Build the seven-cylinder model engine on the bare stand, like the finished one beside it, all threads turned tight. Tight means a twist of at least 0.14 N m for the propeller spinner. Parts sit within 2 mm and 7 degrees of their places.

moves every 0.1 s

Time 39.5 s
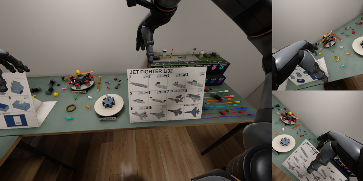C542 R508530345500600501475499597096t517487622i529606624m506607625r482607621e594521307 L392547327500600501524501403096t517513622i529394623m506393625r482393621e373553234 E486542

hold
L501498504499498497500
L503495510496494493500
L506491521492488485500e505486531
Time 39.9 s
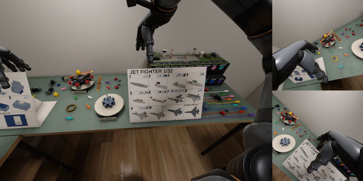C542 R508530345500600501475499597096t517487622i529606624m506607625r482607621e594521307 L393545330508600496531494405096t517513622i529394623m506393625r482393621e373552238 E486542

L511487532488481476500e508473541
Re501498499 L513484538485477472500e513463542
L513483539484477471500e517463541
L511485531487480476500e517473534
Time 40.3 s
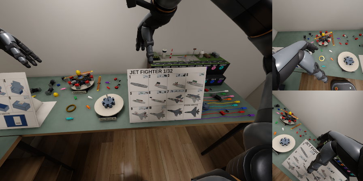C542 R508531345500600501475499597096t517487622i529606624m506607625r482607621e594521307 L400538346551585484549456425096t517513622i529394623m506393625r482393621e379538256 E486542

L508489521492486484500e512482519
L504495511497492491500e505490507
L501498503
hold
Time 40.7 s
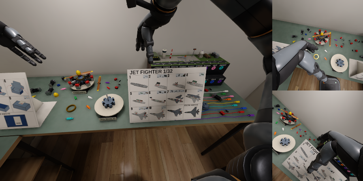C542 R508531345500600501475499597096t517487622i529606624m506607625r482607621e595521307 L402536350562577485551447432096t517513622i529394623m506393625r482393621e382533261 E486542

L500500500500500500500
hold
L500500500
R504500500500501500500
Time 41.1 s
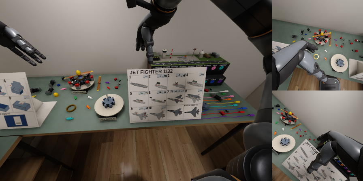C542 R509531345500600501475499597096t517487622i529606624m506607625r482607621e595521307 L402536350562577485551447432096t517513622i529394623m506393625r482393621e382533261 E486542

R511501501499503501500
R523503503499507503500
R536504506498511504500
R547505508497514505500
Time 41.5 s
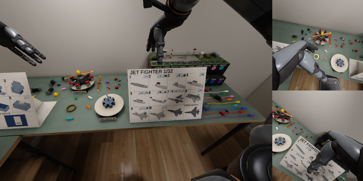C542 R521532347495600498487501599096t517487622i529606624m506607625r482607621e602522300 L402536350562577485551447432096t517513622i529394623m506393625r482393621e382533261 E486542

R553506509497516506500
R555507508497517506500
R554507508496517506500
R554507509496517506500
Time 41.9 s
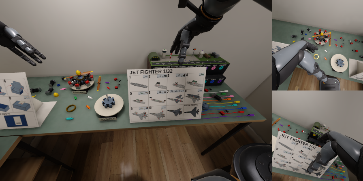C542 R544535351484599496513506599096t517487622i529606623m506607625r482607621e614520280 L402536350562577485551447432096t517513622i529394623m506393625r482393621e382533261 E486542

R555507510496517506500
R556507510495517505500
R556507509495516505500e502494473
R555507509494516505500
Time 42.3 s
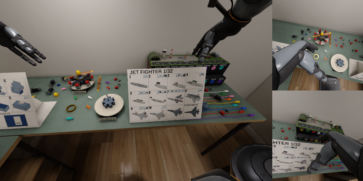C542 R568538355475597494536516592096t517487622i529606623m506607625r482607621e617516264 L402536350562577485551447432096t517513622i529394623m506393625r482393621e382533261 E486542

R555507509494516505500
R555508510493517505500
R555507509493517505500
R552508509494515504500
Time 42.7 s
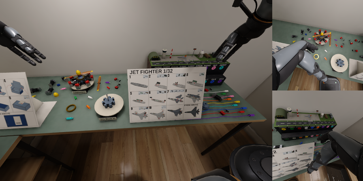C542 R593541359464593491556529578096t517487622i529606623m506607625r482607621e616515260 L402536350562577485551447432096t517513622i529394623m506393625r482393621e382533261 E486542

R546507508495513503500
R536505506496511503500
R524503503497508502500
R512501502498504500500
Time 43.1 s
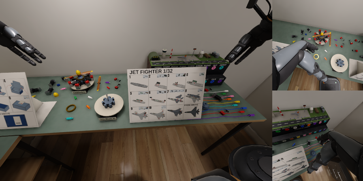C542 R606543361459591491565536567096t517487622i529606623m506607625r482607621e616516263 L402536350562577485551447432096t517513622i529394623m506393625r482393621e382533261 E486542

R504500501
R500500500
hold
hold
hold
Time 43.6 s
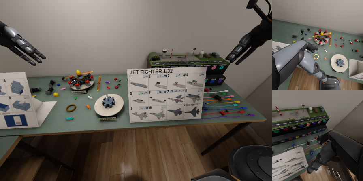C542 R607543361460591491565536567096t517487622i529606623m506607625r482607621e617516263 L402536350562577485551447432096t517513622i529394623m506393625r482393621e382533261 E486542

Rr501490501
Rr504458495
Rr505437468
Rr503450449
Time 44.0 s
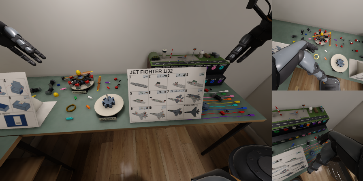C542 R607543361460591491565535567096t517487622i529606623m506607625r487549602e617516263 L402536350562577485551447432096t517513622i529394623m506393625r482393621e382533261 E486542

Rr501479455
hold
Rr500500493
hold
Rr500500499
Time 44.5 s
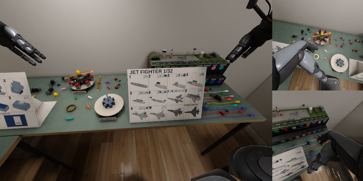C542 R607543361460591491565535567096t517487622i529606623m506607625r487540568e617516263 L402536350562577485551447432096t517513622i529394623m506393625r482393621e382533261 E486542

Lr501511501
Lr504542495
Lr505562468
Lr503550450
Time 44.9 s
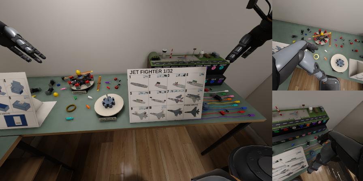C542 R607543361460591491565535567096t517487622i529606623m506607625r487540567e617516263 L402536350562577485551447432096t517513622i529394623m506393625r487450602e382533261 E486542

Lr501522458
Lr500504480
Lr500501493
Lr500499495
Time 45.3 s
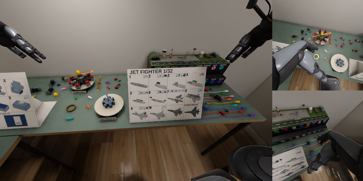C542 R607543361460591491565535567096t517487622i529606623m506607625r487540567e617516263 L402536350562577485551447432096t517513622i529394623m506393625r487461570e382533261 E486542

R500498500 L500498500
R500494500e500495500 L500493500e500493500
R500488500e500488499 L500488500e500487499
R500482499e500483499 L500482499e500483500
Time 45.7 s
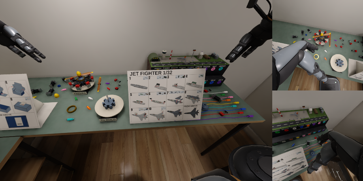C542 R607543361460591491565536567096t517487622i529606623m506607625r487540567e617517263 L402535350562577485551447432096t517513622i529394623m506393625r487459567e382534261 E486542

R500477499e500481501 L500477499e501480501
R500476500e500481501 L500476500e501478501
R500479500e500481501 L500479500e500480501
R500479500e500481500 L500479500e500480501
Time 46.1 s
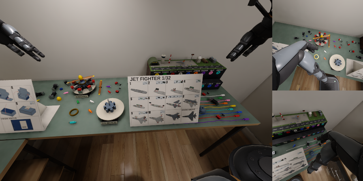C542 R607541361460591491565536567096t517487622i529606623m506607625r487540567e617517264 L402534350562577485551447432096t517513622i529394623m506393625r487459567e382533262 E486542

R500481500e500480500 L500481500e500480500
R500481500e500480500 L500481500e500481500
R500480500e500480500 L500480500e500480500
R500479500e500480500 L500479500e500479500
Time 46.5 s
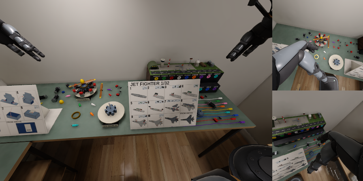C542 R607541361460591491565535567096t517487622i529606623m506607625r487540567e617517264 L402533350562577485551447432096t517513622i529394623m506393625r487459567e383533262 E486542

R501481500e500480499 L500481500e499481499
R500479500e500480499 L500480499e500480500
R500480499e500480499 L500481500e500480499
R500481499e500481499 L500480500e500481500
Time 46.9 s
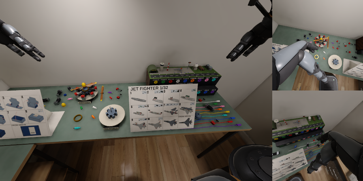C542 R607541361460591491565536567096t517487622i529606623m506607625r487540567e617516264 L402533350562577485551447432096t517513622i529394623m506393625r487459567e383532262 E486542

R500481500e500481499 L500481500e500481500
R500481500e500481500 L500481500e500481500
R500482500e500481500 L500482500e500482499
R500483500e500481499 L500483499e499482499
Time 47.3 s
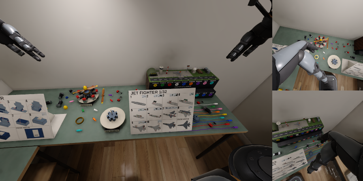C542 R607542361460591491565536567096t517487622i529606623m506607625r487540567e617517264 L402534350562577485551447432096t517513622i529394623m506393625r487459567e383533262 E486542

R500485500e500481498 L500486499e498483498
R500490500e500485498 L500490500e498488498
hold
hold
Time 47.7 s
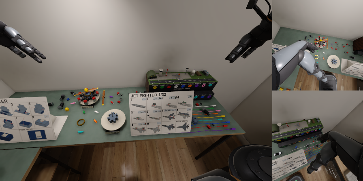C542 R607543362460591491565535567096t517487622i529606623m506607625r487540567e617516264 L402536350562577485551447432096t517513622i529394623m506393625r487459567e382533261 E486542

hold
hold
hold
B502500500
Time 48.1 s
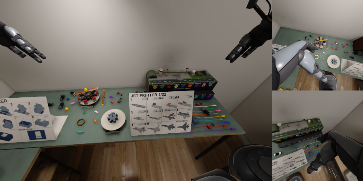C542 R607543361460591491565535567096t517487622i529606623m506607625r487540567e617516263 L402535350562577485551447432096t517513622i529394623m506393625r487459567e382533261 E486542

B510500500
B524500500
B538500501
B548500501
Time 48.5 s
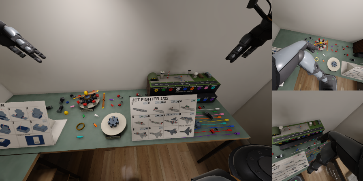C542 R607543362459591492565535567096t517487622i529606623m506607625r487540567e617516262 L402535350562578486551447432096t517513622i529394623m506393625r487459567e382533260 E486542

B553500501
B553500501
B548500501
B539500501
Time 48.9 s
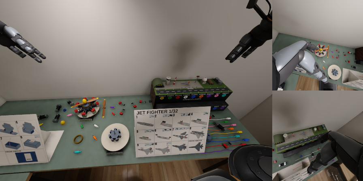C542 R607543361460591491565536567096t517487622i529606623m506607625r487540567e618516260 L402536350562577485551446432096t517513622i529394623m506393625r487459567e383533258 E486542

L501497494 B526500500
B511500500
hold
hold
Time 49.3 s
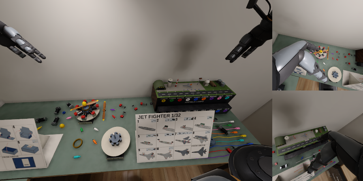C542 R607543361460591491565536567096t517487622i529606623m506607625r487540567e617516263 L402536350562577485551446432096t517513622i529394623m506393625r487459567e382533261 E486542

hold
hold
hold
hold
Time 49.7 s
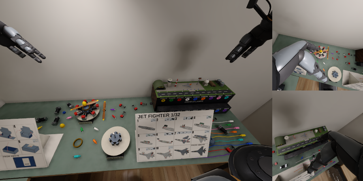C542 R607543361460591491565536567096t517487622i529606623m506607625r487540567e617516263 L402535350562577485551447432096t517513622i529394623m506393625r487459567e382533261 E486542

hold
hold
R501503497500504500500t500502501i500498501m500498500
R501508498501510501500t500507502i499493501m500492500
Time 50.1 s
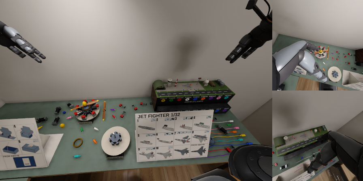C542 R607544361459591493568536564096t517488622i529604624m506606625r487540567e616516263 L402535350562577485551447432096t517513622i529394623m506393625r487459567e382533262 E486542

R502515498501518502500t500511502i499489501m500488500
R504521497501525502500t500510501i499488500m500488500
R504524495502529502500t500512500i499489500m500488500
R504527494502532502500t500510500i499488500m500488500
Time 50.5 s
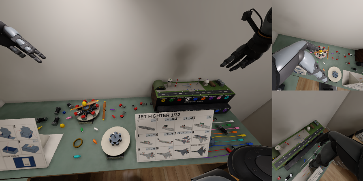C542 R609554360457589512586537534070t517503624i527589625m506590625r487540567e616513258 L402535350562577485551447432096t517513622i529394623m506393625r487459567e382533261 E486542

R504527494501533503500t500510500i499488500m500488500
R504527495501533504500t500511500i499489500m500488500
R504528496501534504500t500510500i500495500m500490500
R503528495500533504500t500509500i500495500m500495500
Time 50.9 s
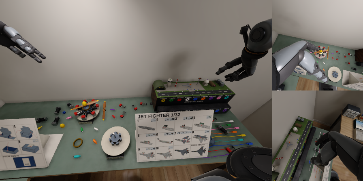C542 R610566359463586534590542489044t517515624i526577625m506575625r487540567e615512256 L402535350562577485551447432096t517513622i529394623m506393625r487459567e382533261 E486542

R503528495500533504500t500501500
R503527496500534504500t500510498i499491499m500493498r500500498
R503527496500534505500t500503500i500498500m500499500r500500499
R502527496500533506500t500508498i500496499m500496499r500500499
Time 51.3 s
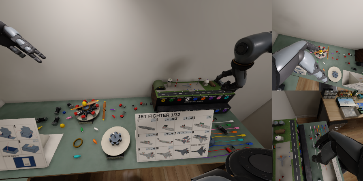C542 R612578358479584550569549447033t517522623i526571624m506572624r487540566e615513261 L402535350562577485551447432096t517513622i529394623m506393625r487459567e382533261 E486542

R502527496499533506500t500498500i500503500m500503501r500500501
R503527497498533506500
R503528497498533506500m500502501
R502527497499533506500
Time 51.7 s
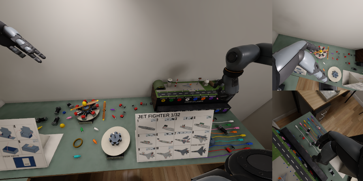C542 R614591357497584554530552420036t517521623i526573624m506574625r487540567e617518267 L402535350562577485551447432096t517513622i529394623m506393625r487459567e382533261 E486542

R502527497499533507500
R502527498498533508500
R503526498498532508500
R503526498498532508500
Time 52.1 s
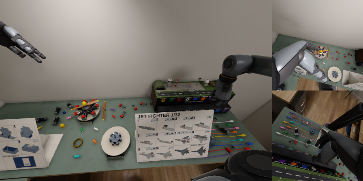C542 R616603356513586549481551416036t517520623i526573624m506573625r487540567e618524272 L402535350562577485551447432096t517513622i529394623m506393625r487459567e382533261 E486542

R503527498497532508500
R503527499497532508500
R504527499497532509500
R504526499497532510500
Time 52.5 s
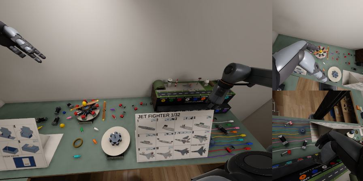C542 R618615355522591535436541434036t517520623i526573624m506573625r487540567e618530277 L402535350562577485551447432096t517513622i529394623m506393625r487459567e382533261 E486542

R504526498497531510500
R504526499497531510500
R505527499496531510500e500513506
R505527499496531510500
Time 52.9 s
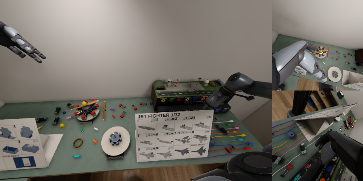C542 R619627354520596519408525471036t517520623i526573624m506573625r487540567e618537279 L402535350562577485551447432096t517513622i529394623m506393625r487459567e382533261 E486542

R505526499496531511500
R505527498495530511500
R505527499495530511500
R505527499496528510500
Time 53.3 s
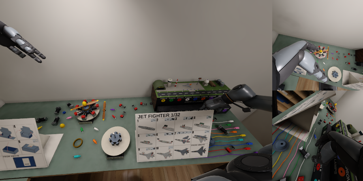C542 R621639353508600504401507516036t517520623i526573624m506573625r487540567e619545280 L402535350562577485551447432096t517513622i529394623m506393625r487459567e382533261 E486542

R505525498497523508500
R503523498498517506500
R501517499499509504500
R500511500500503502500
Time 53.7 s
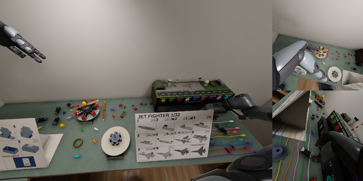C542 R622648352500600500407500536036t517520623i526573624m506573625r487540567e619552280 L402535350562577485551447432096t517513622i529394623m506393625r487459567e382533261 E486542

R500508500500501500500
R499507500
R500504500
R500502500
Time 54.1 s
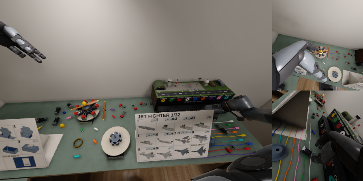C542 R622651352500600500407500537036t517520623i526573624m506573625r487540567e618555281 L402535350562577485551447432096t517513622i529394623m506393625r487459567e382533261 E486542

R500501500
hold
hold
R497505497
R495510494500499500500
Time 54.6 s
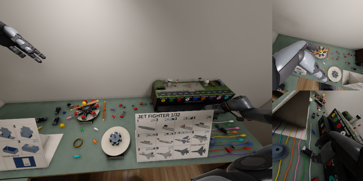C542 R622652352500600500407500537036t517520623i526573624m506573625r487540567e618555281 L402535350562577485551447432096t517513622i529394623m506393625r487459567e382533261 E486542

R495517493
R496522494500499500500
R498522496
R499519499
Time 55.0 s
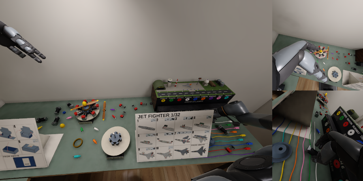C542 R620661350500600500406500535036t517520623i526573624m506573625r487540567e617560281 L402535350562577485551447432096t517513622i529394623m506393625r487459567e382533261 E486542

R499514500
R499507500
R500503500
hold
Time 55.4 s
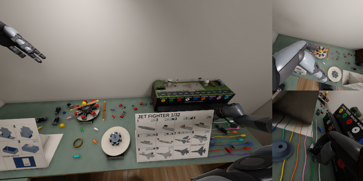C542 R620665350500600500407500536036t517520623i526573624m506573625r487540567e616564282 L402535350562577485551447432096t517513622i529394623m506393625r487459567e382533261 E486542

hold
Rt500502501i500498501m500497500
Rt500508500i499493500m500491499
Rt500512500i499488500m500488500
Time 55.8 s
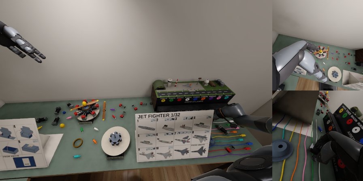C542 R620665350500600500407500536027t517525624i526569625m506567624r487540567e616564282 L402535350562577485551447432096t517513622i529394623m506393625r487459567e382533261 E486542

Rt500507499i500496499m500497499r500500499
Rt501516495i500494498m500494497r500500497
Rt503527490i499489496m500489494
Rt503527489i499486495m500487494r500500497
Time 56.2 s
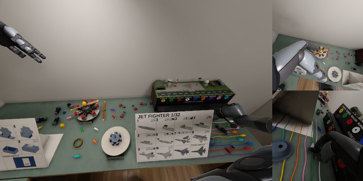C542 R620665350500600500407500536020t517530623i525567624m506566624r487540564e616564282 L402535350562577485551447432096t517513622i529394623m506393625r487459567e382533261 E486542

Rt503527489i499484495m500485494r500500497
Rt503527490r500500497
Rm500486495r500500497
Ri499486496r500500497
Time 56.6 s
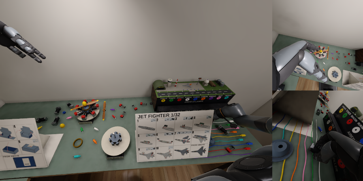C542 R620665350500600500407500536020t517529623i525566624m506565624r487540560e616564282 L402535350562577485551447432096t517513622i529394623m506393625r487459567e382533261 E486542

R500498500
R500494500r500501498
R500488500
R497476500500497500500
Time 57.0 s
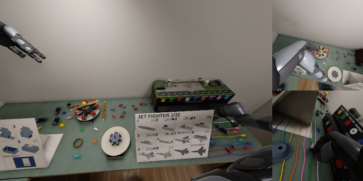C542 R620661349500600500406500535020t517529623i525566624m506565624r487541558e617562281 L402535350562577485551447432096t517513622i529394623m506393625r487459567e382533261 E486542

R492466501500493500500r500501499
R483458503500487501500
R474454504500480501500
R468452505501475501500
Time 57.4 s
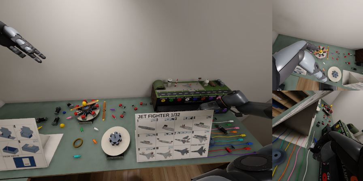C542 R611642351500600501401500512020t517529623i525566624m506565624r487542557e618549281 L402535350562577485551447432096t517513622i529394623m506393625r487459567e382533261 E486542

R465453506501473501500
R464452506500472501500
R464452506500471501500
R464452506500471501500
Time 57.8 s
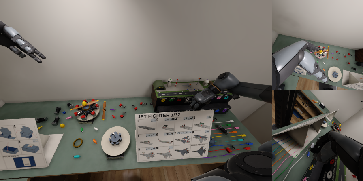C542 R595621354499600502405499469020t517529623i525566624m506565624r487542557e617542284 L402535350562577485551447432096t517513622i529394623m506393625r487459567e382533261 E486542

R463452506500472501500
R463451507500471501500e489494519
R463453506500471501500
R462456503501472501500
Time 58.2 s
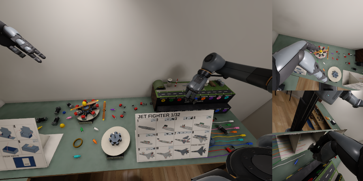C542 R579600356497600502427499432020t517529623i525566624m506565624r487542557e613539291 L402535350562577485551447432096t517513622i529394623m506393625r487459567e382533261 E486542

R461463497501472501500
R460473486502472501500
R458484476502473501500
R457492469502473502500
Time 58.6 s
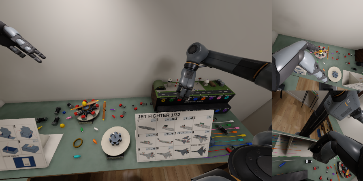C542 R561590348495600504462502408020t517529623i525566624m506565624r487542557e609537296 L402535350562577485551447432096t517513622i529394623m506393625r487459567e382533261 E486542

R456496464502472502500
R456498463503473502500
R455498463503473502500
R455498463503472502500e487502516
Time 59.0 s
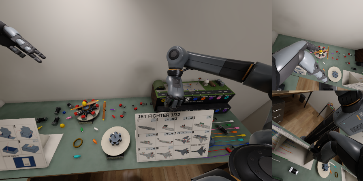C542 R541589332491599506503507400020t517529623i525566624m506565624r487542557e607538299 L402535350562577485551447432096t517513622i529394623m506393625r487459567e382533261 E486542

R455498463504472501500e483503520
R456498463504473501500e477506524
R456498463504473501500e472508527
R456498463504473501500e466506529
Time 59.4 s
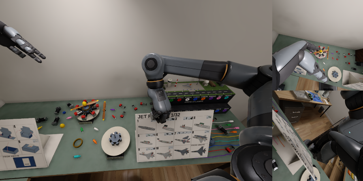C542 R521589316487599509544514411020t517529623i525566624m506565624r487542557e597540309 L402535350562577485551447432096t517513622i529394623m506393625r487459567e382533261 E486542

R456499464504473501500e456501530
R459502469504472500500e452487527
R464508475504472499500e449482522
R470517485504470498500e451484517
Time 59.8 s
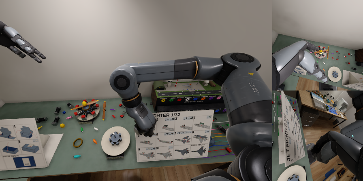C542 R503591303484598509578518440020t517529623i525566624m506565624r487542557e576536321 L402535350562577485551447432096t517513622i529394623m506393625r487459567e382533261 E486542

R476525496503468497500e453483512
R482531503503467495500e453484507
R484535507503466494500e456490505
R484536508502466495500e460502503
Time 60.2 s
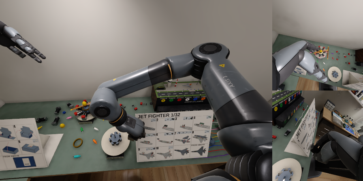C542 R495606304489599506598512487020t517529623i525566624m506565624r487542557e555531325 L402535350562577485551447432096t517513622i529394623m506393625r487459567e382533261 E486542

R484536508502466495500e465508502
R484536507501466495500e467509500
R484535507501466496500
R484535507500466496500
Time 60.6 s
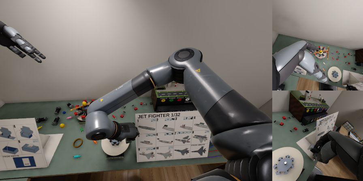C542 R488622308494600503592504539020t517529623i525566624m506565624r487542557e539535325 L402535350562577485551447432096t517513622i529394623m506393625r487459567e382533261 E486542

R484535507500467496500
R484535507499468497500
R485534506499470498500
R489530504499477498500
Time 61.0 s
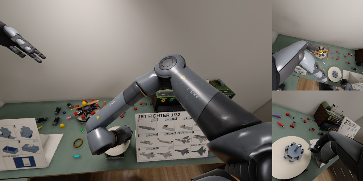C542 R481637310499600500564500576020t517529623i525566624m506565624r487542557e529539323 L402535350562577485551447432096t517513622i529394623m506393625r487459567e382533261 E486542

R493523503500485499500
R497515501500493500500
R500509500
R500506500
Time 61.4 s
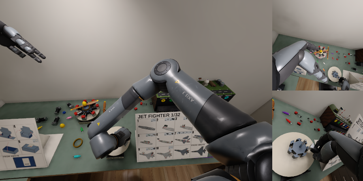C542 R480644311500600500557500582020t517529623i525566624m506565624r487542557e526543322 L402535350562577485551447432096t517513622i529394623m506393625r487459567e382533261 E486542

R500506500
R500505500
R500503500
hold
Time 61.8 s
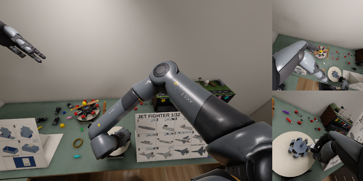C542 R479646311500600500557500582020t517529623i525566624m506565624r487542557e525544322 L402535350562577485551447432096t517513622i529394623m506393625r487459567e382533261 E486542

hold
Rt504528489r500501499
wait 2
R500501499499498501500
R499502497497496503500
R498502497497496503500
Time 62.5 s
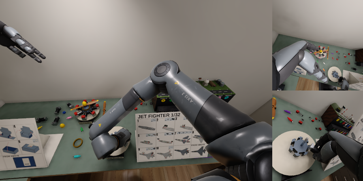C542 R479646310497600498554503584020t517529623i525566624m506565624r486543556e527544323 L402535350562577485551447432096t517513622i529394623m506393625r487459567e382533261 E486542

R498502497497497503500
R499503499498498502500
R500503500
R502503500
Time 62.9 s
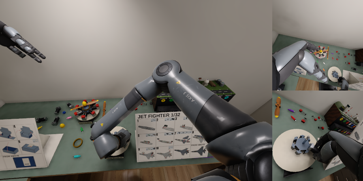C542 R478647310495600495552506585020t517529623i525566624m506565624r486543556e528544323 L402535350562577485551447432096t517513622i529394623m506393625r487459567e382533261 E486542

R502503501
R501503501
R500503500
R500503499
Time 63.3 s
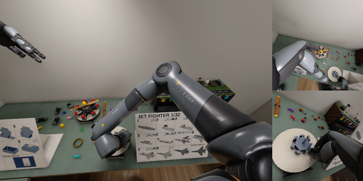C542 R479649310495600495552506585020t517529623i525566624m506565624r486543556e528545323 L402535350562577485551447432096t517513622i529394623m506393625r487459567e382533261 E486542

R500504499
R500503500
hold
hold
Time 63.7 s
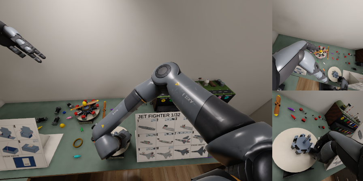C542 R479650310495600495552506585020t517529623i525566624m506565624r486543556e528546323 L402535350562577485551447432096t517513622i529394623m506393625r487459567e382533261 E486542

hold
hold
R501503500
R501506500
R501508500
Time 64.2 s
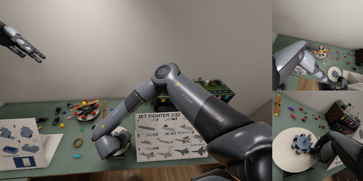C542 R479651310495600495552506585020t517529623i525566624m506565624r486543556e527546323 L402535350562577485551447432096t517513622i529394623m506393625r487459567e382533261 E486542

R501510499
R501509499
R501507499
R501505499
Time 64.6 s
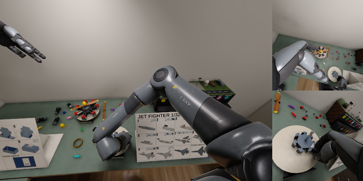C542 R479655310495600495552506585020t517529623i525566624m506565624r486543556e527549322 L402535350562577485551447432096t517513622i529394623m506393625r487459567e382533261 E486542

R501503499t503522493i499489497m500490496
Rt501508498i500496499m500497499
R501500499t500499500i500501500m500501500
Rt500499500i500501500m500501500
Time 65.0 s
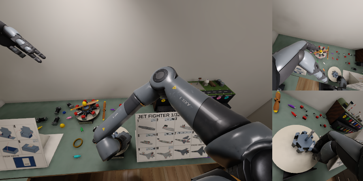C542 R479655310495600495552506585023t517527623i525567624m506566624r486543556e526549322 L402535350562577485551447432096t517513622i529394623m506393625r487459567e382533261 E486542

R500500499t500499500i500501500m500502500
Rt500498500i500502500m500502500
Rt500498500i500503500m500502500
hold
Rt500498500i500499500r500499501
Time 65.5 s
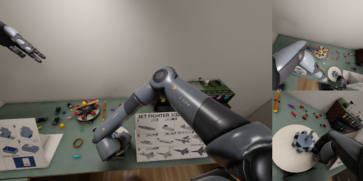C542 R479655310495600495552506585028t517525623i526570625m506569624r486543556e526549322 L402535350562577485551447432096t517513622i529394623m506393625r487459567e382533261 E486542

R500499500i500499500m500501500r500499505
R500494500r500497506
R500488500r500498507
R500479500r500499505
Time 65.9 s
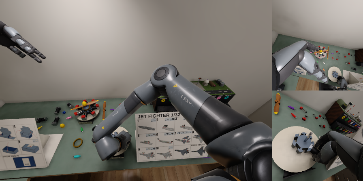C542 R479651310495600495552506585029t517524623i526569625m506570624r487540564e527548322 L402535350562577485551447432096t517513622i529394623m506393625r487459567e382533261 E486542

R501470500i500501500r500500504
R501463502500499500500
R502459505500497500500t499500500
R505456511500495500500
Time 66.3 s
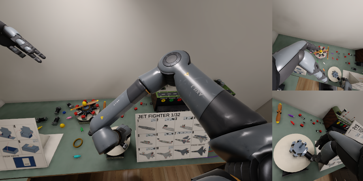C542 R480634312495600496549506587030t517524623i526570625m506570624r487540566e532536324 L402535350562577485551447432096t517513622i529394623m506393625r487459567e382533261 E486542

R508454516501492499500
R509453521501490499500
R511453525501488499500
R513456528501487499500
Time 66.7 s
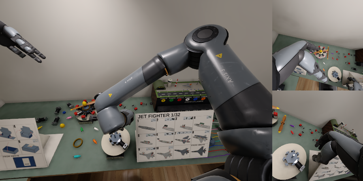C542 R484614322497600497534504594030t516524623i526570625m506570624r487540566e546520323 L402535350562577485551447432096t517513622i529394623m506393625r487459567e382533261 E486542

R514462531501488499500
R516470537501488500500
R519478543501487500500
R521483547501487499500
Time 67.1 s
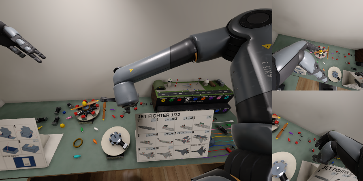C542 R492601339498600498515502599030t516524623i526570625m506570624r487540566e566512318 L402535350562577485551447432096t517513622i529394623m506393625r487459567e382533261 E486542

R521486548501488499500
R521490546501489499500
R519493542501489499500
R514499531501491500500
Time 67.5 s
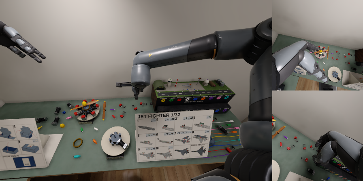C542 R500597359500600499498501600030t516524623i526570625m506570624r487540566e580513313 L402535350562577485551447432096t517513622i529394623m506393625r487459567e382533261 E486542

R509505520501494500500
R504508510
R501507503
R500507500
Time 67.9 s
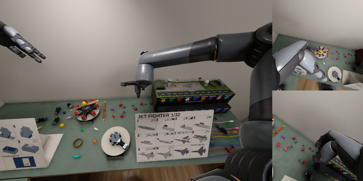C542 R502600363500600500495500600030t516524623i526570625m506570624r487540566e582515313 L402535350562577485551447432096t517513622i529394623m506393625r487459567e382533261 E486542

R500507499
R500505499
R500503499
hold
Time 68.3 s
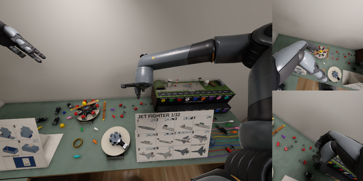C542 R502602363500600500495500600030t516524623i526570625m506570624r487540566e581516314 L402535350562577485551447432096t517513622i529394623m506393625r487459567e382533261 E486542

R500500500
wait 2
R500500500
B500500504
B500500512
B500500522
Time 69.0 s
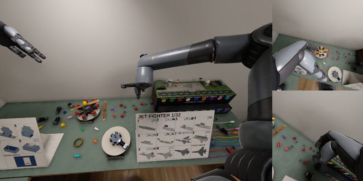C542 R502602363500600500495500600030t516524623i526570625m506570624r487540566e581516313 L402535350562577485551447432096t517513622i529394623m506393625r487459567e382533261 E486542

L498500499 B500500531
R498499499 B500500538
L497500498 B500500545
R498500500 B500500551
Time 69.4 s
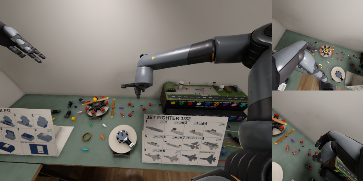C542 R502602363500600500495500600030t516524623i526570625m506570624r487540566e581516314 L402535350562577485551447432096t517513622i529394623m506393625r487459567e382533261 E486542

R499500500 L500500499 B500500557
B500500563
B500500568
B500500573
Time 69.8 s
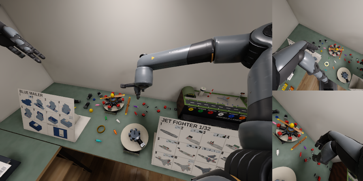C542 R502602363500600500495500600030t516524623i526570625m506570624r487540566e581516314 L401535350562577485551447432096t517513622i529394623m506393625r487459567e382533261 E486542

B500500576
B500500579
L500499499 B500500581
R500500499 B500500582
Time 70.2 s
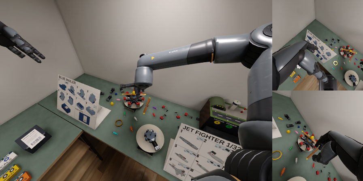C542 R502602363500600500495500600030t516524623i526570625m506570624r487540566e581516314 L401535350562577485551447432096t517513622i529394623m506393625r487459567e382533261 E486542

B500500582
L500500499 B500500580
L500500499 B500500579
B500500577
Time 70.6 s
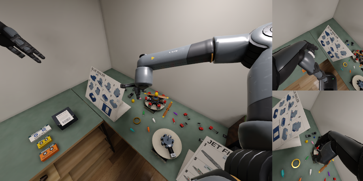C542 R502602363500600500495500600030t516524623i526570625m506570624r487540566e581516314 L401535350562577485551447432096t517513622i529394623m506393625r487459567e382533261 E486542

B500500573
B500500568
B500500562
B500500556
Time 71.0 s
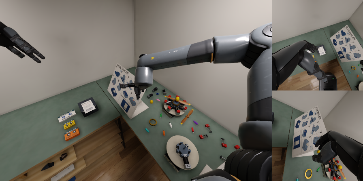C542 R502602363500600500495500600030t516524623i526570625m506570624r487540566e581516314 L401535350562577485551447432096t517513622i529394623m506393625r487459567e382533261 E486542

L502499500 B500500550
B500500544
R501499500 L502500500 B500500536
B500500528
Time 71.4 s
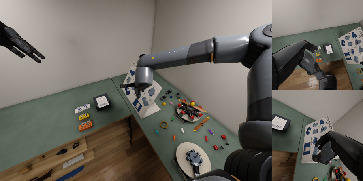C542 R502602363500600500495500600030t516524623i526570625m506570624r487540566e581516314 L402535350562577485551447432096t517513622i529394623m506393625r487459567e382533261 E486542

R502500500 L501500501 B500500520
B500500511
L503499501 B501500504
R502500500 B508500500
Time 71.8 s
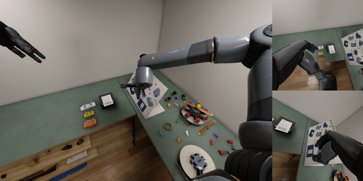C542 R502602363500600500495500600030t516524623i526570625m506570624r487540566e581516314 L402535350562577485551447432096t517513622i529394623m506393625r487459567e382533261 E486542

B518500499
B530500499
B540500499
B548500499
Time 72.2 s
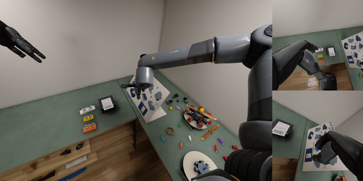C542 R502602363500600501495499600030t516524623i526570625m506570624r487540566e581516315 L402535350562578486551447432096t517513622i529394623m506393625r487459567e382533262 E486542

B553500498
B557500498
B557500498
R500500500 L500500500 B556500499
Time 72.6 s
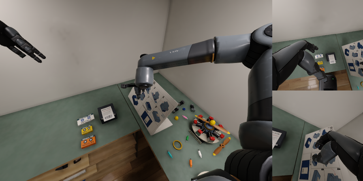C542 R502602363500600500495500600030t516524623i526570625m506570624r487540566e581516313 L402535350562577485551447432096t517513622i529394623m506393625r487459567e382533261 E486542

B553500499
B547500499
B538500499
B530500500
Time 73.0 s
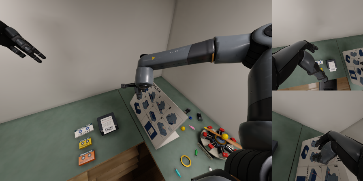C542 R502603362500600500495500600030t516524623i526570625m506570624r487540566e582516312 L402536350562577485551446432096t517513622i529394623m506393625r487459567e383533260 E486542

B519500500
hold
hold
hold
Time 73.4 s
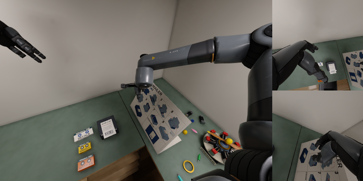C542 R502602362500600500495500600030t516524623i526570625m506570624r487540566e581516313 L402536350562577485551446432096t517513622i529394623m506393625r487459567e382533261 E486542

hold
hold
hold
hold
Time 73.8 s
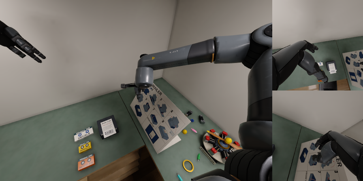C542 R502602363500600500495500600030t516524623i526570625m506570624r487540566e581516313 L402535350562577485551447432096t517513622i529394623m506393625r487459567e382533261 E486542

hold
hold
hold
E498500
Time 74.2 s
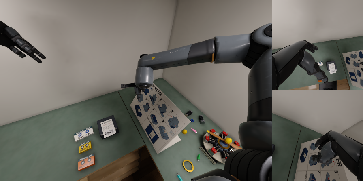C542 R502602363500600500495500600030t516524623i526570625m506570624r487540566e581516314 L402535350562577485551447432096t517513622i529394623m506393625r487459567e382533262 E486542

E481504
E452511
E419518
E396523
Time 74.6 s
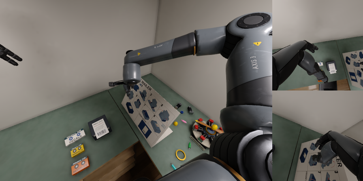C544 R480601362500600500478500598030t516524623i526570625m506570624r487540566e566515327 L383535332563577496561447442096t517513622i529394623m506393625r487459567e379532241 E476545

E390524
E403521
E433515
hold
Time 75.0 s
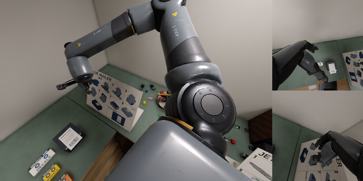C550 R427600343500600500439500580030t516524623i526570625m506570624r487540566e520513347 L352533276559577523580447473096t517513622i529394623m506393625r487459567e385530192 E451550

hold
hold
hold
hold
hold
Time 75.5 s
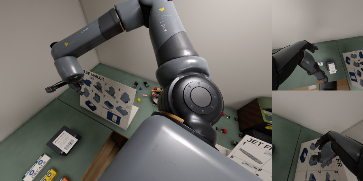C550 R422600340500600500436500576030t516524623i526570625m506570624r487540566e514513348 L350533269558577526581447477096t517513622i529394623m506393625r487459567e387530186 E448551

R505498503500504500500t500498500i500501500m500502500
R512495507500508500500t500496500i500503500m500504500
R524490512500516500500
R536487518500524500500
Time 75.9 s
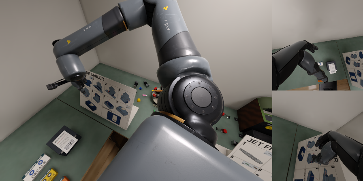C550 R430596344500600500451500587036t516520623i526573625m506573624r487540566e522512349 L350533269558577526581447477096t517513622i529394623m506393625r487459567e388530186 E448551

R544485523501529500500i500501500
R548484526501532499500
R549483526500534499500
R549484527500534499500
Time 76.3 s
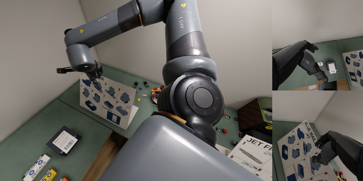C550 R448590354499600500491500600037t516520623i526573625m506573624r487540566e532511348 L350533269558577526581447477096t517513622i529394623m506393625r487459567e387530186 E448551

R549487527501532499500e528499495
R548493527501529499500
R546503528500524499500
R545515530499518499500
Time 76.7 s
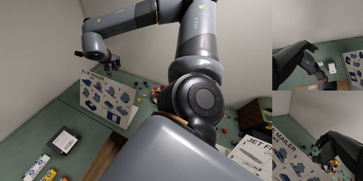C550 R469587366500600501533499594037t516520623i526574625m506573624r487540566e545512346 L350532269558577526581447477096t517513622i529394623m506393625r487459567e388530187 E448551

R543523531499513500500
R541527531499511500500
R541529531499510500500
R541529531500510500500
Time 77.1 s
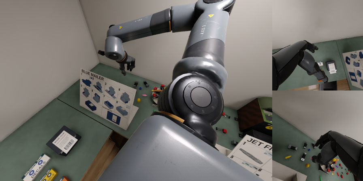C550 R487599380500600499550501587037t516520623i526574625m506573624r487540566e556518344 L350532269558577526581447477096t517513622i529394623m506393625r487459567e387530186 E448551

R540530530500511500500
R539533528500512500500
R537537527500514500500
R534540525501515500500e487503508
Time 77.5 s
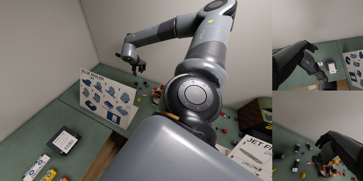C550 R504614393499600498565502576037t516520623i526574625m506573624r487540566e559521344 L350532269558577526581447477096t517513622i529394623m506393625r487459567e387530186 E448551

R532542524501516499500e482506511
R531542523501517499500e481515513
R530543521501517499500e480519513
R527540519501515500500e478518512
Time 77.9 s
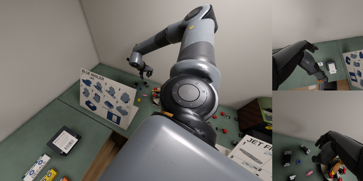C550 R518634403500600499583501556037t516520623i526574625m506573624r487540566e551527349 L350533269558577526581447477096t517513622i529394623m506393625r487459567e388530186 E448551

R521533515501511500500
R514526510501507500500
R506517504
R501508500501501500500
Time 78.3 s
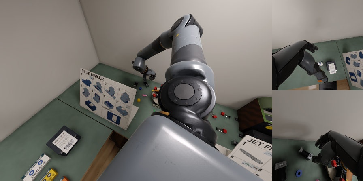C550 R525646408500600499589501546037t516520623i526574625m506574624r487540566e544533352 L350533269558577526581447477096t517513622i529394623m506393625r487459567e387530186 E448551

R500505500
R500506500
R500505500
R500503500
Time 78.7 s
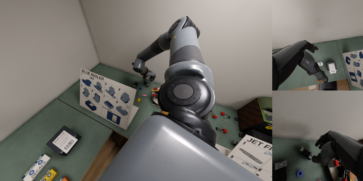C550 R525648408500600500589500546037t516520623i526574625m506574624r487540566e543535353 L350533269558577526581447477096t517513622i529394623m506393625r487459567e387530186 E448551

hold
hold
hold
hold
R497504504
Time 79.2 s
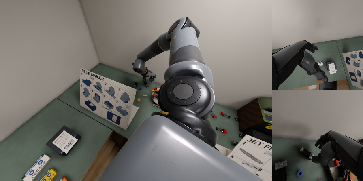C550 R525648408500600500589500546037t516520623i526574625m506574624r487540566e543535353 L350533269558577526581447477096t517513622i529394623m506393625r487459567e387530186 E448551

R494509507
R493515508500501500500
R494520508
R496522505
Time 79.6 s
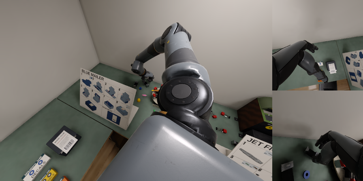C550 R522655411500600500589500545037t516520623i526574625m506574624r487540566e537541354 L350533269558577526581447477096t517513622i529394623m506393625r487459567e388530186 E448551

R499520501
R500514500500500500500
R500507500
R500503500
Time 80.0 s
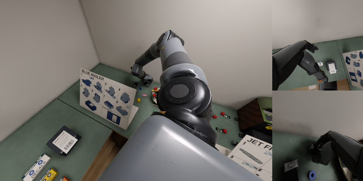C550 R522661412500600500589500545037t516520623i526574625m506574624r487540566e533546354 L350532269558577526581447477096t517513622i529394623m506393625r487459567e387530186 E448551

hold
hold
Rt500502500i500497500m500498500
Rt500508500i499492500m500492500
Rt500511500i499488500m500489500
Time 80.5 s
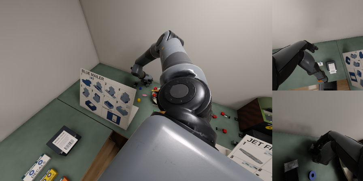C550 R522662412500600500589500545031t516523623i526570625m506571624r487540566e533546354 L350533269558577526581447477096t517513622i529394623m506393625r487459567e387530186 E448551

Rt500502500i500498500m500498500
Rt501507499i500497499m500498499r500500499
Rt502519495i499492497m500493497r500500497
Rt503528490i499486496m500487495
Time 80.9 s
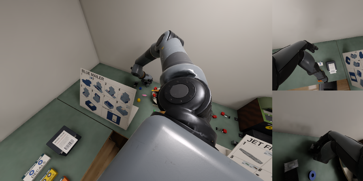C550 R522662412500600500589500545020t517529623i525566624m506566624r487540565e534546354 L350533269558577526581447477096t517513622i529394623m506393625r487459567e388530186 E448551

Ri499485495r500500497
Rt504527489i499483494m500485494r500500497
Rr500500497
Ri499483495r500500497
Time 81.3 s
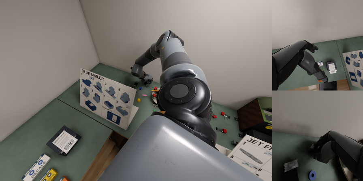C550 R522662412500600500589500545018t516530623i525565624m506565624r487540561e533546354 L350533269558577526581447477096t517513622i529394623m506393625r487459567e387530186 E448551

Rr500500497
hold
R500499499
R500495499m500487494r500501499
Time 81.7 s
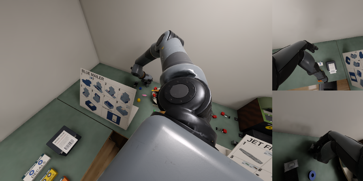C550 R522661411500600500589500545018t516530623i525565625m506565624r487540558e534546354 L350533269558577526581447477096t517513622i529394623m506393625r487459567e387530186 E448551

R500489500
R500479500500501500500
R497471499500502500500r500501499
R489470497500508499500
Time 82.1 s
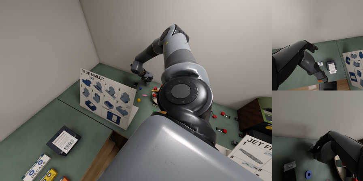C550 R521653411500600500590500544018t516530623i525565625m506565624r487542557e537540354 L350533269558577525581447477096t517513622i529394623m506393625r487459567e387530186 E448551

R479474494500515499500
R468481492500522499500
R459487490500528498500
R456491489500531497500
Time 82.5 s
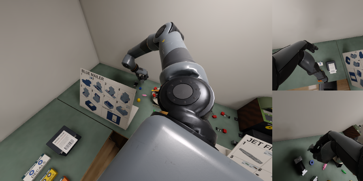C550 R506643407502600500600498507018t516530623i525565625m506565624r487542557e525543355 L350532269558577526581447477096t517513622i529394623m506393625r487459567e387530186 E448551

R456491488501531498500
R459491486501531499500
R466492483501531499500
R483494477501532501500
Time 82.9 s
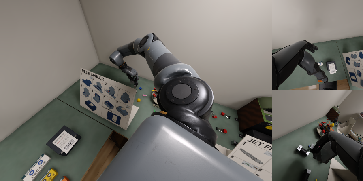C550 R491640401504600499594496465018t516530623i525565625m506565624r487542557e514549353 L350533269558577526581447477096t517513622i529394623m506393625r487459567e388530186 E448551

R499495471501532503500e518493503
R517496465501532505500e540481506
R528497460500532506500
R533496457499532506500
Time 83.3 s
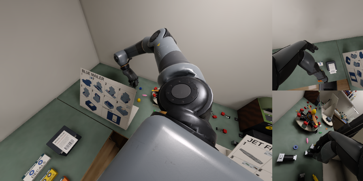C550 R495638387498600500566502425018t516530623i525565625m506565624r487542557e530543355 L350533269558577525581447477096t517513622i529394623m506393625r487459567e388530186 E448551

R533496456499532507500
R532496456498533507500
R531495456497533507500
R531496456497533507500
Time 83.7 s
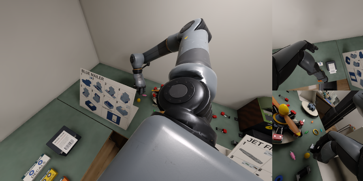C550 R508637368489599502522504403018t516530623i525565625m506565624r487542557e555534348 L350533269558577525581447477096t517513622i529394623m506393625r487459567e388530186 E448551

R532496456497532507500
R533496456496529506500
R534497456496527504500
R534498457498521502500
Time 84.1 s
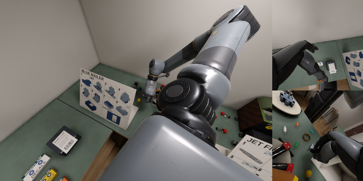C550 R522635350483598503477499403018t516530623i525565625m506565624r487542557e573523334 L350532269558577525581447477096t517513622i529394623m506393625r487459567e387530186 E448551

R536499457499515499500
R537500458498511496500e517481470
R538501458498510495500
R537501458499509495500
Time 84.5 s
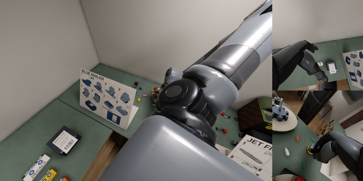C550 R539636331488599505458499409018t516530623i525565625m506565624r487542557e581514321 L350533269558577525581447477096t517513622i529394623m506393625r487459567e388530186 E448551

R538501459499508495500e501480480
R538501459499508495500e494478488
R537501459498508494500e489480495
R536502462498508494500e489485500
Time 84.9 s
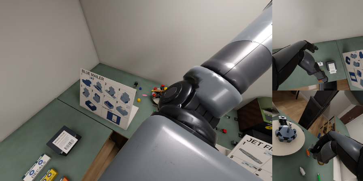C550 R556637313497600504447502415018t516530623i525565625m506565624r487542557e579505315 L350533269558577526581447477096t517513622i529394623m506393625r487459567e387530186 E448551

R533503465499508495500e490491504
R526505473499506496500e494498507
R517507482499503497500e497504509
R509507491e498505508
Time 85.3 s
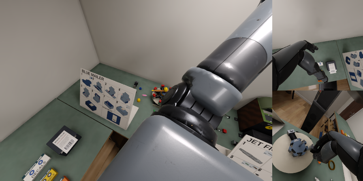C550 R568639301503600503440504420018t516530623i525565625m506565624r487542557e576503317 L350533269558577526581447477096t517513622i529394623m506393625r487459567e387530186 E448551

R503506497500501499500e499505507
R500506500e500506507
R500506500e500506507
R500505500e499505506
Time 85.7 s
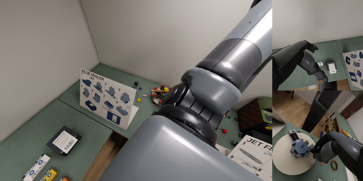C550 R569642300503600502439504421018t516530623i525565625m506565624r487542557e576506320 L350533269558577526581447477096t517513622i529394623m506393625r487459567e388530186 E448551

R500503500e498503504
hold
hold
hold
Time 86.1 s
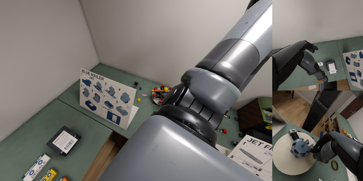C550 R569642300503600503439504421018t516530623i525565625m506565624r487542557e576506321 L350533269558577526581447477096t517513622i529394623m506393625r487459567e387530186 E448551

R501503503498500502500
R501506505497500504500
R501506504498500503500e499508509
R501504502e498505507
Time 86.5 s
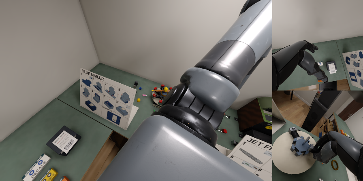C550 R569645301499600499439499421018t516530623i525565625m506565624r487542557e576510324 L350533269558577525581447477096t517513622i529394623m506393625r487459567e387530186 E448551

R499503499t503527490m500487495r500501499
R498503498
R499503499
R500503501
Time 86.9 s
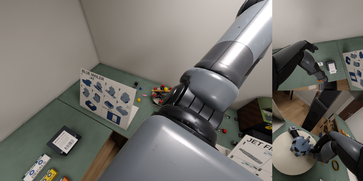C550 R569646301499600500439499421018t516530623i525564625m506565624r486543556e576511325 L350533269558577526581447477096t517513622i529394623m506393625r487459567e388530186 E448551

R501503501
R501503500t503526491i499485495
hold
hold
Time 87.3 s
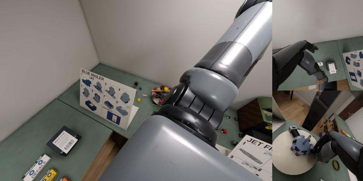C550 R569647301499600500439499421018t516529623i525564625m506565624r486543556e576512326 L350533269558577526581447477096t517513622i529394623m506393625r487459567e388530186 E448551

Rt503525491m500488495
R500500501i499486495
Rt503524491m500489495
hold
hold
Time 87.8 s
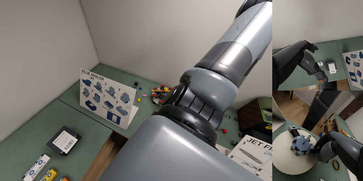C550 R569647301499600500439499421019t516530623i525565625m506565624r486543556e576512326 L350533269558577526581447477096t517513622i529394623m506393625r487459567e387530186 E448551

R500503500t504525491i499485495m500488495
R500506500
R500507501
R500508500
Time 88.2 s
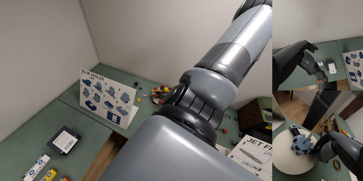C550 R569649302500600500439499421018t516529623i525565625m506564624r486543556e576514327 L350533269558577526581447477096t517513622i529394623m506393625r487459567e387530186 E448551

R500507500
R500506500
R500505500
Rt502520493i499489496m500491496
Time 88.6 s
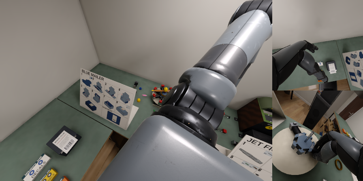C550 R568652301499600500439499421018t516529623i525565625m506564624r486543556e576517329 L350533269558577526581447477096t517513622i529394623m506393625r487459567e387530186 E448551

Rt501507498i500496499m500497499
R501499501t500499500i500501500m500501500
Rt500499500i500501500m500501500
Rt500498500i500501500m500502500
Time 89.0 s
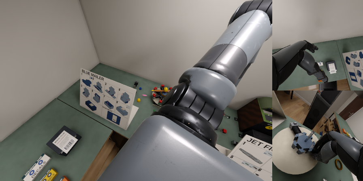C550 R569652302499600500439499421022t517528623i525567625m506566624r486543556e576517329 L350533269558577526581447477096t517513622i529394623m506393625r487459567e387530186 E448551

Rt500498500i500502500m500502500
Rt500496500i500503500m500504500
Rt500497500i500503500m500503500
Ri500501500m500501500r500499503
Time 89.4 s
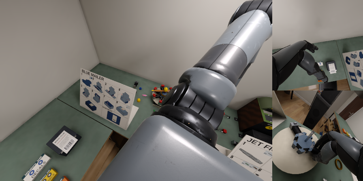C550 R569652302499600500439499421029t516524623i526570625m506570624r486543556e576517329 L350533269558577526581447477096t517513622i529394623m506393625r487459567e387530186 E448551

R500499500t500499500r500498506
R499495500r500498507
R499488500t500497500i500502500m500503500r500499506
R498477502500501500500t500492500i501508500m500509500r500499505e494478490
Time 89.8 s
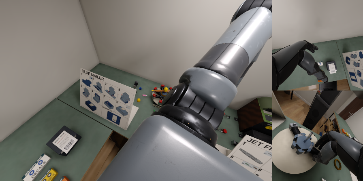C550 R569649302500600500439500421031t516523623i526570625m506570624r487541563e576514327 L350533269558577525581447477096t517513622i529394623m506393625r487459567e387530186 E448551

R494468505500503500500t500487500i501513500m500513500
R489461511500506500500t500483500i502516500m500516500
R483460518500508501500t500485500i501515500m500514500
R477466525500510500500
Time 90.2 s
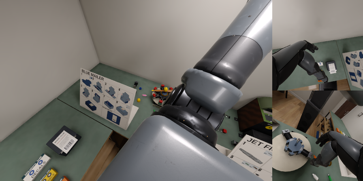C550 R564633307500600500433500426066t516506623i527588625m506588625r487540566e571499319 L350533269558577526581447477096t517513622i529394623m506393625r487459567e387530186 E448551

R472475532500512500500
R467486538500513501500
R464495542500512501500m500501500
R462499543500512500500
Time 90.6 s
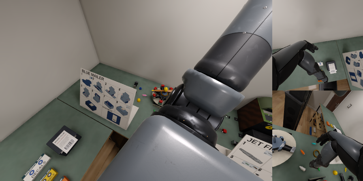C550 R550626322500600500421500439074t516501623i528592625m506592625r487540566e568494316 L350533269558577526581447477096t517513622i529394623m506393625r487459567e388530186 E448551

R461500544500513500500
R461501544500513501500
R461501544501512501500
R461501544501512500500
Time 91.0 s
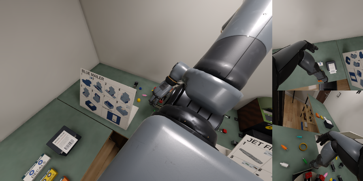C550 R533626341500600499411499455075t516501623i528592625m506592625r487540566e569500321 L350533269558577526581447477096t517513622i529394623m506393625r487459567e388530186 E448551

R461501544501512500500
R461501544501512500500
R461501544501513500500
R461501544501513500500
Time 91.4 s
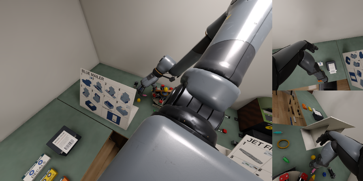C550 R515626360500600499404500472075t516501623i528592625m506592625r487540566e570508328 L350533269558577526581447477096t517513622i529394623m506393625r487459567e387530186 E448551

R461501544501512500500
R460501544501512501500
R460501544501512501500
R460500543501512500500
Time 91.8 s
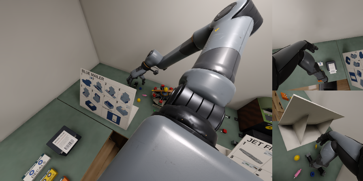C550 R498626379500600500400500490075t516501623i528592625m506592625r487540566e570523337 L350533269558577526581447477096t517513622i529394623m506393625r487459567e387530186 E448551

R461501543501512500500e491543519
R462506541501512500500e485541518
R463512537501512500500
R470524531500512500500
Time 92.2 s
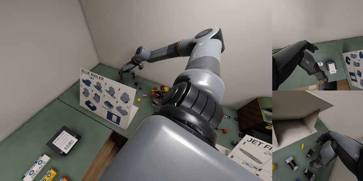C550 R482628397500600500400500509075t516501623i528592625m506593625r487540566e563542345 L350533269558577526581447477096t517513622i529394623m506393625r487459567e387530186 E448551

R475532526501511500500
R483536519501509500500
R489534512501507500500
R495524506501504500500
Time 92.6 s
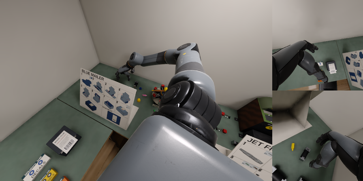C550 R473643406500600499403500523075t516501623i528592625m506593625r487540566e553556349 L350533269558577526581447477096t517513622i529394623m506393625r487459567e388530186 E448551

R499514502
R501508500
R500507499
R500505500
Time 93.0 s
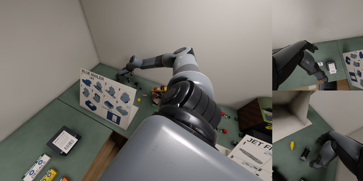C550 R473648407500600500403500524075t516501623i528592625m506593625r487540566e551560349 L350533269558577526581447477096t517513622i529394623m506393625r487459567e387530186 E448551

R500503500
hold
hold
R500505494
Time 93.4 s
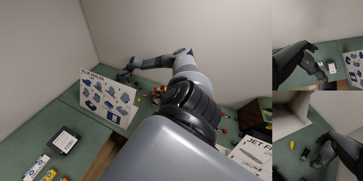C550 R473648407500600500403500524075t516501623i528592625m506593625r487540566e551560349 L350533269558577526581447477096t517513622i529394623m506393625r487459567e388530186 E448551

R500510490
R500516488
R499521490
R499523494
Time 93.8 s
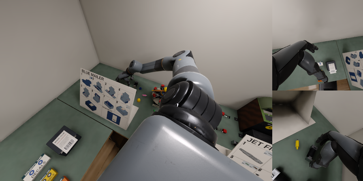C550 R472655403500600500403500524075t516501623i528592625m506593625r487540566e551563348 L350533269558577526581447477096t517513622i529394623m506393625r487459567e387530186 E448551

R500520498
R500514500
R500508500
R500503499
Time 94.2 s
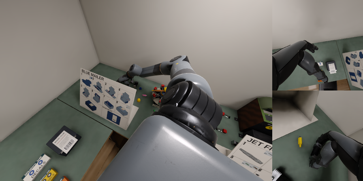C550 R472662402500600500403500524075t516501623i528592625m506593625r487540566e549568347 L350533269558577525581447477096t517513622i529394623m506393625r487459567e388530186 E448551

hold
hold
Rt501504500i500499499m500497500
Rt501510500i499493499m500492500
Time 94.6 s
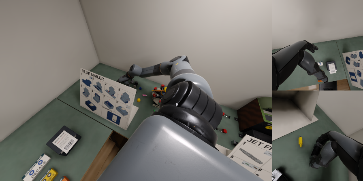C550 R472662402500600500403500524071t517504623i528591625m506591625r487540566e549568347 L350533269558577526581447477096t517513622i529394623m506393625r487459567e387530186 E448551

Rt500512500i499489500m500488500
Rt500503500i500498500m500499500
Rt500509500i500496500m500497499r500500499
Rt501518499i500493500m500493499r500500497
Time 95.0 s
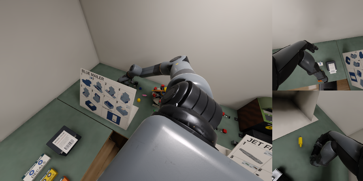C550 R472662402500600500403500524058t517511624i527586624m506586624r487540566e549568347 L350533269558577526581447477096t517513622i529394623m506393625r487459567e387530186 E448551

Rt501522498i499490500m500489499
Rt502520498i499490500r500500497
Rt502521497i499488499m500488498r500500497
Rr500500497
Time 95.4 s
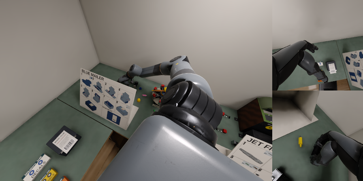C550 R472662402500600500403500524056t517512624i527584625m506585625r487540561e549568347 L350533269558577526581447477096t517513622i529394623m506393625r487459567e387530186 E448551

Rr500500497
R500499500
R500495500t502522497r500501497
R501488500
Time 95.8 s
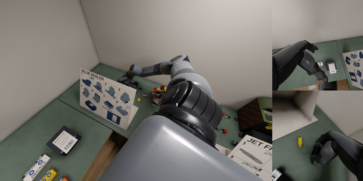C550 R472660402500600500403500524056t517511624i527584625m506585625r487541558e550566347 L350533269558577525581447477096t517513622i529394623m506393625r487459567e388530186 E448551

R502478498500499500500
R505468496500498500500r500501499
R512461490500494500500
R519459484499491500500
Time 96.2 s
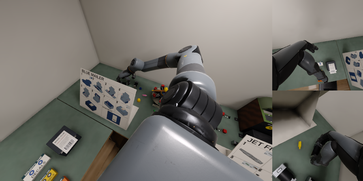C550 R477644398500600501401500516056t516511624i527584625m506585625r487542557e559553347 L350533269558577525581447477096t517513622i529394623m506393625r487459567e388530186 E448551

R526458479499488500500
R531458475499485500500
R532459473499484500500
R532462472499484500500
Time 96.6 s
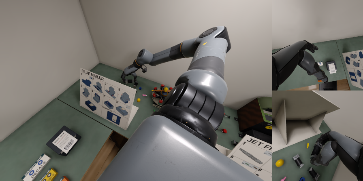C550 R489628388500600501400501496056t516511624i527584625m506585624r487542557e567538342 L350532269558577525581447477096t517513622i529394623m506393625r487459567e387530186 E448551

R532472469499484500500
R533483465499483501500
R534497461499483501500
R534507458499484501500
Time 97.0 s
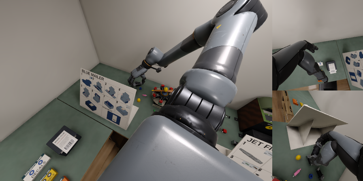C550 R503623372500600501404500471056t516511624i527584624m506584624r487542557e569518335 L350533269558577526581447477096t517513622i529394623m506393625r487459567e388530186 E448551

R531517457499486500500
R526525458500488500500
R519533461500491500500
R513539463499494500500
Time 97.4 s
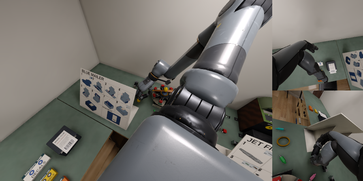C550 R513635354499600500410499456056t516511624i527584624m506584624r487542557e569514333 L350533269558577526581447477096t517513622i529394623m506393625r487459567e387530186 E448551

R510543465499496499500
R508542469500497499500
R506535477
R504528484500499500500
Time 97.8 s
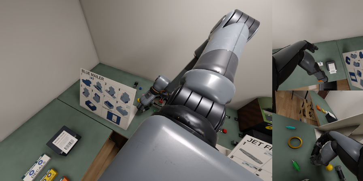C550 R517652342500600500412500452056t516511624i527584624m506584624r487542557e572526336 L350533269558577525581447477096t517513622i529394623m506393625r487459567e387530186 E448551

R502518492
R500510497
R500508500
R500509500t503522497r500501499
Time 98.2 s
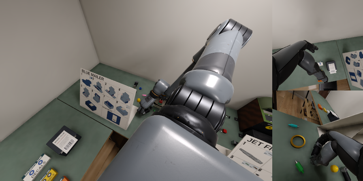C550 R517658341500600500412500452056t517511624i527584624m506584624r487542557e573532337 L350533269558577526581447477096t517513622i529394623m506393625r487459567e388530186 E448551

R500509500
R500509500
R500507501
R500505500
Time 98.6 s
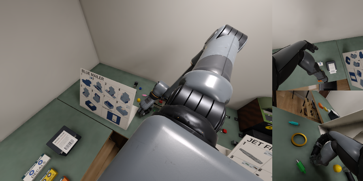C550 R517662341500600500412500452056t517511624i527584624m506584624r486543556e573536338 L350533269558577526581447477096t517513622i529394623m506393625r487459567e387530186 E448551

R500503500
Rt502517498i499492500m500492499
Rt500506500i500497500m500497500
Rt500499500i500501500m500501500
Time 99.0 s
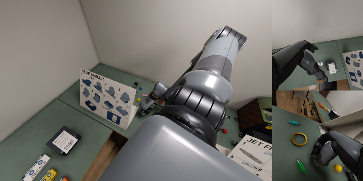C550 R517662341500600500412500452058t517510624i527585625m506585625r486543556e574537338 L350533269558577526581447477096t517513622i529394623m506393625r487459567e387530186 E448551

Rt500499500i500501500m500501500
Rt500499500i500502500m500502500
Rt500498500i500502500m500502500
Rt500494500i500505500m500505500r500499502
Rt500494500m500505500r500499505
Rm500503500r500499505
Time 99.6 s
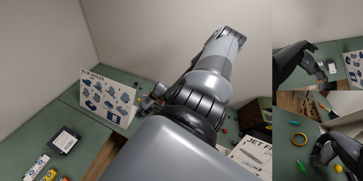C550 R517662341500600500412500452069t517504624i528590625m506590625r487542558e574537338 L350533269558577526581447477096t517513622i529394623m506393625r487459567e387530186 E448551

Rr500499505
Rr500499505
Rr500499505
hold
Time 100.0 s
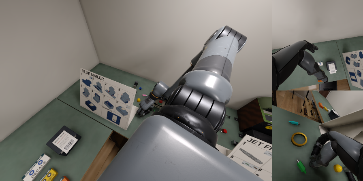C550 R517662341500600500412500452072t517502624i528591625m506591625r487540566e574537338 L350533269558577526581447477096t517513622i529394623m506393625r487459567e387530186 E448551

hold
R500495500
R500488500t500502500i500497500m500497500
R500479502500501500500t500507500i499491500m500492500
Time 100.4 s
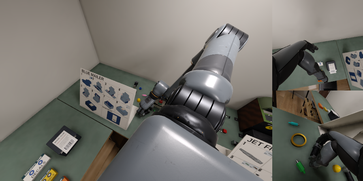C550 R517660341500600500412500452071t517503624i528590625m506590625r487540566e573534338 L350533269558577525581447477096t517513622i529394623m506393625r487459567e387530186 E448551

R499471505500502500500t500511500i499487500m500488500
R498465511500505500500t500510500i499488500m500488500
R496462517500508500500t500510500i500495500m500493500
R493466527500511500500t500508500i500495500m500495500
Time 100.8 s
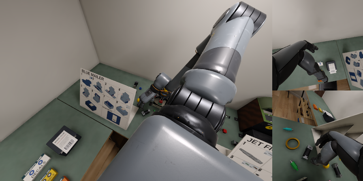C550 R516645346500600500409500459046t517515624i526577625m506577625r487540566e571520335 L350533269558577526581447477096t517513622i529394623m506393625r487459567e387530186 E448551

R491475536500513500500t500500499i500498500
R490485545500515500500t500507499i499493500m500494499r500500498
R490494550500515500500t500499500i500499500m500499500r500500501
R489499553500514500500t500508499i500497499m500496499r500500499
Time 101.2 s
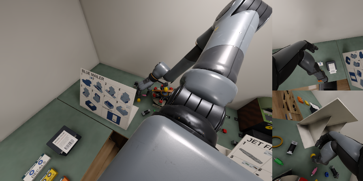C550 R512637364500600500402500479035t517520623i526572625m506572624r487540566e570518335 L350533269558577526581447477096t517513622i529394623m506393625r487459567e388530186 E448551

R488500554500514500500t499500500i500502500m500501500r500500501
R487500554501515500500
R487500553501515500500
R487501552500515500500
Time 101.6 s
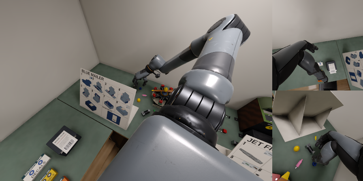C550 R506637391500600500400500504036t516521623i526573625m506573624r487540567e570536340 L350533269558577526581447477096t517513622i529394623m506393625r487459567e387530186 E448551

R487502552500515500500t500499500e490530512
R488506549501514500500
R488510544501513500500
R492516532501510499500
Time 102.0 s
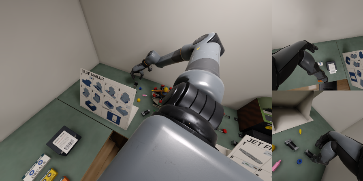C550 R501640409500600499403500523037t516520623i526574625m506573624r487540567e565546344 L350533269558577526581447477096t517513622i529394623m506393625r487459567e387530186 E448551

R495518521501507500500
R498516511501504500500
R500511504501502500500
R500508501
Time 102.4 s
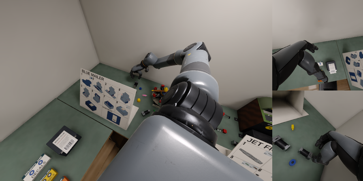C550 R500646416500600500405500530037t516520623i526574625m506573624r487540567e560554346 L350533269558577526581447477096t517513622i529394623m506393625r487459567e388530186 E448551

R500507499
R501505499
R501503500
R500501500
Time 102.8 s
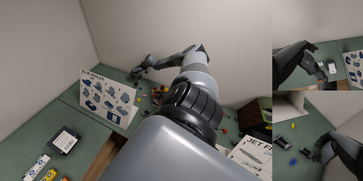C550 R500649416500600500405500530037t516520623i526574625m506573624r487540567e560555346 L350533269558577526581447477096t517513622i529394623m506393625r487459567e388530186 E448551

hold
hold
hold
R499504495
R498509489
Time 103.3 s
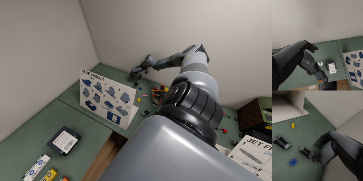C550 R500649415500600500405500530037t516520623i526574625m506573624r487540567e560555346 L350533269558577526581447477096t517513622i529394623m506393625r487459567e388530186 E448551

R497515487
R497520489500501500500
R498522493
R499520498
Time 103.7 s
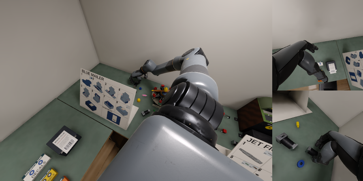C550 R498659410500600500405500531037t516520623i526574625m506573624r487540567e560561345 L350533269558577526581447477096t517513622i529394623m506393625r487459567e387530186 E448551

R500514500
R500508500
hold
hold
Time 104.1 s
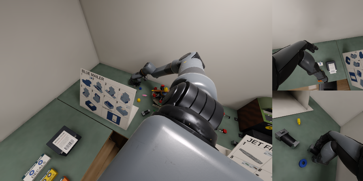C550 R498662410500600500405500531037t516520623i526574625m506573624r487540567e559563345 L350533269558577525581447477096t517513622i529394623m506393625r487459567e387530186 E448551

Rt500502500i500497500m500498500
Rt500508500i499492500m500492500
Rt500511500i499488500m500489500
Rt501502500i500499500m500499500
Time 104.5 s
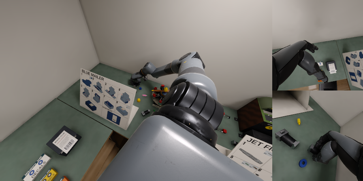C550 R498662411500600500405500531023t516526624i525566625m506566625r487540567e559563345 L350533269558577526581447477096t517513622i529394623m506393625r487459567e387530186 E448551

Rt501511497i500495498m500496498r500500498
Rt503523493i499490497m500491496r500500497
Rt503529489i499485495m500487494r500500497
Rt503527490m500487495r500500497
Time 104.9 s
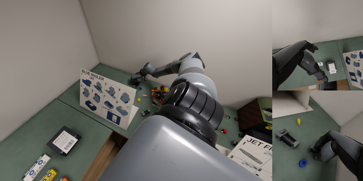C550 R498662411500600500405500531020t517529623i525566624m506566624r487540564e559563345 L350533269558577526581447477096t517513622i529394623m506393625r487459567e387530186 E448551

Rt503527490i499484495m500486495r500500497
Rr500500497
Rr500500497
R500499500
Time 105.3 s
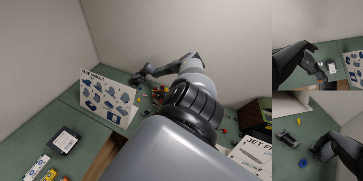C550 R498662411500600500405500531019t516529623i525565624m506565624r487540560e559563345 L350533269558577526581447477096t517513622i529394623m506393625r487459567e387530186 E448551

R500494500r500501497
R501488499500499500500
R502479493500497500500
R504472484500494500500r500501499
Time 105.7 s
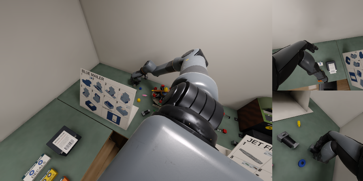C550 R499657409500600500404500529019t516529623i525565624m506565624r487541557e561558345 L350533269558577525581447477096t517513622i529394623m506393625r487459567e388530186 E448551

R506470471500488500500
R509472459500482500500
R510475451499479500500
R511477448499477500500
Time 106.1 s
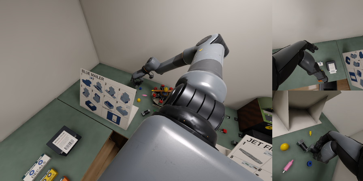C550 R502644393500600501400500505019t516529623i525565624m506565624r487542557e569542341 L350533269558577526581447477096t517513622i529394623m506393625r487459567e387530186 E448551

R513480447499477500500
R515485448499477500500
R520490448499477500500
R524494450499477500500
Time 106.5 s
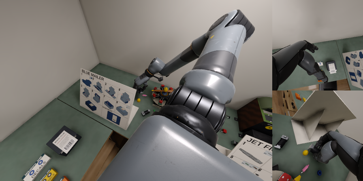C550 R509638370501600501405501470019t516529623i525565624m506565624r487542557e571525337 L350533269558577526581447477096t517513622i529394623m506393625r487459567e388530186 E448551

R528497448499477500500
R530499448499477500500
R530500447499476500500
R530500447499476500500
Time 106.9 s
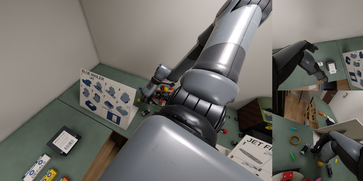C550 R521637347500600501421501438019t516529623i525565624m506565624r487542557e568513333 L350533269558577525581447477096t517513622i529394623m506393625r487459567e387530186 E448551

R529499448500476500500
R529499448500476500500
R529500447499476499500
R529500447499476499500
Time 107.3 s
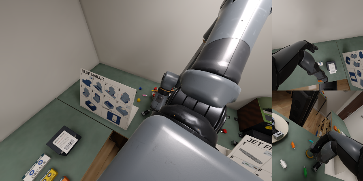C550 R534637324500600502448501414019t516529623i525565624m506565624r487542557e565506330 L350533269558577525581447477096t517513622i529394623m506393625r487459567e387530186 E448551

R530500448499476500500
R529499449500477500500
R529499448500476499500e496498500
R529500450499476499500
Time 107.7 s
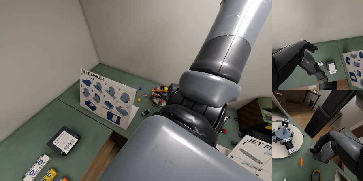C550 R547637301500600502482502402019t516529623i525565624m506565624r487542557e563503329 L350533269558577526581447477096t517513622i529394623m506393625r487459567e387530186 E448551

R532501459499477499500
R534502472500478499500
R533506487500481499500
R529509499499485499500
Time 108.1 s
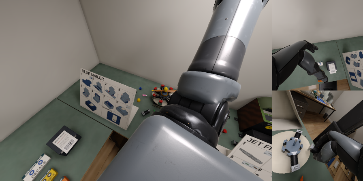C550 R561638288500600502515502401019t516529623i525565624m506565624r487542557e561506333 L350533269558577526581447477096t517513622i529394623m506393625r487459567e388530186 E448551

R520510504499490499500
R510508504500495499500
R504507502
R501507501
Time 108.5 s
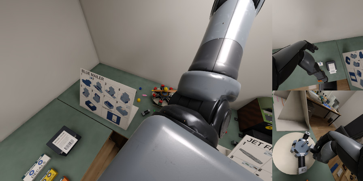C550 R566642289501600502524501403019t516529623i525565624m506565624r487542557e563511335 L350533269558577526581447477096t517513622i529394623m506393625r487459567e387530186 E448551

R500505500
R500503500
hold
hold
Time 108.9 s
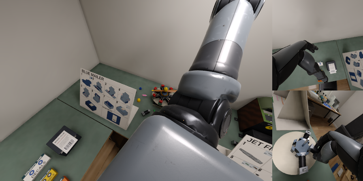C550 R566644289501600502524501403019t516529623i525565624m506565624r487542557e564513335 L350533269558577526581447477096t517513622i529394623m506393625r487459567e387530186 E448551

hold
R499502500500500501500
R498505500501500502500
R498505501501501502500
R499503500
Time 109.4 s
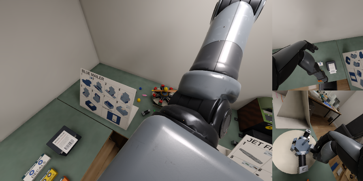C550 R565645289499600503523503403019t516529623i525565624m506565624r487542557e565514335 L350533269558577526581447477096t517513622i529394623m506393625r487459567e387530186 E448551

R500503499
R500503498
R500503499
R500503500
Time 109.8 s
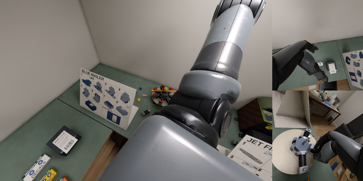C550 R565647289499600503523503403019t516529623i525565624m506565624r487542557e566516335 L350533269558577526581447477096t517513622i529394623m506393625r487459567e388530186 E448551

R500503500
R500503500
hold
hold
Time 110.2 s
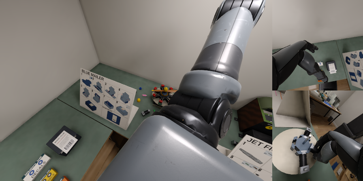C550 R565648289499600503523503403019t516529623i525565624m506565624r487542557e567517336 L350533269558577526581447477096t517513622i529394623m506393625r487459567e388530186 E448551

R500500500
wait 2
R500503500
R500506500
R500507499
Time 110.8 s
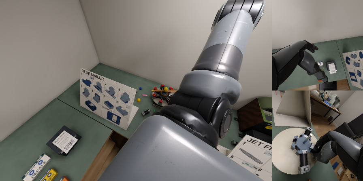C550 R565650289499600503523503403019t516529623i525565624m506565624r487542557e569518336 L350533269558577526581447477096t517513622i529394623m506393625r487459567e387530186 E448551

R500508499
R500507500
R500506500
R500504500
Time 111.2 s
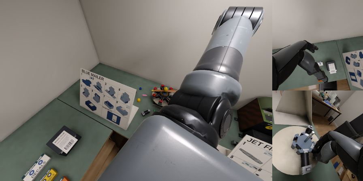C550 R565653289499600503523503403019t516529623i525565624m506565624r487542557e571522335 L350533269558577526581447477096t517513622i529394623m506393625r487459567e387530186 E448551

R500502500500499500500t503522493i499489497m500490496r500501500
Rt501508498i500496499m500496499r500501500
R500499500t500499500i500501500m500501500r500499500
Rt500499500i500501500m500501500r500499500
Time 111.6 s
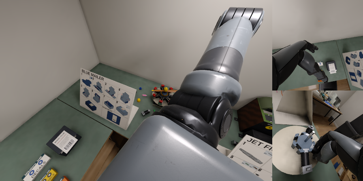C550 R565653289499600503524503403023t516527623i525567625m506566625r487542557e572523335 L350533269558577526581447477096t517513622i529394623m506393625r487459567e387530186 E448551

Rt500499500i500502500m500502500
Rt500498500i500502500m500502500
Rt500497500i500503500m500503500
Ri500501500m500502500
Ri500501500r500499504
R500499500r500499505
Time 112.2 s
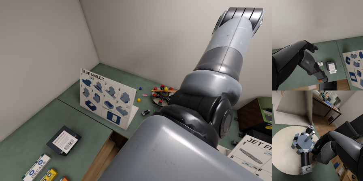C550 R565653289499600503524503403029t516524623i526569625m506570625r487542558e572523335 L350533269558577526581447477096t517513622i529394623m506393625r487459567e387530186 E448551

R500495500r500500506
R499489500t501500500r500500506
R494481501500498500500r500499505
R486476501500495500500
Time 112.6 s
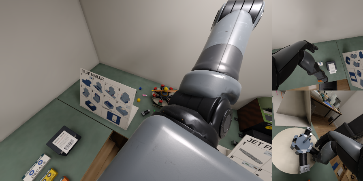C550 R564648289498600503525503403029t517524623i526570625m506570625r487541565e567517336 L350533269558577526581447477096t517513622i529394623m506393625r487459567e387530186 E448551

R474475501500490500500
R463477501500485500500
R455481501499481499500
R452484502499480499500e506516506
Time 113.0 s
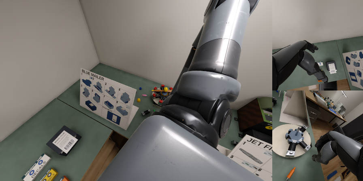C550 R549638289499600502545502411029t517524623i526570625m506570625r487540566e560512337 L350533269558577526581447477096t517513622i529394623m506393625r487459567e388530186 E448551

R458488503499482500500e521531504
R466491502500486500500e540548498
R470492503500488500500e547568492
R469491503500487500500e536583491
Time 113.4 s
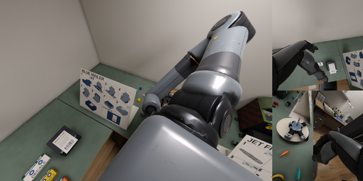C550 R532632291499600501564502423029t517524623i526570625m506570625r487540566e575532336 L350533269558577525581447477096t517513622i529394623m506393625r487459567e388530186 E448551

R462490502500484500500
R456488502500482500500
R451486503500479500500
R447485503500478499500e433564516
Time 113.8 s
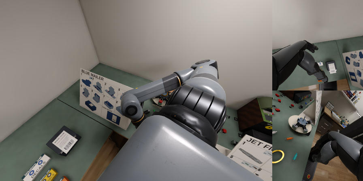C550 R514627292498600501582502443029t517524623i526570625m506570625r487540566e569570337 L350533269558577525581447477096t517513622i529394623m506393625r487459567e387530186 E448551

R447484502500478499500e420538521
R448484502500478499500e416512523
R451485503500479500500e422492520
R456487503500482500500e433480515
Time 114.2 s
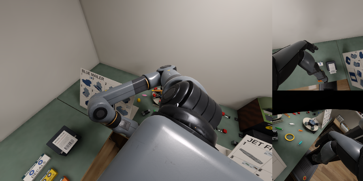C550 R491620292500600500596500473029t517524623i526570625m506570625r487540566e534578346 L350533269558577525581447477096t517513622i529394623m506393625r487459567e388530186 E448551

R468491502500487500500e452479510
R480494501500492500500e470483506
R491497501500496501500e486490503
hold
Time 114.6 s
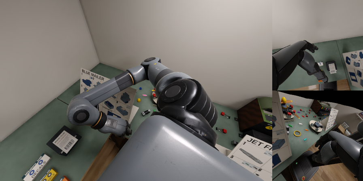C550 R481617293500600500599500487029t517524623i526570625m506570625r487540566e519571349 L350533269558577526581447477096t517513622i529394623m506393625r487459567e388530186 E448551

hold
hold
B500500501
B500500510
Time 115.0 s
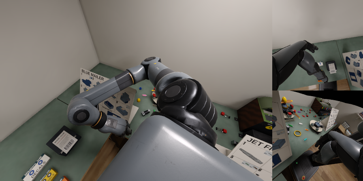C550 R481617293500600500599500487029t517524623i526570625m506570625r487540566e518571349 L350532269558577526581447477096t517513622i529394623m506393625r487459567e387530186 E448551

B500500526
R499499499 L500500498 B500500542
L499500496 B500500546
L498500496 B500500537
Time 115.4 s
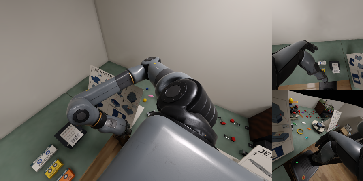C550 R480617293500600500599500487029t517524623i526570625m506570625r487540566e518571349 L350533269558577525581447477096t517513622i529394623m506393625r487459567e387530186 E448551

B500500518
R502501502 L502499504 B496500503
L504499506 B487500496
B477500496
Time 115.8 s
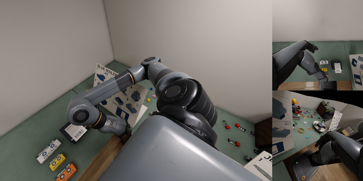C551 R481617293500600500599500487029t517524623i526570625m506570625r487540566e519571348 L350533269558577525581446477096t517513622i529394623m506393625r487459567e389530185 E448551

B467500498
B458500500
B449500501
R502499499 B443500501
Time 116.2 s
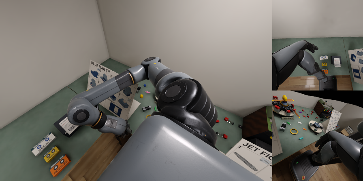C550 R481617293500600500599500487029t517524623i526570625m506570625r487540566e519571349 L350533269558577526581447477096t517513622i529394623m506393625r487459567e388530187 E448551

B439500501
B436500500
B434500500
B433500500
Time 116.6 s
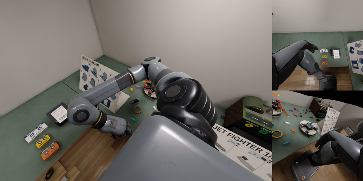C550 R481617293500600500599500487029t517524623i526570625m506570625r487540566e519571349 L350533269558577525581447477096t517513622i529394623m506393625r487459567e388530186 E448551

B436500500
B440500500
B444500500
B452500500
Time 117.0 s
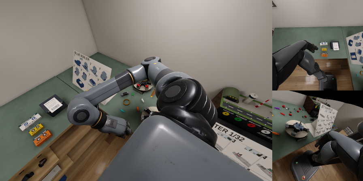C550 R480617293499600500599500487029t517524623i526570625m506570625r487540566e518571349 L350532269558577526581447477096t517513622i529394623m506393625r487459567e387530187 E448551

B460500500
B468500500
B478500500
B489500500
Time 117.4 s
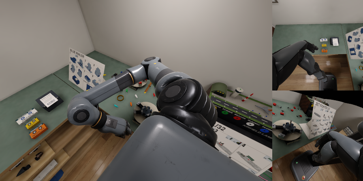C550 R480617293499600500599501487029t517524623i526570625m506570625r487540566e518571350 L350532269558577526581447477096t517513622i529394623m506393625r487459567e387530187 E448551

B497500498
B500500491
B501500481
B500500470
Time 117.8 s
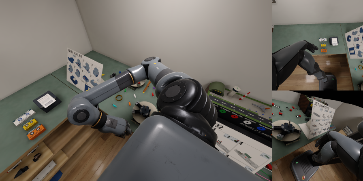C550 R481617293500600500599500487029t517524623i526570625m506570625r487540566e519571349 L350533269558577526581447477096t517513622i529394623m506393625r487459567e388530186 E448551

L503498501 B500500461
L503499502 B500500453
R501500501 B500500446
L499501502 B500500440
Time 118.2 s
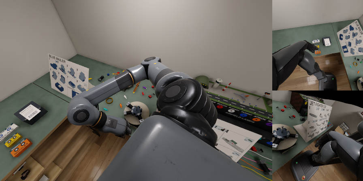C550 R481617293500600500599500487029t517524623i526570625m506570625r487540566e518571349 L350533269558577526581447477096t517513622i529394623m506393625r487459567e387530187 E448551

L500500501 B500500434
R501500500 B500500428
B500500424
L502499501 B500500421
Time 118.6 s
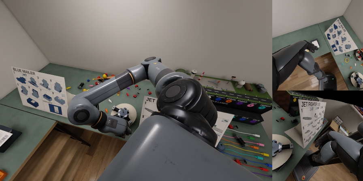C550 R481617293500600500599500487029t517524623i526570625m506570625r487540566e519571349 L350533269558577526581447477096t517513622i529394623m506393625r487459567e388530187 E448551

B500500420
B500500419
B500500421
B500500424
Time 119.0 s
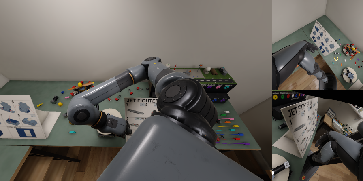C550 R481617293500600500599500487029t517524623i526570625m506570625r487540566e519571349 L350533270558577525581447477096t517513622i529394623m506393625r487459567e388530187 E448551

B500500427
B500500431
B500500438
B500500445
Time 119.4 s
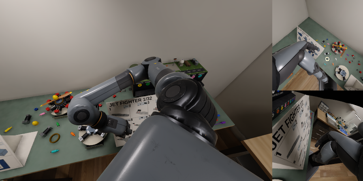C550 R481617293500600500599500487029t517524623i526570625m506570625r487540566e519571349 L350533270558577525581447477096t517513622i529394623m506393625r487459567e387530187 E448551

B500500452
L500500498 B500500460
L500500498 B500500469
L499500498 B500500478
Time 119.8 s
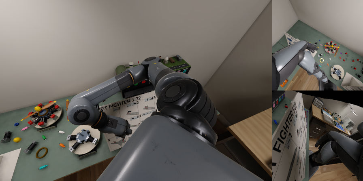C550 R481617293500600500599500487029t517524623i526570625m506570625r487540566e519571349 L350533269558577525581447477096t517513622i529394623m506393625r487459567e387530186 E448551

L499500498 B500500487
R499500499 L499500498
hold
hold
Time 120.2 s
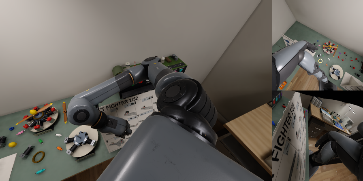C550 R481617293500600500599500487029t517524623i526570625m506570625r487540566e519571349 L350533269558577525581447477096t517513622i529394623m506393625r487459567e387530186 E448551

hold
hold
hold
E505500
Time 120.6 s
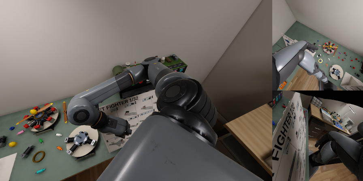C550 R481617293500600500599500487029t517524623i526570625m506570625r487540566e519571349 L350533269558577525581447477096t517513622i529394623m506393625r487459567e387530186 E448551

E525502
E555504
E589507
E616509
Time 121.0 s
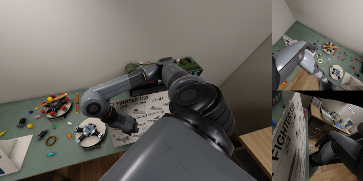C551 R493617296500600500595500468029t517524623i526570625m506570625r487540566e540570344 L359532298562577514575447461096t517513622i529394623m506393625r487459567e381530209 E459551

E631511
E629511
E613509
E584507
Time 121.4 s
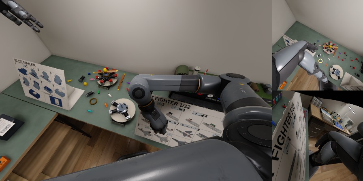C554 R527616292500600500564500423029t517524623i526570625m506570625r487540566e592570307 L414532363560577479544447428096t517513622i529394623m506393625r487459567e386529277 E491554

hold
hold
hold
hold
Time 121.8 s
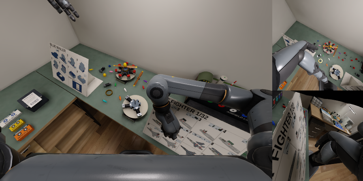C555 R536616287500600500550500413029t517524623i526570625m506570625r487540566e603569291 L436531376556577470531447421096t517513622i529394623m506393625r487459567e394529295 E501555

hold
hold
hold
R505496499500503500500t500496500i500504500m500504500e507490498 L503500493501500501500t500496501i500503501m500504500
R513491498500508500500e517476494 L507500485501500502500t500491502i499509501m500509500
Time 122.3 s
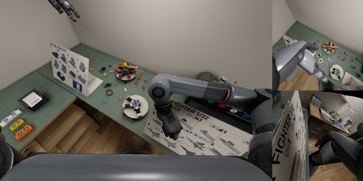C555 R537615286500600500547500412033t517522623i526572625m506572625r487540566e605568290 L438532374555578470532448421096t517510623i529396624m506396625r487459567e394529294 E501555

R525483497500515500500e531458483 L511504476502500504500t500490501i499511501m500512500
R536476496500521501500e539444467 L514512471503501506500t500488501i499512500m500512500
R545472494500526501500e542439446 L512526476503501507500t500488500i499511500m500512500
R549471494500530501500 L508539486504501507500t500489500i499511500m500512500
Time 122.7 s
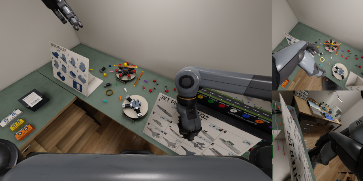C555 R554604285499600501515501401037t517520623i526574625m506574625r487540566e620546276 L442541364547584474535455418067t517495624i527412625m506411625r487459567e387531287 E501555

R551470495500531501500 L503551495504501507500t500489500i499511500m500512500
R550470495500531500500 L500557500504501507500t500488500i499511500m500512500
R550470496500531500500 L499559502504501507500t500490500i500505500m500505500
R551471496500530501500 L498558502504500507500t500497500i500505500m500505500
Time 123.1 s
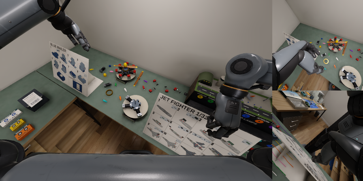C555 R579589283497600503463501407037t517520623i526574625m506574625r487540566e620510234 L442569364536591479539465415042t517482624i526424625m506424625r487459567e382540280 E501555

R552475495500529500500e472460447 L499559501504500507500t500498500
R554481493499528500500e475474459 L501560501504501508500m500502500
R555490492499526500500e480483473 L501559502504501508500t500488498i500506499m500506499r500500498
R557499491499524499500e486489484 L501559503505500507500t500499500i500502500m500501500r500501500
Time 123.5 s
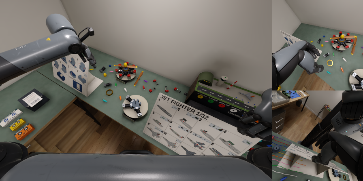C555 R600584280498600503432501426037t517520623i526574625m506574625r487540566e612502222 L442592365527595484541474413032t517477623i526429624m506428624r487459566e381546279 E501555

R557505489499522498500e493494493 L500559502505500507500t500501500i500499500
R556507488498521498500e498498499 L500559501504501507500r500500501
R556509488498521498500e502501503 L500560501504501508500
R554512488498520499500e506505506 L499558503505500508500
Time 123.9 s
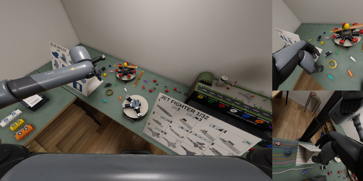C555 R625587275500600501412500452037t517520623i526574625m506574625r487540566e611501221 L442618366516598490542484411037t517480624i526426625m506427625r487460567e383557279 E501555

R549519486499519499500 L497554508505500507500
R542528484499517499500 L495548515505501507500
R534538482500514499500 L490538526505501507500e516519513
R528546481500512499500 L486528536504500507500e518513517
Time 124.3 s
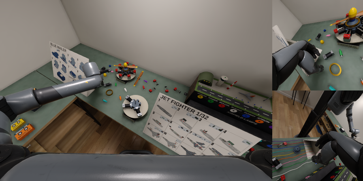C555 R643601267500600500403500476037t517520623i526574625m506574625r487540566e615505225 L439638375505600496542494410037t517480624i526426625m506427625r487460567e389568283 E501555

R525549481500511499500 L486520536504500506500
R525550480499511499500 L488517530503500504500
R524549479499511499500 L492512518502500502500
R524549478500511499500 L496508507
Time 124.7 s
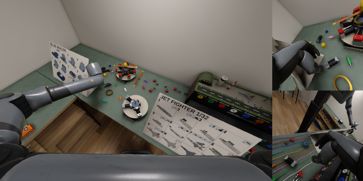C555 R654622258500600499400500493037t517520623i526574625m506574625r487540566e622515232 L434645385500600499542499409037t517480624i526426625m506427625r487460567e395572288 E501555

R524548479501511499500 L499507501
R522546481500510499500 L499506500
R517539485500508500500 L500504501
R512531490500505500500 L500503501
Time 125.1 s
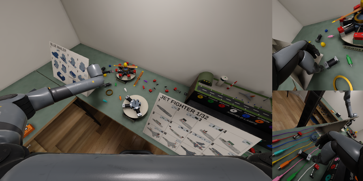C555 R663641250499600500400499507037t517520623i526574625m506574625r487540566e627531241 L434647386500600500542500409037t517480624i526426625m506427625r487460567e396574289 E501555

R506520495500503499500
R501510498
R499506499
R499506501
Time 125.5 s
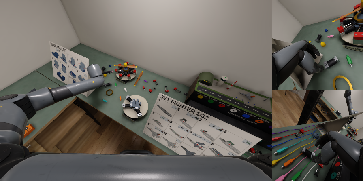C555 R664646250500600500400500509037t517520623i526574625m506574625r487540566e628538243 L434647386500600500542500409037t517480624i526426625m506427625r487460567e397574289 E501555

R500505501
R500503500
R500502500
hold
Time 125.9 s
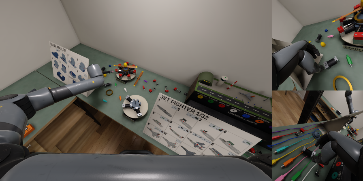C555 R664647250500600500400500509037t517520623i526574625m506574625r487540566e628539243 L434647386500600500542500409037t517480624i526426625m506427625r487460567e396574289 E501555

hold
hold
L504502500
L509505500500501500500
L515509501500502500500
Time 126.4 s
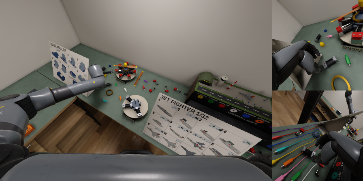C555 R664647250500600500400500509037t517520623i526574625m506574625r487540566e628539243 L436648386500600500542500409037t517480624i526426625m506427625r487460567e398575289 E501555

L517513501500502500500
L513518500500502500500
L507520500
L502518500
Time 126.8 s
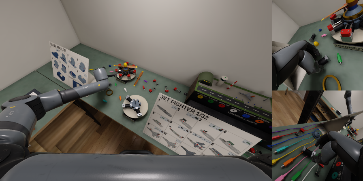C555 R664647250500600500400500509037t517520623i526574625m506574625r487540566e628539243 L442655386500600500539500408037t517480624i526426625m506427625r487460567e402579291 E501555

L500515500e505504502
L500511499
L500506500
hold
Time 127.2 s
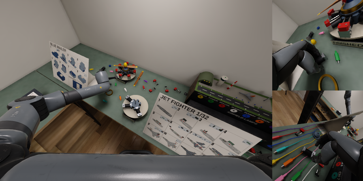C555 R664647250500600500400500509037t517520623i526574625m506574625r487540566e628539243 L442660386500600500539500408037t517480624i526426625m506427625r487460567e404580291 E501555

hold
Lt500497500i500503500m500503500
Lt500491500i499508500m500508500
Lt500488500i499512500m500511500
Lt500493499i500503499m500503499r500500499
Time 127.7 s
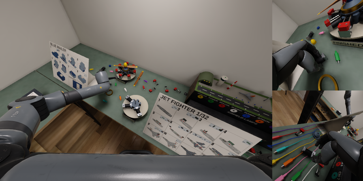C555 R664647250500600500400500509037t517520623i526574625m506574625r487540566e628539243 L442660386500600500539500408023t517473624i525434625m506434625r487460567e404580291 E501555

Lt501484495i500507498m500507497r500500497
Lt503473490i499512496m500511495
Lt503472489i499514495m500513494r500500497
Lt503472489i499516495m500515494r500500497
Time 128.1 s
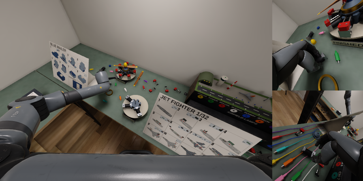C555 R664647250500600500400500509037t517520623i526574625m506574625r487540566e628539243 L442660386500600500539500408020t517470623i525433624m506434624r487460564e404580291 E501555

Lr500500497
Lr500500497
Lr500500497
L500499500
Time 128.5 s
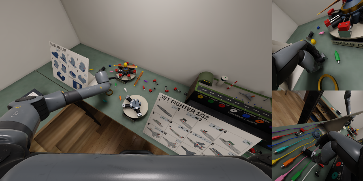C555 R664647250500600500400500509037t517520623i526574625m506574625r487540566e628539243 L442660386500600500539500408020t517470623i525434624m506435624r487460560e404580291 E501555

L500494500r500499498
L500488499
L501479499500504500500
L504472498500509500500r500499499
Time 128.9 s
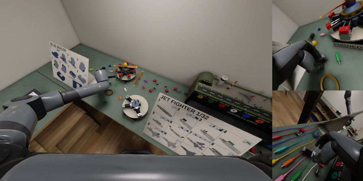C555 R664647250500600500400500509037t517520623i526574625m506574625r487540566e628539243 L442655386500600500537500407020t517470623i525434624m506435624r487459558e402578290 E501555

L508469495500516500500
L512468493500523500500e481476496
L514470492500527500500e482473497
L517474490500530500500
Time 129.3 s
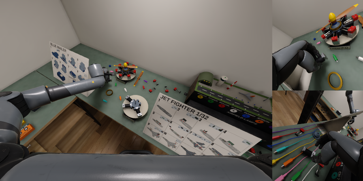C555 R665647250500600500400500509037t517520623i526574625m506574625r487540566e628539243 L447642383499600501506501400020t517470623i525434624m506435624r487458557e394569289 E501555

L520481487499532499500
L522487486499532499500
L525494484500532500500
L528498483500532499500
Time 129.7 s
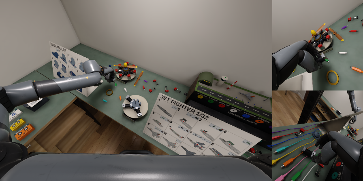C555 R664647250500600500400500509037t517520623i526574625m506574625r487540566e628539243 L457636377499600501458500409020t517470623i525434624m506435624r487458557e390560288 E501555

L529500483499532499500
L530500482499533500500e508481515
L530500482500533500500e511482517
L530500482500533500500
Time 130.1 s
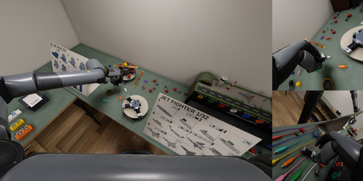C555 R664647250500600500400500509037t517520623i526574625m506574625r487540566e628539243 L469636369500600501420500440020t517470623i525434624m506435624r487458557e393553294 E501555

L530501482499533500500
L530500481499533499500
L530500481499534499500
L530500481499534500500
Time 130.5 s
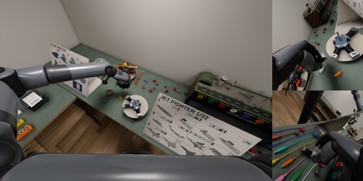C555 R664647250500600500400500509037t517520623i526574625m506574625r487540566e628539243 L482636360500600500401500487020t517470623i525434624m506435624r487458557e400555300 E501555

L530500481500533500500
L530500481500532499500
L530501481500533499500e531508516
L529501482500533500500e535505517
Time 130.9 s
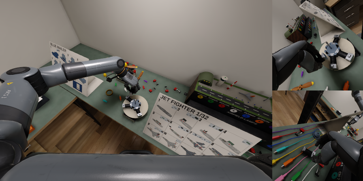C555 R664647250500600500400500509037t517520623i526574625m506574625r487540566e628539243 L496637352501600500407501537020t517470623i525434624m506435624r487458557e412560307 E501555

L529500482500533500500e537506515
L528501482500532500500e539506513
L524503485500527500500
L519506488500520500500
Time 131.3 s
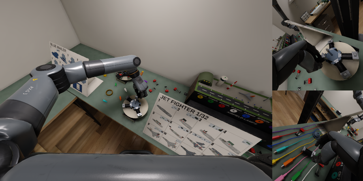C555 R664648250500600500400500509037t517520623i526574625m506574625r487540566e628539243 L507637344500600500434500575020t517470623i525434624m506435624r487458557e428562312 E501555

L511506492500512500500
L504505497500506500500
L501506499
L500507500
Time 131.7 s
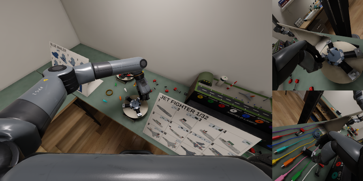C555 R664648250500600500400500509037t517520623i526574625m506574625r487540566e628539243 L511640342500600500444500583020t517470623i525434624m506435624r487458557e434564313 E501555

L500505500
L500503500
hold
hold
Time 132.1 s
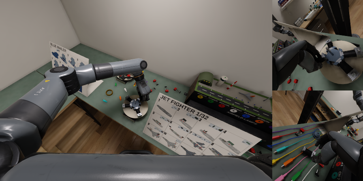C555 R664648250500600500400500509037t517520623i526574625m506574625r487540566e628539243 L511642342500600500444500583020t517470623i525434624m506435624r487458557e434565313 E501555

Lt505472489r500499499
hold
hold
L500501500502502501500
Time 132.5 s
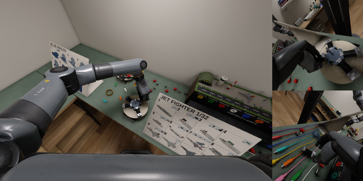C555 R664648250500600500400500509037t517520623i526574625m506574625r487540566e628539243 L511642342500600500444500583019t518471623i525434624m506435624r486457556e434565313 E501555

L501502500503504502500
L502501499504505502500
L501501499504505502500
L501502499
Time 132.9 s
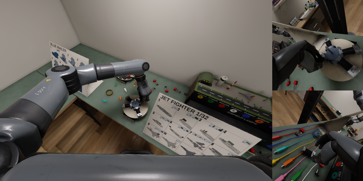C555 R664648250500600500400500509037t517520623i526574625m506574625r487540566e628539243 L511642342497600506449494586019t518471623i525434624m506435624r486457556e436564313 E501555

L501503499
L501504499
L501504499t503471488m500512495
L501503499
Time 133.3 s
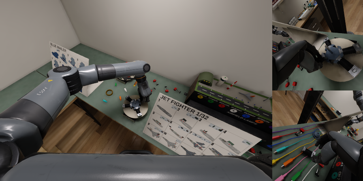C555 R664648250500600500400500509037t517520623i526574625m506574625r487540566e628539243 L512644342497600506450494586019t518471623i525434624m506435624r486457556e437565313 E501555

L500503500
L499503500
L499503500
hold
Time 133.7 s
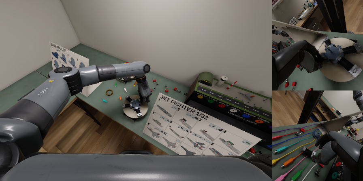C555 R664648250500600500400500509037t517520623i526574625m506574625r487540566e628539243 L512645342497600506450494586019t517470623i525434624m506435624r486457556e437566313 E501555

L498502500
hold
hold
hold
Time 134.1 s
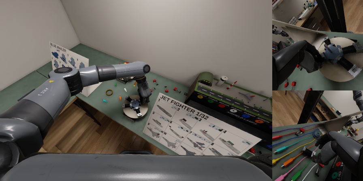C555 R664648250500600500400500509037t517520623i526574625m506574625r487540566e628539243 L511646342497600506450494586019t517470623i525434624m506435624r486457556e437566313 E501555

L500503500
L500507500
L500509500
L500510500
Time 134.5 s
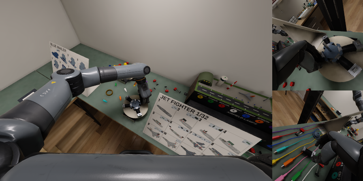C555 R664648250500600500400500509037t517520623i526574625m506574625r487540566e628539243 L512649342497600506450494586019t517470623i525434624m506435624r486457556e438567312 E501555

L500509500e504501500
L499507500
L499504500
L500503500t502479493i499512497m500510496
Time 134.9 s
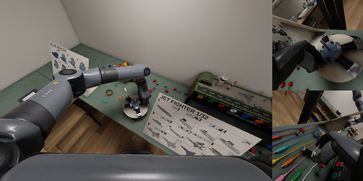C555 R664648250500600500400500509037t517520623i526574625m506574625r487540566e628539243 L512651342497600506450494586020t517470623i525434624m506435624r486457556e439568312 E501555

Lt501493498i500504499m500504499
L500500500t500501500i500499500m500499500
Lt500501500i500499500m500499500
Lt500501500i500498500m500498500
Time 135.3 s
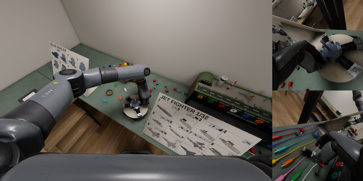C555 R664648250500600500400500509037t517520623i526574625m506574625r487540566e628539243 L512651342497600506450494586024t517473623i525432625m506433624r486457556e439568312 E501555

Lt500501500i500498500m500498500
Lt500502500i500497500m500497500
Lt500502500i500498500
Lt500503500i500499500m500499500r500501503
R500500499 L500499500i500501500r500502506
R499504497500498500500 L500495500r500503507
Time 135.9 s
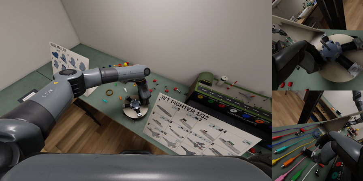C555 R664647250500600500400500509037t517520623i526574625m506574625r487540566e628539243 L512651342497600506450494586030t517476623i526429625m506430624r487458559e439568312 E501555

R498510494500497500500 L499489500r500501506
R497517493500497500500 L498479503500499500500r500500504
R498522494500497500500 L497469507500497500500r500500503
R499523497 L495462514499494500500
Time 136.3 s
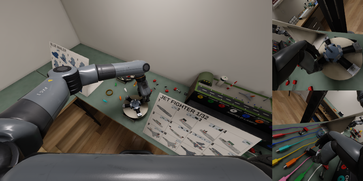C555 R664655247500600500400500504037t517520623i526574625m506574625r487540566e628545244 L511642344497600506448493585030t517476623i526430625m506430624r487459566e436564313 E501555

R499520499 L493458520499492499500e490479505
R500513500 L490456525499490499500e489476504
R500507500t500503500i500497500m500497500 L489456528499488499500
Rt500509500i499491500m500492500 L489455530499487499500
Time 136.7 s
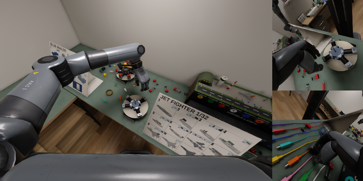C555 R663661247500600500400500504036t517520623i526573625m506573625r487540566e628551245 L507623354498600504435495576030t517476623i526430625m506430624r487460566e431555315 E501555

Rt500507500i499493500m500494500 L488455530498487499500
Rt500508499i500496499m500496499r500500499 L488456530498487499500
Rt502518495i499492497m500492497r500500497 L489455530499487499500e503478504
Rt503528490i499487496m500487495 L489455530499487500500e505476503
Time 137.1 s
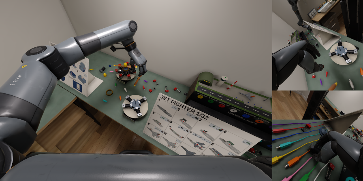C555 R663661247500600500400500504021t517529623i525566624m506566624r487540565e628552245 L502601369499600502420498560030t517476623i526430625m506430624r487460566e432544316 E501555

Rt503528490i499486496m500487495r500500497 L489456529499488500500e509479503
R500500500i499485496m500486495r500500497 L489459527499489499500e510483503
Ri499485495r500500497 L491464524500490499500e511482502
Rt503527489r500500497 L493475517500492500500
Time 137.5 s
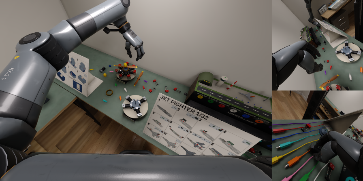C555 R664661247500600500400500504020t517529623i525566624m506566624r487540561e628551245 L498585379500600500412500547030t517476623i526430625m506430624r487460566e435538317 E501555

Rr500500497 L496484510500495500500
L498493505
hold
Rr500501499
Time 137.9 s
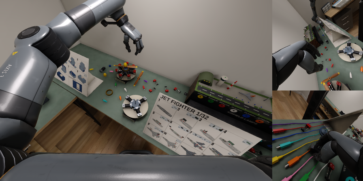C555 R663661247500600500400500504019t517530623i525566624m506566624r487540558e628551245 L497580382500600500410500543030t517476623i526430625m506430624r487460566e437535317 E501555

hold
R500499500
R500494500r500501499
R499487500500499500500
R497476502500498500500
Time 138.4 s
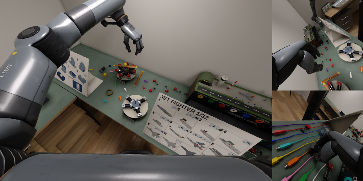C555 R663658247500600500400500503019t517530623i525566624m506566624r487542557e628548244 L497580382500600500410499543030t517476623i526430625m506430624r487460566e437535317 E501555

R495464505500496500500
R490456509500492500500
R484452514501489501500
R481449518501486502500
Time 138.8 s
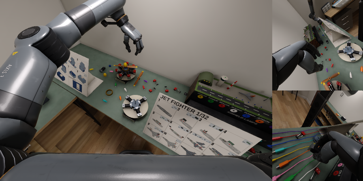C555 R659640251500600501400501492019t517530623i525566624m506566624r487542557e627529240 L497580382500600500410500543030t517476623i526430625m506430624r487460566e437536317 E501555

R480448520500483502500
R479448521500483502500
R479448521500483502500
R479447521500483501500
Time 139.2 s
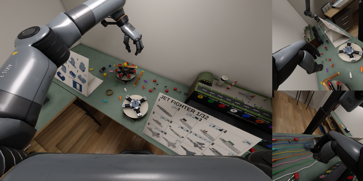C555 R649614261499600501407500464019t517530623i525566624m506566624r487542557e619510230 L497580382500600500410500543030t517476623i526430625m506430624r487460566e437536317 E501555

R480448521500483501500e488482482
R480448521501483502500
R479450520501483502500
R474456519500484501500
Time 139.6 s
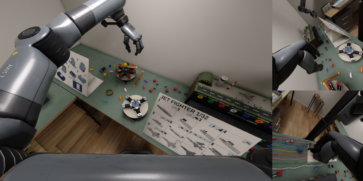C555 R641595268498600502418500443019t517530623i525566624m506566624r487542557e615506225 L497581382500600500410500543030t517476623i526430625m506430624r487460566e437536317 E501555

R468465519500485501500
R458478518500487501500
R450490516500488501500
R446498514500489501500
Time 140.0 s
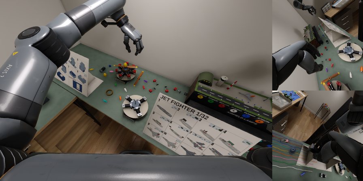C555 R620584277498600501433500426019t517530623i525566624m506566624r487542557e613503222 L497581382500600500410500543030t517476623i526430625m506430624r487460566e437536317 E501555

R443503514500490501500
R442504514500490500500e509509508
R441504514500490500500
R442503514500490501500
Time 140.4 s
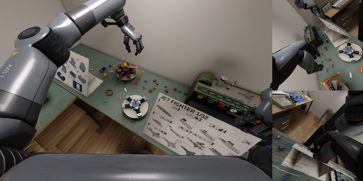C555 R598586282499600501444500417019t517530623i525566624m506566624r487542557e616506226 L497581382500600500410500543030t517476623i526430625m506430624r487460566e437536317 E501555

R442503514499490501500 L500500500
R442504514500490501500
R443504514500490501500
R442503514500490501500
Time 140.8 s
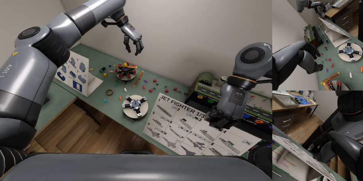C555 R572587288499600500458499409019t517530623i525566624m506566624r487542557e624517243 L497581382500600500410499543030t517476623i526430625m506430624r487460566e437536317 E501555

R442503514500490500500
R442504514500490500500e494545570
R442504514500489500500e483540571
R444507514500487500500
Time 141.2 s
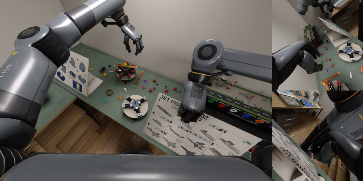C555 R546589294500600499473499404019t517530623i525566624m506566624r487542557e621537273 L497581382500600500410499543030t517476623i526430625m506430624r487460566e437536317 E501555

R447512515501485501500
R452521517501480501500
R458529520501475501500
R462536521501471501500
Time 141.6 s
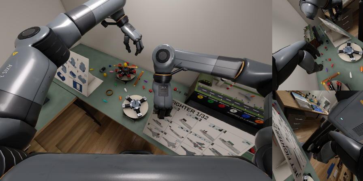C555 R525598302499600499502499400019t517530623i525566624m506566624r487542557e601551299 L497581382500600500410499543030t517476623i526430625m506430624r487460566e437536317 E501555

R464540522501468500500e443505537
R465540522502467500500e439490533
R465540523502467501500t504527490i499486496m500486494r500501499e440490525
R465540523501468501500e437492518
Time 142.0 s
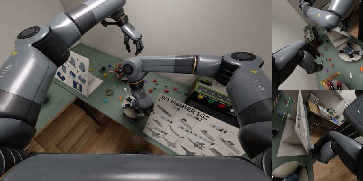C555 R509615311499600500550500413019t517530623i525566624m506566624r487542557e574550313 L497581382500600500410500543030t517476623i526430625m506430624r487460566e437536317 E501555

R466540523501468500500
R469539522502471500500
R473537519501474501500
R482530513501481501500
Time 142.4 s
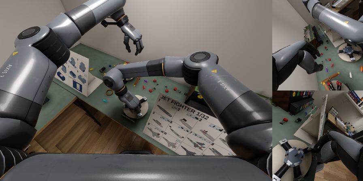C555 R495632320500600501582500443020t517530623i525566624m506565624r486543556e549553315 L497581382500600500410500543030t517476623i526430625m506430624r487460566e437536317 E501555

R490524508501489501500
R496517504501495501500
R499510501
R501508500
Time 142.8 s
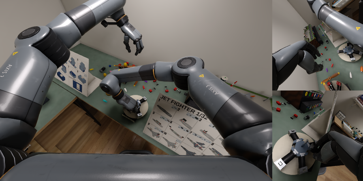C555 R491640322499600502588502452020t517530623i525566624m506565624r486543556e543556314 L497581382500600500410500543030t517476623i526430625m506430624r487460566e437536317 E501555

R501507500
R500505500
R500502500
R500501500
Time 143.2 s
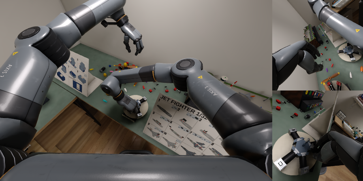C555 R491642323499600502587502452020t517530623i525566624m506565624r486543556e543558314 L497581382500600500410500543030t517476623i526430625m506430624r487460566e437536317 E501555

hold
hold
hold
R498500499
R495500498499500500500
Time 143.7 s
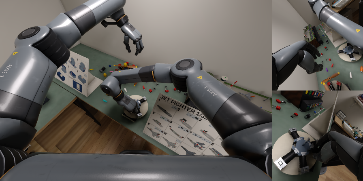C555 R491643322499600501587502452020t517530623i525566624m506565624r486543556e542558313 L497581382500600500410500543030t517476623i526430625m506430624r487460566e437536317 E501555

R496501498
R499502499
R501503499
R501503499
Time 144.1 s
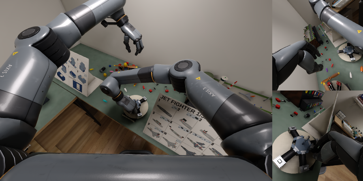C555 R490644322499600501587501452020t517530623i525566624m506565624r486543556e541559313 L497581382500600500410500543030t517476623i526430625m506430624r487460566e437536317 E501555

hold
R500500499
R500500500
R501500501
R501502500
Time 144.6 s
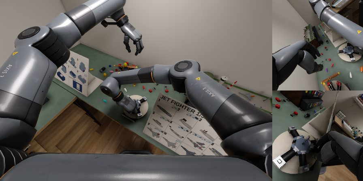C555 R490644322499600501587501452020t517530623i525566624m506565624r486543556e542559313 L497581382500600500410500543030t517476623i526430625m506430624r487460566e437536317 E501555

R500503499
R499503499
R499502500
R500502500
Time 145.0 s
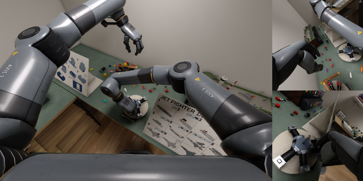C555 R490645322499600501587501451020t517530623i525566624m506565624r486543556e541560313 L497581382500600500410500543030t517476623i526430625m506430624r487460566e437536317 E501555

hold
hold
hold
R500502499
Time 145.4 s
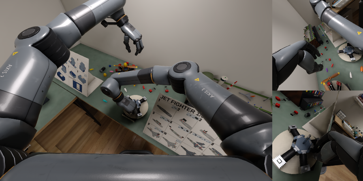C555 R490646322499600501587501451020t517530623i525566624m506565624r486543556e541560313 L497581382500600500410500543030t517476623i526430625m506430624r487460566e437536317 E501555

R500506499
R500508499
R500509499
R499508499
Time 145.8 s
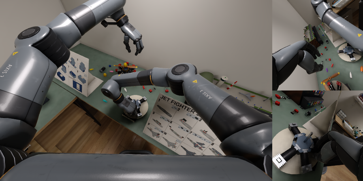C555 R490649322499600501588501452020t517530623i525566624m506565624r486543556e540562312 L497581382500600500410500543030t517476623i526430625m506430624r487460566e437536317 E501555

R499506499
R500504499
R500503499t502521493i499489497m500490496
Rt501507498i500496499m500496499
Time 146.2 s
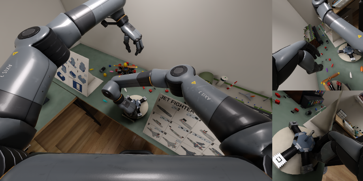C555 R490651322499600501587501452020t517529623i525566625m506566624r486543556e539563311 L497581382500600500410500543030t517476623i526430625m506430624r487460566e437536317 E501555

R499499499t500499500i500501500m500501500
Rt500499500i500501500m500501500
Rt500499500i500502500m500502500
Rt500498500i500502500m500502500
Rt500497500i500503500m500503500
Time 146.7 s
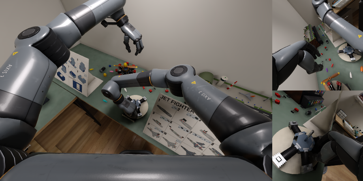C555 R490651321499600501587501452025t517527623i526569625m506569625r486543556e539563311 L497581382500600500410500543030t517476623i526430625m506430624r487460566e437536317 E501555

Ri500502500
Rt500498500i500500499m500501500r500499503
R501499501i500499500r500499505 L500499500
R501495501r500499505 L500493500500498500500
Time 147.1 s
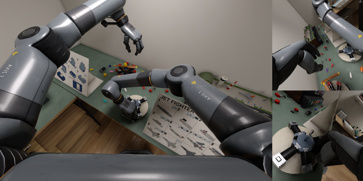C555 R490651322499600501587501451029t517524623i526570624m506570625r487542559e539563311 L497581382500600500410500543030t517476623i526430625m506430624r487460566e437536317 E501555

R501489500t500496501i500503501m500503500r500499506 L500485500500495500500
R502481501t500490500i501509500m500509500r500499505 L500472500500490500500
R505474506t500486500i501514500m500514500r500499504 L500461500500486500500
R512470513500500499500t500483500i502516500m500516500 L500451499500484500500
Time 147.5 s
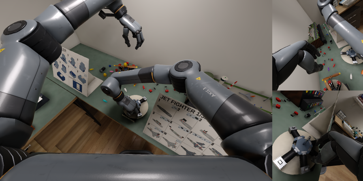C555 R491643323499600501587501452047t517515623i526579625m506579625r487541565e543558313 L497569382500600500405499530030t517476623i526430625m506430624r487460566e432531316 E501555

R520470520t500486500i501514500m500513500r500500501 L500447499499482500500e487473492
R528473528499500498500r500500501 L501446500499481500500
R533475534 L501446501500482500500
R535478535500501498500e519476503 L501450500500483500500
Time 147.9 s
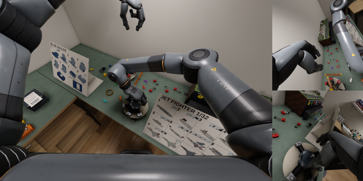C555 R503630335501600500587500452074t517502624i528592625m506592625r487540567e552549316 L497545382500600500400500503030t517476623i526430625m506430624r487460566e428519313 E501555

R537481533e516475503 L500457500500485500500
R540487529 L499469500500489500500
R544494524499501500500 L499481500500494500500
R548502518499502501500 L501491500500497500500
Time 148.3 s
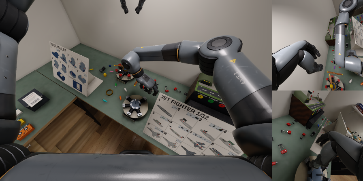C555 R520624348502600500587499451074t517501623i528592625m506592625r487540567e562541317 L497531382500600500401500485030t517476623i526430625m506430624r487460566e429513311 E501555

R550508512500502502500
R548512500500502501500
R546513488500502500500
R544514477500502500500
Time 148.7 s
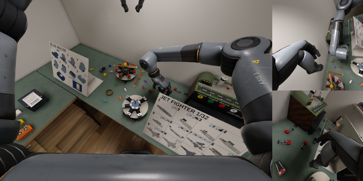C555 R544630347500600500585500448074t517501623i528592625m506592625r487540567e582540311 L497531382500600500401500484030t517476623i526430625m506430624r487460566e428512310 E501555

R542515469500503500500
R541516466500503500500
R540516467499503500500
R538516469
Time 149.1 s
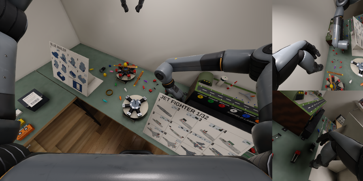C555 R560636335499600500583501445074t517501623i528592625m506592625r487540567e594539305 L497530382500600500401500484030t517476623i526430625m506430624r487460566e428512311 E501555

R533516472499502500500
R524516480
R515514488500501499500
R507510494
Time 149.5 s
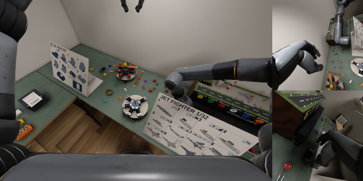C555 R571643326500600500582500443074t517501623i528592625m506592625r487540567e601540300 L497530382500600500401500485030t517476623i526430625m506430624r487460566e428512311 E501555

R502507498
R500507500
R500507500
R500504500
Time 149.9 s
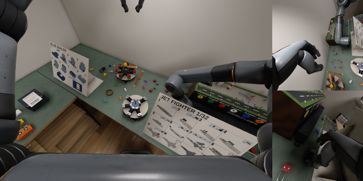C555 R572647325500600500582500443074t517501623i528592625m506592625r487540567e601542300 L497531382500600500401500485030t517476623i526430625m506430624r487460566e428512311 E501555

R500502500
hold
hold
hold
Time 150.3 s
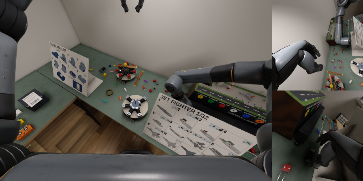C555 R572647325500600500582500443074t517501623i528592625m506592625r487540567e601542300 L497531382500600500401500485030t517476623i526430625m506430624r487460566e428512311 E501555

R499506499
R497512499500501500500
R497518499500502500500
R497522500
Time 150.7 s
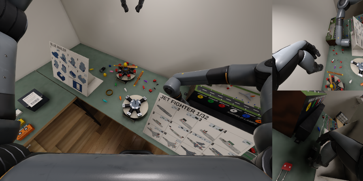C555 R571653325500600500581500441074t517501623i528592625m506592625r487540567e599546301 L497530382500600500401500484030t517476623i526430625m506430624r487460566e428512311 E501555

R499523500
R500519500
R500513499
R500507500
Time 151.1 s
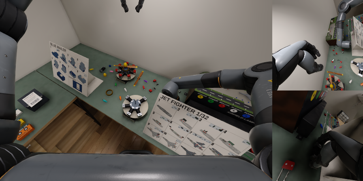C555 R571661325500600500581500441074t517501623i528592625m506592625r487540567e597551302 L497531382500600500401500485030t517476623i526430625m506430624r487460566e428512311 E501555

hold
hold
Rt500504500i500498500m500497500
Rt500509500i499493500m500492500
Rt500512500i499489500m500488500
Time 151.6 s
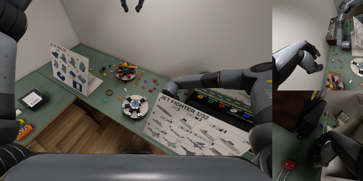C555 R571661325500600500581500441067t517505624i527590625m506589625r487540567e596552303 L497531382500600500401500484030t517476623i526430625m506430624r487460566e428512311 E501555

Rt500505500i499489500m500495500
Rt500499500i500501500m500500499
Rt500508500i500499500m500497499r500500499
Rt501518499i500496500m500493499r500500497
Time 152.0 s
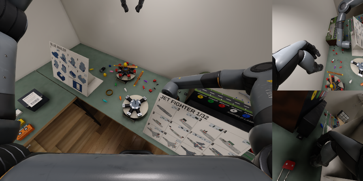C555 R571661325500600500581500441060t517508624i527585625m506584624r487540567e596552303 L497531382500600500401500485030t517476623i526430625m506430624r487460566e428512311 E501555

Rt501523497i499490499m500489498
Rr500500497
Rt501521497i499489499m500487498r500500497
Rr500500497
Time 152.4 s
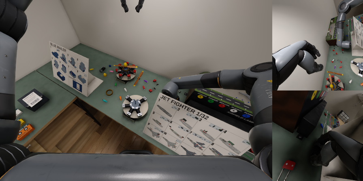C555 R571661325500600500581500441056t517511623i527584625m506584624r487540563e596552303 L497531382500600500401500485030t517476623i526430625m506430624r487460566e428512311 E501555

Rr500500497
hold
R500499499t502521497r500501497
R500494499
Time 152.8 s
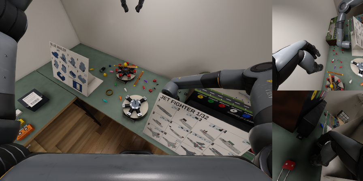C555 R571661325500600500581500441056t517511623i527584625m506584624r487541559e597551302 L497531382500600500401500485030t517476623i526430625m506430624r487460566e428512311 E501555

R500487501
R497478504500498500500m500488498r500501498
R493470508500494501500
R485466518500487501500
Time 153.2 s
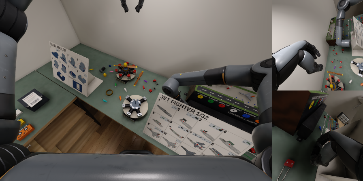C555 R569652327499600500583501445056t517511623i527584625m506584624r487542557e598546302 L497531382500600500401500485030t517476623i526430625m506430624r487460566e428512311 E501555

R479464526501482501500
R473466532501478501500
R469468535501474501500
R465472533500473501500
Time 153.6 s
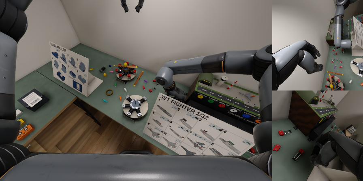C555 R558636340498600501597503476056t517511623i527584625m506584624r486542556e592537306 L497531382500600500401500485030t517476623i526430625m506430624r487460566e428512311 E501555

R460477528500472501500
R453484520501471500500
R447490515501470499500
R444493512501469499500
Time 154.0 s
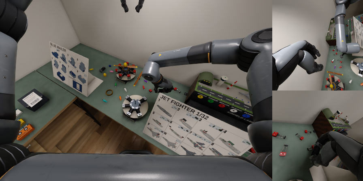C555 R537629350498600500598502520056t517511623i527584625m506584624r486542556e580533312 L497530382500600500401500485030t517476623i526430625m506430624r487460566e428512311 E501555

R443495510501468500500
R443495509500468500500
R444495509500469500500
R443496509500469500500
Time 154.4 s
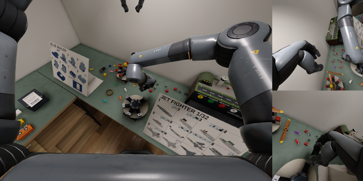C555 R512627354499600499577501564056t517511623i527584625m506584624r486542556e565532316 L497531382500600500401500485030t517476623i526430625m506430624r487460566e428512311 E501555

R443498508500469500500
R445503504500468500500
R447510499500467501500
R451520492501467501500
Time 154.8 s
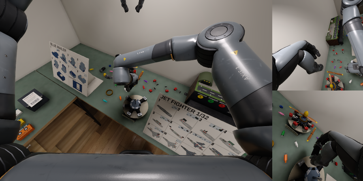C555 R488628356501600498538501593056t517511623i527584625m506584624r486542556e553534316 L497531382500600500401500485030t517476623i526430625m506430624r487460566e428512311 E501555

R454528487501467501500
R455532484500467501500
R456533483500467501500
R460532484500470501500
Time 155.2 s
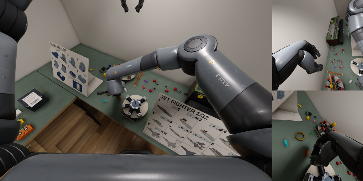C555 R465643348501600500482501598056t517511623i527584625m506584624r486542556e540544315 L497531382500600500401500485030t517476623i526430625m506430624r487460566e428512311 E501555

R465530486500474501500
R476527491500481502500
R486522495500489502500
R495516497500496501500
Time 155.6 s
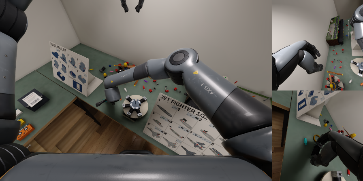C555 R455652345500600500459500591056t517511623i527584625m506584624r486542556e536550313 L497531382500600500401500485030t517476623i526430625m506430624r487460566e428512311 E501555

R500510499
R501508500
R500509500
R500510500500500500500
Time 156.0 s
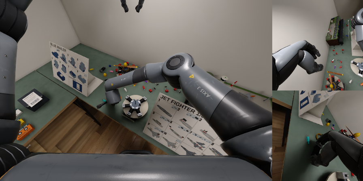C555 R455657345500600500458500591056t517511623i527584625m506584624r486542556e534554312 L497530382500600500401500485030t517476623i526430625m506430624r487460566e428512311 E501555

R500510500
R500508500
R501506500
hold
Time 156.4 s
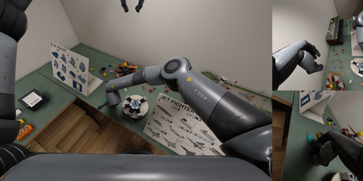C555 R455661345500600500458500591056t517511623i527584625m506584624r486542556e534556312 L497531382500600500401500485030t517476623i526430625m506430624r487460566e428512311 E501555

R500501500t502516499i499492500m500491499
Rt501506500i500497500m500497500
Rt500499500i500501500m500501500
Ri500502500
Rt500499500i500502500m500502500
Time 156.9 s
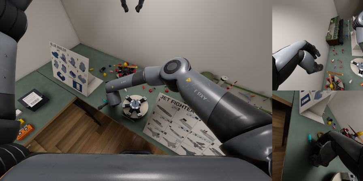C555 R455661345500600500458500591061t517508624i527586625m506586624r486542556e534556312 L497531382500600500401500484030t517476623i526430625m506430624r487460566e428512311 E501555

Rt500498500i500502500m500502500
Rt500494500i500505500m500506500r500499502
Rt500494500r500499505
Rt500496500m500503500r500498506
Rr500499506
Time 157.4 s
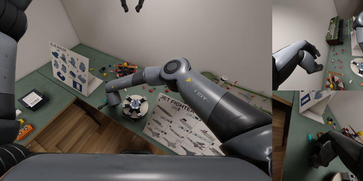C555 R455661345500600500458500591071t517503624i528591625m506591624r487541561e534556312 L497530382500600500401500484030t517476623i526430625m506430624r487460566e428512311 E501555

Rr500500505
Rr500500504
hold
hold
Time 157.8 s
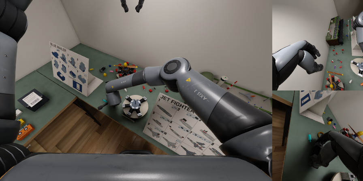C555 R455661345500600500458500591072t517502624i528591625m506591624r487540566e534556312 L497531382500600500401500485030t517476623i526430625m506430624r487460566e428512311 E501555

R500494500
R501487500
R505478500
R510470501500501500500 L500501499t500504500i500496500m500497500
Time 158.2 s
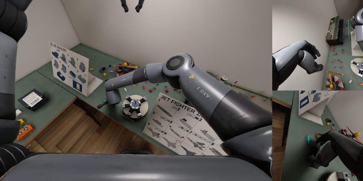C555 R456655345500600500458500591072t517502624i528591625m506591624r487540567e536552313 L497531382500600500401500485030t517476623i526430625m506430624r487460566e428512311 E501555

R521466503500504500500 L498506498
R532466505499506500500 L494514496500499500500m500497500
R542468506499506500500 L489527492500498500500e472509494
R548469506499507500500 L485538489500497500500e464511489
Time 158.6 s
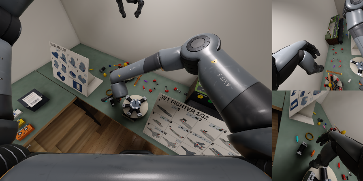C555 R468641347499600500464499593072t517502624i528591625m506591624r487540567e548538316 L494537380500600500401500483037t517480623i526426625m506427624r487460566e421515309 E501555

R551469507499508499500 L481546486500496500500
R551470507499508499500 L480550484500496500500
R551470506500508499500 L479551484500496500500
R551470506500508500500 L479551484500497500500e470515483
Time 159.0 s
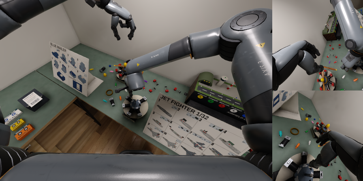C555 R491627350500600501476499597072t517502624i528591625m506591624r487540567e567525314 L485559374500600500403500477037t517480623i526426625m506426624r487460566e405523303 E501555

R551470507499508500500 L480550484500497500500e475513484
R551470507499508499500 L480551485500496500500e477513483
R550469507499508499500 L480552485499496500500e480513484
R550469507499508500500 L479551485499496500500e482512484
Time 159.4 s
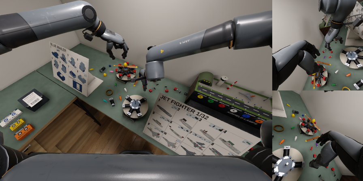C555 R513613353500600500487500599072t517502624i528591625m506591624r487540567e585514305 L476582367500600500404500472037t517480623i526426625m506426624r487460566e394529295 E501555

R551470508500508500500 L479552484500496501500
R551471507500508499500 L480551484500496501500
R551469507499508499500 L479552484500496500500
R549469507499508500500 L479551485500497500500
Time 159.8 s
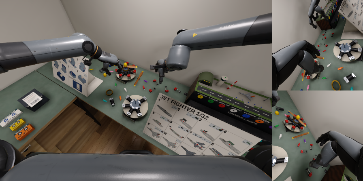C555 R536599357500600500500500600072t517502624i528591625m506591624r487540567e602508290 L467605360500600500406500466037t517480623i526426625m506426624r487460566e387535288 E501555

R549470508500508500500 L479551485500497500500e492511490
R549470508500508500500 L479552485501496500500
R546472507500507500500e518499469 L480551485501496501500
R541475506500506499500 L481549485500497501500
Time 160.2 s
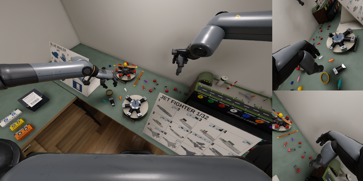C555 R557586360499600500511500599072t517502624i528591625m506591624r487540567e613508274 L458628354500600500408500461037t517480623i526426625m506426624r487460566e384540284 E501555

R529481505500505499500 L484543489500497500500
R518489503499503500500 L488537492
R509495502 L493525495500499500500
R503499501 L497514499
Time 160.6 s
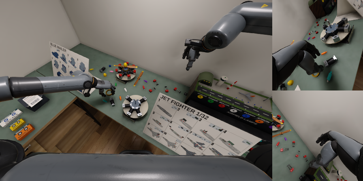C555 R567581361500600500516500599072t517502624i528591625m506591624r487540567e616509269 L453644350500600500409500458037t517480623i526426625m506426624r487460566e384547283 E501555

L500508500
L500507499
L499505500
L499503500
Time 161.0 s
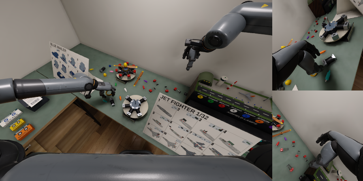C555 R567581361500600500516500599072t517502624i528591625m506591624r487540567e616509269 L453647350500600500409500458037t517480623i526426625m506426624r487460566e384548284 E501555

L500501500
hold
hold
L504503495
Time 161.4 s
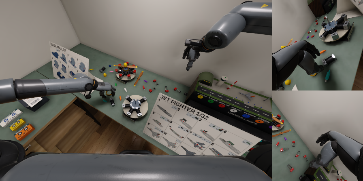C555 R567581361500600500516500599072t517502624i528591625m506591624r487540567e616509269 L453647350500600500409500458037t517480623i526426625m506426624r487460566e384549284 E501555

L507508490500501500500
L508516487500502500500
L507521488500502500500e504509504
L504523493
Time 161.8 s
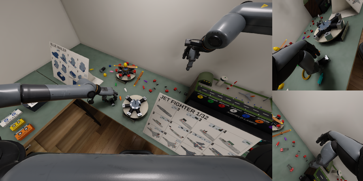C555 R567581361500600500516500599072t517502624i528591625m506591624r487540567e616509269 L456655345500600499408500460037t517480623i526426625m506426624r487460566e385552284 E501555

L501520499
L500515499
L500509500
hold
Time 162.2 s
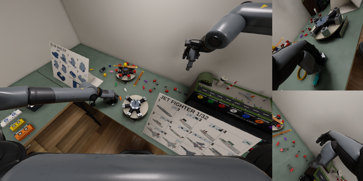C555 R567581361500600500516500599072t517502624i528591625m506591624r487540567e616509269 L456661344500600499408500460037t517480623i526426625m506426624r487460566e387556286 E501555

hold
hold
Lt500494500i499505500m500505500
Lt500489500i499511500m500511500
Lt500489500i499512500m500511500
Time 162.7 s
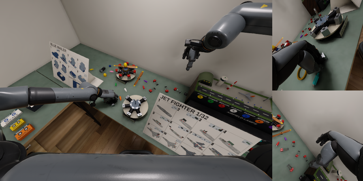C555 R567581361500600500516500599072t517502624i528591625m506591624r487540567e616509269 L456661345500600500408500460027t517475623i525431625m506431625r487460566e387556286 E501555

Lt500494499i500503499m500503499r500500499
Lt502483495i500506498m500505497r500500497
Lt503472489i499511495m500510494
Lt503472489i499514495m500512494r500500497
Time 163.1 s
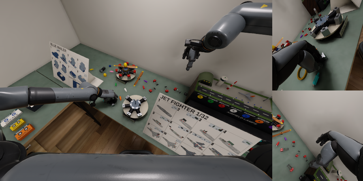C555 R567581361500600500516500599072t517502624i528591625m506591624r487540567e616509269 L456661345500600500408500460020t517471623i525433624m506434624r487460564e387556286 E501555

Lt503472490i499516495m500514495r500500497
Lr500500497
Lm500514495r500500497
Lr500500497
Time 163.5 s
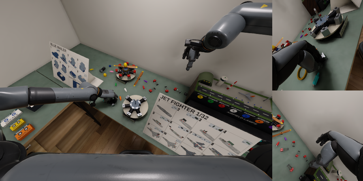C555 R567581361500600500516500599072t517502624i528591625m506591624r487540567e616509269 L456661345500600500408500460019t516470623i525434624m506434624r487460560e387556286 E501555

L500497500
L500491500t504472489r500499498
L501481500
L501471499500502500500
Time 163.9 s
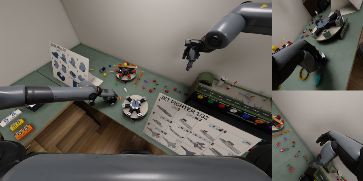C555 R567581361500600500516500599072t517502624i528591625m506591624r487540567e616509269 L457657345500600500408500460019t517470623i525434624m506435624r487459558e386553285 E501555

L504463499500507500500r500499499
L509460498500514500500
L515460497500522500500
L519461495500529500500
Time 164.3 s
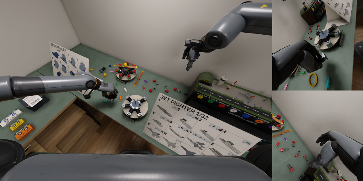C555 R567581361500600500516500599072t517502624i528591625m506591624r487540567e616509269 L460640344500600501402500480019t517470623i525434624m506435624r487458557e384546284 E501555

L522461495500533500500e510493515
L523461495500535499500e513493519
L524463494500535499500
L525467494500534500500
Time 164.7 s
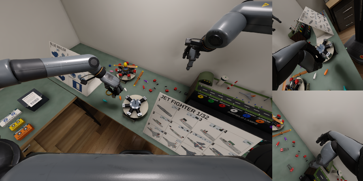C555 R567580361500600500516500599072t517502624i528591625m506591624r487540567e616509268 L469623341500600502405500530019t517470623i525434624m506435624r487458557e389542291 E501555

L529475493499534501500
L534485492499533500500
L538493491500533500500e537507530
L541497490501534500500e543506530
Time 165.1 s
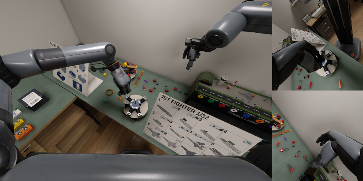C555 R567580361500600500516500599072t517502624i528591625m506591624r487540567e616509269 L483616338500600502432499573019t517470623i525434624m506435624r487458557e402545303 E501555

L541501489501533501500e547505528
L539505489500532501500e550509524
L536510491500532500500e551511519
L531519492501532500500e548512513
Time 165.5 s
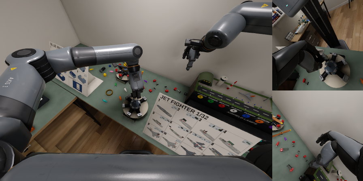C555 R567581361500600500516500599072t517502624i528591625m506591624r487540567e615509269 L500618333500600502476498597019t517470623i525434624m506435624r487458557e424549314 E501555

L526527493501532500500e549514509
L522532494501532500500e546514504
L518533494501527500500
L514531495501520501500
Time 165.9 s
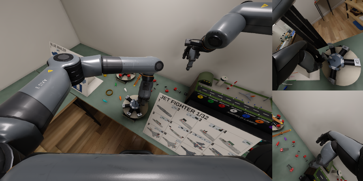C555 R567581361500600500516500599072t517502624i528591625m506591624r487540567e615509269 L510631331501600502523497597019t517470623i525434624m506435624r487458557e444556316 E501555

L508524497501512500500
L503516499501505500500
L500510500
L499508500
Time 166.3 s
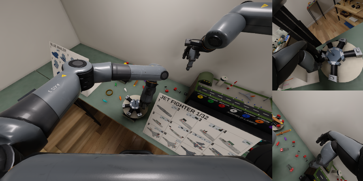C555 R567581361500600500516500599072t517502624i528591625m506591624r487540567e616509269 L513639330500600503534497594019t517470623i525434624m506435624r487458557e451560315 E501555

L499506500
L500504500
hold
hold
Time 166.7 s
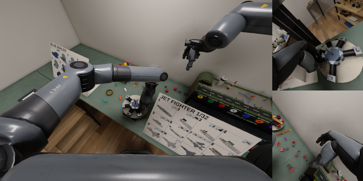C555 R567581361500600500516500599072t517502624i528591625m506591624r487540567e616509269 L513641330500600503534497594019t517470623i525434624m506435624r487458557e451561315 E501555

hold
L501503499500501500500
L503506498500502500500
L503505499
L501503500
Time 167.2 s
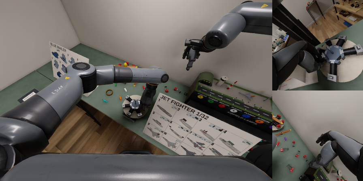C555 R567581361500600500516500599072t517502624i528591625m506591624r487540567e616509269 L514643330500600503535497594019t517470623i525434624m506435624r487458557e452562314 E501555

L500503499
L500504498
L500504498
L500503499
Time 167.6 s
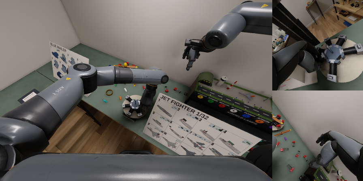C555 R567581361500600500516500599072t517502624i528591625m506591624r487540567e616509269 L514645329500600503535497594019t516470623i525434624m506435624r487458557e453563314 E501555

L500503500
L501503500
L501502500
hold
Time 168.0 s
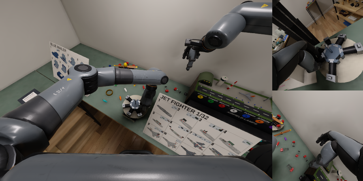C555 R567581361500600500516500599072t517502624i528591625m506591624r487540567e616509269 L514646330500600503535497594019t517470623i525434624m506435624r487458557e453564314 E501555

hold
L500503499
L500506499
L500508500
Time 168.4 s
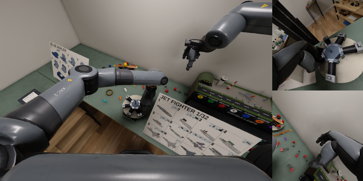C555 R567581361500600500516500599072t517502624i528591625m506591624r487540567e616509269 L514647329500600503535497593019t517470623i525434624m506435624r487458557e453564313 E501555

L500509500
L500508500
L500506500
L500504500
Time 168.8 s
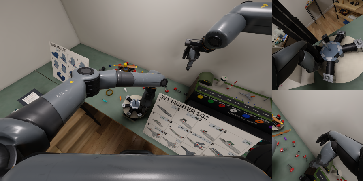C555 R567581361500600500516500599072t517502624i528591625m506591624r487540567e616509269 L514651330500600503535497593019t517470623i525434624m506435624r487458557e455566313 E501555

L500503500t503478493i499511497m500510496r500499500
Lt501492498i500504499m500504499r500499500
L500500500t500501500i500499500m500499500r500501500
Lt500501500i500499500m500499500r500501500
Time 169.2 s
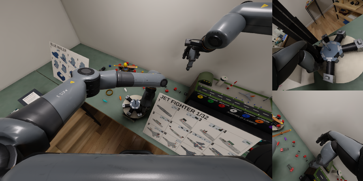C555 R567581361500600500516500599072t517502624i528591625m506591624r487540567e616509269 L514651330501600503535497593023t517472623i525433625m506433625r487458557e455567313 E501555

Lt500501500i500498500m500498500
Lt500502500i500498500m500498500
Lt500503500i500497500m500497500
Li500498500
Lt500502500i500501500m500499500r500501503
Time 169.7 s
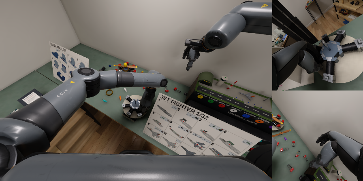C555 R567581361500600500516500599072t517502624i528591625m506591624r487540567e616509269 L514651330501600503535497594029t516475623i526429625m506430625r487458557e455567313 E501555

L500499500i500501500r500501505
L500494500r500501505e500492503
L499487500r500501506e496490504
L496476500500497500500r500500505e487487506
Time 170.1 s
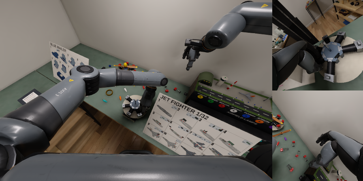C555 R567581361500600500516500599072t517502624i528591625m506591624r487540567e615509269 L513647329500600503535497594029t516476623i526430625m506430625r487460564e452563314 E501555

R499501500500501500500t500503500i500497500m500497500 L492466501500494500500
R499506501500504500500t500509500i499492500m500492500 L483460503500489500500r500500502
R499513501500509499500t500512500i499488500m500488500 L474459503499484500500
R498525502500517499500t500512500i499488500m500488500 L465465504499481500500
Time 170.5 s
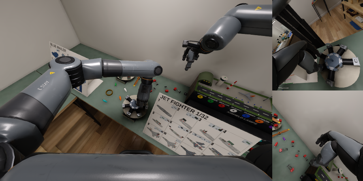C555 R566584362500600500523500597057t517510624i527583625m506583625r487540567e614508271 L506632330500600504519496598029t516476623i526430625m506430625r487460567e439556316 E501555

R497536504500523499500t500511500i499489500m500489500 L458475505499480499500e448483494
R498544505500528499500t500508500i500495500m500495500 L450487506499479499500e446486488
R498548506501531499500t500502500i500496500m500496500 L446495506499478500500e445490481
R498550506501532499500t500502500 L444499506499478500500e450492478
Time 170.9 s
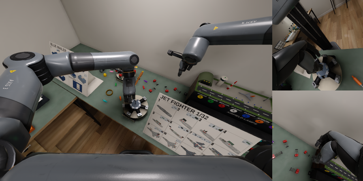C555 R566603364500600499560500580037t517520624i526573625m506573625r487540567e605510288 L486625333500600503487497599029t516476623i526430625m506430625r487460567e415550311 E501555

R497549506501532500500t500503499i500496499m500497499 L444500506499479500500e453491474
R498549505501533500500t500501500i500499500m500499500 L443500506499478500500e458492472
R498549505501532499500i500501500m500501500 L443500505499478500500e462491470
R497549505501531499500 L444503505499479500500e467491470
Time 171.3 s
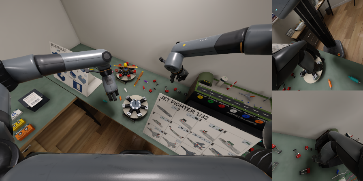C555 R564625366500600500591500542033t517521623i526571625m506572624r487540567e591523305 L461625335500600502455498589029t516476623i526430625m506430625r487460567e396546298 E501555

R497548505501529500500 L446506505499479500500
R498541505501524500500 L454512505499480500500
R499533503500517500500 L464517503499483500500
R500522501500509500500 L475517502499488500500
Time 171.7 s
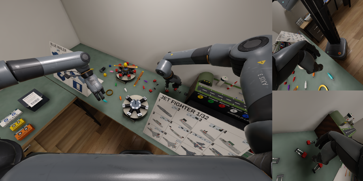C555 R563644368500600499600500506035t517521624i526572625m506573624r487540567e580540312 L440630337500600501431500572029t516476623i526430625m506430625r487460567e387545287 E501555

R501513501501503500500 L486513501500492500500
R501508501501501500500 L495507500
R501507499
R500505500
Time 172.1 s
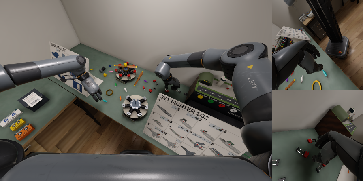C555 R563648368500600500600500502035t517521624i526572625m506573624r487540567e578544313 L436633338501600501425500567029t516476623i526430625m506430625r487460567e386546286 E501555

hold
R500501500
hold
hold
hold
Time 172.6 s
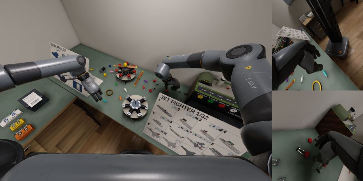C555 R563649368500600500600500503035t517521624i526572625m506573624r487540567e578545313 L437633338500600501426500567029t516476623i526430625m506430625r487460567e386546286 E501555

R499504502
R498510505
R496519508
R495524510500501500500
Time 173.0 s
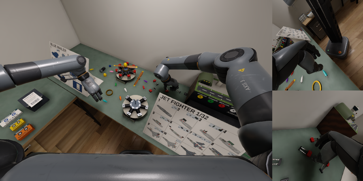C555 R562654370500600500600500502035t517521624i526572625m506573624r487540567e575549313 L437633338500600501426500567029t516476623i526430625m506430625r487460567e386546286 E501555

R496523507
R498518503
R500512501
R500507500
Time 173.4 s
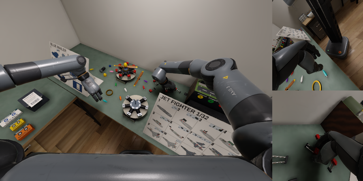C555 R561662372500600499600500501035t517521624i526572625m506573624r487540567e570557313 L437633338500600501426500567029t516476623i526430625m506430625r487460567e386546286 E501555

hold
R500502499
L500500501
hold
Rt500503500i500498500m500498500
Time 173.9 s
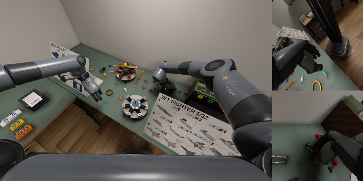C555 R561662372500600500600500501034t517521624i526572625m506573624r487540567e570558313 L437633338500600501426500567029t516476623i526430625m506430625r487460567e386546286 E501555

R501501499t500508500i499492500m500492500
R501500499t500512500i499489500m500488500
Rt500503500i500499500m500499500
Rt501508498i500498499m500498499r500500499
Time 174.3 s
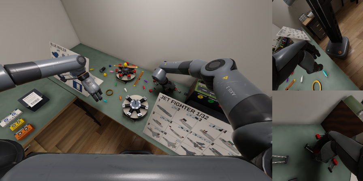C555 R561662372500600500600500502022t516527624i525566625m506566625r487540566e570557313 L437633338500600501426500567029t516476623i526430625m506430625r487460567e386546286 E501555

Rt502514496i500494498m500496498r500500497
Rt502517494i499491497m500493497
R500500500t502515495r500500497
Rt501512497i499491498m500494498r500500497
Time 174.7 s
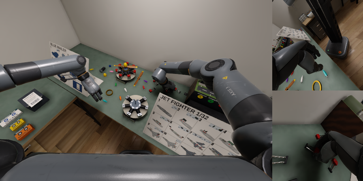C555 R561663372500600500600500501017t516531623i525566624m506564624r487540563e570557313 L437633338500600501426500567029t516476623i526430625m506430625r487460567e386546286 E501555

R500499500t501509498i499492498m500496499r500500497
R500494500r500500497
R500488500r500500497
R497479498t502511497i499493498
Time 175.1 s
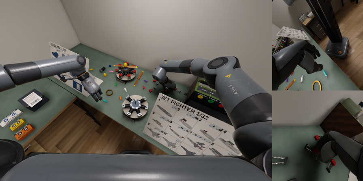C555 R561659372500600500600500501018t516530623i525565624m506564624r487540559e571555313 L436633338500600501426500567029t516476623i526430625m506430625r487460567e386546286 E501555

R492471496500499500500r500501498
R483466492500498500500
R473465488500498500500t502513496m500495498r500501499
R464466484500497500500t502514496i499492498m500494498r500501499e493472503 Le500501500
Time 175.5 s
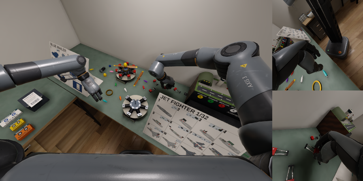C555 R552644368500600501600500505018t516530623i525565624m506564624r487541557e573544314 L436633338500600501426500567029t516476623i526430625m506430625r487460567e385546286 E501555

R459467482500496500500t503516495i499491497r500501499 Le501496502
R457468482500496499500r500501499
R457468481499496499500i499490497m500493497
R459469478499495500500
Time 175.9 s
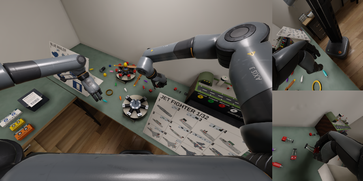C555 R533629359501600501599499512017t516530623i525565624m506563624r486543556e568533315 L437633338500600501426500567029t516476623i526430625m506430625r487460567e386545286 E501555

R460472474499494500500
R463476469499494499500
R466479464499493499500
R469486460499492500500
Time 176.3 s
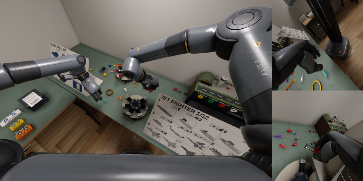C555 R517619344502600500598498522017t516530623i525565624m506563623r486543556e562526315 L437633338500600501426500567029t516476623i526430625m506430625r487460567e386545286 E501555

R473495459499492500500
R479510459499493500500
R484523460500495500500t502513496i499491498m500495498
R488532463500496501500t502510498i499493499m500496499
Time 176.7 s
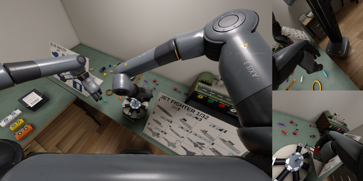C555 R508625326502600500595498531017t516530623i525565624m506563624r486543556e555527316 L437633338500600501426500567029t516476623i526430625m506430625r487460567e386545287 E501555

R490536465499496502500
R493532473500497501500
R496525482t502511497
R498516491500499501500
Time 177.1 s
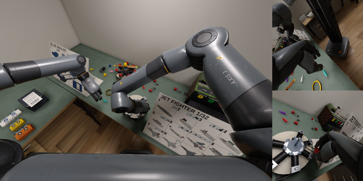C555 R505638316500600500594500535018t517530623i525565625m506563624r486543556e549536316 L437633338500600501426500567029t516476623i526430625m506430625r487460567e386545287 E501555

R499509497
R500506500
R501506500
R501505500
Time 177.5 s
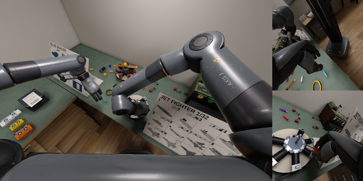C555 R505641315500600500594500535018t517530623i525565625m506563624r486543556e548538316 L436633338500600501426500567029t516476623i526430625m506430625r487460567e386545286 E501555

R500502500
R500501500
hold
hold
hold
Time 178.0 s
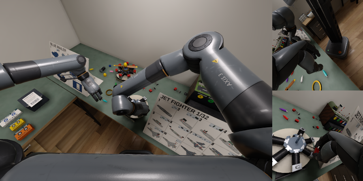C555 R505641316500600500594500535018t517530623i525565625m506563624r486543556e548539316 L436633338500600501426500567029t516476623i526430625m506430625r487460567e386545286 E501555

R499500500500503501500
R498501500500506502500
R497502499500507502500
R498502499500506502500
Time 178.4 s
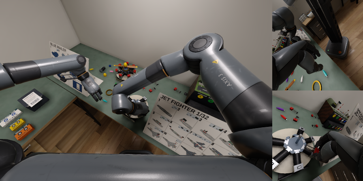C555 R504642315497600500596503527018t517530623i525565625m506563624r486543556e548541316 L436633338500600501426500567029t516476623i526430625m506430625r487460567e386545286 E501555

R499503500501504501500
R500504500
R501503500500500500500
hold
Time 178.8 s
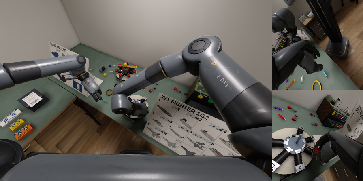C555 R504643316497600501597503525018t517530623i525565625m506563624r486543556e548542316 L437633338500600501426500567029t516476623i526430625m506430625r487460567e386545286 E501555

R501500500
R501501500
Rt501511497i499492497
R500502499
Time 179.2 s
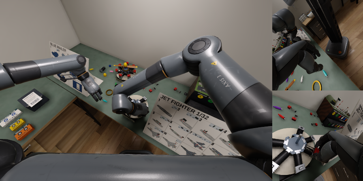C555 R504643316496600501597503525018t516530623i525565625m506563624r486543556e548542316 L436633338500600501426500567029t516476623i526430625m506430625r487460567e386545286 E501555

R499503499
R500503500
hold
hold
hold
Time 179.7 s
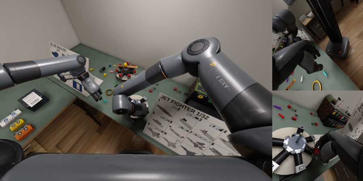C555 R504645316497600501597503525018t516530623i525565624m506563624r486543556e548542316 L436633338500600501426500567029t516476623i526430625m506430625r487460567e386545286 E501555

R499500500500501500500
R499500500500502500500t501508498i500495499m500497499
Rt500503500i500498500m500499500
Rt500499500i500501500m500501500
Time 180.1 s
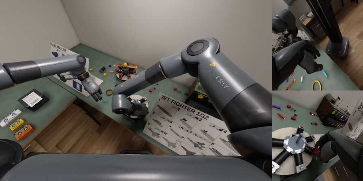C555 R504645316497600501597503523019t516529623i525565625m506564624r486543556e548543316 L437633338500600501426500567029t516476623i526430625m506430625r487460567e386545286 E501555

Rt500499500i500501500m500501500
Rt500499500i500502500m500502500
Rt500498500i500502500m500503500
Rt500497500i500503500m500503500
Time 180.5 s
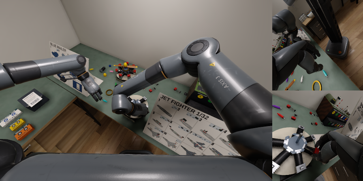C555 R504645316497600501597503523023t515527624i525567625m506566624r486543556e548543316 L436633338500600501426500567029t516476623i526430625m506430625r487460567e386545286 E501555

Rt501497500i500501500r500499502
Ri500501500m500502500r500499505
R500500499r500498507
Rr500498506
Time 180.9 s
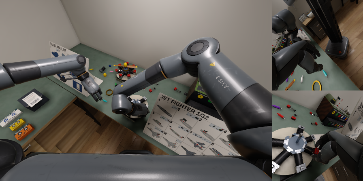C555 R504645316497600501597503523028t516525624i526569625m506569624r487541561e548543316 L436633338500600501426500567029t516476623i526430625m506430625r487460567e386545286 E501555

Rr500499505
hold
hold
R500495501r500500501
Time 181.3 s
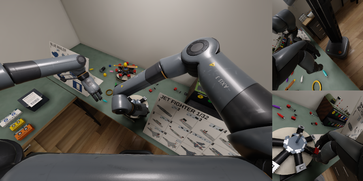C555 R504645315497600501597503523028t516525624i526569625m506569624r487540566e548543316 L436633338500600501426500567029t516476623i526430625m506430625r487460567e386545286 E501555

R500487502500499500500
R500476507500496500500
R501468514500493500500
R501465524500489499500
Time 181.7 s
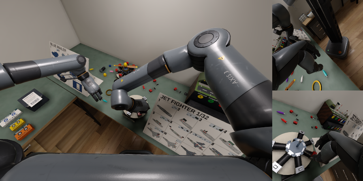C555 R504635319496600501596503529028t516525624i526569625m506569624r487540566e551535316 L437633338500600501426500567029t516476623i526430625m506430625r487460567e386545286 E501555

R502467535500486499500
R502477544500484499500
R503488551500483499500
R504498554500483498500
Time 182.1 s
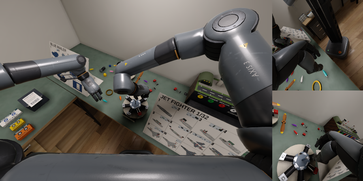C555 R505624338498600500586502551028t516525624i526569625m506569624r487540566e555526316 L437633338500600501426500567029t516476623i526430625m506430625r487460567e386545287 E501555

R503504554500483499500
R502512547500484499500
R503518538500486499500
R502518525501490500500
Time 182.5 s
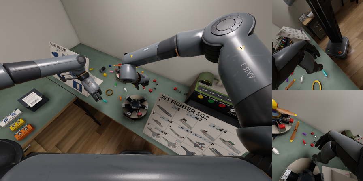C555 R506629358501600499571500570028t516525624i526569625m506569624r487540566e556529316 L436633338500600501426500567029t516476623i526430625m506430625r487460567e386545286 E501555

R501515514501494500500
R500509505501497500500
hold
hold
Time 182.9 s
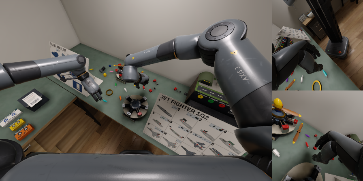C555 R507633362501600500567499574028t516525624i526569625m506569624r487540566e555532316 L436633338500600501426500567029t516476623i526430625m506430625r487460567e386545286 E501555

hold
B500500499
B504500491
B510500475
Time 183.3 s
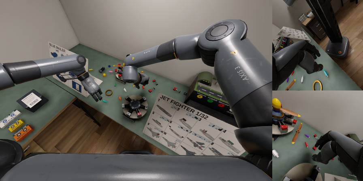C554 R507632362501600501567499574028t516525624i526569625m506569624r487540566e555532317 L437633338501600501426500567029t516476623i526430625m506430625r487460567e386545286 E501555

B517499456
R503502503 L503501504 B522499443
B525498436
R503501502 L503500502 B526498436
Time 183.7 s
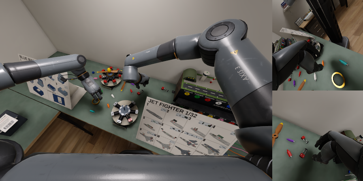C555 R507633362501600500567499574028t516525624i526569625m506569624r487540566e553532316 L437633338501600500426500567029t516476623i526430625m506430625r487460567e384545281 E501555

B525499439
B520499451
B515499463
R498499497 L498499497500500500500 B509500478
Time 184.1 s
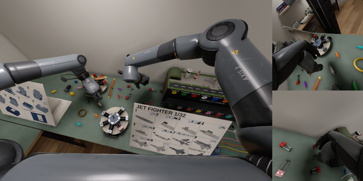C555 R507633362500600500567500574028t516525624i526569625m506569624r487540566e555532316 L437633338500600500426500567029t516476623i526430625m506430625r487460567e385545285 E501555

R498499498
L498499497
R498498498
L499500499
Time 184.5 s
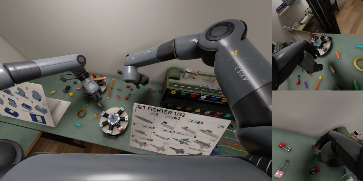C555 R507633362501600500567499574028t516525624i526569625m506569624r487540566e556532317 L437633338500600500426500567029t516476623i526430625m506430625r487460567e386545287 E501555

hold
hold
hold
hold
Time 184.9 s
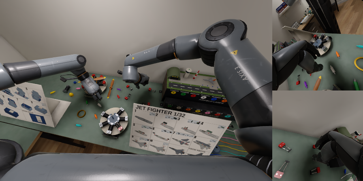C555 R507633362501600500567499574028t516525624i526569625m506569624r487540566e555532316 L436633338500600500426500567029t516476623i526430625m506430625r487460567e386545286 E501555

hold
R503494497500503500500t500497500i500503500m500503500 L499494500500499500500t500504500i500496500m500497500
R508488494500508500500 L499488501500496500500
R516478489500515501500 L495480502500490500500
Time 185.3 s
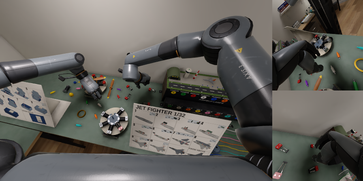C555 R509629360500600500573500568033t516522624i526572625m506572624r487540566e557530316 L436629338500600500423500563035t516479623i526427625m506427625r487460567e385543285 E501555

R523469484500522501500 L491475503500483500500
R528462479500528500500 L486472505500475500500
R531459476500531500500 L482473507500469500500
R532458476500532501500 L478480509500467500500
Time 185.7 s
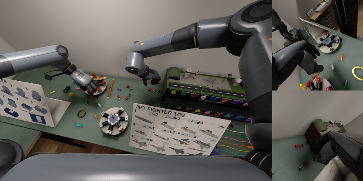C555 R522612351499600501595501532034t516522624i526572625m506572624r487540566e566522314 L429618341500600500404500528037t516480623i526426625m506427625r487460567e380536276 E501555

R533458476500532501500 L475486510500466500500
R533458476499533500500 L472493511500466500500
R533458477499533500500 L471497512500467500500
R532458477499533501500 L469499512500466500500
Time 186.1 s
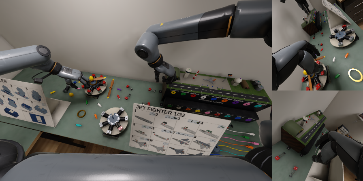C555 R536594341498600502599502483034t516522624i526572625m506572624r487540566e580513307 L417615346500600500403500476037t516480623i526426625m506427625r487460567e377531266 E501555

R533459476499532501500e530478475 L468500512501466500500
R536465476498532501500e527478473 L468500512501467501500
R538473477498533500500 L468500512500467501500
R544485478498534500500 L469500513500466500500
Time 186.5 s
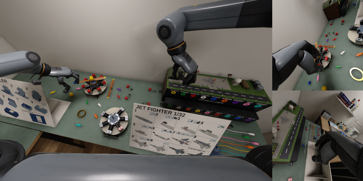C555 R552580331497600502579503438034t516522624i526572625m506572624r487540566e594506296 L402615352500600500428500431037t516480623i526426625m506427625r487460567e376527259 E501555

R550498480498533500500 L469501513500466501500
R553506481498533499500 L469500513501466501500
R554509480498533499500 L469500513501466501500
R553510480499533499500e529510462 L468500512500466501500
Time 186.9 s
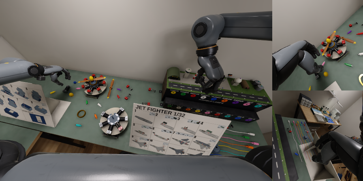C555 R576583322498600501538501408034t516522624i526572625m506572624r487540566e610510280 L388615357500600499472499404037t516480623i526426625m506427625r487460567e375526255 E501555

R552510481499533498500 L469500512501467501500
R552510481499532499500 L469500513501467501500
R553511481499532499500 L469501513501466501500e500506508
R553511481499533498500 L471505512501466501500e501507513
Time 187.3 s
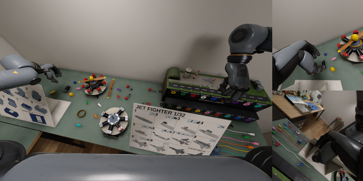C555 R599587314500600500489500401034t516522624i526572625m506572624r487540566e621516263 L375616363500600500523500403037t516480623i526426625m506427625r487460567e375528256 E501555

R553510482500533498500 L474510512500466501500
R550512483500532499500 L477518510500466501500
R544513484500532499500 L480524508500466501500
R535516488500533499500 L482528507500466501500
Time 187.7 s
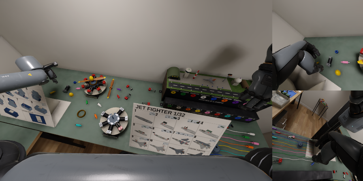C555 R621593307501600500442500419034t516522624i526572625m506572624r487540566e624520249 L365624367501600500568499427037t516480623i526426625m506427625r487460567e376534265 E501555

R527520492500533499500 L484530507500466501500
R521523495500532499500 L484531506500467501500
R517525496501533499500 L486531505500470501500
R515525496501533500500 L490529504499477501500
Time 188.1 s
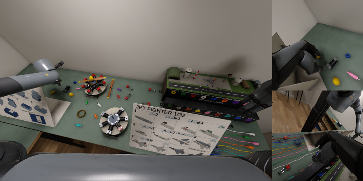C555 R630603304501600499409501457034t516522624i526572625m506572624r487540566e625522244 L358637370501600500594499466037t516480623i526426625m506427625r487460567e380546276 E501555

R515525495501533500500 L494526503499485501500
R515525495501533500500 L498520501500493501500
R515524496501532500500 L500513500500498501500
R515525495501532500500 L500509500
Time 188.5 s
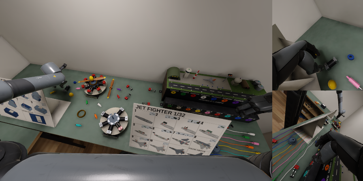C555 R637614303500600499400501507034t516522624i526572625m506572624r487540566e625523241 L357645370500600500597500475037t516480623i526426625m506427625r487460567e384554282 E501555

R515525496501533500500e498498492 L500507500
R514525496501533500500e498497494 L500505500
R514525496501533499500e499497494 L500503500
R514525497501533499500
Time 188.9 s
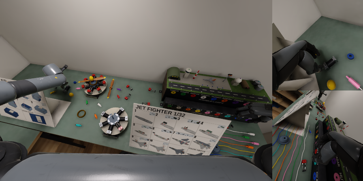C555 R644626301500600500416501555034t516522624i526572625m506572624r487540566e625523238 L357647370500600500597500475037t516480623i526426625m506427625r487460567e385555283 E501555

R514524497501533500500
R514525496501533500500
R514526497501532499500
R513525497500532499500
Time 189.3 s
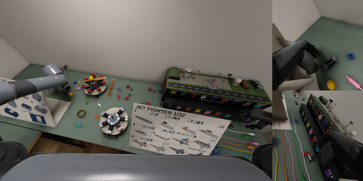C555 R651637300500600500454500589034t516522624i526572625m506572624r487540566e625523238 L357647370500600500597500475037t516480623i526426625m506427625r487460567e385555283 E501555

R512524497500531499500
R509521497500524499500
R506518498500518500500
R502512500500510500500
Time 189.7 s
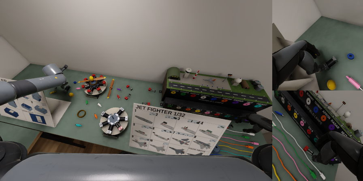C555 R655645298499600500487500599034t516522624i526572625m506572624r487540566e626525239 L357647370500600500597500475037t516480623i526426625m506427625r487460567e385555283 E501555

R500508500500504499500
R499506501
R499506501
R500504500
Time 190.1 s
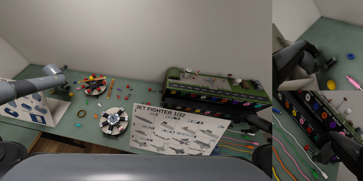C555 R655648298500600500488500599034t516522624i526572625m506572624r487540566e626526242 L357647370500600500597500475037t516480623i526426625m506427625r487460567e385555283 E501555

R500503500
hold
hold
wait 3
R499499501 L500500499
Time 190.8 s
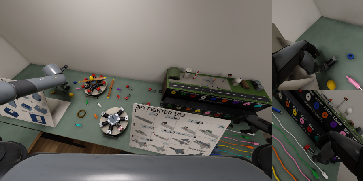C555 R655649298500600500488500599034t516522624i526572625m506572624r487540566e626526242 L357647370500600500597500475037t516480623i526426625m506427625r487460567e385555283 E501555

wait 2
R500500500
hold
L500501501
L503505505500497500500
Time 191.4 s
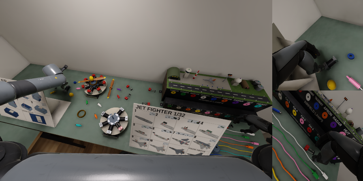C555 R655649298500600500488500599034t516522624i526572625m506572624r487540566e626526242 L357647370500600500597500475037t516480623i526426625m506427625r487460567e385555283 E501555

L507509509500494500500
L509516511500493500500
L508522510500494500500
L504523506
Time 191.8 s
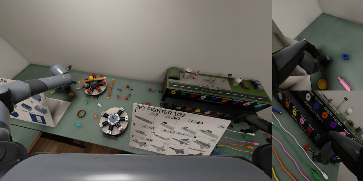C555 R655649298500600500488500599034t516522624i526572625m506572624r487540566e626526242 L360654374500600500599500484037t516480623i526426625m506427625r487460567e391562289 E501555

L501521501500499500500
L499515499
L499508499
hold
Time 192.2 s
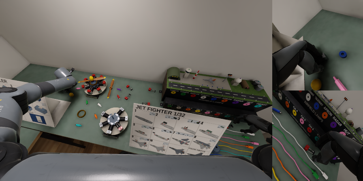C555 R655648298500600500488500599034t516522624i526572625m506572624r487540566e626526242 L361660375500600499599500485037t516480623i526426625m506427625r487460567e396568291 E501555

hold
L500500500
Lt500497500i500503500m500503500
L500500500t500491500i499508500m500508500
Lt500491500i499509500m500509500
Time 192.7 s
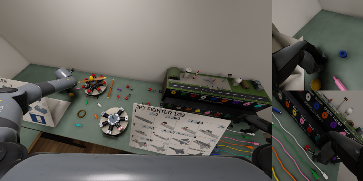C555 R655649298500600500488500599034t516522624i526572625m506572624r487540566e626526242 L361661375500600500599500485030t516476623i526430625m506430625r487460567e396568291 E501555

Lt501492499i500503499m500503499r500500499
Lt502483495i499507498m500507497r500500497
Lt503472490i499512496m500512494
Lt503473489i499514495m500514494r500500497
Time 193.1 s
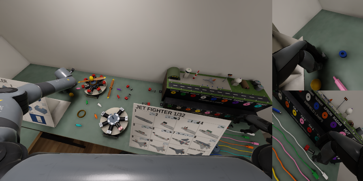C555 R655649298500600500488500599034t516522624i526572625m506572624r487540566e626526242 L361661375500600500599500485021t517470623i525433624m506433624r487460564e396568291 E501555

Lt503473489i499515495m500515494r500500497
Lt503473490r500500497
Lr500500497
Lr500500497
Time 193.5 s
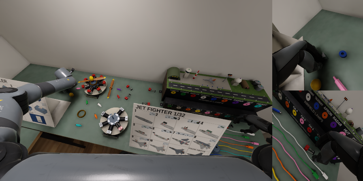C555 R655649298500600500488500599034t516522624i526572625m506572624r487540566e626526242 L361661375500600500599500485020t516470623i525434624m506434624r487460561e396568291 E501555

L500499500
L500494500r500499498
L501487500
L503476499500504500500
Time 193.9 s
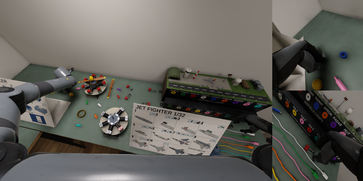C555 R655649298500600500488500599034t516522624i526572625m506572624r487540566e626526242 L361658375500600500599500485020t516470623i525434624m506434624r487459558e394566290 E501555

L507465497500509500500i499514496r500499499e477469486
L513457494500517500500
R500500500 L519454490500525500500
L524453487500530500500
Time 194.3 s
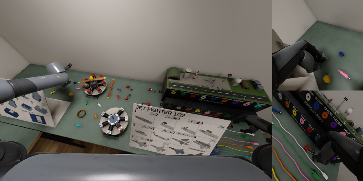C555 R655649298500600500488500599034t516522624i526572625m506572624r487540566e626526242 L366641372499600500592501461020t516470623i525434624m506434624r487458557e383551280 E501555

L527455485499532499500
R500500499 L533465484499533499500
L539477482499534499500
L544489478499534500500
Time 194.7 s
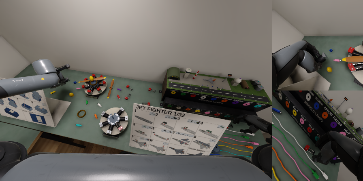C555 R655649298500600500488500599034t516522624i526572625m506572624r487540566e626526242 L380625365499600500563500422020t516470623i525434624m506434624r487458557e376537266 E501555

L548496476499534500500
L551500474499534499500
L552501473499534499500
L552502473498535499500
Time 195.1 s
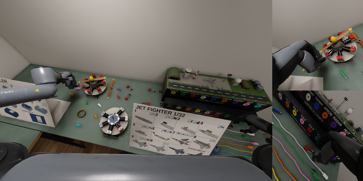C555 R655649298500600500488500599034t516522624i526572625m506572624r487540566e626526242 L402624353498600500516500401020t516470623i525434624m506434624r487458557e374531257 E501555

L552502474498535499500
L552501474499535499500
L551501473499534499500
L552502473499534499500
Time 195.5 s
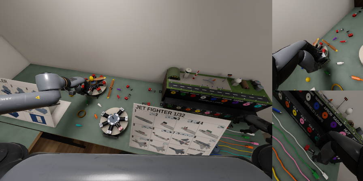C555 R655649298500600500488500599034t516522624i526572625m506572624r487540566e626526242 L425624341498600499464499407020t516470623i525434624m506434624r487458557e374529254 E501555

L552501474499534499500
L551502474498534499500e502501514
L551504474498534499500e504503521
L546511478499533500500e506507529
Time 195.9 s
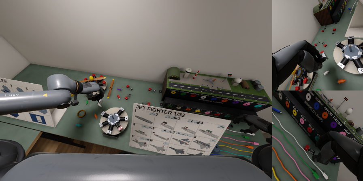C555 R655648298500600500488500599034t516522624i526572625m506572624r487540566e626526242 L447624330498600499423498436020t516470623i525434624m506434624r487458557e375530260 E501555

L540519480499532500500e508512534
L530526485499528499500
R500500500 L521529489499521499500
L512523493499513500500
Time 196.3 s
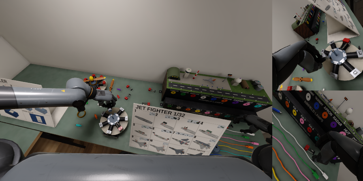C555 R655649298500600500488500599034t516522624i526572625m506572624r487540566e626526242 L461635323498600499404498473020t516470623i525434624m506434624r487458557e379536274 E501555

R500499500 L505514497500506500500
L501509498500502500500
L500507499500501500500
L499505500
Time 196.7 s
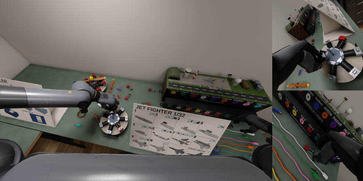C555 R655649299500600500488500599034t516522624i526572625m506572624r487540566e626526242 L462640322498600499402497479020t516470623i525434624m506434624r487458557e380539277 E501555

L500503500
hold
hold
hold
L500502502
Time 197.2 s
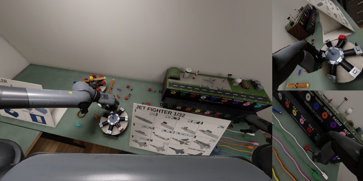C555 R655649298500600500488500599034t516522624i526572625m506572624r487540566e626526242 L462641322498600499402498479020t516470623i525434624m506434624r487458557e380540277 E501555

L499504503500501499500
L499505502
L499504501
L501503500
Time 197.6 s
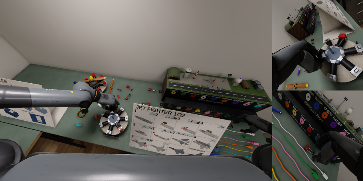C555 R655649298500600500488500599034t516522624i526572625m506572624r487540566e626526242 L462643323499600499402498480020t516470623i525434624m506434624r487458557e381540278 E501555

L501503500
L501503500
L500503500t505472490m500514495r500499499
L499503500
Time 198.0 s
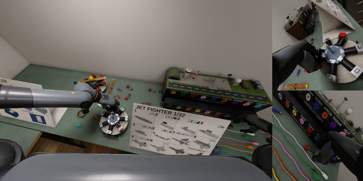C555 R655649298500600500488500599034t516522624i526572625m506572624r487540566e626526242 L462644323499600499402498480020t516470623i525434624m506434624r486458557e381541279 E501555

L499503500
L500502500
hold
hold
hold
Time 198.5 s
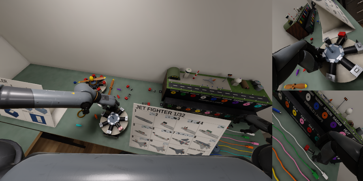C555 R655649298500600500488500599034t516522624i526572625m506572624r487540566e626526242 L462645323499600499402498480020t517470623i525434624m506434624r486457556e381542279 E501555

L500503500
L500506501
L500508501
L500508500
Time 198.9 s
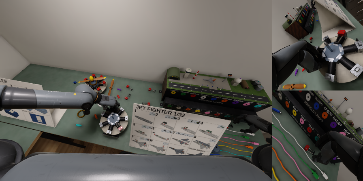C555 R655649299500600500488500599034t516522624i526572625m506572624r487540566e626526242 L462648323499600499402498480020t517470623i525434624m506434624r486457556e382543280 E501555

L500508500
L500507500t503472488
L500504500
L500502500t502479493i499511497m500511496
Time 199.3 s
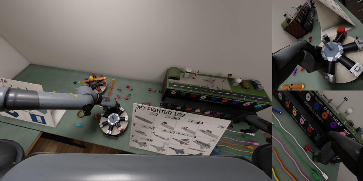C555 R655649298500600500488500599034t516522624i526572625m506572624r487540566e626526242 L462651323499600499402498480020t516470623i525434624m506434624r486457556e382545281 E501555

Lt501493498i500504499m500504499
L500499501t501501500i500499500m500499500
Lt501501500i500499500m500499500
Lt500501500i500498500m500498500
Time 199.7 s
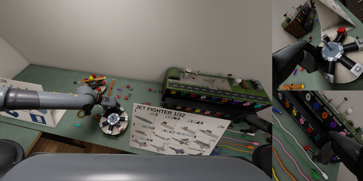C555 R655649298500600500488500599034t516522624i526572625m506572624r487540566e626526242 L462651323499600499402498480024t517473623i525433624m506432625r486457556e382545281 E501555

Lt500501500i500498500m500498500
Lt500502500i500497500m500497500
Li500499500m500498500
Lt500503500m500500499r500501503
L500499500m500501500r500502506
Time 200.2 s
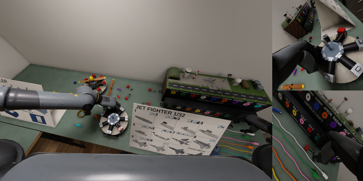C555 R655649298500600500488500599034t516522624i526572625m506572624r487540566e626526242 L462650323499600499402498480029t517475623i526430624m506430624r486457557e382545281 E501555

L500494499r500503507
L501487500500499500500t500503500i500498500m500498500r500501506
L504478504500498500500t500502500r500500504
L510471508500496500500i500498500m500498500r500500503
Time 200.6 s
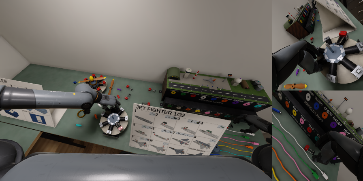C555 R655649298500600500488500599034t516522624i526572625m506572624r487540566e626526242 L463645324499600499402498478032t517478623i526429624m506429624r487460565e381542279 E501555

L519473517500491500500
L529480527500487500500
L537489535500484500500
L541496540500482500500
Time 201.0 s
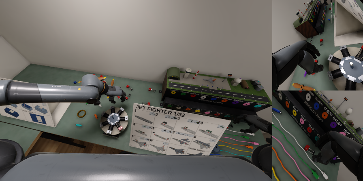C555 R655649299500600500488500599034t516522624i526572625m506572624r487540566e626526242 L475636335499600498408498461033t517478623i526428624m506428625r487460566e385546285 E501555

L543500540501482500500
L544500541501482500500e532531529
L544500541501482500500e538529529
L545500541502481500500e541527526
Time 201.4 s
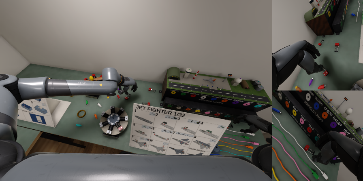C555 R655648298500600500488500599034t516522624i526572625m506572624r487540566e626526242 L494635353499600498422498438033t517478623i526428624m506428625r487460566e399559298 E501555

L545501541502481499500
L544502541501482499500
L541507539501482500500
L539513535501482500500
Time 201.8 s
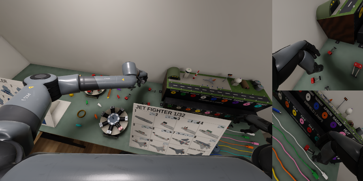C555 R655648298500600500488500599034t516522624i526572625m506572624r487540566e626526242 L514636370500600499442499418033t517478623i526428624m506428625r487460566e421569308 E501555

L530520526501486500500
L520524518502490500500
R499500500 L509521510502494500500
L502515504501497500500
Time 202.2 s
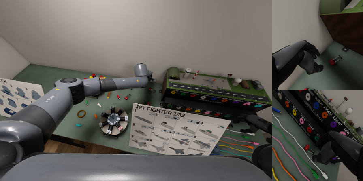C555 R655649299500600500488500599034t516522624i526572625m506572624r487540566e626526242 L523645379500600500457500410034t517478623i526428624m506428625r487460566e437576309 E501555

L499511501
L499509500
L500506499
R501500499 L501503499
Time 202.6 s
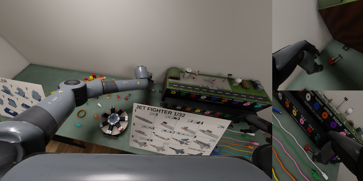C555 R655649299500600500488500599034t516522624i526572625m506572624r487540566e626526242 L524648379500600500457500410034t517478623i526428624m506428625r487460566e439577308 E501555

hold
L500501500
Le500496502
hold
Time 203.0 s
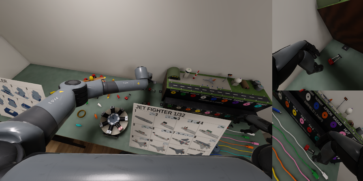C555 R655649298500600500488500599034t516522624i526572625m506572624r487540566e626526242 L524649379500600500457500410034t517478623i526428624m506428625r487460566e440577308 E501555

hold
L503504497t500498500i500502500m500502500
L507510494500499500500t500496500
L511518491500498500500t500499500
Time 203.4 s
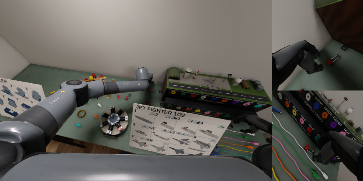C555 R655649298500600500488500599034t516522624i526572625m506572624r487540566e626526242 L525651378500600500458500409030t517476623i526430624m506429625r487460566e441578308 E501555

L513523490500498500500t500495499i500502499m500503499
L510523492t500501500i500500501m500501500
L505520496500499500500i500499500m500499500
L502514499
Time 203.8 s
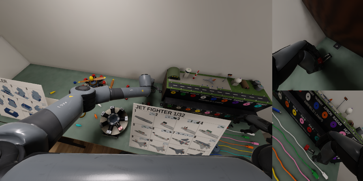C555 R655649298500600500488500599034t516522624i526572625m506572624r487540566e626526242 L529660375500600500460500408028t517475623i526430625m506431624r487460566e447583305 E501555

L501508499
hold
L499504499i500499501
Lt500499500m500501500
Lt500494499i500502500m500503499r500500498
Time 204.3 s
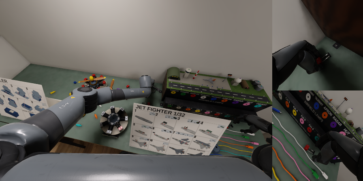C555 R655649299500600500488500599034t516522624i526572625m506572624r487540566e626526242 L530661376500600500460501408029t517476623i526431624m506430624r487460566e448584304 E501555

Lt501489498i500504499m500505499r500500497
L499502499t501485496i499507498m500507498r500500497
L499500498499501501500t501487496i499508498m500507498r500500497
L499499499t501489497i499509498r500500497
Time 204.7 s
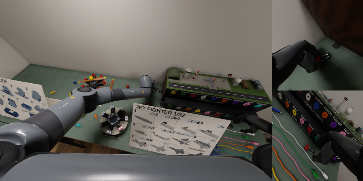C555 R655649298500600500488500599034t516522624i526572625m506572624r487540566e626526242 L530661375500600500459500409016t517467621i525432624m506436623r487460563e448584304 E501555

Lm500504499r500500497
L499499500t502495499i499507499m500501500r500500497
hold
Lt502494499i499508499r500499498
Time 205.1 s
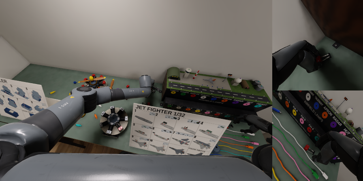C555 R655649298500600500488500599034t516522624i526572625m506572624r487540566e626526242 L530661375500600500459500409016t517467622i525432624m506437623r487460559e448584304 E501555

R499500501 Lm500501500r500499498
L499500500
Lt502491498i499508498m500502500r500499499
L500497500
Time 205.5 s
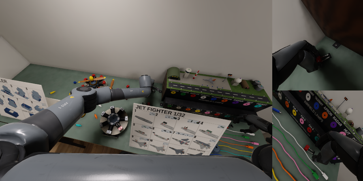C555 R655649299500600500488500599034t516522624i526572625m506572624r487540566e626526242 L529661375500600500459500409016t517468622i525433625m506438623r487459557e448584304 E501555

L500492500
R500500499 L498485499
L493478498e482490506
R500499499 L483475495e470489505
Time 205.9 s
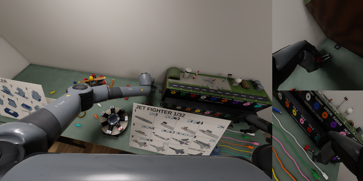C555 R655649298500600500488500599034t516522624i526572625m506572624r487540566e626526242 L528655374500600500459500409016t517467622i525433625m506438623r487458557e443581306 E501555

L469478490t502490497i499510497m500502499r500499499e459491501
R499499500 L457484486500500500500t502488496m500503499e450492495
L449489484t502486496i499511497m500504499e446492489
L446492483t503485495i499511497e446491484
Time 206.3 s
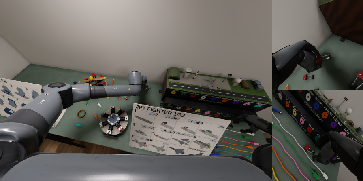C555 R655649298500600500488500599034t516522624i526572625m506572624r487540566e626526242 L511648369500600500459500409015t516467622i525433625m506439623r486457556e423578304 E501555

L445491482500500500500i499512497e448488481
L449491479500501500500e452486478
L452491474e454484474
L455491468e457482471
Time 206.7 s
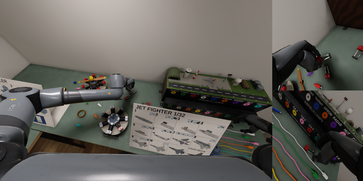C555 R655649298500600500488500599034t516522624i526572625m506572624r487540566e626526242 L488643360500600501459501409014t517466622i525432625m506440623r486457556e400572294 E501555

L458490464
L460489461
L462488459
L462489458
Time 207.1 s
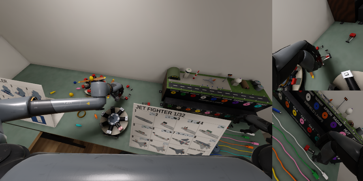C555 R655649298500600500488500599034t516522624i526572625m506572624r487540566e626526242 L468638341501600501459501409014t517466622i525432625m506440623r486457556e381559273 E501555

L462491458
L463494458
L465498459
L470503464499501501500
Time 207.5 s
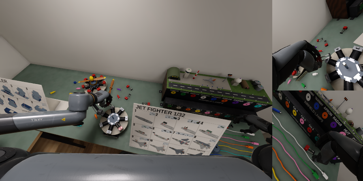C555 R655649298500600500488500599034t516522624i526572625m506572624r487540566e626526242 L454635325501600501459501409014t517466622i525432625m506440623r486457556e374548259 E501555

L478507472
L487508483t503489497i499512497m500501500
L493507493t502492498i499511497m500499500
L497506498
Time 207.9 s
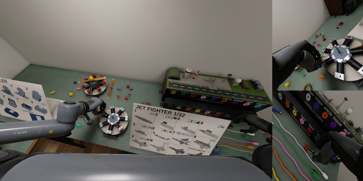C555 R655649298500600500488500599034t516522624i526572625m506572624r487540566e626526242 L448638317500600500458500409014t517467622i525433625m506440623r486457556e373543253 E501555

L500507500i499510497m500499500
L500506500t502490498
L499504500
L500502500
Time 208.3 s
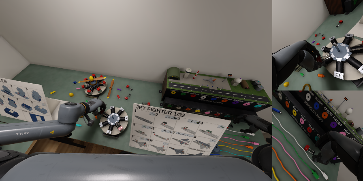C555 R655649298500600500488500599034t516522624i526572625m506572624r487540566e626526242 L447641317500600500458500409015t517467623i525433625m506439623r486457556e373545253 E501555

L500501500
hold
hold
L500500499500497499500
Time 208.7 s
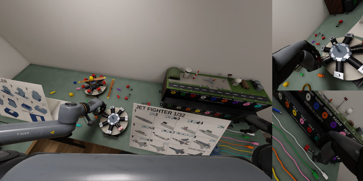C555 R655649298500600500488500599034t516522624i526572625m506572624r487540566e626526242 L447641317500600500459500409015t517467623i525433625m506439623r486457556e373545253 E501555

L500499499500494498500e500498501
L500499499499493497500
L500499500499493497500
L500500500500493497500
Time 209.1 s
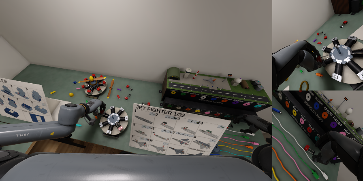C555 R655649298500600500488500599034t516522624i526572625m506572624r487540566e626526242 L448641316505600499469501405015t517467623i525433625m506439623r486457556e373545253 E501555

L500500499500494497500
L499501499
L500501500
L500501500
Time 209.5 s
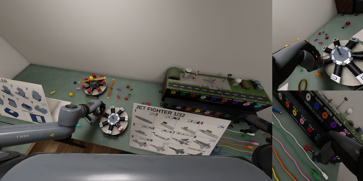C555 R655649298500600500488500599034t516522624i526572625m506572624r487540566e626526242 L448641316507600499473501404015t517467623i525433625m506439623r486457556e373545252 E501555

L500501500t503490497m500499501
hold
hold
hold
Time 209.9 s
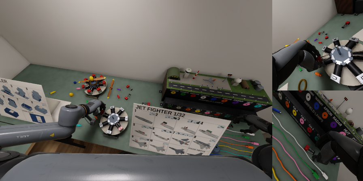C555 R655649298500600500488500599034t516522624i526572625m506572624r487540566e626526242 L448641316507600499473501404015t517467623i525432625m506439624r486457556e373545252 E501555

L499502500499499500500
L499505499499498500500
L500506499
L500505500
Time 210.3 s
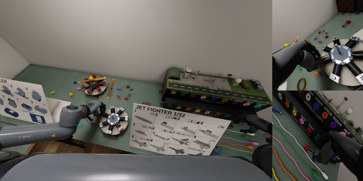C555 R655649298500600500488500599034t516522624i526572625m506572624r487540566e626526242 L447643316507600499474500403015t517467623i525432625m506439624r486457556e373547253 E501555

hold
L500501501
hold
L501501501
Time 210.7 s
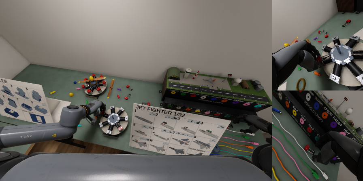C555 R655649298500600500488500599034t516522624i526572625m506572624r487540566e626526242 L447644316507600499474500403015t517467623i525432625m506439624r486457556e373548253 E501555

L500502501
L500502500
L500502500
L500503500
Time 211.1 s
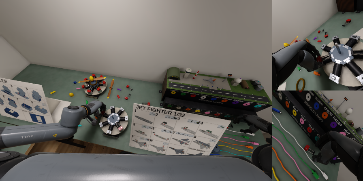C555 R655649298500600500488500599034t516522624i526572625m506572624r487540566e626526242 L447645316507600499474500403015t517467623i525432625m506439624r486457556e373549253 E501555

hold
hold
hold
L499500499
L499501499500499500500t502492497i499508498
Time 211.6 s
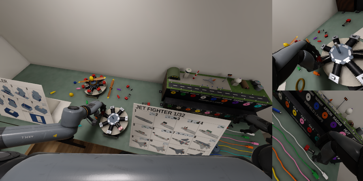C555 R655649298500600500488500599034t516522624i526572625m506572624r487540566e626526242 L447645316507600499474500403015t517467623i525432625m506439624r486457556e373549253 E501555

Lt501497499i500503499
L500500499t500501500i500499500
Lt500501500i500499500m500498500
Lt500502500i500499500m500497500
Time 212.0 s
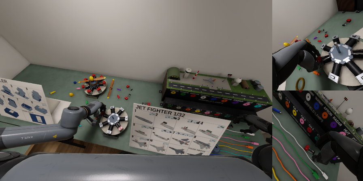C555 R655649298500600500488500599034t516522624i526572625m506572624r487540566e626526242 L447645316507600499475500403017t517468623i526431625m506438624r486457556e373549253 E501555

L499500500t500503500i500498500m500497500
Lt500504500i500496500m500496500
hold
L501500500t500504501i500500499m500496501r500502504
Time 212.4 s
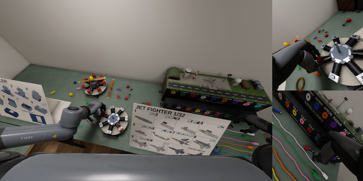C555 R655649298500600500488500599034t516522624i526572625m506572624r487540566e626526242 L447645316507600499475500403025t517472623i526427625m506434624r486457556e373549253 E501555

Li500503500r500503506
Lt500503500r500502508
Lm500499500
Lt500501500i500501500r500500504
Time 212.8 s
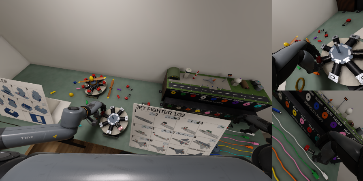C555 R655649298500600500488500599034t516522624i526572625m506572624r487540566e626526242 L447645316507600499475500403029t517475623i526430625m506431625r487460564e373549253 E501555

hold
hold
L500495501t500503500i500498500m500497500r500500501
L501489501500502500500
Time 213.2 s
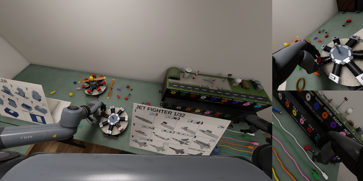C555 R655649298500600500488500599034t516522624i526572625m506572624r487540566e626526242 L447644316507600499475500403032t517477624i526429625m506429625r487460566e373548253 E501555

L504484504500507500500t500502500
L507481509500513500500
L512483516500520500500
L518488522500526499500
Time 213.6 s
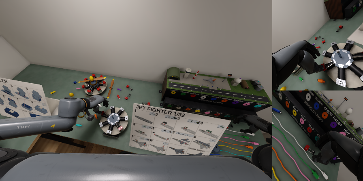C555 R655649299500600500488500599034t516522624i526572625m506572624r487540566e626526242 L452637321506600497452500412034t516479624i526428625m506428625r487460567e373543255 E501555

L521494526501530499500
L522498527501531499500
Re500501500 L520499524501528499500e514489543
L518499520501524500500
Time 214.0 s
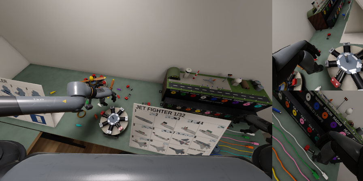C555 R655649298500600500488500599034t516522624i526572625m506572624r487540566e626526242 L461636331506600496419502441034t516479624i526428625m506428625r487460567e377541270 E501555

L516499519501522500500
L514498517501520500500
L512498517501518501500e523486533
L512499515501518501500e514503520
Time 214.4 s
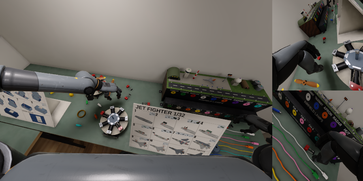C555 R655649298500600500488500599034t516522624i526572625m506572624r487540566e626526242 L466636339503600497405502467034t516479624i526428625m506428625r487460567e387533287 E501555

L514499515501520500500e512517518
L517499519501525500500e516525522
L521500525501530500500e526526528
L524502526501533500500e534528531
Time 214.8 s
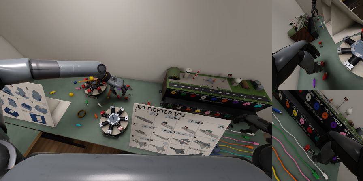C555 R655648298500600500488500599034t516522624i526572625m506572624r487540566e626526242 L476636350502600497401502514034t516479624i526428625m506428625r487460567e399545301 E501555

L524503526502533500500e540526530
L520510522502532500500e544526527
L515515518502528501500e545523523
L510520513502522501500e540521516
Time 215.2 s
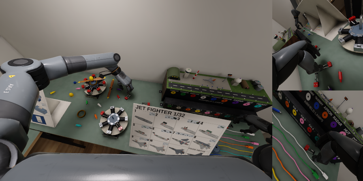C555 R655649298500600500488500599034t516522624i526572625m506572624r487540566e626526242 L483642358500600499416501554034t516479624i526428625m506428625r487460567e418556311 E501555

L507519510502516500500
L502516504501508501500
R500500500 L499511501501503501500
L498508500
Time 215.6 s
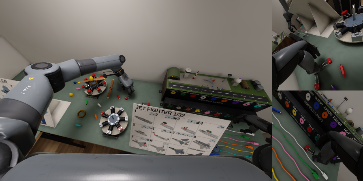C555 R655649299500600500488500599034t516522624i526572625m506572624r487540566e626526242 L484647360500600500421500561034t516479624i526428625m506428625r487460567e423560312 E501555

L500507500
L500505501
hold
L500500500
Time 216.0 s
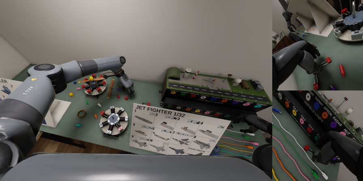C555 R655649299500600500488500599034t516522624i526572625m506572624r487540566e626526242 L484649360500600500421500561034t516479624i526428625m506428625r487460567e424561312 E501555

R500500499
L500500500
L500500500
L500502499
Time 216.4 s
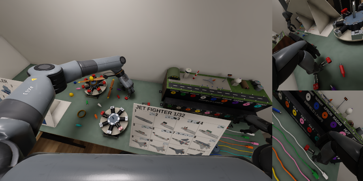C555 R655649298500600500488500599034t516522624i526572625m506572624r487540566e626526243 L484649360500600500420500561034t516479624i526428625m506428625r487460567e424561312 E501555

L498506496
L497512492500501500500
L495519489
L494524488500501500500
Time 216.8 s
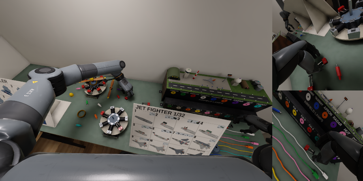C555 R655649298500600500488500599034t516522624i526572625m506572624r487540566e626526243 L482656356500600500421500561034t516479624i526428625m506428625r487460567e423564310 E501555

L496522492e503510499
L498518496e506508501
L500511499
L500506499
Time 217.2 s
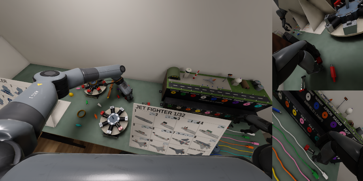C555 R655649298500600500488500599034t516522624i526572625m506572624r487540566e626526242 L482662355500600500421499562034t517479624i526428625m506428625r487460567e424567310 E501555

L500502500
hold
hold
L500502500499499500500t500498500i500501500m500501500
L501501499t500493500i499507500m500507500
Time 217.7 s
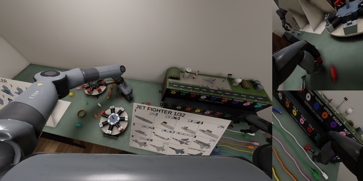C555 R655649298500600500488500599034t516522624i526572625m506572624r487540566e626526242 L482662355499600500421499561034t517479624i526428625m506428625r487460567e425567310 E501555

Lt500488500i499512500m500512500
Lt501492499i500503499m500503499r500500499
Lt501485496i500506498m500505498r500500497
Lt502480494i499508497m500506497
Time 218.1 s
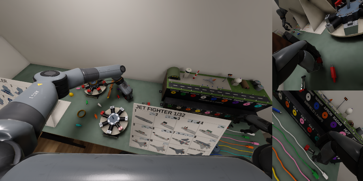C555 R655648298500600500488500599034t516522624i526572625m506572624r487540566e626526242 L482662355499600500421499561019t517471623i525435624m506435624r487460565e425567310 E501555

Lt502484495i499510497r500500497
Lr500500497
L500500500m500506498r500500497
L500495500i499510497r500500497
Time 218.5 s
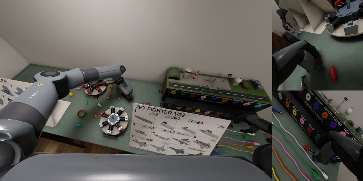C555 R655648298500600500488500599034t516522624i526572625m506572624r487540566e626526242 L482662355500600500421500561017t516469623i525435624m506437623r487460561e425567310 E501555

L500487499r500500497
L498475498
L496465494500502500500i499511497r500499498e479476499
R499499500 L492457487500504500500t502487496i499510497m500504498e473470497
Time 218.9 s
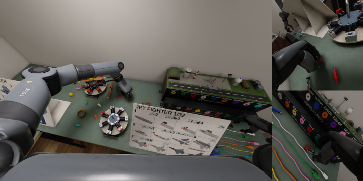C555 R655649298500600500488500599034t516522624i526572625m506572624r487540566e626526242 L481652353500600500422499562016t516469623i525435624m506438623r487460558e418561309 E501555

L488453481500506499500t502489498i499509498m500503499r500499499e469467493
L486452478500508499500t502487496i499510497m500504498r500499499
L484453474499509500500t502485496i499511497m500505498r500499499
R500500500 L481463468499509500500r500499499
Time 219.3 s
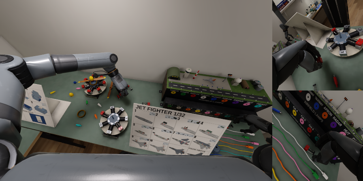C555 R655648298500600500488500599034t516522624i526572625m506572624r487540566e626526242 L475631344500600501429500570016t516469623i525435624m506438623r487458557e405547305 E501555

L477474464499508500500t502484495m500506498e470478479
L473486458499508500500e472481476
R500500499 L471494454499509500500
L470500452499509501500
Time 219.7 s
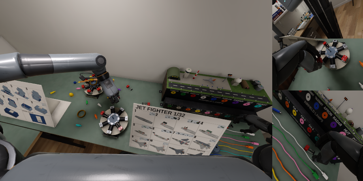C555 R655649298500600500488500599034t516522624i526572625m506572624r487540566e626526242 L464624325500600501438500579016t516469623i525435624m506438623r486458556e391539294 E501555

L470503452500509501500
L472510454499509500500
L475518460499508500500e488496480
L480526469499507500500t503487496i499510497m500505498e492502487
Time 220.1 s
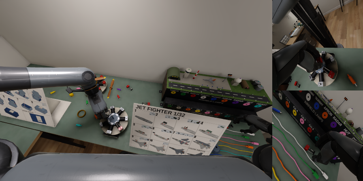C555 R655649298500600500488500599034t516522624i526572625m506572624r487540566e626526242 L451629306500600500449500586016t516469623i525435624m506438623r486458556e383536281 E501555

L487528479500506500500t503489497m500504498e496509494
R500500501 L492523488t502490498i499509498m500503499e499509499
L496515494500502501500
L499510498
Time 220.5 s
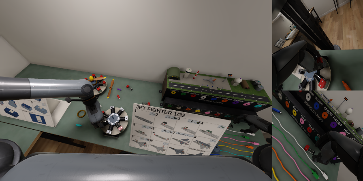C555 R655648298500600500488500599034t516522624i526572625m506572624r487540566e626526242 L447638299500600500454500589017t517470623i525435625m506438623r486458556e382539280 E501555

L500508499t502489497
L500505500
L500503501
hold
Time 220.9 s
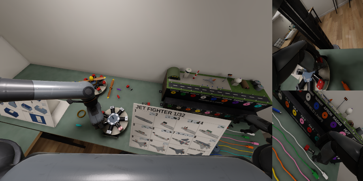C555 R655649298500600500488500599034t516522624i526572625m506572624r487540566e626526242 L447641299500600500454500589017t517470623i525435625m506438623r486458556e382540281 E501555

hold
hold
L500501500500497498500
L500503501500494497500
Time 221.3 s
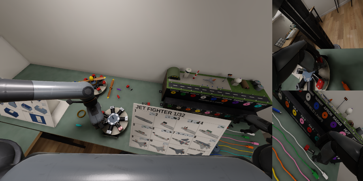C555 R655649298500600500488500599034t516522624i526572625m506572624r487540566e626526242 L448641299501600500452500588017t517470623i525435625m506438623r486458556e382540280 E501555

L499504501500492497500
L500504501500493496500
L500504501500496497500
L501504500
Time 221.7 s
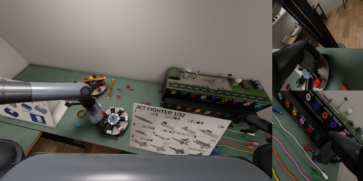C555 R655648298500600500488500599034t516522624i526572625m506572624r487540566e626526242 L448643300506600500445503583017t517470623i525435625m506438623r486458556e381541278 E501555

L501503499
hold
L501501499
hold
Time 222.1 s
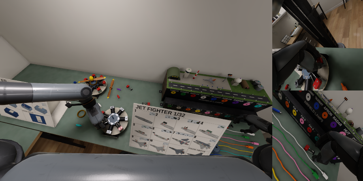C555 R655649298500600500488500599034t516522624i526572625m506572624r487540566e626526242 L448644299506600500445503583017t517470623i525435625m506438623r486458556e381541279 E501555

L500501500
L499502501
L500503500
L500503500
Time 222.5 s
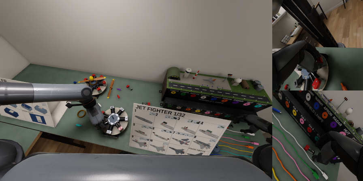C555 R655649298500600500488500599034t516522624i526572625m506572624r487540566e626526242 L448645299506600500445503583017t517470623i525435625m506438623r486458556e381542279 E501555

hold
L500500500
Lt502488497i499509497
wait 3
Lt501491497i499507498m500502499
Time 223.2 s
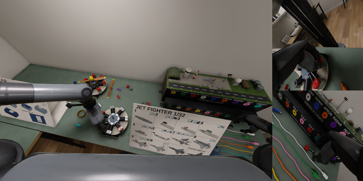C555 R655649298500600500488500599034t516522624i526572625m506572624r487540566e626526242 L448645299506600500445503583017t517470623i525435625m506438623r486458556e381542279 E501555

Lt500497500i500502500m500501500
Lt500501500i500499500m500499500
Lt500501500i500499500m500498500
Lt500502500i500498500m500497500
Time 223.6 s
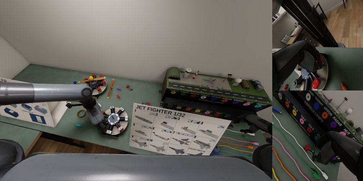C555 R655649298500600500488500599034t516522624i526572625m506572624r487540566e626526242 L448645299506600500445503583020t516472624i525434625m506437623r486458556e381542279 E501555

Lt500502500i500498500m500497500
Lt500503500i500496500m500496500
Lt500503500i500498500m500497501r500501504
Lm500497501r500502506
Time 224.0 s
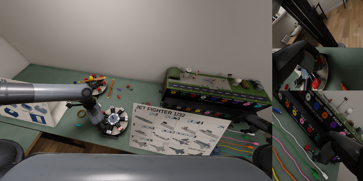C555 R655649298500600500488500599034t516522624i526572625m506572624r487540566e626526242 L448645299506600500445503583027t516475624i526430625m506433624r487458559e381542279 E501555

Lm500498501r500502507
Lt501501500r500501505
Lr500500504
Lm500499500
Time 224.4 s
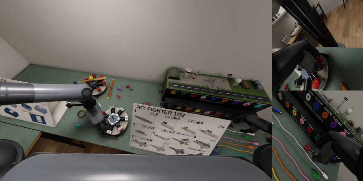C555 R655649298500600500488500599034t516522624i526572625m506572624r487540566e626526242 L448645299506600500445503583029t517476624i526431625m506431624r487460566e381542279 E501555

hold
Lr500500501
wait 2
R496505502t501503500i500499500 L499495500
R491511505500501500500t501507499i500497500m500498500r500500499 L498489502
R486517508500502500500t500502500i500499500m500499500r500501500 L493484509500500501500
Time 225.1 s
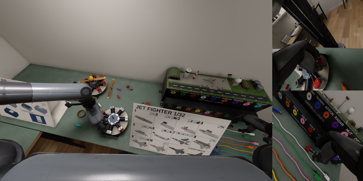C555 R653651300500600500489500599030t517524623i526571625m506572624r487540566e626527244 L448643300506600501445503583029t517476624i526431625m506430624r487460567e381541278 E501555

R483522509500502500500t500505499i500497499m500497499r500500499e502511512 L486480516500500502500
R486523506t500497500i500499500m500500501r500500501e502514511 L480481522499500503500
R491521505i500501500m500502501 L477483526499500503500
R497515505t500497501 L480489522
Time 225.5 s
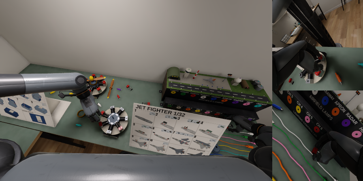C555 R648660302500600500491500600028t517525623i526569624m506568625r487540567e627533250 L439634309502600500445501583029t517476624i526431625m506430624r487460567e380537277 E501555

R499508503i500501500 L487494515500500501500
R500503502m500504500 L494497508
L499499503500500501500
Rm500504501
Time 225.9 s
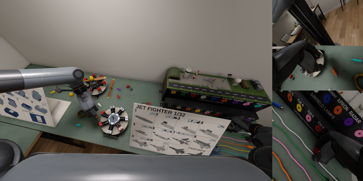C555 R648662302500600500491500600028t517524624i526570624m506568624r487540567e628534251 L436633313501600500445500583029t517476624i526431625m506430624r487460567e381536278 E501555

R500504503t500499500m500505501
hold
Rm500505501
hold
Rt500499500m500506500 L502500502
Ri500499501m500506501 L503501503
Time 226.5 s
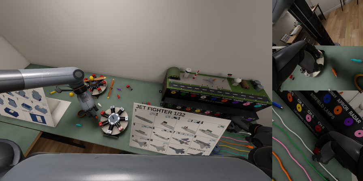C555 R648662302500600501491499600029t517524623i526570624m506568624r487540567e628534251 L436633313501600500445500583029t517476624i526431625m506430624r487460567e381536278 E501555

hold
Rt500498501m500507501
R500504503499500500500
hold
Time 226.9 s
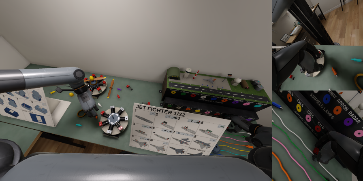C555 R648662302500600501492499600029t516524624i526569625m506569625r487540567e628534251 L437633313501600500445500583029t517476624i526431625m506430624r487460567e381537278 E501555

R500503503t500503500i499494499m500498500
R501502504499499500500t500506500i499493500m500495500
R501500505m500495500
R501500503t500507500i500495500m500495500
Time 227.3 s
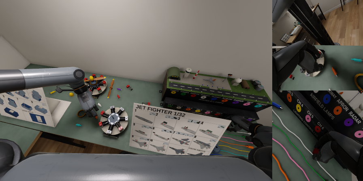C555 R648661303500600501491499600020t516527624i525564625m506563625r487540567e627534250 L436633313501600500445500583029t517476624i526431625m506430624r487460567e381536278 E501555

Rt501505499i500496499m500499500 L501499501
Rt502512496i499493497m500497498r500500497
Rt502519494i499490497m500494497
Rt502519494i499490497m500494497r500500497
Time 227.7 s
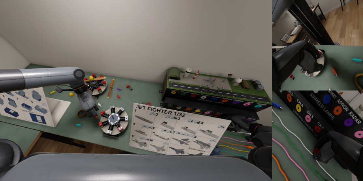C555 R648661303500600501491499600017t516529623i525563625m506562624r487540564e627534250 L437633313501600500445500583029t517476624i526431625m506430624r487460567e381536278 E501555

Ri499488496m500493497r500500497
R501499501t503518495r500500497
R501494501r500500497
R500486501r500500497
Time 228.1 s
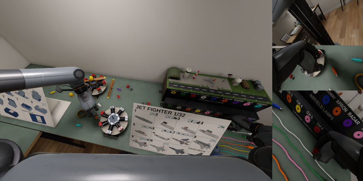C555 R648660303500600500491500600016t516529623i525563625m506560623r487540561e627533249 L436633313501600500445500583029t517476624i526431625m506430624r487460567e381536277 E501555

R500475501
R499465501m500496498r500501497
R496458502500498500500
R491455503500496501500
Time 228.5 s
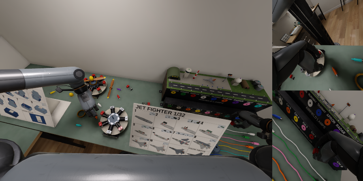C555 R647644303501600500489500599016t516529623i525563625m506560623r487541557e626524239 L437633313501600500445500583029t517476624i526431625m506430624r487460567e381536278 E501555

R486453505500493501500r500501499
R481452506500490501500
R476451507500488501500
R473451507500487501500
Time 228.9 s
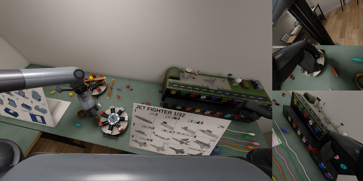C555 R637622306501600500473500596016t516529623i525563625m506560623r487542557e620513230 L436633313500600500445500583029t517476624i526431625m506430624r487460567e381536278 E501555

R472450508500486501500
R471452509500486501500
R468457510500486501500
R463464511500486501500
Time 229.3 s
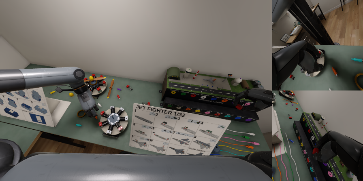C555 R624602310501600500454500589016t516529623i525563625m506560623r487542557e613501226 L437633313500600500445500583029t517476624i526431625m506430624r487460567e381536278 E501555

R457472513500486501500
R452478515500486501500
R449482516500486501500t503516495m500497499r500501500e499497504
R448483517500486501500t503514496i499489496
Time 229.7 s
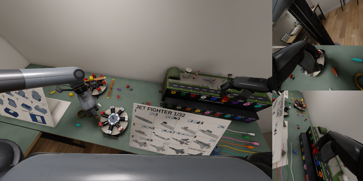C555 R602593317501600500436500577016t516529623i525563625m506561624r486543557e610497227 L437633313501600500445500583029t517476624i526431625m506430624r487460567e381536278 E501555

R448484516500486501500t503516495i499488496
R447484516500486501500t503514496i499489497
R447483517500486501500t503513497i499490497m500498500
R448484516500487501500t503515496i499488496m500497499
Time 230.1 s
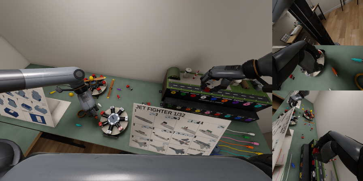C555 R579586324500600500421500561016t516529623i525564625m506561624r486543557e611498233 L437633313500600500445500583029t517476624i526431625m506430624r487460567e381536278 E501555

R450485515500487500500t503513497i499489497m500498499
R454486515501488500500t503515496i499488496m500497499
R458486514501489501500t503517495i499487496m500496498
R463487513501490501500e497500527
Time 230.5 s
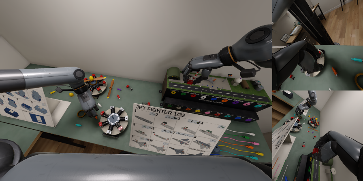C555 R559580329500600500411500546016t517529623i525564625m506561624r486543557e615502244 L436633313500600500445500583029t517476624i526431625m506430624r487460567e381536278 E501555

R464487512500490501500
R458487513501489500500t503518495
R456489515501489500500 L499501500
R462496512501491501500e483496529
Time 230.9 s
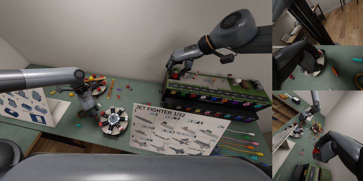C555 R541575335501600499405501531016t517530623i525564625m506561624r486543557e606496258 L437633313501600500445500583029t517476624i526431625m506430624r487460567e381537278 E501555

R474503508501493501500e493505521
R489506504e499506512
R498507501e502506506
R500508499t502512497i499489497m500498500e504506503
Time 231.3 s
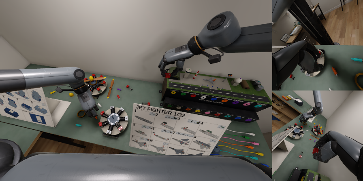C555 R536578337500600500404500527016t517530623i525564625m506561624r486543557e604497264 L436633313500600500445500583029t517476624i526431625m506430624r487460567e380536278 E501555

R500507499e504506503
R500505500
hold
R500501500
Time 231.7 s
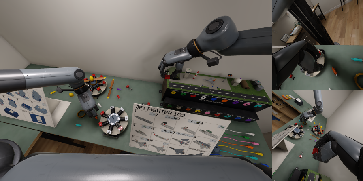C555 R536580337500600500404500528016t516529624i525564625m506561624r486543557e605499265 L437633313501600500445500583029t517476624i526431625m506430624r487460567e381537278 E501555

hold
hold
hold
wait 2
R500496500e500496500 L500495500e501494502
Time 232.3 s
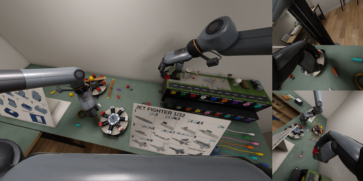C555 R536580337500600500404500528016t516529624i525564625m506561624r486543557e605499265 L437633313501600500445500583029t517476624i526431625m506430624r487460567e381537278 E501555

R500488500e500489500 L500488500e501486502
R500480500e500482500 L500481500e501481501
R500475499e500478499 L500476499e500478499
R500473499e499477498 L500473499e499477499
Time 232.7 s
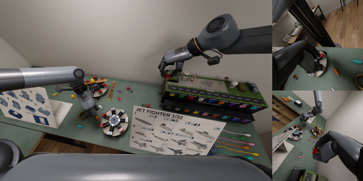C555 R536579337500600500404500527016t516529624i525564625m506561624r486543557e605500265 L436632313500600500445500583029t517476624i526431625m506430624r487460567e381537278 E501555

R500477499e499479499 L500476499e500479500
R500482500e500481501 L500481500e500481501
R500481500e500480501 L500481501e501481501
R500480501e500479500 L500480501e500480501
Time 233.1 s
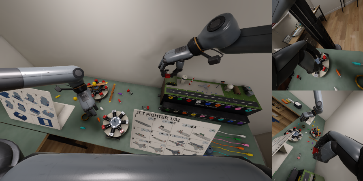C555 R536578336500600500404500528016t516529624i525564625m506561624r486543557e605500265 L436631313500600500445500583029t517476624i526431625m506430624r487460567e381536277 E501555

R500481500e500480501 L500482500e501481501
R500486499e500482503 L500487499e501483503
Re500490502 L500494499
hold
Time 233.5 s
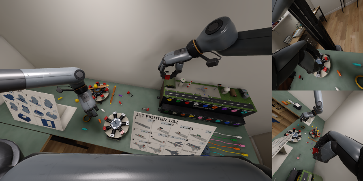C555 R536581337500600500404500528016t516529624i525564625m506561624r486543557e605499266 L436633313501600500445500583029t517476624i526431625m506430624r487460567e381536278 E501555

hold
hold
hold
hold
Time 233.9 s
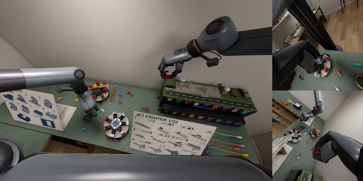C555 R536580336500600500404500528016t516529624i525564625m506561624r486543557e605499265 L436633313501600500445500583029t517476624i526431625m506430624r487460567e381536278 E501555

Re496496500
Rt502512497i499488496e493492500
hold
R501502495500499500500 L500500500
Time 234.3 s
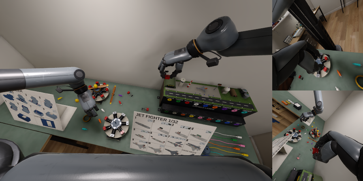C555 R536581336500600500404500527016t516529624i525563625m506561624r486543557e604497265 L436633313501600500445500583029t517476624i526431625m506430624r487460567e381536278 E501555

R504505488500497500500
R507511476500495500500
R510518464500493500500
R512523456500491500500
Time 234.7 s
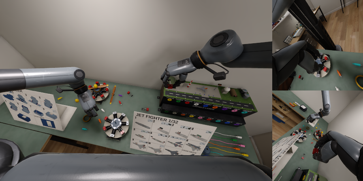C555 R540587324500600501402500519016t516529624i525563625m506561624r486543557e609500260 L436633313501600500445500583029t517476624i526431625m506430624r487460567e381536278 E501555

R513524453500490500500t503514496i499488496
R511522458499491500500t503516495i499487495m500497498
R509519463499492500500t504518495i499486495m500496498e522530478
R507518466499492500500e527548475
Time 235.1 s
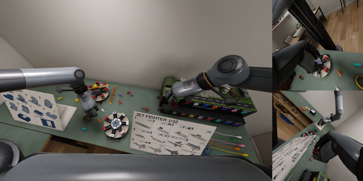C555 R545597306500600501400500506016t516529624i525563625m506561624r486543557e620512249 L436633313501600500445500583029t517476624i526431625m506430624r487460567e381536278 E501555

R505521462499489500500e527567472
R505523460499488499500e519562470
R499520468499488499500e507525488
R490515477499488499500e500503510
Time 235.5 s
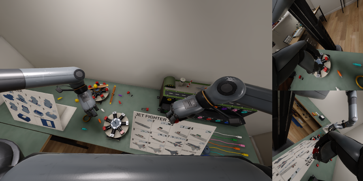C555 R544606292500600500401500488016t517529624i525563625m506561624r486543557e627534240 L436633313500600500445500583029t517476624i526431625m506430624r487460567e380536279 E501555

R484511485499488499500e502512516
R478511488499487500500t503516495m500497499e503544518
R470512489499484500500t502514496i499488496m500498500e497569529
R464513489499480500500t503516495i499487495m500497499
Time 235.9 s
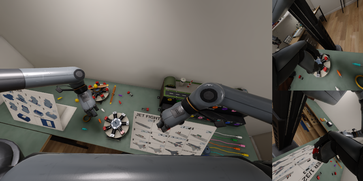C555 R533611286501600500406500466016t516529624i525563625m506561624r486543557e628551249 L436633313501600500445500583029t517476624i526431625m506430624r487460567e381536278 E501555

R458514489498478500500t503518495i499486496
R451516488498476500500i499486495
R446517487498474501500e453548559
R446517487498473501500t503517495m500496498e446537556
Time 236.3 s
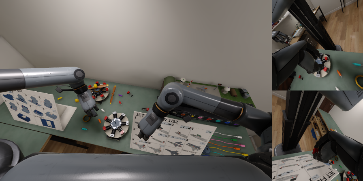C555 R512619280501600496425499434016t516529624i525563625m506561624r486543557e612577273 L436633313500600500445500583029t517476624i526431625m506430624r487460567e381536278 E501555

R448517487499474501500
R449517487499474502500
R456520495499475502500
R465524506500478502500
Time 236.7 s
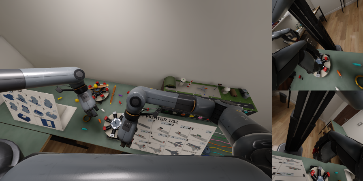C555 R491628277502600495456497410016t516529624i525563625m506561624r486543557e585588292 L436633313500600500445500583029t517476624i526431625m506430624r487460567e381536278 E501555

R476529520500480502500
R487533533501482501500
R495535540502484501500
R497537544503484502500
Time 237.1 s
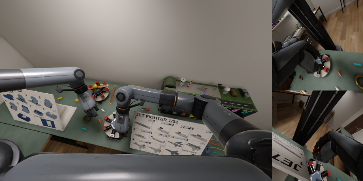C555 R486643292502600497482497402016t516529624i525563625m506561624r486543557e569588298 L436633313500600500445500583029t517476624i526431625m506430624r487460567e381536278 E501555

R498536542503486502500
R498535538502487501500
R498530529502490501500
R499525519502493501500
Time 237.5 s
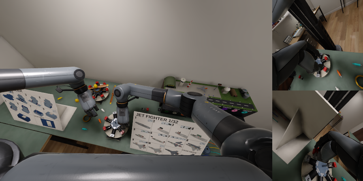C555 R485658307500600499500499400016t516529624i525563625m506561624r486543557e557587300 L437633313501600500445500583029t517476624i526431625m506430624r487460567e381536278 E501555

R500518510
R500511503501499500500
R501507500t503514496i499488496m500498499
R500506500t503512497i499489496m500499500
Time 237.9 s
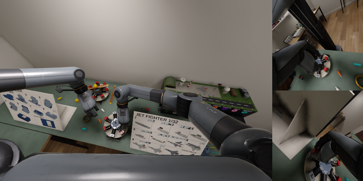C555 R485663308500600500503500400016t516529624i525563625m506561624r486543557e553587300 L436633313500600500445500583029t517476624i526431625m506430624r487460567e381536278 E501555

R500505500
R500503500
R500502500
hold
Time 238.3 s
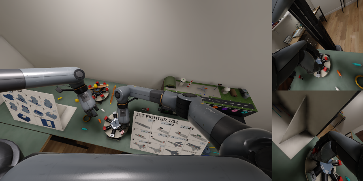C555 R485664308500600500502500400017t516529624i525563625m506561624r486543557e553588300 L436633313501600500445500583029t517476624i526431625m506430624r487460567e381536278 E501555

hold
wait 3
R501500499
hold
hold
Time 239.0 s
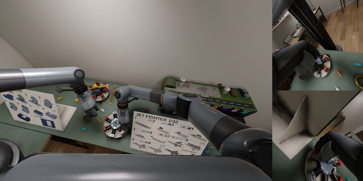C555 R485664308500600500502500400017t516529624i525563625m506561624r486543557e553588300 L436633313501600500445500583029t517476624i526431625m506430624r487460567e381536278 E501555

R500499501499502502500
R500499502498505505500
R501499502498506506500
R501499502498505506500
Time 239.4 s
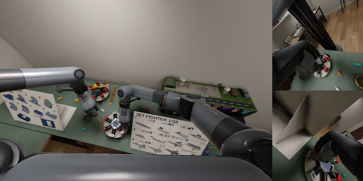C555 R485664309493600498496497400017t516529624i525563625m506561624r486543557e556589299 L436633313501600500445500583029t517476624i526431625m506430624r487460567e381536278 E501555

R501499502497505506500
R500499501497505505500
R500501500
R500502500500501501500
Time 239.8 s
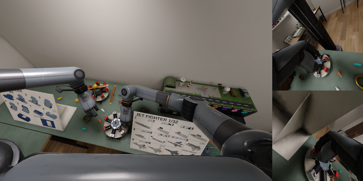C555 R485664309487599495491494401017t516529624i525563625m506561624r486543557e559591297 L436633313501600500445500583029t517476624i526431625m506430624r487460567e381536278 E501555

hold
hold
hold
R499502502
R499505504499501501500
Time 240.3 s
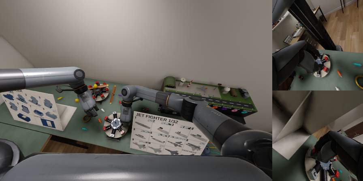C555 R484665310487599495490494401017t516529624i525563625m506561624r486543557e559591297 L436633313500600500445500583029t517476624i526431625m506430624r487460567e381536278 E501555

R499506503
R500505501500500500500
R501503499
R500501498
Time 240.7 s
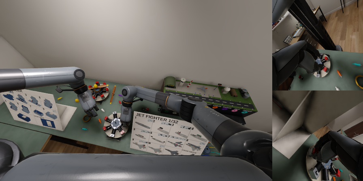C555 R484667310487599495490493401017t516529624i525563625m506561624r486543557e558591297 L436633313501600500445500583029t517476624i526431625m506430624r487460567e381536278 E501555

R500500498
R500501498
R500502500
R500502501
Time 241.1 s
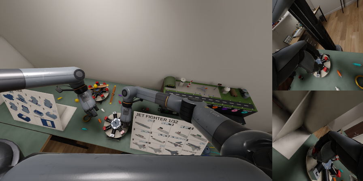C555 R484667310487599495490493401017t516529624i525563625m506561624r486543557e558592297 L436633313501600500445500583029t517476624i526431625m506430624r487460567e381536278 E501555

R500502501
R500502500
hold
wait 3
R500501499t502509498i499491498
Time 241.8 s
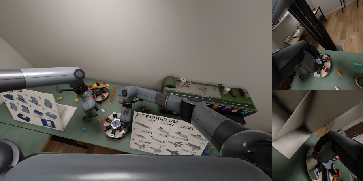C555 R484668310487599495490493401017t516529624i525563625m506561624r486543557e557592296 L436633313501600500445500583029t517476624i526431625m506430624r487460567e381536278 E501555

Rt501503499i500497499m500499500
R500500500t500499500i500501500m500501500
Rt500499500i500501500m500502500
R500499500t500498500i500502500m500503500
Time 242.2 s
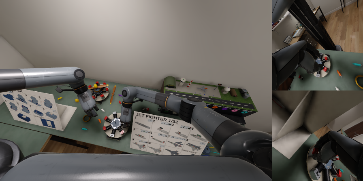C555 R484668310487599495490493401020t516527624i525565625m506562624r486543557e557592296 L436633313501600500445500583029t517476624i526431625m506430624r487460567e381536278 E501555

Rt500498500i500502500m500503500
Rt500496500i500505500m500506500r500499502
Rt500497500i500503500m500506500r500499505
Rr500498506
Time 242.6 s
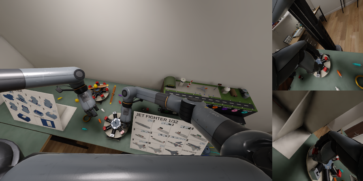C555 R484668310487599495490493401028t516524624i526569625m506568624r487542559e557592296 L436633313501600500445500583029t517476624i526431625m506430624r487460567e381536278 E501555

Rt501500500r500498506
Rr500499505
hold
Rr500500502
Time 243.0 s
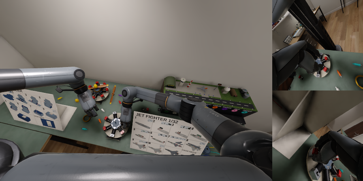C555 R484668310487599495490493401029t517524624i526569625m506569624r487540566e557592296 L436633313501600500445500583029t517476624i526431625m506430624r487460567e381536278 E501555

hold
hold
R500494499t500495500i501506500m500505500 L503502505500496500500t500502500i500497500m500498500
R500487498t500491500i501510500m500510500 L507505512500491500500
R500476494 L513510523500484500500t500502500m500498500
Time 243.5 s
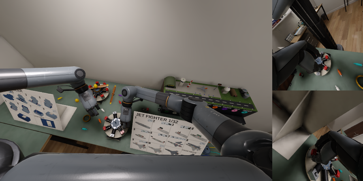C555 R484665310486599495490493401038t517520624i526575625m506574624r487540567e559591297 L438634316501600500439500579032t517477624i526428625m506429624r487460567e382537279 E501555

R500465489 L518514533500478500500
R498457482m500501500e517496501 L522517540500473500500
R497453475 L524519543500469500500
R497451470499500499500 L525520544500468500500e514516518
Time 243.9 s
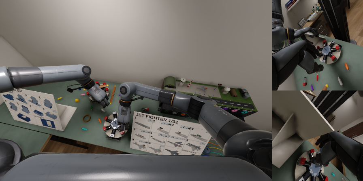C555 R483647302486599495490494401048t517515624i526579625m506579624r487540567e567589298 L447641332500600499413501550034t517478624i526428625m506428624r487460567e386544287 E501555

R497451469 L525519544501468500500e516514519
R502455471499502500500 L525519545501467500500e516513517
R509460473498504500500 L525520546501467500500e518513517
R524473478498510500500 L525520546501468500500e522511519
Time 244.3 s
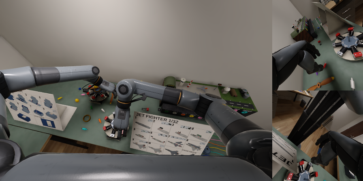C555 R485627289487599495486493401048t517515624i526579625m506579624r487540567e574586298 L459650352500600499400501502034t517478624i526428625m506428624r487460567e395551296 E501555

R538486482498515500500 L526520545501468500500e527507522
R550496485498518500500 L527519544501467501500
R557501486498521501500 L527519545501467501500
R559503487498522501500 L526520543501469500500
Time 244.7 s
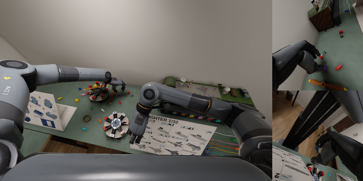C555 R505624282485599497460492409048t517515624i526579625m506579624r487540567e600584283 L470659372500600498411499454034t517478624i526428625m506428624r487460567e410553307 E501555

R559503487498522500500 L524521540501471500500
R558504487498522500500 L517518534502477500500
R557504488499522500500 L510515526502483501500
R554504489499521499500 L505512515502490501500
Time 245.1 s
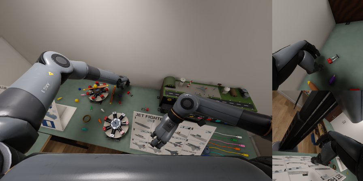C555 R531625277484599501432489428048t517515624i526579625m506579624r487540567e624564253 L477668386501600498432499426034t517478624i526428625m506428624r487460567e434554316 E501555

R551504489498519499500 L502508507502496500500
R547503490498518499500 L499506502
R540503491499516499500 L498506501
R538504492499514499500e477419512 L498506501
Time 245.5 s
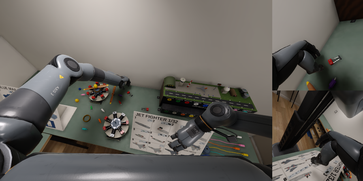C555 R551626273485599503415488449048t517515624i526579625m506579624r487540567e626526243 L478671388501600500435501424034t517478624i526428625m506428624r487460567e438557316 E501555

R545504493499516499500e473434510 L499505500
R555504492499520499500 L500503501
R561504488499523499500 L502501500
R560504487499523499500
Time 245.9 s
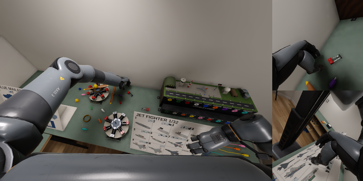C555 R578628268487599505403488480048t517515624i526579625m506579624r487540567e615502242 L479672388501600500435501424034t517478624i526428625m506428624r487460567e438559315 E501555

R560503487499522498500
R558504488499522498500
R555507490498523499500
R549511492498524499500
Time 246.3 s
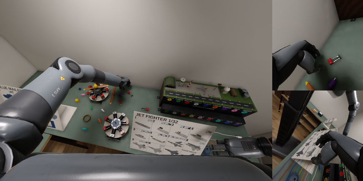C555 R600630263490599506401489510048t517515624i526579625m506579624r487540567e615502240 L479672388501600500435501424034t517478624i526428625m506428624r487460567e438559315 E501555

R539520497497526498500
R527531504497529498500
R518540510497532498500
R512544513497533498500
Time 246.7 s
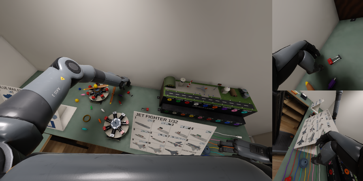C555 R614642265494600506415492552048t517515624i526579625m506579624r487540567e621512238 L479672388501600500435501424034t517478624i526428625m506428624r487460567e438559315 E501555

R509546515496534498500 L498500500
R508545515496533497500
R506541513496529497500
R503534510497523498500 L500500500
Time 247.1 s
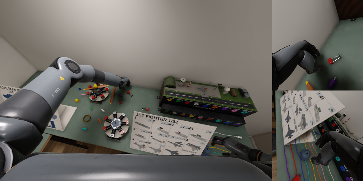C555 R619662270499600502450498586048t517515624i526579625m506579624r487540567e626527239 L478672388501600500435501424034t517478624i526428625m506428624r487460567e438558315 E501555

R501523507498515499500
R499513503499507499500 L501500500
R499508502
R499507501
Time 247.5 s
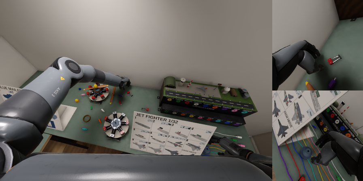C555 R620669272500600500462500593048t517515624i526579625m506579624r487540567e628533240 L478672388501600500435501424034t517478624i526428625m506428624r487460567e438559315 E501555

R499505501500500500500
R499503500
R500502500
hold
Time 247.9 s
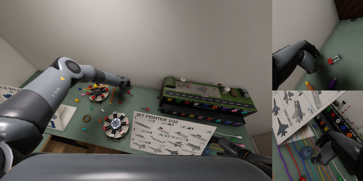C555 R620671272500600500462500593048t517515624i526579625m506579624r487540567e628535240 L478672388501600500435501424034t517478624i526428625m506428624r487460567e438559315 E501555

hold
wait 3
L498500499
hold
hold
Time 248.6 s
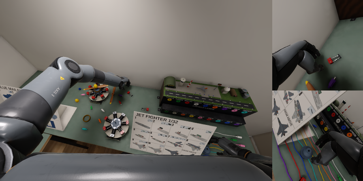C555 R620671272500600500462500593048t517515624i526579625m506579624r487540567e628535240 L478672388501600500435501424034t517478624i526428625m506428624r487460567e438558315 E501555

hold
L503504496500501500500
L505510492500503500500
L508518488500504501500
L509522488500505501500
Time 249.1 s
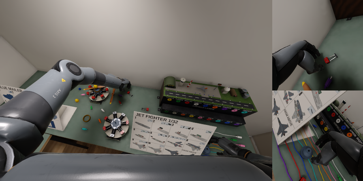C555 R620671272500600500462500593048t517515624i526579625m506579624r487540567e628535240 L480676385500600500432500426034t517478624i526428625m506428624r487460567e439562315 E501555

L508523490500504500500
L503520495500502500500
L501514498e499521491
L499508499e501511495
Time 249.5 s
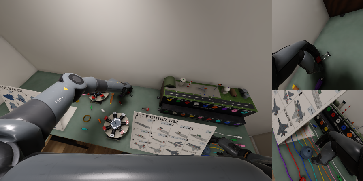C555 R620671272500600500462500593048t517515624i526579625m506579624r487540567e628535240 L483685382500600500429500429034t517478624i526428625m506428624r487460567e438573310 E501555

Le500504498
L499502500
hold
Li500499500
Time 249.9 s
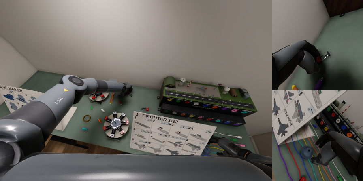C555 R620671272500600500462500593048t517515624i526579625m506579624r487540567e628535240 L483685382500600500429500429034t517478624i526428625m506428624r487460567e438574310 E501555

hold
L501501500
L502499501t499497500i500503500m500503500
L502499501t500491500i499509500m500508500
Lt500494500i499507500m500506500
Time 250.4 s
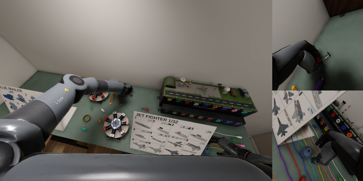C555 R620671272500600500462500593048t517515624i526579625m506579624r487540567e628535240 L483685382500600500429500429027t517475624i525432625m506431625r487460567e438573310 E501555

Lt501492498i500504499m500503499r500500499
L500500500t501487496i500506498m500505498r500500497
Lt502483495i499508497m500507497
L500500500t502486496i499510497r500500497
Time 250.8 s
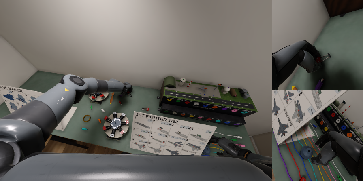C555 R620671272500600500462500593048t517515624i526579625m506579624r487540567e628535240 L483685382500600500429500429017t516469622i525434624m506436623r487460564e438574310 E501555

Lt502486496r500500497
Lt502488497i499509498m500504499r500500497
Lt502491498i499507498m500502499r500500497
Lr500500497
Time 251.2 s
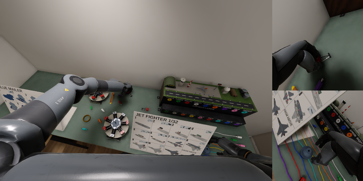C555 R620671272500600500462500593048t517515624i526579625m506579624r487540567e628535240 L483685382500600500429500429017t516469623i525434624m506437623r487460561e438574310 E501555

L500499500m500503499
L501494500r500499498
L501487499
L499479495500501499500
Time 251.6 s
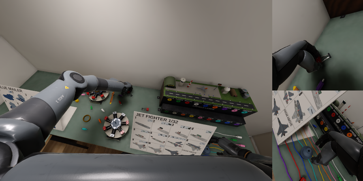C555 R620671272500600500462500593048t517515624i526579625m506579624r487540567e628535240 L484682382500600500429500429017t517470623i525434624m506437623r487459558e439569312 E501555

L495475487500503499500r500499499
L489475473500506500500t502489497
L484479461499508500500t502487497i499508498m500504499r500499499e483457506
L480482453498510499500t502486496i499509498e470466500
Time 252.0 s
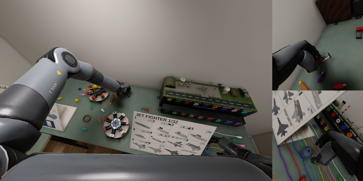C555 R620671272500600500462500593048t517515624i526579625m506579624r487540567e628535240 L477671369501600500423500436017t517469623i525434624m506437623r486458557e432545317 E501555

R499499500 L479484449498511499500t502485495i499510497m500505498e463472495
Re500501500 L479485447498512499500t502484495i499512497m500507498e457477489
L480485447498512499500e457481486
L481485449499512499500e459483483
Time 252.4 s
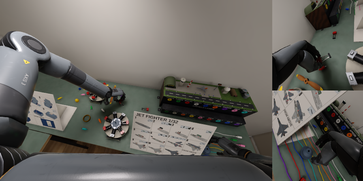C555 R620671272500600500462500593048t517515624i526579625m506579624r487540567e628535240 L468665349501600498415500448016t516469623i525434625m506437624r486457557e420537313 E501555

L482486450499512499500e459488480
L484490457498510499500e462495479
L487496466498508499500
L491501479499505499500
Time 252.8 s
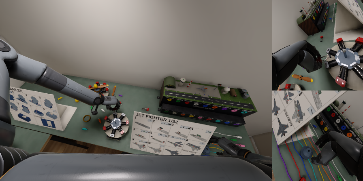C555 R620671272500600500462500593048t517515624i526579625m506579624r487540567e628535240 L461662330502600496408500461016t516469623i525435625m506438624r486457557e405533305 E501555

R500500500 L496504490500503500500t503487497i499510497m500505498
L499506497t503490498i499509498m500504499
L500507499m500503498
L500505500i499508498
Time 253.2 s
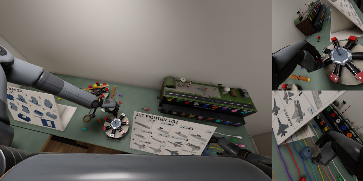C555 R620671272500600500462500593048t517515624i526579625m506579624r487540567e628535240 L460664327502600496407500463017t517470624i525435625m506438624r486457557e403535304 E501555

L500503500t502488497
hold
hold
hold
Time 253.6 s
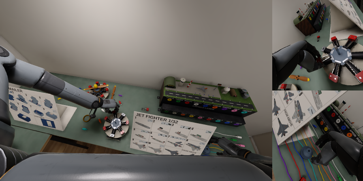C555 R620671272500600500462500593048t517515624i526579625m506579624r487540567e628535240 L460665327502600496407501463017t517470624i525435625m506438623r486457557e404536304 E501555

L500501501498502500500
L500503502497503501500
L499504502498504501500
L499504502498504501500
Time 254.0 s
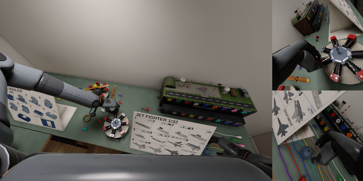C555 R620671272500600500462500593048t517515624i526579625m506579624r487540567e628535240 L460666327501600493406499467017t517470624i525435625m506438623r486457557e400540302 E501555

L498504501t502488496i499509497m500503499
L499504501t502489497
L501503500i499508498
L503501500
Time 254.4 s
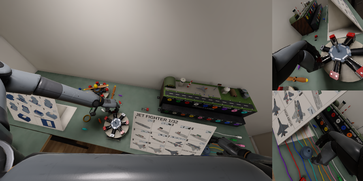C555 R620671272500600500462500593048t517515624i526579625m506579624r487540567e628535240 L460667328500600491405498469017t517470623i525435625m506438623r486457557e397543299 E501555

L502501500t502487496i499509497
L501501501t502485496i499510497m500504499
L500502500t502487496i499509497m500503499
L499502500t502489497i499508498
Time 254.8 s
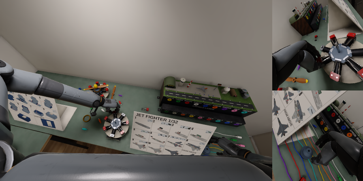C555 R620671272500600500462500593048t517515624i526579625m506579624r487540567e628535240 L460668328500600491405498469017t517470623i525435625m506438623r486457557e398544300 E501555

L499502500
L500502500
L500502500
hold
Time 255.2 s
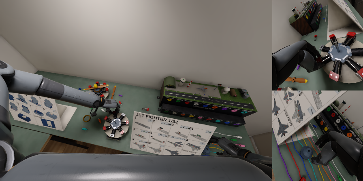C555 R620671272500600500462500593048t517515624i526579625m506579624r487540567e628535240 L460669328500600491405498469017t517470623i525435625m506438623r486457557e398545300 E501555

hold
hold
hold
Lt501492498i499507498m500502499
L500500500500499500500t500497500i500502500m500501500
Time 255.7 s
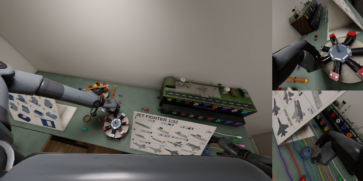C555 R620671272500600500462500593048t517515624i526579625m506579624r487540567e628535240 L460669328500600491405498469017t517470623i525435625m506438623r486457557e398545300 E501555

Lt500501500i500499500m500499500
Lt500501500i500499500
Lt500501500i500498500m500498500
Lt500502500i500497500m500497500
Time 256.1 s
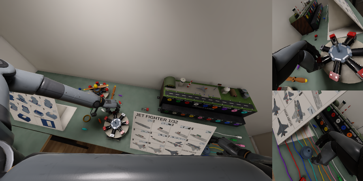C555 R620671272500600500462500593048t517515624i526579625m506579624r487540567e628535240 L460669328500600491405498468021t516472624i525432625m506436624r486457557e399544301 E501555

Lt500503500i500496500m500496500
Lt500503500i500498500r500501502
Lm500498501r500501505
Lt500502500m500498501r500502506
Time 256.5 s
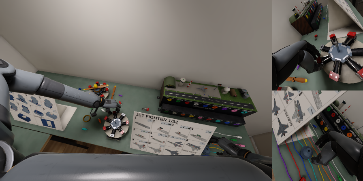C555 R620671272500600500462500593048t517515624i526579625m506579624r487540567e628535240 L460669328500600491405498468027t516475624i526430625m506432624r487459560e399544301 E501555

Lr500501506
Lr500501505
hold
Lr500500502
hold
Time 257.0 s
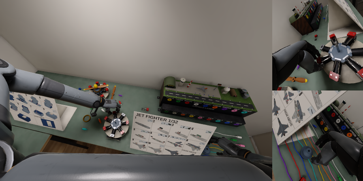C555 R620671272500600500462500593048t517515624i526579625m506579624r487540567e628535240 L460669328500600491405498468029t516476624i526430625m506431624r487460566e399544301 E501555

hold
R497505500 L499495499t501505500i500496500m500495500
R493512499 L497489499t501510500i501490500m500489500
R491519499 L491483500500498500500t500515500i501486500m500485500
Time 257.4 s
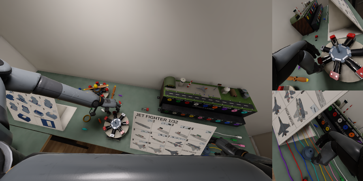C555 R618675272500600500462500593048t517515624i526579625m506579624r487540567e628538240 L459666328500600491405498468043t517483624i526423625m506423625r487460567e398542300 E501555

R490523499 L481480500501496501500t500515500i501486500m500485500
R493523499 L467483499501493501500
R497519500 L455489498501490500500
R499512501 L444495497502489500500
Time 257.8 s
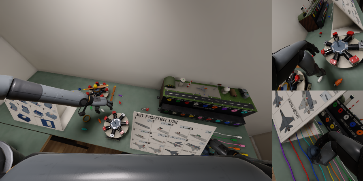C555 R615684272500600500463500593048t517515624i526579625m506579624r487540567e628547241 L443659327501600494410498456067t517495624i527412625m506411625r487460567e387537289 E501555

R499506500 L438498497502489501500
L437500497502489501500
R500501500 L441501498502489501500
L446506500502489501500
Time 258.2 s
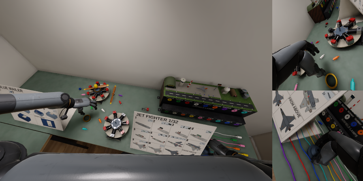C555 R616685272500600500463500593048t517515624i526579625m506579624r487540567e629549242 L417660327500600497419499441068t517496624i527412625m506411625r487460567e376540268 E501555

R501501500 L451512500502489501500
L461519499502490500500
Rt500499500 L471523499502493500500
Ri500500499 L483520500501495501500
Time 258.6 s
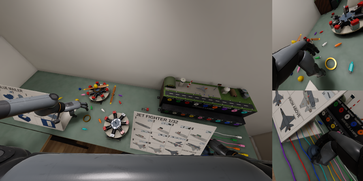C555 R616685272500600500463500593048t517514624i526579625m506579624r487540567e629549241 L401668327501600500427500431068t517496624i527412625m506411625r487460567e375547261 E501555

L492513500
L498508500
L500507500
Rt499500500i500500501 L501505500
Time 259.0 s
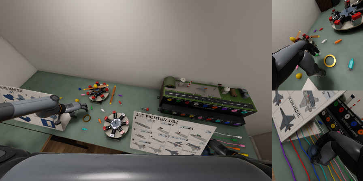C555 R616685272500600500463500593049t517514624i527579624m506579624r487540567e628549241 L400672327500600500428500430068t517496624i527412625m506411625r487460567e375551262 E501555

L500503500
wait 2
R500501501
hold
Rt501501500
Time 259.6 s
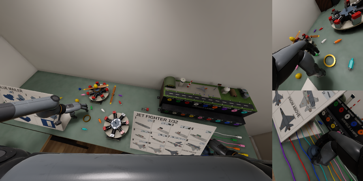C555 R616685272500600500463500593049t516514624i526579625m506579624r487540567e628549241 L400673327500600500428500430068t517496624i527412625m506411625r487460567e375551262 E501555

hold
R500500499 L501500500
Ri500499499
hold
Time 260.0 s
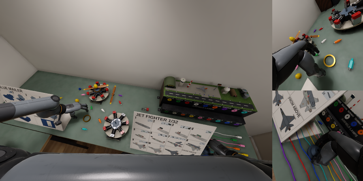C555 R616685272500600500463500593048t517514624i526579624m506579624r487540567e628549241 L400673327500600500428500430068t517496624i527412625m506411625r487460567e375551262 E501555

hold
R500502500
R500503500
Rt500501500i500500501
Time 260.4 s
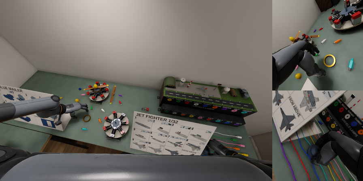C555 R616685272500600500463500593048t517514624i526579624m506579624r487540567e629549241 L400673327500600500428500430068t517496624i527412625m506411625r487460567e375551262 E501555

hold
Rt500502500
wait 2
R500501500t500505500
hold
R500501500
Rt500505500
hold
Rt500505500
hold
R500501501t500505500
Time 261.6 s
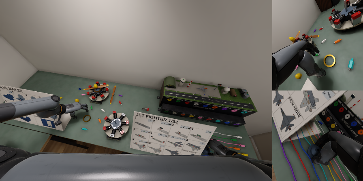C555 R616685272500600500463500593046t516517624i527580625m506579624r487540567e629549241 L400673327500600500428500430068t517496624i527412625m506411625r487460567e375551262 E501555

hold
Rt500505500
Rt501504499i500497499m500498499
Rt501506499i500496500m500496500r500500499
Rt501507499i500496500m500496500r500500498
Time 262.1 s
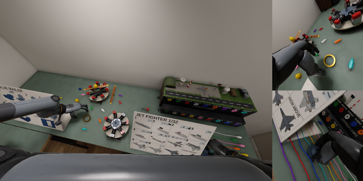C555 R616685272500600500463500593042t516520624i526579625m506579624r487540566e629549241 L400673327500600500428500430068t517496624i527412625m506411625r487460567e375551262 E501555

Rt501508499i500496500r500500497
Rt501510498i500496499m500495499r500500497
R500501500t501511498i500495499m500494499
R500496500t501512498m500493499r500501498
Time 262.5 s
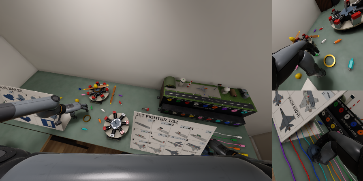C555 R616685272500600500463500593040t517521623i526576624m506579625r487540563e629549241 L400673327500600500428500430068t517496624i527412625m506411625r487460567e375551262 E501555

R500489500
R502477502t501513497i500494499m500492498r500501498
R503466506t501512497i499491499m500494498
R508459513499501501500t502513497i499490499
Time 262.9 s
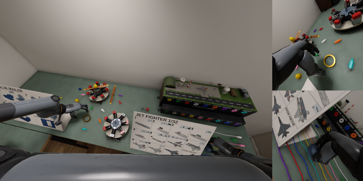C555 R617673274500600500463500593035t516524623i526577624m506574624r487542561e628540241 L400673327500600500428500430068t517496624i527412625m506411625r487460567e375551262 E501555

R512455519498502502500t502515497i499490499r500500499
R515454525497502502500t502516497i499490499m500494499
R517453529497502501500t502518496i499489498r500500499
R519452530498502501500t502519495i499488498m500493498
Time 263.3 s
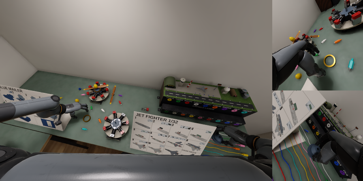C555 R624652285499600496465503594034t516524623i526576625m506573624r487542560e625522239 L400673327500600500428500430068t517496624i527412625m506411625r487460567e375551262 E501555

R519453529498502502500t503520495i499487498m500492498r500501499
R519453530498502502500t503521494i499486498m500491498r500501499
R515455529498502502500t503523494r500501498
R505462526498502501500
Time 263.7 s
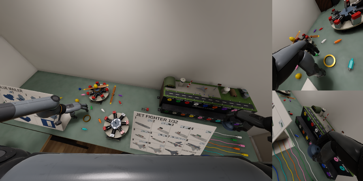C555 R631632298497600492467506594034t516524624i526576625m506573624r486543558e619509239 L400673327500600500428500430068t517496624i527412625m506411625r487460567e375551262 E501555

R491471524498502501500t503524493i499486497
R472484521500502501500t503522494i499487497m500492498r500500499
R459494517t503520495i499488498m500493498
R465499510501501500500t502513497i499491499m500496499
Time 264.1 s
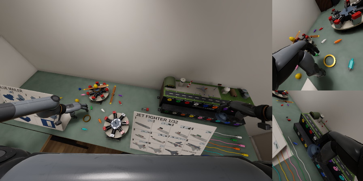C555 R618626306496600492469506595034t516524624i526576625m506573624r486543557e616504239 L400673327500600500428500430068t517496624i527412625m506411625r487460567e375551262 E501555

R476501505m500497499
R483502504
R484502504500501500500t502512497i499491498
R484501505
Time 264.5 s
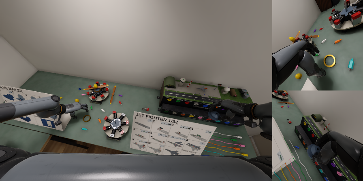C555 R610626308496600492471506595035t516523623i526576625m506573624r486543557e617506236 L400673327500600500428500430068t517496624i527412625m506411625r487460567e375551262 E501555

R483501504t502513497m500496499
R482501503t502516496i499490498m500495499
R480501504501500500500t502518496i499489498m500494499
R478501506i499488498
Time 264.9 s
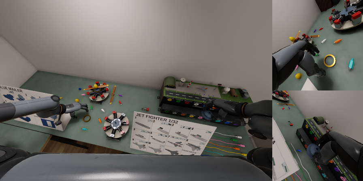C555 R602627310496600493471506596033t516524623i526576625m506572624r486543557e620512230 L400673327500600500428500430068t517496624i527412625m506411625r487460567e375551262 E501555

R478501506t503517496m500496499
R479501506501501500500t503516496i499489498
R478501507
R467502508500501499500e506510513
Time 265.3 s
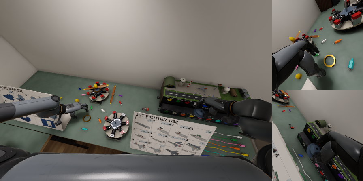C555 R592628313497600494472505596033t517524623i526576625m506572624r486543557e623519229 L400673327500600500428500430068t517496624i527412625m506411625r487460567e375551262 E501555

R454503511500501499500t502515496m500497499e507510529
R445504513501501500500t502516496m500496499
R443504514502502500500t503519495i499487498m500495499
R443503514t503521494m500494498 L500500501
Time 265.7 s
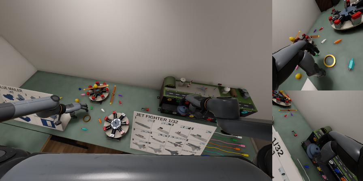C555 R568629318498600495474504597033t516524623i526576625m506572624r486543557e626524244 L400672327500600500428500430068t517496624i527412625m506411625r487460567e375551262 E501555

R443503514501501499500i499486497
R443504514501501499500t503520495
R443504514502502499500e485522563
R444504514
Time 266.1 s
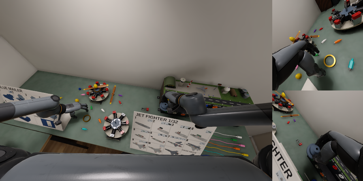C555 R542631325499600497477502597033t516524623i526576624m506571624r486543557e622534270 L400672327500600500428500430068t517496624i527412625m506411625r487460567e375551262 E501555

R444504514501501499500
R443504513501501499500t503519495i499487498m500496499e464523555
R443504513502501499500e458519551
R443503514502501500500e453519545
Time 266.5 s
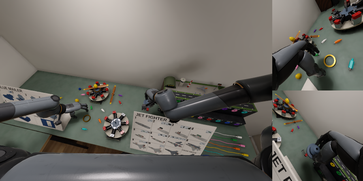C555 R517633331500600499479501598033t516524623i526576625m506572624r486543557e607544295 L400672327500600500428500430068t517496624i527412625m506411625r487460567e375551262 E501555

R443504513502501500500e449519539
R444505508502502499500e449520532
R446505501501503499500e449520525
R450506488501505500500e451521518
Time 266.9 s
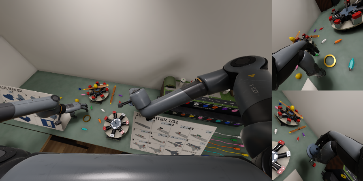C555 R490635331500600500485500599033t516524623i526576625m506572624r486543557e579554311 L400672327500600500428500430068t517496624i527412625m506411625r487460567e375551261 E501555

R454508475501506500500e452523512
R458509466501507500500t503518496i499488498e452527506
R459509461501508501500e451530500
R462511462501508501500e453528496
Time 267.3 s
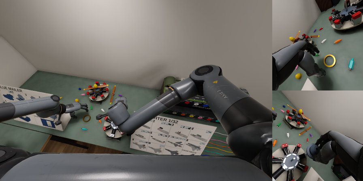C555 R473639318500600501495499600033t517524624i526576625m506572624r486543557e562564312 L400672327500600500428500430068t517496624i527412625m506411625r487460567e375551262 E501555

R467512468500506500500t503517496e457523493
R477515477500504500500e469518492
R487515487500503500500t502516496m500497500
R495513494
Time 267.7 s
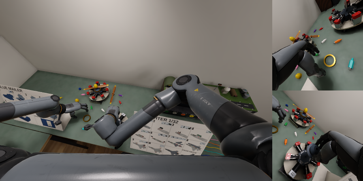C555 R464646309501600500502500600033t517524624i526576625m506572624r486543557e548572309 L400672327500600500428500430068t517496624i527412625m506411625r487460567e375551262 E501555

R500510499
R501508500t503515496i499489498
R500507500m500497499
R499505500t502514496
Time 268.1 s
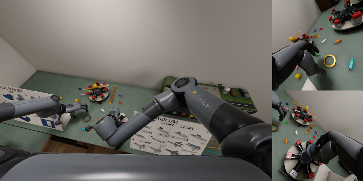C555 R464649309500600500502500600033t517524623i526576625m506572625r486543557e547574308 L400672327500600500428500430068t517496624i527412625m506411625r487460567e375551262 E501555

R500503500
Rt502517496i499488498m500496499
Rt503519495i499487498m500495499
Rt503520495
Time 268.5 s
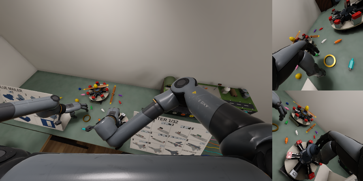C555 R464650309500600500502500600033t517525623i526576625m506572625r486543557e547574308 L400672327500600500428500430068t517496624i527412625m506411625r487460567e375551262 E501555

hold
Rt503519495
R502501498500500501500t503518495
R504501496500500502500t502517496m500496499
R504502496500500502500
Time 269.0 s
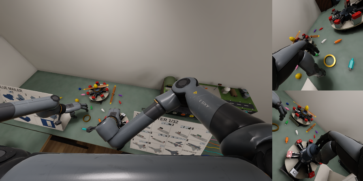C555 R465650308499600500502500600033t517525623i526576625m506572625r486543557e549575308 L400672327500600500428500430068t517496624i527412625m506411625r487460567e375551262 E501555

R502503498
R500503500
R499503500t503516496i499488498
R500503500t503515496m500497499
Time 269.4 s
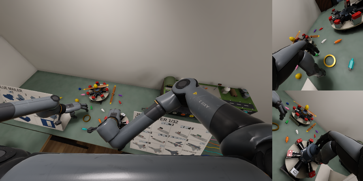C555 R465652308498600500502500600033t517524623i526576625m506572625r486543557e549575308 L400672327500600500428500430068t517496624i527412625m506411625r487460567e375551262 E501555

R501503501
R501503501
R501503500
R500503499t502517496m500496499
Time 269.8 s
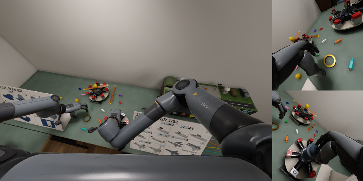C555 R466653308498600500502500600033t517524623i526576625m506572624r486543557e549576307 L400672327500600500428500430068t517496624i527412625m506411625r487460567e375551262 E501555

R500503499
R500502500
R500501500
hold
hold
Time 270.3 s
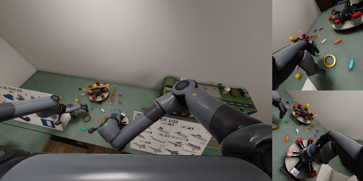C555 R466654308498600500502500600033t516524623i526576625m506572624r486543557e549577307 L400672327500600500428500430068t517496624i527412625m506411625r487460567e375551262 E501555

R500501500500498500500
R500502500500497500500
R500502500500496500500e500495502
R500502499500496500500
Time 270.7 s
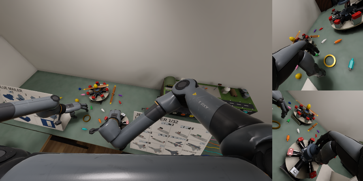C555 R465655308498600500497500600033t516525623i526576625m506572624r486543557e549576307 L400672327500600500428500430068t517496624i527412625m506411625r487460567e375551262 E501555

R501504499500496500500
R501505499499496500500
R501508499499496500500
R500510499499497500500
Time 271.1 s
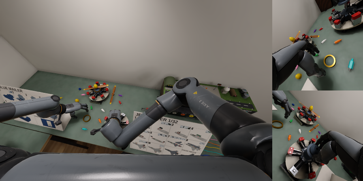C555 R465655308497600501492499600033t516524623i526576625m506572624r486543557e549575308 L400673327500600500428500430068t517496624i527412625m506411625r487460567e375551262 E501555

R500510499499498500500t502517496i499489498m500494498 L499500500
hold
Rt502518495m500493498
Rt502520495i499488498
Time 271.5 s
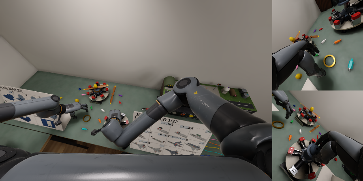C555 R465655308497600501490498599033t516524623i526576624m506572624r486543557e550575309 L400672327500600500428500430068t517496624i527412625m506411625r487460567e374551262 E501555

R500509499t502521494i499487498m500492498 L499501501
R500503499t503522494
R499492500t502520494i499486498
R501491500t502517495i499488498m500493498
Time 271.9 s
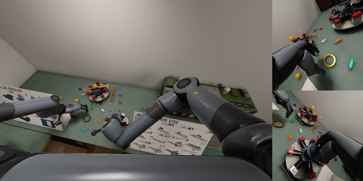C555 R466655308498600500490500599033t516525623i526576625m506572624r486543557e551574308 L400673326500600499428500430068t517496624i527412625m506411625r487460567e375551261 E501555

Rt502513497i499490499m500495499
Ri499491499 L501499500
Ri499490499
Rt502512497
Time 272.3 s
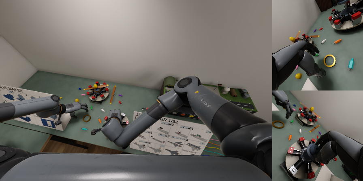C555 R465654308497600500490500599033t516525623i526577625m506572624r486543557e551574308 L400672327500600500428500430068t517496624i527412625m506411625r487460567e375551262 E501555

R500501500500502500500
R500502500500503500500i499491498m500496498
R500502499500504500500m500496499
R499502498500504500500i499492499
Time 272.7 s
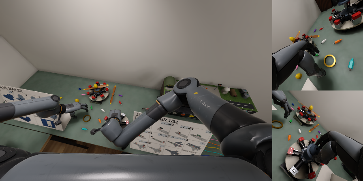C555 R465655308498600500494500600033t516524623i526576625m506572624r486543557e550575308 L400672327500600500428500430068t517496624i527412625m506411625r487460567e375551262 E501555

R500504499500504500500t502514497i499491499m500496499e495502499
R501505499500504500500t503518496i499489498m500493498
R501507500500504499500t503520495i499487498m500492498
R501509500499503499500t503522494i499486498m500491497
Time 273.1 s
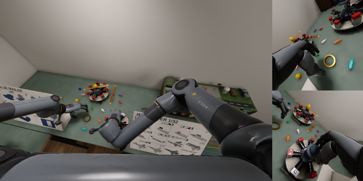C555 R465655308497600501500499600033t516524623i526576625m506572624r486543557e548576308 L400672327500600500428500430068t517496624i527412625m506411625r487460567e375551262 E501555

R501510500
R500503500500501500500t502520494m500492497
Rt502517496i499488498m500494498
Rt502512497i499491498m500496499
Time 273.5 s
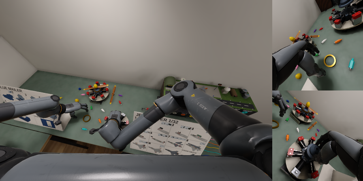C555 R465657308498600500502500600033t516525623i526576625m506572624r486543557e548577306 L400672327500600500428500430068t517496624i527412625m506411625r487460567e375551261 E501555

R500500500
R500505500t502511498i499491499m500496499
R500510500t502512497
R499514499t502514497
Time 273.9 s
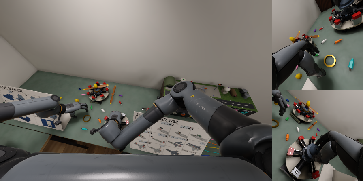C555 R465660308498600500502500600033t516524623i526576625m506572624r486543557e547578306 L400672327500600500428500430068t517496624i527412625m506411625r487460567e375551262 E501555

R499515499
R500512499
R500510499m500495499
R500508500
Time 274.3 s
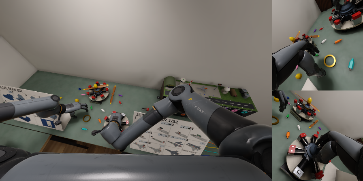C555 R465665308498600500502500600033t516525623i526577625m506572624r486543557e546581304 L400672327500600500428500430068t517496624i527412625m506411625r487460567e375551262 E501555

R499506500t501510498i499492499m500496499e497499500
Rt500503500i500497500m500499500 L500500499
R500500499t500499500i500501500m500501500
R500500499i500502500m500501500
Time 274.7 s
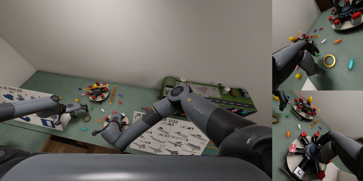C555 R465667308498600500502500600036t516523624i526578625m506574625r486543557e546581304 L400672327500600500428500430068t517496624i527412625m506411625r487460567e375551262 E501555

Rt501498500i500502500m500502500
Rt501498500i500502500m500502500
Rt501493500i500504500m500505500r500499501 L500500500
Rt500493500i500503500m500506500r500499505
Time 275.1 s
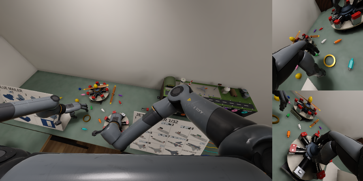C555 R465667308498600500502500600044t517519624i527581625m506578625r487542557e546581304 L400672327500600500428500430068t517496624i527412625m506411625r487460567e375551262 E501555

Rt500494500r500499505
R501499501m500501500r500499505 L501501500
R500494501i500501499m500499500r500499505 L503505499
R500487501i500501499r500499504 L506511496
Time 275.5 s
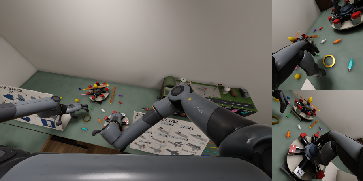C555 R465665308498600500502500600049t516515624i527582625m506580625r487541565e546581304 L401674326500600500428500430068t517496624i527412625m506411625r487460567e375552262 E501555

R500477500i500499500 L509519493
R501468500i500498500r500500501 L511525491
R501461501500499500500i500497500r500500501e507482511 L508525493
R503458502500498500500e509478512 L504520496
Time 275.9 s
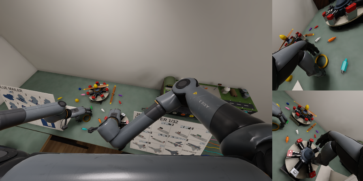C555 R465650308497600500501500600048t516515624i527580624m506580625r487540566e549575308 L405684323500600500428500430068t517496624i527412625m506411625r487460567e376559262 E501555

R508455506500495499500e516476512 L502513499
R514454510500492499500e525471513 L501507500
R522457515500489499500e535465512 L500504500
R528462520499486499500
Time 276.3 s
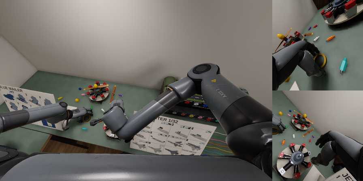C555 R473630313498600500487499599048t516515624i526579624m506579625r487540567e560563314 L405686324501600500428501430067t517496624i527412625m506411624r487460567e377563263 E501555

R534473526499484500500 Li500499499
R540484530499484500500
R544494532499485499500e558470484
R545501532500485500500e551474479 L499503499i500498500m500498501
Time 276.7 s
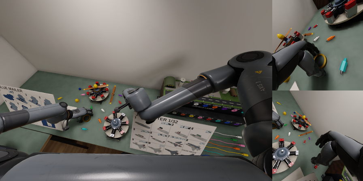C555 R491624326499600500463500593048t516515624i526579624m506580625r487540567e584548310 L405686324500600500428501430068t517496624i527411624m506412624r487460567e377563262 E501555

R541510530500485500500
R535517526500487500500
R525523519500490500500 L499503499
R515526511499493500500 Li500501500m500497501
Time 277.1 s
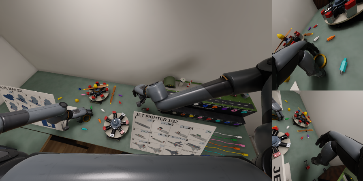C555 R505632336500600500446500584048t516515624i526579624m506580625r487540567e599545302 L405686324500600501428501430068t517496624i528410624m506412624r487460567e377563262 E501555

R506520506
R501512502500499500500 Lm500497502
R499508500
R500508500
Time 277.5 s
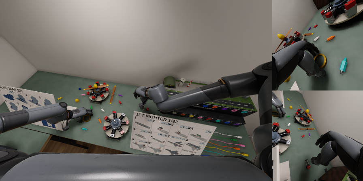C555 R506638337500600500445500583048t516515624i526579624m506580625r487540567e599548301 L405686324500600501428501430068t517496624i527411624m506412625r487460567e377563262 E501555

R500506501e497501502 Lm500497501
Re497500502 Lm500497501
R499501501
Lm500496501
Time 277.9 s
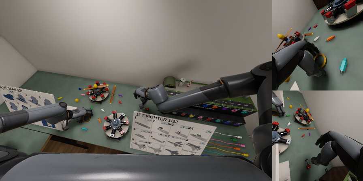C555 R506639337499600500445500583048t516515624i526579624m506580625r487540567e599549301 L405686324500600501428501430068t517496624i527411624m506411625r487460567e377563262 E501555

hold
hold
hold
L500504500
R499501502
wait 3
L500502500t500495500i499507500m500505500
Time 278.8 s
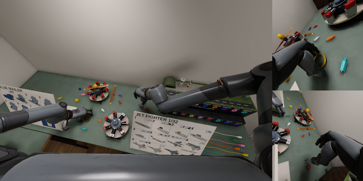C555 R506639337499600500445500583048t516515624i526579624m506580625r487540567e599549302 L405686324500600501428501430068t517496624i527411624m506412625r487460567e377563262 E501555

L500500500t500489500i499512500m500511500
Lt500489500i499512500m500512500
L499500499t500491500i500505500m500505500
L499500498t500502500i500499500m500502500
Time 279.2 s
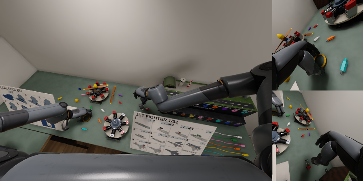C555 R506639337500600500445500583048t516515624i526579624m506580625r487540567e599549301 L405686323500600500428500430052t517489624i527420625m506420625r487460567e377562262 E501555

Lt501496500i500503500m500503499
Lt501489499i499507500m500506499r500500497
Lt501483498i499509499m500507498
R500500500 L500499500r500500497
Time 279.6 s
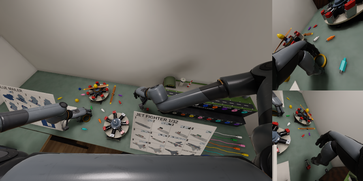C555 R506639337500600500445500583048t516515624i526579624m506580625r487540567e599549301 L405686323500600500428500430050t517488624i526421625m506422624r487460564e377562262 E501555

L500494500t501483498i499510499m500508499r500500497
L501488500m500508499r500500497
L505479499500504500500r500500497
L512473498500509500500
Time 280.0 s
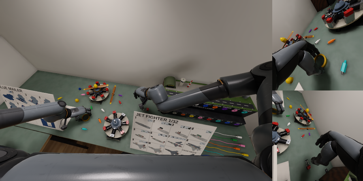C555 R506639337500600500445500583048t516515624i526579624m506580625r487540567e599549301 L407679323500600500425500433050t516488624i526421625m506422625r487460560e376557262 E501555

L523472496500516500500r500499497
L534473493500524499500
L540475491499529499500
L543477490499532500500r500499498
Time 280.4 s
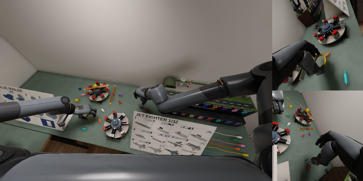C555 R506639337500600500445500583048t516515624i526579624m506580625r487540567e599549301 L421667319500600500406500466050t516488624i526421625m506422625r487459558e375549263 E501555

L545477490500534500500
L545477489500533500500
L544478489499532499500e506500517
L544478489499533499500e509503522
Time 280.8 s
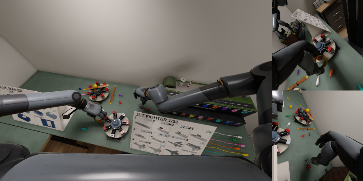C555 R506639337500600500445500583048t516515624i526579624m506580625r487540567e599549301 L441657314500600500401500517050t516488624i526421625m506422625r486458556e377548269 E501555

L544477490499533500500e511503525
L544478490499532500500
L541482491500530499500
L536488492500526499500
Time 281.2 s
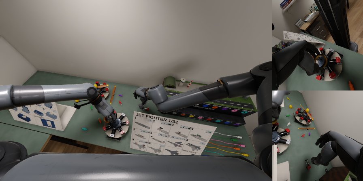C555 R506639337500600500445500583048t516515624i526579624m506580625r487540567e599549301 L459649310500600500420500561050t516488624i526421625m506422625r486458556e382551280 E501555

L526500493500519500500
L515513496499511500500
L506521498
L501523499500501500500
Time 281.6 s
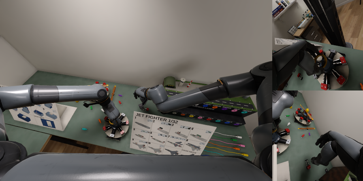C555 R506639337500600500445500583048t516515624i526579624m506580625r487540567e599549301 L465655308500600499430500572050t516488624i526421625m506422625r486458556e388558287 E501555

L499518499
L499512500
L501509500
L501507500
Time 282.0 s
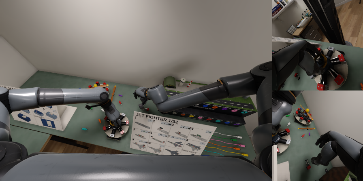C555 R506639337500600500445500583048t516515624i526579624m506580625r487540567e599549301 L465660308500600500430500572050t516488624i526421625m506422625r486458556e390561288 E501555

L500505500
hold
L500501500
hold
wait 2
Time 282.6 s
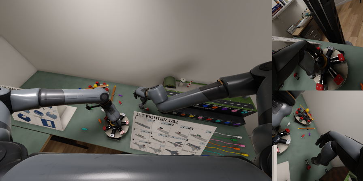C555 R506639337500600500445500583048t516515624i526579624m506580625r487540567e599549301 L465661308500600500430500572050t516488624i526421625m506422625r486458556e390562288 E501555

L502502500501500500500
L504504500e503500504
L503506500501500500500
L501507500
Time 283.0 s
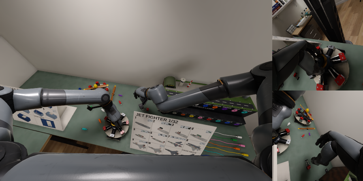C555 R506639337500600500445500583048t516515624i526579624m506580625r487540567e599549301 L466663309500600501430499572050t516488624i526421625m506422625r486458556e391563289 E501555

L500507500
L500506500
L500505499
L500505500
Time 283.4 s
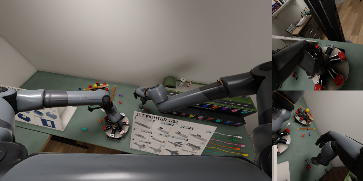C555 R506639337500600500445500583048t516515624i526579624m506580625r487540567e599549301 L466666308500600501430499572050t516488624i526421625m506422625r486458556e392564289 E501555

L500503500
L500502500t502487499i499507499m500506499
Lt501496500i500502500m500502500
L499500500t500501500i500499500m500499500
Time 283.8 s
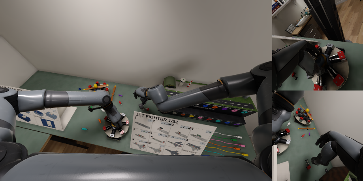C555 R506639337500600500445500583048t516515624i526579624m506580625r487540567e599549301 L466667309500600501430499572051t517489624i527421625m506422625r486458556e393565289 E501555

Li500499500
L500500500t500501500i500498500m500498500
Lt500502500i500498500m500497500
Lt500503500i500497500m500496500
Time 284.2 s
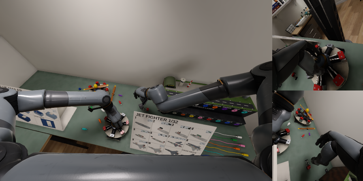C555 R506639337500600500445500583048t516515624i526579624m506580625r487540567e599549301 L466666308500600501430499572056t517491624i527418625m506419625r486458556e392565289 E501555

Lt500502500
Lt500501500i500498500r500500501
R501499499 L500499500t500499500m500498500r500501505
R502496498500496500500 L500494500m500499500r500502506
R504492496500491500500 L500488500r500502506
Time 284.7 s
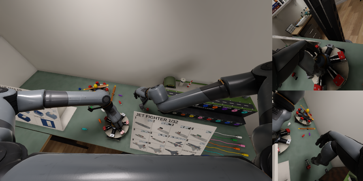C555 R506638337500600500443500582048t516515624i526579624m506580625r487540567e600548301 L466665308500600501430499572059t517492624i527416625m506416625r487459561e392564289 E501555

R509486493500485500500 L500479501t500499500r500501505
R513481490500478500500 L501470502r500500504
R515476487500472500500e509455490 L501462507
R516473486499469500500 L501457514
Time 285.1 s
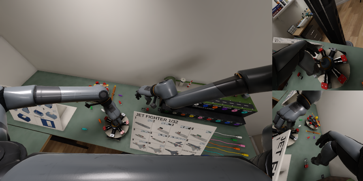C555 R511631333500600501420500560048t516515624i526579624m506579625r487540567e604535297 L466653310500600502430499572058t517491624i527416625m506416625r487460566e389558288 E501555

R516472487499468500500 L500455520e498477504
R516473488499470500500 L500456524e501479506
R513479492499478500500 L500466520
R507485496500485501500e484470498 L500478513499500499500
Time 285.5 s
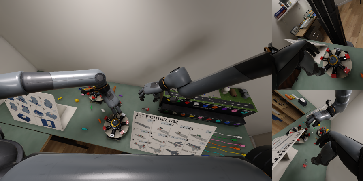C555 R518620327499600500402499521048t516515624i526579624m506579625r487540567e598509294 L466635319500600501430499572058t517491624i527416625m506416625r487460566e389549289 E501555

R506489496500488500500e495489497 L500484510
R508491495499489499500e501496496 L501483511
R509492494499489499500e502497496 L501483510
R508487493499485500500e502494494 L501477513
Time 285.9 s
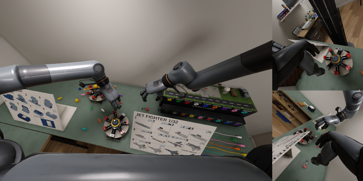C555 R520615325500600501400499503048t516515624i526579624m506579625r487540567e598506292 L466627323500600501430500572058t517491624i527416625m506416625r487460566e389546290 E501555

R511480489499477500500e504493491 L500465521
R514474487499470500500e508496489 L499458525
R516472486500468500500e512501489 L500459524
R517473486499468500500e513506491 L501466520499500500500
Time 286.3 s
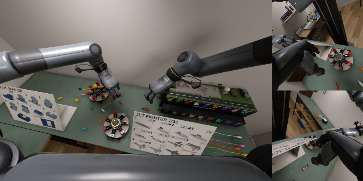C555 R527605320500600501407500463048t516515624i526579624m506579625r487540567e602504287 L466611333500600501430500572058t517491624i527416625m506416625r487460566e391541293 E501555

R517472486499467500500e512509493 L502476514
R516473488499469500500e510510495 L501487508
R513476489499472500500e508508497
R510480490499477500500e505507499
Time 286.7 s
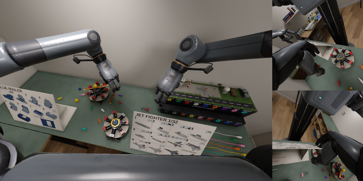C555 R534593314500600500434500425048t516515624i526579624m506579625r487540567e606508284 L466604337500600500430500572058t517491624i527416625m506416625r487460566e392539295 E501555

R507486493500484500500e503505499
R503492496500490500500e501502500 L499500500
R501497498 L500499500
hold
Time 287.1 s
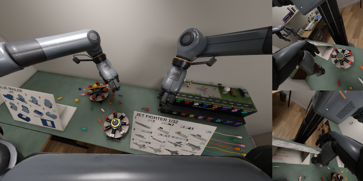C555 R536589312500600500447500415048t516515624i526579624m506579625r487540567e607509284 L466604337500600500430500572058t517491624i527416625m506416625r487460566e392539295 E501555

R500500500
hold
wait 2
R500499499
hold
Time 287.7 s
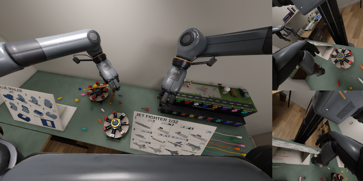C555 R536589312500600500447500415048t516515624i526579624m506579625r487540567e607509284 L466604337500600500430500572058t517491624i527416625m506416625r487460566e392539295 E501555

hold
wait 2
B500500495
B500500488
B500500479
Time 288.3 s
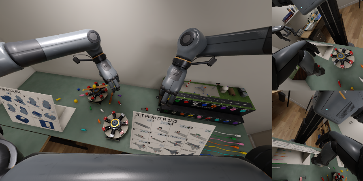C555 R536589312500600500447500415048t516515624i526579624m506579625r487540567e607509285 L467604337500600500430500572058t517491624i527416625m506416625r487460566e392539294 E501555

L502500500 B500500472
R502500499 B500500466
B500500460
L501500500500501500500 B500500455
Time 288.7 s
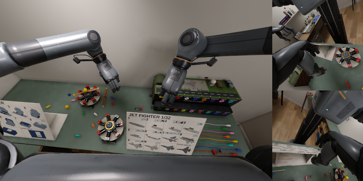C555 R536589311500600500447500415048t516515624i526579624m506579625r487540567e606509286 L467604337500600500430500572058t517491624i527416625m506416625r487460566e391539293 E501555

B500500449
B500500444
B500500440
B500500435
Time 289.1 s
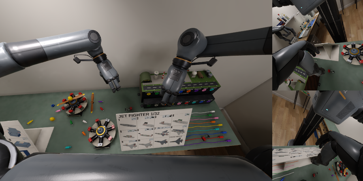C555 R536589311500600500447500415048t516515624i526579624m506579625r487540567e606509286 L467604338500600500431500572058t517491624i527416625m506416625r487460566e391539292 E501555

R501500499 B501500430
B501500427
L501500500 B500500423
B500500420
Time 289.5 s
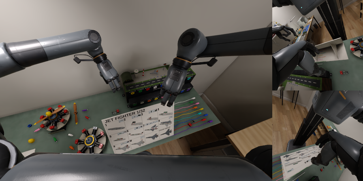C555 R536589311500600500447500415048t516515624i526579624m506579625r487540567e606509286 L467604338500600500431500572058t517491624i527416625m506416625r487460566e391539291 E501555

B500500418
R501500499 B500500417
B500500416
B501500416
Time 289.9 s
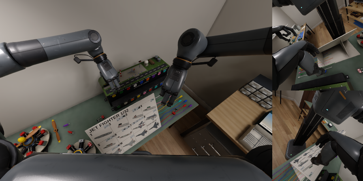C555 R536589311500600500447500415048t516515624i526579624m506579625r487540567e605509287 L467604338500600500431500572058t517491624i527416625m506416625r487460566e391539292 E501555

B501500417
B500500417
B500500419
B500500421
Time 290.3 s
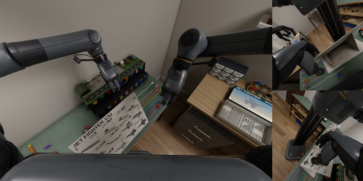C555 R536589311500600500447500415048t516515624i526579624m506579625r487540567e606509287 L467604338500600500431500572058t517491624i527416625m506416625r487460566e391539292 E501555

B500500423
B501500427
B501500430
B500500435
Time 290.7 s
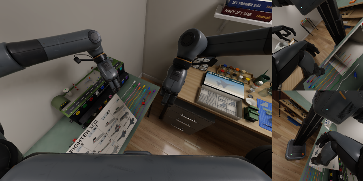C555 R536589311500600500447500415048t516515624i526579624m506579625r487540567e606509286 L467604338500600500431500572058t517491624i527416625m506416625r487460566e391539292 E501555

B500500439
R499499499 B500500445
L499499499 B500500450
B500500455
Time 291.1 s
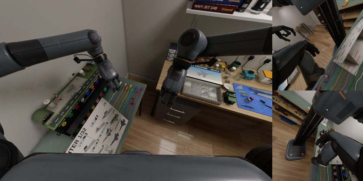C555 R536589311500600500447500415048t516515624i526579624m506579625r487540567e606509286 L467604338500600500431500572058t517491624i527416625m506416625r487460566e391539293 E501555

B500500461
B500500469
R499500500 B500501475
L499500499 B500501481
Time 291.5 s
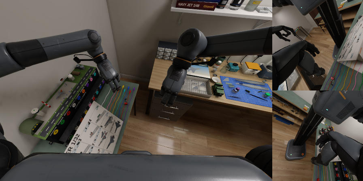C555 R536589311500600500447500415048t516515624i526579624m506579625r487540567e607509284 L467604338500600500431500572058t517491624i527416625m506416625r487460566e392539294 E501555

B501501487
R499500500
L499500500 B495501499
B483501501
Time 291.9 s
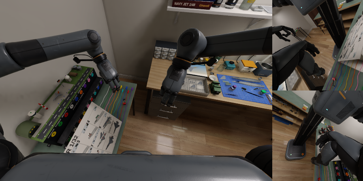C555 R536589311500600500447500415048t516515624i526579624m506579625r487540567e607509283 L467604337500600499431501572058t517491624i527416625m506416625r487460566e393539294 E501555

B469500502
L500497493 B458500504
B449500504
B442500503
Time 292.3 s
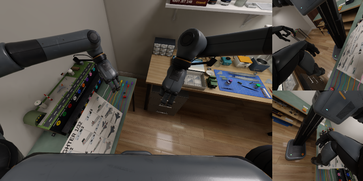C555 R536589311500600500447500415048t516515624i526579624m506579625r487540567e607509287 L466604337500600500431500572058t517491624i527416625m506416625r487460566e392539298 E501555

B439500503
B440500503
B444499502
B451499502
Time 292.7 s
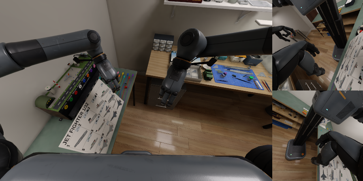C555 R536589312500600500447500415048t516515624i526579624m506579625r487540567e607509287 L466604338500600500431500572058t517491624i527416625m506416625r487460566e393539298 E501555

B461499501
B473500500
B486500500
B496500502
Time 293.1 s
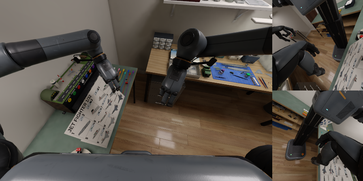C554 R536589312500600501447501415048t516515624i526579624m506579625r487540567e607509285 L466603338500600501431500572058t517491624i527416625m506416625r487460566e392539296 E501555

B501500509
B501500519
L499500500500499500500 B500500531
B500500542
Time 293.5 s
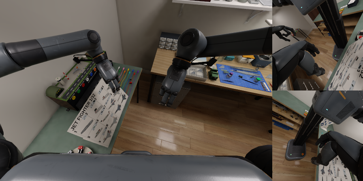C555 R536589311500600500447500415048t516515624i526579624m506579625r487540567e608509281 L466604337500600500430500572058t517491624i527416625m506416625r487460566e393539296 E501555

R497498496 L497498496 B500500550
B499500558
B499500565
L500501501 B500500571
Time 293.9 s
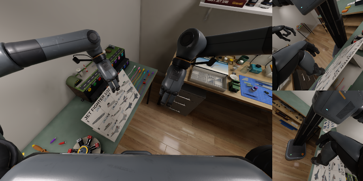C555 R536589312500600500447500415048t516515624i526579624m506579625r487540567e609509281 L466604337500600500430500572058t517491624i527416625m506416625r487460566e394539297 E501555

B500500575
B500500578
B500500579
R499500499 B500500579
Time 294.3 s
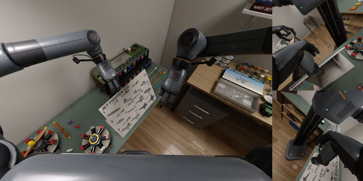C555 R536589312500600500447500415048t516515624i526579624m506579625r487540567e607509284 L466604337500600500430500572058t517491624i527416625m506416625r487460566e392539294 E501555

B500500577
B500500574
B500500570
B499500564
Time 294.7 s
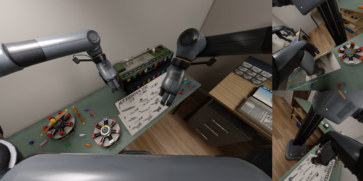C555 R536589312500600500447500415048t516515624i526579624m506579625r487540567e609509281 L466604337500600500430500572058t517491624i527416625m506416625r487460566e394539297 E501555

R500499499 B499500557
B500500549
B500500540
B500500530
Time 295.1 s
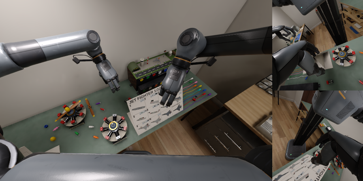C555 R536589312500600500447500415048t516515624i526579624m506579625r487540567e608509283 L466604337500600500430500572058t517491624i527416625m506416625r487460566e394539296 E501555

R502500500 L502500500 B500500521
L502499500 B500500510
R502500499 L502499500
hold
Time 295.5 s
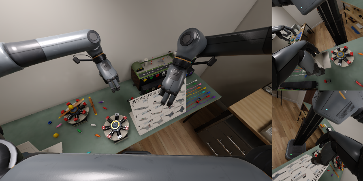C555 R536589312500600500447500415048t516515624i526579624m506579625r487540567e607509284 L467604337500600500430500572058t517491624i527416625m506416625r487460566e392539295 E501555

L501500500
hold
hold
hold
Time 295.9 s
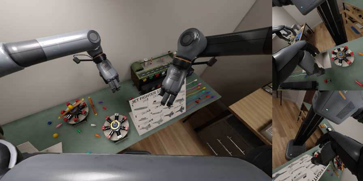C555 R536589311500600500447500415048t516515624i526579624m506579625r487540567e607509284 L466604338500600500430500572058t517491624i527416625m506416625r487460566e392539295 E501555

R500501500 L500501500
R500506500e500506500 L500506500e500506500
R500512500e500512500 L500512499e500512500
R500517500e500518499 L500517500e500518500
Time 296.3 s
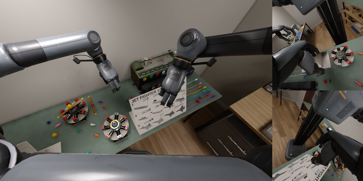C555 R536589312500600500447500415048t516515624i526579624m506579625r487540567e607508284 L466604337500600500430500572058t517491624i527416625m506416625r487460566e392538295 E501555

R500521500e500521500 L500521501e500521500
R500526500e500523501 L500526500e500524500
R500526500e500523502 L500526500e500524500
R500522500e500521501 L500522500e500521500
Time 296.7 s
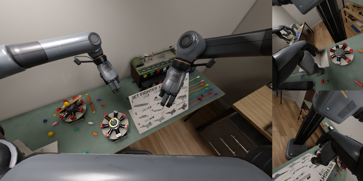C555 R536591311500600500447500415048t516515624i526579624m506579625r487540567e607509284 L467606338500600500430500572058t517491624i527416625m506416625r487460566e393539295 E501555

R500518500e500519500 L500518500e500518500
R500517499e500518499 L500517499e500518500
R500519499e500519499 L500519499e500520500
R500520500e500520500 L500520500e500520500
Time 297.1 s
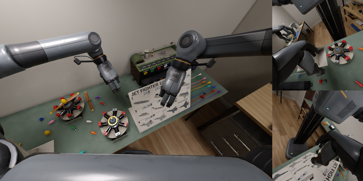C555 R536591311500600500447500415048t516515624i526579624m506579625r487540567e607508284 L467605337500600500430500572058t517491624i527416625m506416625r487460566e393539295 E501555

R500519500e500520500 L500519500e500520500
R500519500e500520500 L500519500e500520500
R500519500e500520500 L500520500e500519500
R500520500e500520500 L500521500e500520500
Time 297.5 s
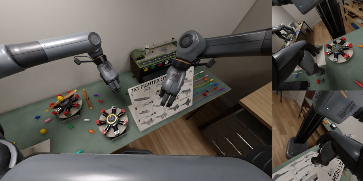C555 R536591312500600500447500415048t516515624i526579624m506579625r487540567e607509284 L467606338500600500430500572058t517491624i527416625m506416625r487460566e393539295 E501555

R500521500e500520500 L500520500e500521500
R500520500e500520500 L500519500e500520500
R500518500e500520500 L500518500e500519500
R500518500e500519499 L500518500e500519500
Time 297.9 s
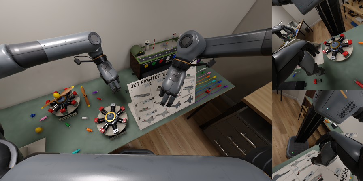C555 R536590312500600500447500415048t516515624i526579624m506579625r487540567e607509284 L467605338500600500430500572058t517491624i527416625m506416625r487460566e393539295 E501555

R500516500e500519498 L500516499e499518499
R500511499e501516498 L500512499e499515499
R500505499 L500505500
L500501500
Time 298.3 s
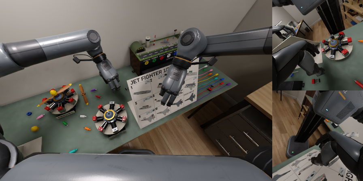C555 R536589311500600500447500415048t516515624i526579624m506579625r487540567e608509283 L467604338500600500430500572058t517491624i527416625m506416625r487460566e392539295 E501555

R500501500
hold
hold
R507502503500504500500t500501500i500499500m500499500 L504503504500501500500i500501500m500501500
R515505508500508500500t500505500i500495500m500495500 L509507510500503500500t500494500i499506500m500507500
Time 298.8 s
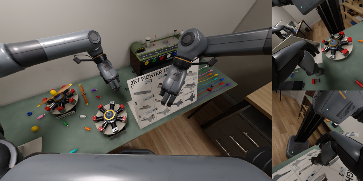C555 R537589312500600500445500416048t516515624i526579624m506579625r487540567e609510283 L467604338500600500431500572058t517491624i527416625m506416625r487460566e394540296 E501555

R528508515500515500500 L516511518500505500500t500489500i499512500m500512500
R540511521500521500500t500504500i500495500m500495500e521515476 L523516526500506500500t500489500m500505500
R548513525500525500500t500501500i500500501m500499500 L528520532500507500500t500497500m500505500
R551514526500526500500t501506499i500498500m500497499r500500499 L530522535500509500500t500497500
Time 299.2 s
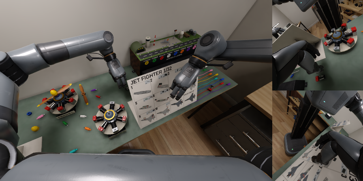C555 R553593321500600500423500436038t517519624i526574625m506574625r487540567e616515274 L476611349500600499437501578038t517481624i526427625m506425625r487460566e406546306 E501555

R551514527500527500500t500499500i500499500m500499500r500500501 L530523535501509500500t500499499i500502499m500502499
R551514527500528499500t500505499i500496499m500497499r500500499 L528523532501508500500t501492499i500504499m500504499r500500499e558513521
R552515527500528499500t500500501i500499500m500500501r500500501e508511486 L522522525501506500500t500499500i500499500m500501500r500500501e552510514
R551515526501527499500t500504500i500498500m500499500r500500499 L515519518501504500500r500500501
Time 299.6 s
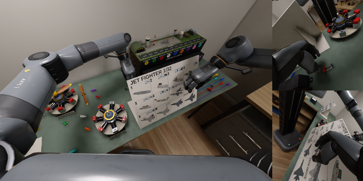C555 R576600333500600499403500474032t517523623i526571624m506572624r487540566e621519266 L488621363500600499447501585030t517476623i526430624m506429624r487460566e431553315 E501555

R551514527501527499500t500499500i500501500m500500501r500500501 L508514510501503500500
R551513527500527499500 L503509504m500499500
R551513527500528499500t500498500 L500508501
R550513527501528499500 L499507500
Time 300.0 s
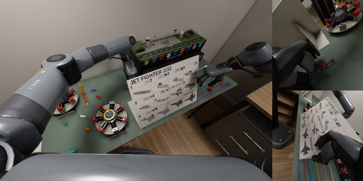C555 R600606345500600499401500517033t517522623i526572624m506572625r487540567e622523266 L491626366500600499450500586034t517479624i526428625m506428624r487460567e438555316 E501555

R550514528501527499500 L500505500
R551515528501527499500 L500503500
R550518527501528499500r500500499 L500502500
R545521525501527499500
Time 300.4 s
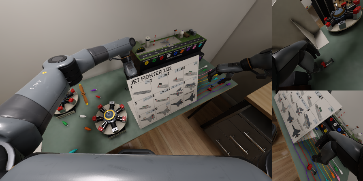C555 R623613357500600499417500556034t517522623i526572624m506572625r487540567e621529271 L490627366500600500450500586034t517479624i526428625m506428624r487460567e439556316 E501555

R536525521501524499500
R527527516501520499500
R516523510501513499500
R506515506501506500500
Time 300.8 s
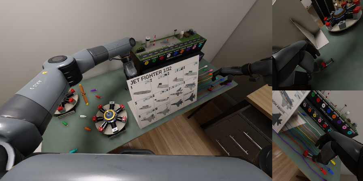C555 R636623364500600500437500578034t517522623i526572624m506572625r487540566e620538276 L490627366500600500450500586034t517479624i526428625m506428624r487460567e439556316 E501555

R500510503500502500500
R499507501
R498505500
R499503500
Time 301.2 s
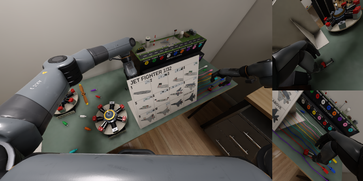C555 R636627364500600499439500579034t517522623i526572624m506572625r487540566e619540277 L490627366500600500450500586034t517479624i526428625m506428624r487460567e439556316 E501555

hold
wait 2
Lt500501500i500499500m500501500
Lt500508501i501491502m500508496
Lt500517501i502482502m500524478
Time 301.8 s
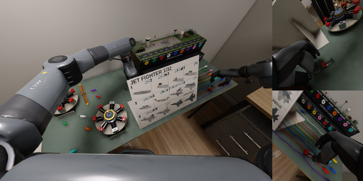C555 R636627364500600500439500579034t517522623i526572624m506572625r487540566e619540277 L490627366500600500450500586037t517481624i526425625m506430623r487460567e439556316 E501555

Lt500527499i503473499m500525463
Lt500522498i502477497m500515463
Lt500514498m500505477
Lt500509498m500502491
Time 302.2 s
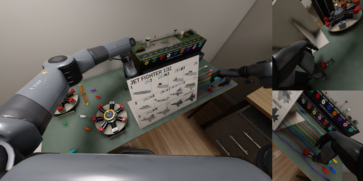C555 R636627364500600500439500579034t517522623i526572624m506572625r487540566e619540277 L490627366500600500450500586065t517507623i529396624m506455581r487460567e439556316 E501555

Lm500501494
hold
hold
L500499500t500494501i499505501
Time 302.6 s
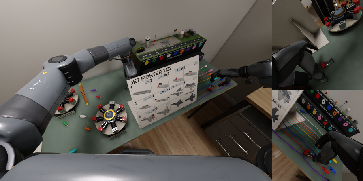C555 R636627364500600500439500579034t517522623i526572624m506572625r487540566e619540277 L490627366500600500450500586070t517512622i529395624m506456575r487460567e439556316 E501555

L500499500501499499500t500486502i499511502
L500498500501498498500t500483501i499515501
L500498500501498497500t500486500i499512500
L500497501502498497500t500488500i499510500
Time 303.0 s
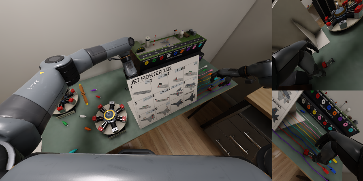C555 R636627364500600500439500579034t517522623i526572624m506572625r487540566e619540277 L491627366503600501448500585045t517495623i527411625m506456575r487460567e436556316 E501555

L500497501502497496500t500489500i499511500
L500497500501497496500t500490500i499511500
L500496500501498496500t500495500i499511500
L500496501502498496500t500499500i500505500
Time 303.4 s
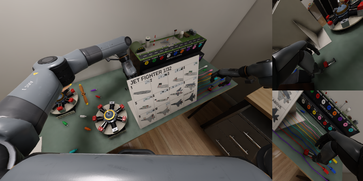C555 R636627364500600500439500579034t517522623i526572624m506572625r487540566e619540277 L491625366508600504445502583027t517483623i526424625m506456575r487460567e431556315 E501555

L500497501502497496500t500499500i500504500
L500497500502497496500t500498500
L501497501502497496500t500501500
L501497501501497497500t500496500i500505499m500500499r500500499
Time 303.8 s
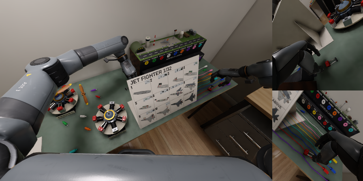C555 R636627364500600500439500579034t517522623i526572624m506572625r487540566e619540277 L492624367514599507441502581024t517483624i526428625m506456575r487460567e427556314 E501555

L500497501501497497500t500497500i500500499r500500499
L500497500502498496500i500499500r500499500
L500497500502498496500r500500501e490498497
L500496500502497496500m500500501
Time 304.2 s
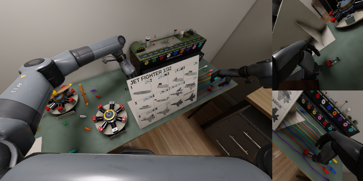C555 R636627364500600500439500579034t517522623i526572624m506572625r487540566e619540277 L492623367519598510438504579021t517480624i526428625m506456574r487459567e423556312 E501555

L500496501502497496500
L501498501501498496500
L501499501501498497500
L500503500501498498500
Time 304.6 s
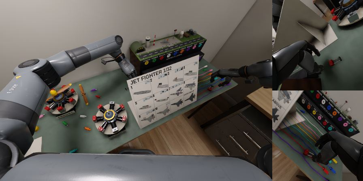C555 R636627364500600500439500579034t517522623i526572624m506572625r487540566e619540277 L493621367524596513436506576021t517480624i526428625m506456575r487460567e420556311 E501555

L500507500501498498500
L500508500
L500507500
L500507500
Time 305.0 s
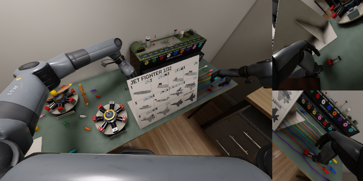C555 R636627364500600500439500579034t517522623i526572624m506572625r487540566e619540277 L493624367526596514434506575021t517480624i526428625m506456575r487460567e419558311 E501555

L500507500
L500506500
hold
L499501499
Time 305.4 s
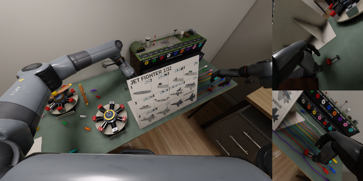C555 R636627364500600500439500579034t517522623i526572624m506572625r487540566e619540277 L493627368525596514435506575021t517480624i526428625m506456575r487460567e420560310 E501555

hold
L500500500
hold
L500500500
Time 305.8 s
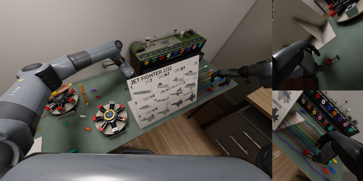C555 R636627364500600500439500579034t517522623i526572624m506572625r487540566e619540277 L493627368525596514435506575021t517480624i526428625m506456575r487460567e420560310 E501555

L500505499
L500511499
L499519499
L499524499e507508500
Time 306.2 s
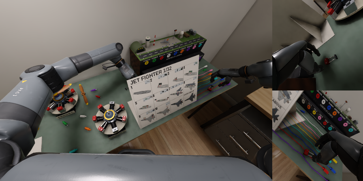C555 R636627364500600500439500579034t517522623i526572624m506572625r487540566e619540277 L493632367526596514435506575021t517480624i526428625m506456575r487460567e421562310 E501555

L499523499
L500517500
L500511500
L500506500
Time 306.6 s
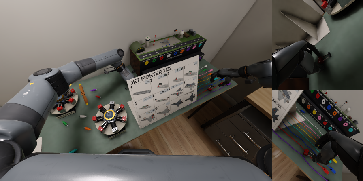C555 R636627364500600500439500579034t517522623i526572624m506572625r487540566e619540277 L492640367526596514435506575021t517480623i526428625m506456575r487460567e424565310 E501555

hold
Lt500501500
L500503500
hold
Lt500498501i500503500
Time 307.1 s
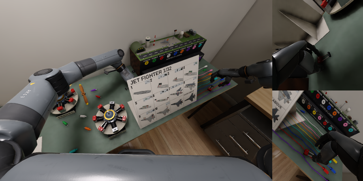C555 R636627365500600500439500579034t517522623i526572624m506572625r487540566e619540278 L492640368525596515434506575021t517479623i526428625m506456575r487460567e424565310 E501555

L500501499t500493501i499509500
L500500500t500489500i499512500
Lt501497499i500502499
Lt501491498i499507498m500500498r500500498
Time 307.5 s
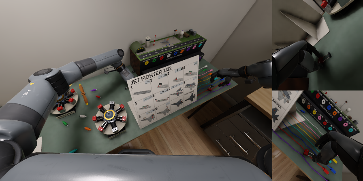C555 R636627364500600500439500579034t517522623i526572624m506572625r487540566e619540277 L492640367525596515435506575011t516473624i525435625m506456575r487460567e424565310 E501555

Lt502486496i499513495m500500497r500500497
L500500499t502481495i499518494m500500497r500500497
Lt502485496i499514495m500500497r500500497
Lt502492498i499509497m500500497r500500497
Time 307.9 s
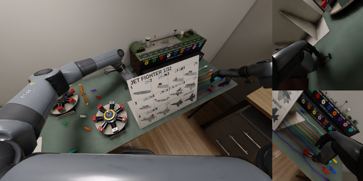C555 R636627364500600500439500579034t517522623i526572624m506572625r487540566e619540277 L492640367526596514435506575008t514471623i525438624m506456571r487460563e424565310 E501555

L500499500t504494499i500507498m500500497r500500497
L500494500m500500497r500500497
L500487500m500500497r500500497
L497478498t502492498m500500497
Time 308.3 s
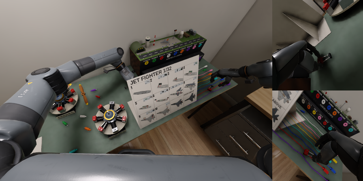C555 R636627364500600500439500579034t517522623i526572624m506572625r487540566e619540277 L492636367526596514435506575009t517472623i525437624m506456567r487460559e423564310 E501555

L494468495500499500500t501492498m500500497r500499498e479483497
L489461491500497500500e470478493
L483460485500495500500t501491498m500499498r500499498e463478487
L476465479500494499500t502489497i499509497m500499498r500499499e458479480
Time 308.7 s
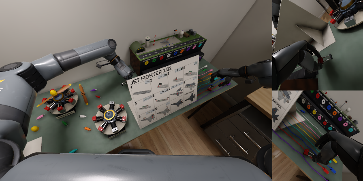C555 R636627364500600499439500579034t517522623i526572624m506572625r487540566e619540277 L486619362525596517430505571009t516472623i525437624m506455564r487458557e410556307 E501555

L470473474500493499500t502488497i499511497r500499499
L464485470499493500500t503486497i499513496
L460494466499493500500t503485496i499515495
L458498464499493500500t504483495i499517494
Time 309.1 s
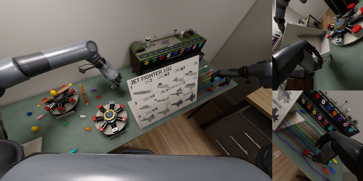C555 R636627364500600499439500579034t517522623i526572624m506572625r487540566e619540277 L470614348523595519423506563008t515471623i525438625m506455563r486458557e391548292 E501555

L458499463500494500500e467478457
L458500463500494500500
L457500463499493500500
L458500464499493500500
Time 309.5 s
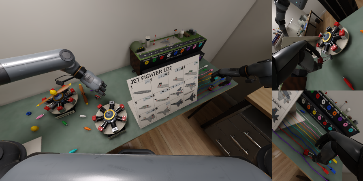C555 R636626364500600500439500579034t517522623i526572624m506572625r487540566e619540277 L451613332521595522416506554008t515471623i525438625m506455563r486458557e378537272 E501555

R500500500 L457500463499493500500
L457500463499493501500
L458501464500493501500
L461506466500494500500
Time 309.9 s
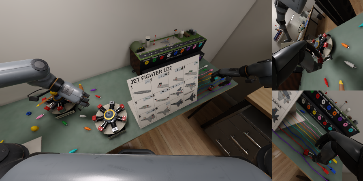C555 R636627365500600500439500579034t517522623i526572624m506572625r487540566e619540277 L432614316518595524411506544008t515471623i525438625m506455563r486458557e375523251 E501555

L463513469499494500500
L468524474499493500500
L473534479500493500500
L480536484500495500500
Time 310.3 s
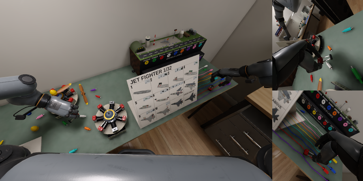C555 R636627365500600500439500579034t517522623i526572624m506572625r487540566e619540277 L419625305516595526407507535008t515471623i525438625m506455563r486458557e377517244 E501555

L486532488499497501500
L493522493499498501500
L497513498t504486496i499514495r500499500
L500509499t504488497i499512496
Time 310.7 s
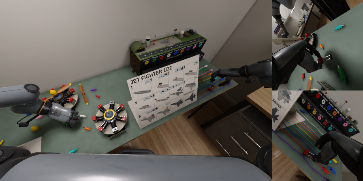C555 R636627365500600500439500579034t517522623i526572624m506572625r487540566e619540277 L416635303515596525406506533008t516471623i525437625m506455563r486457556e375522247 E501555

L500509500t503494499i499507498
L500509500
L500509500
L500506500t502492498
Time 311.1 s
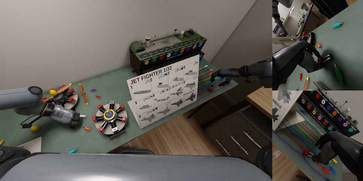C555 R636627365500600500439500579034t517522623i526572624m506572625r487540566e620540277 L416638303515596525406506533009t517472624i525437625m506455563r486457557e375524248 E501555

L500504500
hold
L500501500t501494499i499505499
Lt501498500i500502500
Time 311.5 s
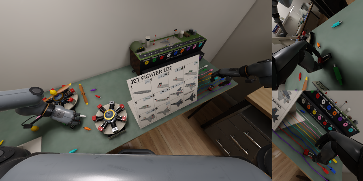C555 R636627365500600500439500579034t517522623i526572624m506572625r487540566e619540277 L416639303515596525406506533010t516472624i525437625m506455563r486457557e375525248 E501555

Lt500501500i500499500
Lt500501500
Lt500502500i500498500
Lt500502500i500498500
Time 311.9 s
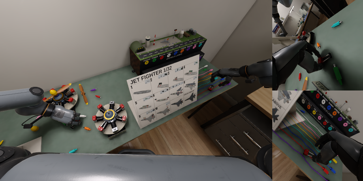C555 R636627365500600500439500579034t517522623i526572624m506572625r487540566e619540277 L416639303515596525406506533013t516474624i525435625m506455563r486457557e375525248 E501555

Lt500505500i500494500m500500502r500501501
Lm500501506r500501505
Lm500502507
Lm500501507r500501505
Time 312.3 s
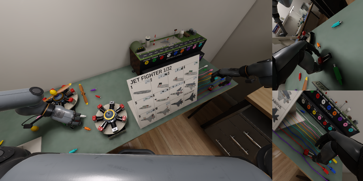C555 R636627365500600500439500579034t517522623i526572624m506572625r487540566e619540277 L416639303515596525406506533019t516479624i526429625m506457570r487458561e375525248 E501555

Lm500500505r500501505
Lm500499504r500501504
Lr500501503
hold
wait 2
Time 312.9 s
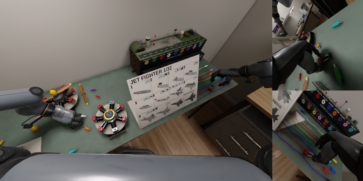C555 R636627365500600500439500579034t517522623i526572624m506572625r487540566e619540277 L416639303515596525406506533020t516479624i526429625m506456575r487460566e375525248 E501555

L500495500
L500489500
L500481500
L501474500
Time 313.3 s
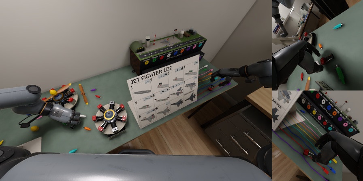C555 R636627365500600500439500579034t517522623i526572624m506572625r487540566e620540277 L416634303515596525406506533020t516479624i526429625m506456575r487460566e376522246 E501555

L501471500
L500473499
L500479500
L500488500
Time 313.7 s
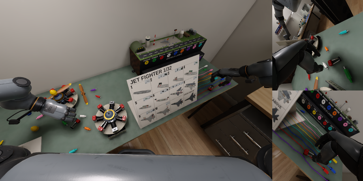C555 R636627365500600500439500579034t517522623i526572624m506572625r487540566e619540277 L416623302515596525406506533020t516479624i526429625m506456575r487460566e378514241 E501555

L500494501
hold
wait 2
Li500498500m500500501
Lt500508502i501489502m500499512
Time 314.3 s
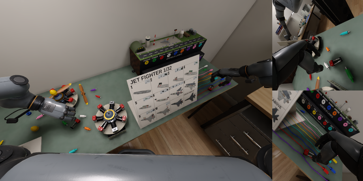C555 R636627365500600500439500579034t517522623i526572624m506572625r487540566e619540277 L416622303515596525406506533020t516479624i526429625m506456575r487460566e378514241 E501555

Lt500520501i502479501m500489531
Lt501526499i503471498m500461545
Lt501525497m500441535
Lm500457516
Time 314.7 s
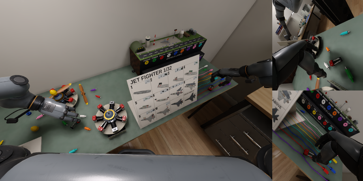C555 R636627365500600500439500579034t517522623i526572624m506572625r487540566e619540277 L416622303515596525406506533079t517505624i529399625m506420623r487460566e379514241 E501555

Lt500508498i501494499m500476501
Lm500489499
hold
R500498500e500496500 L500498500e499498500
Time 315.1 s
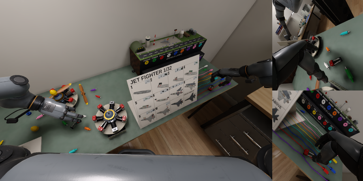C555 R636627365500600500439500579034t517522623i526572624m506572625r487540566e619540277 L416622303515596525406506533096t517513622i529395624m506394625r487460566e379514241 E501555

R500493500e500491500 L500493500e499493500
R500485500e500485500 L500486499e500485500
R500479500e501479499 L500479499e501480498
R500475500e501476498 L500474500e501477497
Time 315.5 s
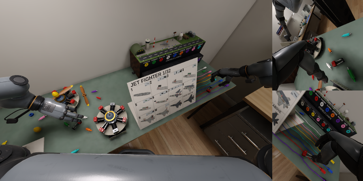C555 R636626365500600500439500579034t517522623i526572624m506572625r487540566e619540277 L416621303515596525406506533096t517513622i529395624m506393624r487460566e379514240 E501555

R500476499e501477498 L500476500e501478498
R500480500e501480499 L500481500e500480500
R500482500e500481500 L500482500e500481500
R500482500e500481500 L500482500e500482500
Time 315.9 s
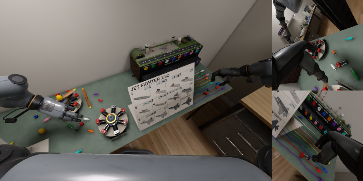C555 R636625364500600500439500579034t517522623i526572624m506572625r487540566e620539277 L416620303515596525406506533096t517513622i529395624m506393624r487460566e379513240 E501555

R500483500e500482500 L500483499e500482500
R500483500e500482500 L500483500e499482501
R500487500e500484501 L500487500e498484503
R500494500
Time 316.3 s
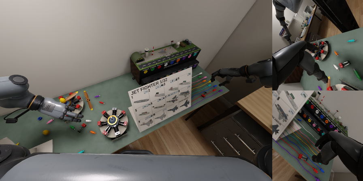C555 R636627365500600500439500579034t517522623i526572624m506572625r487540566e619540278 L416622303515596525406506533096t517513622i529395624m506393624r487460566e378514241 E501555

hold
hold
hold
hold
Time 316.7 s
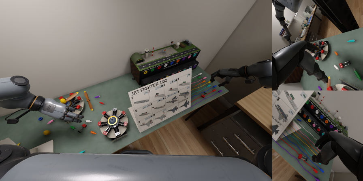C555 R636627364500600500439500579034t517522623i526572624m506572625r487540566e619540277 L416622303515596525406506533096t517513622i529395624m506393624r487460566e378514241 E501555

L501498504500498500500t500497501i500503501m500503500
L502498511500495500500t500492502i499509501m500509500
L504501523499489499500t500489501i499511500m500512500
L506503534498484499500t500489501i499510500m500512500
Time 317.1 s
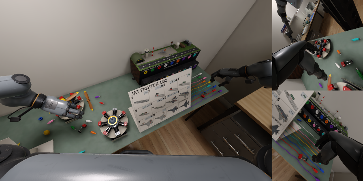C555 R636627365500600500439500579034t517522623i526572624m506572625r487540566e619540278 L417622308513596526403507524086t517505624i528405625m506401624r487460566e377516243 E501555

L507504543497479498500t500488500i499509499m500512500
L507502548497475498500t500488500i499511500m500512500
L504494545497472498500t500489500i499511500m500512500
L500484538498471498500t500489500i499512500m500512500
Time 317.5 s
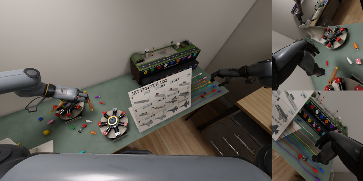C555 R636627364500600499439500579034t517522623i526572624m506572625r487540566e620540277 L419621329506597524402510482054t517489624i527419625m506419625r487460566e376522248 E501555

L497473532499469498500t500490500i500505500m500510500
L494467526499469498500t500492500i500505500m500505500
L492467522499471498500t500498500i500503500m500503500
L493470520499474498500t500501500i500501500m500501500
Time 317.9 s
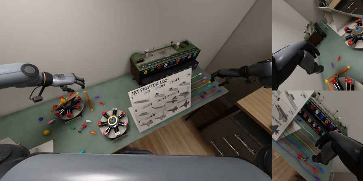C555 R636627365500600500439500579034t517522623i526572624m506572625r487540566e619540278 L417609340499598522417512445039t517481624i526426625m506426625r487460566e377518245 E501555

L491473519498475497500t500496499i500503499m500504499
L485477515498475497500t500499500i500501500m500501500
L477486508498476497500t500493499i500504500m500503500r500500499
L469501497498479497500t499500500i500500501m500499500r500500501
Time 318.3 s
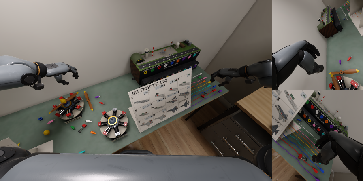C555 R636627364500600500439500579034t517522623i526572624m506572625r487540566e619540277 L410600346496598518443512418034t517479623i526428625m506428624r487460566e379512242 E501555

L460513488498483498500t500501500i500499500r500500501
L454521483499485498500m500498500
L451524481499486499500t500501500e497505489
L451525479498487499500e494513486
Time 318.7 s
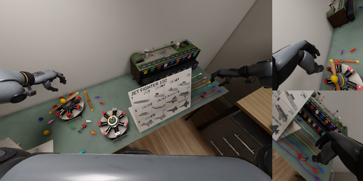C555 R636627364500600500439500579034t517522623i526572624m506572625r487540566e619540277 L391608339495599514465511407036t517480623i526427625m506427624r487460567e380511238 E501555

L452526479498487498500e494515487
L453526479498486498500e494517489
L453527479498486498500e494516493
L453527479497487498500e496514497
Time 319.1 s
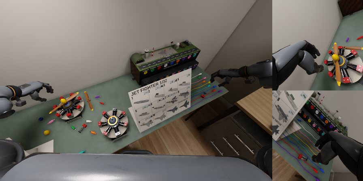C555 R636627365500600500439500579034t517522623i526572624m506572625r487540566e619540278 L371620331496599510484509402036t517480623i526427625m506427624r487460567e378518234 E501555

L452527478497487499500e496512501
L453526479497487499500e496510506
L454525479497487498500
L452524479497487498500
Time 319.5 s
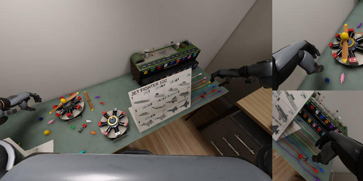C555 R636627365500600500439500579034t517522623i526572624m506572625r487540566e619540278 L350632322498600505504505400036t517480623i526427625m506427624r487460567e376522237 E501555

L453524480497487499500
L456524482497488499500
L465522486498491500500
L477520491499494500500e496516516
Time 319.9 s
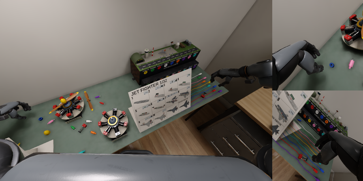C555 R636627364500600500439500579034t517522623i526572624m506572625r487540566e619540278 L332643314499600500521500402036t517480623i526427625m506427624r487460567e375526248 E501555

L488516495
L494512496499498500500
L498506500
L500506501
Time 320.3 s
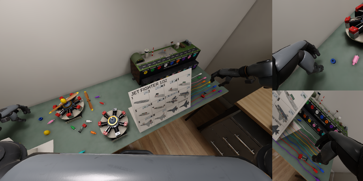C555 R636627364500600500439500579034t517522623i526572624m506572625r487540566e619540278 L328648312500600499525499403036t517480623i526427625m506427624r487460567e374531251 E501555

L501506501
L500504500
hold
hold
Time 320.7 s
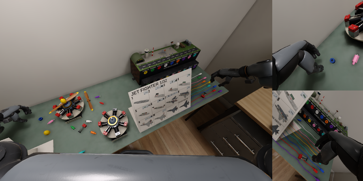C555 R636627364500600500439500579034t517522623i526572624m506572625r487540566e619540278 L328650312500600499525500403036t517480623i526427625m506427624r487460567e374532252 E501555

L500500500
hold
hold
L505505500
L511511501
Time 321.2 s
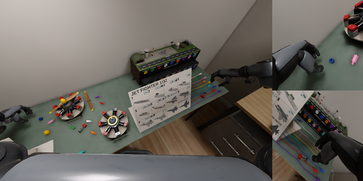C555 R636627364500600500439500579034t517522623i526572624m506572625r487540566e619540278 L330652313500600500525500403036t517480623i526427625m506427624r487460567e374532253 E501555

L517518502
L520523503
L516524502
L508521501
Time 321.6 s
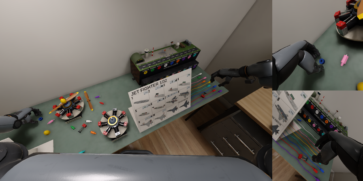C555 R636627364500600500439500579034t517522623i526572624m506572625r487540566e619540277 L337661314500600500525500403036t517480623i526427625m506427624r487460567e374536257 E501555

L502515500
L501508500
L501503500
R500500500
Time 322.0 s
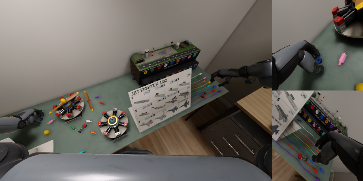C555 R636627365500600500439500579034t517522623i526572624m506572625r487540566e619540278 L337664314500600500525500403036t517480623i526427625m506427624r487460567e374539259 E501555

hold
hold
L499502500
hold
L499503499
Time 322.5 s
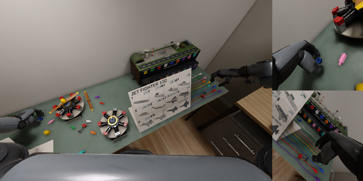C555 R636627365500600500439500579034t517522623i526572624m506572625r487540566e619540278 L337664314500600500525500403036t517480623i526427624m506427624r487460567e374540259 E501555

hold
hold
L499502500t500495500i500505500m500505500
L499500500t500489500i499510500m500510500
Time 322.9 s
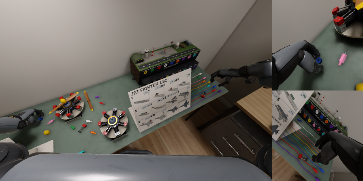C555 R636627365500600500439500579034t517522623i526572624m506572625r487540566e619540278 L337664314500600500525500403031t517477623i526429625m506430624r487460567e374540259 E501555

Lt500489500i499511500m500511500
Lt500490500i499511500m500510500
Lt501495499i500503499m500502499r500500499
Lt501489497i500506498m500503498r500500497
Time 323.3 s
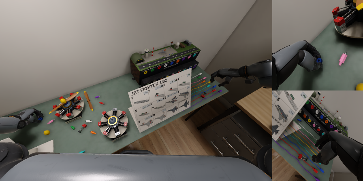C555 R636627365500600500439500579034t517522623i526572624m506572625r487540566e619540278 L337664314500600500525500403015t517469624i525437625m506439624r487460566e374539259 E501555

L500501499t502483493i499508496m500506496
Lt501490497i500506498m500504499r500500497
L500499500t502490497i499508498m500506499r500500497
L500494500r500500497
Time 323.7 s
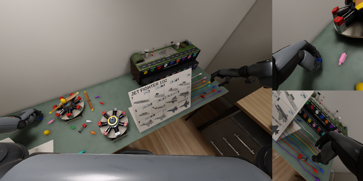C555 R636627365500600500439500579034t517522623i526572624m506572625r487540566e619540278 L337664314500600499525500403013t517468623i525437625m506439624r487460562e374539259 E501555

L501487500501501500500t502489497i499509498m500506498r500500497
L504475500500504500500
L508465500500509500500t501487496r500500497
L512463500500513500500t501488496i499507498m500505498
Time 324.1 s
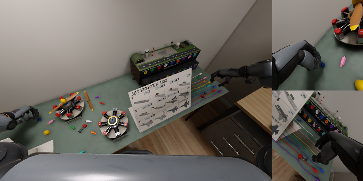C555 R636627365500600500439500579034t517522623i526572624m506572625r487540566e619540277 L339652314499600500515500401000t518457620i524445623m506445622r487460559e374532252 E501555

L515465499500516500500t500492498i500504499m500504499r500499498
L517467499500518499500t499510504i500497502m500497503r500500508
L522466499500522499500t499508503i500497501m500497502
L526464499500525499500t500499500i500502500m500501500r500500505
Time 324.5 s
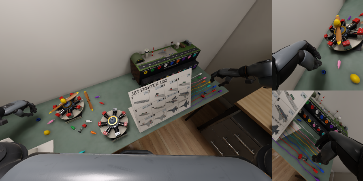C555 R636627365500600500439500579034t517522623i526572624m506572625r487540566e619540278 L348636314498600500485500401003t517463622i524442624m506444624r487460565e375523242 E501555

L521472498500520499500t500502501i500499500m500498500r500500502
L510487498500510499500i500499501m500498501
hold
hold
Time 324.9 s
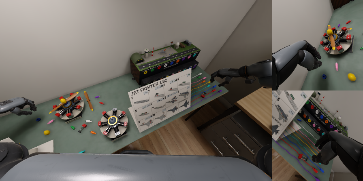C555 R636627365500600500439500579034t517522623i526572624m506572625r487540566e619540278 L351631313499600501472500404005t517464623i524442625m506442625r487460566e376520239 E501555

L498499500500496500500t500503500i500498500m500498500
L496496499500491500500t500508500i501493500m500492500
L493492498500484500500t500513500i501488500m500487500
L491489497501478500500t500513500i501488500m500488500
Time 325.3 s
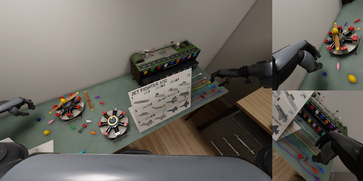C555 R636627365500600500439500579034t517522623i526572624m506572625r487540566e619540278 L349629313499600501490500400024t517474623i525433625m506432625r487460566e377518237 E501555

L489490497501476500500i501492500m500492500
L488494496500477500500
L488496496500477500500
L490498496500479500500
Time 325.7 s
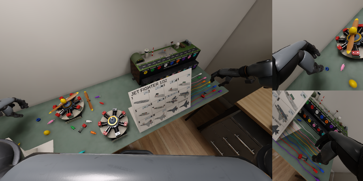C555 R636627364500600500439500579034t517522623i526572624m506572625r487540566e619540277 L344626311499600501526501403036t517479623i526427625m506427625r487460566e379517228 E501555

L492500496500481500500e501519478
L490500497500482500500e501514486
L487502497500477500500e500515490
L486504497500471500500e499511496
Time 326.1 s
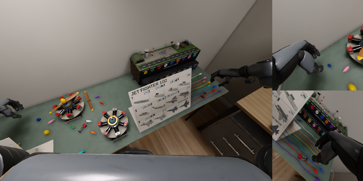C555 R636627365500600500439500579034t517522623i526572624m506572625r487540566e619540278 L339626310499600500556500417036t517480623i526427625m506427625r487460566e379525221 E501555

L486507497500468500500e496506509
L488511498501468500500e494497521
L491515499501468501500e493492530
L493518499500468500500e493493538
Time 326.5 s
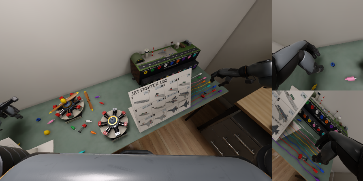C555 R636627365500600500439500579034t517522623i526572624m506572625r487540566e619540278 L334632309499600500589501453036t517480623i526427625m506427625r487460566e377525229 E501555

L493518499500467500500e495495543
L494518499500468500500
L495519499500469500500
L494519499501470500500e498510535
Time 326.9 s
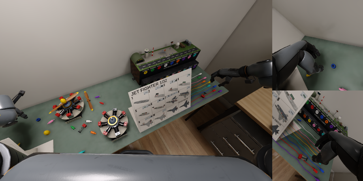C555 R636627365500600500439500579034t517522623i526572624m506572625r487540566e619540278 L331640308499600500600501500036t517480623i526427625m506427625r487460566e375525247 E501555

L496519499500475500500e499514529
L498520498500481499500e500514523
L498514501500489500500e500512516
L499509500500496500500
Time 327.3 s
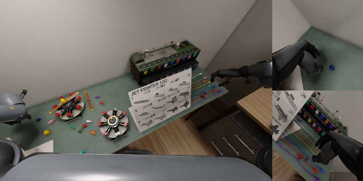C555 R636627364500600500439500579034t517522623i526572624m506572625r487540566e619540277 L330648308500600500597500525036t517480623i526427625m506427625r487460566e375530257 E501555

L500507499
L500507499
L500505500
L500503501
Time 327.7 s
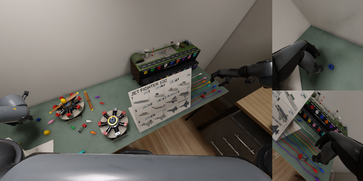C555 R636627365500600500439500579034t517522623i526572624m506572625r487540566e619540278 L330650308500600500597500525036t517480623i526427625m506427625r487460566e375532259 E501555

hold
hold
hold
L502505503
L505511506
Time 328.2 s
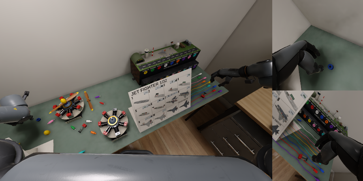C555 R636627365500600500439500579034t517522623i526572624m506572625r487540566e619540278 L330651308500600500597500525036t517480623i526427625m506427625r487460566e375533260 E501555

L509519510
L510524513
L508524510
L504521504
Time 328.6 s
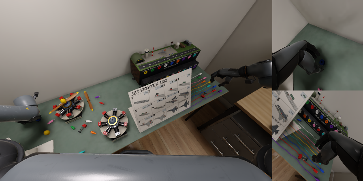C555 R636627364500600500439500579034t517522623i526572624m506572625r487540566e619540277 L334661313500600500597500524036t517480623i526427625m506427625r487460566e376540267 E501555

L501514501
L500507500
L500503500e499504499
Li500499500e500504499
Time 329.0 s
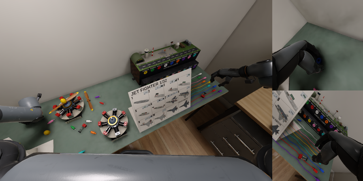C555 R636627365500600500439500579034t517522623i526572624m506572625r487540566e619540278 L334664313500600501597500525036t517480623i526428625m506427625r487460566e376543269 E501555

hold
Lt500500501
Lt500498501i500502500m500503500
L500501500t500492500i499508500m500508500
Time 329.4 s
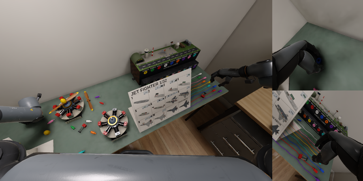C555 R636627365500600500439500579034t517522623i526572624m506572625r487540566e619540278 L334664313500600501597500525035t517479624i526428625m506427625r487460566e376543269 E501555

L500500500t500488500i499512500m500512500
Lt500487500i499512500m500512500
L499500499i499506500m500505500
Lt501498499i500501499m500500499
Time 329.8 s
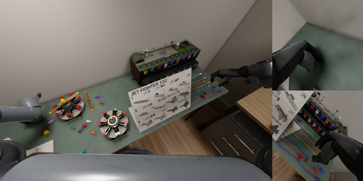C555 R636627365500600500439500579034t517522623i526572624m506572625r487540566e619540278 L334664313500600501597499524015t516471625i525439625m506439625r487460566e376542268 E501555

Lt501492497i500504498m500503498r500500499
Lt502485495i499508497m500507497r500500497
Lt502481493i499510497m500509496
L500499500r500500497
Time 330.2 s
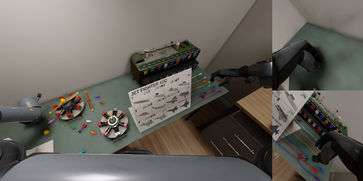C555 R636627365500600500439500579034t517522623i526572624m506572625r487540566e619540278 L334664313500600500597500524013t517468623i525439624m506439624r487460564e377542268 E501555

L500494500t502482494i499511497m500509497r500500497
L500488501r500500497
L501478501500504500500m500509496r500500497
L501468502500508500500
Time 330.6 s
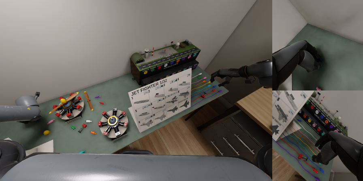C555 R636627364500600500439500579034t517522623i526572624m506572625r487540566e619540277 L334659313500600500598500522012t516468623i525439625m506439625r487460560e376538265 E501555

L501461504500516500500r500499497
L502457506500524500500
L503455508500530500500
L503455509500533499500r500499499
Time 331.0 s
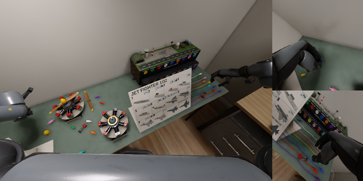C555 R636627365500600500439500579034t517522623i526572624m506572625r487540566e619540278 L335640316500600500599500489012t516468623i525440625m506440624r487459557e374527250 E501555

L503456510500534499500
L503456509500534500500
L503456509500533500500
L503457509500533499500
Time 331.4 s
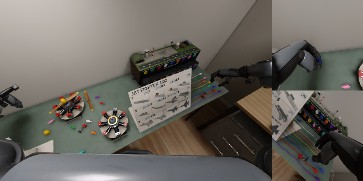C555 R636627365500600500439500579034t517522623i526572624m506572625r487540566e619540278 L337621320500600500581500441012t516468623i525440625m506440624r487458557e377518235 E501555

L503462508500530499500
L502467507500526500500
L502469507500524500500
L504472506500523500500e504495493
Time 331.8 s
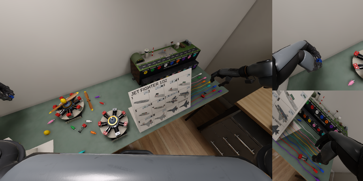C555 R636627365500600500439500579034t517522623i526572624m506572625r487540566e619540278 L338605323501600501550500414012t516468623i525440625m506440624r487458557e381512229 E501555

L506473505499523500500
L511474503499525499500
L522477500500530499500
L534482497500533500500
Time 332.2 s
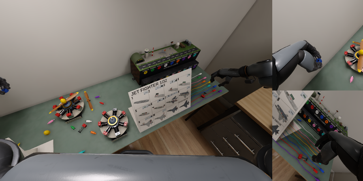C555 R636627365500600500439500579034t517522623i526572624m506572625r487540566e619540278 L343593325501600501514501401012t516468623i525440625m506440624r487458557e381514225 E501555

L544487494500534500500
L550492491499534499500
L552495490499534499500
L552495490499534500500
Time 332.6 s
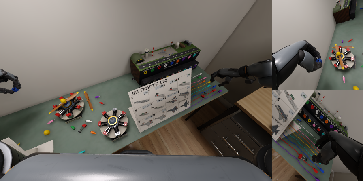C555 R636627365500600500439500579034t517522623i526572624m506572625r487540566e619540278 L363588322500600501463501407012t516468623i525440625m506440624r487458557e382517219 E501555

L552495490499534500500
L551496490499534499500
L552495490499534499500
L552495490498534500500
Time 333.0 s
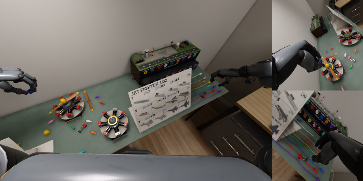C555 R636627365500600500439500579034t517522623i526572624m506572625r487540566e619540278 L386585317500600501422501437012t516468623i525440625m506440624r487458557e382519219 E501555

L551497490498534500500
L550501491499535500500
L547508492499535500500
L542515493499534500500
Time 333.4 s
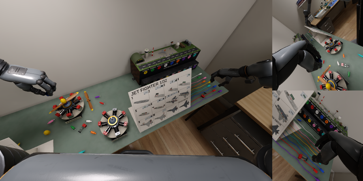C555 R636627365500600500439500579034t517522623i526572624m506572625r487540566e619540278 L407585313499600501401499485012t516468623i525440625m506440624r487458557e379519227 E501555

L539521494499534499500
L537525495499535499500
L536526496500535500500
L537526496500534500500
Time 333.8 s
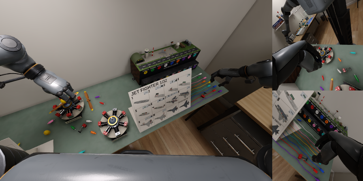C555 R636627365500600500439500579034t517522623i526572624m506572625r487540566e619540278 L424596311500600500407500538012t516468623i525440625m506440624r487458557e377519245 E501555

L537526495500534500500
L536526495500534500500
L536526495500534499500e513506555
L536525495500534499500
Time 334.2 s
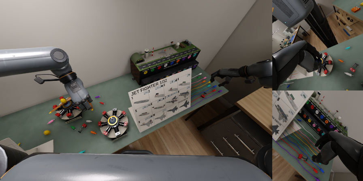C555 R636627365500600500439500579034t517522623i526572624m506572625r487540566e619540278 L440608309500600499439500579012t516468623i525440625m506440624r487458557e380521269 E501555

L536524496501534500500
L537526495500534500500
L536526495500533499500t503482495i499511496m500508497r500499500
L533524496501530499500e534516543
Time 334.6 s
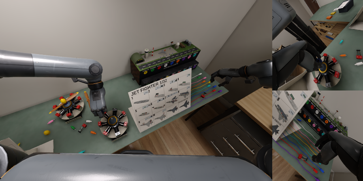C555 R636627365500600500439500579034t517522623i526572624m506572625r487540566e619540277 L456619307500600499488501599012t516469623i525440625m506440624r486458557e391529292 E501555

L525521496501523500500e530513532
L517518497500516500500e523512522
L508512498500509499500
L502507499
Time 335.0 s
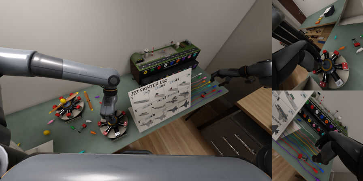C555 R636627365500600500439500579034t517522623i526572624m506572625r487540566e619540277 L464627306500600499514501599012t516469624i525440625m506440624r486457557e401534302 E501555

L500507500
L500507500
L500505500
hold
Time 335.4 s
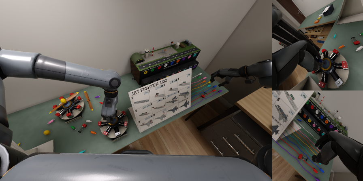C555 R636627365500600500439500579034t517522623i526572624m506572625r487540566e619540277 L465630306500600500514500599012t516469624i525440625m506440624r486457557e402535303 E501555

hold
L499500499
hold
L500500500
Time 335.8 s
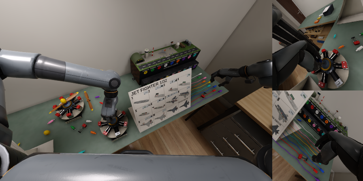C555 R636627365500600500439500579034t517522623i526572624m506572625r487540566e619540278 L464630306500600500514500599012t516469624i525440625m506440624r486457557e402535303 E501555

L500501500501500501500
L501503497502500503500
L501505495503500504500
L500504497
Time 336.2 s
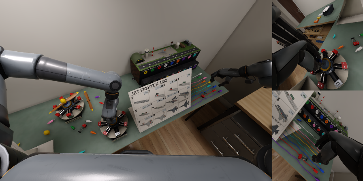C555 R636627365500600500439500579034t517522623i526572624m506572625r487540566e619540278 L464631305497600503514498599012t516469624i525440625m506440624r486457557e403536304 E501555

L500503499
L500503499
L500504499
L500504499
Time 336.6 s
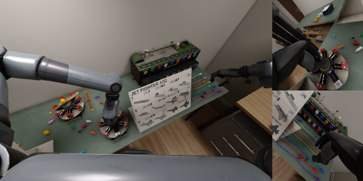C555 R636627365500600500439500579034t517522623i526572624m506572625r487540566e619540278 L465633304496600503514498599012t516469624i525440625m506440624r486457557e403536304 E501555

L500503500
L500503500
hold
L500501500
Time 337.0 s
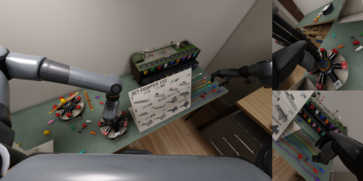C555 R636627365500600500439500579034t517522623i526572624m506572625r487540566e619540278 L465634304496600503514498599012t516469624i525440625m506440624r486457557e404537304 E501555

L500501500
hold
hold
L500501500
L500503500
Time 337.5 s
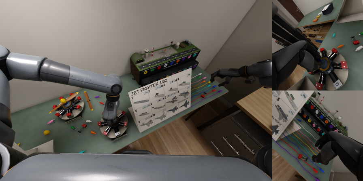C555 R636627365500600500439500579034t517522623i526572624m506572625r487540566e619540278 L465634304496600503514497599012t516469624i525440625m506440624r486457557e404538305 E501555

L500504500
L500504499
L500505499
L500506500
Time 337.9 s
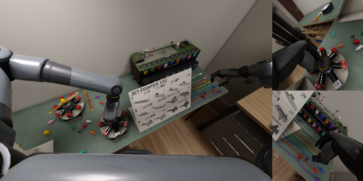C555 R636627365500600500439500579034t517522623i526572624m506572625r487540566e619540278 L465636304496600503514498599012t516469624i525440625m506440624r486457557e404539305 E501555

L500507500
L500507500
L500507500
L500507500t503486496i499508497m500506498
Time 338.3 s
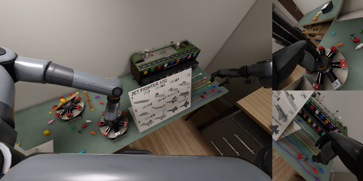C555 R636627365500600500439500579034t517522623i526572624m506572625r487540566e619540278 L465639304496600503514497599012t516469624i525440625m506440624r486457557e405541305 E501555

Lt501495499i500503499m500502499
Lt500501500i500499500m500499500
Li500498500m500498500
Lt500501500i500498500m500498500
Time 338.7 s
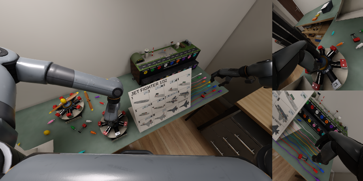C555 R636627365500600500439500579034t517522623i526572624m506572625r487540566e619540278 L465640304496600503514497599016t516471624i525438625m506439624r486457557e405541306 E501555

Lt500502500i500498500m500497501
Lt500505500i501494500m500493501r500501501
Lm500492501r500501505
Lt500502500m500493501r500503506
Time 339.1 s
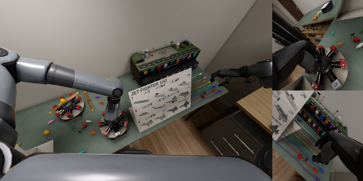C555 R636627365500600500439500579034t517522623i526572624m506572625r487540566e619540278 L465640304496600503514498599026t516475624i525433625m506433625r487458559e405542305 E501555

R499499500 L500498500m500498500r500502507
R495496498500497500500 L500494500t501499500m500501500r500501505e501493501
R488492495500494500500 L500488500501499500500
R478486490500489500500 L500479502500495500500
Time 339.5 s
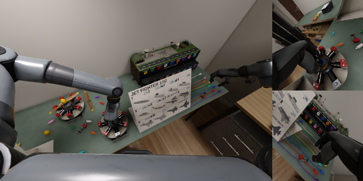C555 R634626363500600500435500576034t517522623i526572624m506572625r487540566e620539276 L465638304496600504514497599027t517475624i525432625m506432625r487460566e405540305 E501555

R468479487500485500500 L500472505500490499500r500500501
R460474484500481501500 L501469509499482498500
R456472482500479501500 L501470512498475498500
R456471483500478501500 L501473514499472499500
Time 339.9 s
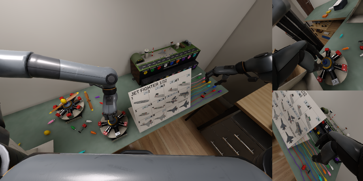C555 R618616357500600500417500556034t517522623i526572624m506572625r487540566e622530270 L465625308498600502488498599026t517475624i525432625m506432625r487460567e398533300 E501555

R455470483499478501500 L502477513499473499500e487486485
R455471482499478501500 L501483510499480498500
R456471482499478501500 L501489506499488499500
R455470482499478501500 L501495502499494499500
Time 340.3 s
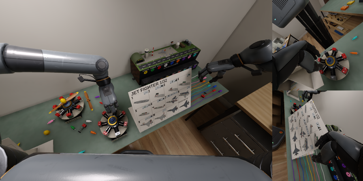C555 R598602349500600500403500525034t517522623i526572624m506572625r487540566e622523266 L466617312499600500458500591026t517475624i525432625m506432625r487460567e393528294 E501555

R455471483500478501500e497488500 L500499501
R456471483500478500500 L499500501500500500500
R456471483499478500500
R459474484499480501500
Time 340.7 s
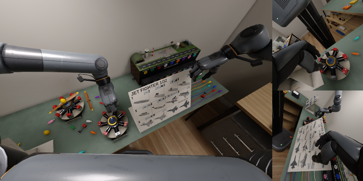C555 R579590341501600501400501492034t517522623i526572624m506572625r487540566e621519266 L466617313500600499456500590026t517475624i525432625m506432625r487460567e393528294 E501555

R465477486499482501500
R475483490499487500500
R484490494499493500500
R492495497500496501500
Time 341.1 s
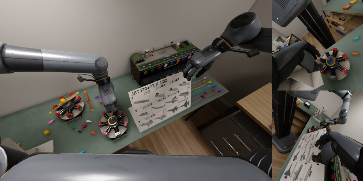C555 R567582337501600500404501472034t517522623i526572624m506572625r487540566e619517268 L466617313500600500456500590026t517475624i525432625m506432625r487460567e393528294 E501555

hold
hold
hold
hold
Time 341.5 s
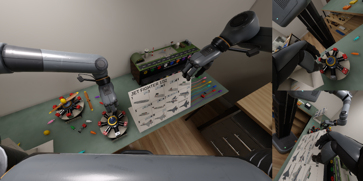C555 R566582337500600500404500471034t517522623i526572624m506572625r487540566e619517268 L466617313500600500456500590026t517475624i525432625m506432625r487460567e393528294 E501555

B500500501
B500500506
B500500512
B500500520
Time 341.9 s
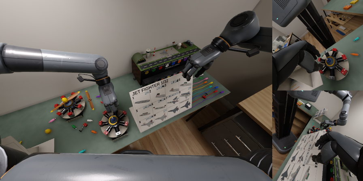C555 R566582337500600500404500471034t517522623i526572624m506572625r487540566e619517268 L466617313499600500456500590026t517475624i525432625m506432625r487460567e393528294 E501555

B500500526
B500500532
R498500500 L499500499 B500500536
L499500499 B500500542
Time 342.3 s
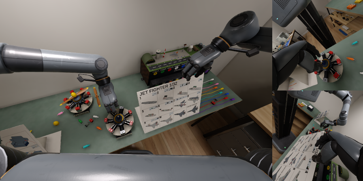C555 R566582337500600500404500471034t517522623i526572624m506572625r487540566e620517266 L466617312500600500456500590026t517475624i525432625m506432625r487460567e394528296 E501555

B500500547
B500500552
R499499500 B500500556
B500500561
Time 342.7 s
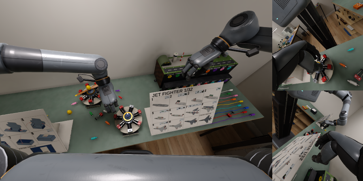C555 R566582337500600500404500471034t517522623i526572624m506572625r487540566e620517266 L466617312500600500456500590026t517475624i525432625m506432625r487460567e395528296 E501555

B500500565
B500500569
R499500500 B500500572
B500500576
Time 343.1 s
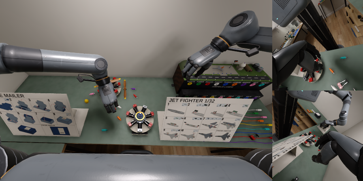C555 R566582337500600500404500471034t517522623i526572624m506572625r487540566e620517265 L466617312500600499456500590026t517475624i525432625m506432625r487460567e395528297 E501555

B500500579
L499500499 B500500580
B500500582
B500500583
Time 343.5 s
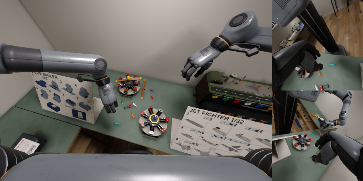C555 R566582337500600500404500471034t517522623i526572624m506572625r487540566e620517265 L466617312500600499456500590026t517475624i525432625m506432625r487460567e395528297 E501555

B500500584
B500500584
B500500586
B500500585
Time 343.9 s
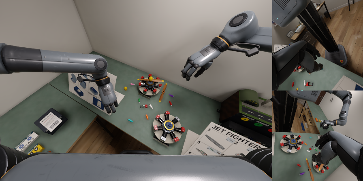C555 R566582337500600500404500471034t517522623i526572624m506572625r487540566e620517265 L466617312500600499456500590026t517475624i525432625m506432625r487460567e395528297 E501555

B500500583
B500500580
B500500579
B500500577
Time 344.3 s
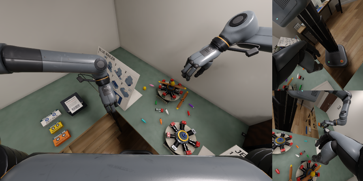C555 R566582337500600500404500471034t517522623i526572624m506572625r487540566e620517265 L466617312500600499456500590026t517475624i525432625m506432625r487460567e395528297 E501555

B500500574
L500500500 B500500570
B500500566
B500500562
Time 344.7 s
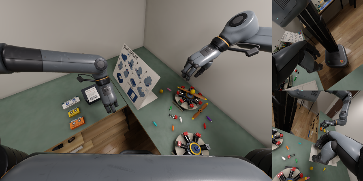C555 R566582337500600500404500471034t517522623i526572624m506572625r487540566e620517266 L466617312500600499456500590026t517475624i525432625m506432625r487460567e395528296 E501555

B500500558
B500500553
B500500547
R501500499 B500500542
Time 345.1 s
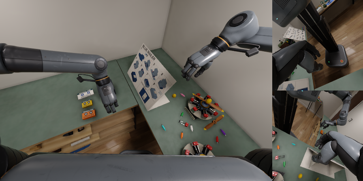C555 R566582337500600500404500471034t517522623i526572624m506572625r487540566e620517267 L466617312500600500456500590026t517475624i525432625m506432625r487460567e394528295 E501555

B500500537
B500500531
L501500500 B500500526
B500500520
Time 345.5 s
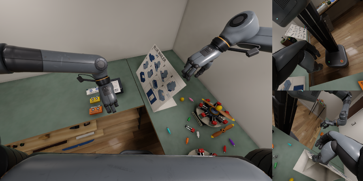C555 R566582337500600500404500471034t517522623i526572624m506572625r487540566e619517269 L466617312500600500456500590026t517475624i525432625m506432625r487460567e393528294 E501555

R501500500 B500500513
L501499500 B500500507
B497500502
R501500499 B486500500
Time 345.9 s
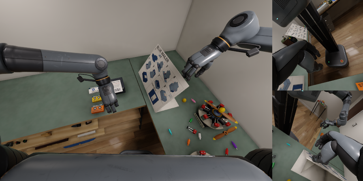C555 R566582336500600500404500471034t517522623i526572624m506572625r487540566e619517268 L466617312500600499456500590026t517475624i525432625m506432625r487460567e393528294 E501555

R501499498 B470500499
B457500499
B449500500
B446500500
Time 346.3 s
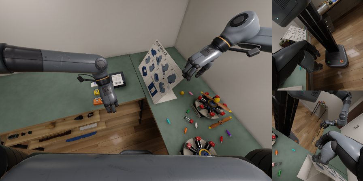C555 R566582336500600500404500471034t517522623i526572624m506572625r487540566e619517272 L466617313500600499456500590026t517475624i525432625m506432625r487460567e393528297 E501555

B450500500
B460500500
B475500500
B491500499
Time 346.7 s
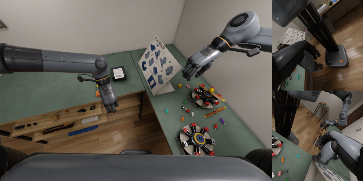C554 R566581337500600501404500471034t517522623i526572624m506572625r487540566e619517270 L466616313500600500456500590026t517475624i525432625m506432625r487460567e393528296 E501555

B500500495
B501500486
B500500476
B500500466
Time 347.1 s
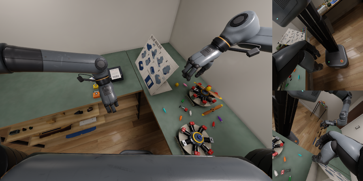C555 R566582336500600500404500471034t517522623i526572624m506572625r487540566e619517269 L466617312500600499456501590026t517475624i525432625m506432625r487460567e393528292 E501555

R502499496500501500500 L502499497 B500500458
R502500498 B500500450
B500500443
B500500437
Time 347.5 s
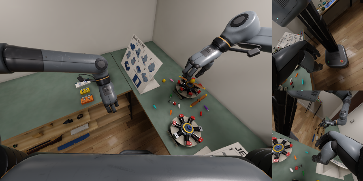C555 R567582336500600500404500472034t517522623i526572624m506572625r487540566e620517268 L466617312500600499456500590026t517475624i525432625m506432625r487460567e394528294 E501555

L501500500 B500500432
B500500428
B500500424
B500500421
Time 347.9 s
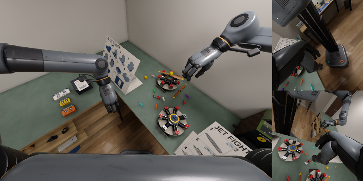C555 R567582336500600500404500472034t517522623i526572624m506572625r487540566e618517272 L466617313500600500456500590026t517475624i525432625m506432625r487460567e391529291 E501555

R501500500 B500500419
B500500419
R500499499 B500500419
B500500422
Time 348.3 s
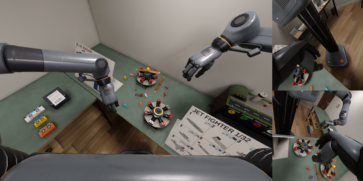C555 R567582336500600500404500472034t517522623i526572624m506572625r487540566e618517271 L466617313500600499456500590026t517475624i525432625m506432625r487460567e391529291 E501555

B500500424
B500500428
R499500500 B500500434
B500500441
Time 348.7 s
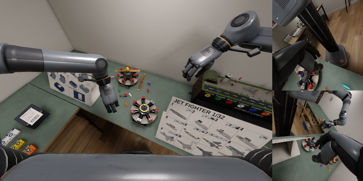C555 R567582336500600500404500472034t517522623i526572624m506572625r487540566e618517271 L466617313499600499456500590026t517475624i525432625m506432625r487460567e392529292 E501555

B500500447
B500500454
B500500462
R499500500 B500500471
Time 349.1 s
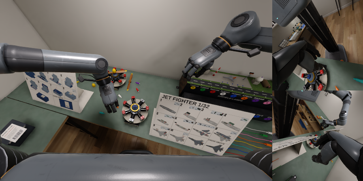C555 R567582336500600500404500472034t517522623i526572624m506572625r487540566e619517269 L466617313499600500456500590026t517475624i525432625m506432625r487460567e392529293 E501555

L498500500 B500500480
R498500501 B500500489
L498500499
hold
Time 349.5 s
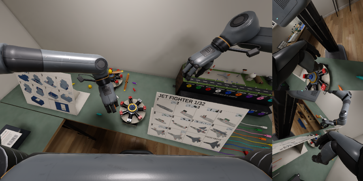C555 R566582336500600500404500472034t517522623i526572624m506572625r487540566e619517268 L466617312500600500456500590026t517475624i525432625m506432625r487460567e393528294 E501555

hold
hold
hold
R499500493500498500500 L499503505t500504500i500496500m500496500
R496500484500496500500 L498507512500501500500
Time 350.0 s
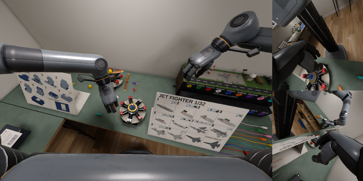C555 R566582335500600500404500471034t517522623i526572624m506572625r487540566e619517268 L466617313500600500456500590028t517476624i526431625m506431625r487460567e393529294 E501555

R494500472500493500500 L497514522500502500500
R495502462500490500500 L496519531500502500500
R503508458500488501500 L495524538500502500500e518516518
R512516458499487501500 L494526543501503500500e522519520
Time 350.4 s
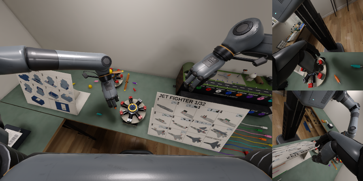C555 R565583320500600501409500458034t517522623i526572624m506572625r487540566e623518258 L464625326500600499459501591034t517479624i526428625m506428625r487460567e400535301 E501555

R523523463499486500500 L494527545501504500500e525522520
R531528467499486500500 L494528545501503500500e528525518
R535530469499486500500 L494529543501503500500e529527516
R536530471500486500500 L494527539501503500500e533525515
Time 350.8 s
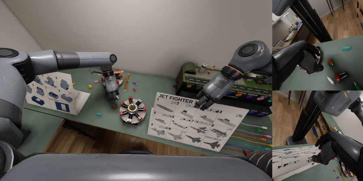C555 R578595305500600501420500440034t517522623i526572624m506572625r487540566e624520247 L461638346500600499464501593034t517479624i526428625m506428625r487460567e411546309 E501555

R537531470500486500500 L495524531
R536531470499486500500 L497521522501501500500
R536531470499487500500 L499516511
R536531469500486500500 L499510504
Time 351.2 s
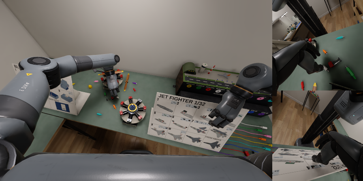C555 R596611290499600500437500423034t517522623i526572624m506572625r487540566e625522238 L460648356500600499466501594034t517479624i526428625m506428625r487460567e423556312 E501555

R536530469500486499500 L499507502
R536530470500487499500 L500507500
R536531470500486500500 L500505500
R537531470500486500500 L500503500
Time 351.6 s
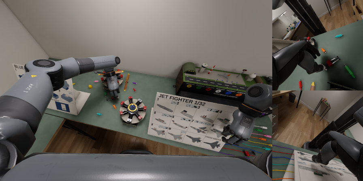C555 R612625277499600500455500411034t517522623i526572624m506572625r487540566e625522236 L460650357500600500466500594034t517479624i526428625m506428625r487460567e424558313 E501555

R537530471500486499500
R538529472500486499500
R541526478500486500500
R544524484500487500500
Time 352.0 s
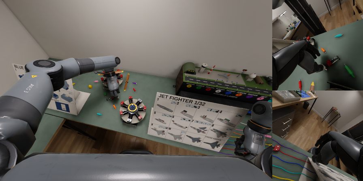C555 R628636267499600500472500404034t517522623i526572624m506572625r487540566e625523238 L460650357500600500466500594034t517479624i526428625m506428625r487460567e424558313 E501555

R548521491500487499500
R549518496500487499500
R543516498500488499500
R534514499501491499500e503513512
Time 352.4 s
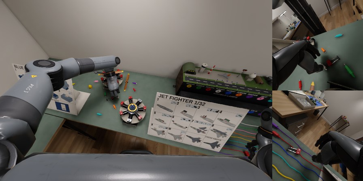C555 R648645264500600499491499400034t517522623i526572624m506572625r487540566e626526246 L460650357500600500466500594034t517479624i526428625m506428625r487460567e424558312 E501555

R522511500501494500500
R511507499500497500500
R504506501
R501506500 L500500500
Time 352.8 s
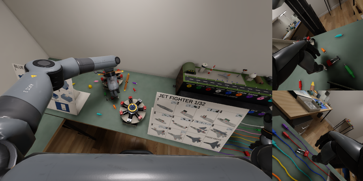C555 R655649264500600500497500400034t517522623i526572624m506572625r487540566e627530249 L460650357500600500466500594034t517479624i526428625m506428625r487460567e424558313 E501555

R500505501
R500503500
hold
hold
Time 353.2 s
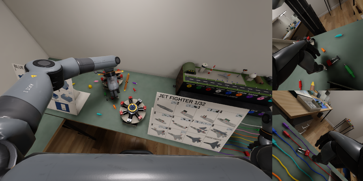C555 R655650264500600500497500400034t517522623i526572624m506572625r487540566e627531250 L460650357500600500466500594034t517479624i526428625m506428625r487460567e424558313 E501555

hold
L497505500
L493511500
L489519499
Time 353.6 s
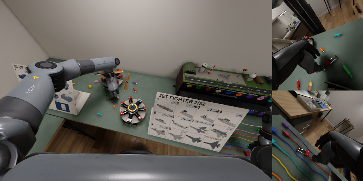C555 R655650264500600500497500400034t517522623i526572624m506572625r487540566e627531250 L458653357500600500466500594034t517479624i526428625m506428625r487460567e425559312 E501555

L487524499
L491524499
L495520499
L498513500
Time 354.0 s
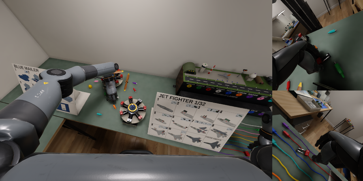C555 R655650264500600500497500400034t517522623i526572624m506572625r487540566e627531250 L455663356500600500466501594034t517479624i526428625m506428625r487460567e429567311 E501555

L500506500e507502501
L500503500
L500503500
hold
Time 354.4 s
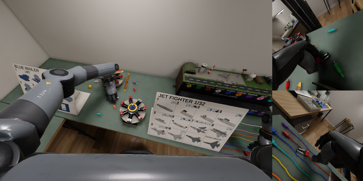C555 R655650264500600500497500400034t517522623i526572624m506572625r487540566e627531250 L455663357500600501466499594033t518478624i526428625m506428625r487460567e430567312 E501555

Lt499501500
Lt499497500i500503500m500503500
L500501499t499491500i499509500m500509500
L500500499t499496500i500505500m500503500
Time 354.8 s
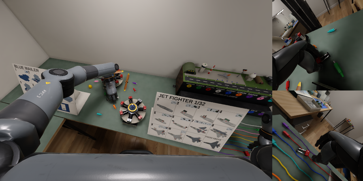C555 R655650264500600500497500400034t517522623i526572624m506572625r487540566e627531250 L455663357500600501466499594024t517474624i525433625m506434625r487460567e430567312 E501555

Lt500491498i500504499m500504499r500500499
Lt501484496i500506498m500507497r500500497
Lt502481495i499509498m500509497
Li499509498r500500497
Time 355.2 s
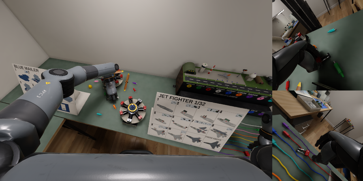C555 R655650264500600500497500400034t517522623i526572624m506572625r487540566e627531250 L455663357500600500466500594017t516469623i525434625m506436624r487460564e430567311 E501555

Lt502488496m500505498r500500497
Lt502490498i499507498m500504499r500500497
L500499500r500500497
L500494500r500500497
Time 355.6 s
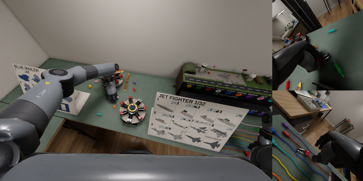C555 R655650264500600500497500400034t517522623i526572624m506572625r487540566e627531250 L455663356500600500466500594018t517470623i525434625m506436624r487460560e430567311 E501555

L500487500t502490497
L504475499500498500500r500499498
L509465498499495500500
L517458496499491501500t501489497m500504498r500499499e480469501
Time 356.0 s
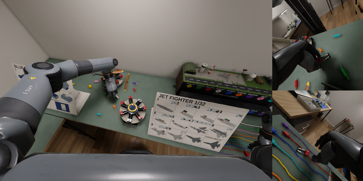C555 R655650264500600500497500400034t517522623i526572624m506572625r487540566e627531250 L458651356500600499461500592018t517470623i525434625m506437624r487459558e423559311 E501555

L526457493499487501500t502487496i499508498m500505498r500499499e483468501
L535466490498485501500t501489497i499507498m500504498r500499499e489475499
L543476488498484501500t502487496i499508498m500505498r500499499
L550488487498483502500t502485496i499509498m500506498
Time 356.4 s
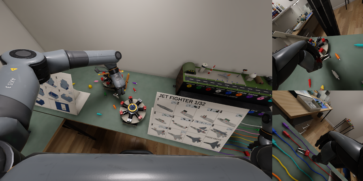C555 R655650264500600500497500400034t517522623i526572624m506572625r487540566e627531250 L474637351497600498440500580017t517469623i525434625m506437624r486458557e418548312 E501555

L554497486499482502500t502487496m500505498e509497504
L555501485499483501500t502485496i499509497m500506498e513497505
L555502484499483501500t502485495i499510497e518498507
L548504486499485501500e518500506
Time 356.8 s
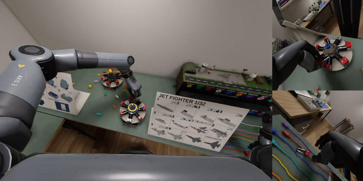C555 R655650264500600500497500400034t517522623i526572624m506572625r487540566e627530250 L498637344495600495422500562017t516469623i525435625m506437624r486457556e424546314 E501555

L537507489500489501500e515502504
L523507494500493500500e512502503
L510507498500496500500e506503501
L503507500t503487497i499508498m500505498
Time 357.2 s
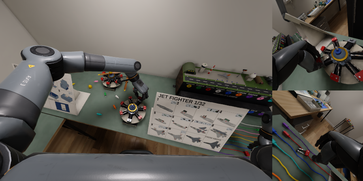C555 R655650264500600500497500400034t517522623i526572624m506572625r487540566e627531250 L507641341495600494416499554017t516469623i525435625m506437624r486457556e429548316 E501555

L500507500t502490497i499507498m500504498
L500505500
L500503499m500503499
hold
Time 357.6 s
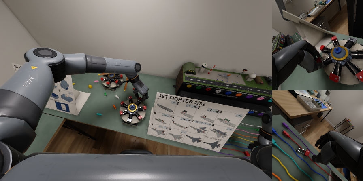C555 R655651264500600500497500400034t517522623i526572624m506572625r487540566e627531250 L507643341495600494416499554018t517470623i525435625m506437624r486457556e429550316 E501555

hold
hold
L499503500501501497500
L499505501502502496500
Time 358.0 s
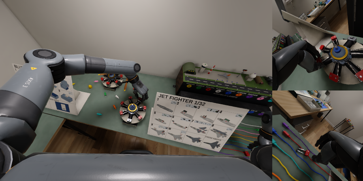C555 R655651264500600500497500400034t517522623i526572624m506572625r487540566e627531250 L507644341498600495417501555018t517470623i525435625m506437624r486457556e429550315 E501555

L499505501
L499504500501501499500
L500503499
L501501499
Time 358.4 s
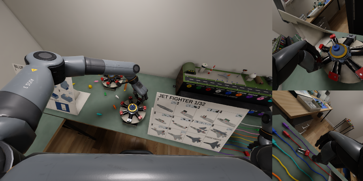C555 R655650264500600500497500400034t517522623i526572624m506572625r487540566e627531250 L507645342499600497417501556018t517470623i525435625m506437624r486457556e428552315 E501555

L502501499t502488497m500504499
L501501499t502489498
L500502500
L499502500
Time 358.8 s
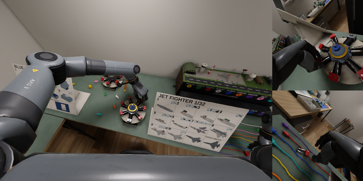C555 R655650264500600500497500400034t517522623i526572624m506572625r487540566e627531250 L507646341499600497417501556018t517470624i525435624m506437624r486457556e428552315 E501555

L499502500
L499502501
hold
hold
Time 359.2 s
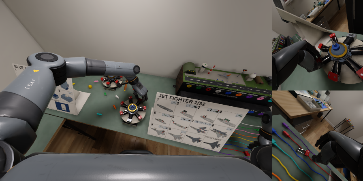C555 R655650264500600500497500400034t517522623i526572624m506572625r487540566e627531250 L507647342499600497417501556018t517470624i525435625m506437624r486457556e429553315 E501555

L500501500
Lt502492498i500505499m500503499
Lt501497500i500502500m500501500
Lt500501500i500499500m500499500
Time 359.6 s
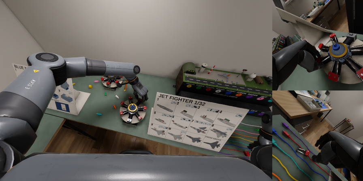C555 R655650264500600500497500400034t517522623i526572624m506572625r487540566e627531250 L507647342499600497417501556019t517471624i525434625m506437624r486457556e429553315 E501555

Lt500501500i500499500m500498500
Lt500502500i500498500m500498500
Lt500502500i500498500m500497500
Lt500504500i500497500m500496500
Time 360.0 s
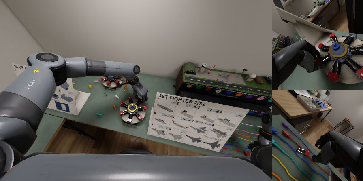C555 R655650264500600500497500400034t517522623i526572624m506572625r487540566e627531250 L507647342499600497417501556024t517473624i525432625m506434624r486457556e429553315 E501555

Lt500503500i500498500m500496500
Lt500503500m500497500r500501502
Lt500501500r500501505
Lr500502506
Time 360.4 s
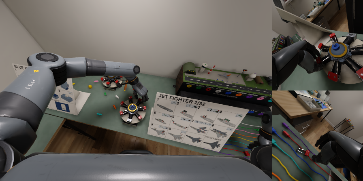C555 R655650264500600500497500400034t517522623i526572624m506572625r487540566e627531250 L507647342499600497417501556029t517476624i526430625m506430624r487459560e429553315 E501555

Lr500501506
Lr500501505
hold
Lr500500502
hold
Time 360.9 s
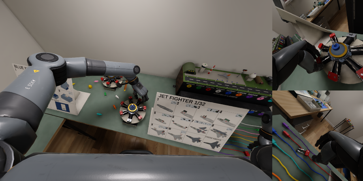C555 R655650264500600500497500400034t517522623i526572624m506572625r487540566e627531250 L507647342499600497417501556029t517476624i526430625m506430624r487460566e429553315 E501555

hold
R502505500500497500500 L499495500
R505511500500494500500 L498490502500499500500
R509518501500491500500 L492486509500497500500
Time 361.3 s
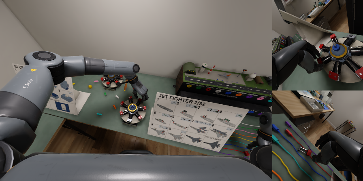C555 R656654264500600500503500400034t517522623i526572624m506572625r487540566e627532252 L506644342499600497417501555029t517476624i526430625m506430624r487460566e428552315 E501555

R510523501500490500500 L484484516500493500500e487488498
R507523501500493499500 L473487526500489500500e483487496
R503518500500496499500 L465491533501486500500
R501511500 L461492538501484500500
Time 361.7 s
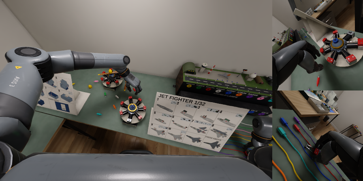C555 R659663264500600499513499401034t517522623i526572624m506572625r487540566e626539257 L494638355500600498408501539029t517476624i526430625m506430624r487460566e421547313 E501555

R500506500 L460493540501483500500
L459494540501483500500e489500496
L460495540501483500500e493499497
R500502500 L463494538501484500500
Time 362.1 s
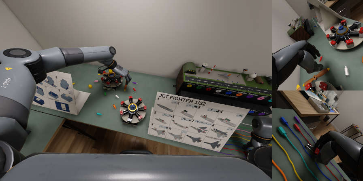C555 R659663265500600500512500401033t517522623i526572624m506572625r487540566e627540258 L476635373501600499401501514029t517476624i526430625m506430624r487460566e416547311 E501555

L468495533501486501500
Rm500501499 L476497524501490501500
L486498514501494500500
Rt500499501 L494499507501497500500
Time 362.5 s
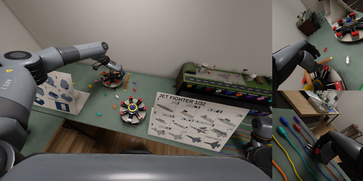C555 R659663265500600500512500401034t517522623i526572624m506572624r487540566e627540258 L467634382501600500400501500029t517476624i526430625m506430624r487460566e415549311 E501555

hold
Rm500500501
hold
Rt500499500
hold
Rt500498500 L502500500
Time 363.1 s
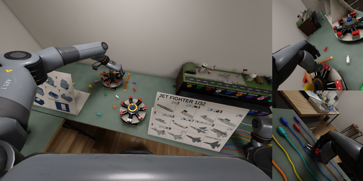C555 R659663265500600500512500401034t517522624i526572624m506572625r487540566e627540257 L467634383500600501400500500029t517476624i526430625m506430624r487460566e415549311 E501555

hold
hold
hold
R499501500500501500500t500505500i500495500m500494500
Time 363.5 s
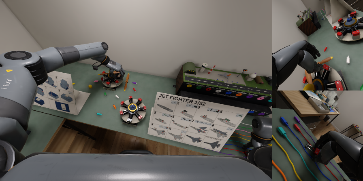C555 R659663265500600500512500401034t517522624i526572624m506572625r487540566e627540257 L467634383500600501400500500029t517476624i526430625m506430624r487460566e415549311 E501555

R498500500t500511500i499490500m500488500
Rt500512500i499489500
Rt500507498i500498499m500497498
Rt501513496i500496498m500496497r500500497
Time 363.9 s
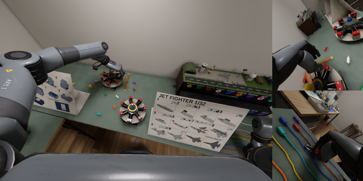C555 R659663265500600500512500401019t517529624i525565624m506564624r487540566e627539257 L467634383500600501400500500029t517476624i526430625m506430624r487460566e415549311 E501555

Rt502518494i499493497m500494496
Rt501510497i500494498m500495498r500500497
R500500500500501500500i499493499r500500497
Rr500500497
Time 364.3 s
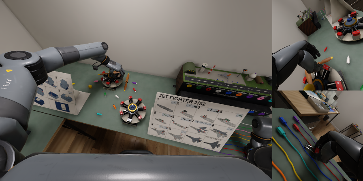C555 R659663264500600500511500401018t516530623i525565624m506563624r487540562e627540257 L467634383500600501400500500029t517476624i526430625m506430624r487460566e415549311 E501555

Rt502510498r500500497
R500499500
R500494500r500501497
R499488500
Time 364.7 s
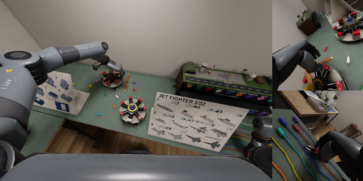C555 R659662265500600500511500401018t517530623i525565625m506563624r487541558e627539257 L467634383500600501400500500029t517476624i526430625m506430624r487460566e415549311 E501555

R493479499500499501500
R485472497500497501500t502511497m500496499r500501499
R473470495500495500500t502512497
R461471493500493500500t502514496i499492497m500495498r500501499
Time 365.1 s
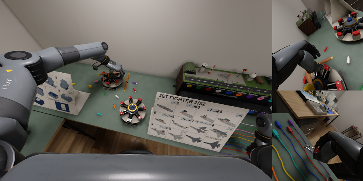C555 R650650263500600500517500401018t517530623i525565625m506563624r487542557e626529248 L467634383500600501400500500029t517476624i526430625m506430624r487460566e415549311 E501555

R453473492500491500500t502515495m500494498
R449475492500490501500t502516495i499491497m500493498
R447478494500490501500
R446482497499491501500
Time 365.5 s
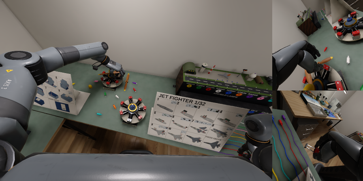C555 R628639260500600501532501405017t517531623i525565624m506563624r486543557e624520236 L467634383500600501400500500029t517476624i526430625m506430624r487460566e415549311 E501555

R446488503499491501500
R445494509500490500500
R444498513500490500500
R444499514499490501500
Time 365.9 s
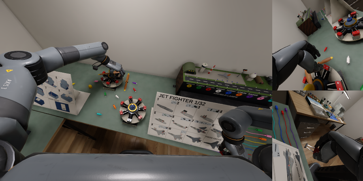C555 R600636265500600501547501412017t517531623i525565624m506563624r486543557e626525246 L467634383500600501400500500029t517476624i526430625m506430624r487460566e415549311 E501555

R445500514500490501500t502512497i499492498m500495498e502520547
R445500514500490500500t502510497i499493498m500496498e497522557
R445499514500490500500e490524562
R444500514500490500500
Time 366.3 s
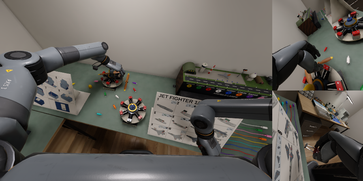C555 R578636270500600501559501419018t517530623i525565624m506563624r486543557e624532265 L467634383500600501400500500029t517476624i526430625m506430624r487460566e415549311 E501555

R444500515500490500500
R444500514500490501500
R445501514500490501500
R444501515501490501500
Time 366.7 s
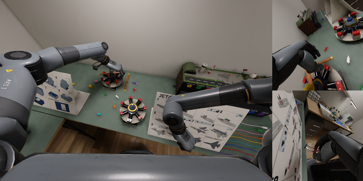C555 R553637277500600501571501429018t517530623i525565624m506563624r486542557e609546292 L467634383500600501400500500029t517476624i526430625m506430624r487460566e415549311 E501555

R443500515501490500500
R443500514500489500500t502511497e444519538
R443501514500489501500
R443501515501490501500m500497499
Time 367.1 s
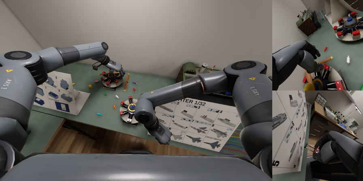C555 R527637283500600501581501441018t517530623i525565624m506563624r486542557e585555308 L467634383500600501400500500029t517476624i526430625m506430624r487460566e415549311 E501555

R443500515501490501500t501512497m500496499
R444500515501490501500t501511497
R444501515501490501500t502513496i499492498m500495498
R446501517501489500500t502515496i499491498m500494498
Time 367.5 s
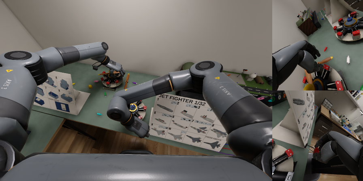C555 R502637290499600501589501454017t517530623i525565624m506563624r486542557e560560314 L467634383500600501400500500029t517476624i526430625m506430624r487460566e415549311 E501555

R455500524501489500500t502516495i499491497e451488502
R468501530501490501500i499489497m500493497e464484501
R482504534501492501500e480490500
R494507532500494501500
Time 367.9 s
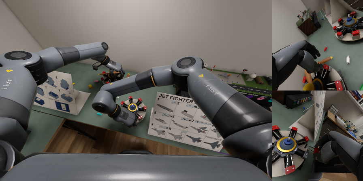C555 R490638303499600502594501467017t516530623i525565624m506563624r486542557e543556314 L467634383500600501400500500029t517476624i526430625m506430624r487460566e416549311 E501555

R500507523500496501500
R501506512501497501500t503514496i499491497m500495498
R500507504t503512497i499492498m500496499
R500507501t502511497
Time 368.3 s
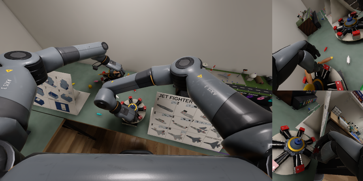C555 R489641307498600502595502470017t517530623i525565625m506563624r486542557e542556314 L467634383500600501400500500029t517476624i526430625m506430624r487460566e415549311 E501555

R500505500
R501503500
hold
hold
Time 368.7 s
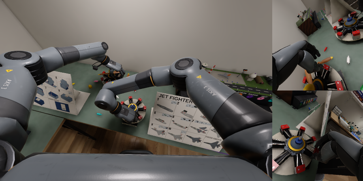C555 R489642308498600502595502470017t517530623i525565625m506563625r486542557e542557314 L467634383500600501400500500029t517476624i526430625m506430624r487460566e415549311 E501555

hold
hold
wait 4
R498502499498501497500
R495504498496502495500
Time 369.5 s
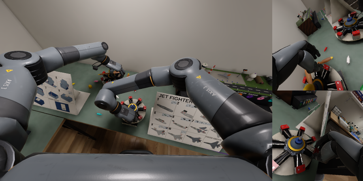C555 R489642307500600501595500469017t517530623i525565625m506563625r486542557e540557313 L467634383500600501400500500029t517476624i526430625m506430624r487460566e415549311 E501555

R495505498496501497500
R498504499499500499500
R501502500
R502501500
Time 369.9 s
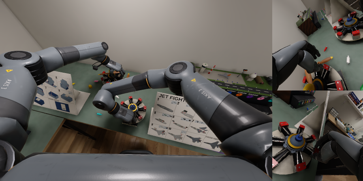C555 R488644307503600498595496468017t517530623i525565625m506563625r486542556e538559312 L467634383500600501400500500029t517476624i526430625m506430624r487460566e415549311 E501555

R502501500
R501501499
R500501499
R499502500
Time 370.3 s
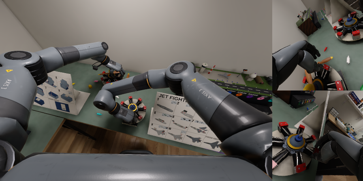C555 R489644307503600498595497468017t517530623i525565625m506563624r486542556e538560312 L467634383500600501400500500029t517476624i526430625m506430624r487460566e415549311 E501555

R499503500
R500504500t502513497i499491497m500495498
Rt502511497i499492497m500496498
Rm500496499
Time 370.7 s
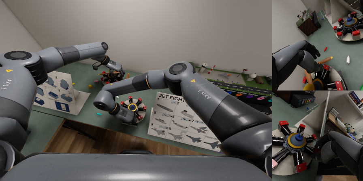C555 R489646307503600498595497468017t517530623i525565624m506563624r486542557e538560312 L467634383500600501400500500029t517476624i526430625m506430624r487460566e415549311 E501555

hold
hold
R499500500
Rt502509498i500494499m500497499
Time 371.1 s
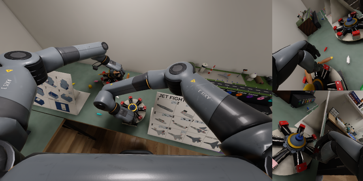C555 R488646307503600498595497468018t517530623i525565624m506563625r486542557e538560312 L467634383500600501400500500029t517476624i526430625m506430624r487460566e415549311 E501555

R499500500t501503500i500498500m500499500
Rt500499500i500501500m500501500
Rt500499500m500501500
Rt500498500i500502500m500502500
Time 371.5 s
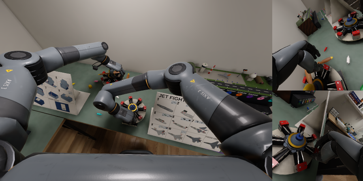C555 R488646307503600498595497468021t517528624i525566624m506564625r486542557e537560312 L467634383500600501400500500029t517476624i526430625m506430624r487460566e415549311 E501555

Rt500498500i500502500m500503500
Rt500497500i500503500m500503500
Ri500502500m500505500r500499503
Rr500499505
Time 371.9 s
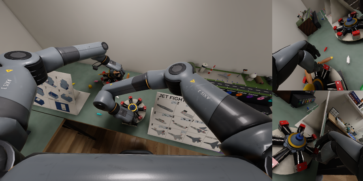C555 R488646307503600498595497468027t517525624i526569624m506568625r487542557e537560312 L467634383500600501400500500029t517476624i526430625m506430624r487460566e415549311 E501555

Rm500502500r500499505
Rr500499506
Rr500499505
hold
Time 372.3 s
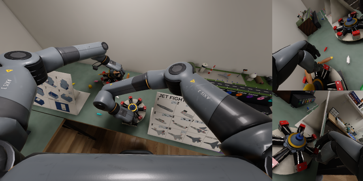C555 R488646307503600498595497468028t517525624i526569624m506570625r487540565e537560312 L467634383500600501400500500029t517476624i526430625m506430624r487460566e415549311 E501555

Rr500500502
hold
hold
R500496500 L503495503501498503500t500494500i499506500m500505501
R502491499 L508489506502495507500m500510501
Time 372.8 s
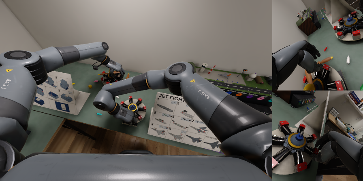C555 R488645307503600498595497469028t517524624i526569624m506570625r487540567e538560312 L468634383499600501400499499027t517475624i525431625m506431624r487460566e416548311 E501555

R510487496 L515484513505491512500t500494500i499506500m500505500e512472507
R519485492 L522484519508488516500t500495500i500505500m500505500e525466511
R531486487 L529492524511485519500t500495499i500504499m500502499
R541490483 L530506526513484521500t500498500i500502500m500502500
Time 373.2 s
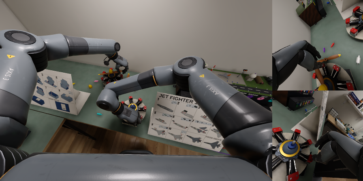C555 R496639304503600499595497469028t517524624i526569624m506570625r487540567e547556315 L475628391475596510405478480012t517468624i525439625m506439625r487460566e426535315 E501555

R547492480500501501500 L528521525515484522500t500499500i500501500
R549494479 L522533521516486520500e564513506
R550494478 L516536515515489516500
R548494477500500500500 L511534508511492511500e529537498
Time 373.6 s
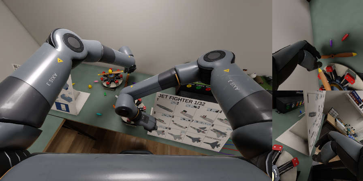C555 R517636295501600499595499468028t517524624i526569624m506570625r487540567e565550315 L483640401446582520421459454011t517467624i525440625m506440625r487460566e452540318 E501555

R544495479 L506524504507496506500e509532497
R538495482499500500500 L501515501e502520499
R528496488 L499510501501500501500e501513498
R517498493500500500500 L499509500e498512498
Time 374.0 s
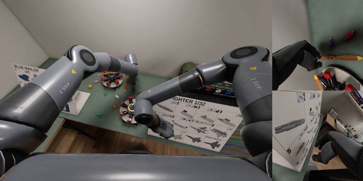C555 R534634288500600500595500468028t517524624i526569624m506570625r487540567e580546312 L485647402441577523425458449010t517467624i525440625m506440625r487460566e455550317 E501555

R508500496 L499506500e497508499
R502500499 L498503500e497505500
L499501500e498503500
hold
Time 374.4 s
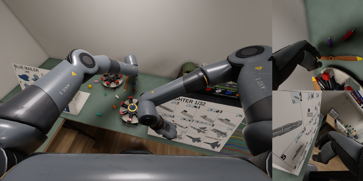C555 R536634287500600500595500468028t517524624i526569624m506570625r487540567e582545311 L485648402441577523425458449010t517467624i525440625m506440625r487460566e454552316 E501555

hold
L498504498t500497500i500503500m500503500
L495508497t500494500i499506500m500505500
L491512495m500506500
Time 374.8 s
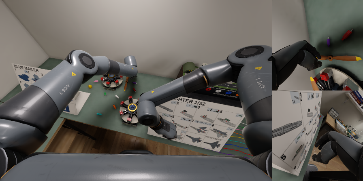C555 R536634287500600500595500468028t517524624i526569624m506570625r487540567e582545311 L484650401441577523425458449005t517464624i524442625m506442625r487460566e453553317 E501555

L489515494t500494500i499506500m500506500e488510499
L491516494t500498499i500502499m500501499
L492515496t501492497i500506498m500504498r500500499
L496512497t502485495i499509497m500507497r500500497
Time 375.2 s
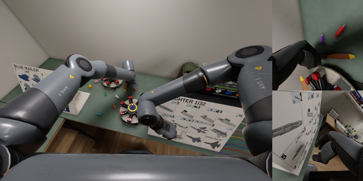C555 R536634287500600500595500468028t517524624i526569624m506570625r487540567e582545311 L480657399441577523425458449000t517459623i524447624m506447624r487460566e450557316 E501555

L499509498t502482493i499510496m500509496
L500505500t501490497i499507498m500504499r500500497
L499504500t501499499i500502499m500499500r500500497
L499504499r500500497
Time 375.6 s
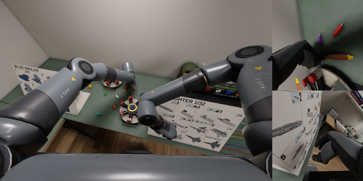C555 R536634287500600500595500468028t517524624i526569624m506570625r487540567e582545311 L480659399441577524425458449000t516459623i524449624m506450624r487460562e450559316 E501555

Lt501497499r500499498
Lt500497499i500501500
Li500499500
hold
L499503498r500500501
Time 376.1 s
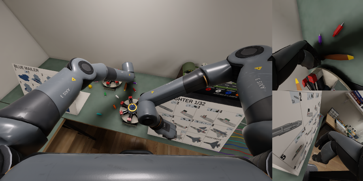C555 R536634287500600500595500468028t517524624i526569624m506570625r487540567e582545311 L480659399441577524425458449000t516459623i524449624m506449623r487459560e450559316 E501555

L500502495
L501502491
L502502488m500501500
L503502486e490499502
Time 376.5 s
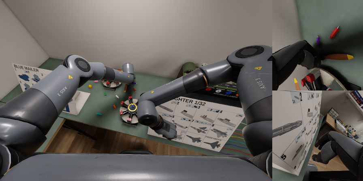C555 R536634287500600500595500468028t517524624i526569624m506570625r487540567e582545311 L481659395441577524425458449000t516459623i524449624m506449624r487459561e448557316 E501555

L504502486e488500500
L504502487
L503502487t500498499
L504502486
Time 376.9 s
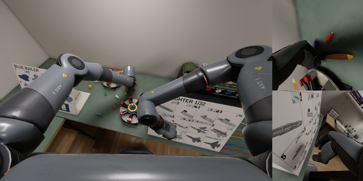C555 R536634287500600500595500468028t517524624i526569624m506570625r487540567e582545311 L482659390441577524425458449000t516460623i524449624m506449624r487459561e444556316 E501555

L504501486
L503501487
L503501487500500500500
L503501487
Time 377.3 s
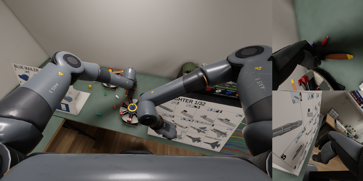C555 R536634287500600500595500468028t517524624i526569624m506570625r487540567e582545311 L484659385441577524425458449000t516460623i524449624m506449624r487459561e441554317 E501555

L504501487
L504501487
L503501487
L503501487e499497501
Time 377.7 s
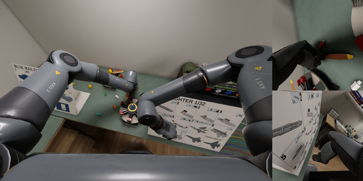C555 R536634287500600500595500468028t517524624i526569624m506570625r487540567e582545311 L485659379441577524425458449000t516460623i524449624m506449624r487459561e439553317 E501555

L503501487e500495501
L502501489t501497499
L502501492t501498499
L501499495t500504500i501494502m500494501r500500501
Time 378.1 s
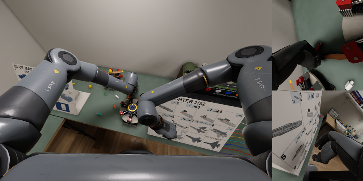C555 R536634287500600500595500468028t517524624i526569624m506570625r487540567e582545311 L486659376441577524425458449000t516460623i524449624m506449624r487459561e439552317 E501555

L501495498t500516501i501484502m500485501r500501504
L502492500t500523501i502476501m500482501r500501505
L503491501t500519500i502481500m500481500
L503492502i502484499r500500502
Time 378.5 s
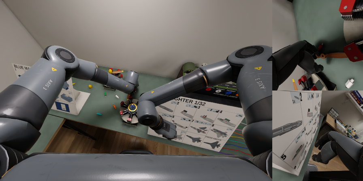C555 R536634287500600500595500468028t517524624i526569624m506570625r487540567e582545311 L487656375441577523425458449038t516481623i526426625m506428625r487460566e438550317 E501555

L504492504i501492499
L504492504t501501500i500498500
L505492503i500502500
L505492503t501499501i500503500
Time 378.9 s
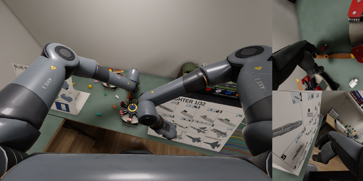C555 R536634287500600500595500468028t517524624i526569624m506570625r487540567e582545311 L489653377441577523425458449044t517483623i526422625m506424624r487460566e439548317 E501555

L505492503
L505492503
L505493503
L504494502
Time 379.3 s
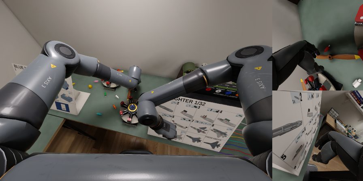C555 R536634287500600500595500468028t517524624i526569624m506570625r487540567e582545311 L491650378441577523425458449042t517482624i526423625m506424624r487460566e440546318 E501555

L502496501
L501498500
L500499500
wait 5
L499500500
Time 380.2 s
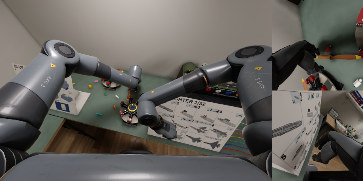C555 R536634287500600500595500468028t517524624i526569624m506570625r487540567e582545311 L491649379441577523425458449042t517482624i526423625m506424624r487460566e441546318 E501555

hold
hold
hold
R503498499500504500500 L500498500499501499500
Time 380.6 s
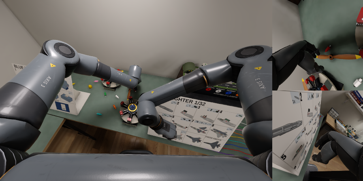C555 R536634287500600500595500468028t517524624i526569624m506570625r487540567e582545311 L491649379441577523425458449042t517482624i526423625m506424624r487460566e441546318 E501555

R507496499500508500500 L499495500497503497500
R513492499500515500500 L497492500493509494500
R518489499500521500500 L495491501488514490500
R519489499500522500500 L494493502487515487500
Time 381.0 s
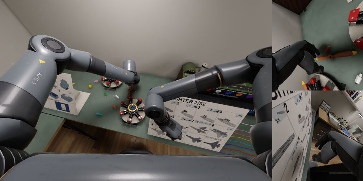C555 R542630286500600500583500445028t517524624i526569624m506570625r487540567e592542307 L490646379453586521414461467042t517482624i526423625m506424624r487460566e435542317 E501555

R518490499500521500500 L494495503487515486500
R517489500500521500500 L494497503487516485500
R519488500500522500500 L493497503487517483500e476537491
R521488500500525500500 L491499502486518481500e483548489
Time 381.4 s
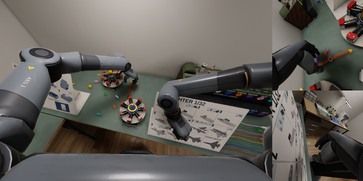C555 R551625286500600500560500420028t517524624i526569624m506570625r487540567e605537296 L488645380480597510402480496042t517482624i526423625m506424624r487460566e427549315 E501555

R523487499499528500500 L489503502488516482500e500542492
R524486499499529500500 L494506501491513485500
R525486499500528499500 L497508500495508491500
R522488499500525500500 L500508499498503496500
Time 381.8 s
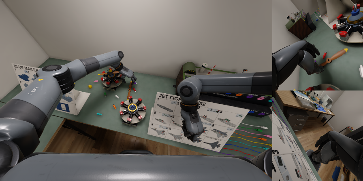C555 R562619286500600500521500402028t517524624i526569624m506570625r487540567e618531278 L486647380500600501401500513042t517482624i526424625m506424624r487460567e430563312 E501555

R516490499500519500500 L500507499499501499500
R510493500500512499500 L499507500
R504497500500506500500 L499506500
R501500501500502500500 L499504501
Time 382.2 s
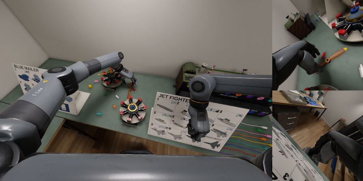C555 R566617286500600500505500400028t517524624i526569624m506570625r487540567e622528268 L487650380500600500401500514042t517482624i526424625m506424624r487460567e433565312 E501555

L500502500
R500500500
hold
hold
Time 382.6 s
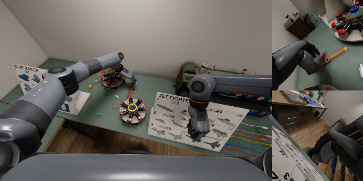C555 R566617286500600500505500400028t517524624i526569624m506570625r487540567e622528268 L487650380500600500401500514042t517482624i526424625m506424624r487460567e433566312 E501555

L500501500t500499500i500501500m500501500
L500503499t500495500i500505500m500505500
L501504497
L501504496t500495500i500505500m500505500
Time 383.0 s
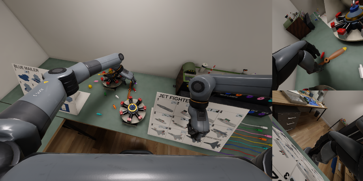C555 R566617286500600500505500400028t517524624i526569624m506570625r487540567e622528268 L487652379500600500401500514034t517478624i526428625m506428624r487460566e433566312 E501555

L501505497t500495500i500505500m500505500
L500505497t500495500i500505500m500505500
L500505496t500495500i500505500m500505500
L500506496t500495500i500505500m500505500
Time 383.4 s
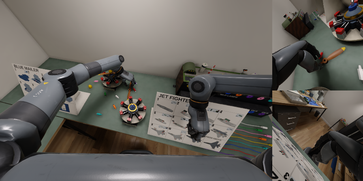C555 R566617286500600500505500400028t517524624i526569624m506570625r487540567e622528268 L487654378500600500401500514022t517473624i525434625m506434624r487460566e432567312 E501555

L501506497t500495500i500505500m500505500
L501505497t500494500i500505500m500505500
L501505496t500494500i500505500m500505500
L501505496t500494500i500505500m500505500
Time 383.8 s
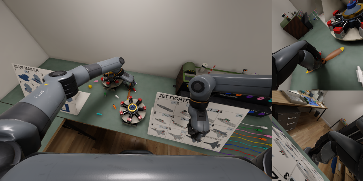C555 R566617286500600500505500400028t517524624i526569624m506570625r487540567e622528268 L487656376500600500401500514009t517466624i525440625m506441625r487460567e432568311 E501555

L500505497t500494500i500505500m500505500
L500506498t500494500i500505500m500505500
L500508498t500494500i499505500m500505500
L500508499t500497499i500502500m500501500
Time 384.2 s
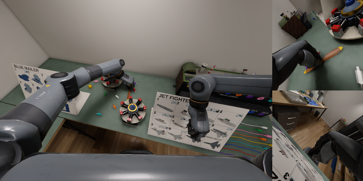C555 R566617286500600500505500400028t517524624i526569624m506570625r487540567e622528268 L487659375500600500401500514000t517459624i524446625m506447625r487460567e432570310 E501555

L501506500t501491497i500505498m500504498r500500499
L500504500t501486495i499508497m500507497r500500497
Lt502484494i499508497m500507497
Lt501491497i500505499m500503499r500500497
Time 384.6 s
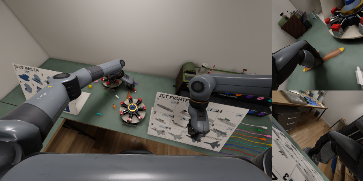C555 R566617286500600500505500400028t517524624i526569624m506570625r487540567e622528269 L488660376500600500401500514000t516457623i524448624m506450624r487460564e434571311 E501555

Lt501494498i500503499m500501500r500500497
Lt501493498r500499498
Li500503499m500502499
L498503500t501491497i500504499
L496502500
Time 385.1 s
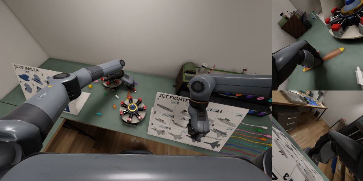C555 R566617286500600500505500400028t517524624i526569624m506570625r487540567e622528269 L488660376500600500401500514000t516458624i524448625m506449624r487459561e434571311 E501555

L493502500r500500499
L489502500m500503499
L487502500t502487495i499507497m500505497r500500499
L488502501t501494498i500504498m500502499r500499497e496497500
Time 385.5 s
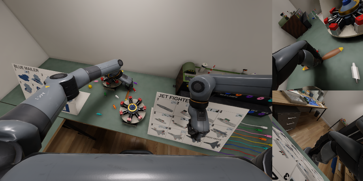C555 R566617286500600500505500400028t517524624i526569624m506570625r487540567e622528269 L484660375500600500401500514000t516457623i524447625m506449624r487459560e431571310 E501555

L493500501t501499499i500500499m500497500r500500499
L496497501t500512501i501489501m500488501r500501503
L499494501t501518500i502481501m500478501r500501506
L500491502t500524500i502480500m500482500r500500506
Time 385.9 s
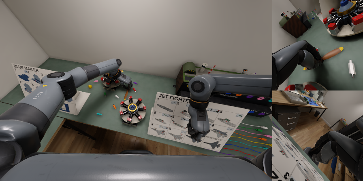C555 R566617286500600500505500400028t517524624i526569624m506570625r487540567e622528268 L482659376500600500401500514013t517466624i525437625m506437625r487459562e429569310 E501555

L500491502t500516500m500487500r500500504
L499492503m500494500
L499493504t500503500
L499493505
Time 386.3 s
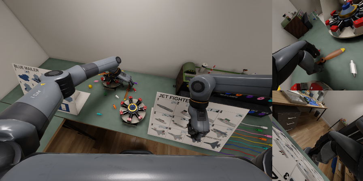C555 R566617286500600500505500400028t517524624i526569624m506570625r487540567e622528268 L482655377500600500401500514041t517482624i526424625m506425625r487459566e429568311 E501555

L500493505
L500493504
L500493504
L499493504
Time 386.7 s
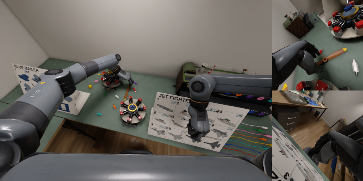C555 R566617286500600500505500400028t517524624i526569624m506570625r487540567e622528268 L482652379500600500401500514041t517482624i526424625m506424625r487459566e430566311 E501555

L499494503
L499496502
L500497502
L500499501
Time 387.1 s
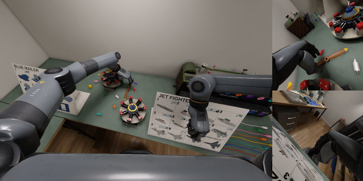C555 R566617286500600500505500400028t517524624i526569624m506570625r487540567e622528268 L482650380500600500401500514041t517482624i526424625m506424625r487459566e430566312 E501555

hold
hold
L502505497500502500500
L503511493500504500500
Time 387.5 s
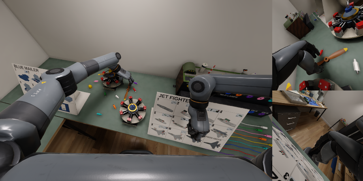C555 R566617286500600500505500400028t517524624i526569624m506570625r487540567e622528268 L482652379500600500401500516041t517482624i526424625m506424625r487459566e431566312 E501555

L505519489500506500500
L505525488500507500500
L505525491500505500500
L502520495500503500500
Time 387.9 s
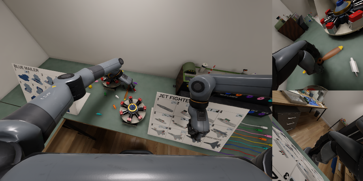C555 R566617286500600500505500400028t517524624i526569624m506570625r487540567e622528268 L484662375500600500403500524041t517482624i526424625m506424625r487459566e438572311 E501555

L501514498
L500508500
hold
L499507499
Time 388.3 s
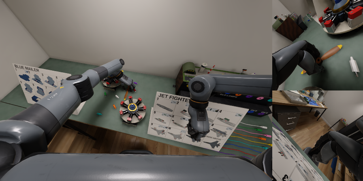C554 R566617287500600500505500400028t517524624i526569624m506570625r487540567e622528269 L484663376499600500403499525042t518483623i526424625m506425624r487459566e445573311 E501555

Lm500499500
Lt498499500
hold
hold
L499506499
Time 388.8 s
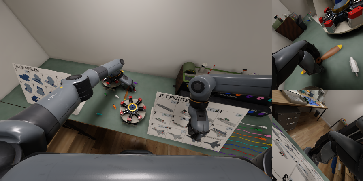C554 R566617287500600500505500400028t517524624i526569624m506570625r487540567e622528269 L484663376499600500403499525042t518483623i526424625m506424624r487459566e444573311 E501555

L499501499t497499500e489498500
L499495499e480494501
L500485501e476490501
L500477502t501500500e478487503
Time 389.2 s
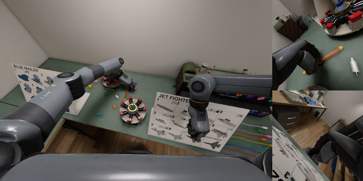C555 R566617286500600500505500400028t517524624i526569624m506570625r487540567e622528268 L484659375500600500403500525041t515482623i526424625m506424624r487459566e438571311 E501555

L501476506e492487503
L503479510e506491504
L504485511e514494503
L503491510e515496502
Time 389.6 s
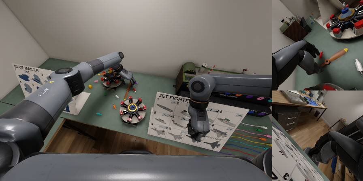C555 R566617286500600500505500400028t517524624i526569624m506570625r487540567e622528268 L485651380500600500403500525042t516482623i526424625m506424624r487459566e438567313 E501555

L502496505e509498501
L500498501e502499500
Le499499499
hold
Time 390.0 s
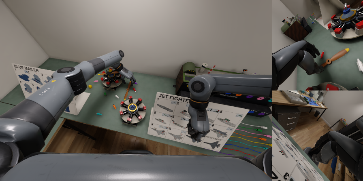C555 R566617286500600500505500400028t517524624i526569624m506570625r487540567e622528269 L486650381500600500403500525042t516482623i526424625m506424624r487459566e440566313 E501555

L500502499t501497500i500503500m500503500
L499506497i500501500m500501500
L498511493t501489498i500505499m500505499r500500499
L496518488t500500501i500501500m500501500r500500501
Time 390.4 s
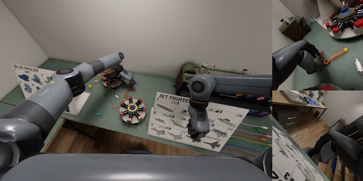C555 R566617286500600500505500400028t517524624i526569624m506570625r487540567e622528268 L485654378500600500403500525031t517475623i526428624m506427624r487459566e438567312 E501555

L495524486t500492499i500505499m500505499r500500499
L496525489t500503501i500501501m500501501r500500501
L499521494t500502500
L500514498
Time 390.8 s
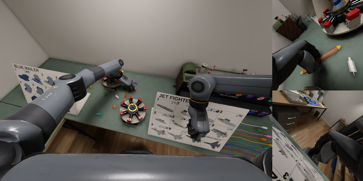C555 R566617286500600500505500400028t517524624i526569624m506570625r487540567e622528268 L484663375500600500403500525032t517477623i526429625m506429625r487459567e439573310 E501555

L500508499
hold
L499508499i500499500
hold
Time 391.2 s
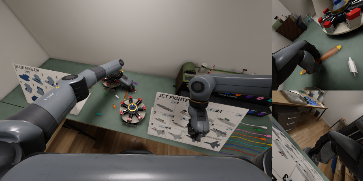C554 R566617287500600500505500400028t517524624i526569624m506570625r487540567e622528269 L484663375500600500403500525032t517478623i526430625m506429625r487459567e441573311 E501555

Lt499501501i500498500m500499500
L499507499t499499501i500503500m500503500
L499503500t499493500i499509500m500509500
L499500500t499494500i499506500m500506500
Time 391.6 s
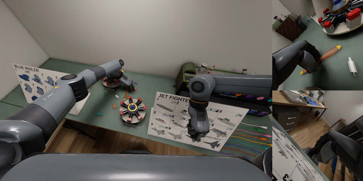C555 R566617286500600500505500400028t517524624i526569624m506570625r487540567e622528269 L484663375499600500403499525025t517475624i525434625m506434625r487459567e440573311 E501555

Lt500488497i500505498m500504498r500500499
L500500499t502479494i499509497m500508496r500500497
Lt503474491i499512496m500511495
Lt502479493m500511496r500500497
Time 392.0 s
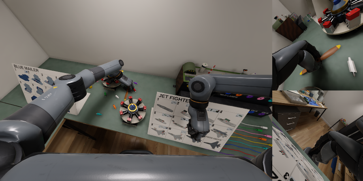C555 R566617286500600500505500400028t517524624i526569624m506570625r487540567e622528268 L484663374500600500403500525014t517467622i525437624m506437623r487459564e438573310 E501555

Li499512496r500500497
Lr500500497
L500499500t503479492r500500497
L500494501r500500497e495494501
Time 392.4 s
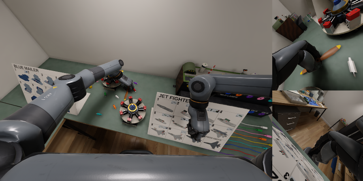C555 R566617286500600500505500400028t517524624i526569624m506570625r487540567e622528268 L484663374500600500403500525014t517468623i525438624m506437624r487459560e438573310 E501555

L500488500e488490503
L500480498501503500500r500499497
L501473495500507500500
L502466490500514500500
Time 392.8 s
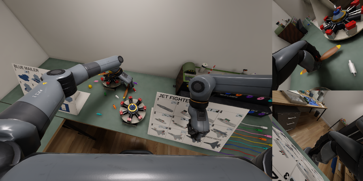C555 R566617286500600500505500400028t517524624i526569624m506570625r487540567e622528268 L484653373500600500405500532014t517468622i525437624m506437624r487458557e431567311 E501555

L504464485500521499500r500499499
L505466480500526499500e495482506
L506469476499529500500
L507474472499530500500
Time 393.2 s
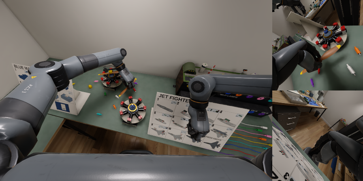C555 R566617286500600500505500400028t517524624i526569624m506570625r487540567e622528268 L487637362500600500429500571014t517468622i525437624m506437624r486458556e426558313 E501555

L508479469500531500500
L508484465500531500500e500491503
L508487463499531500500e500489502
L509488462499531500500
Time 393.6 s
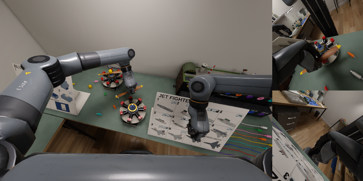C555 R566617286500600500505500400028t517524624i526569624m506570625r487540567e622528269 L490632348500600501464500593014t517468622i525437624m506437624r486458556e425554314 E501555

L510489462499531500500
L510488463500531500500
L509490464500529500500e506492503
L507494470499524500500e507492503
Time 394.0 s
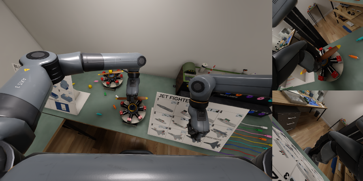C555 R566617286500600500505500400028t517524624i526569624m506570625r487540567e622528268 L493627332500600501509499600014t517468622i525437624m506437624r486458556e426551315 E501555

L505498477499518500500e506497502
L503502486500511500500
L501504493500505500500
L501506497499502500500
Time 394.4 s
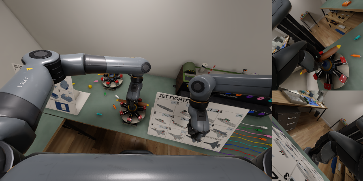C555 R566617286500600500505500400028t517524624i526569624m506570625r487540567e622528268 L494628326500600500523500597014t517468622i525437624m506437624r486458556e428551315 E501555

L501507499
L500505500
L500503501
hold
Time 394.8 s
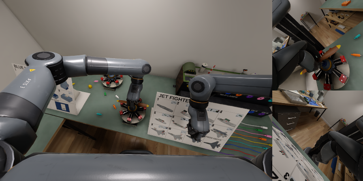C555 R566617286500600500505500400028t517524624i526569624m506570625r487540567e622528268 L495630326500600500524500597014t517468622i525437624m506437624r486458556e429552315 E501555

hold
hold
L500500501500501502500
L500501501500502504500
L501501502499503504500
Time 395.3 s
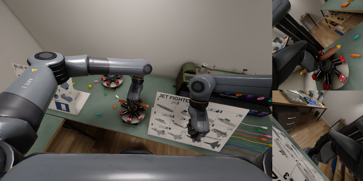C555 R566617286500600500505500400028t517524624i526569624m506570625r487540567e622528268 L495630327498600500525501597014t517468622i525437624m506437624r486458556e431552315 E501555

L501501502499503504500
L501502501500502503500
L500503500
L499503500
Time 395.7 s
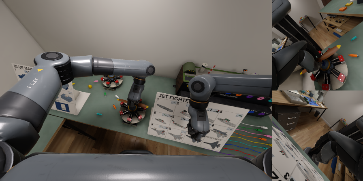C555 R566617286500600500505500400028t517524624i526569624m506570625r487540567e622528268 L495631327493600499528503596014t517468622i525437624m506437624r486458556e434553316 E501555

L500503499
L500503499
L501503498
L501504499
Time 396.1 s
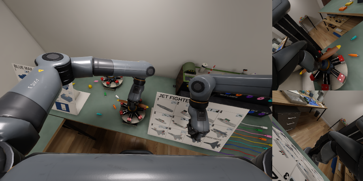C555 R566617286500600500505500400028t517524624i526569624m506570625r487540567e622528268 L495632327493600499528503596014t517468622i525437624m506437624r486458556e434554316 E501555

L500505499
L500506499
L500507500
hold
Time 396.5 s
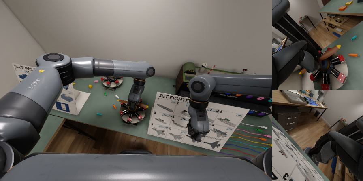C555 R566617286500600500505500400028t517524624i526569624m506570625r487540567e622528269 L495633327493600499528503596014t517468622i525438624m506437623r486458556e435554316 E501555

hold
hold
L499501500
L499497500
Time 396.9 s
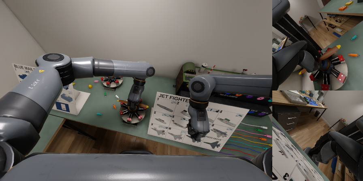C555 R566617286500600500505500400028t517524624i526569624m506570625r487540567e622528269 L495633327493600499528503596014t517468622i525438624m506437623r486458556e434554316 E501555

L500496500
L500495500
L500496499
hold
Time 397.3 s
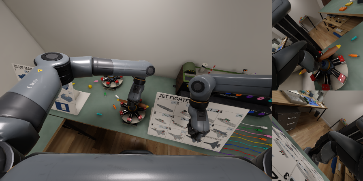C555 R566617286500600500505500400028t517524624i526569624m506570625r487540567e622528268 L495631327493600499528503596014t517468622i525437624m506437623r486458556e434553316 E501555

L500499500
hold
hold
hold
L500502501496501500500
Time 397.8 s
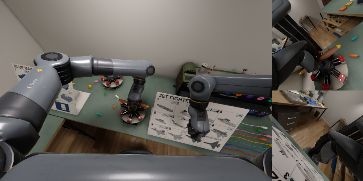C555 R566617286500600500505500400028t517524624i526569624m506570625r487540567e622528268 L495631327493600498528504596014t517468622i525437624m506437623r486458556e434553316 E501555

L500504502494502500500
L500504501496501500500
L500504500
L500503498
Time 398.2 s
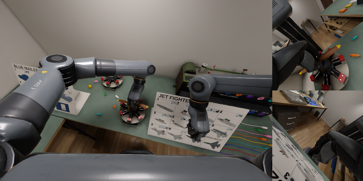C555 R566617286500600500505500400028t517524624i526569624m506570625r487540567e622528268 L495633327493600493529509595014t517468622i525437624m506437623r486458556e436555316 E501555

L500503498
L500504499
L500505499
L499506500
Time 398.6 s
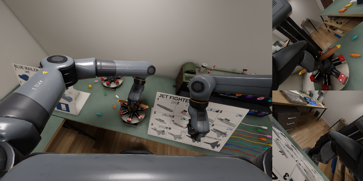C555 R566617286500600500505500400028t517524624i526569624m506570625r487540567e622528269 L495633327493600493529508595014t517468622i525438624m506438623r486458556e436556316 E501555

L499507500
hold
hold
hold
L500501500e502498501
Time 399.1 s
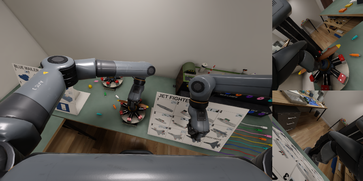C555 R566617286500600500505500400028t517524624i526569624m506570625r487540567e622528269 L495634327493600493529509595014t517468622i525438624m506438623r486458556e436556316 E501555

L500497500e500495501
L500496500e500497501
L500495500e498497500
L500496500e498496500
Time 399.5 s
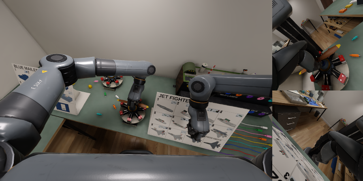C555 R566617286500600500505500400028t517524624i526569624m506570625r487540567e622528268 L495632327493600493529509595014t517468622i525438624m506437623r486458556e436555316 E501555

hold
L500499500
hold
hold
Lt502480493i499512496
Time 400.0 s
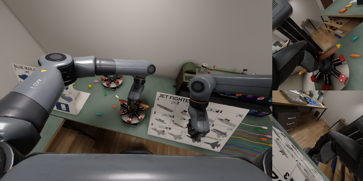C555 R566617286500600500505500400028t517524624i526569624m506570625r487540567e622528268 L495632327493600493529509595014t517468622i525438624m506437623r486458556e436554316 E501555

hold
hold
L499501500500501500500
L499502501500502500500
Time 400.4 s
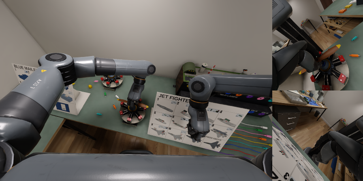C555 R566617286500600500505500400028t517524624i526569624m506570625r487540567e622528268 L495632327493600493530508595014t517468623i525438624m506437623r486458556e436554316 E501555

L500503501
L500503500
L500503498
L500503498
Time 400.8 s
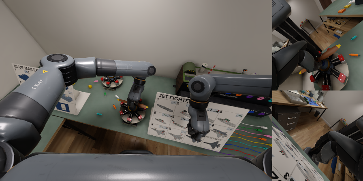C555 R566617286500600500505500400028t517524624i526569624m506570625r487540567e622528268 L495633327493600493531508595014t517468623i525438624m506437623r486458556e437555316 E501555

L500502499
L501501500
L500501500
L499501500
hold
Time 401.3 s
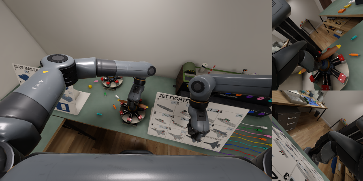C555 R566617286500600500505500400028t517524624i526569624m506570625r487540567e622528269 L495634327493600493531508595014t517468623i525438624m506437623r486458556e437555316 E501555

L500502501
L500502500
L500502499
hold
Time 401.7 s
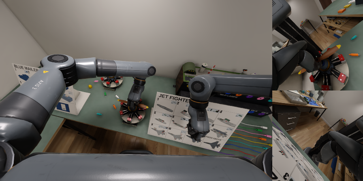C555 R566617286500600500505500400028t517524624i526569624m506570625r487540567e622528269 L495634327493600493531508595014t517468623i525438624m506437623r486458556e437555316 E501555

L500503500
L500505500
hold
L500505500
hold
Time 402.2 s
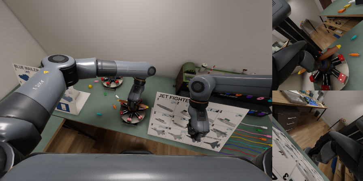C555 R566617286500600500505500400028t517524624i526569624m506570625r487540567e622528269 L495634328493600493531509595014t517468623i525438624m506438623r486458556e437556316 E501555

Lm500509497
L500505500
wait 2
L499501500
L499497500
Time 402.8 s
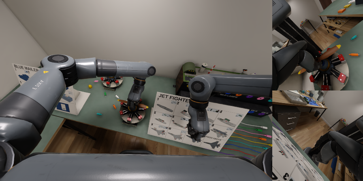C555 R566617286500600500505500400028t517524624i526569624m506570625r487540567e622528269 L495634327493600493531509595014t516468623i525438624m506437623r486458556e437556316 E501555

L500496500
L500494500
hold
L500498500
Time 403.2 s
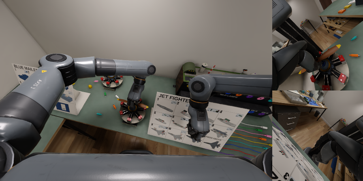C555 R566617286500600500505500400028t517524624i526569624m506570625r487540567e622528269 L495632327493600493531508595014t516468623i525438624m506437624r486458556e436555316 E501555

hold
hold
hold
hold
L500501500499499500500
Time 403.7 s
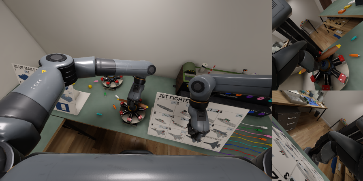C555 R566617286500600500505500400028t517524624i526569624m506570625r487540567e622528268 L495632327493600493531508595014t516468623i525438624m506437624r486458556e436555316 E501555

L499503500498498500500
L499504500
L500504500
L500503499
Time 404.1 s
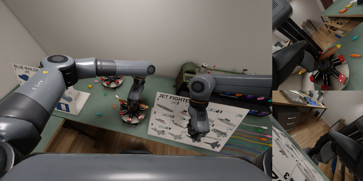C555 R566617286500600500505500400028t517524624i526569624m506570625r487540567e622528268 L495633327493599491529510595014t516468623i525438624m506437624r486458556e437556316 E501555

L501503498
hold
L501502500
L500502500
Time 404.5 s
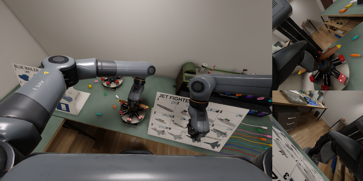C555 R566617286500600500505500400028t517524624i526569624m506570625r487540567e622528269 L495634327493599491529510595014t516468623i525438624m506437623r486458556e437556316 E501555

L498502500
hold
L500502501
L500502500
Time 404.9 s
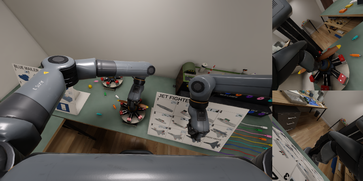C555 R566617286500600500505500400028t517524624i526569624m506570625r487540567e622528269 L495634327493599491529510595014t516468623i525438624m506437623r486458556e437556316 E501555

L500503499
hold
L500504499
L500505500
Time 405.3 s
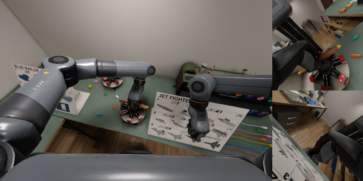C555 R566617286500600500505500400028t517524624i526569624m506570625r487540567e622528269 L495634327493599492529510595014t516468623i525438624m506438623r486458556e437556316 E501555

L500506500
hold
hold
L499505500
hold
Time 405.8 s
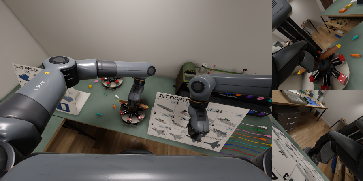C555 R566617286500600500505500400028t517524624i526569624m506570625r487540567e622528269 L495634327493599491529510595014t516468623i525438624m506438623r486458556e437557316 E501555

hold
L500501500
L500497500
L500495500
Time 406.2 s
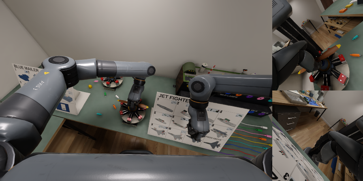C555 R566617286500600500505500400028t517524624i526569624m506570625r487540567e622528268 L495634327493599491529510595014t516468623i525438624m506437624r486458556e437557316 E501555

L500494500
Lt504479493
L499499500
hold
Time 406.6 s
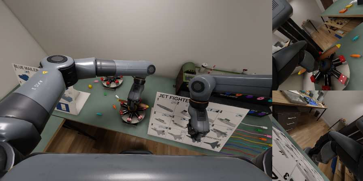C555 R566617286500600500505500400028t517524624i526569624m506570625r487540567e622528269 L495632327493599492529510595014t517468623i525438624m506438624r486458556e436556316 E501555

hold
L500500500
hold
hold
L501501500503501501500
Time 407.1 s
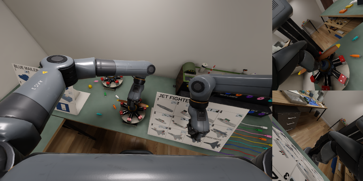C555 R566617286500600500505500400028t517524624i526569624m506570625r487540567e622528268 L495633327493599492529510595014t517468623i525438624m506438624r486458556e436556316 E501555

L501502500504503501500e502494501
L500502500503502501500
L500503500
L500503499
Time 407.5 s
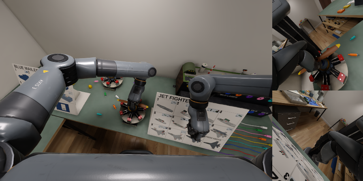C555 R566617286500600500505500400028t517524624i526569624m506570625r487540567e622528269 L495634327492600496531506595014t517468623i525438624m506438624r486458556e437555316 E501555

L501503498
hold
L501501500
L499502500
L498502499
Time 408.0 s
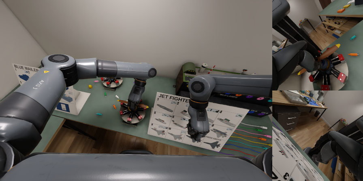C555 R566617286500600500505500400028t517524624i526569624m506570625r487540567e622528269 L495634327492600496531506595014t517468623i525438624m506438623r486458556e437555316 E501555

L498502500
L499502501
L500502500
L500502498t502479492m500508497
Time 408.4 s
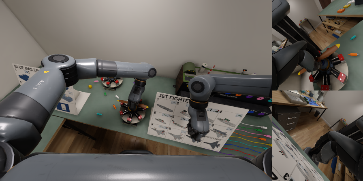C555 R566617286500600500505500400028t517524624i526569624m506570625r487540567e622528269 L495634327492600496531506595014t517468623i525438624m506438623r486458556e437555316 E501555

L500503499
L500504500
L499505499
L499506500
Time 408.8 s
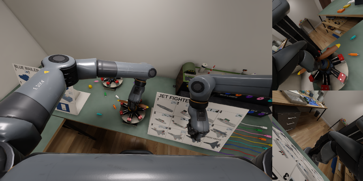C555 R566617286500600500505500400028t517524624i526569624m506570625r487540567e622528269 L495635327492600496531506595014t517468623i525438624m506438623r486458556e437556316 E501555

hold
hold
L500501499t502487495i500505499m500506498
Lt501489496
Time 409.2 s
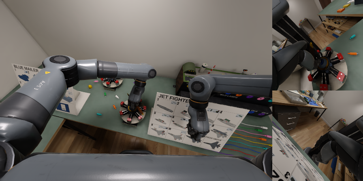C555 R566617286500600500505500400028t517524624i526569624m506570625r487540567e622528268 L495636327492600496531506595000t518456619i524447622m506445621r486458556e438556315 E501555

Lt501492498i500503500m500504499
Lt500498500i500500501m500501501r500499499
Lt500499500i500499501m500500501r500499500
Lt500502501i500497501m500498501r500501502
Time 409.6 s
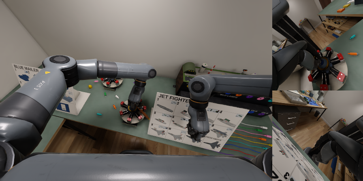C555 R566617286500600500505500400028t517524624i526569624m506570625r487540567e622528268 L495636327492600496531506595000t517457621i524446623m506445622r486457556e438556316 E501555

Lt500507502i501494501m500495501r500503506
Lt499511503i501492502m500493502r500501507
Lt499510503i501493502m500494502r500501508
Lt499506501i500496501m500497501
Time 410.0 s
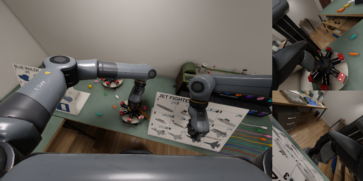C555 R566617286500600500505500400028t517524624i526569624m506570625r487540567e622528269 L495636327492600496531506595014t517468624i525438625m506438624r487459565e438556316 E501555

Lt500503500i500497500m500498500
Lt500503500i500498500m500497500
Li500498500m500498500
hold
Lt500502500i500498500m500498500
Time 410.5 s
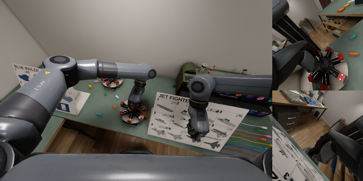C555 R566617286500600500505500400028t517524624i526569624m506570625r487540567e622528269 L495636327492600496531506595020t516471624i525435625m506435624r487460566e438556316 E501555

Lt500503500i500497500m500497500
hold
Li500499500
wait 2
Lt500505500i500495500m500495500
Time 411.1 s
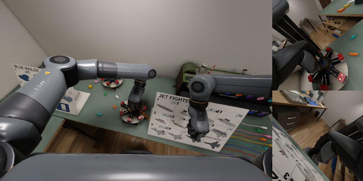C555 R566617286500600500505500400028t517524624i526569624m506570625r487540567e622528269 L495636327492600496531506595026t516474624i525432625m506432625r487460566e438556316 E501555

hold
hold
hold
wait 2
L501500500499500501500
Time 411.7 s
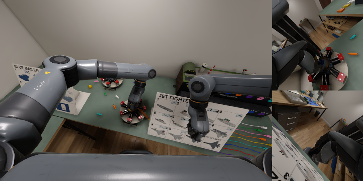C555 R566617286500600500505500400028t517524624i526569624m506570625r487540567e622528269 L495636327492600496531506595035t516479624i526428625m506427625r487460566e438556316 E501555

L503501499499499503500
L505502498499498505500
L508503497498497508500
L509504497497496510500
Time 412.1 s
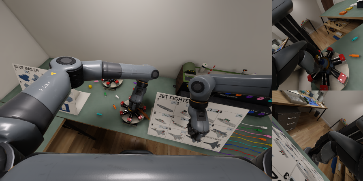C555 R566617286500600500505500400028t517524624i526569624m506570625r487540567e622528269 L497637326484598493528511595035t516479624i526428625m506427625r487460566e443558316 E501555

L510505497496496510500
L510505497496496510500
L509505497497496511500
L507504498498496509500
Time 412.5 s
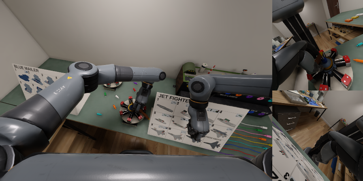C555 R566617286500600500505500400028t517524624i526569624m506570625r487540567e622528269 L500639325469594487519520596035t516479624i526428625m506427625r487460566e456562314 E501555

L505503498499497507500
L503501498499499504500
hold
L500500500
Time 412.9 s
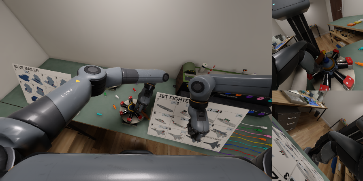C555 R566617286500600500505500400028t517524624i526569624m506570625r487540567e622528269 L502640324463592484515523596035t516479624i526428625m506427625r487460566e461564312 E501555

hold
hold
Lt500493500i499505500m500505500
hold
Lt500493500i499506500m500505500
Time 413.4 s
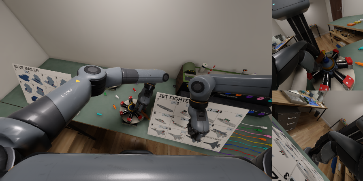C555 R566617286500600500505500400028t517524624i526569624m506570625r487540567e622528269 L502640324463592484515523596025t516473624i525432625m506432625r487460566e461564312 E501555

L500500500t500495500i499506500m500505500
Lt500495500i499506500m500505500
Lt500495500i499506500m500505500
Lt500495500i499506500m500505500
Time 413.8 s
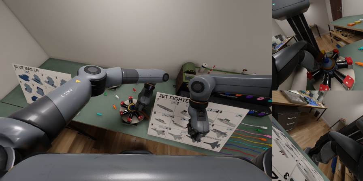C555 R566617286500600500505500400028t517524624i526569624m506570625r487540567e622528269 L502640324463592484515523596012t516467624i525439625m506437625r487460566e461564312 E501555

Lt500495500i499506500m500505500
Lt500495500i499506500m500505500
Lt500494500i499507500m500506500
Lt500494500m500506500
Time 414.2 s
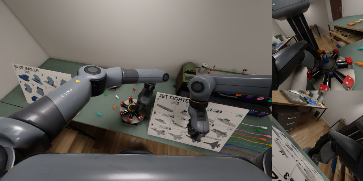C555 R566617286500600500505500400028t517524624i526569624m506570625r487540567e622528269 L502640324463592484515523596000t516461624i524447626m506444625r487460566e461564312 E501555

Lm500506500
Lt501495499i500503499m500502499
Lm500502499r500500499
Lt501495498
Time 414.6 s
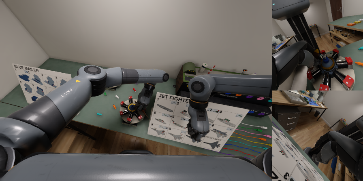C555 R566617286500600500505500400028t517524624i526569624m506570625r487540567e622528269 L502640324463592484515523596000t516459624i524448625m506448624r487460566e461564312 E501555

Lt501494498i500503498m500502499r500500498
Lt501494498i500504498
Lt501492498i500505498m500503499r500500497
Lt501491497m500503498r500500497
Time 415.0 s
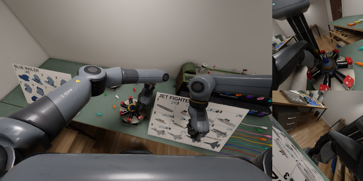C555 R566617286500600500505500400028t517524624i526569624m506570625r487540567e622528269 L502640324463592484515523596000t516457624i524447625m506448624r487459563e461564312 E501555

Lt501492497r500500497
Lt501494498i500505498m500502499r500499498
Lt501496499i500504499m500501500r500500499
Lt501502499i500498499m500496500r500500502
Lt501508500i501494499m500492500r500501505
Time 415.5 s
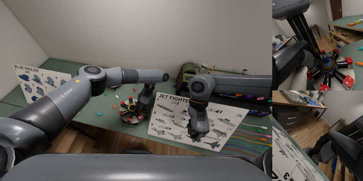C555 R566617286500600500505500400028t517524624i526569624m506570625r487540567e622528269 L502640324463592484515523596000t516458623i524447625m506447624r487459561e461564312 E501555

Lt500510500i501491500m500491500r500501505
Lm500494501
Lt500504500i500497500
hold
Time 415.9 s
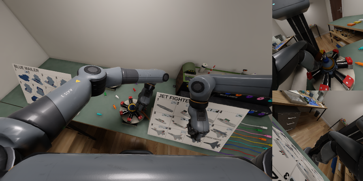C555 R566617286500600500505500400028t517524624i526569624m506570625r487540567e622528269 L502640324463592484515523596012t516467623i525438625m506439625r487460566e461564312 E501555

hold
hold
hold
Lt500506500i501494500m500494500
Lt500507500i501493500m500493500
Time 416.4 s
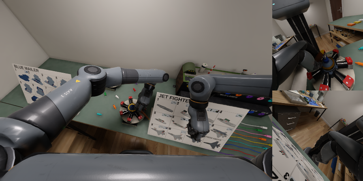C555 R566617286500600500505500400028t517524624i526569624m506570625r487540567e622528269 L502640324463592484515523596015t517469623i525438624m506437625r487460566e461564312 E501555

hold
hold
hold
hold
L501499500
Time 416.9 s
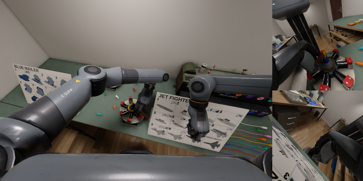C555 R566617286500600500505500400028t517524624i526569624m506570625r487540567e622528269 L502640324463592484515523596026t517474623i525432624m506432625r487460566e461564312 E501555

L502499500
L502498500
L502498500
hold
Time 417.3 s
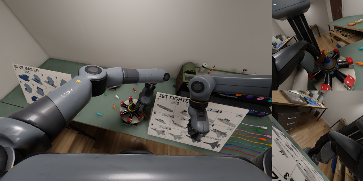C555 R566617286500600500505500400028t517524624i526569624m506570625r487540567e622528269 L503639324463592484515523596026t517474623i525432624m506432625r487460566e462564312 E501555

hold
L500500500
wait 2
Lt500498500m500501499
L500500501t501494499i500502500m500503499r500499499
Lt500495500i500504500m500505500r500500501
Lr500500501
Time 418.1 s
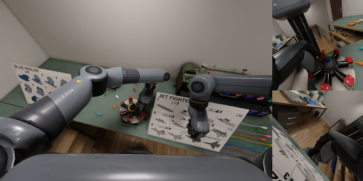C555 R566617286500600500505500400028t517524624i526569624m506570625r487540567e622528269 L503639325463592484515523596019t517470623i525434624m506435624r487460566e462564312 E501555

Li500504500m500504500
Lt500498500i500504500m500505500
Lt500497500i500504500m500505500
L499500500t500497500i500504500m500505500
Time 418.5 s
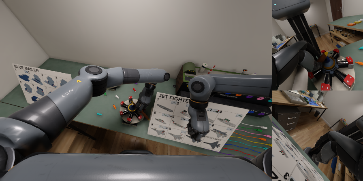C555 R566617286500600500505500400028t517524624i526569624m506570625r487540567e622528269 L503639325463592484515523596012t517468623i525439625m506440625r487460567e462564312 E501555

Lt500502500i500505500m500499500
Li500505500
Li500505500
Li500505500
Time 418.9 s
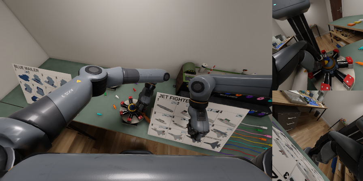C555 R566617286500600500505500400028t517524624i526569624m506570625r487540567e622528269 L503639325463592484515523596011t517470623i524444625m506439625r487460567e462564312 E501555

Lt500499500i500501500m500501500
Lt501494499i500501499m500503499r500500499
Lt500495500i500502500m500505500r500499500
Lm500505500
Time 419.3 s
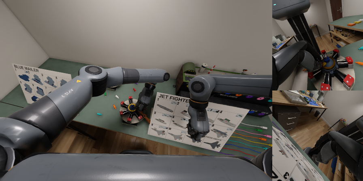C555 R566617286500600500505500400028t517524624i526569624m506570625r487540567e622528269 L503639325463592484515523596005t517466623i524447624m506442624r487460566e462564312 E501555

Lt500497501m500504500
Lt500497501m500505500
Lt500496500r500501500
Lt500494500
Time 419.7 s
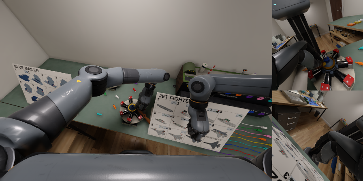C555 R566617286500600500505500400028t517524624i526569624m506570625r487540567e622528269 L503639325463592484515523596000t517463624i524448625m506448625r487459567e462564312 E501555

Lt500496499i500502499m500501499
Lt501493497i500504498m500503498r500500498
Lt501494498i500504499m500503499r500500497
Lt500496499i500502499m500501500r500500497
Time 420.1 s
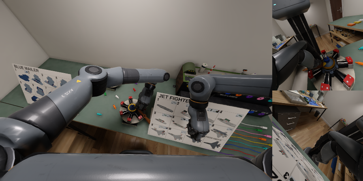C555 R566617286500600500505500400028t517524624i526569624m506570625r487540567e622528269 L503639325463592484515523596000t517460623i524448625m506450624r487460565e462564312 E501555

Lr500500497
hold
Lr500499498e497508498
Le495512497
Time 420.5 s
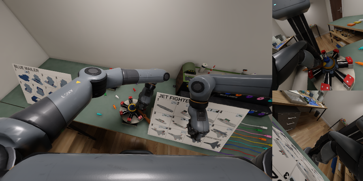C555 R566617286500600500505500400028t517524624i526569624m506570625r487540567e622528269 L503639325463592484515523596000t517459623i524448624m506450624r487459562e461565312 E501555

L499496500
L499489500
L500479500500498500500
L501472500500496501500
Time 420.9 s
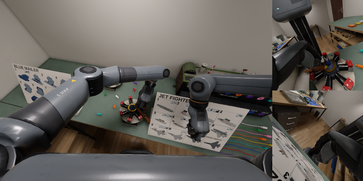C555 R566617286500600500505500400028t517524624i526569624m506570625r487540567e622528268 L503632325464592484513522597000t517459623i524448624m506450624r487459561e458565313 E501555

L501475500500489502500
L501482500500481503500
L501491500501474504500
L502498500501469505500
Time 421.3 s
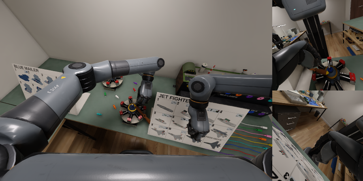C555 R566617286500600500505500400028t517524624i526569624m506570625r487540567e622528268 L504626324466590474481521596000t517459623i524448624m506450624r487459561e451562315 E501555

L502501499501466505500e471499501
L502501499502465505500
L502502499503466505500
L501502499504466505500
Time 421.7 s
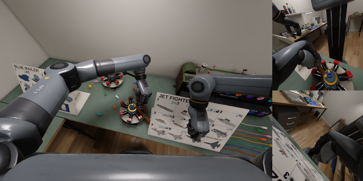C555 R566617286500600500505500400028t517524624i526569624m506570625r487540567e622528268 L505627323476589462434514574000t517459623i524448624m506450624r487459561e436562314 E501555

L501501498505466505500e456493493
L502501498506465505500
L502502498506465505500
L501502497507466505500e462483488
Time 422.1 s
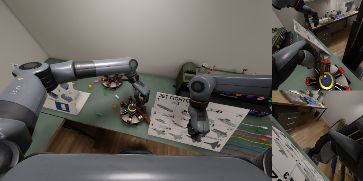C555 R566617286500600500505500400028t517524624i526569624m506570625r487540567e622528268 L507627322490591461405502531000t516459623i524448624m506450624r487459561e418558310 E501555

L501502497508466505500
L502502497508467505500
L502501497508470505500
L502500498508473504500
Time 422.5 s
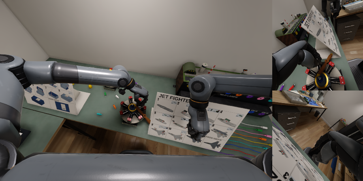C555 R566617286500600500505500400028t517524624i526569624m506570625r487540567e622528268 L508628322500595470402494483000t516459623i524448624m506450624r487459561e406548306 E501555

L502501497507476504500
L502501496507477504500
L502502495508477504500e487530486
L502503496509475504500e489544483
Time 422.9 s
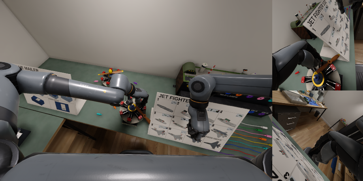C555 R566617286500600500505500400028t517524624i526569624m506570625r487540567e622528268 L509628320503598481414492449000t516459623i524448624m506450624r487459561e401551302 E501555

L502503497511471505500
L503503497511470505500
L504505498510473505500
L503507499508481504500
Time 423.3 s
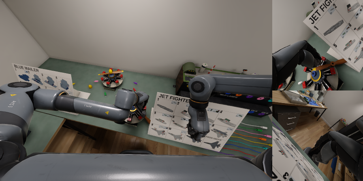C555 R566617286500600500505500400028t517524624i526569624m506570625r487540567e622528269 L510630319502600497442498419000t516459623i524448624m506450624r487459561e403568298 E501555

L501507500505489502500
L500507500502495501500
L499508500
L500507500
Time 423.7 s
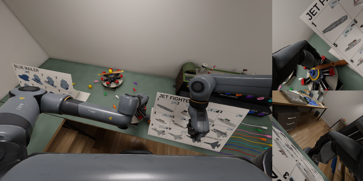C555 R566617286500600500505500400028t517524624i526569624m506570625r487540567e622528269 L510633320500600500448500415000t516459623i524448624m506450624r487459561e406574297 E501555

L500504500
L500502500
hold
hold
hold
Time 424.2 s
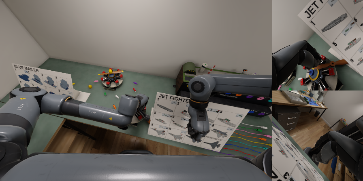C555 R566617286500600500505500400028t517524624i526569624m506570625r487540567e622528269 L510634320500600500448500415000t516459623i524448624m506450624r487459561e406574297 E501555

Lt503496499i500500501
Lt522489497i502478504m500492503r500501504
Lt541475486i506442496m500458507r500499528
Lt543463472i508424479m500421495r498465555
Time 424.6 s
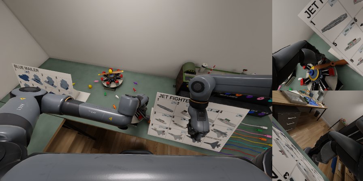C555 R566617286500600500505500400028t517524624i526569624m506570625r487540567e622528269 L510634320500600500448500415012t550443616i528407627m506422631r487461581e406574297 E501555

Lt525457462i507440473m500419479r493411540
Lt500461465m500447476r492405508
Lt490475478i501490490
Lt493491493i500497497m500491492r498479486
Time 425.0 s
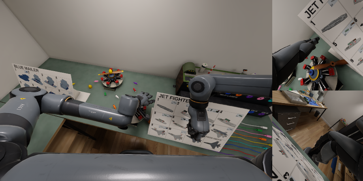C555 R566617286500600500505500400028t517524624i526569624m506570625r487540567e622528268 L510634320500600500448500415025t561399576i533362602m506353608r479363605e406574297 E501555

Lt498505504i498517514m500515509r500498498
Lt496520511i494550527m500564517r504539516
Lt485533511i492574522m500596488r508584502
Lt473542504i493570507m500579459r507587466
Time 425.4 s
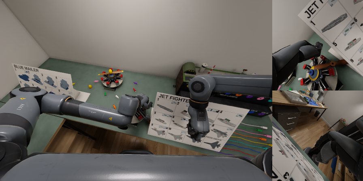C555 R566617286500600500505500400028t517524624i526569624m506570625r487540567e622528268 L510634320500600500448500415000t550423587i526423629m506437612r485429614e406574297 E501555

Lt471537496i496542497m500537458r504551451
Lt479525493m500508479r501515465
Lt488512494i500505498m500502493
Lt491506496i500497501m500500495r500501495
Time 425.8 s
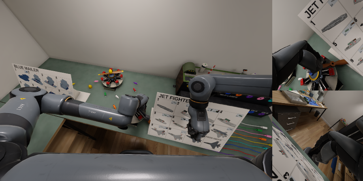C555 R566617286500600500505500400028t517524624i526569624m506570625r487540567e622528269 L510634320500600500448500415000t534453586i523464619m506456579r487460569e406574297 E501555

L500504499t492503495i501490504m500500496
L500511499t492504496i501490504
L500518499t493504495r500500499
L499522498t493505496e503508497
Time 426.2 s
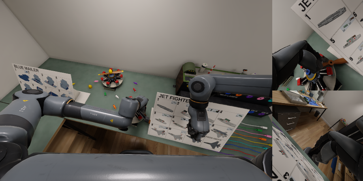C555 R566617286500600500505500400028t517524624i526569624m506570625r487540567e622528269 L510639319500600499448500415000t535453586i522468616m506456575r487460567e406576296 E501555

L499521498t493505495i501488506e503506498
L500516499t493505496
L500512499t493506495i501486507
L500509499t494506496
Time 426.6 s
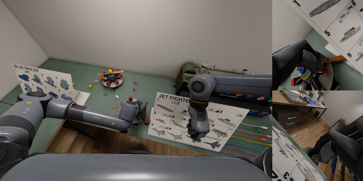C555 R566617286500600500505500400028t517524624i526569624m506570625r487540567e622528268 L510646319500600499448500415000t535454586i522469615m506456575r487460567e407579295 E501555

L500507500t494506495i501485507
L502505498t494506495
L503503497i501489505
L503503497t499501498i501492503
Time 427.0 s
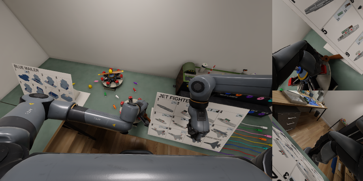C555 R566617286500600500505500400028t517524624i526569624m506570625r487540567e622528269 L511648318500600500448500415000t529459582i523454622m506456575r487460567e408581294 E501555

L504502497t499500499i500496502
L503502497t498499499i500496502
L503502498i500499501
L504502498t498498499
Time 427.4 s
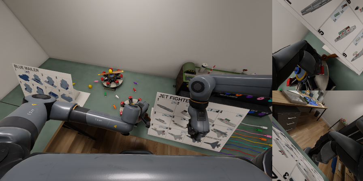C555 R566617286500600500505500400028t517524624i526569624m506570625r487540567e622528269 L513649317500600500448500415000t527459581i524453623m506456575r487460567e409582294 E501555

L504502497t497498499i500501500
L503501497
L502500498
L500497500
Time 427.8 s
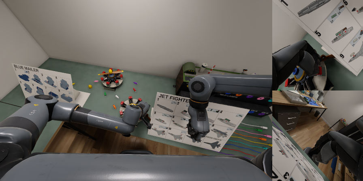C555 R566617286500600500505500400028t517524624i526569624m506570625r487540567e622528268 L514649316500600500448500415000t524457581i523453624m506456575r487460567e410583294 E501555

L498492502t499499500
L497485503
L497480502
L497477502e496487506
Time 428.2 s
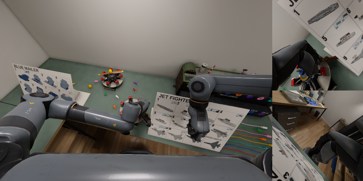C555 R566617286500600500505500400028t517524624i526569624m506570625r487540567e622528268 L513642316501600499448500415000t523456581i523453624m506456575r487460567e409580295 E501555

L497477502
L498478503
L498483502
L499492501
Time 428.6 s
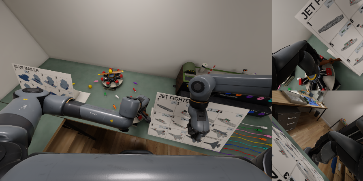C555 R566617286500600500505500400028t517524624i526569624m506570625r487540567e622528268 L511634318500600500448500415000t523456581i523453624m506456575r487460567e407576297 E501555

hold
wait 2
Lt500500501i500497501
Lt499501515i501484504
Lt496517536i503464505
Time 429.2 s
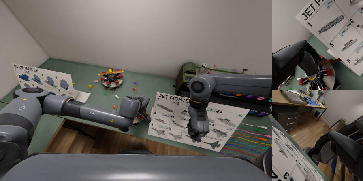C555 R566617286500600500505500400028t517524624i526569624m506570625r487540567e622528268 L512634318500600500448500415000t523456585i524448625m506456575r487460567e407575297 E501555

Lt494545539i504454501
Lt495550525i504460496
Lt498537506
Lt499518498i501489497
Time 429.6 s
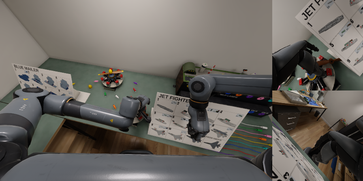C555 R566617286500600500505500400028t517524624i526569624m506570625r487540567e622528268 L512634318500600500448500415061t517505624i529399625m506456575r487460567e407575297 E501555

Lt500508498
hold
L500500500500499501500t500493501i499506501
L501501500498497502500t500486501i499511501
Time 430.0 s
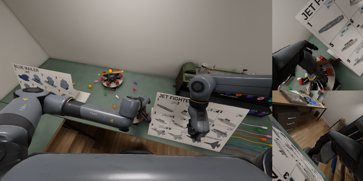C555 R566617286500600500505500400028t517524624i526569624m506570625r487540567e622528269 L512634318500600499448499414068t517511622i529397624m506456575r487460567e407576297 E501555

L502502501496495502500t500486502i499512501
L503503501495494503500t500491501i499512500
L504503501495493504500i499512500
L504503502494492505500i499511500
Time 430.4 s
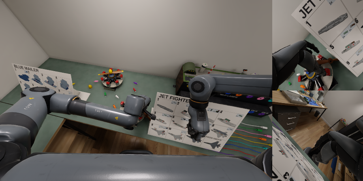C555 R566617286500600500505500400028t517524624i526569624m506570625r487540567e622528268 L513635318496600492456491410045t517496626i527414625m506456575r487460567e412577299 E501555

L504503502494491505500t500498498i499511500
L504503501494491505500t500493499i499512500
L504504501494492505500t500491500i500507500e516501507
L504504501494492504500t500490500i500506500
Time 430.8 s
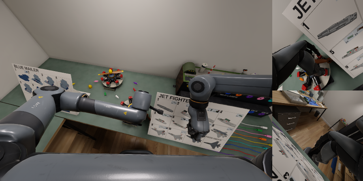C555 R566617286500600500505500400028t517524624i526569624m506570625r487540567e622528269 L514637318490598482470479407032t517491624i526427625m506456575r487460567e419579302 E501555

L503503501494493504500t500490500
L503502501495495503500t500491500
L502501501498497502500t500501500i500503500
L500501500499498501500t500496499i499507498m500500498r500500499
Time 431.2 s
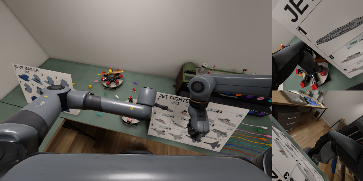C555 R566617286500600500505500400028t517524624i526569624m506570625r487540567e622528268 L515638318487596474479472406021t517481624i526431625m506456575r487460567e424580303 E501555

L500501500t500496500i500499500m500500499r500500501
L501502500t500495499i500502499r500500499
L501505500t499498500i500496501m500500501r500500501
L502508500
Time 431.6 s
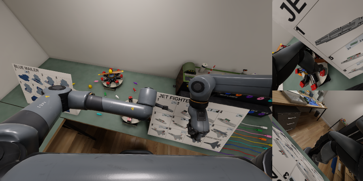C555 R566617286500600500505500400028t517524624i526569624m506570625r487540567e622528269 L516639318487596473480471406016t517477623i525433624m506456574r487460566e424580303 E501555

L502509500
L502510500
L502509500
L502506499r500500499
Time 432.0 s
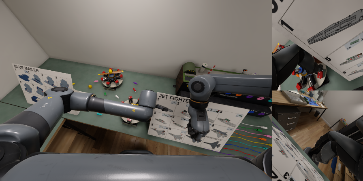C555 R566617286500600500505500400028t517524624i526569624m506570625r487540567e622528269 L517643318487596474480471406018t516477623i526430625m506456575r487460567e426582302 E501555

L501504499
Lt501500500
hold
hold
L500503499
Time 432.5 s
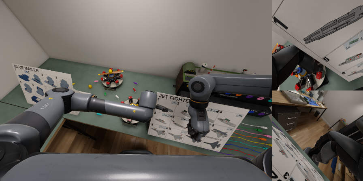C555 R566617286500600500505500400028t517524624i526569624m506570625r487540567e622528268 L517644318487596474479471406018t517477623i526430625m506456575r487460566e426582302 E501555

L500506498
L501509497
L501510497
L500509497
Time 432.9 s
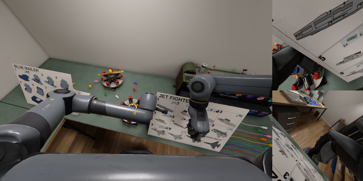C555 R566617286500600500505500400028t517524624i526569624m506570625r487540567e622528269 L517648317487596473479471406018t517477623i526430625m506456575r487460566e427584301 E501555

L499509498
L499509497
L498512496
L498514496
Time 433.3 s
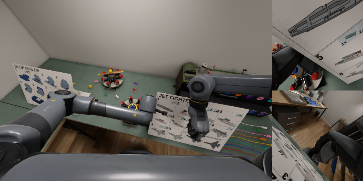C555 R566617287500600500505500400028t517524624i526569624m506570625r487540567e622528269 L518649318488596476479474406017t517477623i526430625m506457574r487460566e427585301 E501555

L498515495t500498500i500504500
Lt500495500i500506500
Li500506500
Lt500496500i500506500
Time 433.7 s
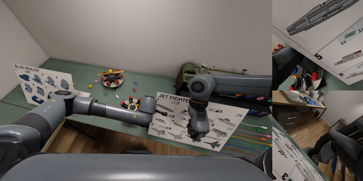C555 R566617287500600500505500400028t517524624i526569624m506570625r487540567e622528269 L518649318488597478479476405011t517474623i525436625m506457574r487460566e427585301 E501555

Lt500496500i500506500
Li499506499
Lt499496500i499507499
Lt500496500
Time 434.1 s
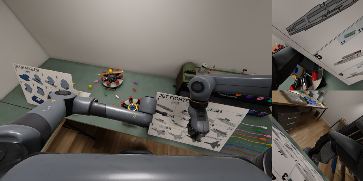C555 R566617287500600500505500400028t517524624i526569624m506570625r487540567e622528269 L518649318488597478479476405003t517470623i524443625m506457574r487460566e427585301 E501555

Lt500496500i500504500
Lt500496500i500504500
Lt500496500i500504500
Lt500495500
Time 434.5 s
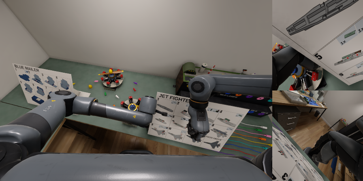C555 R566617287500600500505500400028t517524624i526569624m506570625r487540567e622528269 L518649318488597478480476405000t517465624i524448625m506457574r487460566e427585301 E501555

Lt500495500
Lt500495500
Lt500499500
Lt500495498i499506498m500499499r500500499
Lt501496498i500505498m500499498r500500497
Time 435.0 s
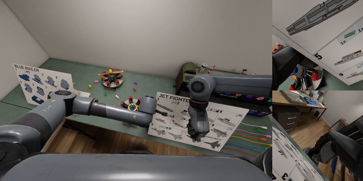C555 R566617287500600500505500400028t517524624i526569624m506570625r487540567e622528269 L518649318488597478480476405000t517461624i524449625m506457574r487460566e427585301 E501555

Lm500500497
L498510496t501496499m500500497r500500497e500499501
L498504497r500499498
L498498499m500499498r500499498
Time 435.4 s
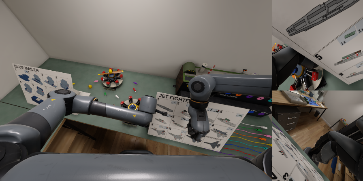C555 R566617286500600500505500400028t517524624i526569624m506570625r487540567e622528269 L518649317487596476479474406000t517461623i524450624m506457570r487459562e427584301 E501555

L499491502
L500487504
L500487503t501497499i500504499
L499490502t500501500i500499501m500500501r500500501
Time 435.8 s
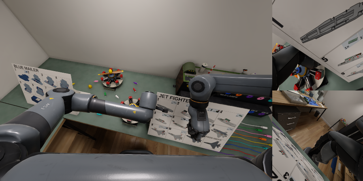C555 R566616286500600500505500400028t517524624i526569624m506570625r487540567e622528268 L517645318487596474479472406000t517461623i524449625m506456569r487459561e426582302 E501555

L498492501t500510500i501489501m500500504r500501504
L497490500501501500500t500515500i501483500m500500505r500501505
L496487499i502481501m500500504
L495488499502503498500i501490499
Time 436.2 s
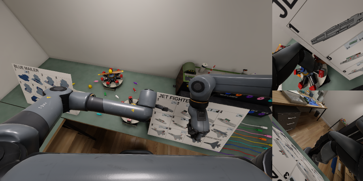C555 R566617286500600500505500400028t517524624i526569624m506570625r487540567e622528268 L516640318487596475479472406012t516473623i525434626m506456574r487460566e424581302 E501555

L494490499504506497500
L494494498507508496500i500500499
L494496498508510495500e481492496
L494497497508510494500e480492495
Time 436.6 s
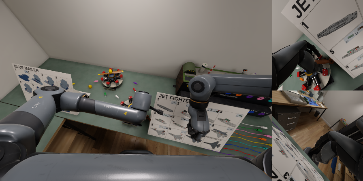C555 R566617286500600500505500400028t517524624i526569624m506570625r487540567e622528268 L514637318491598485466483408016t516476623i526431625m506456575r487460566e417578301 E501555

L494497497508510494500
L494498497507510495500
L495498497506509495500
L496498498505507496500
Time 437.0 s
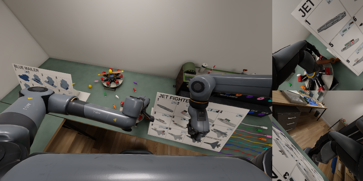C555 R566617286500600500505500400028t517524624i526569624m506570625r487540567e622528268 L512636317498600497452496412016t516476623i526431625m506456575r487460566e409576298 E501555

L497499499504505498500
hold
hold
hold
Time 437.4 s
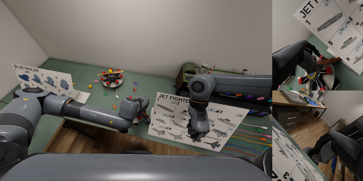C555 R566617286500600500505500400028t517524624i526569624m506570625r487540567e622528268 L511635317499600500448500415016t516476623i526431625m506456575r487460566e407575297 E501555

L500494500
L500488500500501499500t500501500
L500482498501504499500
L500479495502509499500
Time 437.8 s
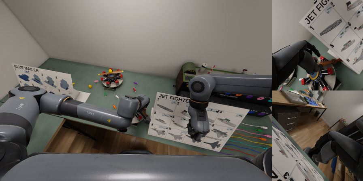C555 R566617286500600500505500400028t517524624i526569624m506570625r487540567e622528268 L511629316501600501444502417017t516477623i526431625m506456575r487460566e406573297 E501555

L499483490504517497500
L499489486505524496500e479480493
L498495482506530496500e478479491
L498499481508533495500e478480489
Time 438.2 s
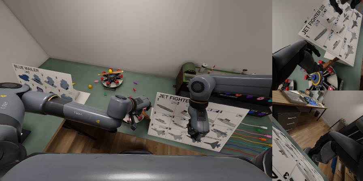C555 R566617286500600500505500400028t517524624i526569624m506570625r487540567e622528269 L511625310508599509417511445017t516477623i526431625m506456575r487460566e398565294 E501555

L498501481509534495500
L498500480509535496500
L499500480510534497500
L499501481511534498500
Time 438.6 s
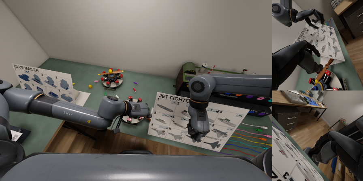C555 R566617286500600500505500400028t517524624i526569624m506570625r487540567e622528269 L510625301520596517402521496017t516477623i526431625m506456575r487460566e392556292 E501555

L500504483512533498500
L500507485513533499500
L501511488514533500500
L503514491515532501500
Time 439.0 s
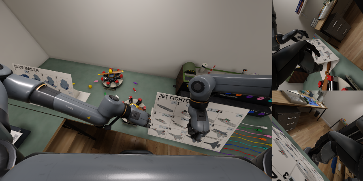C555 R566617286500600500505500400028t517524624i526569624m506570625r487540567e622528269 L511629295532592524414517548017t516477623i526431625m506456575r487460566e397546299 E501555

L504516492516532501500
L504517494516531502500
L504516497517530502500
L504513501518530503500
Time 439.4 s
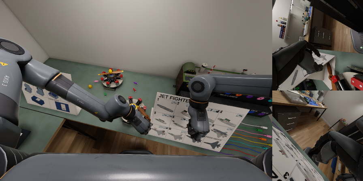C555 R566617286500600500505500400028t517524624i526569624m506570625r487540567e622528268 L512636293543585530446498584017t516477623i526431625m506456575r487460566e411538309 E501555

L505509506520529504500
L506506512521529504500
L507504515521528504500
L506503516522527505500
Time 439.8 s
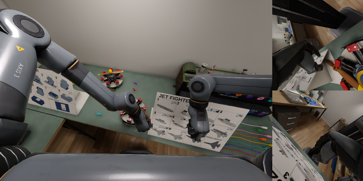C555 R566617286500600500505500400028t517524624i526569624m506570625r487540567e622528268 L515638299553577536487466593017t516477623i526431625m506456575r487460566e429527315 E501555

L505504515522525505500
L505505515521523504500
L504509511516517503500
L502512507510511503500
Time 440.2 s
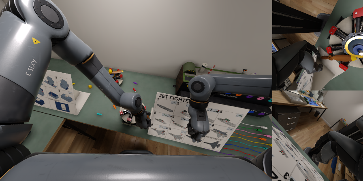C555 R566617286500600500505500400028t517524624i526569624m506570625r487540567e622528269 L517641305560570539517442579017t516477623i526431625m506456575r487460566e446519315 E501555

L501511504505506502500
L500509502
L500508499
L500507499
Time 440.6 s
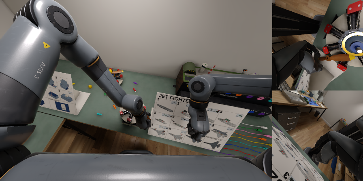C555 R566617286500600500505500400028t517524624i526569624m506570625r487540567e622528268 L517645306561570538521440577017t516477623i526431625m506456575r487460566e450522316 E501555

L500505500
L500503500
hold
hold
hold
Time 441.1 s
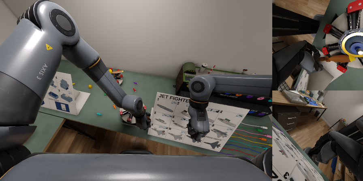C555 R566617286500600500505500400028t517524624i526569624m506570625r487540567e622528268 L517646306561570538520440577017t516477623i526431625m506456575r487460566e450523316 E501555

L500503501499499498500
L499506504498499496500
L499507506497499495500
L499508506496499495500
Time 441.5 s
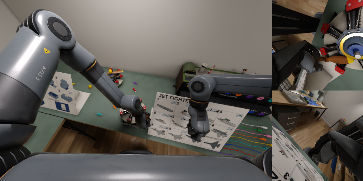C555 R566617286500600500505500400028t517524624i526569624m506570625r487540567e622528268 L517648307563568537517441579017t516477623i526431625m506456575r487460566e444529317 E501555

L499508506497499496500
L499508505498499497500
L500507505499499498500
L501506503
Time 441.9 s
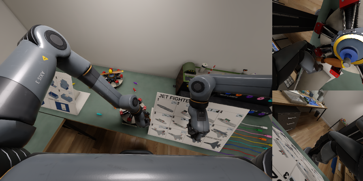C555 R566617286500600500505500400028t517524624i526569624m506570625r487540567e622528268 L517652309566566536513443581017t516477623i526431625m506456575r487460566e437536317 E501555

L501506504
L501506504
L501505504
L500503503
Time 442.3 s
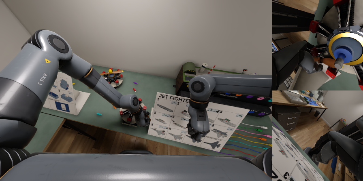C555 R566617286500600500505500400028t517524624i526569624m506570625r487540567e622528268 L518654311566566536513443581017t516477623i526431625m506456575r487460566e437539317 E501555

L500502501
hold
hold
hold
Lt501495500i500504500
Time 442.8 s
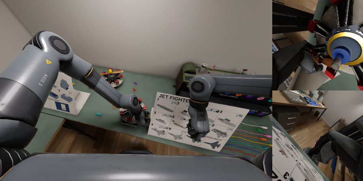C555 R566617286500600500505500400028t517524624i526569624m506570625r487540567e622528268 L518655312566566536513443581017t516477623i526431625m506456575r487460566e437539318 E501555

hold
hold
Lt500496500i500504500
hold
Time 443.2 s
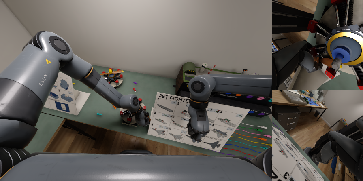C555 R566617286500600500505500400028t517524624i526569624m506570625r487540567e622528268 L518655312566566536513443581009t517472624i525435625m506456575r487460566e437539318 E501555

Lt500501500i500499500
Lt501497499i500503499m500500499
Lt501493498i500507498m500500497r500500497
Lt500492498i499508498
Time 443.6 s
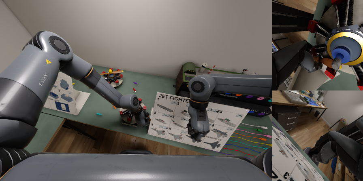C555 R566617286500600500505500400028t517524624i526569624m506570625r487540567e622528268 L518655312566566536513443581008t517471623i525436624m506456573r487460565e437539318 E501555

Lt500492498i499508498m500500497r500500497
Lt501492498m500500497r500500497
Lm500500497r500500497
Lm500500497r500500497
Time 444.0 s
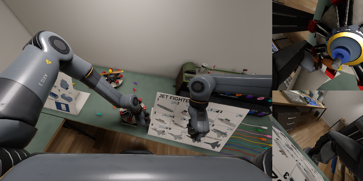C555 R566617286500600500505500400028t517524624i526569624m506570625r487540567e622528268 L518655312566566536513443581007t516470623i525437625m506456569r487460561e437539318 E501555

L500499499501500500500t502488497i499512496m500500497r500500497
L500497498503501501500t503486496i499514495m500500497
L501495496506502502500i499514495m500500497r500499498
L502494495508503503500t503486496i499514495m500500497
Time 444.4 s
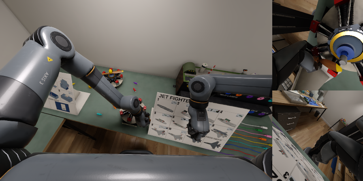C555 R566617286500600500505500400028t517524624i526569624m506570625r487540567e622528268 L518653311566565539515438577007t516470623i525437624m506456565r487459558e440536318 E501555

L502493494509503504500m500499498r500499499
L502492494509502504500r500499499
L502490496507500504500
L502488498504497505500
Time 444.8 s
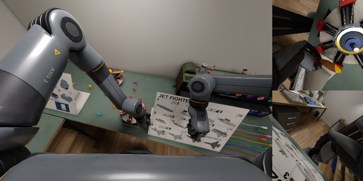C555 R566617286500600500505500400028t517524624i526569624m506570625r487540567e622528269 L518649309562564545521431569007t515470623i525437624m506455564r487458557e453526317 E501555

L502487500502494506500
L502486501501493506500
L501484502500492505500
L500483503499492504500
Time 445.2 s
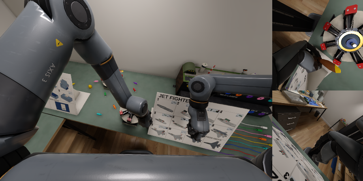C555 R566617286500600500505500400028t517524624i526569624m506570625r487540567e622528269 L518643310551568553518432571007t515470623i525437624m506455564r487458557e464515312 E501555

L498483505499493504500
L496482508500493503500
L492483509501494501500
L488485510t505486496r500499499
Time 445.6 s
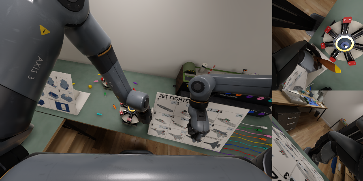C555 R566617286500600500505500400028t517524624i526569624m506570625r487540567e622528269 L515636314544569557514432572007t515470623i525437624m506455564r487458557e465506307 E501555

L484488512500499498500
L480490513500500497500
L478491511500501497500
L478489509500502497500
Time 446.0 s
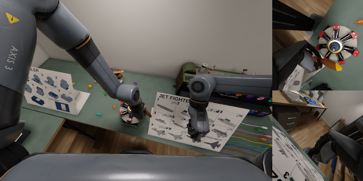C555 R566617286500600500505500400028t517524624i526569624m506570625r487540567e622528268 L507631319547568557511432572007t517470623i525437624m506455564r486457556e453503308 E501555

L478488508499502498500
L479487506498502498500
L482487505498502498500
L485490504e474498495
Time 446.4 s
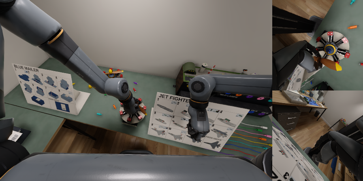C555 R566617286500600500505500400028t517524624i526569624m506570625r487540567e622528268 L499625321551567553511433574007t517470623i525437624m506455564r486457556e437501307 E501555

L491494503e483500497
L496498502500500500500e493500499
Le499500500
L501500500
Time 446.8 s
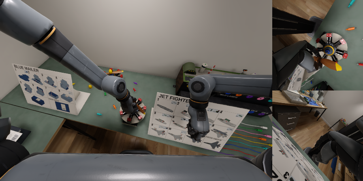C555 R566617286500600500505500400028t517524624i526569624m506570625r487540567e622528268 L497624322551567553511433574007t517470623i525437624m506455564r486457556e432501306 E501555

hold
L500497500
L499493500
L494488500499497498500
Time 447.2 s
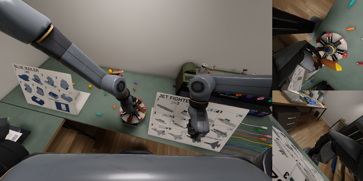C555 R566617286500600500505500400028t517524624i526569624m506570625r487540567e622528268 L497622322551567553511433574007t517470623i525437624m506455564r486457556e432500305 E501555

L486485502499493496500
L474486504499486493500e451505483
L461491506499479489500e430519475
L450497507498474486500e419530462
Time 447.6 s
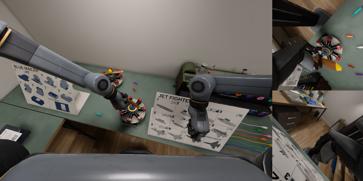C555 R566617286500600500505500400028t517524624i526569624m506570625r487540567e622528268 L483617324545562564483435574007t517470623i525437624m506455564r486457556e410502297 E501555

L446500508497472485500e421538448
L447501508496471485500e429544435
L448501508495472485500e446543429
L449502508494473486500e464533433
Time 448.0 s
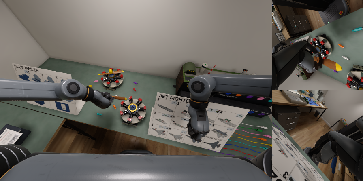C555 R566617286500600500505500400028t517524624i526569624m506570625r487540567e622528268 L461617328529558576439450561007t517470623i525437624m506455564r486457556e381520270 E501555

L452506508493475486500
L458512508491476486500
L465521507490478487500
L471528505490480487500
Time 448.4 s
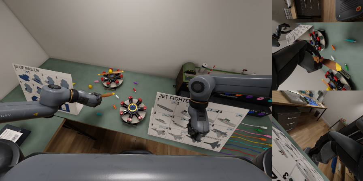C555 R566617286500600500505500400028t517524624i526569624m506570625r487540567e622528269 L443624332515565574413474541007t517470623i525437624m506455564r486457556e375527254 E501555

L474536504488479486500
L474543504484478484500
L475546505484479483500
L477545506485480484500
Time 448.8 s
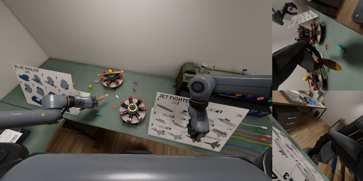C555 R566617286500600500505500400028t517524624i526569624m506570625r487540567e622528269 L432643333511578562401504513007t517470623i525437624m506455564r486457556e374536258 E501555

L481541504488484488500
L488534502492490492500
L494525501496494496500
L498515500
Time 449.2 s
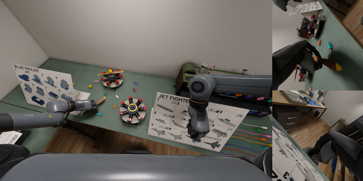C555 R566617286500600500505500400028t517524624i526569624m506570625r487540567e622528268 L427657334512583555401515498007t517470623i525437624m506455564r486457556e375546263 E501555

L500510499
L500509500500500500500
L500509500
L500509500
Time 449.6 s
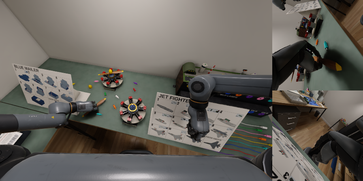C555 R566617286500600500505500400028t517524624i526569624m506570625r487540567e622528269 L427661334512583555401515498007t517470623i525437624m506455564r486457556e375550264 E501555

L500508500
L500507500
L501505500
L500503500
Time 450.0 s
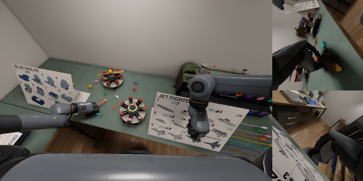C555 R566617286500600500505500400028t517524624i526569624m506570625r487540567e622528269 L427663335512583555401515498007t516470623i525437624m506455564r486457556e376552265 E501555

hold
hold
L500501500499500500500t502491498i499510497
L500499499t501498500i500502500
Lt500501500i500499500
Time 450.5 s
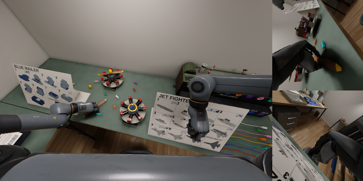C555 R566617286500600500505500400028t517524624i526569624m506570625r487540567e622528269 L427663334512583554401515498009t516471623i525436625m506455564r486457556e376552265 E501555

L499499500t500501500i500499500
L500495500t500502500i500498500
L500490500t500502500i500498500
L501485501497500501500t500506500i500495500m500501503r500501503
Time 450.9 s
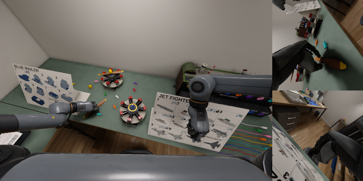C555 R566617286500600500505500400028t517524624i526569624m506570625r487540567e622528269 L427660334511584554401515498012t516473623i525434625m506455564r486457556e376550264 E501555

L502481502493500501500t501506500i501495500m500500506r500501505
L505479504489500502500m500500506r500501505
L505479505485500503500i500498500m500500506r500501505
L506479505483500502500m500501505r500501505
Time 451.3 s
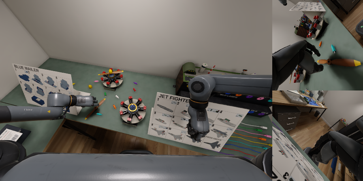C555 R566617286500600500505500400028t517524624i526569624m506570625r487540567e622528269 L428651335508592538401510496019t517478623i526429625m506456572r487459563e376541268 E501555

L505480504483500502500r500501504
L504484503486500502500m500500502r500501503
L503488502490500502500
L501493501
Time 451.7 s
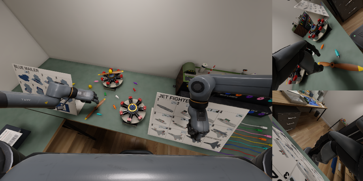C555 R566617286500600500505500400028t517524624i526569624m506570625r487540567e622528269 L430645336504598520400505495020t517479623i526429625m506456574r487460566e380532275 E501555

L500498500498500500500
hold
L500500500
Li500499500
Lt500504501i500494501m500500504
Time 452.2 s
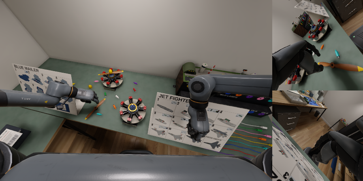C555 R566617286500600500505500400028t517524624i526569624m506570625r487540567e622528269 L430645336504598519400506495020t517479623i526429625m506456574r487460567e381532276 E501555

Lt500514502i501486502m500498521
Lt500523501i502475500m500477541
L500500500t500525499i502475499m500445543
Lt500521497m500447526
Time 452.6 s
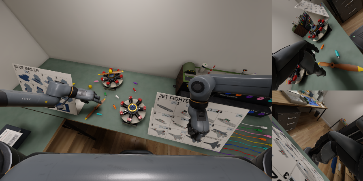C555 R566617286500600500505500400028t517524624i526569624m506570625r487540567e622528269 L430645336504598519400506495066t517501625i528404626m506433618r487460567e381532276 E501555

Li501491498m500465508
Li501495499m500483500
hold
hold
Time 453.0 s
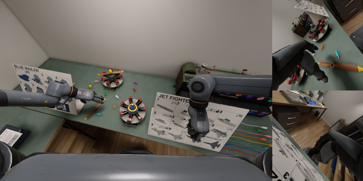C555 R566617286500600500505500400028t517524624i526569624m506570625r487540567e622528269 L430645336504598519400506495096t517512622i529394623m506394625r487460567e381532276 E501555

hold
hold
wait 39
L500500499500496500500t500489501i499505501m500505499e496503492
L499500499500490500500t500483501i499511501m500511499e493507486
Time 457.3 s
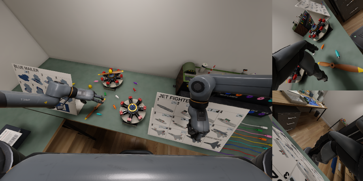C555 R566617286500600500505500400028t517524624i526569624m506570625r487540567e622528268 L429645335503598519401506490092t517506623i529398625m506397625r487460567e380532275 E501555

L498499498501482499500t500484501i499511501m500511500
L498499498502476498500t500487500i499509499m500512500
L498500497501480499500t500487500i499509499m500512500
L498500497500487499500t500488500i499510500m500512500
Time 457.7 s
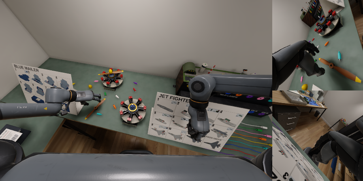C555 R566617286500600500505500400028t517524624i526569624m506570625r487540567e622528269 L429645335500598521408508462059t517488623i527412625m506413624r487460567e376535265 E501555

L499499499501490499500t500496500i499512500m500512500
L500500499501490500500t500497500i499510500m500505500
L499500498500490500500t500498500i500505500m500505500
L500500498500490499500t500499500i500500499m500501500
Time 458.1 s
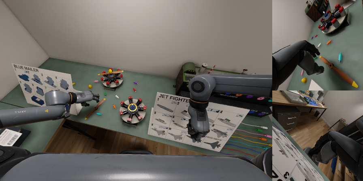C555 R566617286500600500505500400028t517524624i526569624m506570625r487540567e622528268 L429645334498598521415509448045t517483623i526423625m506422625r487460567e373540257 E501555

L500500499501489499500t500501500i500501500m500501500
L499500499501487499500t500499500i500502500m500501500
L498499499500485499500t500492499i500505500m500504499r500500498
L498499499500484499500t500499500i500501500m500501500r500499500
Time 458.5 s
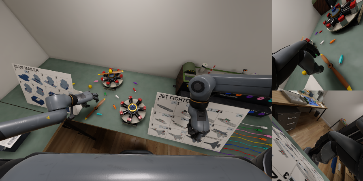C555 R566617286500600500505500400028t517524624i526569624m506570625r487540567e622528268 L428644334495598520428511431038t517480623i526426624m506424624r487460566e372550246 E501555

L499500499501482499500i500499500m500501500r500500501
L499501498501476498500r500500501
L498500497500470497500
L497499497500467497500
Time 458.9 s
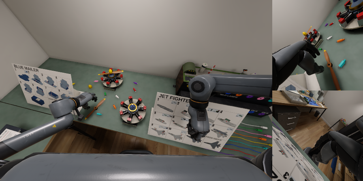C555 R566617286500600500505500400028t517524624i526569624m506570625r487540567e622528268 L427644333492598517461513409042t517483623i526424625m506424624r487460567e375566233 E501555

L498499497500466497500
L498500497500466496500
L499501498499467496500
L499500498499467496500
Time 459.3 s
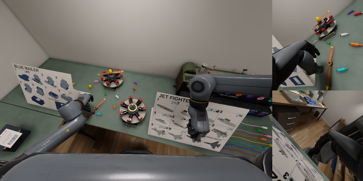C555 R566617286500600500505500400028t517524624i526569624m506570625r487540567e622528269 L425644331491599511512512402042t517483623i526424625m506424624r487460567e386585224 E501555

L499500498498467496500
L500500498498467496500e528532508
L500500499498468496500
L500500499497468495500
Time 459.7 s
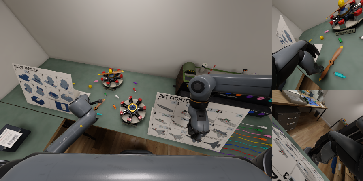C555 R566617286500600500505500400028t517524624i526569624m506570625r487540567e622528269 L424644330495600504560506420042t517483623i526424625m506424624r487460567e399599225 E501555

L500502499497471495500
L501505499498477497500
L501508500499483498500
L500508500499491499500
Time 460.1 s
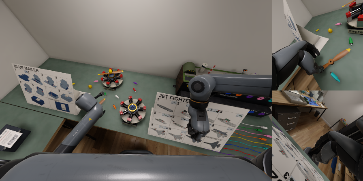C555 R566617286500600500505500400028t517524624i526569624m506570625r487540567e622528268 L424647329499600500582501443042t517483623i526424625m506424624r487460567e410608230 E501555

L500507501500497499500
L500507501e498499501
L500507500
L500505500
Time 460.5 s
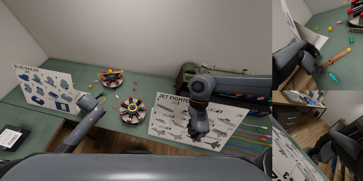C555 R566617286500600500505500400028t517524624i526569624m506570625r487540567e622528268 L424650329500600500583500444042t517483623i526424625m506424624r487460567e410608230 E501555

L501503500
hold
hold
L502505503
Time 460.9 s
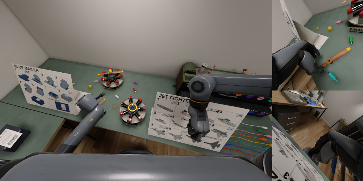C555 R566617286500600500505500400028t517524624i526569624m506570625r487540567e622528268 L424650330500600500583500444042t517483623i526424625m506424624r487460567e411608230 E501555

L505511506
L507518509499499500500
L508523511
L507523508
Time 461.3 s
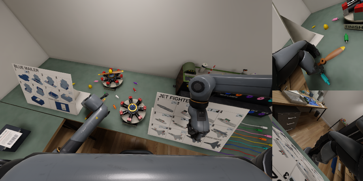C555 R566617286500600500505500400028t517524624i526569624m506570625r487540567e622528268 L427659334500600499584499445042t517483623i526424625m506424624r487460567e414610234 E501555

L503520504
L501513501501500500500
L500507499
hold
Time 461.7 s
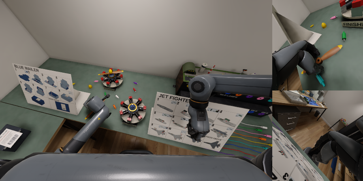C555 R566617287500600500505500400028t517524624i526569624m506570625r487540567e622528269 L428663335500600501583500445042t517482623i526424624m506424624r487460567e415611236 E501555

L500506499
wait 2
L500503499t501498500i500502500m500502500
L500500499t501492500i499508500m500508500
L500499499t500488500i499511500m500511500
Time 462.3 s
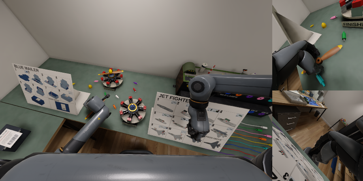C555 R566617286500600500505500400028t517524624i526569624m506570625r487540567e622528269 L428663335500600500583500445037t517480623i526426625m506427624r487460567e415611235 E501555

Lt500489500i499511500m500512500e497498501
Lt500491500i499507500m500505500
Lt500498500i500505500m500505500
Lt501498499i500502499m500501499
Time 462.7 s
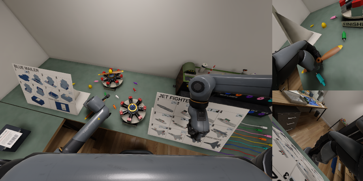C555 R566617286500600500505500400028t517524624i526569624m506570625r487540567e622528269 L428663334500600500583500445018t516471624i525435625m506437625r487460567e414610236 E501555

Lt502489496i499507497m500506497r500500497
L500499500t503478492i499511496m500509496
L500495500t502478492i499512496m500509496r500500497
L500488500t501485496i499510498m500506498r500500497
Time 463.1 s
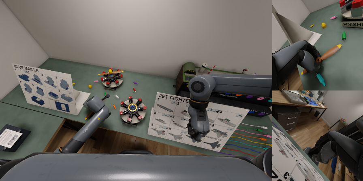C555 R566617286500600500505500400028t517524624i526569624m506570625r487540567e622528268 L428662334500600500583500445014t517468622i525436624m506440623r487460564e414610235 E501555

L503478500500503500500t501486496r500500497
L507468499500506500500r500500497
L513460499500511500500r500500497
L520455498500517499500e487494502
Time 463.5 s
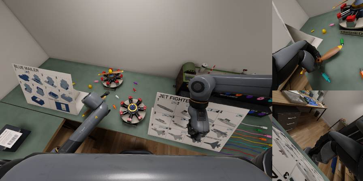C555 R566617286500600500505500400028t517524624i526569624m506570625r487540567e622528268 L431648334500600500578500437015t516469623i525436625m506439624r487460560e412609235 E501555

L526454498500521499500t502483494i499510496m500507497r500499498e485492505
L529456497500523499500t503480493i499512496m500509497r500499498e487493507
L534464496499524499500t503478492i499513495m500510496
L540473496500524499500r500499499
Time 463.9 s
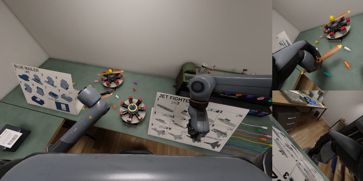C555 R566617286500600500505500400028t517524624i526569624m506570625r487540567e622528269 L444630332501600500552500415014t517469623i525437625m506440624r487459557e407607238 E501555

L546484496500524498500
L551493495500524498500m500509496r500499499
L554498494501524498500e503501516
L556499494501525498500e504501519
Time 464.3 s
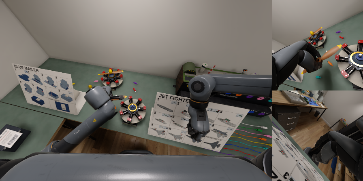C555 R566617286500600500505500400028t517524624i526569624m506570625r487540567e622528269 L466625330502600501518500402014t517469623i525437624m506440624r486458556e407607244 E501555

L555500494500525498500e508502521
L553501494500523498500e511503521
L546503495500520498500e510502518
L536505496501516499500e508502514
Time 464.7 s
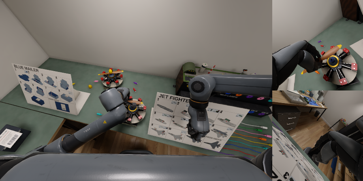C555 R566617286500600500505500400028t517524624i526569624m506570625r487540567e622528268 L489625327504600500482501402014t517469623i525437624m506440624r486457556e412608253 E501555

L522507498501509499500e505501507
L510507499500504499500t502481494i499511497m500508497
L503507499t502484495i499510497m500506497
L500506500t502485495i499509497
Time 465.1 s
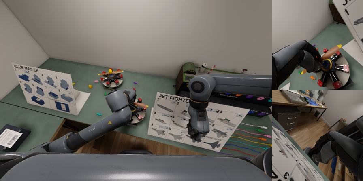C555 R566617286500600500505500400028t517524624i526569624m506570625r487540567e622528269 L495628326504600500473502404014t517469623i525436625m506440624r486457556e413608255 E501555

L499505500500500499500
L500503500m500506498
hold
hold
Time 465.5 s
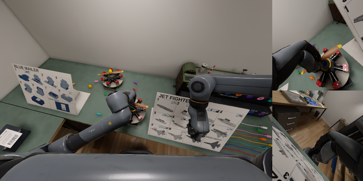C555 R566617286500600500505500400028t517524624i526569624m506570625r487540567e622528269 L495630326505600500473502404014t517469623i525436624m506439624r486457556e413608254 E501555

hold
L500501499502499501500
L501502498505499501500
L502502497505499500500
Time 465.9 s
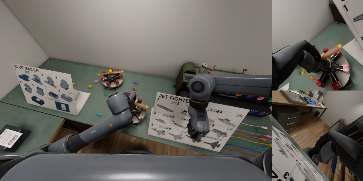C555 R566617286500600500505500400028t517524624i526569624m506570625r487540567e622528268 L495630326504600504474505404014t517469623i525436624m506439624r486457556e412608253 E501555

L502501497505499500500
L501501498
hold
hold
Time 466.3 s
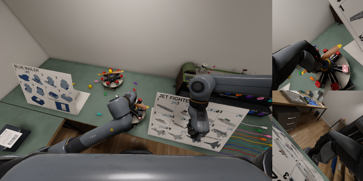C555 R566617286500600500505500400028t517524624i526569624m506570625r487540567e622528269 L496630325504600508475509404014t517469623i525436624m506439624r486457556e412609252 E501555

L501500500502500502500
L502500499504500503500
L501501499503500502500
L500502500
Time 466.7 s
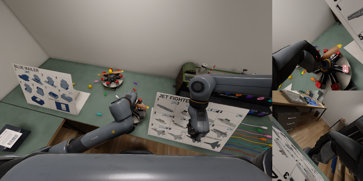C555 R566617286500600500505500400028t517524624i526569624m506570625r487540567e622528269 L496631325501599512475512404014t517469623i525436624m506439624r486457556e413609252 E501555

L499502502
L499502502
L499502502i499510497m500507497
L499503502t502482494i499512496m500508496
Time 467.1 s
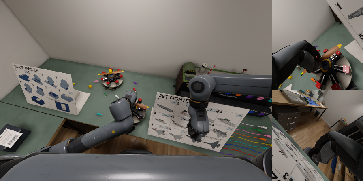C555 R566617286500600500505500400028t517524624i526569624m506570625r487540567e622528269 L496631326501599512475512404014t517469623i525436624m506440624r486457556e413609252 E501555

L499503501t502480493i499513496m500509496
L499503501t502478492
hold
hold
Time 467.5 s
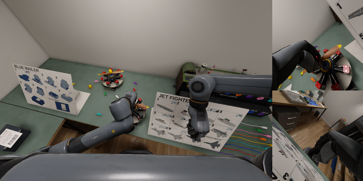C555 R566617286500600500505500400028t517524624i526569624m506570625r487540567e622528269 L496631326501599512475512404014t517469622i525437624m506440624r486457556e412609252 E501555

hold
L499502500
hold
L498502500
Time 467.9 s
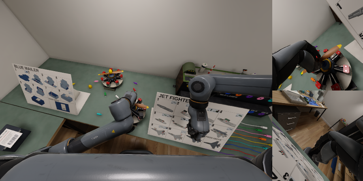C555 R566617286500600500505500400028t517524624i526569624m506570625r487540567e622528269 L496631326501599512475512404014t517469622i525437624m506440624r486457556e412609252 E501555

L498503500
hold
Lt502486496i499510497m500506498
hold
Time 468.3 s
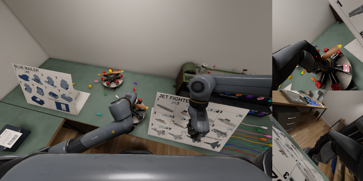C555 R566617286500600500505500400028t517524624i526569624m506570625r487540567e622528269 L495632326501599512475512404014t516469623i525436625m506440624r486457556e412609251 E501555

hold
L500501501
L500503501
L500504500
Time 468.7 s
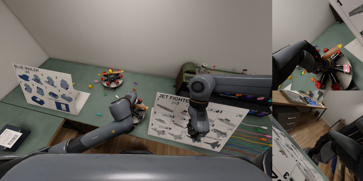C555 R566617286500600500505500400028t517524624i526569624m506570625r487540567e622528269 L495632326501599512475512404015t516470623i525437624m506440624r486457556e412609251 E501555

L500504500
L500504500
L500505500
L499507500t503482495i499510497m500507497
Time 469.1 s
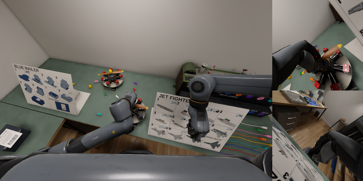C555 R566617286500600500505500400028t517524624i526569624m506570625r487540567e622528269 L496634326501599512475512404014t516469623i525437624m506440624r486457556e412609251 E501555

L499508500t503480493i499512496m500508496
L500506500t502482494i499511496m500507497
L500504500t502485496i499509497m500505498
L499502500
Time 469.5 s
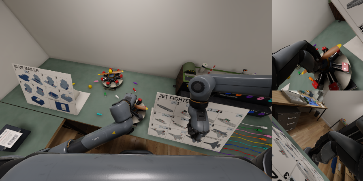C555 R566617286500600500505500400028t517524624i526569624m506570625r487540567e622528269 L495636326501599512475512404014t517469623i525437624m506440624r486457556e412609250 E501555

L499502500
Lt502483494i499511496m500506497
Lt502480493i499512496m500508496
Lt503478492i499513496m500509496
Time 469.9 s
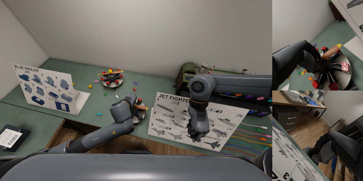C555 R566617286500600500505500400028t517524624i526569624m506570625r487540567e622528269 L495637326501599512475512404014t517469623i525437624m506440624r486457556e412609250 E501555

hold
Lt502484495i499510497m500507497
L500501500t500495499i500504499m500502499
Lt500501500i500500499m500499500
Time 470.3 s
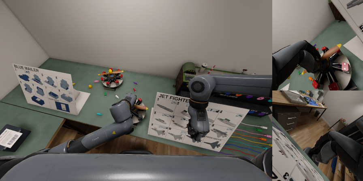C555 R566617286500600500505500400028t517524624i526569624m506570625r487540567e622528269 L495636326501599512475512404015t517470623i525436625m506439624r486457556e412609250 E501555

Lt500501500i500499500m500499500
Lt500502500i500498500m500498500
L500500500t500502500i500498500m500498500
Lt500506500i501495500m500493500r500501502
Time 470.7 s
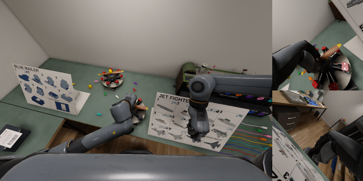C555 R566617286500600500505500400028t517524624i526569624m506570625r487540567e622528269 L495637326501599512475512404021t517472623i525433624m506436624r486458556e412609250 E501555

Lt500506500i501494500m500492500r500501505
Lt500504500i500497500r500502506
L500499500i500499500r500502506
L500495500t500506500i501494500m500493500r500501505
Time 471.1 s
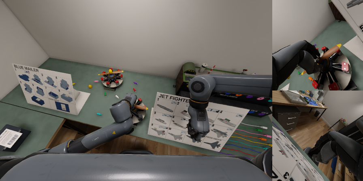C555 R566617286500600500505500400028t517524624i526569624m506570625r487540567e622528269 L495636326501599512475512404032t516477623i526429624m506429624r487460563e412609250 E501555

L499489501501499500500r500500504
L494482504501496500500t500505500
L488478508500493500500e500500506
L477480514500487499500e500499505
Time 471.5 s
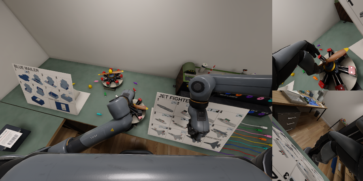C555 R566617286500600500505500400028t517524624i526569624m506570625r487540567e622528269 L491628329501599513483513402043t516483623i526423624m506423624r487460566e412609251 E501555

L466485520500482499500
L459492524500479499500
L455497527500477499500
L453500528499476499500
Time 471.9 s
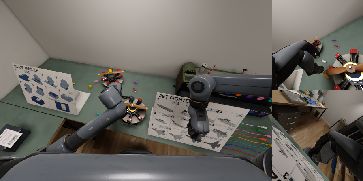C555 R566617286500600500505500400028t517524624i526569624m506570625r487540567e622528269 L473625340499599512516512402044t516483623i526423624m506423624r487460566e413609251 E501555

L452501529499476499500e503500506
L452500529500476499500e503500510
L452499529500476499500e505500513
L452500529499475499500e506499517
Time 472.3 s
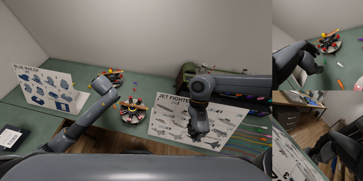C555 R566617286500600500505500400028t517524624i526569624m506570625r487540567e622528268 L452625353498600510551509414044t516483623i526423624m506423624r487460566e414609255 E501555

L452500529499476499500
L453499529499476499500
L453499529499476499500
L453500529499476499500
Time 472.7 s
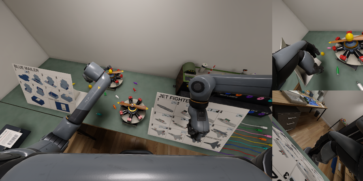C555 R566617286500600500505500400028t517524624i526569624m506570625r487540567e622528269 L430626365498600506578505438044t516483623i526423624m506423624r487460566e418608265 E501555

L453501529499476499500
L455508527499476499500e504487531
L460516524498477499500
L465526520498477500500
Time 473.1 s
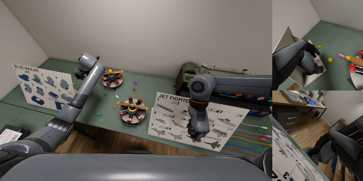C555 R566617286500600500505500400028t517524624i526569624m506570625r487540567e622528268 L412631377499600502595502470044t516483623i526423624m506423624r487460566e421602278 E501555

L472535517498478499500
L479537513499482499500
L486532508500487500500
L493523504500493501500
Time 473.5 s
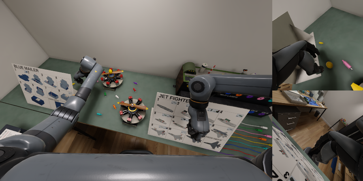C555 R566617286500600500505500400028t517524624i526569624m506570625r487540567e622528268 L403645381500600499600500495044t516483623i526423624m506423624r487460566e426597288 E501555

L497513502
L499508500500500500500
L500507500
L501505500
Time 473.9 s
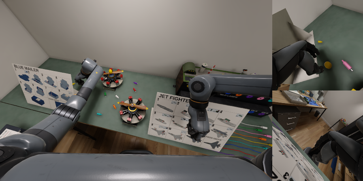C555 R566617286500600500505500400028t517524624i526569624m506570625r487540567e622528269 L403649382500600499600500495044t516483623i526423624m506423624r487460566e427596290 E501555

L501503500
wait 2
L500500500
hold
L500501500
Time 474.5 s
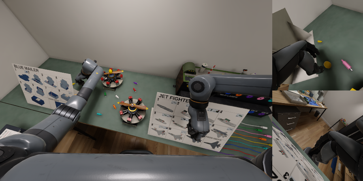C555 R566617286500600500505500400028t517524624i526569624m506570625r487540567e622528269 L403650382500600499600500495044t516483623i526423624m506423624r487460566e428597290 E501555

L502505501
L504510503
L505517504
L505523503
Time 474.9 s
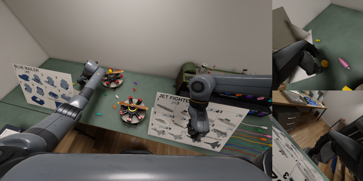C555 R566617286500600500505500400028t517524624i526569624m506570625r487540567e622528269 L404654383500600499600500495044t516483623i526423624m506423624r487460566e430596292 E501555

L503522502501500500500
L501519500
L500512500
L500506500
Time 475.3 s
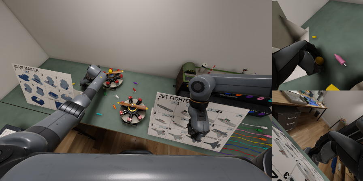C555 R566617286500600500505500400028t517524624i526569624m506570625r487540567e622528269 L405663384500600500600500495043t516483623i526423624m506423624r487460566e433594294 E501555

L500503500
hold
hold
L500501499t501498500i500502500m500502500
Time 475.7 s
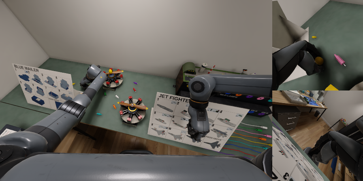C555 R566617286500600500505500400028t517524624i526569624m506570625r487540567e622528269 L405663384500600500600500495043t516483623i526423624m506423624r487460566e433594294 E501555

L500499499t501492500i499508500m500508500
L500498500t500489500i499511500m500511500
Lt500489500i499511500m500511500
Lt500491500i499510500m500510500
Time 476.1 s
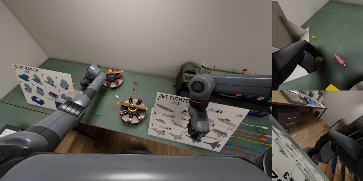C555 R566617286500600500505500400028t517524624i526569624m506570625r487540567e622528268 L405662384500600500600500495022t517473623i525433625m506435624r487460566e432595293 E501555

Lt500501500i500499500m500505500
Lt501499499i500502499m500501499
Lt501489497i500506498m500503498r500500498
Lt501488497r500500497
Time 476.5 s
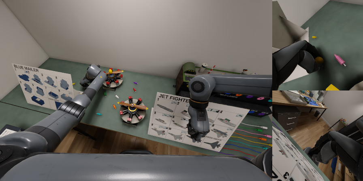C555 R566617286500600500505500400028t517524624i526569624m506570625r487540567e622528268 L405662384500600500600500495020t517473623i525435624m506437624r487460565e432595293 E501555

L500494500t501487497i499507499m500504499r500500497
L500487499t502487497i499507498m500505498r500500497
L501478499500504500500t502486497i499509498m500506498r500500497
L504472498500510500500r500500497
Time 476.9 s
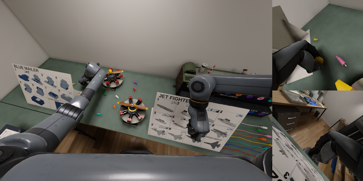C555 R566617286500600500505500400028t517524624i526569624m506570625r487540567e622528268 L406655383500600500600500491019t516472623i525435625m506437624r487460561e430596291 E501555

L507470496500518500500r500500497e479512477
L510472494500525500500t502484495i499510497m500507497
L512474492499531500500t502482495i499511497m500508497r500499498
L513476491499534500500t503480494m500509497r500499498
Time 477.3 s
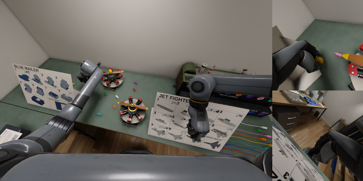C555 R566617286500600500505500400028t517524624i526569624m506570625r487540567e622528269 L410643380499600500588501452019t516472623i525435625m506437624r487459558e421602280 E501555

L515479491500534499500
L518482490500534499500r500499499e476502474
L520487488500533499500i499512496e476499476
L522492487500533499500
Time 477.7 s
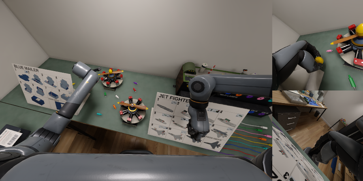C555 R566617286500600500505500400028t517524624i526569624m506570625r487540567e622528269 L419636375499600500553500415019t516472623i525435625m506438624r487458557e411603268 E501555

L523495486499534499500
L523496486499534499500
L524497485500534499500
L524497485500533499500
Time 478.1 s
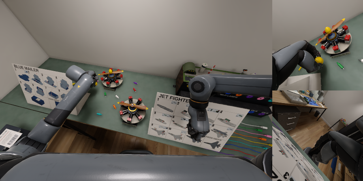C555 R566617286500600500505500400028t517524624i526569624m506570625r487540567e622528268 L429634368499600500503500400019t516472623i525435625m506438624r487458557e402601259 E501555

L524496485500534499500
L525496486499534499500
L525496485499534499500
L524496485499535498500
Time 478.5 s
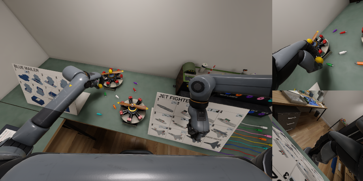C555 R566617286500600500505500400028t517524624i526569624m506570625r487540567e622528269 L441633360499600501447500415019t516472623i525435625m506438624r487458557e393593258 E501555

L524496486499535498500
L524496486499534499500
L524496486499534499500
L525495486499535499500
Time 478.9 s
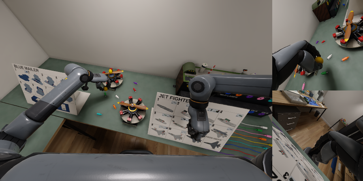C555 R566617286500600500505500400028t517524624i526569624m506570625r487540567e622528269 L451631354499600501415500448019t516472623i525435625m506438624r487458557e391589262 E501555

L524495485499535499500
L524495485499534499500
L524496486499534499500
L525496486499534499500
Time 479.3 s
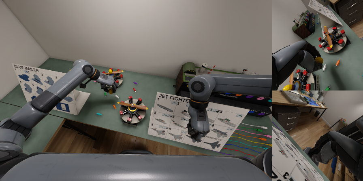C555 R566617286500600500505500400028t517524624i526569624m506570625r487540567e622528269 L461629347500600501400500498019t516472623i525435625m506438624r487458557e393586271 E501555

L525496486499534500500
L525495485499534500500
L524495485500534499500
L524496485500535499500
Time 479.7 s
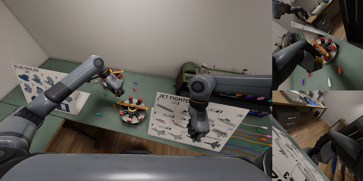C555 R566617286500600500505500400028t517524624i526569624m506570625r487540567e622528268 L472628340500600501413500549019t516472623i525435625m506438624r487458557e400585282 E501555

L525496485499535500500
L525496485499534500500
L525495485500534500500e522490526
L526495484500534499500e519479530
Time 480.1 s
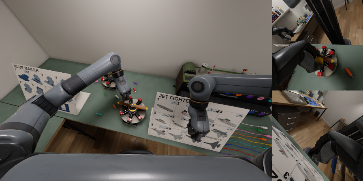C555 R566617286500600500505500400028t517524624i526569624m506570625r487540567e622528268 L483626334500600501450500587019t516472623i525435625m506438624r487458557e410582294 E501555

L525495484500533499500e520471532
L524496485500533500500e522469530
L521499487500529500500e524476524
L517503490499522500500e521484516
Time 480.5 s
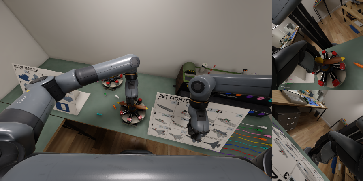C555 R566617286500600500505500400028t517524624i526569624m506570625r487540567e622528268 L493625327500600500495500600019t516472623i525435625m506438624r487458557e419571306 E501555

L510505494500513500500e513489510
L504505497500507499500e506493505
L501506498
L500506500500500500500
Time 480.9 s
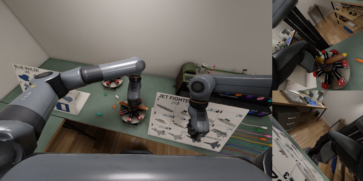C555 R566617286500600500505500400028t517524624i526569624m506570625r487540567e622528269 L495628326501600500505500600019t516472623i525435625m506438624r487458557e423568309 E501555

L500505500
L500503500
hold
hold
hold
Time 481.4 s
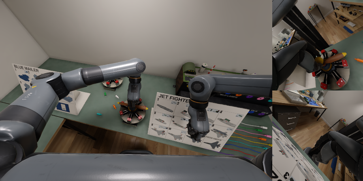C555 R566617286500600500505500400028t517524624i526569624m506570625r487540567e622528269 L495629326500600500505500600019t516472623i525435625m506438624r487458557e423569309 E501555

L501503500499500500500
L502507500498500500500
L501507500
L500504500
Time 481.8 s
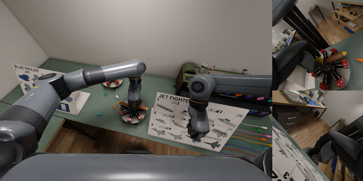C555 R566617286500600500505500400028t517524624i526569624m506570625r487540567e622528269 L495632326500600498505502600019t516472623i525435625m506438624r487458557e425570309 E501555

L500503499
L501503498
L501503499
L500503500
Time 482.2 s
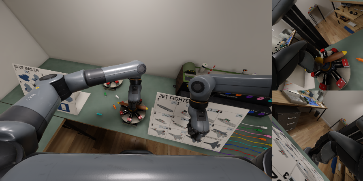C555 R566617286500600500505500400028t517524624i526569624m506570625r487540567e622528269 L496633326500600498505502600018t516472623i525435625m506438624r487458557e425570309 E501555

L500503500
L500502500
hold
hold
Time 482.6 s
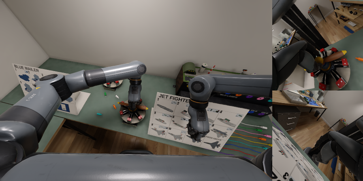C555 R566617286500600500505500400028t517524624i526569624m506570625r487540567e622528269 L496633326500600498505502600018t516472623i525435625m506438624r487458557e425571309 E501555

hold
L500502500499510500500t504473490i499515495m500511494r500499499e507494505
L500501500500522500500t504471489i499516495m500512494e514483511
L500500500500533500500e522470516
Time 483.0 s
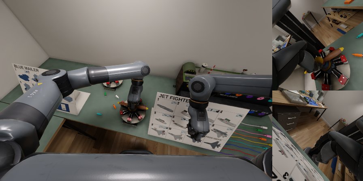C555 R566617286500600500505500400028t517524624i526569624m506570625r487540567e622528269 L496633326500600499527501596018t517471623i525435625m506438624r486457556e428567311 E501555

L501500499500541500500m500513494e528463517
L500500500500544500500e528467513
L500499500500543499500e524472509
L500499500500536500500e520477506
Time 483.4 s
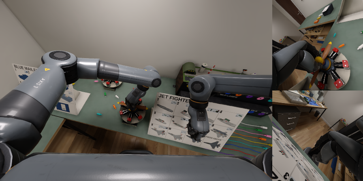C555 R566617286500600500505500400028t517524624i526569624m506570625r487540567e622528269 L495633326499600499582502557018t517471623i525435625m506438624r486457556e441550317 E501555

L500500501500526500500
L500500501500514500500
hold
hold
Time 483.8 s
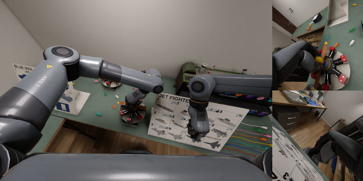C555 R566617286500600500505500400028t517524624i526569624m506570625r487540567e622528269 L495633326498600499589502546018t517471623i525435625m506438624r486457556e442549317 E501555

Lt503479493i499513496m500510496
Lt501493498i500505499m500504499
Lt500501500i500499500m500499500
Lt500501500i500499500
Lt500501500i500498500m500498500
Lt500502500i500498500m500498500
Lt501505500i500495500m500494500r500501502
Lm500493499r500501505
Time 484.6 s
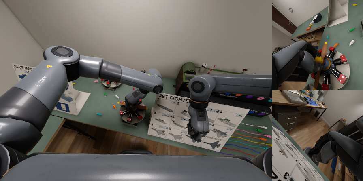C555 R566617286500600500505500400028t517524624i526569624m506570625r487540567e622528269 L495633326498600499589502546027t517475623i526430625m506433625r486457557e442549317 E501555

Lt500503500i500498499r500501505
Lm500498500r500501505
L500499499500498500500i500501500r500501505
L500500499500488500500m500501500r500501505
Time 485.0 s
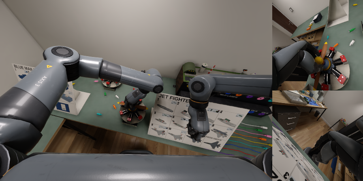C555 R566617286500600500505500400028t517524624i526569624m506570625r487540567e622528268 L495633326498600499588502547033t517478623i526428624m506428624r487459563e442549317 E501555

L499500499500475500500m500501500e492503499
L499500499500462500500
L500500500499452500500e480505497
L500500501499448500500
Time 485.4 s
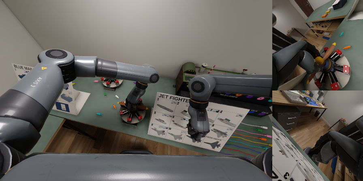C555 R566617286500600500505500400028t517524624i526569624m506570625r487540567e622528268 L495633326499600498551502586032t517478623i526429625m506429624r487460567e436551316 E501555

L500500501500446500500
L499500500500447500500e463501491
L499499500500447500500
L500499501500447500500e456493484
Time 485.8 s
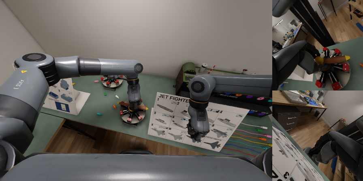C555 R566617286500600500505500400028t517524624i526569624m506570625r487540567e622528268 L495633326500600499463501593032t517478623i526429625m506429624r487460567e416551311 E501555

L499500501500447500500
L499500501500446500500e459489479
L499500500500449500500
L500500499501458499500e477477486
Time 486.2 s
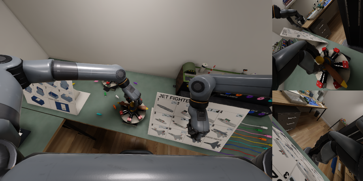C555 R566617286500600500505500400028t517524624i526569624m506570625r487540567e622528268 L495633327500600499411501546032t517478623i526429625m506429624r487460567e404547304 E501555

L500500499501468499500
L500500500501473500500
L500500500501474500500
Re500499500 L500499499500475499500e485510487
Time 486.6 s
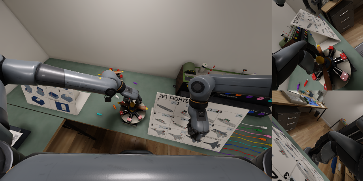C555 R566617286500600500505500400028t517524624i526569624m506570625r487540567e622528269 L495634327501600501400501503032t517478623i526429625m506429624r487460567e399540301 E501555

L500500497500475499500e478533478
L498501499500474500500
L498501500500473500500
L500501500501466501500
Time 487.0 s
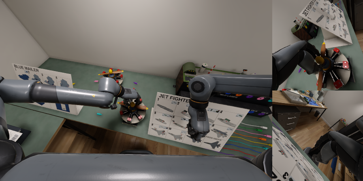C555 R566617286500600500505500400028t517524624i526569624m506570625r487540567e622528269 L495633326501600500407501464032t517478623i526429625m506429624r487460567e391554292 E501555

L500502500501454501500
L499500500501447500500
L499499500502446500500
L500500500501446501500e532549499
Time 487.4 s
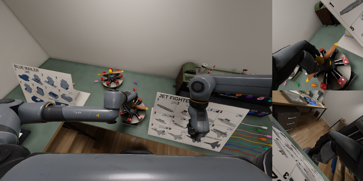C555 R566617286500600500505500400028t517524624i526569624m506570625r487540567e622528269 L495633326501600501456502410032t517478623i526429625m506429624r487460567e394577284 E501555

L501501499501447501500i500503499m500501500
L501501499501455501500t500494500i499508499m500507500e541537504
L501500499500465502500t500489500i499510500m500511500
L500500499500480502500t500499500i500499500m500499500
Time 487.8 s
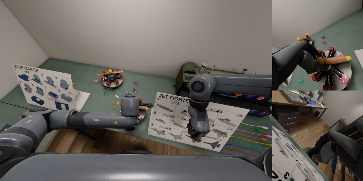C555 R566617286500600500505500400028t517524624i526569624m506570625r487540567e622528268 L494633326500600502523502403024t515476624i525436624m506435625r487460567e410592284 E501555

L500500499500494501500t502491498i500500499m500500499r500500499
L500501501500509501500t504481494i500507497m500504497r500500497
L501501502500523500500t504472490i499512496m500511495
L501500502500537500500r500500497e466469502
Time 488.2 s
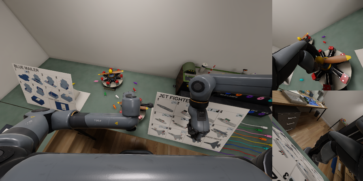C555 R566616286500600500505500400028t517524624i526569624m506570625r487540567e622528269 L495633326499600502513502401018t515472622i525435624m506440621r487459564e408591284 E501555

L501499503499548500500t505472490i499515496m500508498r500500497
L501499503499553499500i499516495r500500497e461452499
L502499502499554499500t507473490i499517495r500500497
L503499501499555499500t507472490i498519494m500505498r500500497
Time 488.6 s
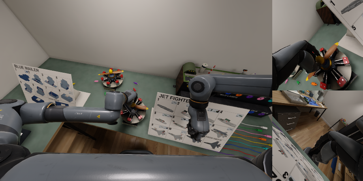C555 R566617286500600500505500400028t517524624i526569624m506570625r487540567e622528269 L495634326500600502442501419013t514469622i525434624m506444621r487459560e393572285 E501555

L503499500499555499500m500505498e493445520
L503498499499545498500i498520494r500499498
L503498499499533499500
L503498498500528499500t507475490r500499499
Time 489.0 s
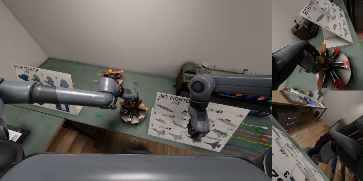C555 R566617286500600500505500400028t517524624i526569624m506570625r487540567e622528268 L495633326502600501402502479013t514469622i525434625m506445621r487459558e394547295 E501555

L502498498500528500500t507476491i498519493m500503498r500499499
L502498498500528500500t507477492i498518494m500503499r500499499e520476520
L501498498500527500500t507479493m500502499
L501498497499528500500i499517494
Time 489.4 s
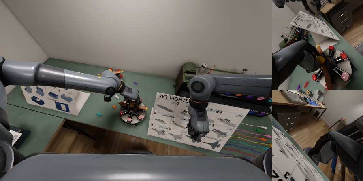C555 R566617286500600500505500400028t517524624i526569624m506570625r487540567e622528268 L495634327502600501401502515013t515469623i525434625m506445622r486457557e399541301 E501555

L501498497499532501500t506480493m500501499
L500498496500541500500e521515514
L500498496500549500500e530515518
L500498496499553500500e538514520
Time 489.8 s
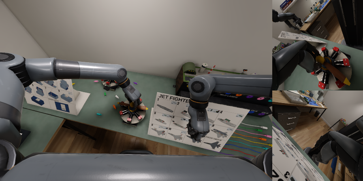C555 R566617286500600500505500400028t517524624i526569624m506570625r487540567e622528268 L496634326502600500427502568014t515469623i525434625m506444622r486457557e409548307 E501555

L499498496499554501500t506478493i498519494m500503499e542510519
L498498496500555501500e544504517
L497498497501554500500t506477492e541503513
L496498498501553501500
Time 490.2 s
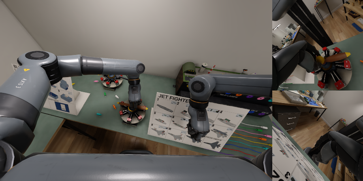C555 R566617286500600500505500400028t517524624i526569624m506570625r487540567e621528268 L496634326502600498500502600013t515469623i525434625m506445622r486457557e427552314 E501555

L496498499501554501500t506479493i498518494m500502499e536495508
L496498500501554501500
L495498501502551501500t506481494i499517494m500501499
L496498502502543501500t505482494m500500499
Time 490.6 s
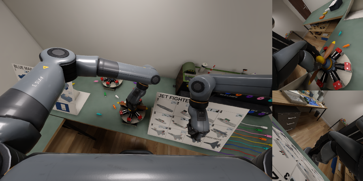C555 R566617286500600500505500400028t517524624i526569624m506570625r487540567e621528269 L495634325500600497572502570014t515469623i525434625m506445622r486457557e439550317 E501555

L496498503501532501500e508491501
L497498504501516500500i499516495
L497498504502505500500t506480494i499517495m500501500
Lt506479493i498518494m500502499
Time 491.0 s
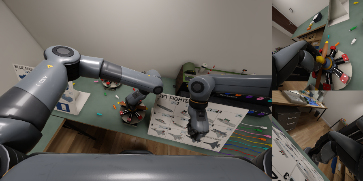C555 R566617286500600500505500400028t517524624i526569624m506570625r487540567e622528269 L495634325499600497589502545014t515470623i525434625m506444621r486457557e442549318 E501555

hold
L498498505t504485495i499513496m500501499
Lt501495499i500504499m500501500
Lt500501500i500499500m500499500
R500500500 Lt500501500i500499500m500498500
Lt501502500i500499500m500497500
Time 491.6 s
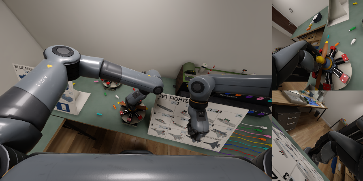C555 R566617286500600500505500400028t517524624i526569624m506570625r487540567e622528269 L495634325499600498589502545017t514471623i525432625m506443622r486457557e442549318 E501555

Lt501502500i500498500m500497500
R499500501 Lt501506500i501495500m500492501r500501502
Lt501506500i500495499m500488501r500501505
L498500502t501504500i500499499m500487502r500502506
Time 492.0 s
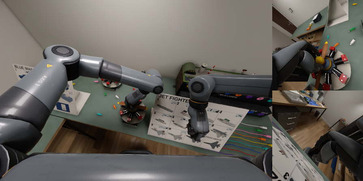C555 R566617286500600500505500400028t517524624i526569624m506570625r487540567e622528269 L495634326499600498589502545029t516477623i526427625m506434623r487458559e442549317 E501555

Lt501501500m500493501r500501506
L500500500500497500500m500499501r500501505
L500500500500486500500i500501500
L500500500500473501500r500500502
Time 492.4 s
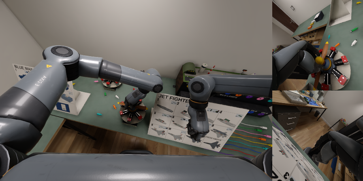C555 R566617286500600500505500400028t517524624i526569624m506570625r487540567e622528269 L495634326499600498584502554033t516478623i526428624m506428624r487460566e441549317 E501555

L499500501500460501500m500501500e488504499
L499500501500451500500
L500499501500448500500
L500499501500447500500e466501493
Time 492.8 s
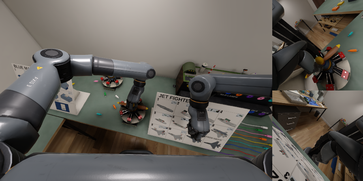C555 R566616286500600500505500400028t517524624i526569624m506570625r487540567e622528268 L495633326500600498530502595032t516478623i526429624m506429624r487460567e433551316 E501555

L499500500500447500500
L499500500500447500500
L499500501500447500500e457495484
L499499501500446500500
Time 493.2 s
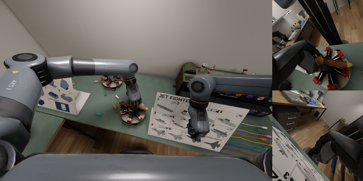C555 R566617286500600500505500400028t517524624i526569624m506570625r487540567e622528269 L495633326500600499452501588032t516478623i526429624m506429624r487460567e416551311 E501555

L499500500500446500500e460485480
L499500500500450500500
L500499500501460499500e479478487
L500499499501470499500
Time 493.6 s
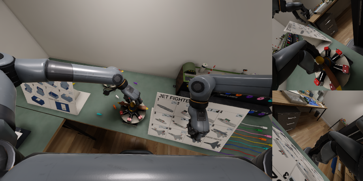C555 R566617286500600500505500400028t517524624i526569624m506570625r487540567e622528269 L495633327501600500406501533032t516478623i526429624m506429624r487460567e402543304 E501555

L500500500501475499500e494481495
L500501501500476500500
L500500499500476500500e486507489
L500499498500476499500
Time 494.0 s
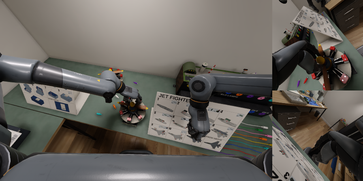C555 R566616286500600500505500400028t517524624i526569624m506570625r487540567e622527268 L495633326501600500400501496032t516478623i526429624m506429624r487460567e398538300 E501555

L498500499500476499500
L498501500500476500500
L499502500501472501500
R501500500 L499502500501460501500
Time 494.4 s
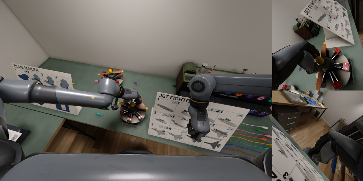C555 R566616286500600500505500400028t517524624i526569624m506570625r487540567e622527268 L495633326501600501409501458032t516478623i526429624m506429624r487460567e391554292 E501555

L500501499501450500500
L499500500501447500500e514556484
L499499500501447501500
L500500500501446501500
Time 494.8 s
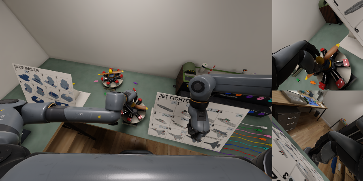C555 R566617286500600500505500400028t517524624i526569624m506570625r487540567e622528269 L495633327501600501465502406032t516478623i526429624m506429624r487460567e396578285 E501555

L501501499501450501500t500496500i500504500m500504500e542544503
L501501499500459502500t500490500i499509500m500510500
L501500499500472502500t501498500i500501500m500501500
L500500499500487501500t502490498i500501499m500501499r500500498
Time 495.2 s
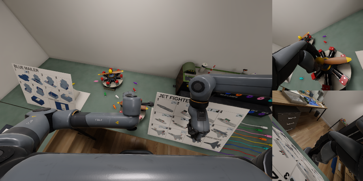C555 R566617286500600500505500400028t517524624i526569624m506570625r487540567e622528269 L494633326500600502526502403024t515475624i525434625m506435624r487460567e411593285 E501555

L500501500500501501500t503480494i500505498m500504497r500500497
L500500501500516501500t504472489i499511496m500510495r500500497e485486503
L500500503500530500500r500500497
L500499504500543500500t504472490i499514496m500508498r500500497e461463501
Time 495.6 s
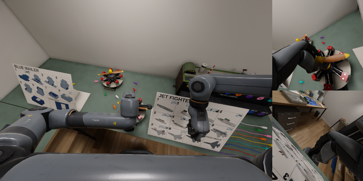C555 R566617286500600500505500400028t517524624i526569624m506570625r487540567e622528269 L495634326499600502506502400017t515470622i525434623m506440621r487460563e405589285 E501555

L500499504500551500500t505473490m500506499r500500497e459455500
L501499504499554499500i499515496r500500497e465452500
L501499503499555499500e474450504
L502499502499555499500r500499497
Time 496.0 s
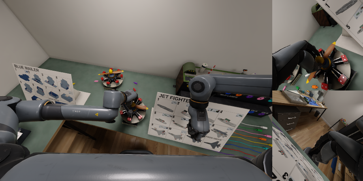C555 R566617286500600500505500400028t517524624i526569624m506570625r487540567e622528269 L495634326500600502433502426016t516470622i525434624m506441622r487460559e391568286 E501555

L503498501499550499500
R501500500 L503497501500539499500e508454524
L503497500500530499500i499516495r500499499
L503497500500527499500
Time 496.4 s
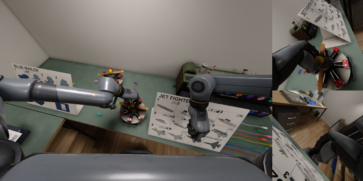C555 R566616286500600500505500400028t517524624i526569624m506570625r487540567e622528268 L495634326501600501402502478016t516469622i525434624m506440622r487458557e393549294 E501555

L502497501500527499500e520467522
L502497500500527500500
L502497499500528500500
L502497499500529500500
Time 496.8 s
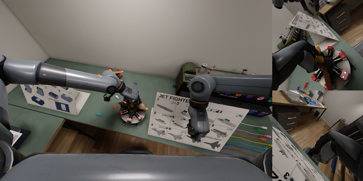C555 R566617286500600500505500400028t517524624i526569624m506570625r487540567e622528268 L495634326502600500402502518016t516469622i525433624m506440622r487458557e400541302 E501555

L502497499500534500500
L502497498500543500500e525517516
L502497497500551500500
L501496497500553500500e539510520
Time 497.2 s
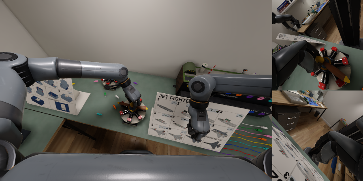C555 R566617286500600500505500400028t517524624i526569624m506570625r487540567e622528268 L495634326502600499440502580016t516469622i525433624m506440622r487458557e415549310 E501555

L500496497500554500500e543506519
L500497497500553500500e544504516
L499497497500554500500
L498497497501554500500e537499509
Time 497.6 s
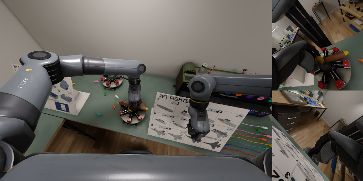C555 R566617286500600500505500400028t517524624i526569624m506570625r487540567e622528268 L496634326501600497506503600016t516469622i525433624m506440622r487458557e428552314 E501555

L498497498501554500500
L498497498502553500500t506475490m500506496r500499500e527491505
L497496499502549500500
L497496500502540501500
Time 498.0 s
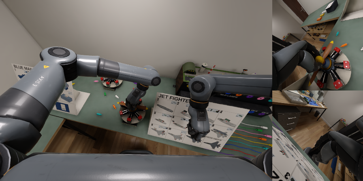C555 R566617286500600500505500400028t517524624i526569624m506570625r487540567e622528268 L495634325500600497575502566016t516469623i525433624m506441622r486457557e440550317 E501555

L497497501501526501500
L497497502501512500500
hold
hold
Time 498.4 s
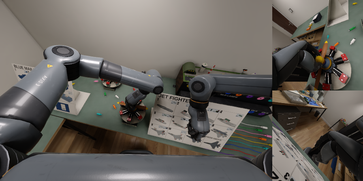C555 R566617286500600500505500400028t517524624i526569624m506570625r487540567e622528268 L495634325499600497589502545016t517469623i525433624m506441621r486457557e442549317 E501555

R499500500 Lt502485496i499510497m500503499
Lt500499500i500501500m500501500
Lt500501500i500499500m500499500
L498497502t501501500i500498500m500498500
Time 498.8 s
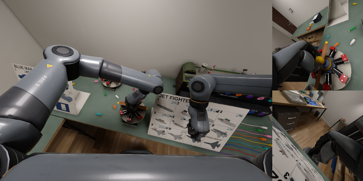C555 R566617286500600500505500400028t517524624i526569624m506570625r487540567e622528269 L495633325498600498589502545021t516473623i525432625m506439622r486457557e442549318 E501555

Lt501501500i500498500m500498500
Li500497500m500498500
Lt501504500i500496500m500494501r500501503
Lt500505500i500498500m500491502r500501505
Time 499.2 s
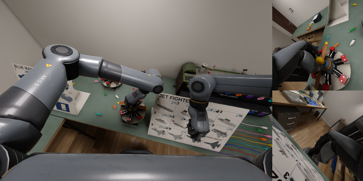C555 R566617286500600500505500400028t517524624i526569624m506570625r487540567e622528269 L495633326498600498589502546028t517475623i526428625m506434623r487458558e442548317 E501555

Lt500504500i500501500m500491502r500501505
L500500500t500501500i500501500m500496501r500501505
L500500500500495500500r500501504
L501500500500483500500m500501500r500501504e498500500
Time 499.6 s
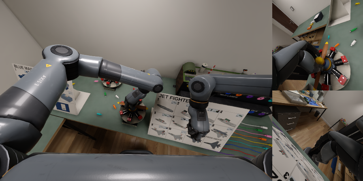C555 R566617286500600500505500400028t517524624i526569624m506570625r487540567e622528269 L495633326499600498586502552032t517478623i526429625m506428624r487459565e442548318 E501555

L500500500500469500500
L500500501500457500500
L499500501500450500500e478507497
L499499500499447500500
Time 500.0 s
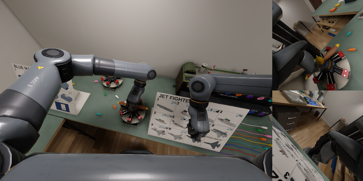C555 R566617286500600500505500400028t517524624i526569624m506570625r487540567e622528268 L495633326500600499535501594032t517478623i526429625m506429624r487459566e435551316 E501555

L499499500499447500500e466502493
L499500500500447500500
L500500501500446500500e458494487
L499500501500447500500
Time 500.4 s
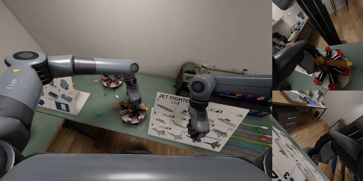C555 R566617286500600500505500400028t517524624i526569624m506570625r487540567e622528268 L495633326501600499455501589032t517478623i526429625m506429624r487459566e419550312 E501555

L499499501500447500500
L499500500500447500500e460484479
L499500499500453500500
L500499500501465499500
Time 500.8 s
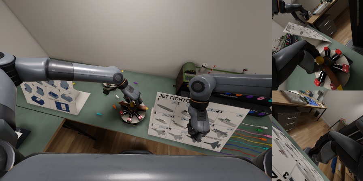C555 R566616286500600500505500400028t517524624i526569624m506570625r487540567e622528269 L495633327501600499406501535032t517478623i526429625m506429624r487459566e404544304 E501555

L501500500501473499500e492478494
L500501500500476500500
L500500500500477500500
L500500498500478500500e487506490
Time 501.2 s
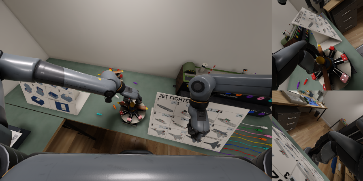C555 R566617286500600500505500400028t517524624i526569624m506570625r487540567e622528268 L495633327501600500400501499032t517478623i526429625m506429624r487459566e401536302 E501555

L499500498500478500500
L498500499501477500500
L498500500501477500500
L499501500500475500500
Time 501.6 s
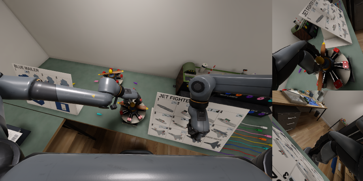C555 R566617286500600500505500400028t517524624i526569624m506570625r487540567e622528269 L495633326501600501406501465032t517478623i526429625m506429624r487459566e393549294 E501555

L500502500500464500500
L500501500501452500500
L499500500502447500500e510558482
L499500500501446501500
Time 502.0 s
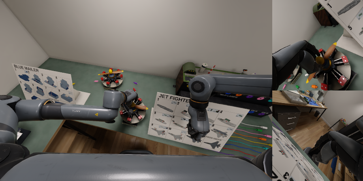C555 R566617286500600500505500400028t517524624i526569624m506570625r487540567e622528269 L495633326501600501453502412032t517478623i526429625m506429624r487459566e392570286 E501555

L500500500501446501500
L501500499501449501500t500497500i500503500m500503500
L502500498501458501500t500491500i499509500m500509500e540534504
L501500499500469502500t500499500i500501500m500501500
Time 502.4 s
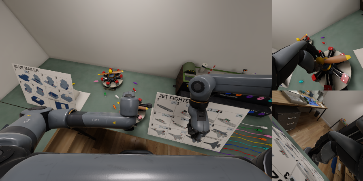C555 R566617286500600500505500400028t517524624i526569624m506570625r487540567e622528269 L494633326500600502521502402024t516475624i525434625m506434625r487459566e407590285 E501555

L501500500500484502500t501493498i500501499m500501499r500500499
L501500500500499501500t503482495i500505498m500504497r500500497
L501500501500514500500t504471490i499512496m500511495
L500500502500527500500r500500497
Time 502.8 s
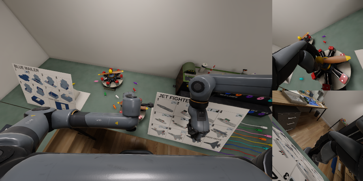C555 R566617286500600500505500400028t517524624i526569624m506570625r487540567e622528269 L495633326500600502515502401017t515471623i525434624m506440621r487459564e409591286 E501555

L500499504500540500500t504472490i499514496m500508498r500500497e464465502
L500499504500550500500i499515496r500500497e459455501
L501499503500554499500t505472490r500500497e463452499
L501499502499555499500t505472489r500500497
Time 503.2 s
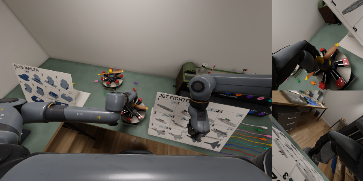C555 R566616286500600500505500400028t517524624i526569624m506570625r487540567e622528269 L495633326500600502445502417016t515470623i525434624m506441622r487459560e394574286 E501555

L501499502499556500500i499515495
L502499501499552499500r500499498e497446520
L502498501499541498500
L502498501500531499500
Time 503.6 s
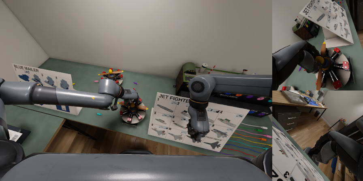C555 R566617286500600500505500400028t517524624i526569624m506570625r487540567e622528268 L495634326502600501403502476016t515469623i525434624m506440622r487458557e393549294 E501555

L503497500500527499500t505474490i499516495r500499499
L502497500500525500500
Re500499500 L502498501500525500500e519478518
L502497500500527500500
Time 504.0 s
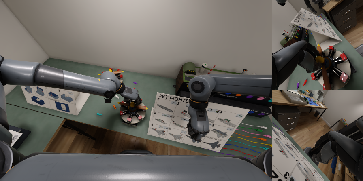C555 R566617286500600500505500400028t517524624i526569624m506570625r487540567e622528269 L495634326502600500400502509016t516470623i525434625m506441622r486458557e399540301 E501555

L502497499500528500500e513504511
L502497499500530500500
L501497498500539500500
L501497498500549500500e528517517
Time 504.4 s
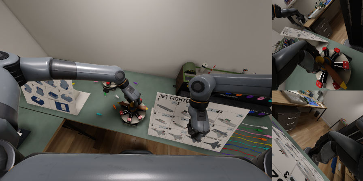C555 R566617286500600500505500400028t517524624i526569624m506570625r487540567e622527268 L495634326502600500420502559016t516469623i525433625m506440622r486458557e405545305 E501555

L501497497499552500500
L501497497500553500500e541509519
L500497497500554500500
L499497497501554500500e543502514
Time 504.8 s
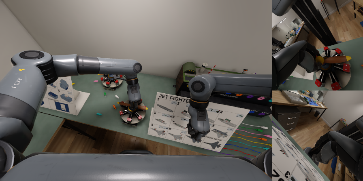C555 R566616286500600500505500400028t517524624i526569624m506570625r487540567e622527268 L496634326502600497488503599016t516469623i525434625m506440622r486458557e422550313 E501555

L499497497501554500500
L498497498501554501500e537495508
L497497499501554501500
L497497499502552500500
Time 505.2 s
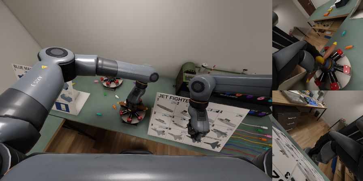C555 R566617286500600500505500400028t517524624i526569624m506570625r487540567e621527268 L495634325499600497564503577016t516469623i525434625m506440622r486458557e438550317 E501555

L497497500502543500500i499517494m500507496e514491502
L497497501501532500500
L498497501501517500500
L498497502501505500500
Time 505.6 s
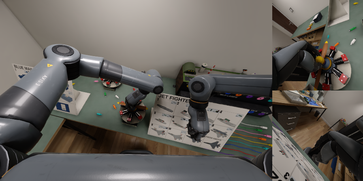C555 R566617286500600500505500400028t517524624i526569624m506570625r487540567e622528269 L495634325498600498589502546016t516470623i525434624m506440622r486458557e443548317 E501555

hold
hold
Lt502486496i499509497m500504498
Lt501500500i500501500m500501500
Lt500501500i500499500m500499500
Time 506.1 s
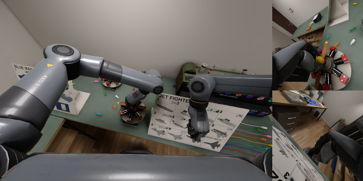C555 R566617286500600500505500400028t517524624i526569624m506570625r487540567e622528269 L495634325498600498589503545019t516472623i525433625m506440623r486458557e443548317 E501555

Lt500501500i500498500m500498500
Lt500501500i500498500m500498500
Li500497500m500498500
L500500501501500500500t501505500i500496500m500493501r500501504
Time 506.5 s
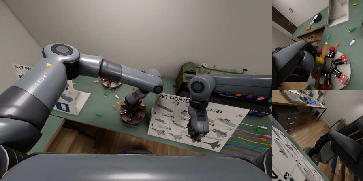C555 R566617286500600500505500400028t517524624i526569624m506570625r487540567e622528269 L495633326498600498589502546024t515474623i526430625m506437623r486458557e443548318 E501555

Lt502506500i500498500m500491501r500501505
Lt501504500m500491502r500501505
Lt501501500m500497501r500501505
L500500500500493500500r500501505
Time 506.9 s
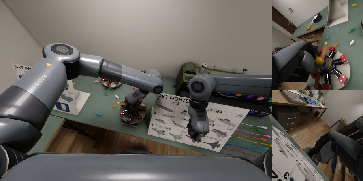C555 R566617286500600500505500400028t517524624i526569624m506570625r487540567e622528269 L495633326498600499588502547033t517478623i526429625m506428625r487459564e443548318 E501555

L500500500500481500500
L499500500500468500500e490504499
L499500500499456500500
L500500500499449500500e477505497
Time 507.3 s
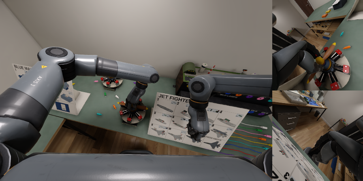C555 R566617286500600500505500400028t517524624i526569624m506570625r487540567e622528269 L495633326499600498551502586033t517478623i526429625m506429624r487460566e438550317 E501555

L499500500500447500500
L500499501500447500500
L500499500499447500500e462500490
L499500500499447500500
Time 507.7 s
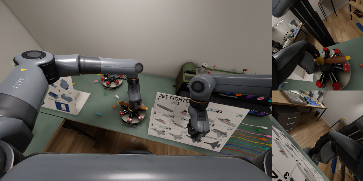C555 R566617286500600500505500400028t517524624i526569624m506570625r487540567e622528269 L495633326500600498472502596033t517478623i526429625m506429624r487460566e424550314 E501555

L499500501500447500500e456491483
L499500501500446500500
L499500501501446500500e462482480
L499500499501454500500
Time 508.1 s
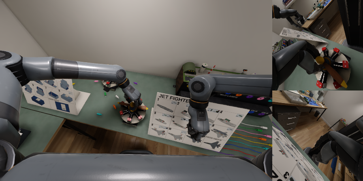C555 R566617286500600500505500400028t517524624i526569624m506570625r487540567e622528269 L495634327501600500412501547033t517478623i526429625m506429624r487460566e406545306 E501555

L500499499500466499500
L501499499500475499500e495479496
L501500500501478500500
L500500501501478500500
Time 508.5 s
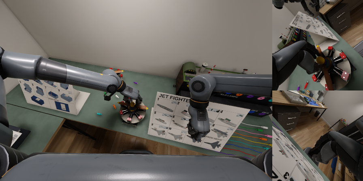C555 R566616286500600500505500400028t517524624i526569624m506570625r487540567e622527268 L495633327501600501400501509033t517478623i526429625m506429624r487460566e402535303 E501555

L500500499500479499500e489501492
L499500498499479499500
L498501499500479500500
L498501500501479500500
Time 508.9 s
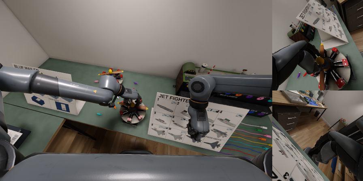C555 R566617286500600500505500400028t517524624i526569624m506570625r487540567e622528269 L495634326501600500403501477033t517478623i526429625m506429624r487460566e396543298 E501555

L499500501501479500500
L500501500500470501500
L499501500500457501500
L499500499501449500500e503558479
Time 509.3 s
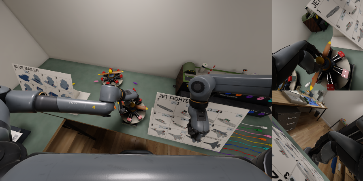C555 R566617286500600500505500400028t517524624i526569624m506570625r487540567e622528269 L495634326500600501428501430033t517478623i526429625m506429624r487460566e391561289 E501555

L499500500502447500500
L500500500501447501500
L501500500501446501500i500501500
L501501499501452501500t500494500i499506500m500506500e542539504
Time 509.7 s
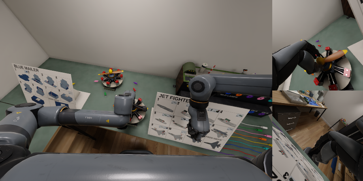C555 R566616286500600500505500400028t517524624i526569624m506570625r487540567e622527268 L495633326501600502501502400032t517478623i526429625m506429624r487460566e401584286 E501555

L501501498500463502500t500489500i499511500m500511500
L501500499500477502500t500496499i500501499m500501499
L501500499500491501500t502488497i500502498m500501498r500500498
L501500501500506500500t504478492i499507496m500505496r500500497
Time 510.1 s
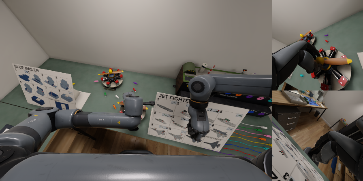C555 R566617286500600500505500400028t517524624i526569624m506570625r487540567e622528269 L495633326500600502528502404022t516473623i525434624m506435623r487460565e412592286 E501555

L500500502500520500500t504473490i499512496m500510496r500500497
L500499503500534500500t504475491m500507497r500500497e468471503
L500499504500547500500t504473490i499515496m500506498r500500497
L501498504500553500500r500500497e462453499
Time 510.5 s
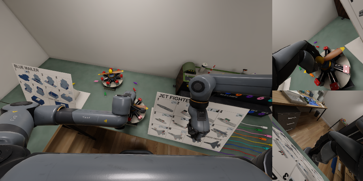C555 R566616286500600500505500400028t517524624i526569624m506570625r487540567e622527269 L495633326500600502472502404017t515471622i525434624m506441621r487460561e400581286 E501555

L501498503500555500500r500500497e469450501
L501499502499555499500t505473490i499516495
L502498501499554499500r500499498
L502497501499546499500e503447523
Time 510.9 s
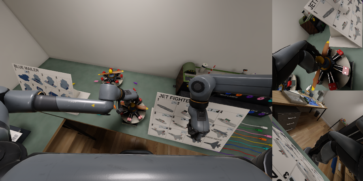C555 R566617286500600500505500400028t517524624i526569624m506570625r487540567e622527268 L495634326501600501412501453016t515470622i525434624m506441621r487459558e390560288 E501555

L502497501500534499500
L502497500500527499500m500506498r500499499
L503497500500524499500
L503497500500524500500
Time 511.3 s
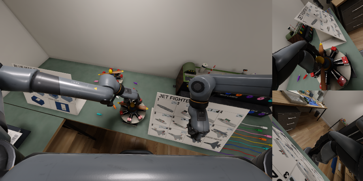C555 R566617286500600500505500400028t517524624i526569624m506570625r487540567e622527269 L495634326503600501400503493016t516470622i525434624m506441621r487458557e396543298 E501555

L502497500500523501500e522474518
L502497500500523501500
L502496499500524500500
L501496498499525500500
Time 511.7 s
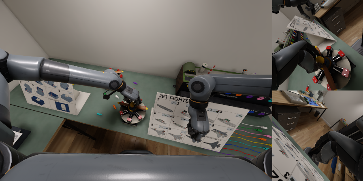C555 R566617286500600500505500400028t517524624i526569624m506570625r487540567e622528268 L495634326502600500405502532016t516470623i525434624m506441622r487458557e403541304 E501555

L501497498499532500500
L501497497500544500500e524517515
L501496497500552500500t504472490i498520494m500509497r500499499
L501496497500554500500
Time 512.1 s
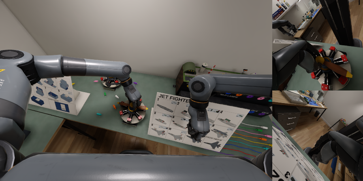C555 R566617286500600500505500400028t517524624i526569624m506570625r487540567e622527268 L495634326502600498443503582016t515470623i525434625m506442622r486457557e412547309 E501555

L500496497500553500500e542508517
L499497497501554500500e543501515
L498497498501553500500
L498497499501553500500t505474490i499518494m500506496e536498508
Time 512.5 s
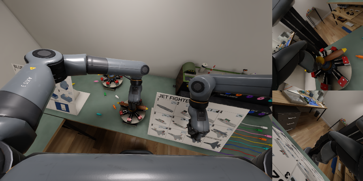C555 R566617286500600500505500400028t517524624i526569624m506570625r487540567e622527268 L495634325501600497520503598016t515470623i525434625m506442622r486457556e429550315 E501555

L498497499502554500500t505475491i499517494
L497497500502553500500t505476492m500506497e528492505
L497497501501547500500t503476492
L497497502501537501500t502476491m500504498
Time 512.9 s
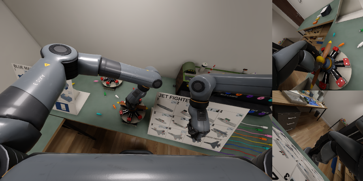C555 R566616286500600500505500400028t517524624i526569624m506570625r487540567e621527269 L495633325499600497582502558015t519470623i525433625m506444621r486457556e441548318 E501555

L497497502501523501500
L497497503501509500500t500477492
hold
Lt499476491i498519493
L497498503501500500500t499477492i499518494
Lt499489497i499509498m500501499
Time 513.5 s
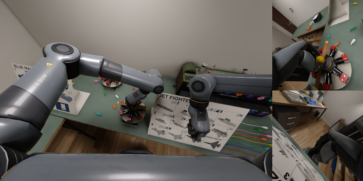C555 R566616286500600500505500400028t517524624i526569624m506570625r487540567e622527269 L495633325498600498589502546015t518470623i525433625m506444621r486457556e443547318 E501555

Lt501500500i500499500m500499500
Lt501501500
Lt500501500i500499500m500498500
L497499503t500501500i500498500m500498500
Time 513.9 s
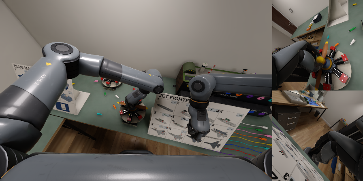C555 R566616286500600500505500400028t517524624i526569624m506570625r487540567e622527269 L495633325498600498589502545020t519473624i525431625m506442622r486457556e443547318 E501555

Lt500502500i500497500m500497500
Lt500506500i500496500m500490502r500502504
Lt499506499i500499499m500487502r500501505
L499501501t499503499m500488502r500501505
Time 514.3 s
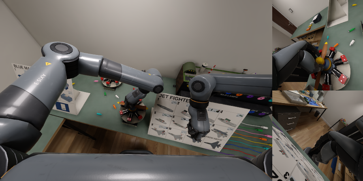C555 R566616286500600500505500400028t517524624i526569624m506570625r487540567e622527268 L495633326498600498589502545032t518478623i526428625m506430623r487458560e443547318 E501555

Lt499500500m500496501r500501505
L500500499500493500500r500501505
L500500499500482500500r500501504e498500500
L500500501500470500500
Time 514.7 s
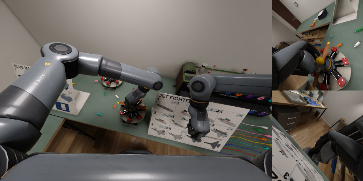C555 R566616286500600500505500400028t517524624i526569624m506570625r487540567e622527269 L495633326499600498579502561033t517478624i526429624m506428624r487460566e442547318 E501555

R500500500 L500500501500461500500
L500500500500461500500t499494500i499505500m500505500
L499500500500468500500t499489500i499511500m500511500
L499500500499480500500t500497500i500503500m500503500e489501498
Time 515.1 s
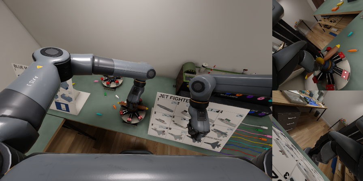C555 R566616286500600500505500400028t517524624i526569624m506570625r487540567e622527268 L495633326500600498537502593022t516473624i525434625m506435624r487460566e435550316 E501555

L500499500500492500500t501491498i500503499m500502499r500500499
R500500500 L500500500500505500500t503479493i499508497m500505497r500500497
L500501499500518500500t504470488i499513495m500511495
L500500498500530500500t503475491i499512496m500508497r500500497e517495503
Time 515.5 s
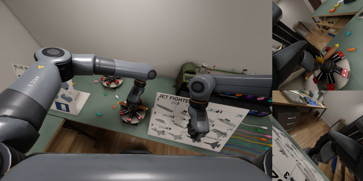C555 R566617286500600500505500400028t517524624i526569624m506570625r487540567e622527268 L495633326499600498550502587018t518470623i525433624m506437623r487460564e436550316 E501555

L500500498500540500500t503474490i499514496m500508497r500500497
L499500498500541500500r500500497
L498501499500534500500t499476490i499516495r500500497
L497501500500522500500t497477491r500500497
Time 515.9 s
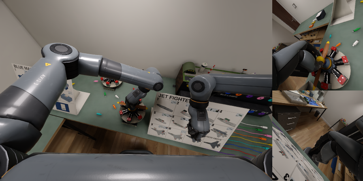C555 R566616286500600500505500400028t517524624i526569624m506570625r487540567e621527269 L495633326499600499586502551015t523468622i525432625m506439622r487460560e442547318 E501555

L496501501500510500500
hold
Lt493477491m500504498r500499499
Lt495478491
Lt496489497i499508498m500502499
Lt501500500i500499500m500499500r500501501
Lt500501500
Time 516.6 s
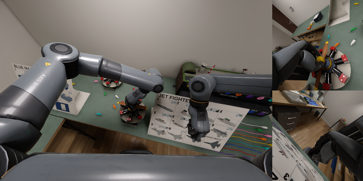C555 R566616286500600500505500400028t517524624i526569624m506570625r487540567e622527269 L495632326499600499588502547018t524470623i525432624m506439622r487459558e442547318 E501555

Lt500501500i500498500m500498500
Lt499501500i500498500m500497500
Lt500502500i500496500m500496501
Lt500502500i500498500m500495501
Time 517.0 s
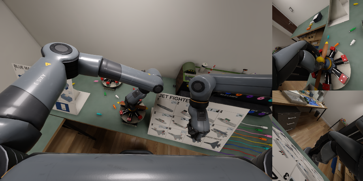C555 R566616286500600500505500400028t517524624i526569624m506570625r487540567e622527269 L495633326499600499589502547023t524472623i526429625m506437622r487460559e442547318 E501555

Lt500502499i500501500
hold
L501500499i500501500
hold
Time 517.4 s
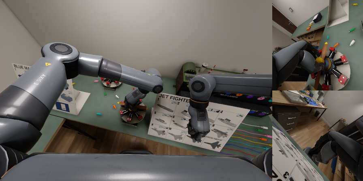C555 R566616286500600500505500400028t517524624i526569624m506570625r487540567e622527268 L495633326499600499589502546026t524474622i526430624m506434623r487460559e443547318 E501555

Lt500500501
R500500500 Lt497502501m500497501r500500504
Lt495502501m500496501r500500505
Lt495503501i500499500r500500505
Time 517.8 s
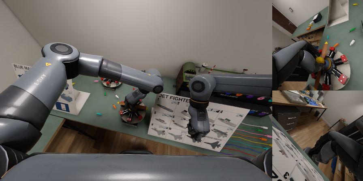C555 R566616286500600500505500400028t517524624i526569624m506570625r487540567e622527268 L495633326499600499589502546028t521475623i526430624m506431624r487460562e443547318 E501555

L500496500t496508501i501494500m500492501r500500504
L500491500t498512500i501488500m500487501r500500503
L499480501t499513500i501487500m500487500e498485501
L500468501
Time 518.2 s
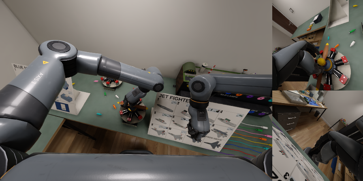C555 R566616286500600500505500400028t517524624i526569624m506570625r487540567e622527268 L495628326498600499589502546052t517487624i527419625m506419625r487460566e442544318 E501555

L500456501m500496500e494473500
L500448501i500499500e496460498
L501447502e498458496
L501449501e499461494
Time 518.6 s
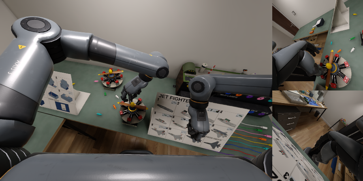C555 R566617286500600500505500400028t517524624i526569624m506570625r487540567e622527269 L495607327499600499589502546060t517491624i527415625m506415625r487460566e440529317 E501555

L501460501e500466493
L500473501e500479495
L499486501e499490497
Le500497499
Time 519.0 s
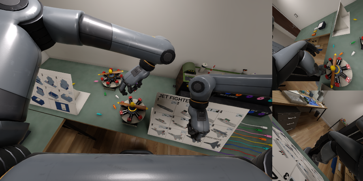C555 R566617286500600500505500400028t517524624i526569624m506570625r487540567e622527269 L495594327498600499589502546060t517491624i527415625m506415625r487460566e439518315 E501555

hold
L501500500500501500500
hold
hold
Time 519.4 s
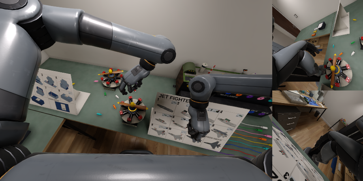C555 R566616286500600500505500400028t517524624i526569624m506570625r487540567e622527268 L495594327498600499589502545060t517491624i527415625m506415625r487460566e440518315 E501555

L501504498500500498500
L503509495500499496500
L506519491500499491500
L510529485500500486500
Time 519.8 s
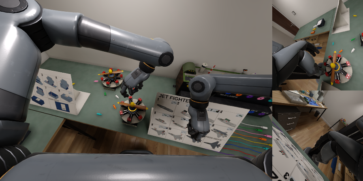C555 R566617286500600500505500400028t517524624i526569624m506570625r487540567e622527268 L497599325506600499589496546060t517491624i527415625m506415625r487460566e437521315 E501555

L514537481500500483500e485518502
L516543478500500480500e482521501
L516545478500500480500e481525500
L515544479499499481500e484530500
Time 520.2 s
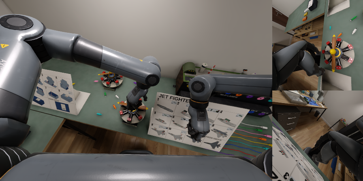C555 R566616286500600500505500400028t517524624i526569624m506570625r487540567e622527268 L505617316533594498584471546060t517491624i527415625m506415625r487460566e431530316 E501555

L512540483499499484500e486526499
L509534488500500488500
L505525493500500493500
L502514497
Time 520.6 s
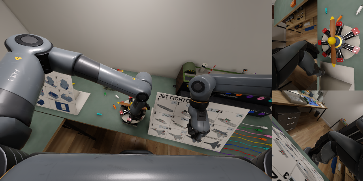C555 R566616286500600500505500400028t517524624i526569624m506570625r487540567e622527268 L510631310550587497577457547060t517491624i527415625m506415625r487460566e427540315 E501555

L500510499
L500508500
L499506500
L499503500
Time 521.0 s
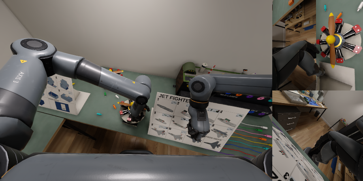C555 R566616286500600500505500400028t517524624i526569624m506570625r487540567e622527268 L510635310550587497577457547060t517491624i527415625m506415625r487460566e427543316 E501555

L500501500
hold
hold
L499505498
L498510496
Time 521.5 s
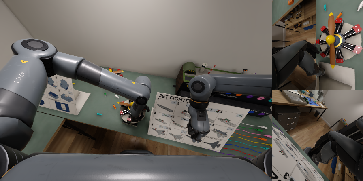C555 R566616286500600500505500400028t517524624i526569624m506570625r487540567e622527268 L510636309550587497577457547060t517491624i527415625m506415625r487460566e427543316 E501555

L498512496
L499511498
L501509500
L501506500
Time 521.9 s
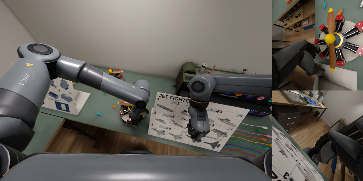C555 R566616286500600500505500400028t517524624i526569624m506570625r487540567e622527268 L510641308550587497577457547060t517491624i527415625m506415625r487460566e428546316 E501555

L501503501
L502501501
L502500501
hold
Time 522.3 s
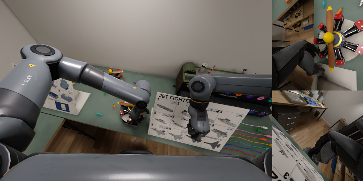C555 R566616286500600500505500400028t517524624i526569624m506570625r487540567e622527268 L510642309550587497577457547060t517491624i527415625m506415625r487460566e429547316 E501555

hold
hold
L501500500
L501500501
L501500501
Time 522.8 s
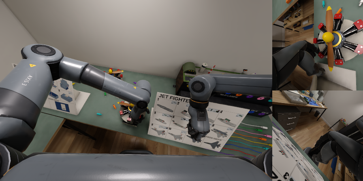C555 R566616286500600500505500400028t517524624i526569624m506570625r487540567e622527268 L511642309550587497577457547060t517491624i527415625m506415625r487460566e429547316 E501555

hold
hold
hold
L499497499
L497493498
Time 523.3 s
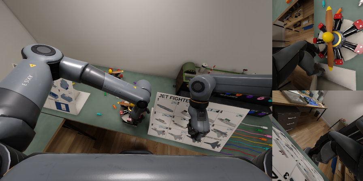C555 R566616286500600500505500400028t517524624i526569624m506570625r487540567e622527268 L511641309550587497577457547060t517491624i527415625m506415625r487460566e429547316 E501555

L497487498
L498482499
L499484500500500501500e498489500
L500489502499498502500e503491501
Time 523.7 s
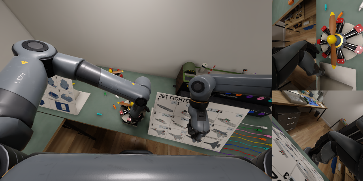C555 R566617286500600500505500400028t517524624i526569624m506570625r487540567e622528269 L510635309550587498577457547060t517491624i527415625m506415625r487460566e427543316 E501555

L502491506495493507500
L503490511490488513500
L505492518484482519500
L506497522480478524500
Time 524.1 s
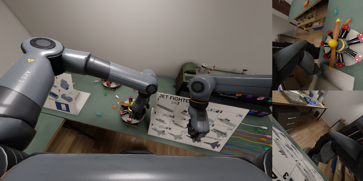C555 R566617286500600500505500400028t517524624i526569624m506570625r487540567e622528269 L510632314533594492573479565060t517491624i527415625m506415625r487460566e436543317 E501555

L506501522480477526500
L505504521482479524500
L504506518485482520500
L502509514489486515500
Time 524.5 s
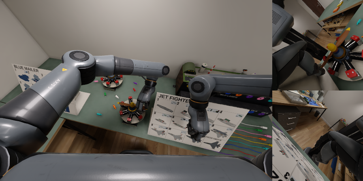C555 R566617286500600500505500400028t517524624i526569624m506570625r487540567e622528268 L511633321504596471548523585060t517491624i527415625m506415625r487460566e456554316 E501555

L500509509494491509500
L499508504498496504500
L499507502500499501500
L499508501
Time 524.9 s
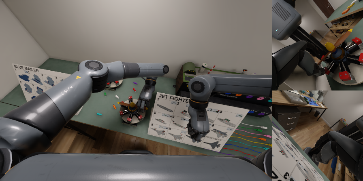C555 R566617286500600500505500400028t517524624i526569624m506570625r487540567e622528269 L511636324499594466538532587060t517491624i527415625m506415625r487460566e463560313 E501555

L500506500
L500503500
hold
L500501501
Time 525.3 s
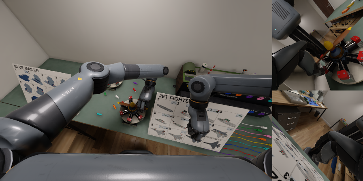C555 R566617286500600500505500400028t517524624i526569624m506570625r487540567e622528269 L511638324499594466539532587060t517491624i527415625m506415625r487460566e464561313 E501555

hold
L500500500
hold
L499504501
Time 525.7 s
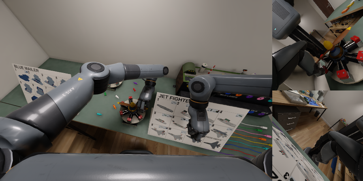C555 R566617286500600500505500400028t517524624i526569624m506570625r487540567e622528269 L512638324499594466539532587060t517491624i527415625m506415625r487460566e464561313 E501555

L499510502
L500512502e512506495
L500511500
L500508499
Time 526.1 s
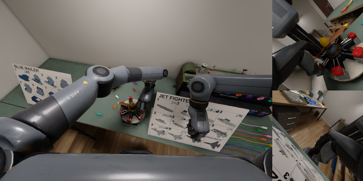C555 R566617286500600500505500400028t517524624i526569624m506570625r487540567e622528269 L511643324499594466539532587060t517491624i527415625m506415625r487460566e468563311 E501555

L500505498
hold
L500500498
L500499498
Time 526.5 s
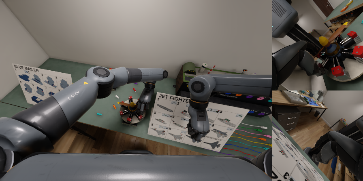C555 R566617286500600500505500400028t517524624i526569624m506570625r487540567e622528269 L511644324499594466539532587060t517491624i527415625m506415625r487460566e468564310 E501555

L500499498
hold
hold
L500500499
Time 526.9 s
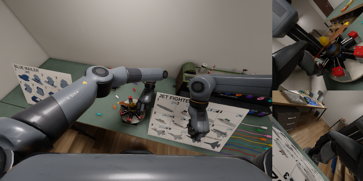C555 R566617286500600500505500400028t517524624i526569624m506570625r487540567e622528269 L511644323499594466539532587060t517491624i527415625m506415625r487460566e467564311 E501555

hold
L500500499
L500500498
hold
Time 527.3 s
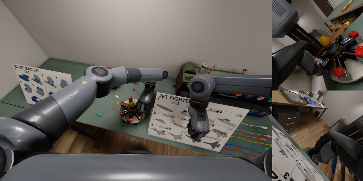C555 R566617286500600500505500400028t517524624i526569624m506570625r487540567e622528269 L511644323499594466539532587060t517491624i527415625m506415625r487460566e467564311 E501555

hold
hold
L500499502
L500497503
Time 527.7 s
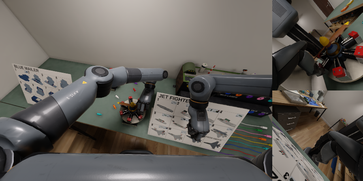C555 R566617286500600500505500400028t517524624i526569624m506570625r487540567e622528269 L512644323499594466539532587060t517491624i527415625m506415625r487460566e467564311 E501555

L500492503
L499486503
L499483502
L499484501
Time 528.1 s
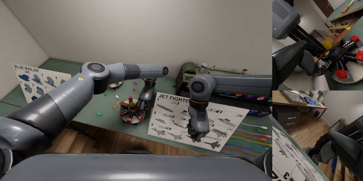C555 R566617286500600500505500400028t517524624i526569624m506570625r487540567e622528269 L511638324499594466539532587060t517491624i527415625m506415625r487460566e465561312 E501555

L500486500
L500486499501501499500e494487506
L500480495504505494500
L499471491509510489500e468465512
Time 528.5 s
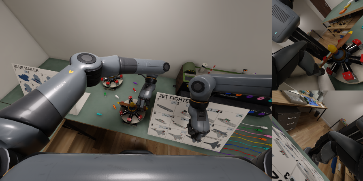C555 R566617286500600500505500400028t517524624i526569624m506570625r487540567e622527268 L511630323503596471545525586060t517491624i527415625m506415625r487460566e459554315 E501555

L496468485513516483500e459455510
L495469480516520478500e455455505
L495471477518522475500
L495471476520525473500
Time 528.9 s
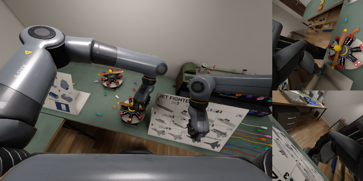C555 R566617286500600500505500400028t517524624i526569624m506570625r487540567e622528269 L510617316530595491571484568060t517491624i527415625m506415625r487460566e439535318 E501555

L495474478518523476500
L496481484513517483500
L498490490507510490500
Le494495497
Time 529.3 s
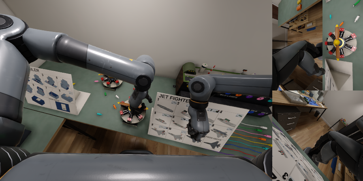C555 R566617286500600500505500400028t517524624i526569624m506570625r487540567e622528269 L510609310550586498577456547060t517491624i527415625m506415625r487460566e424527314 E501555

L501500499
L500500500500500500500
hold
hold
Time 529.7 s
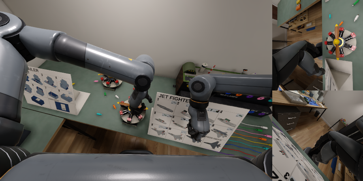C555 R566616286500600500505500400028t517524624i526569624m506570625r487540567e622527268 L510609310550586498577456546060t517491624i527415625m506415625r487460566e423527313 E501555

hold
hold
hold
hold
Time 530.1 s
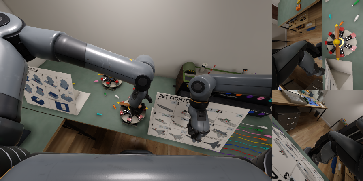C555 R566617286500600500505500400028t517524624i526569624m506570625r487540567e622527268 L510609310550586498577456547060t517491624i527415625m506415625r487460566e423527313 E501555

hold
hold
hold
hold
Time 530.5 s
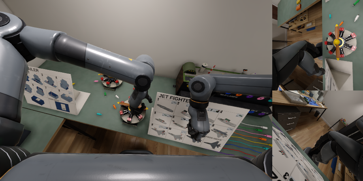C555 R566616286500600500505500400028t517524624i526569624m506570625r487540567e622527269 L510609310550586498577456547060t517491624i527415625m506415625r487460566e423527313 E501555

hold
hold
hold
hold
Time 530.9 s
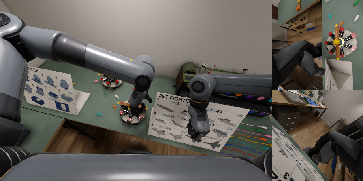C555 R566617286500600500505500400028t517524624i526569624m506570625r487540567e622527268 L510609310550586498577456547060t517491624i527415625m506415625r487460566e423527313 E501555

done
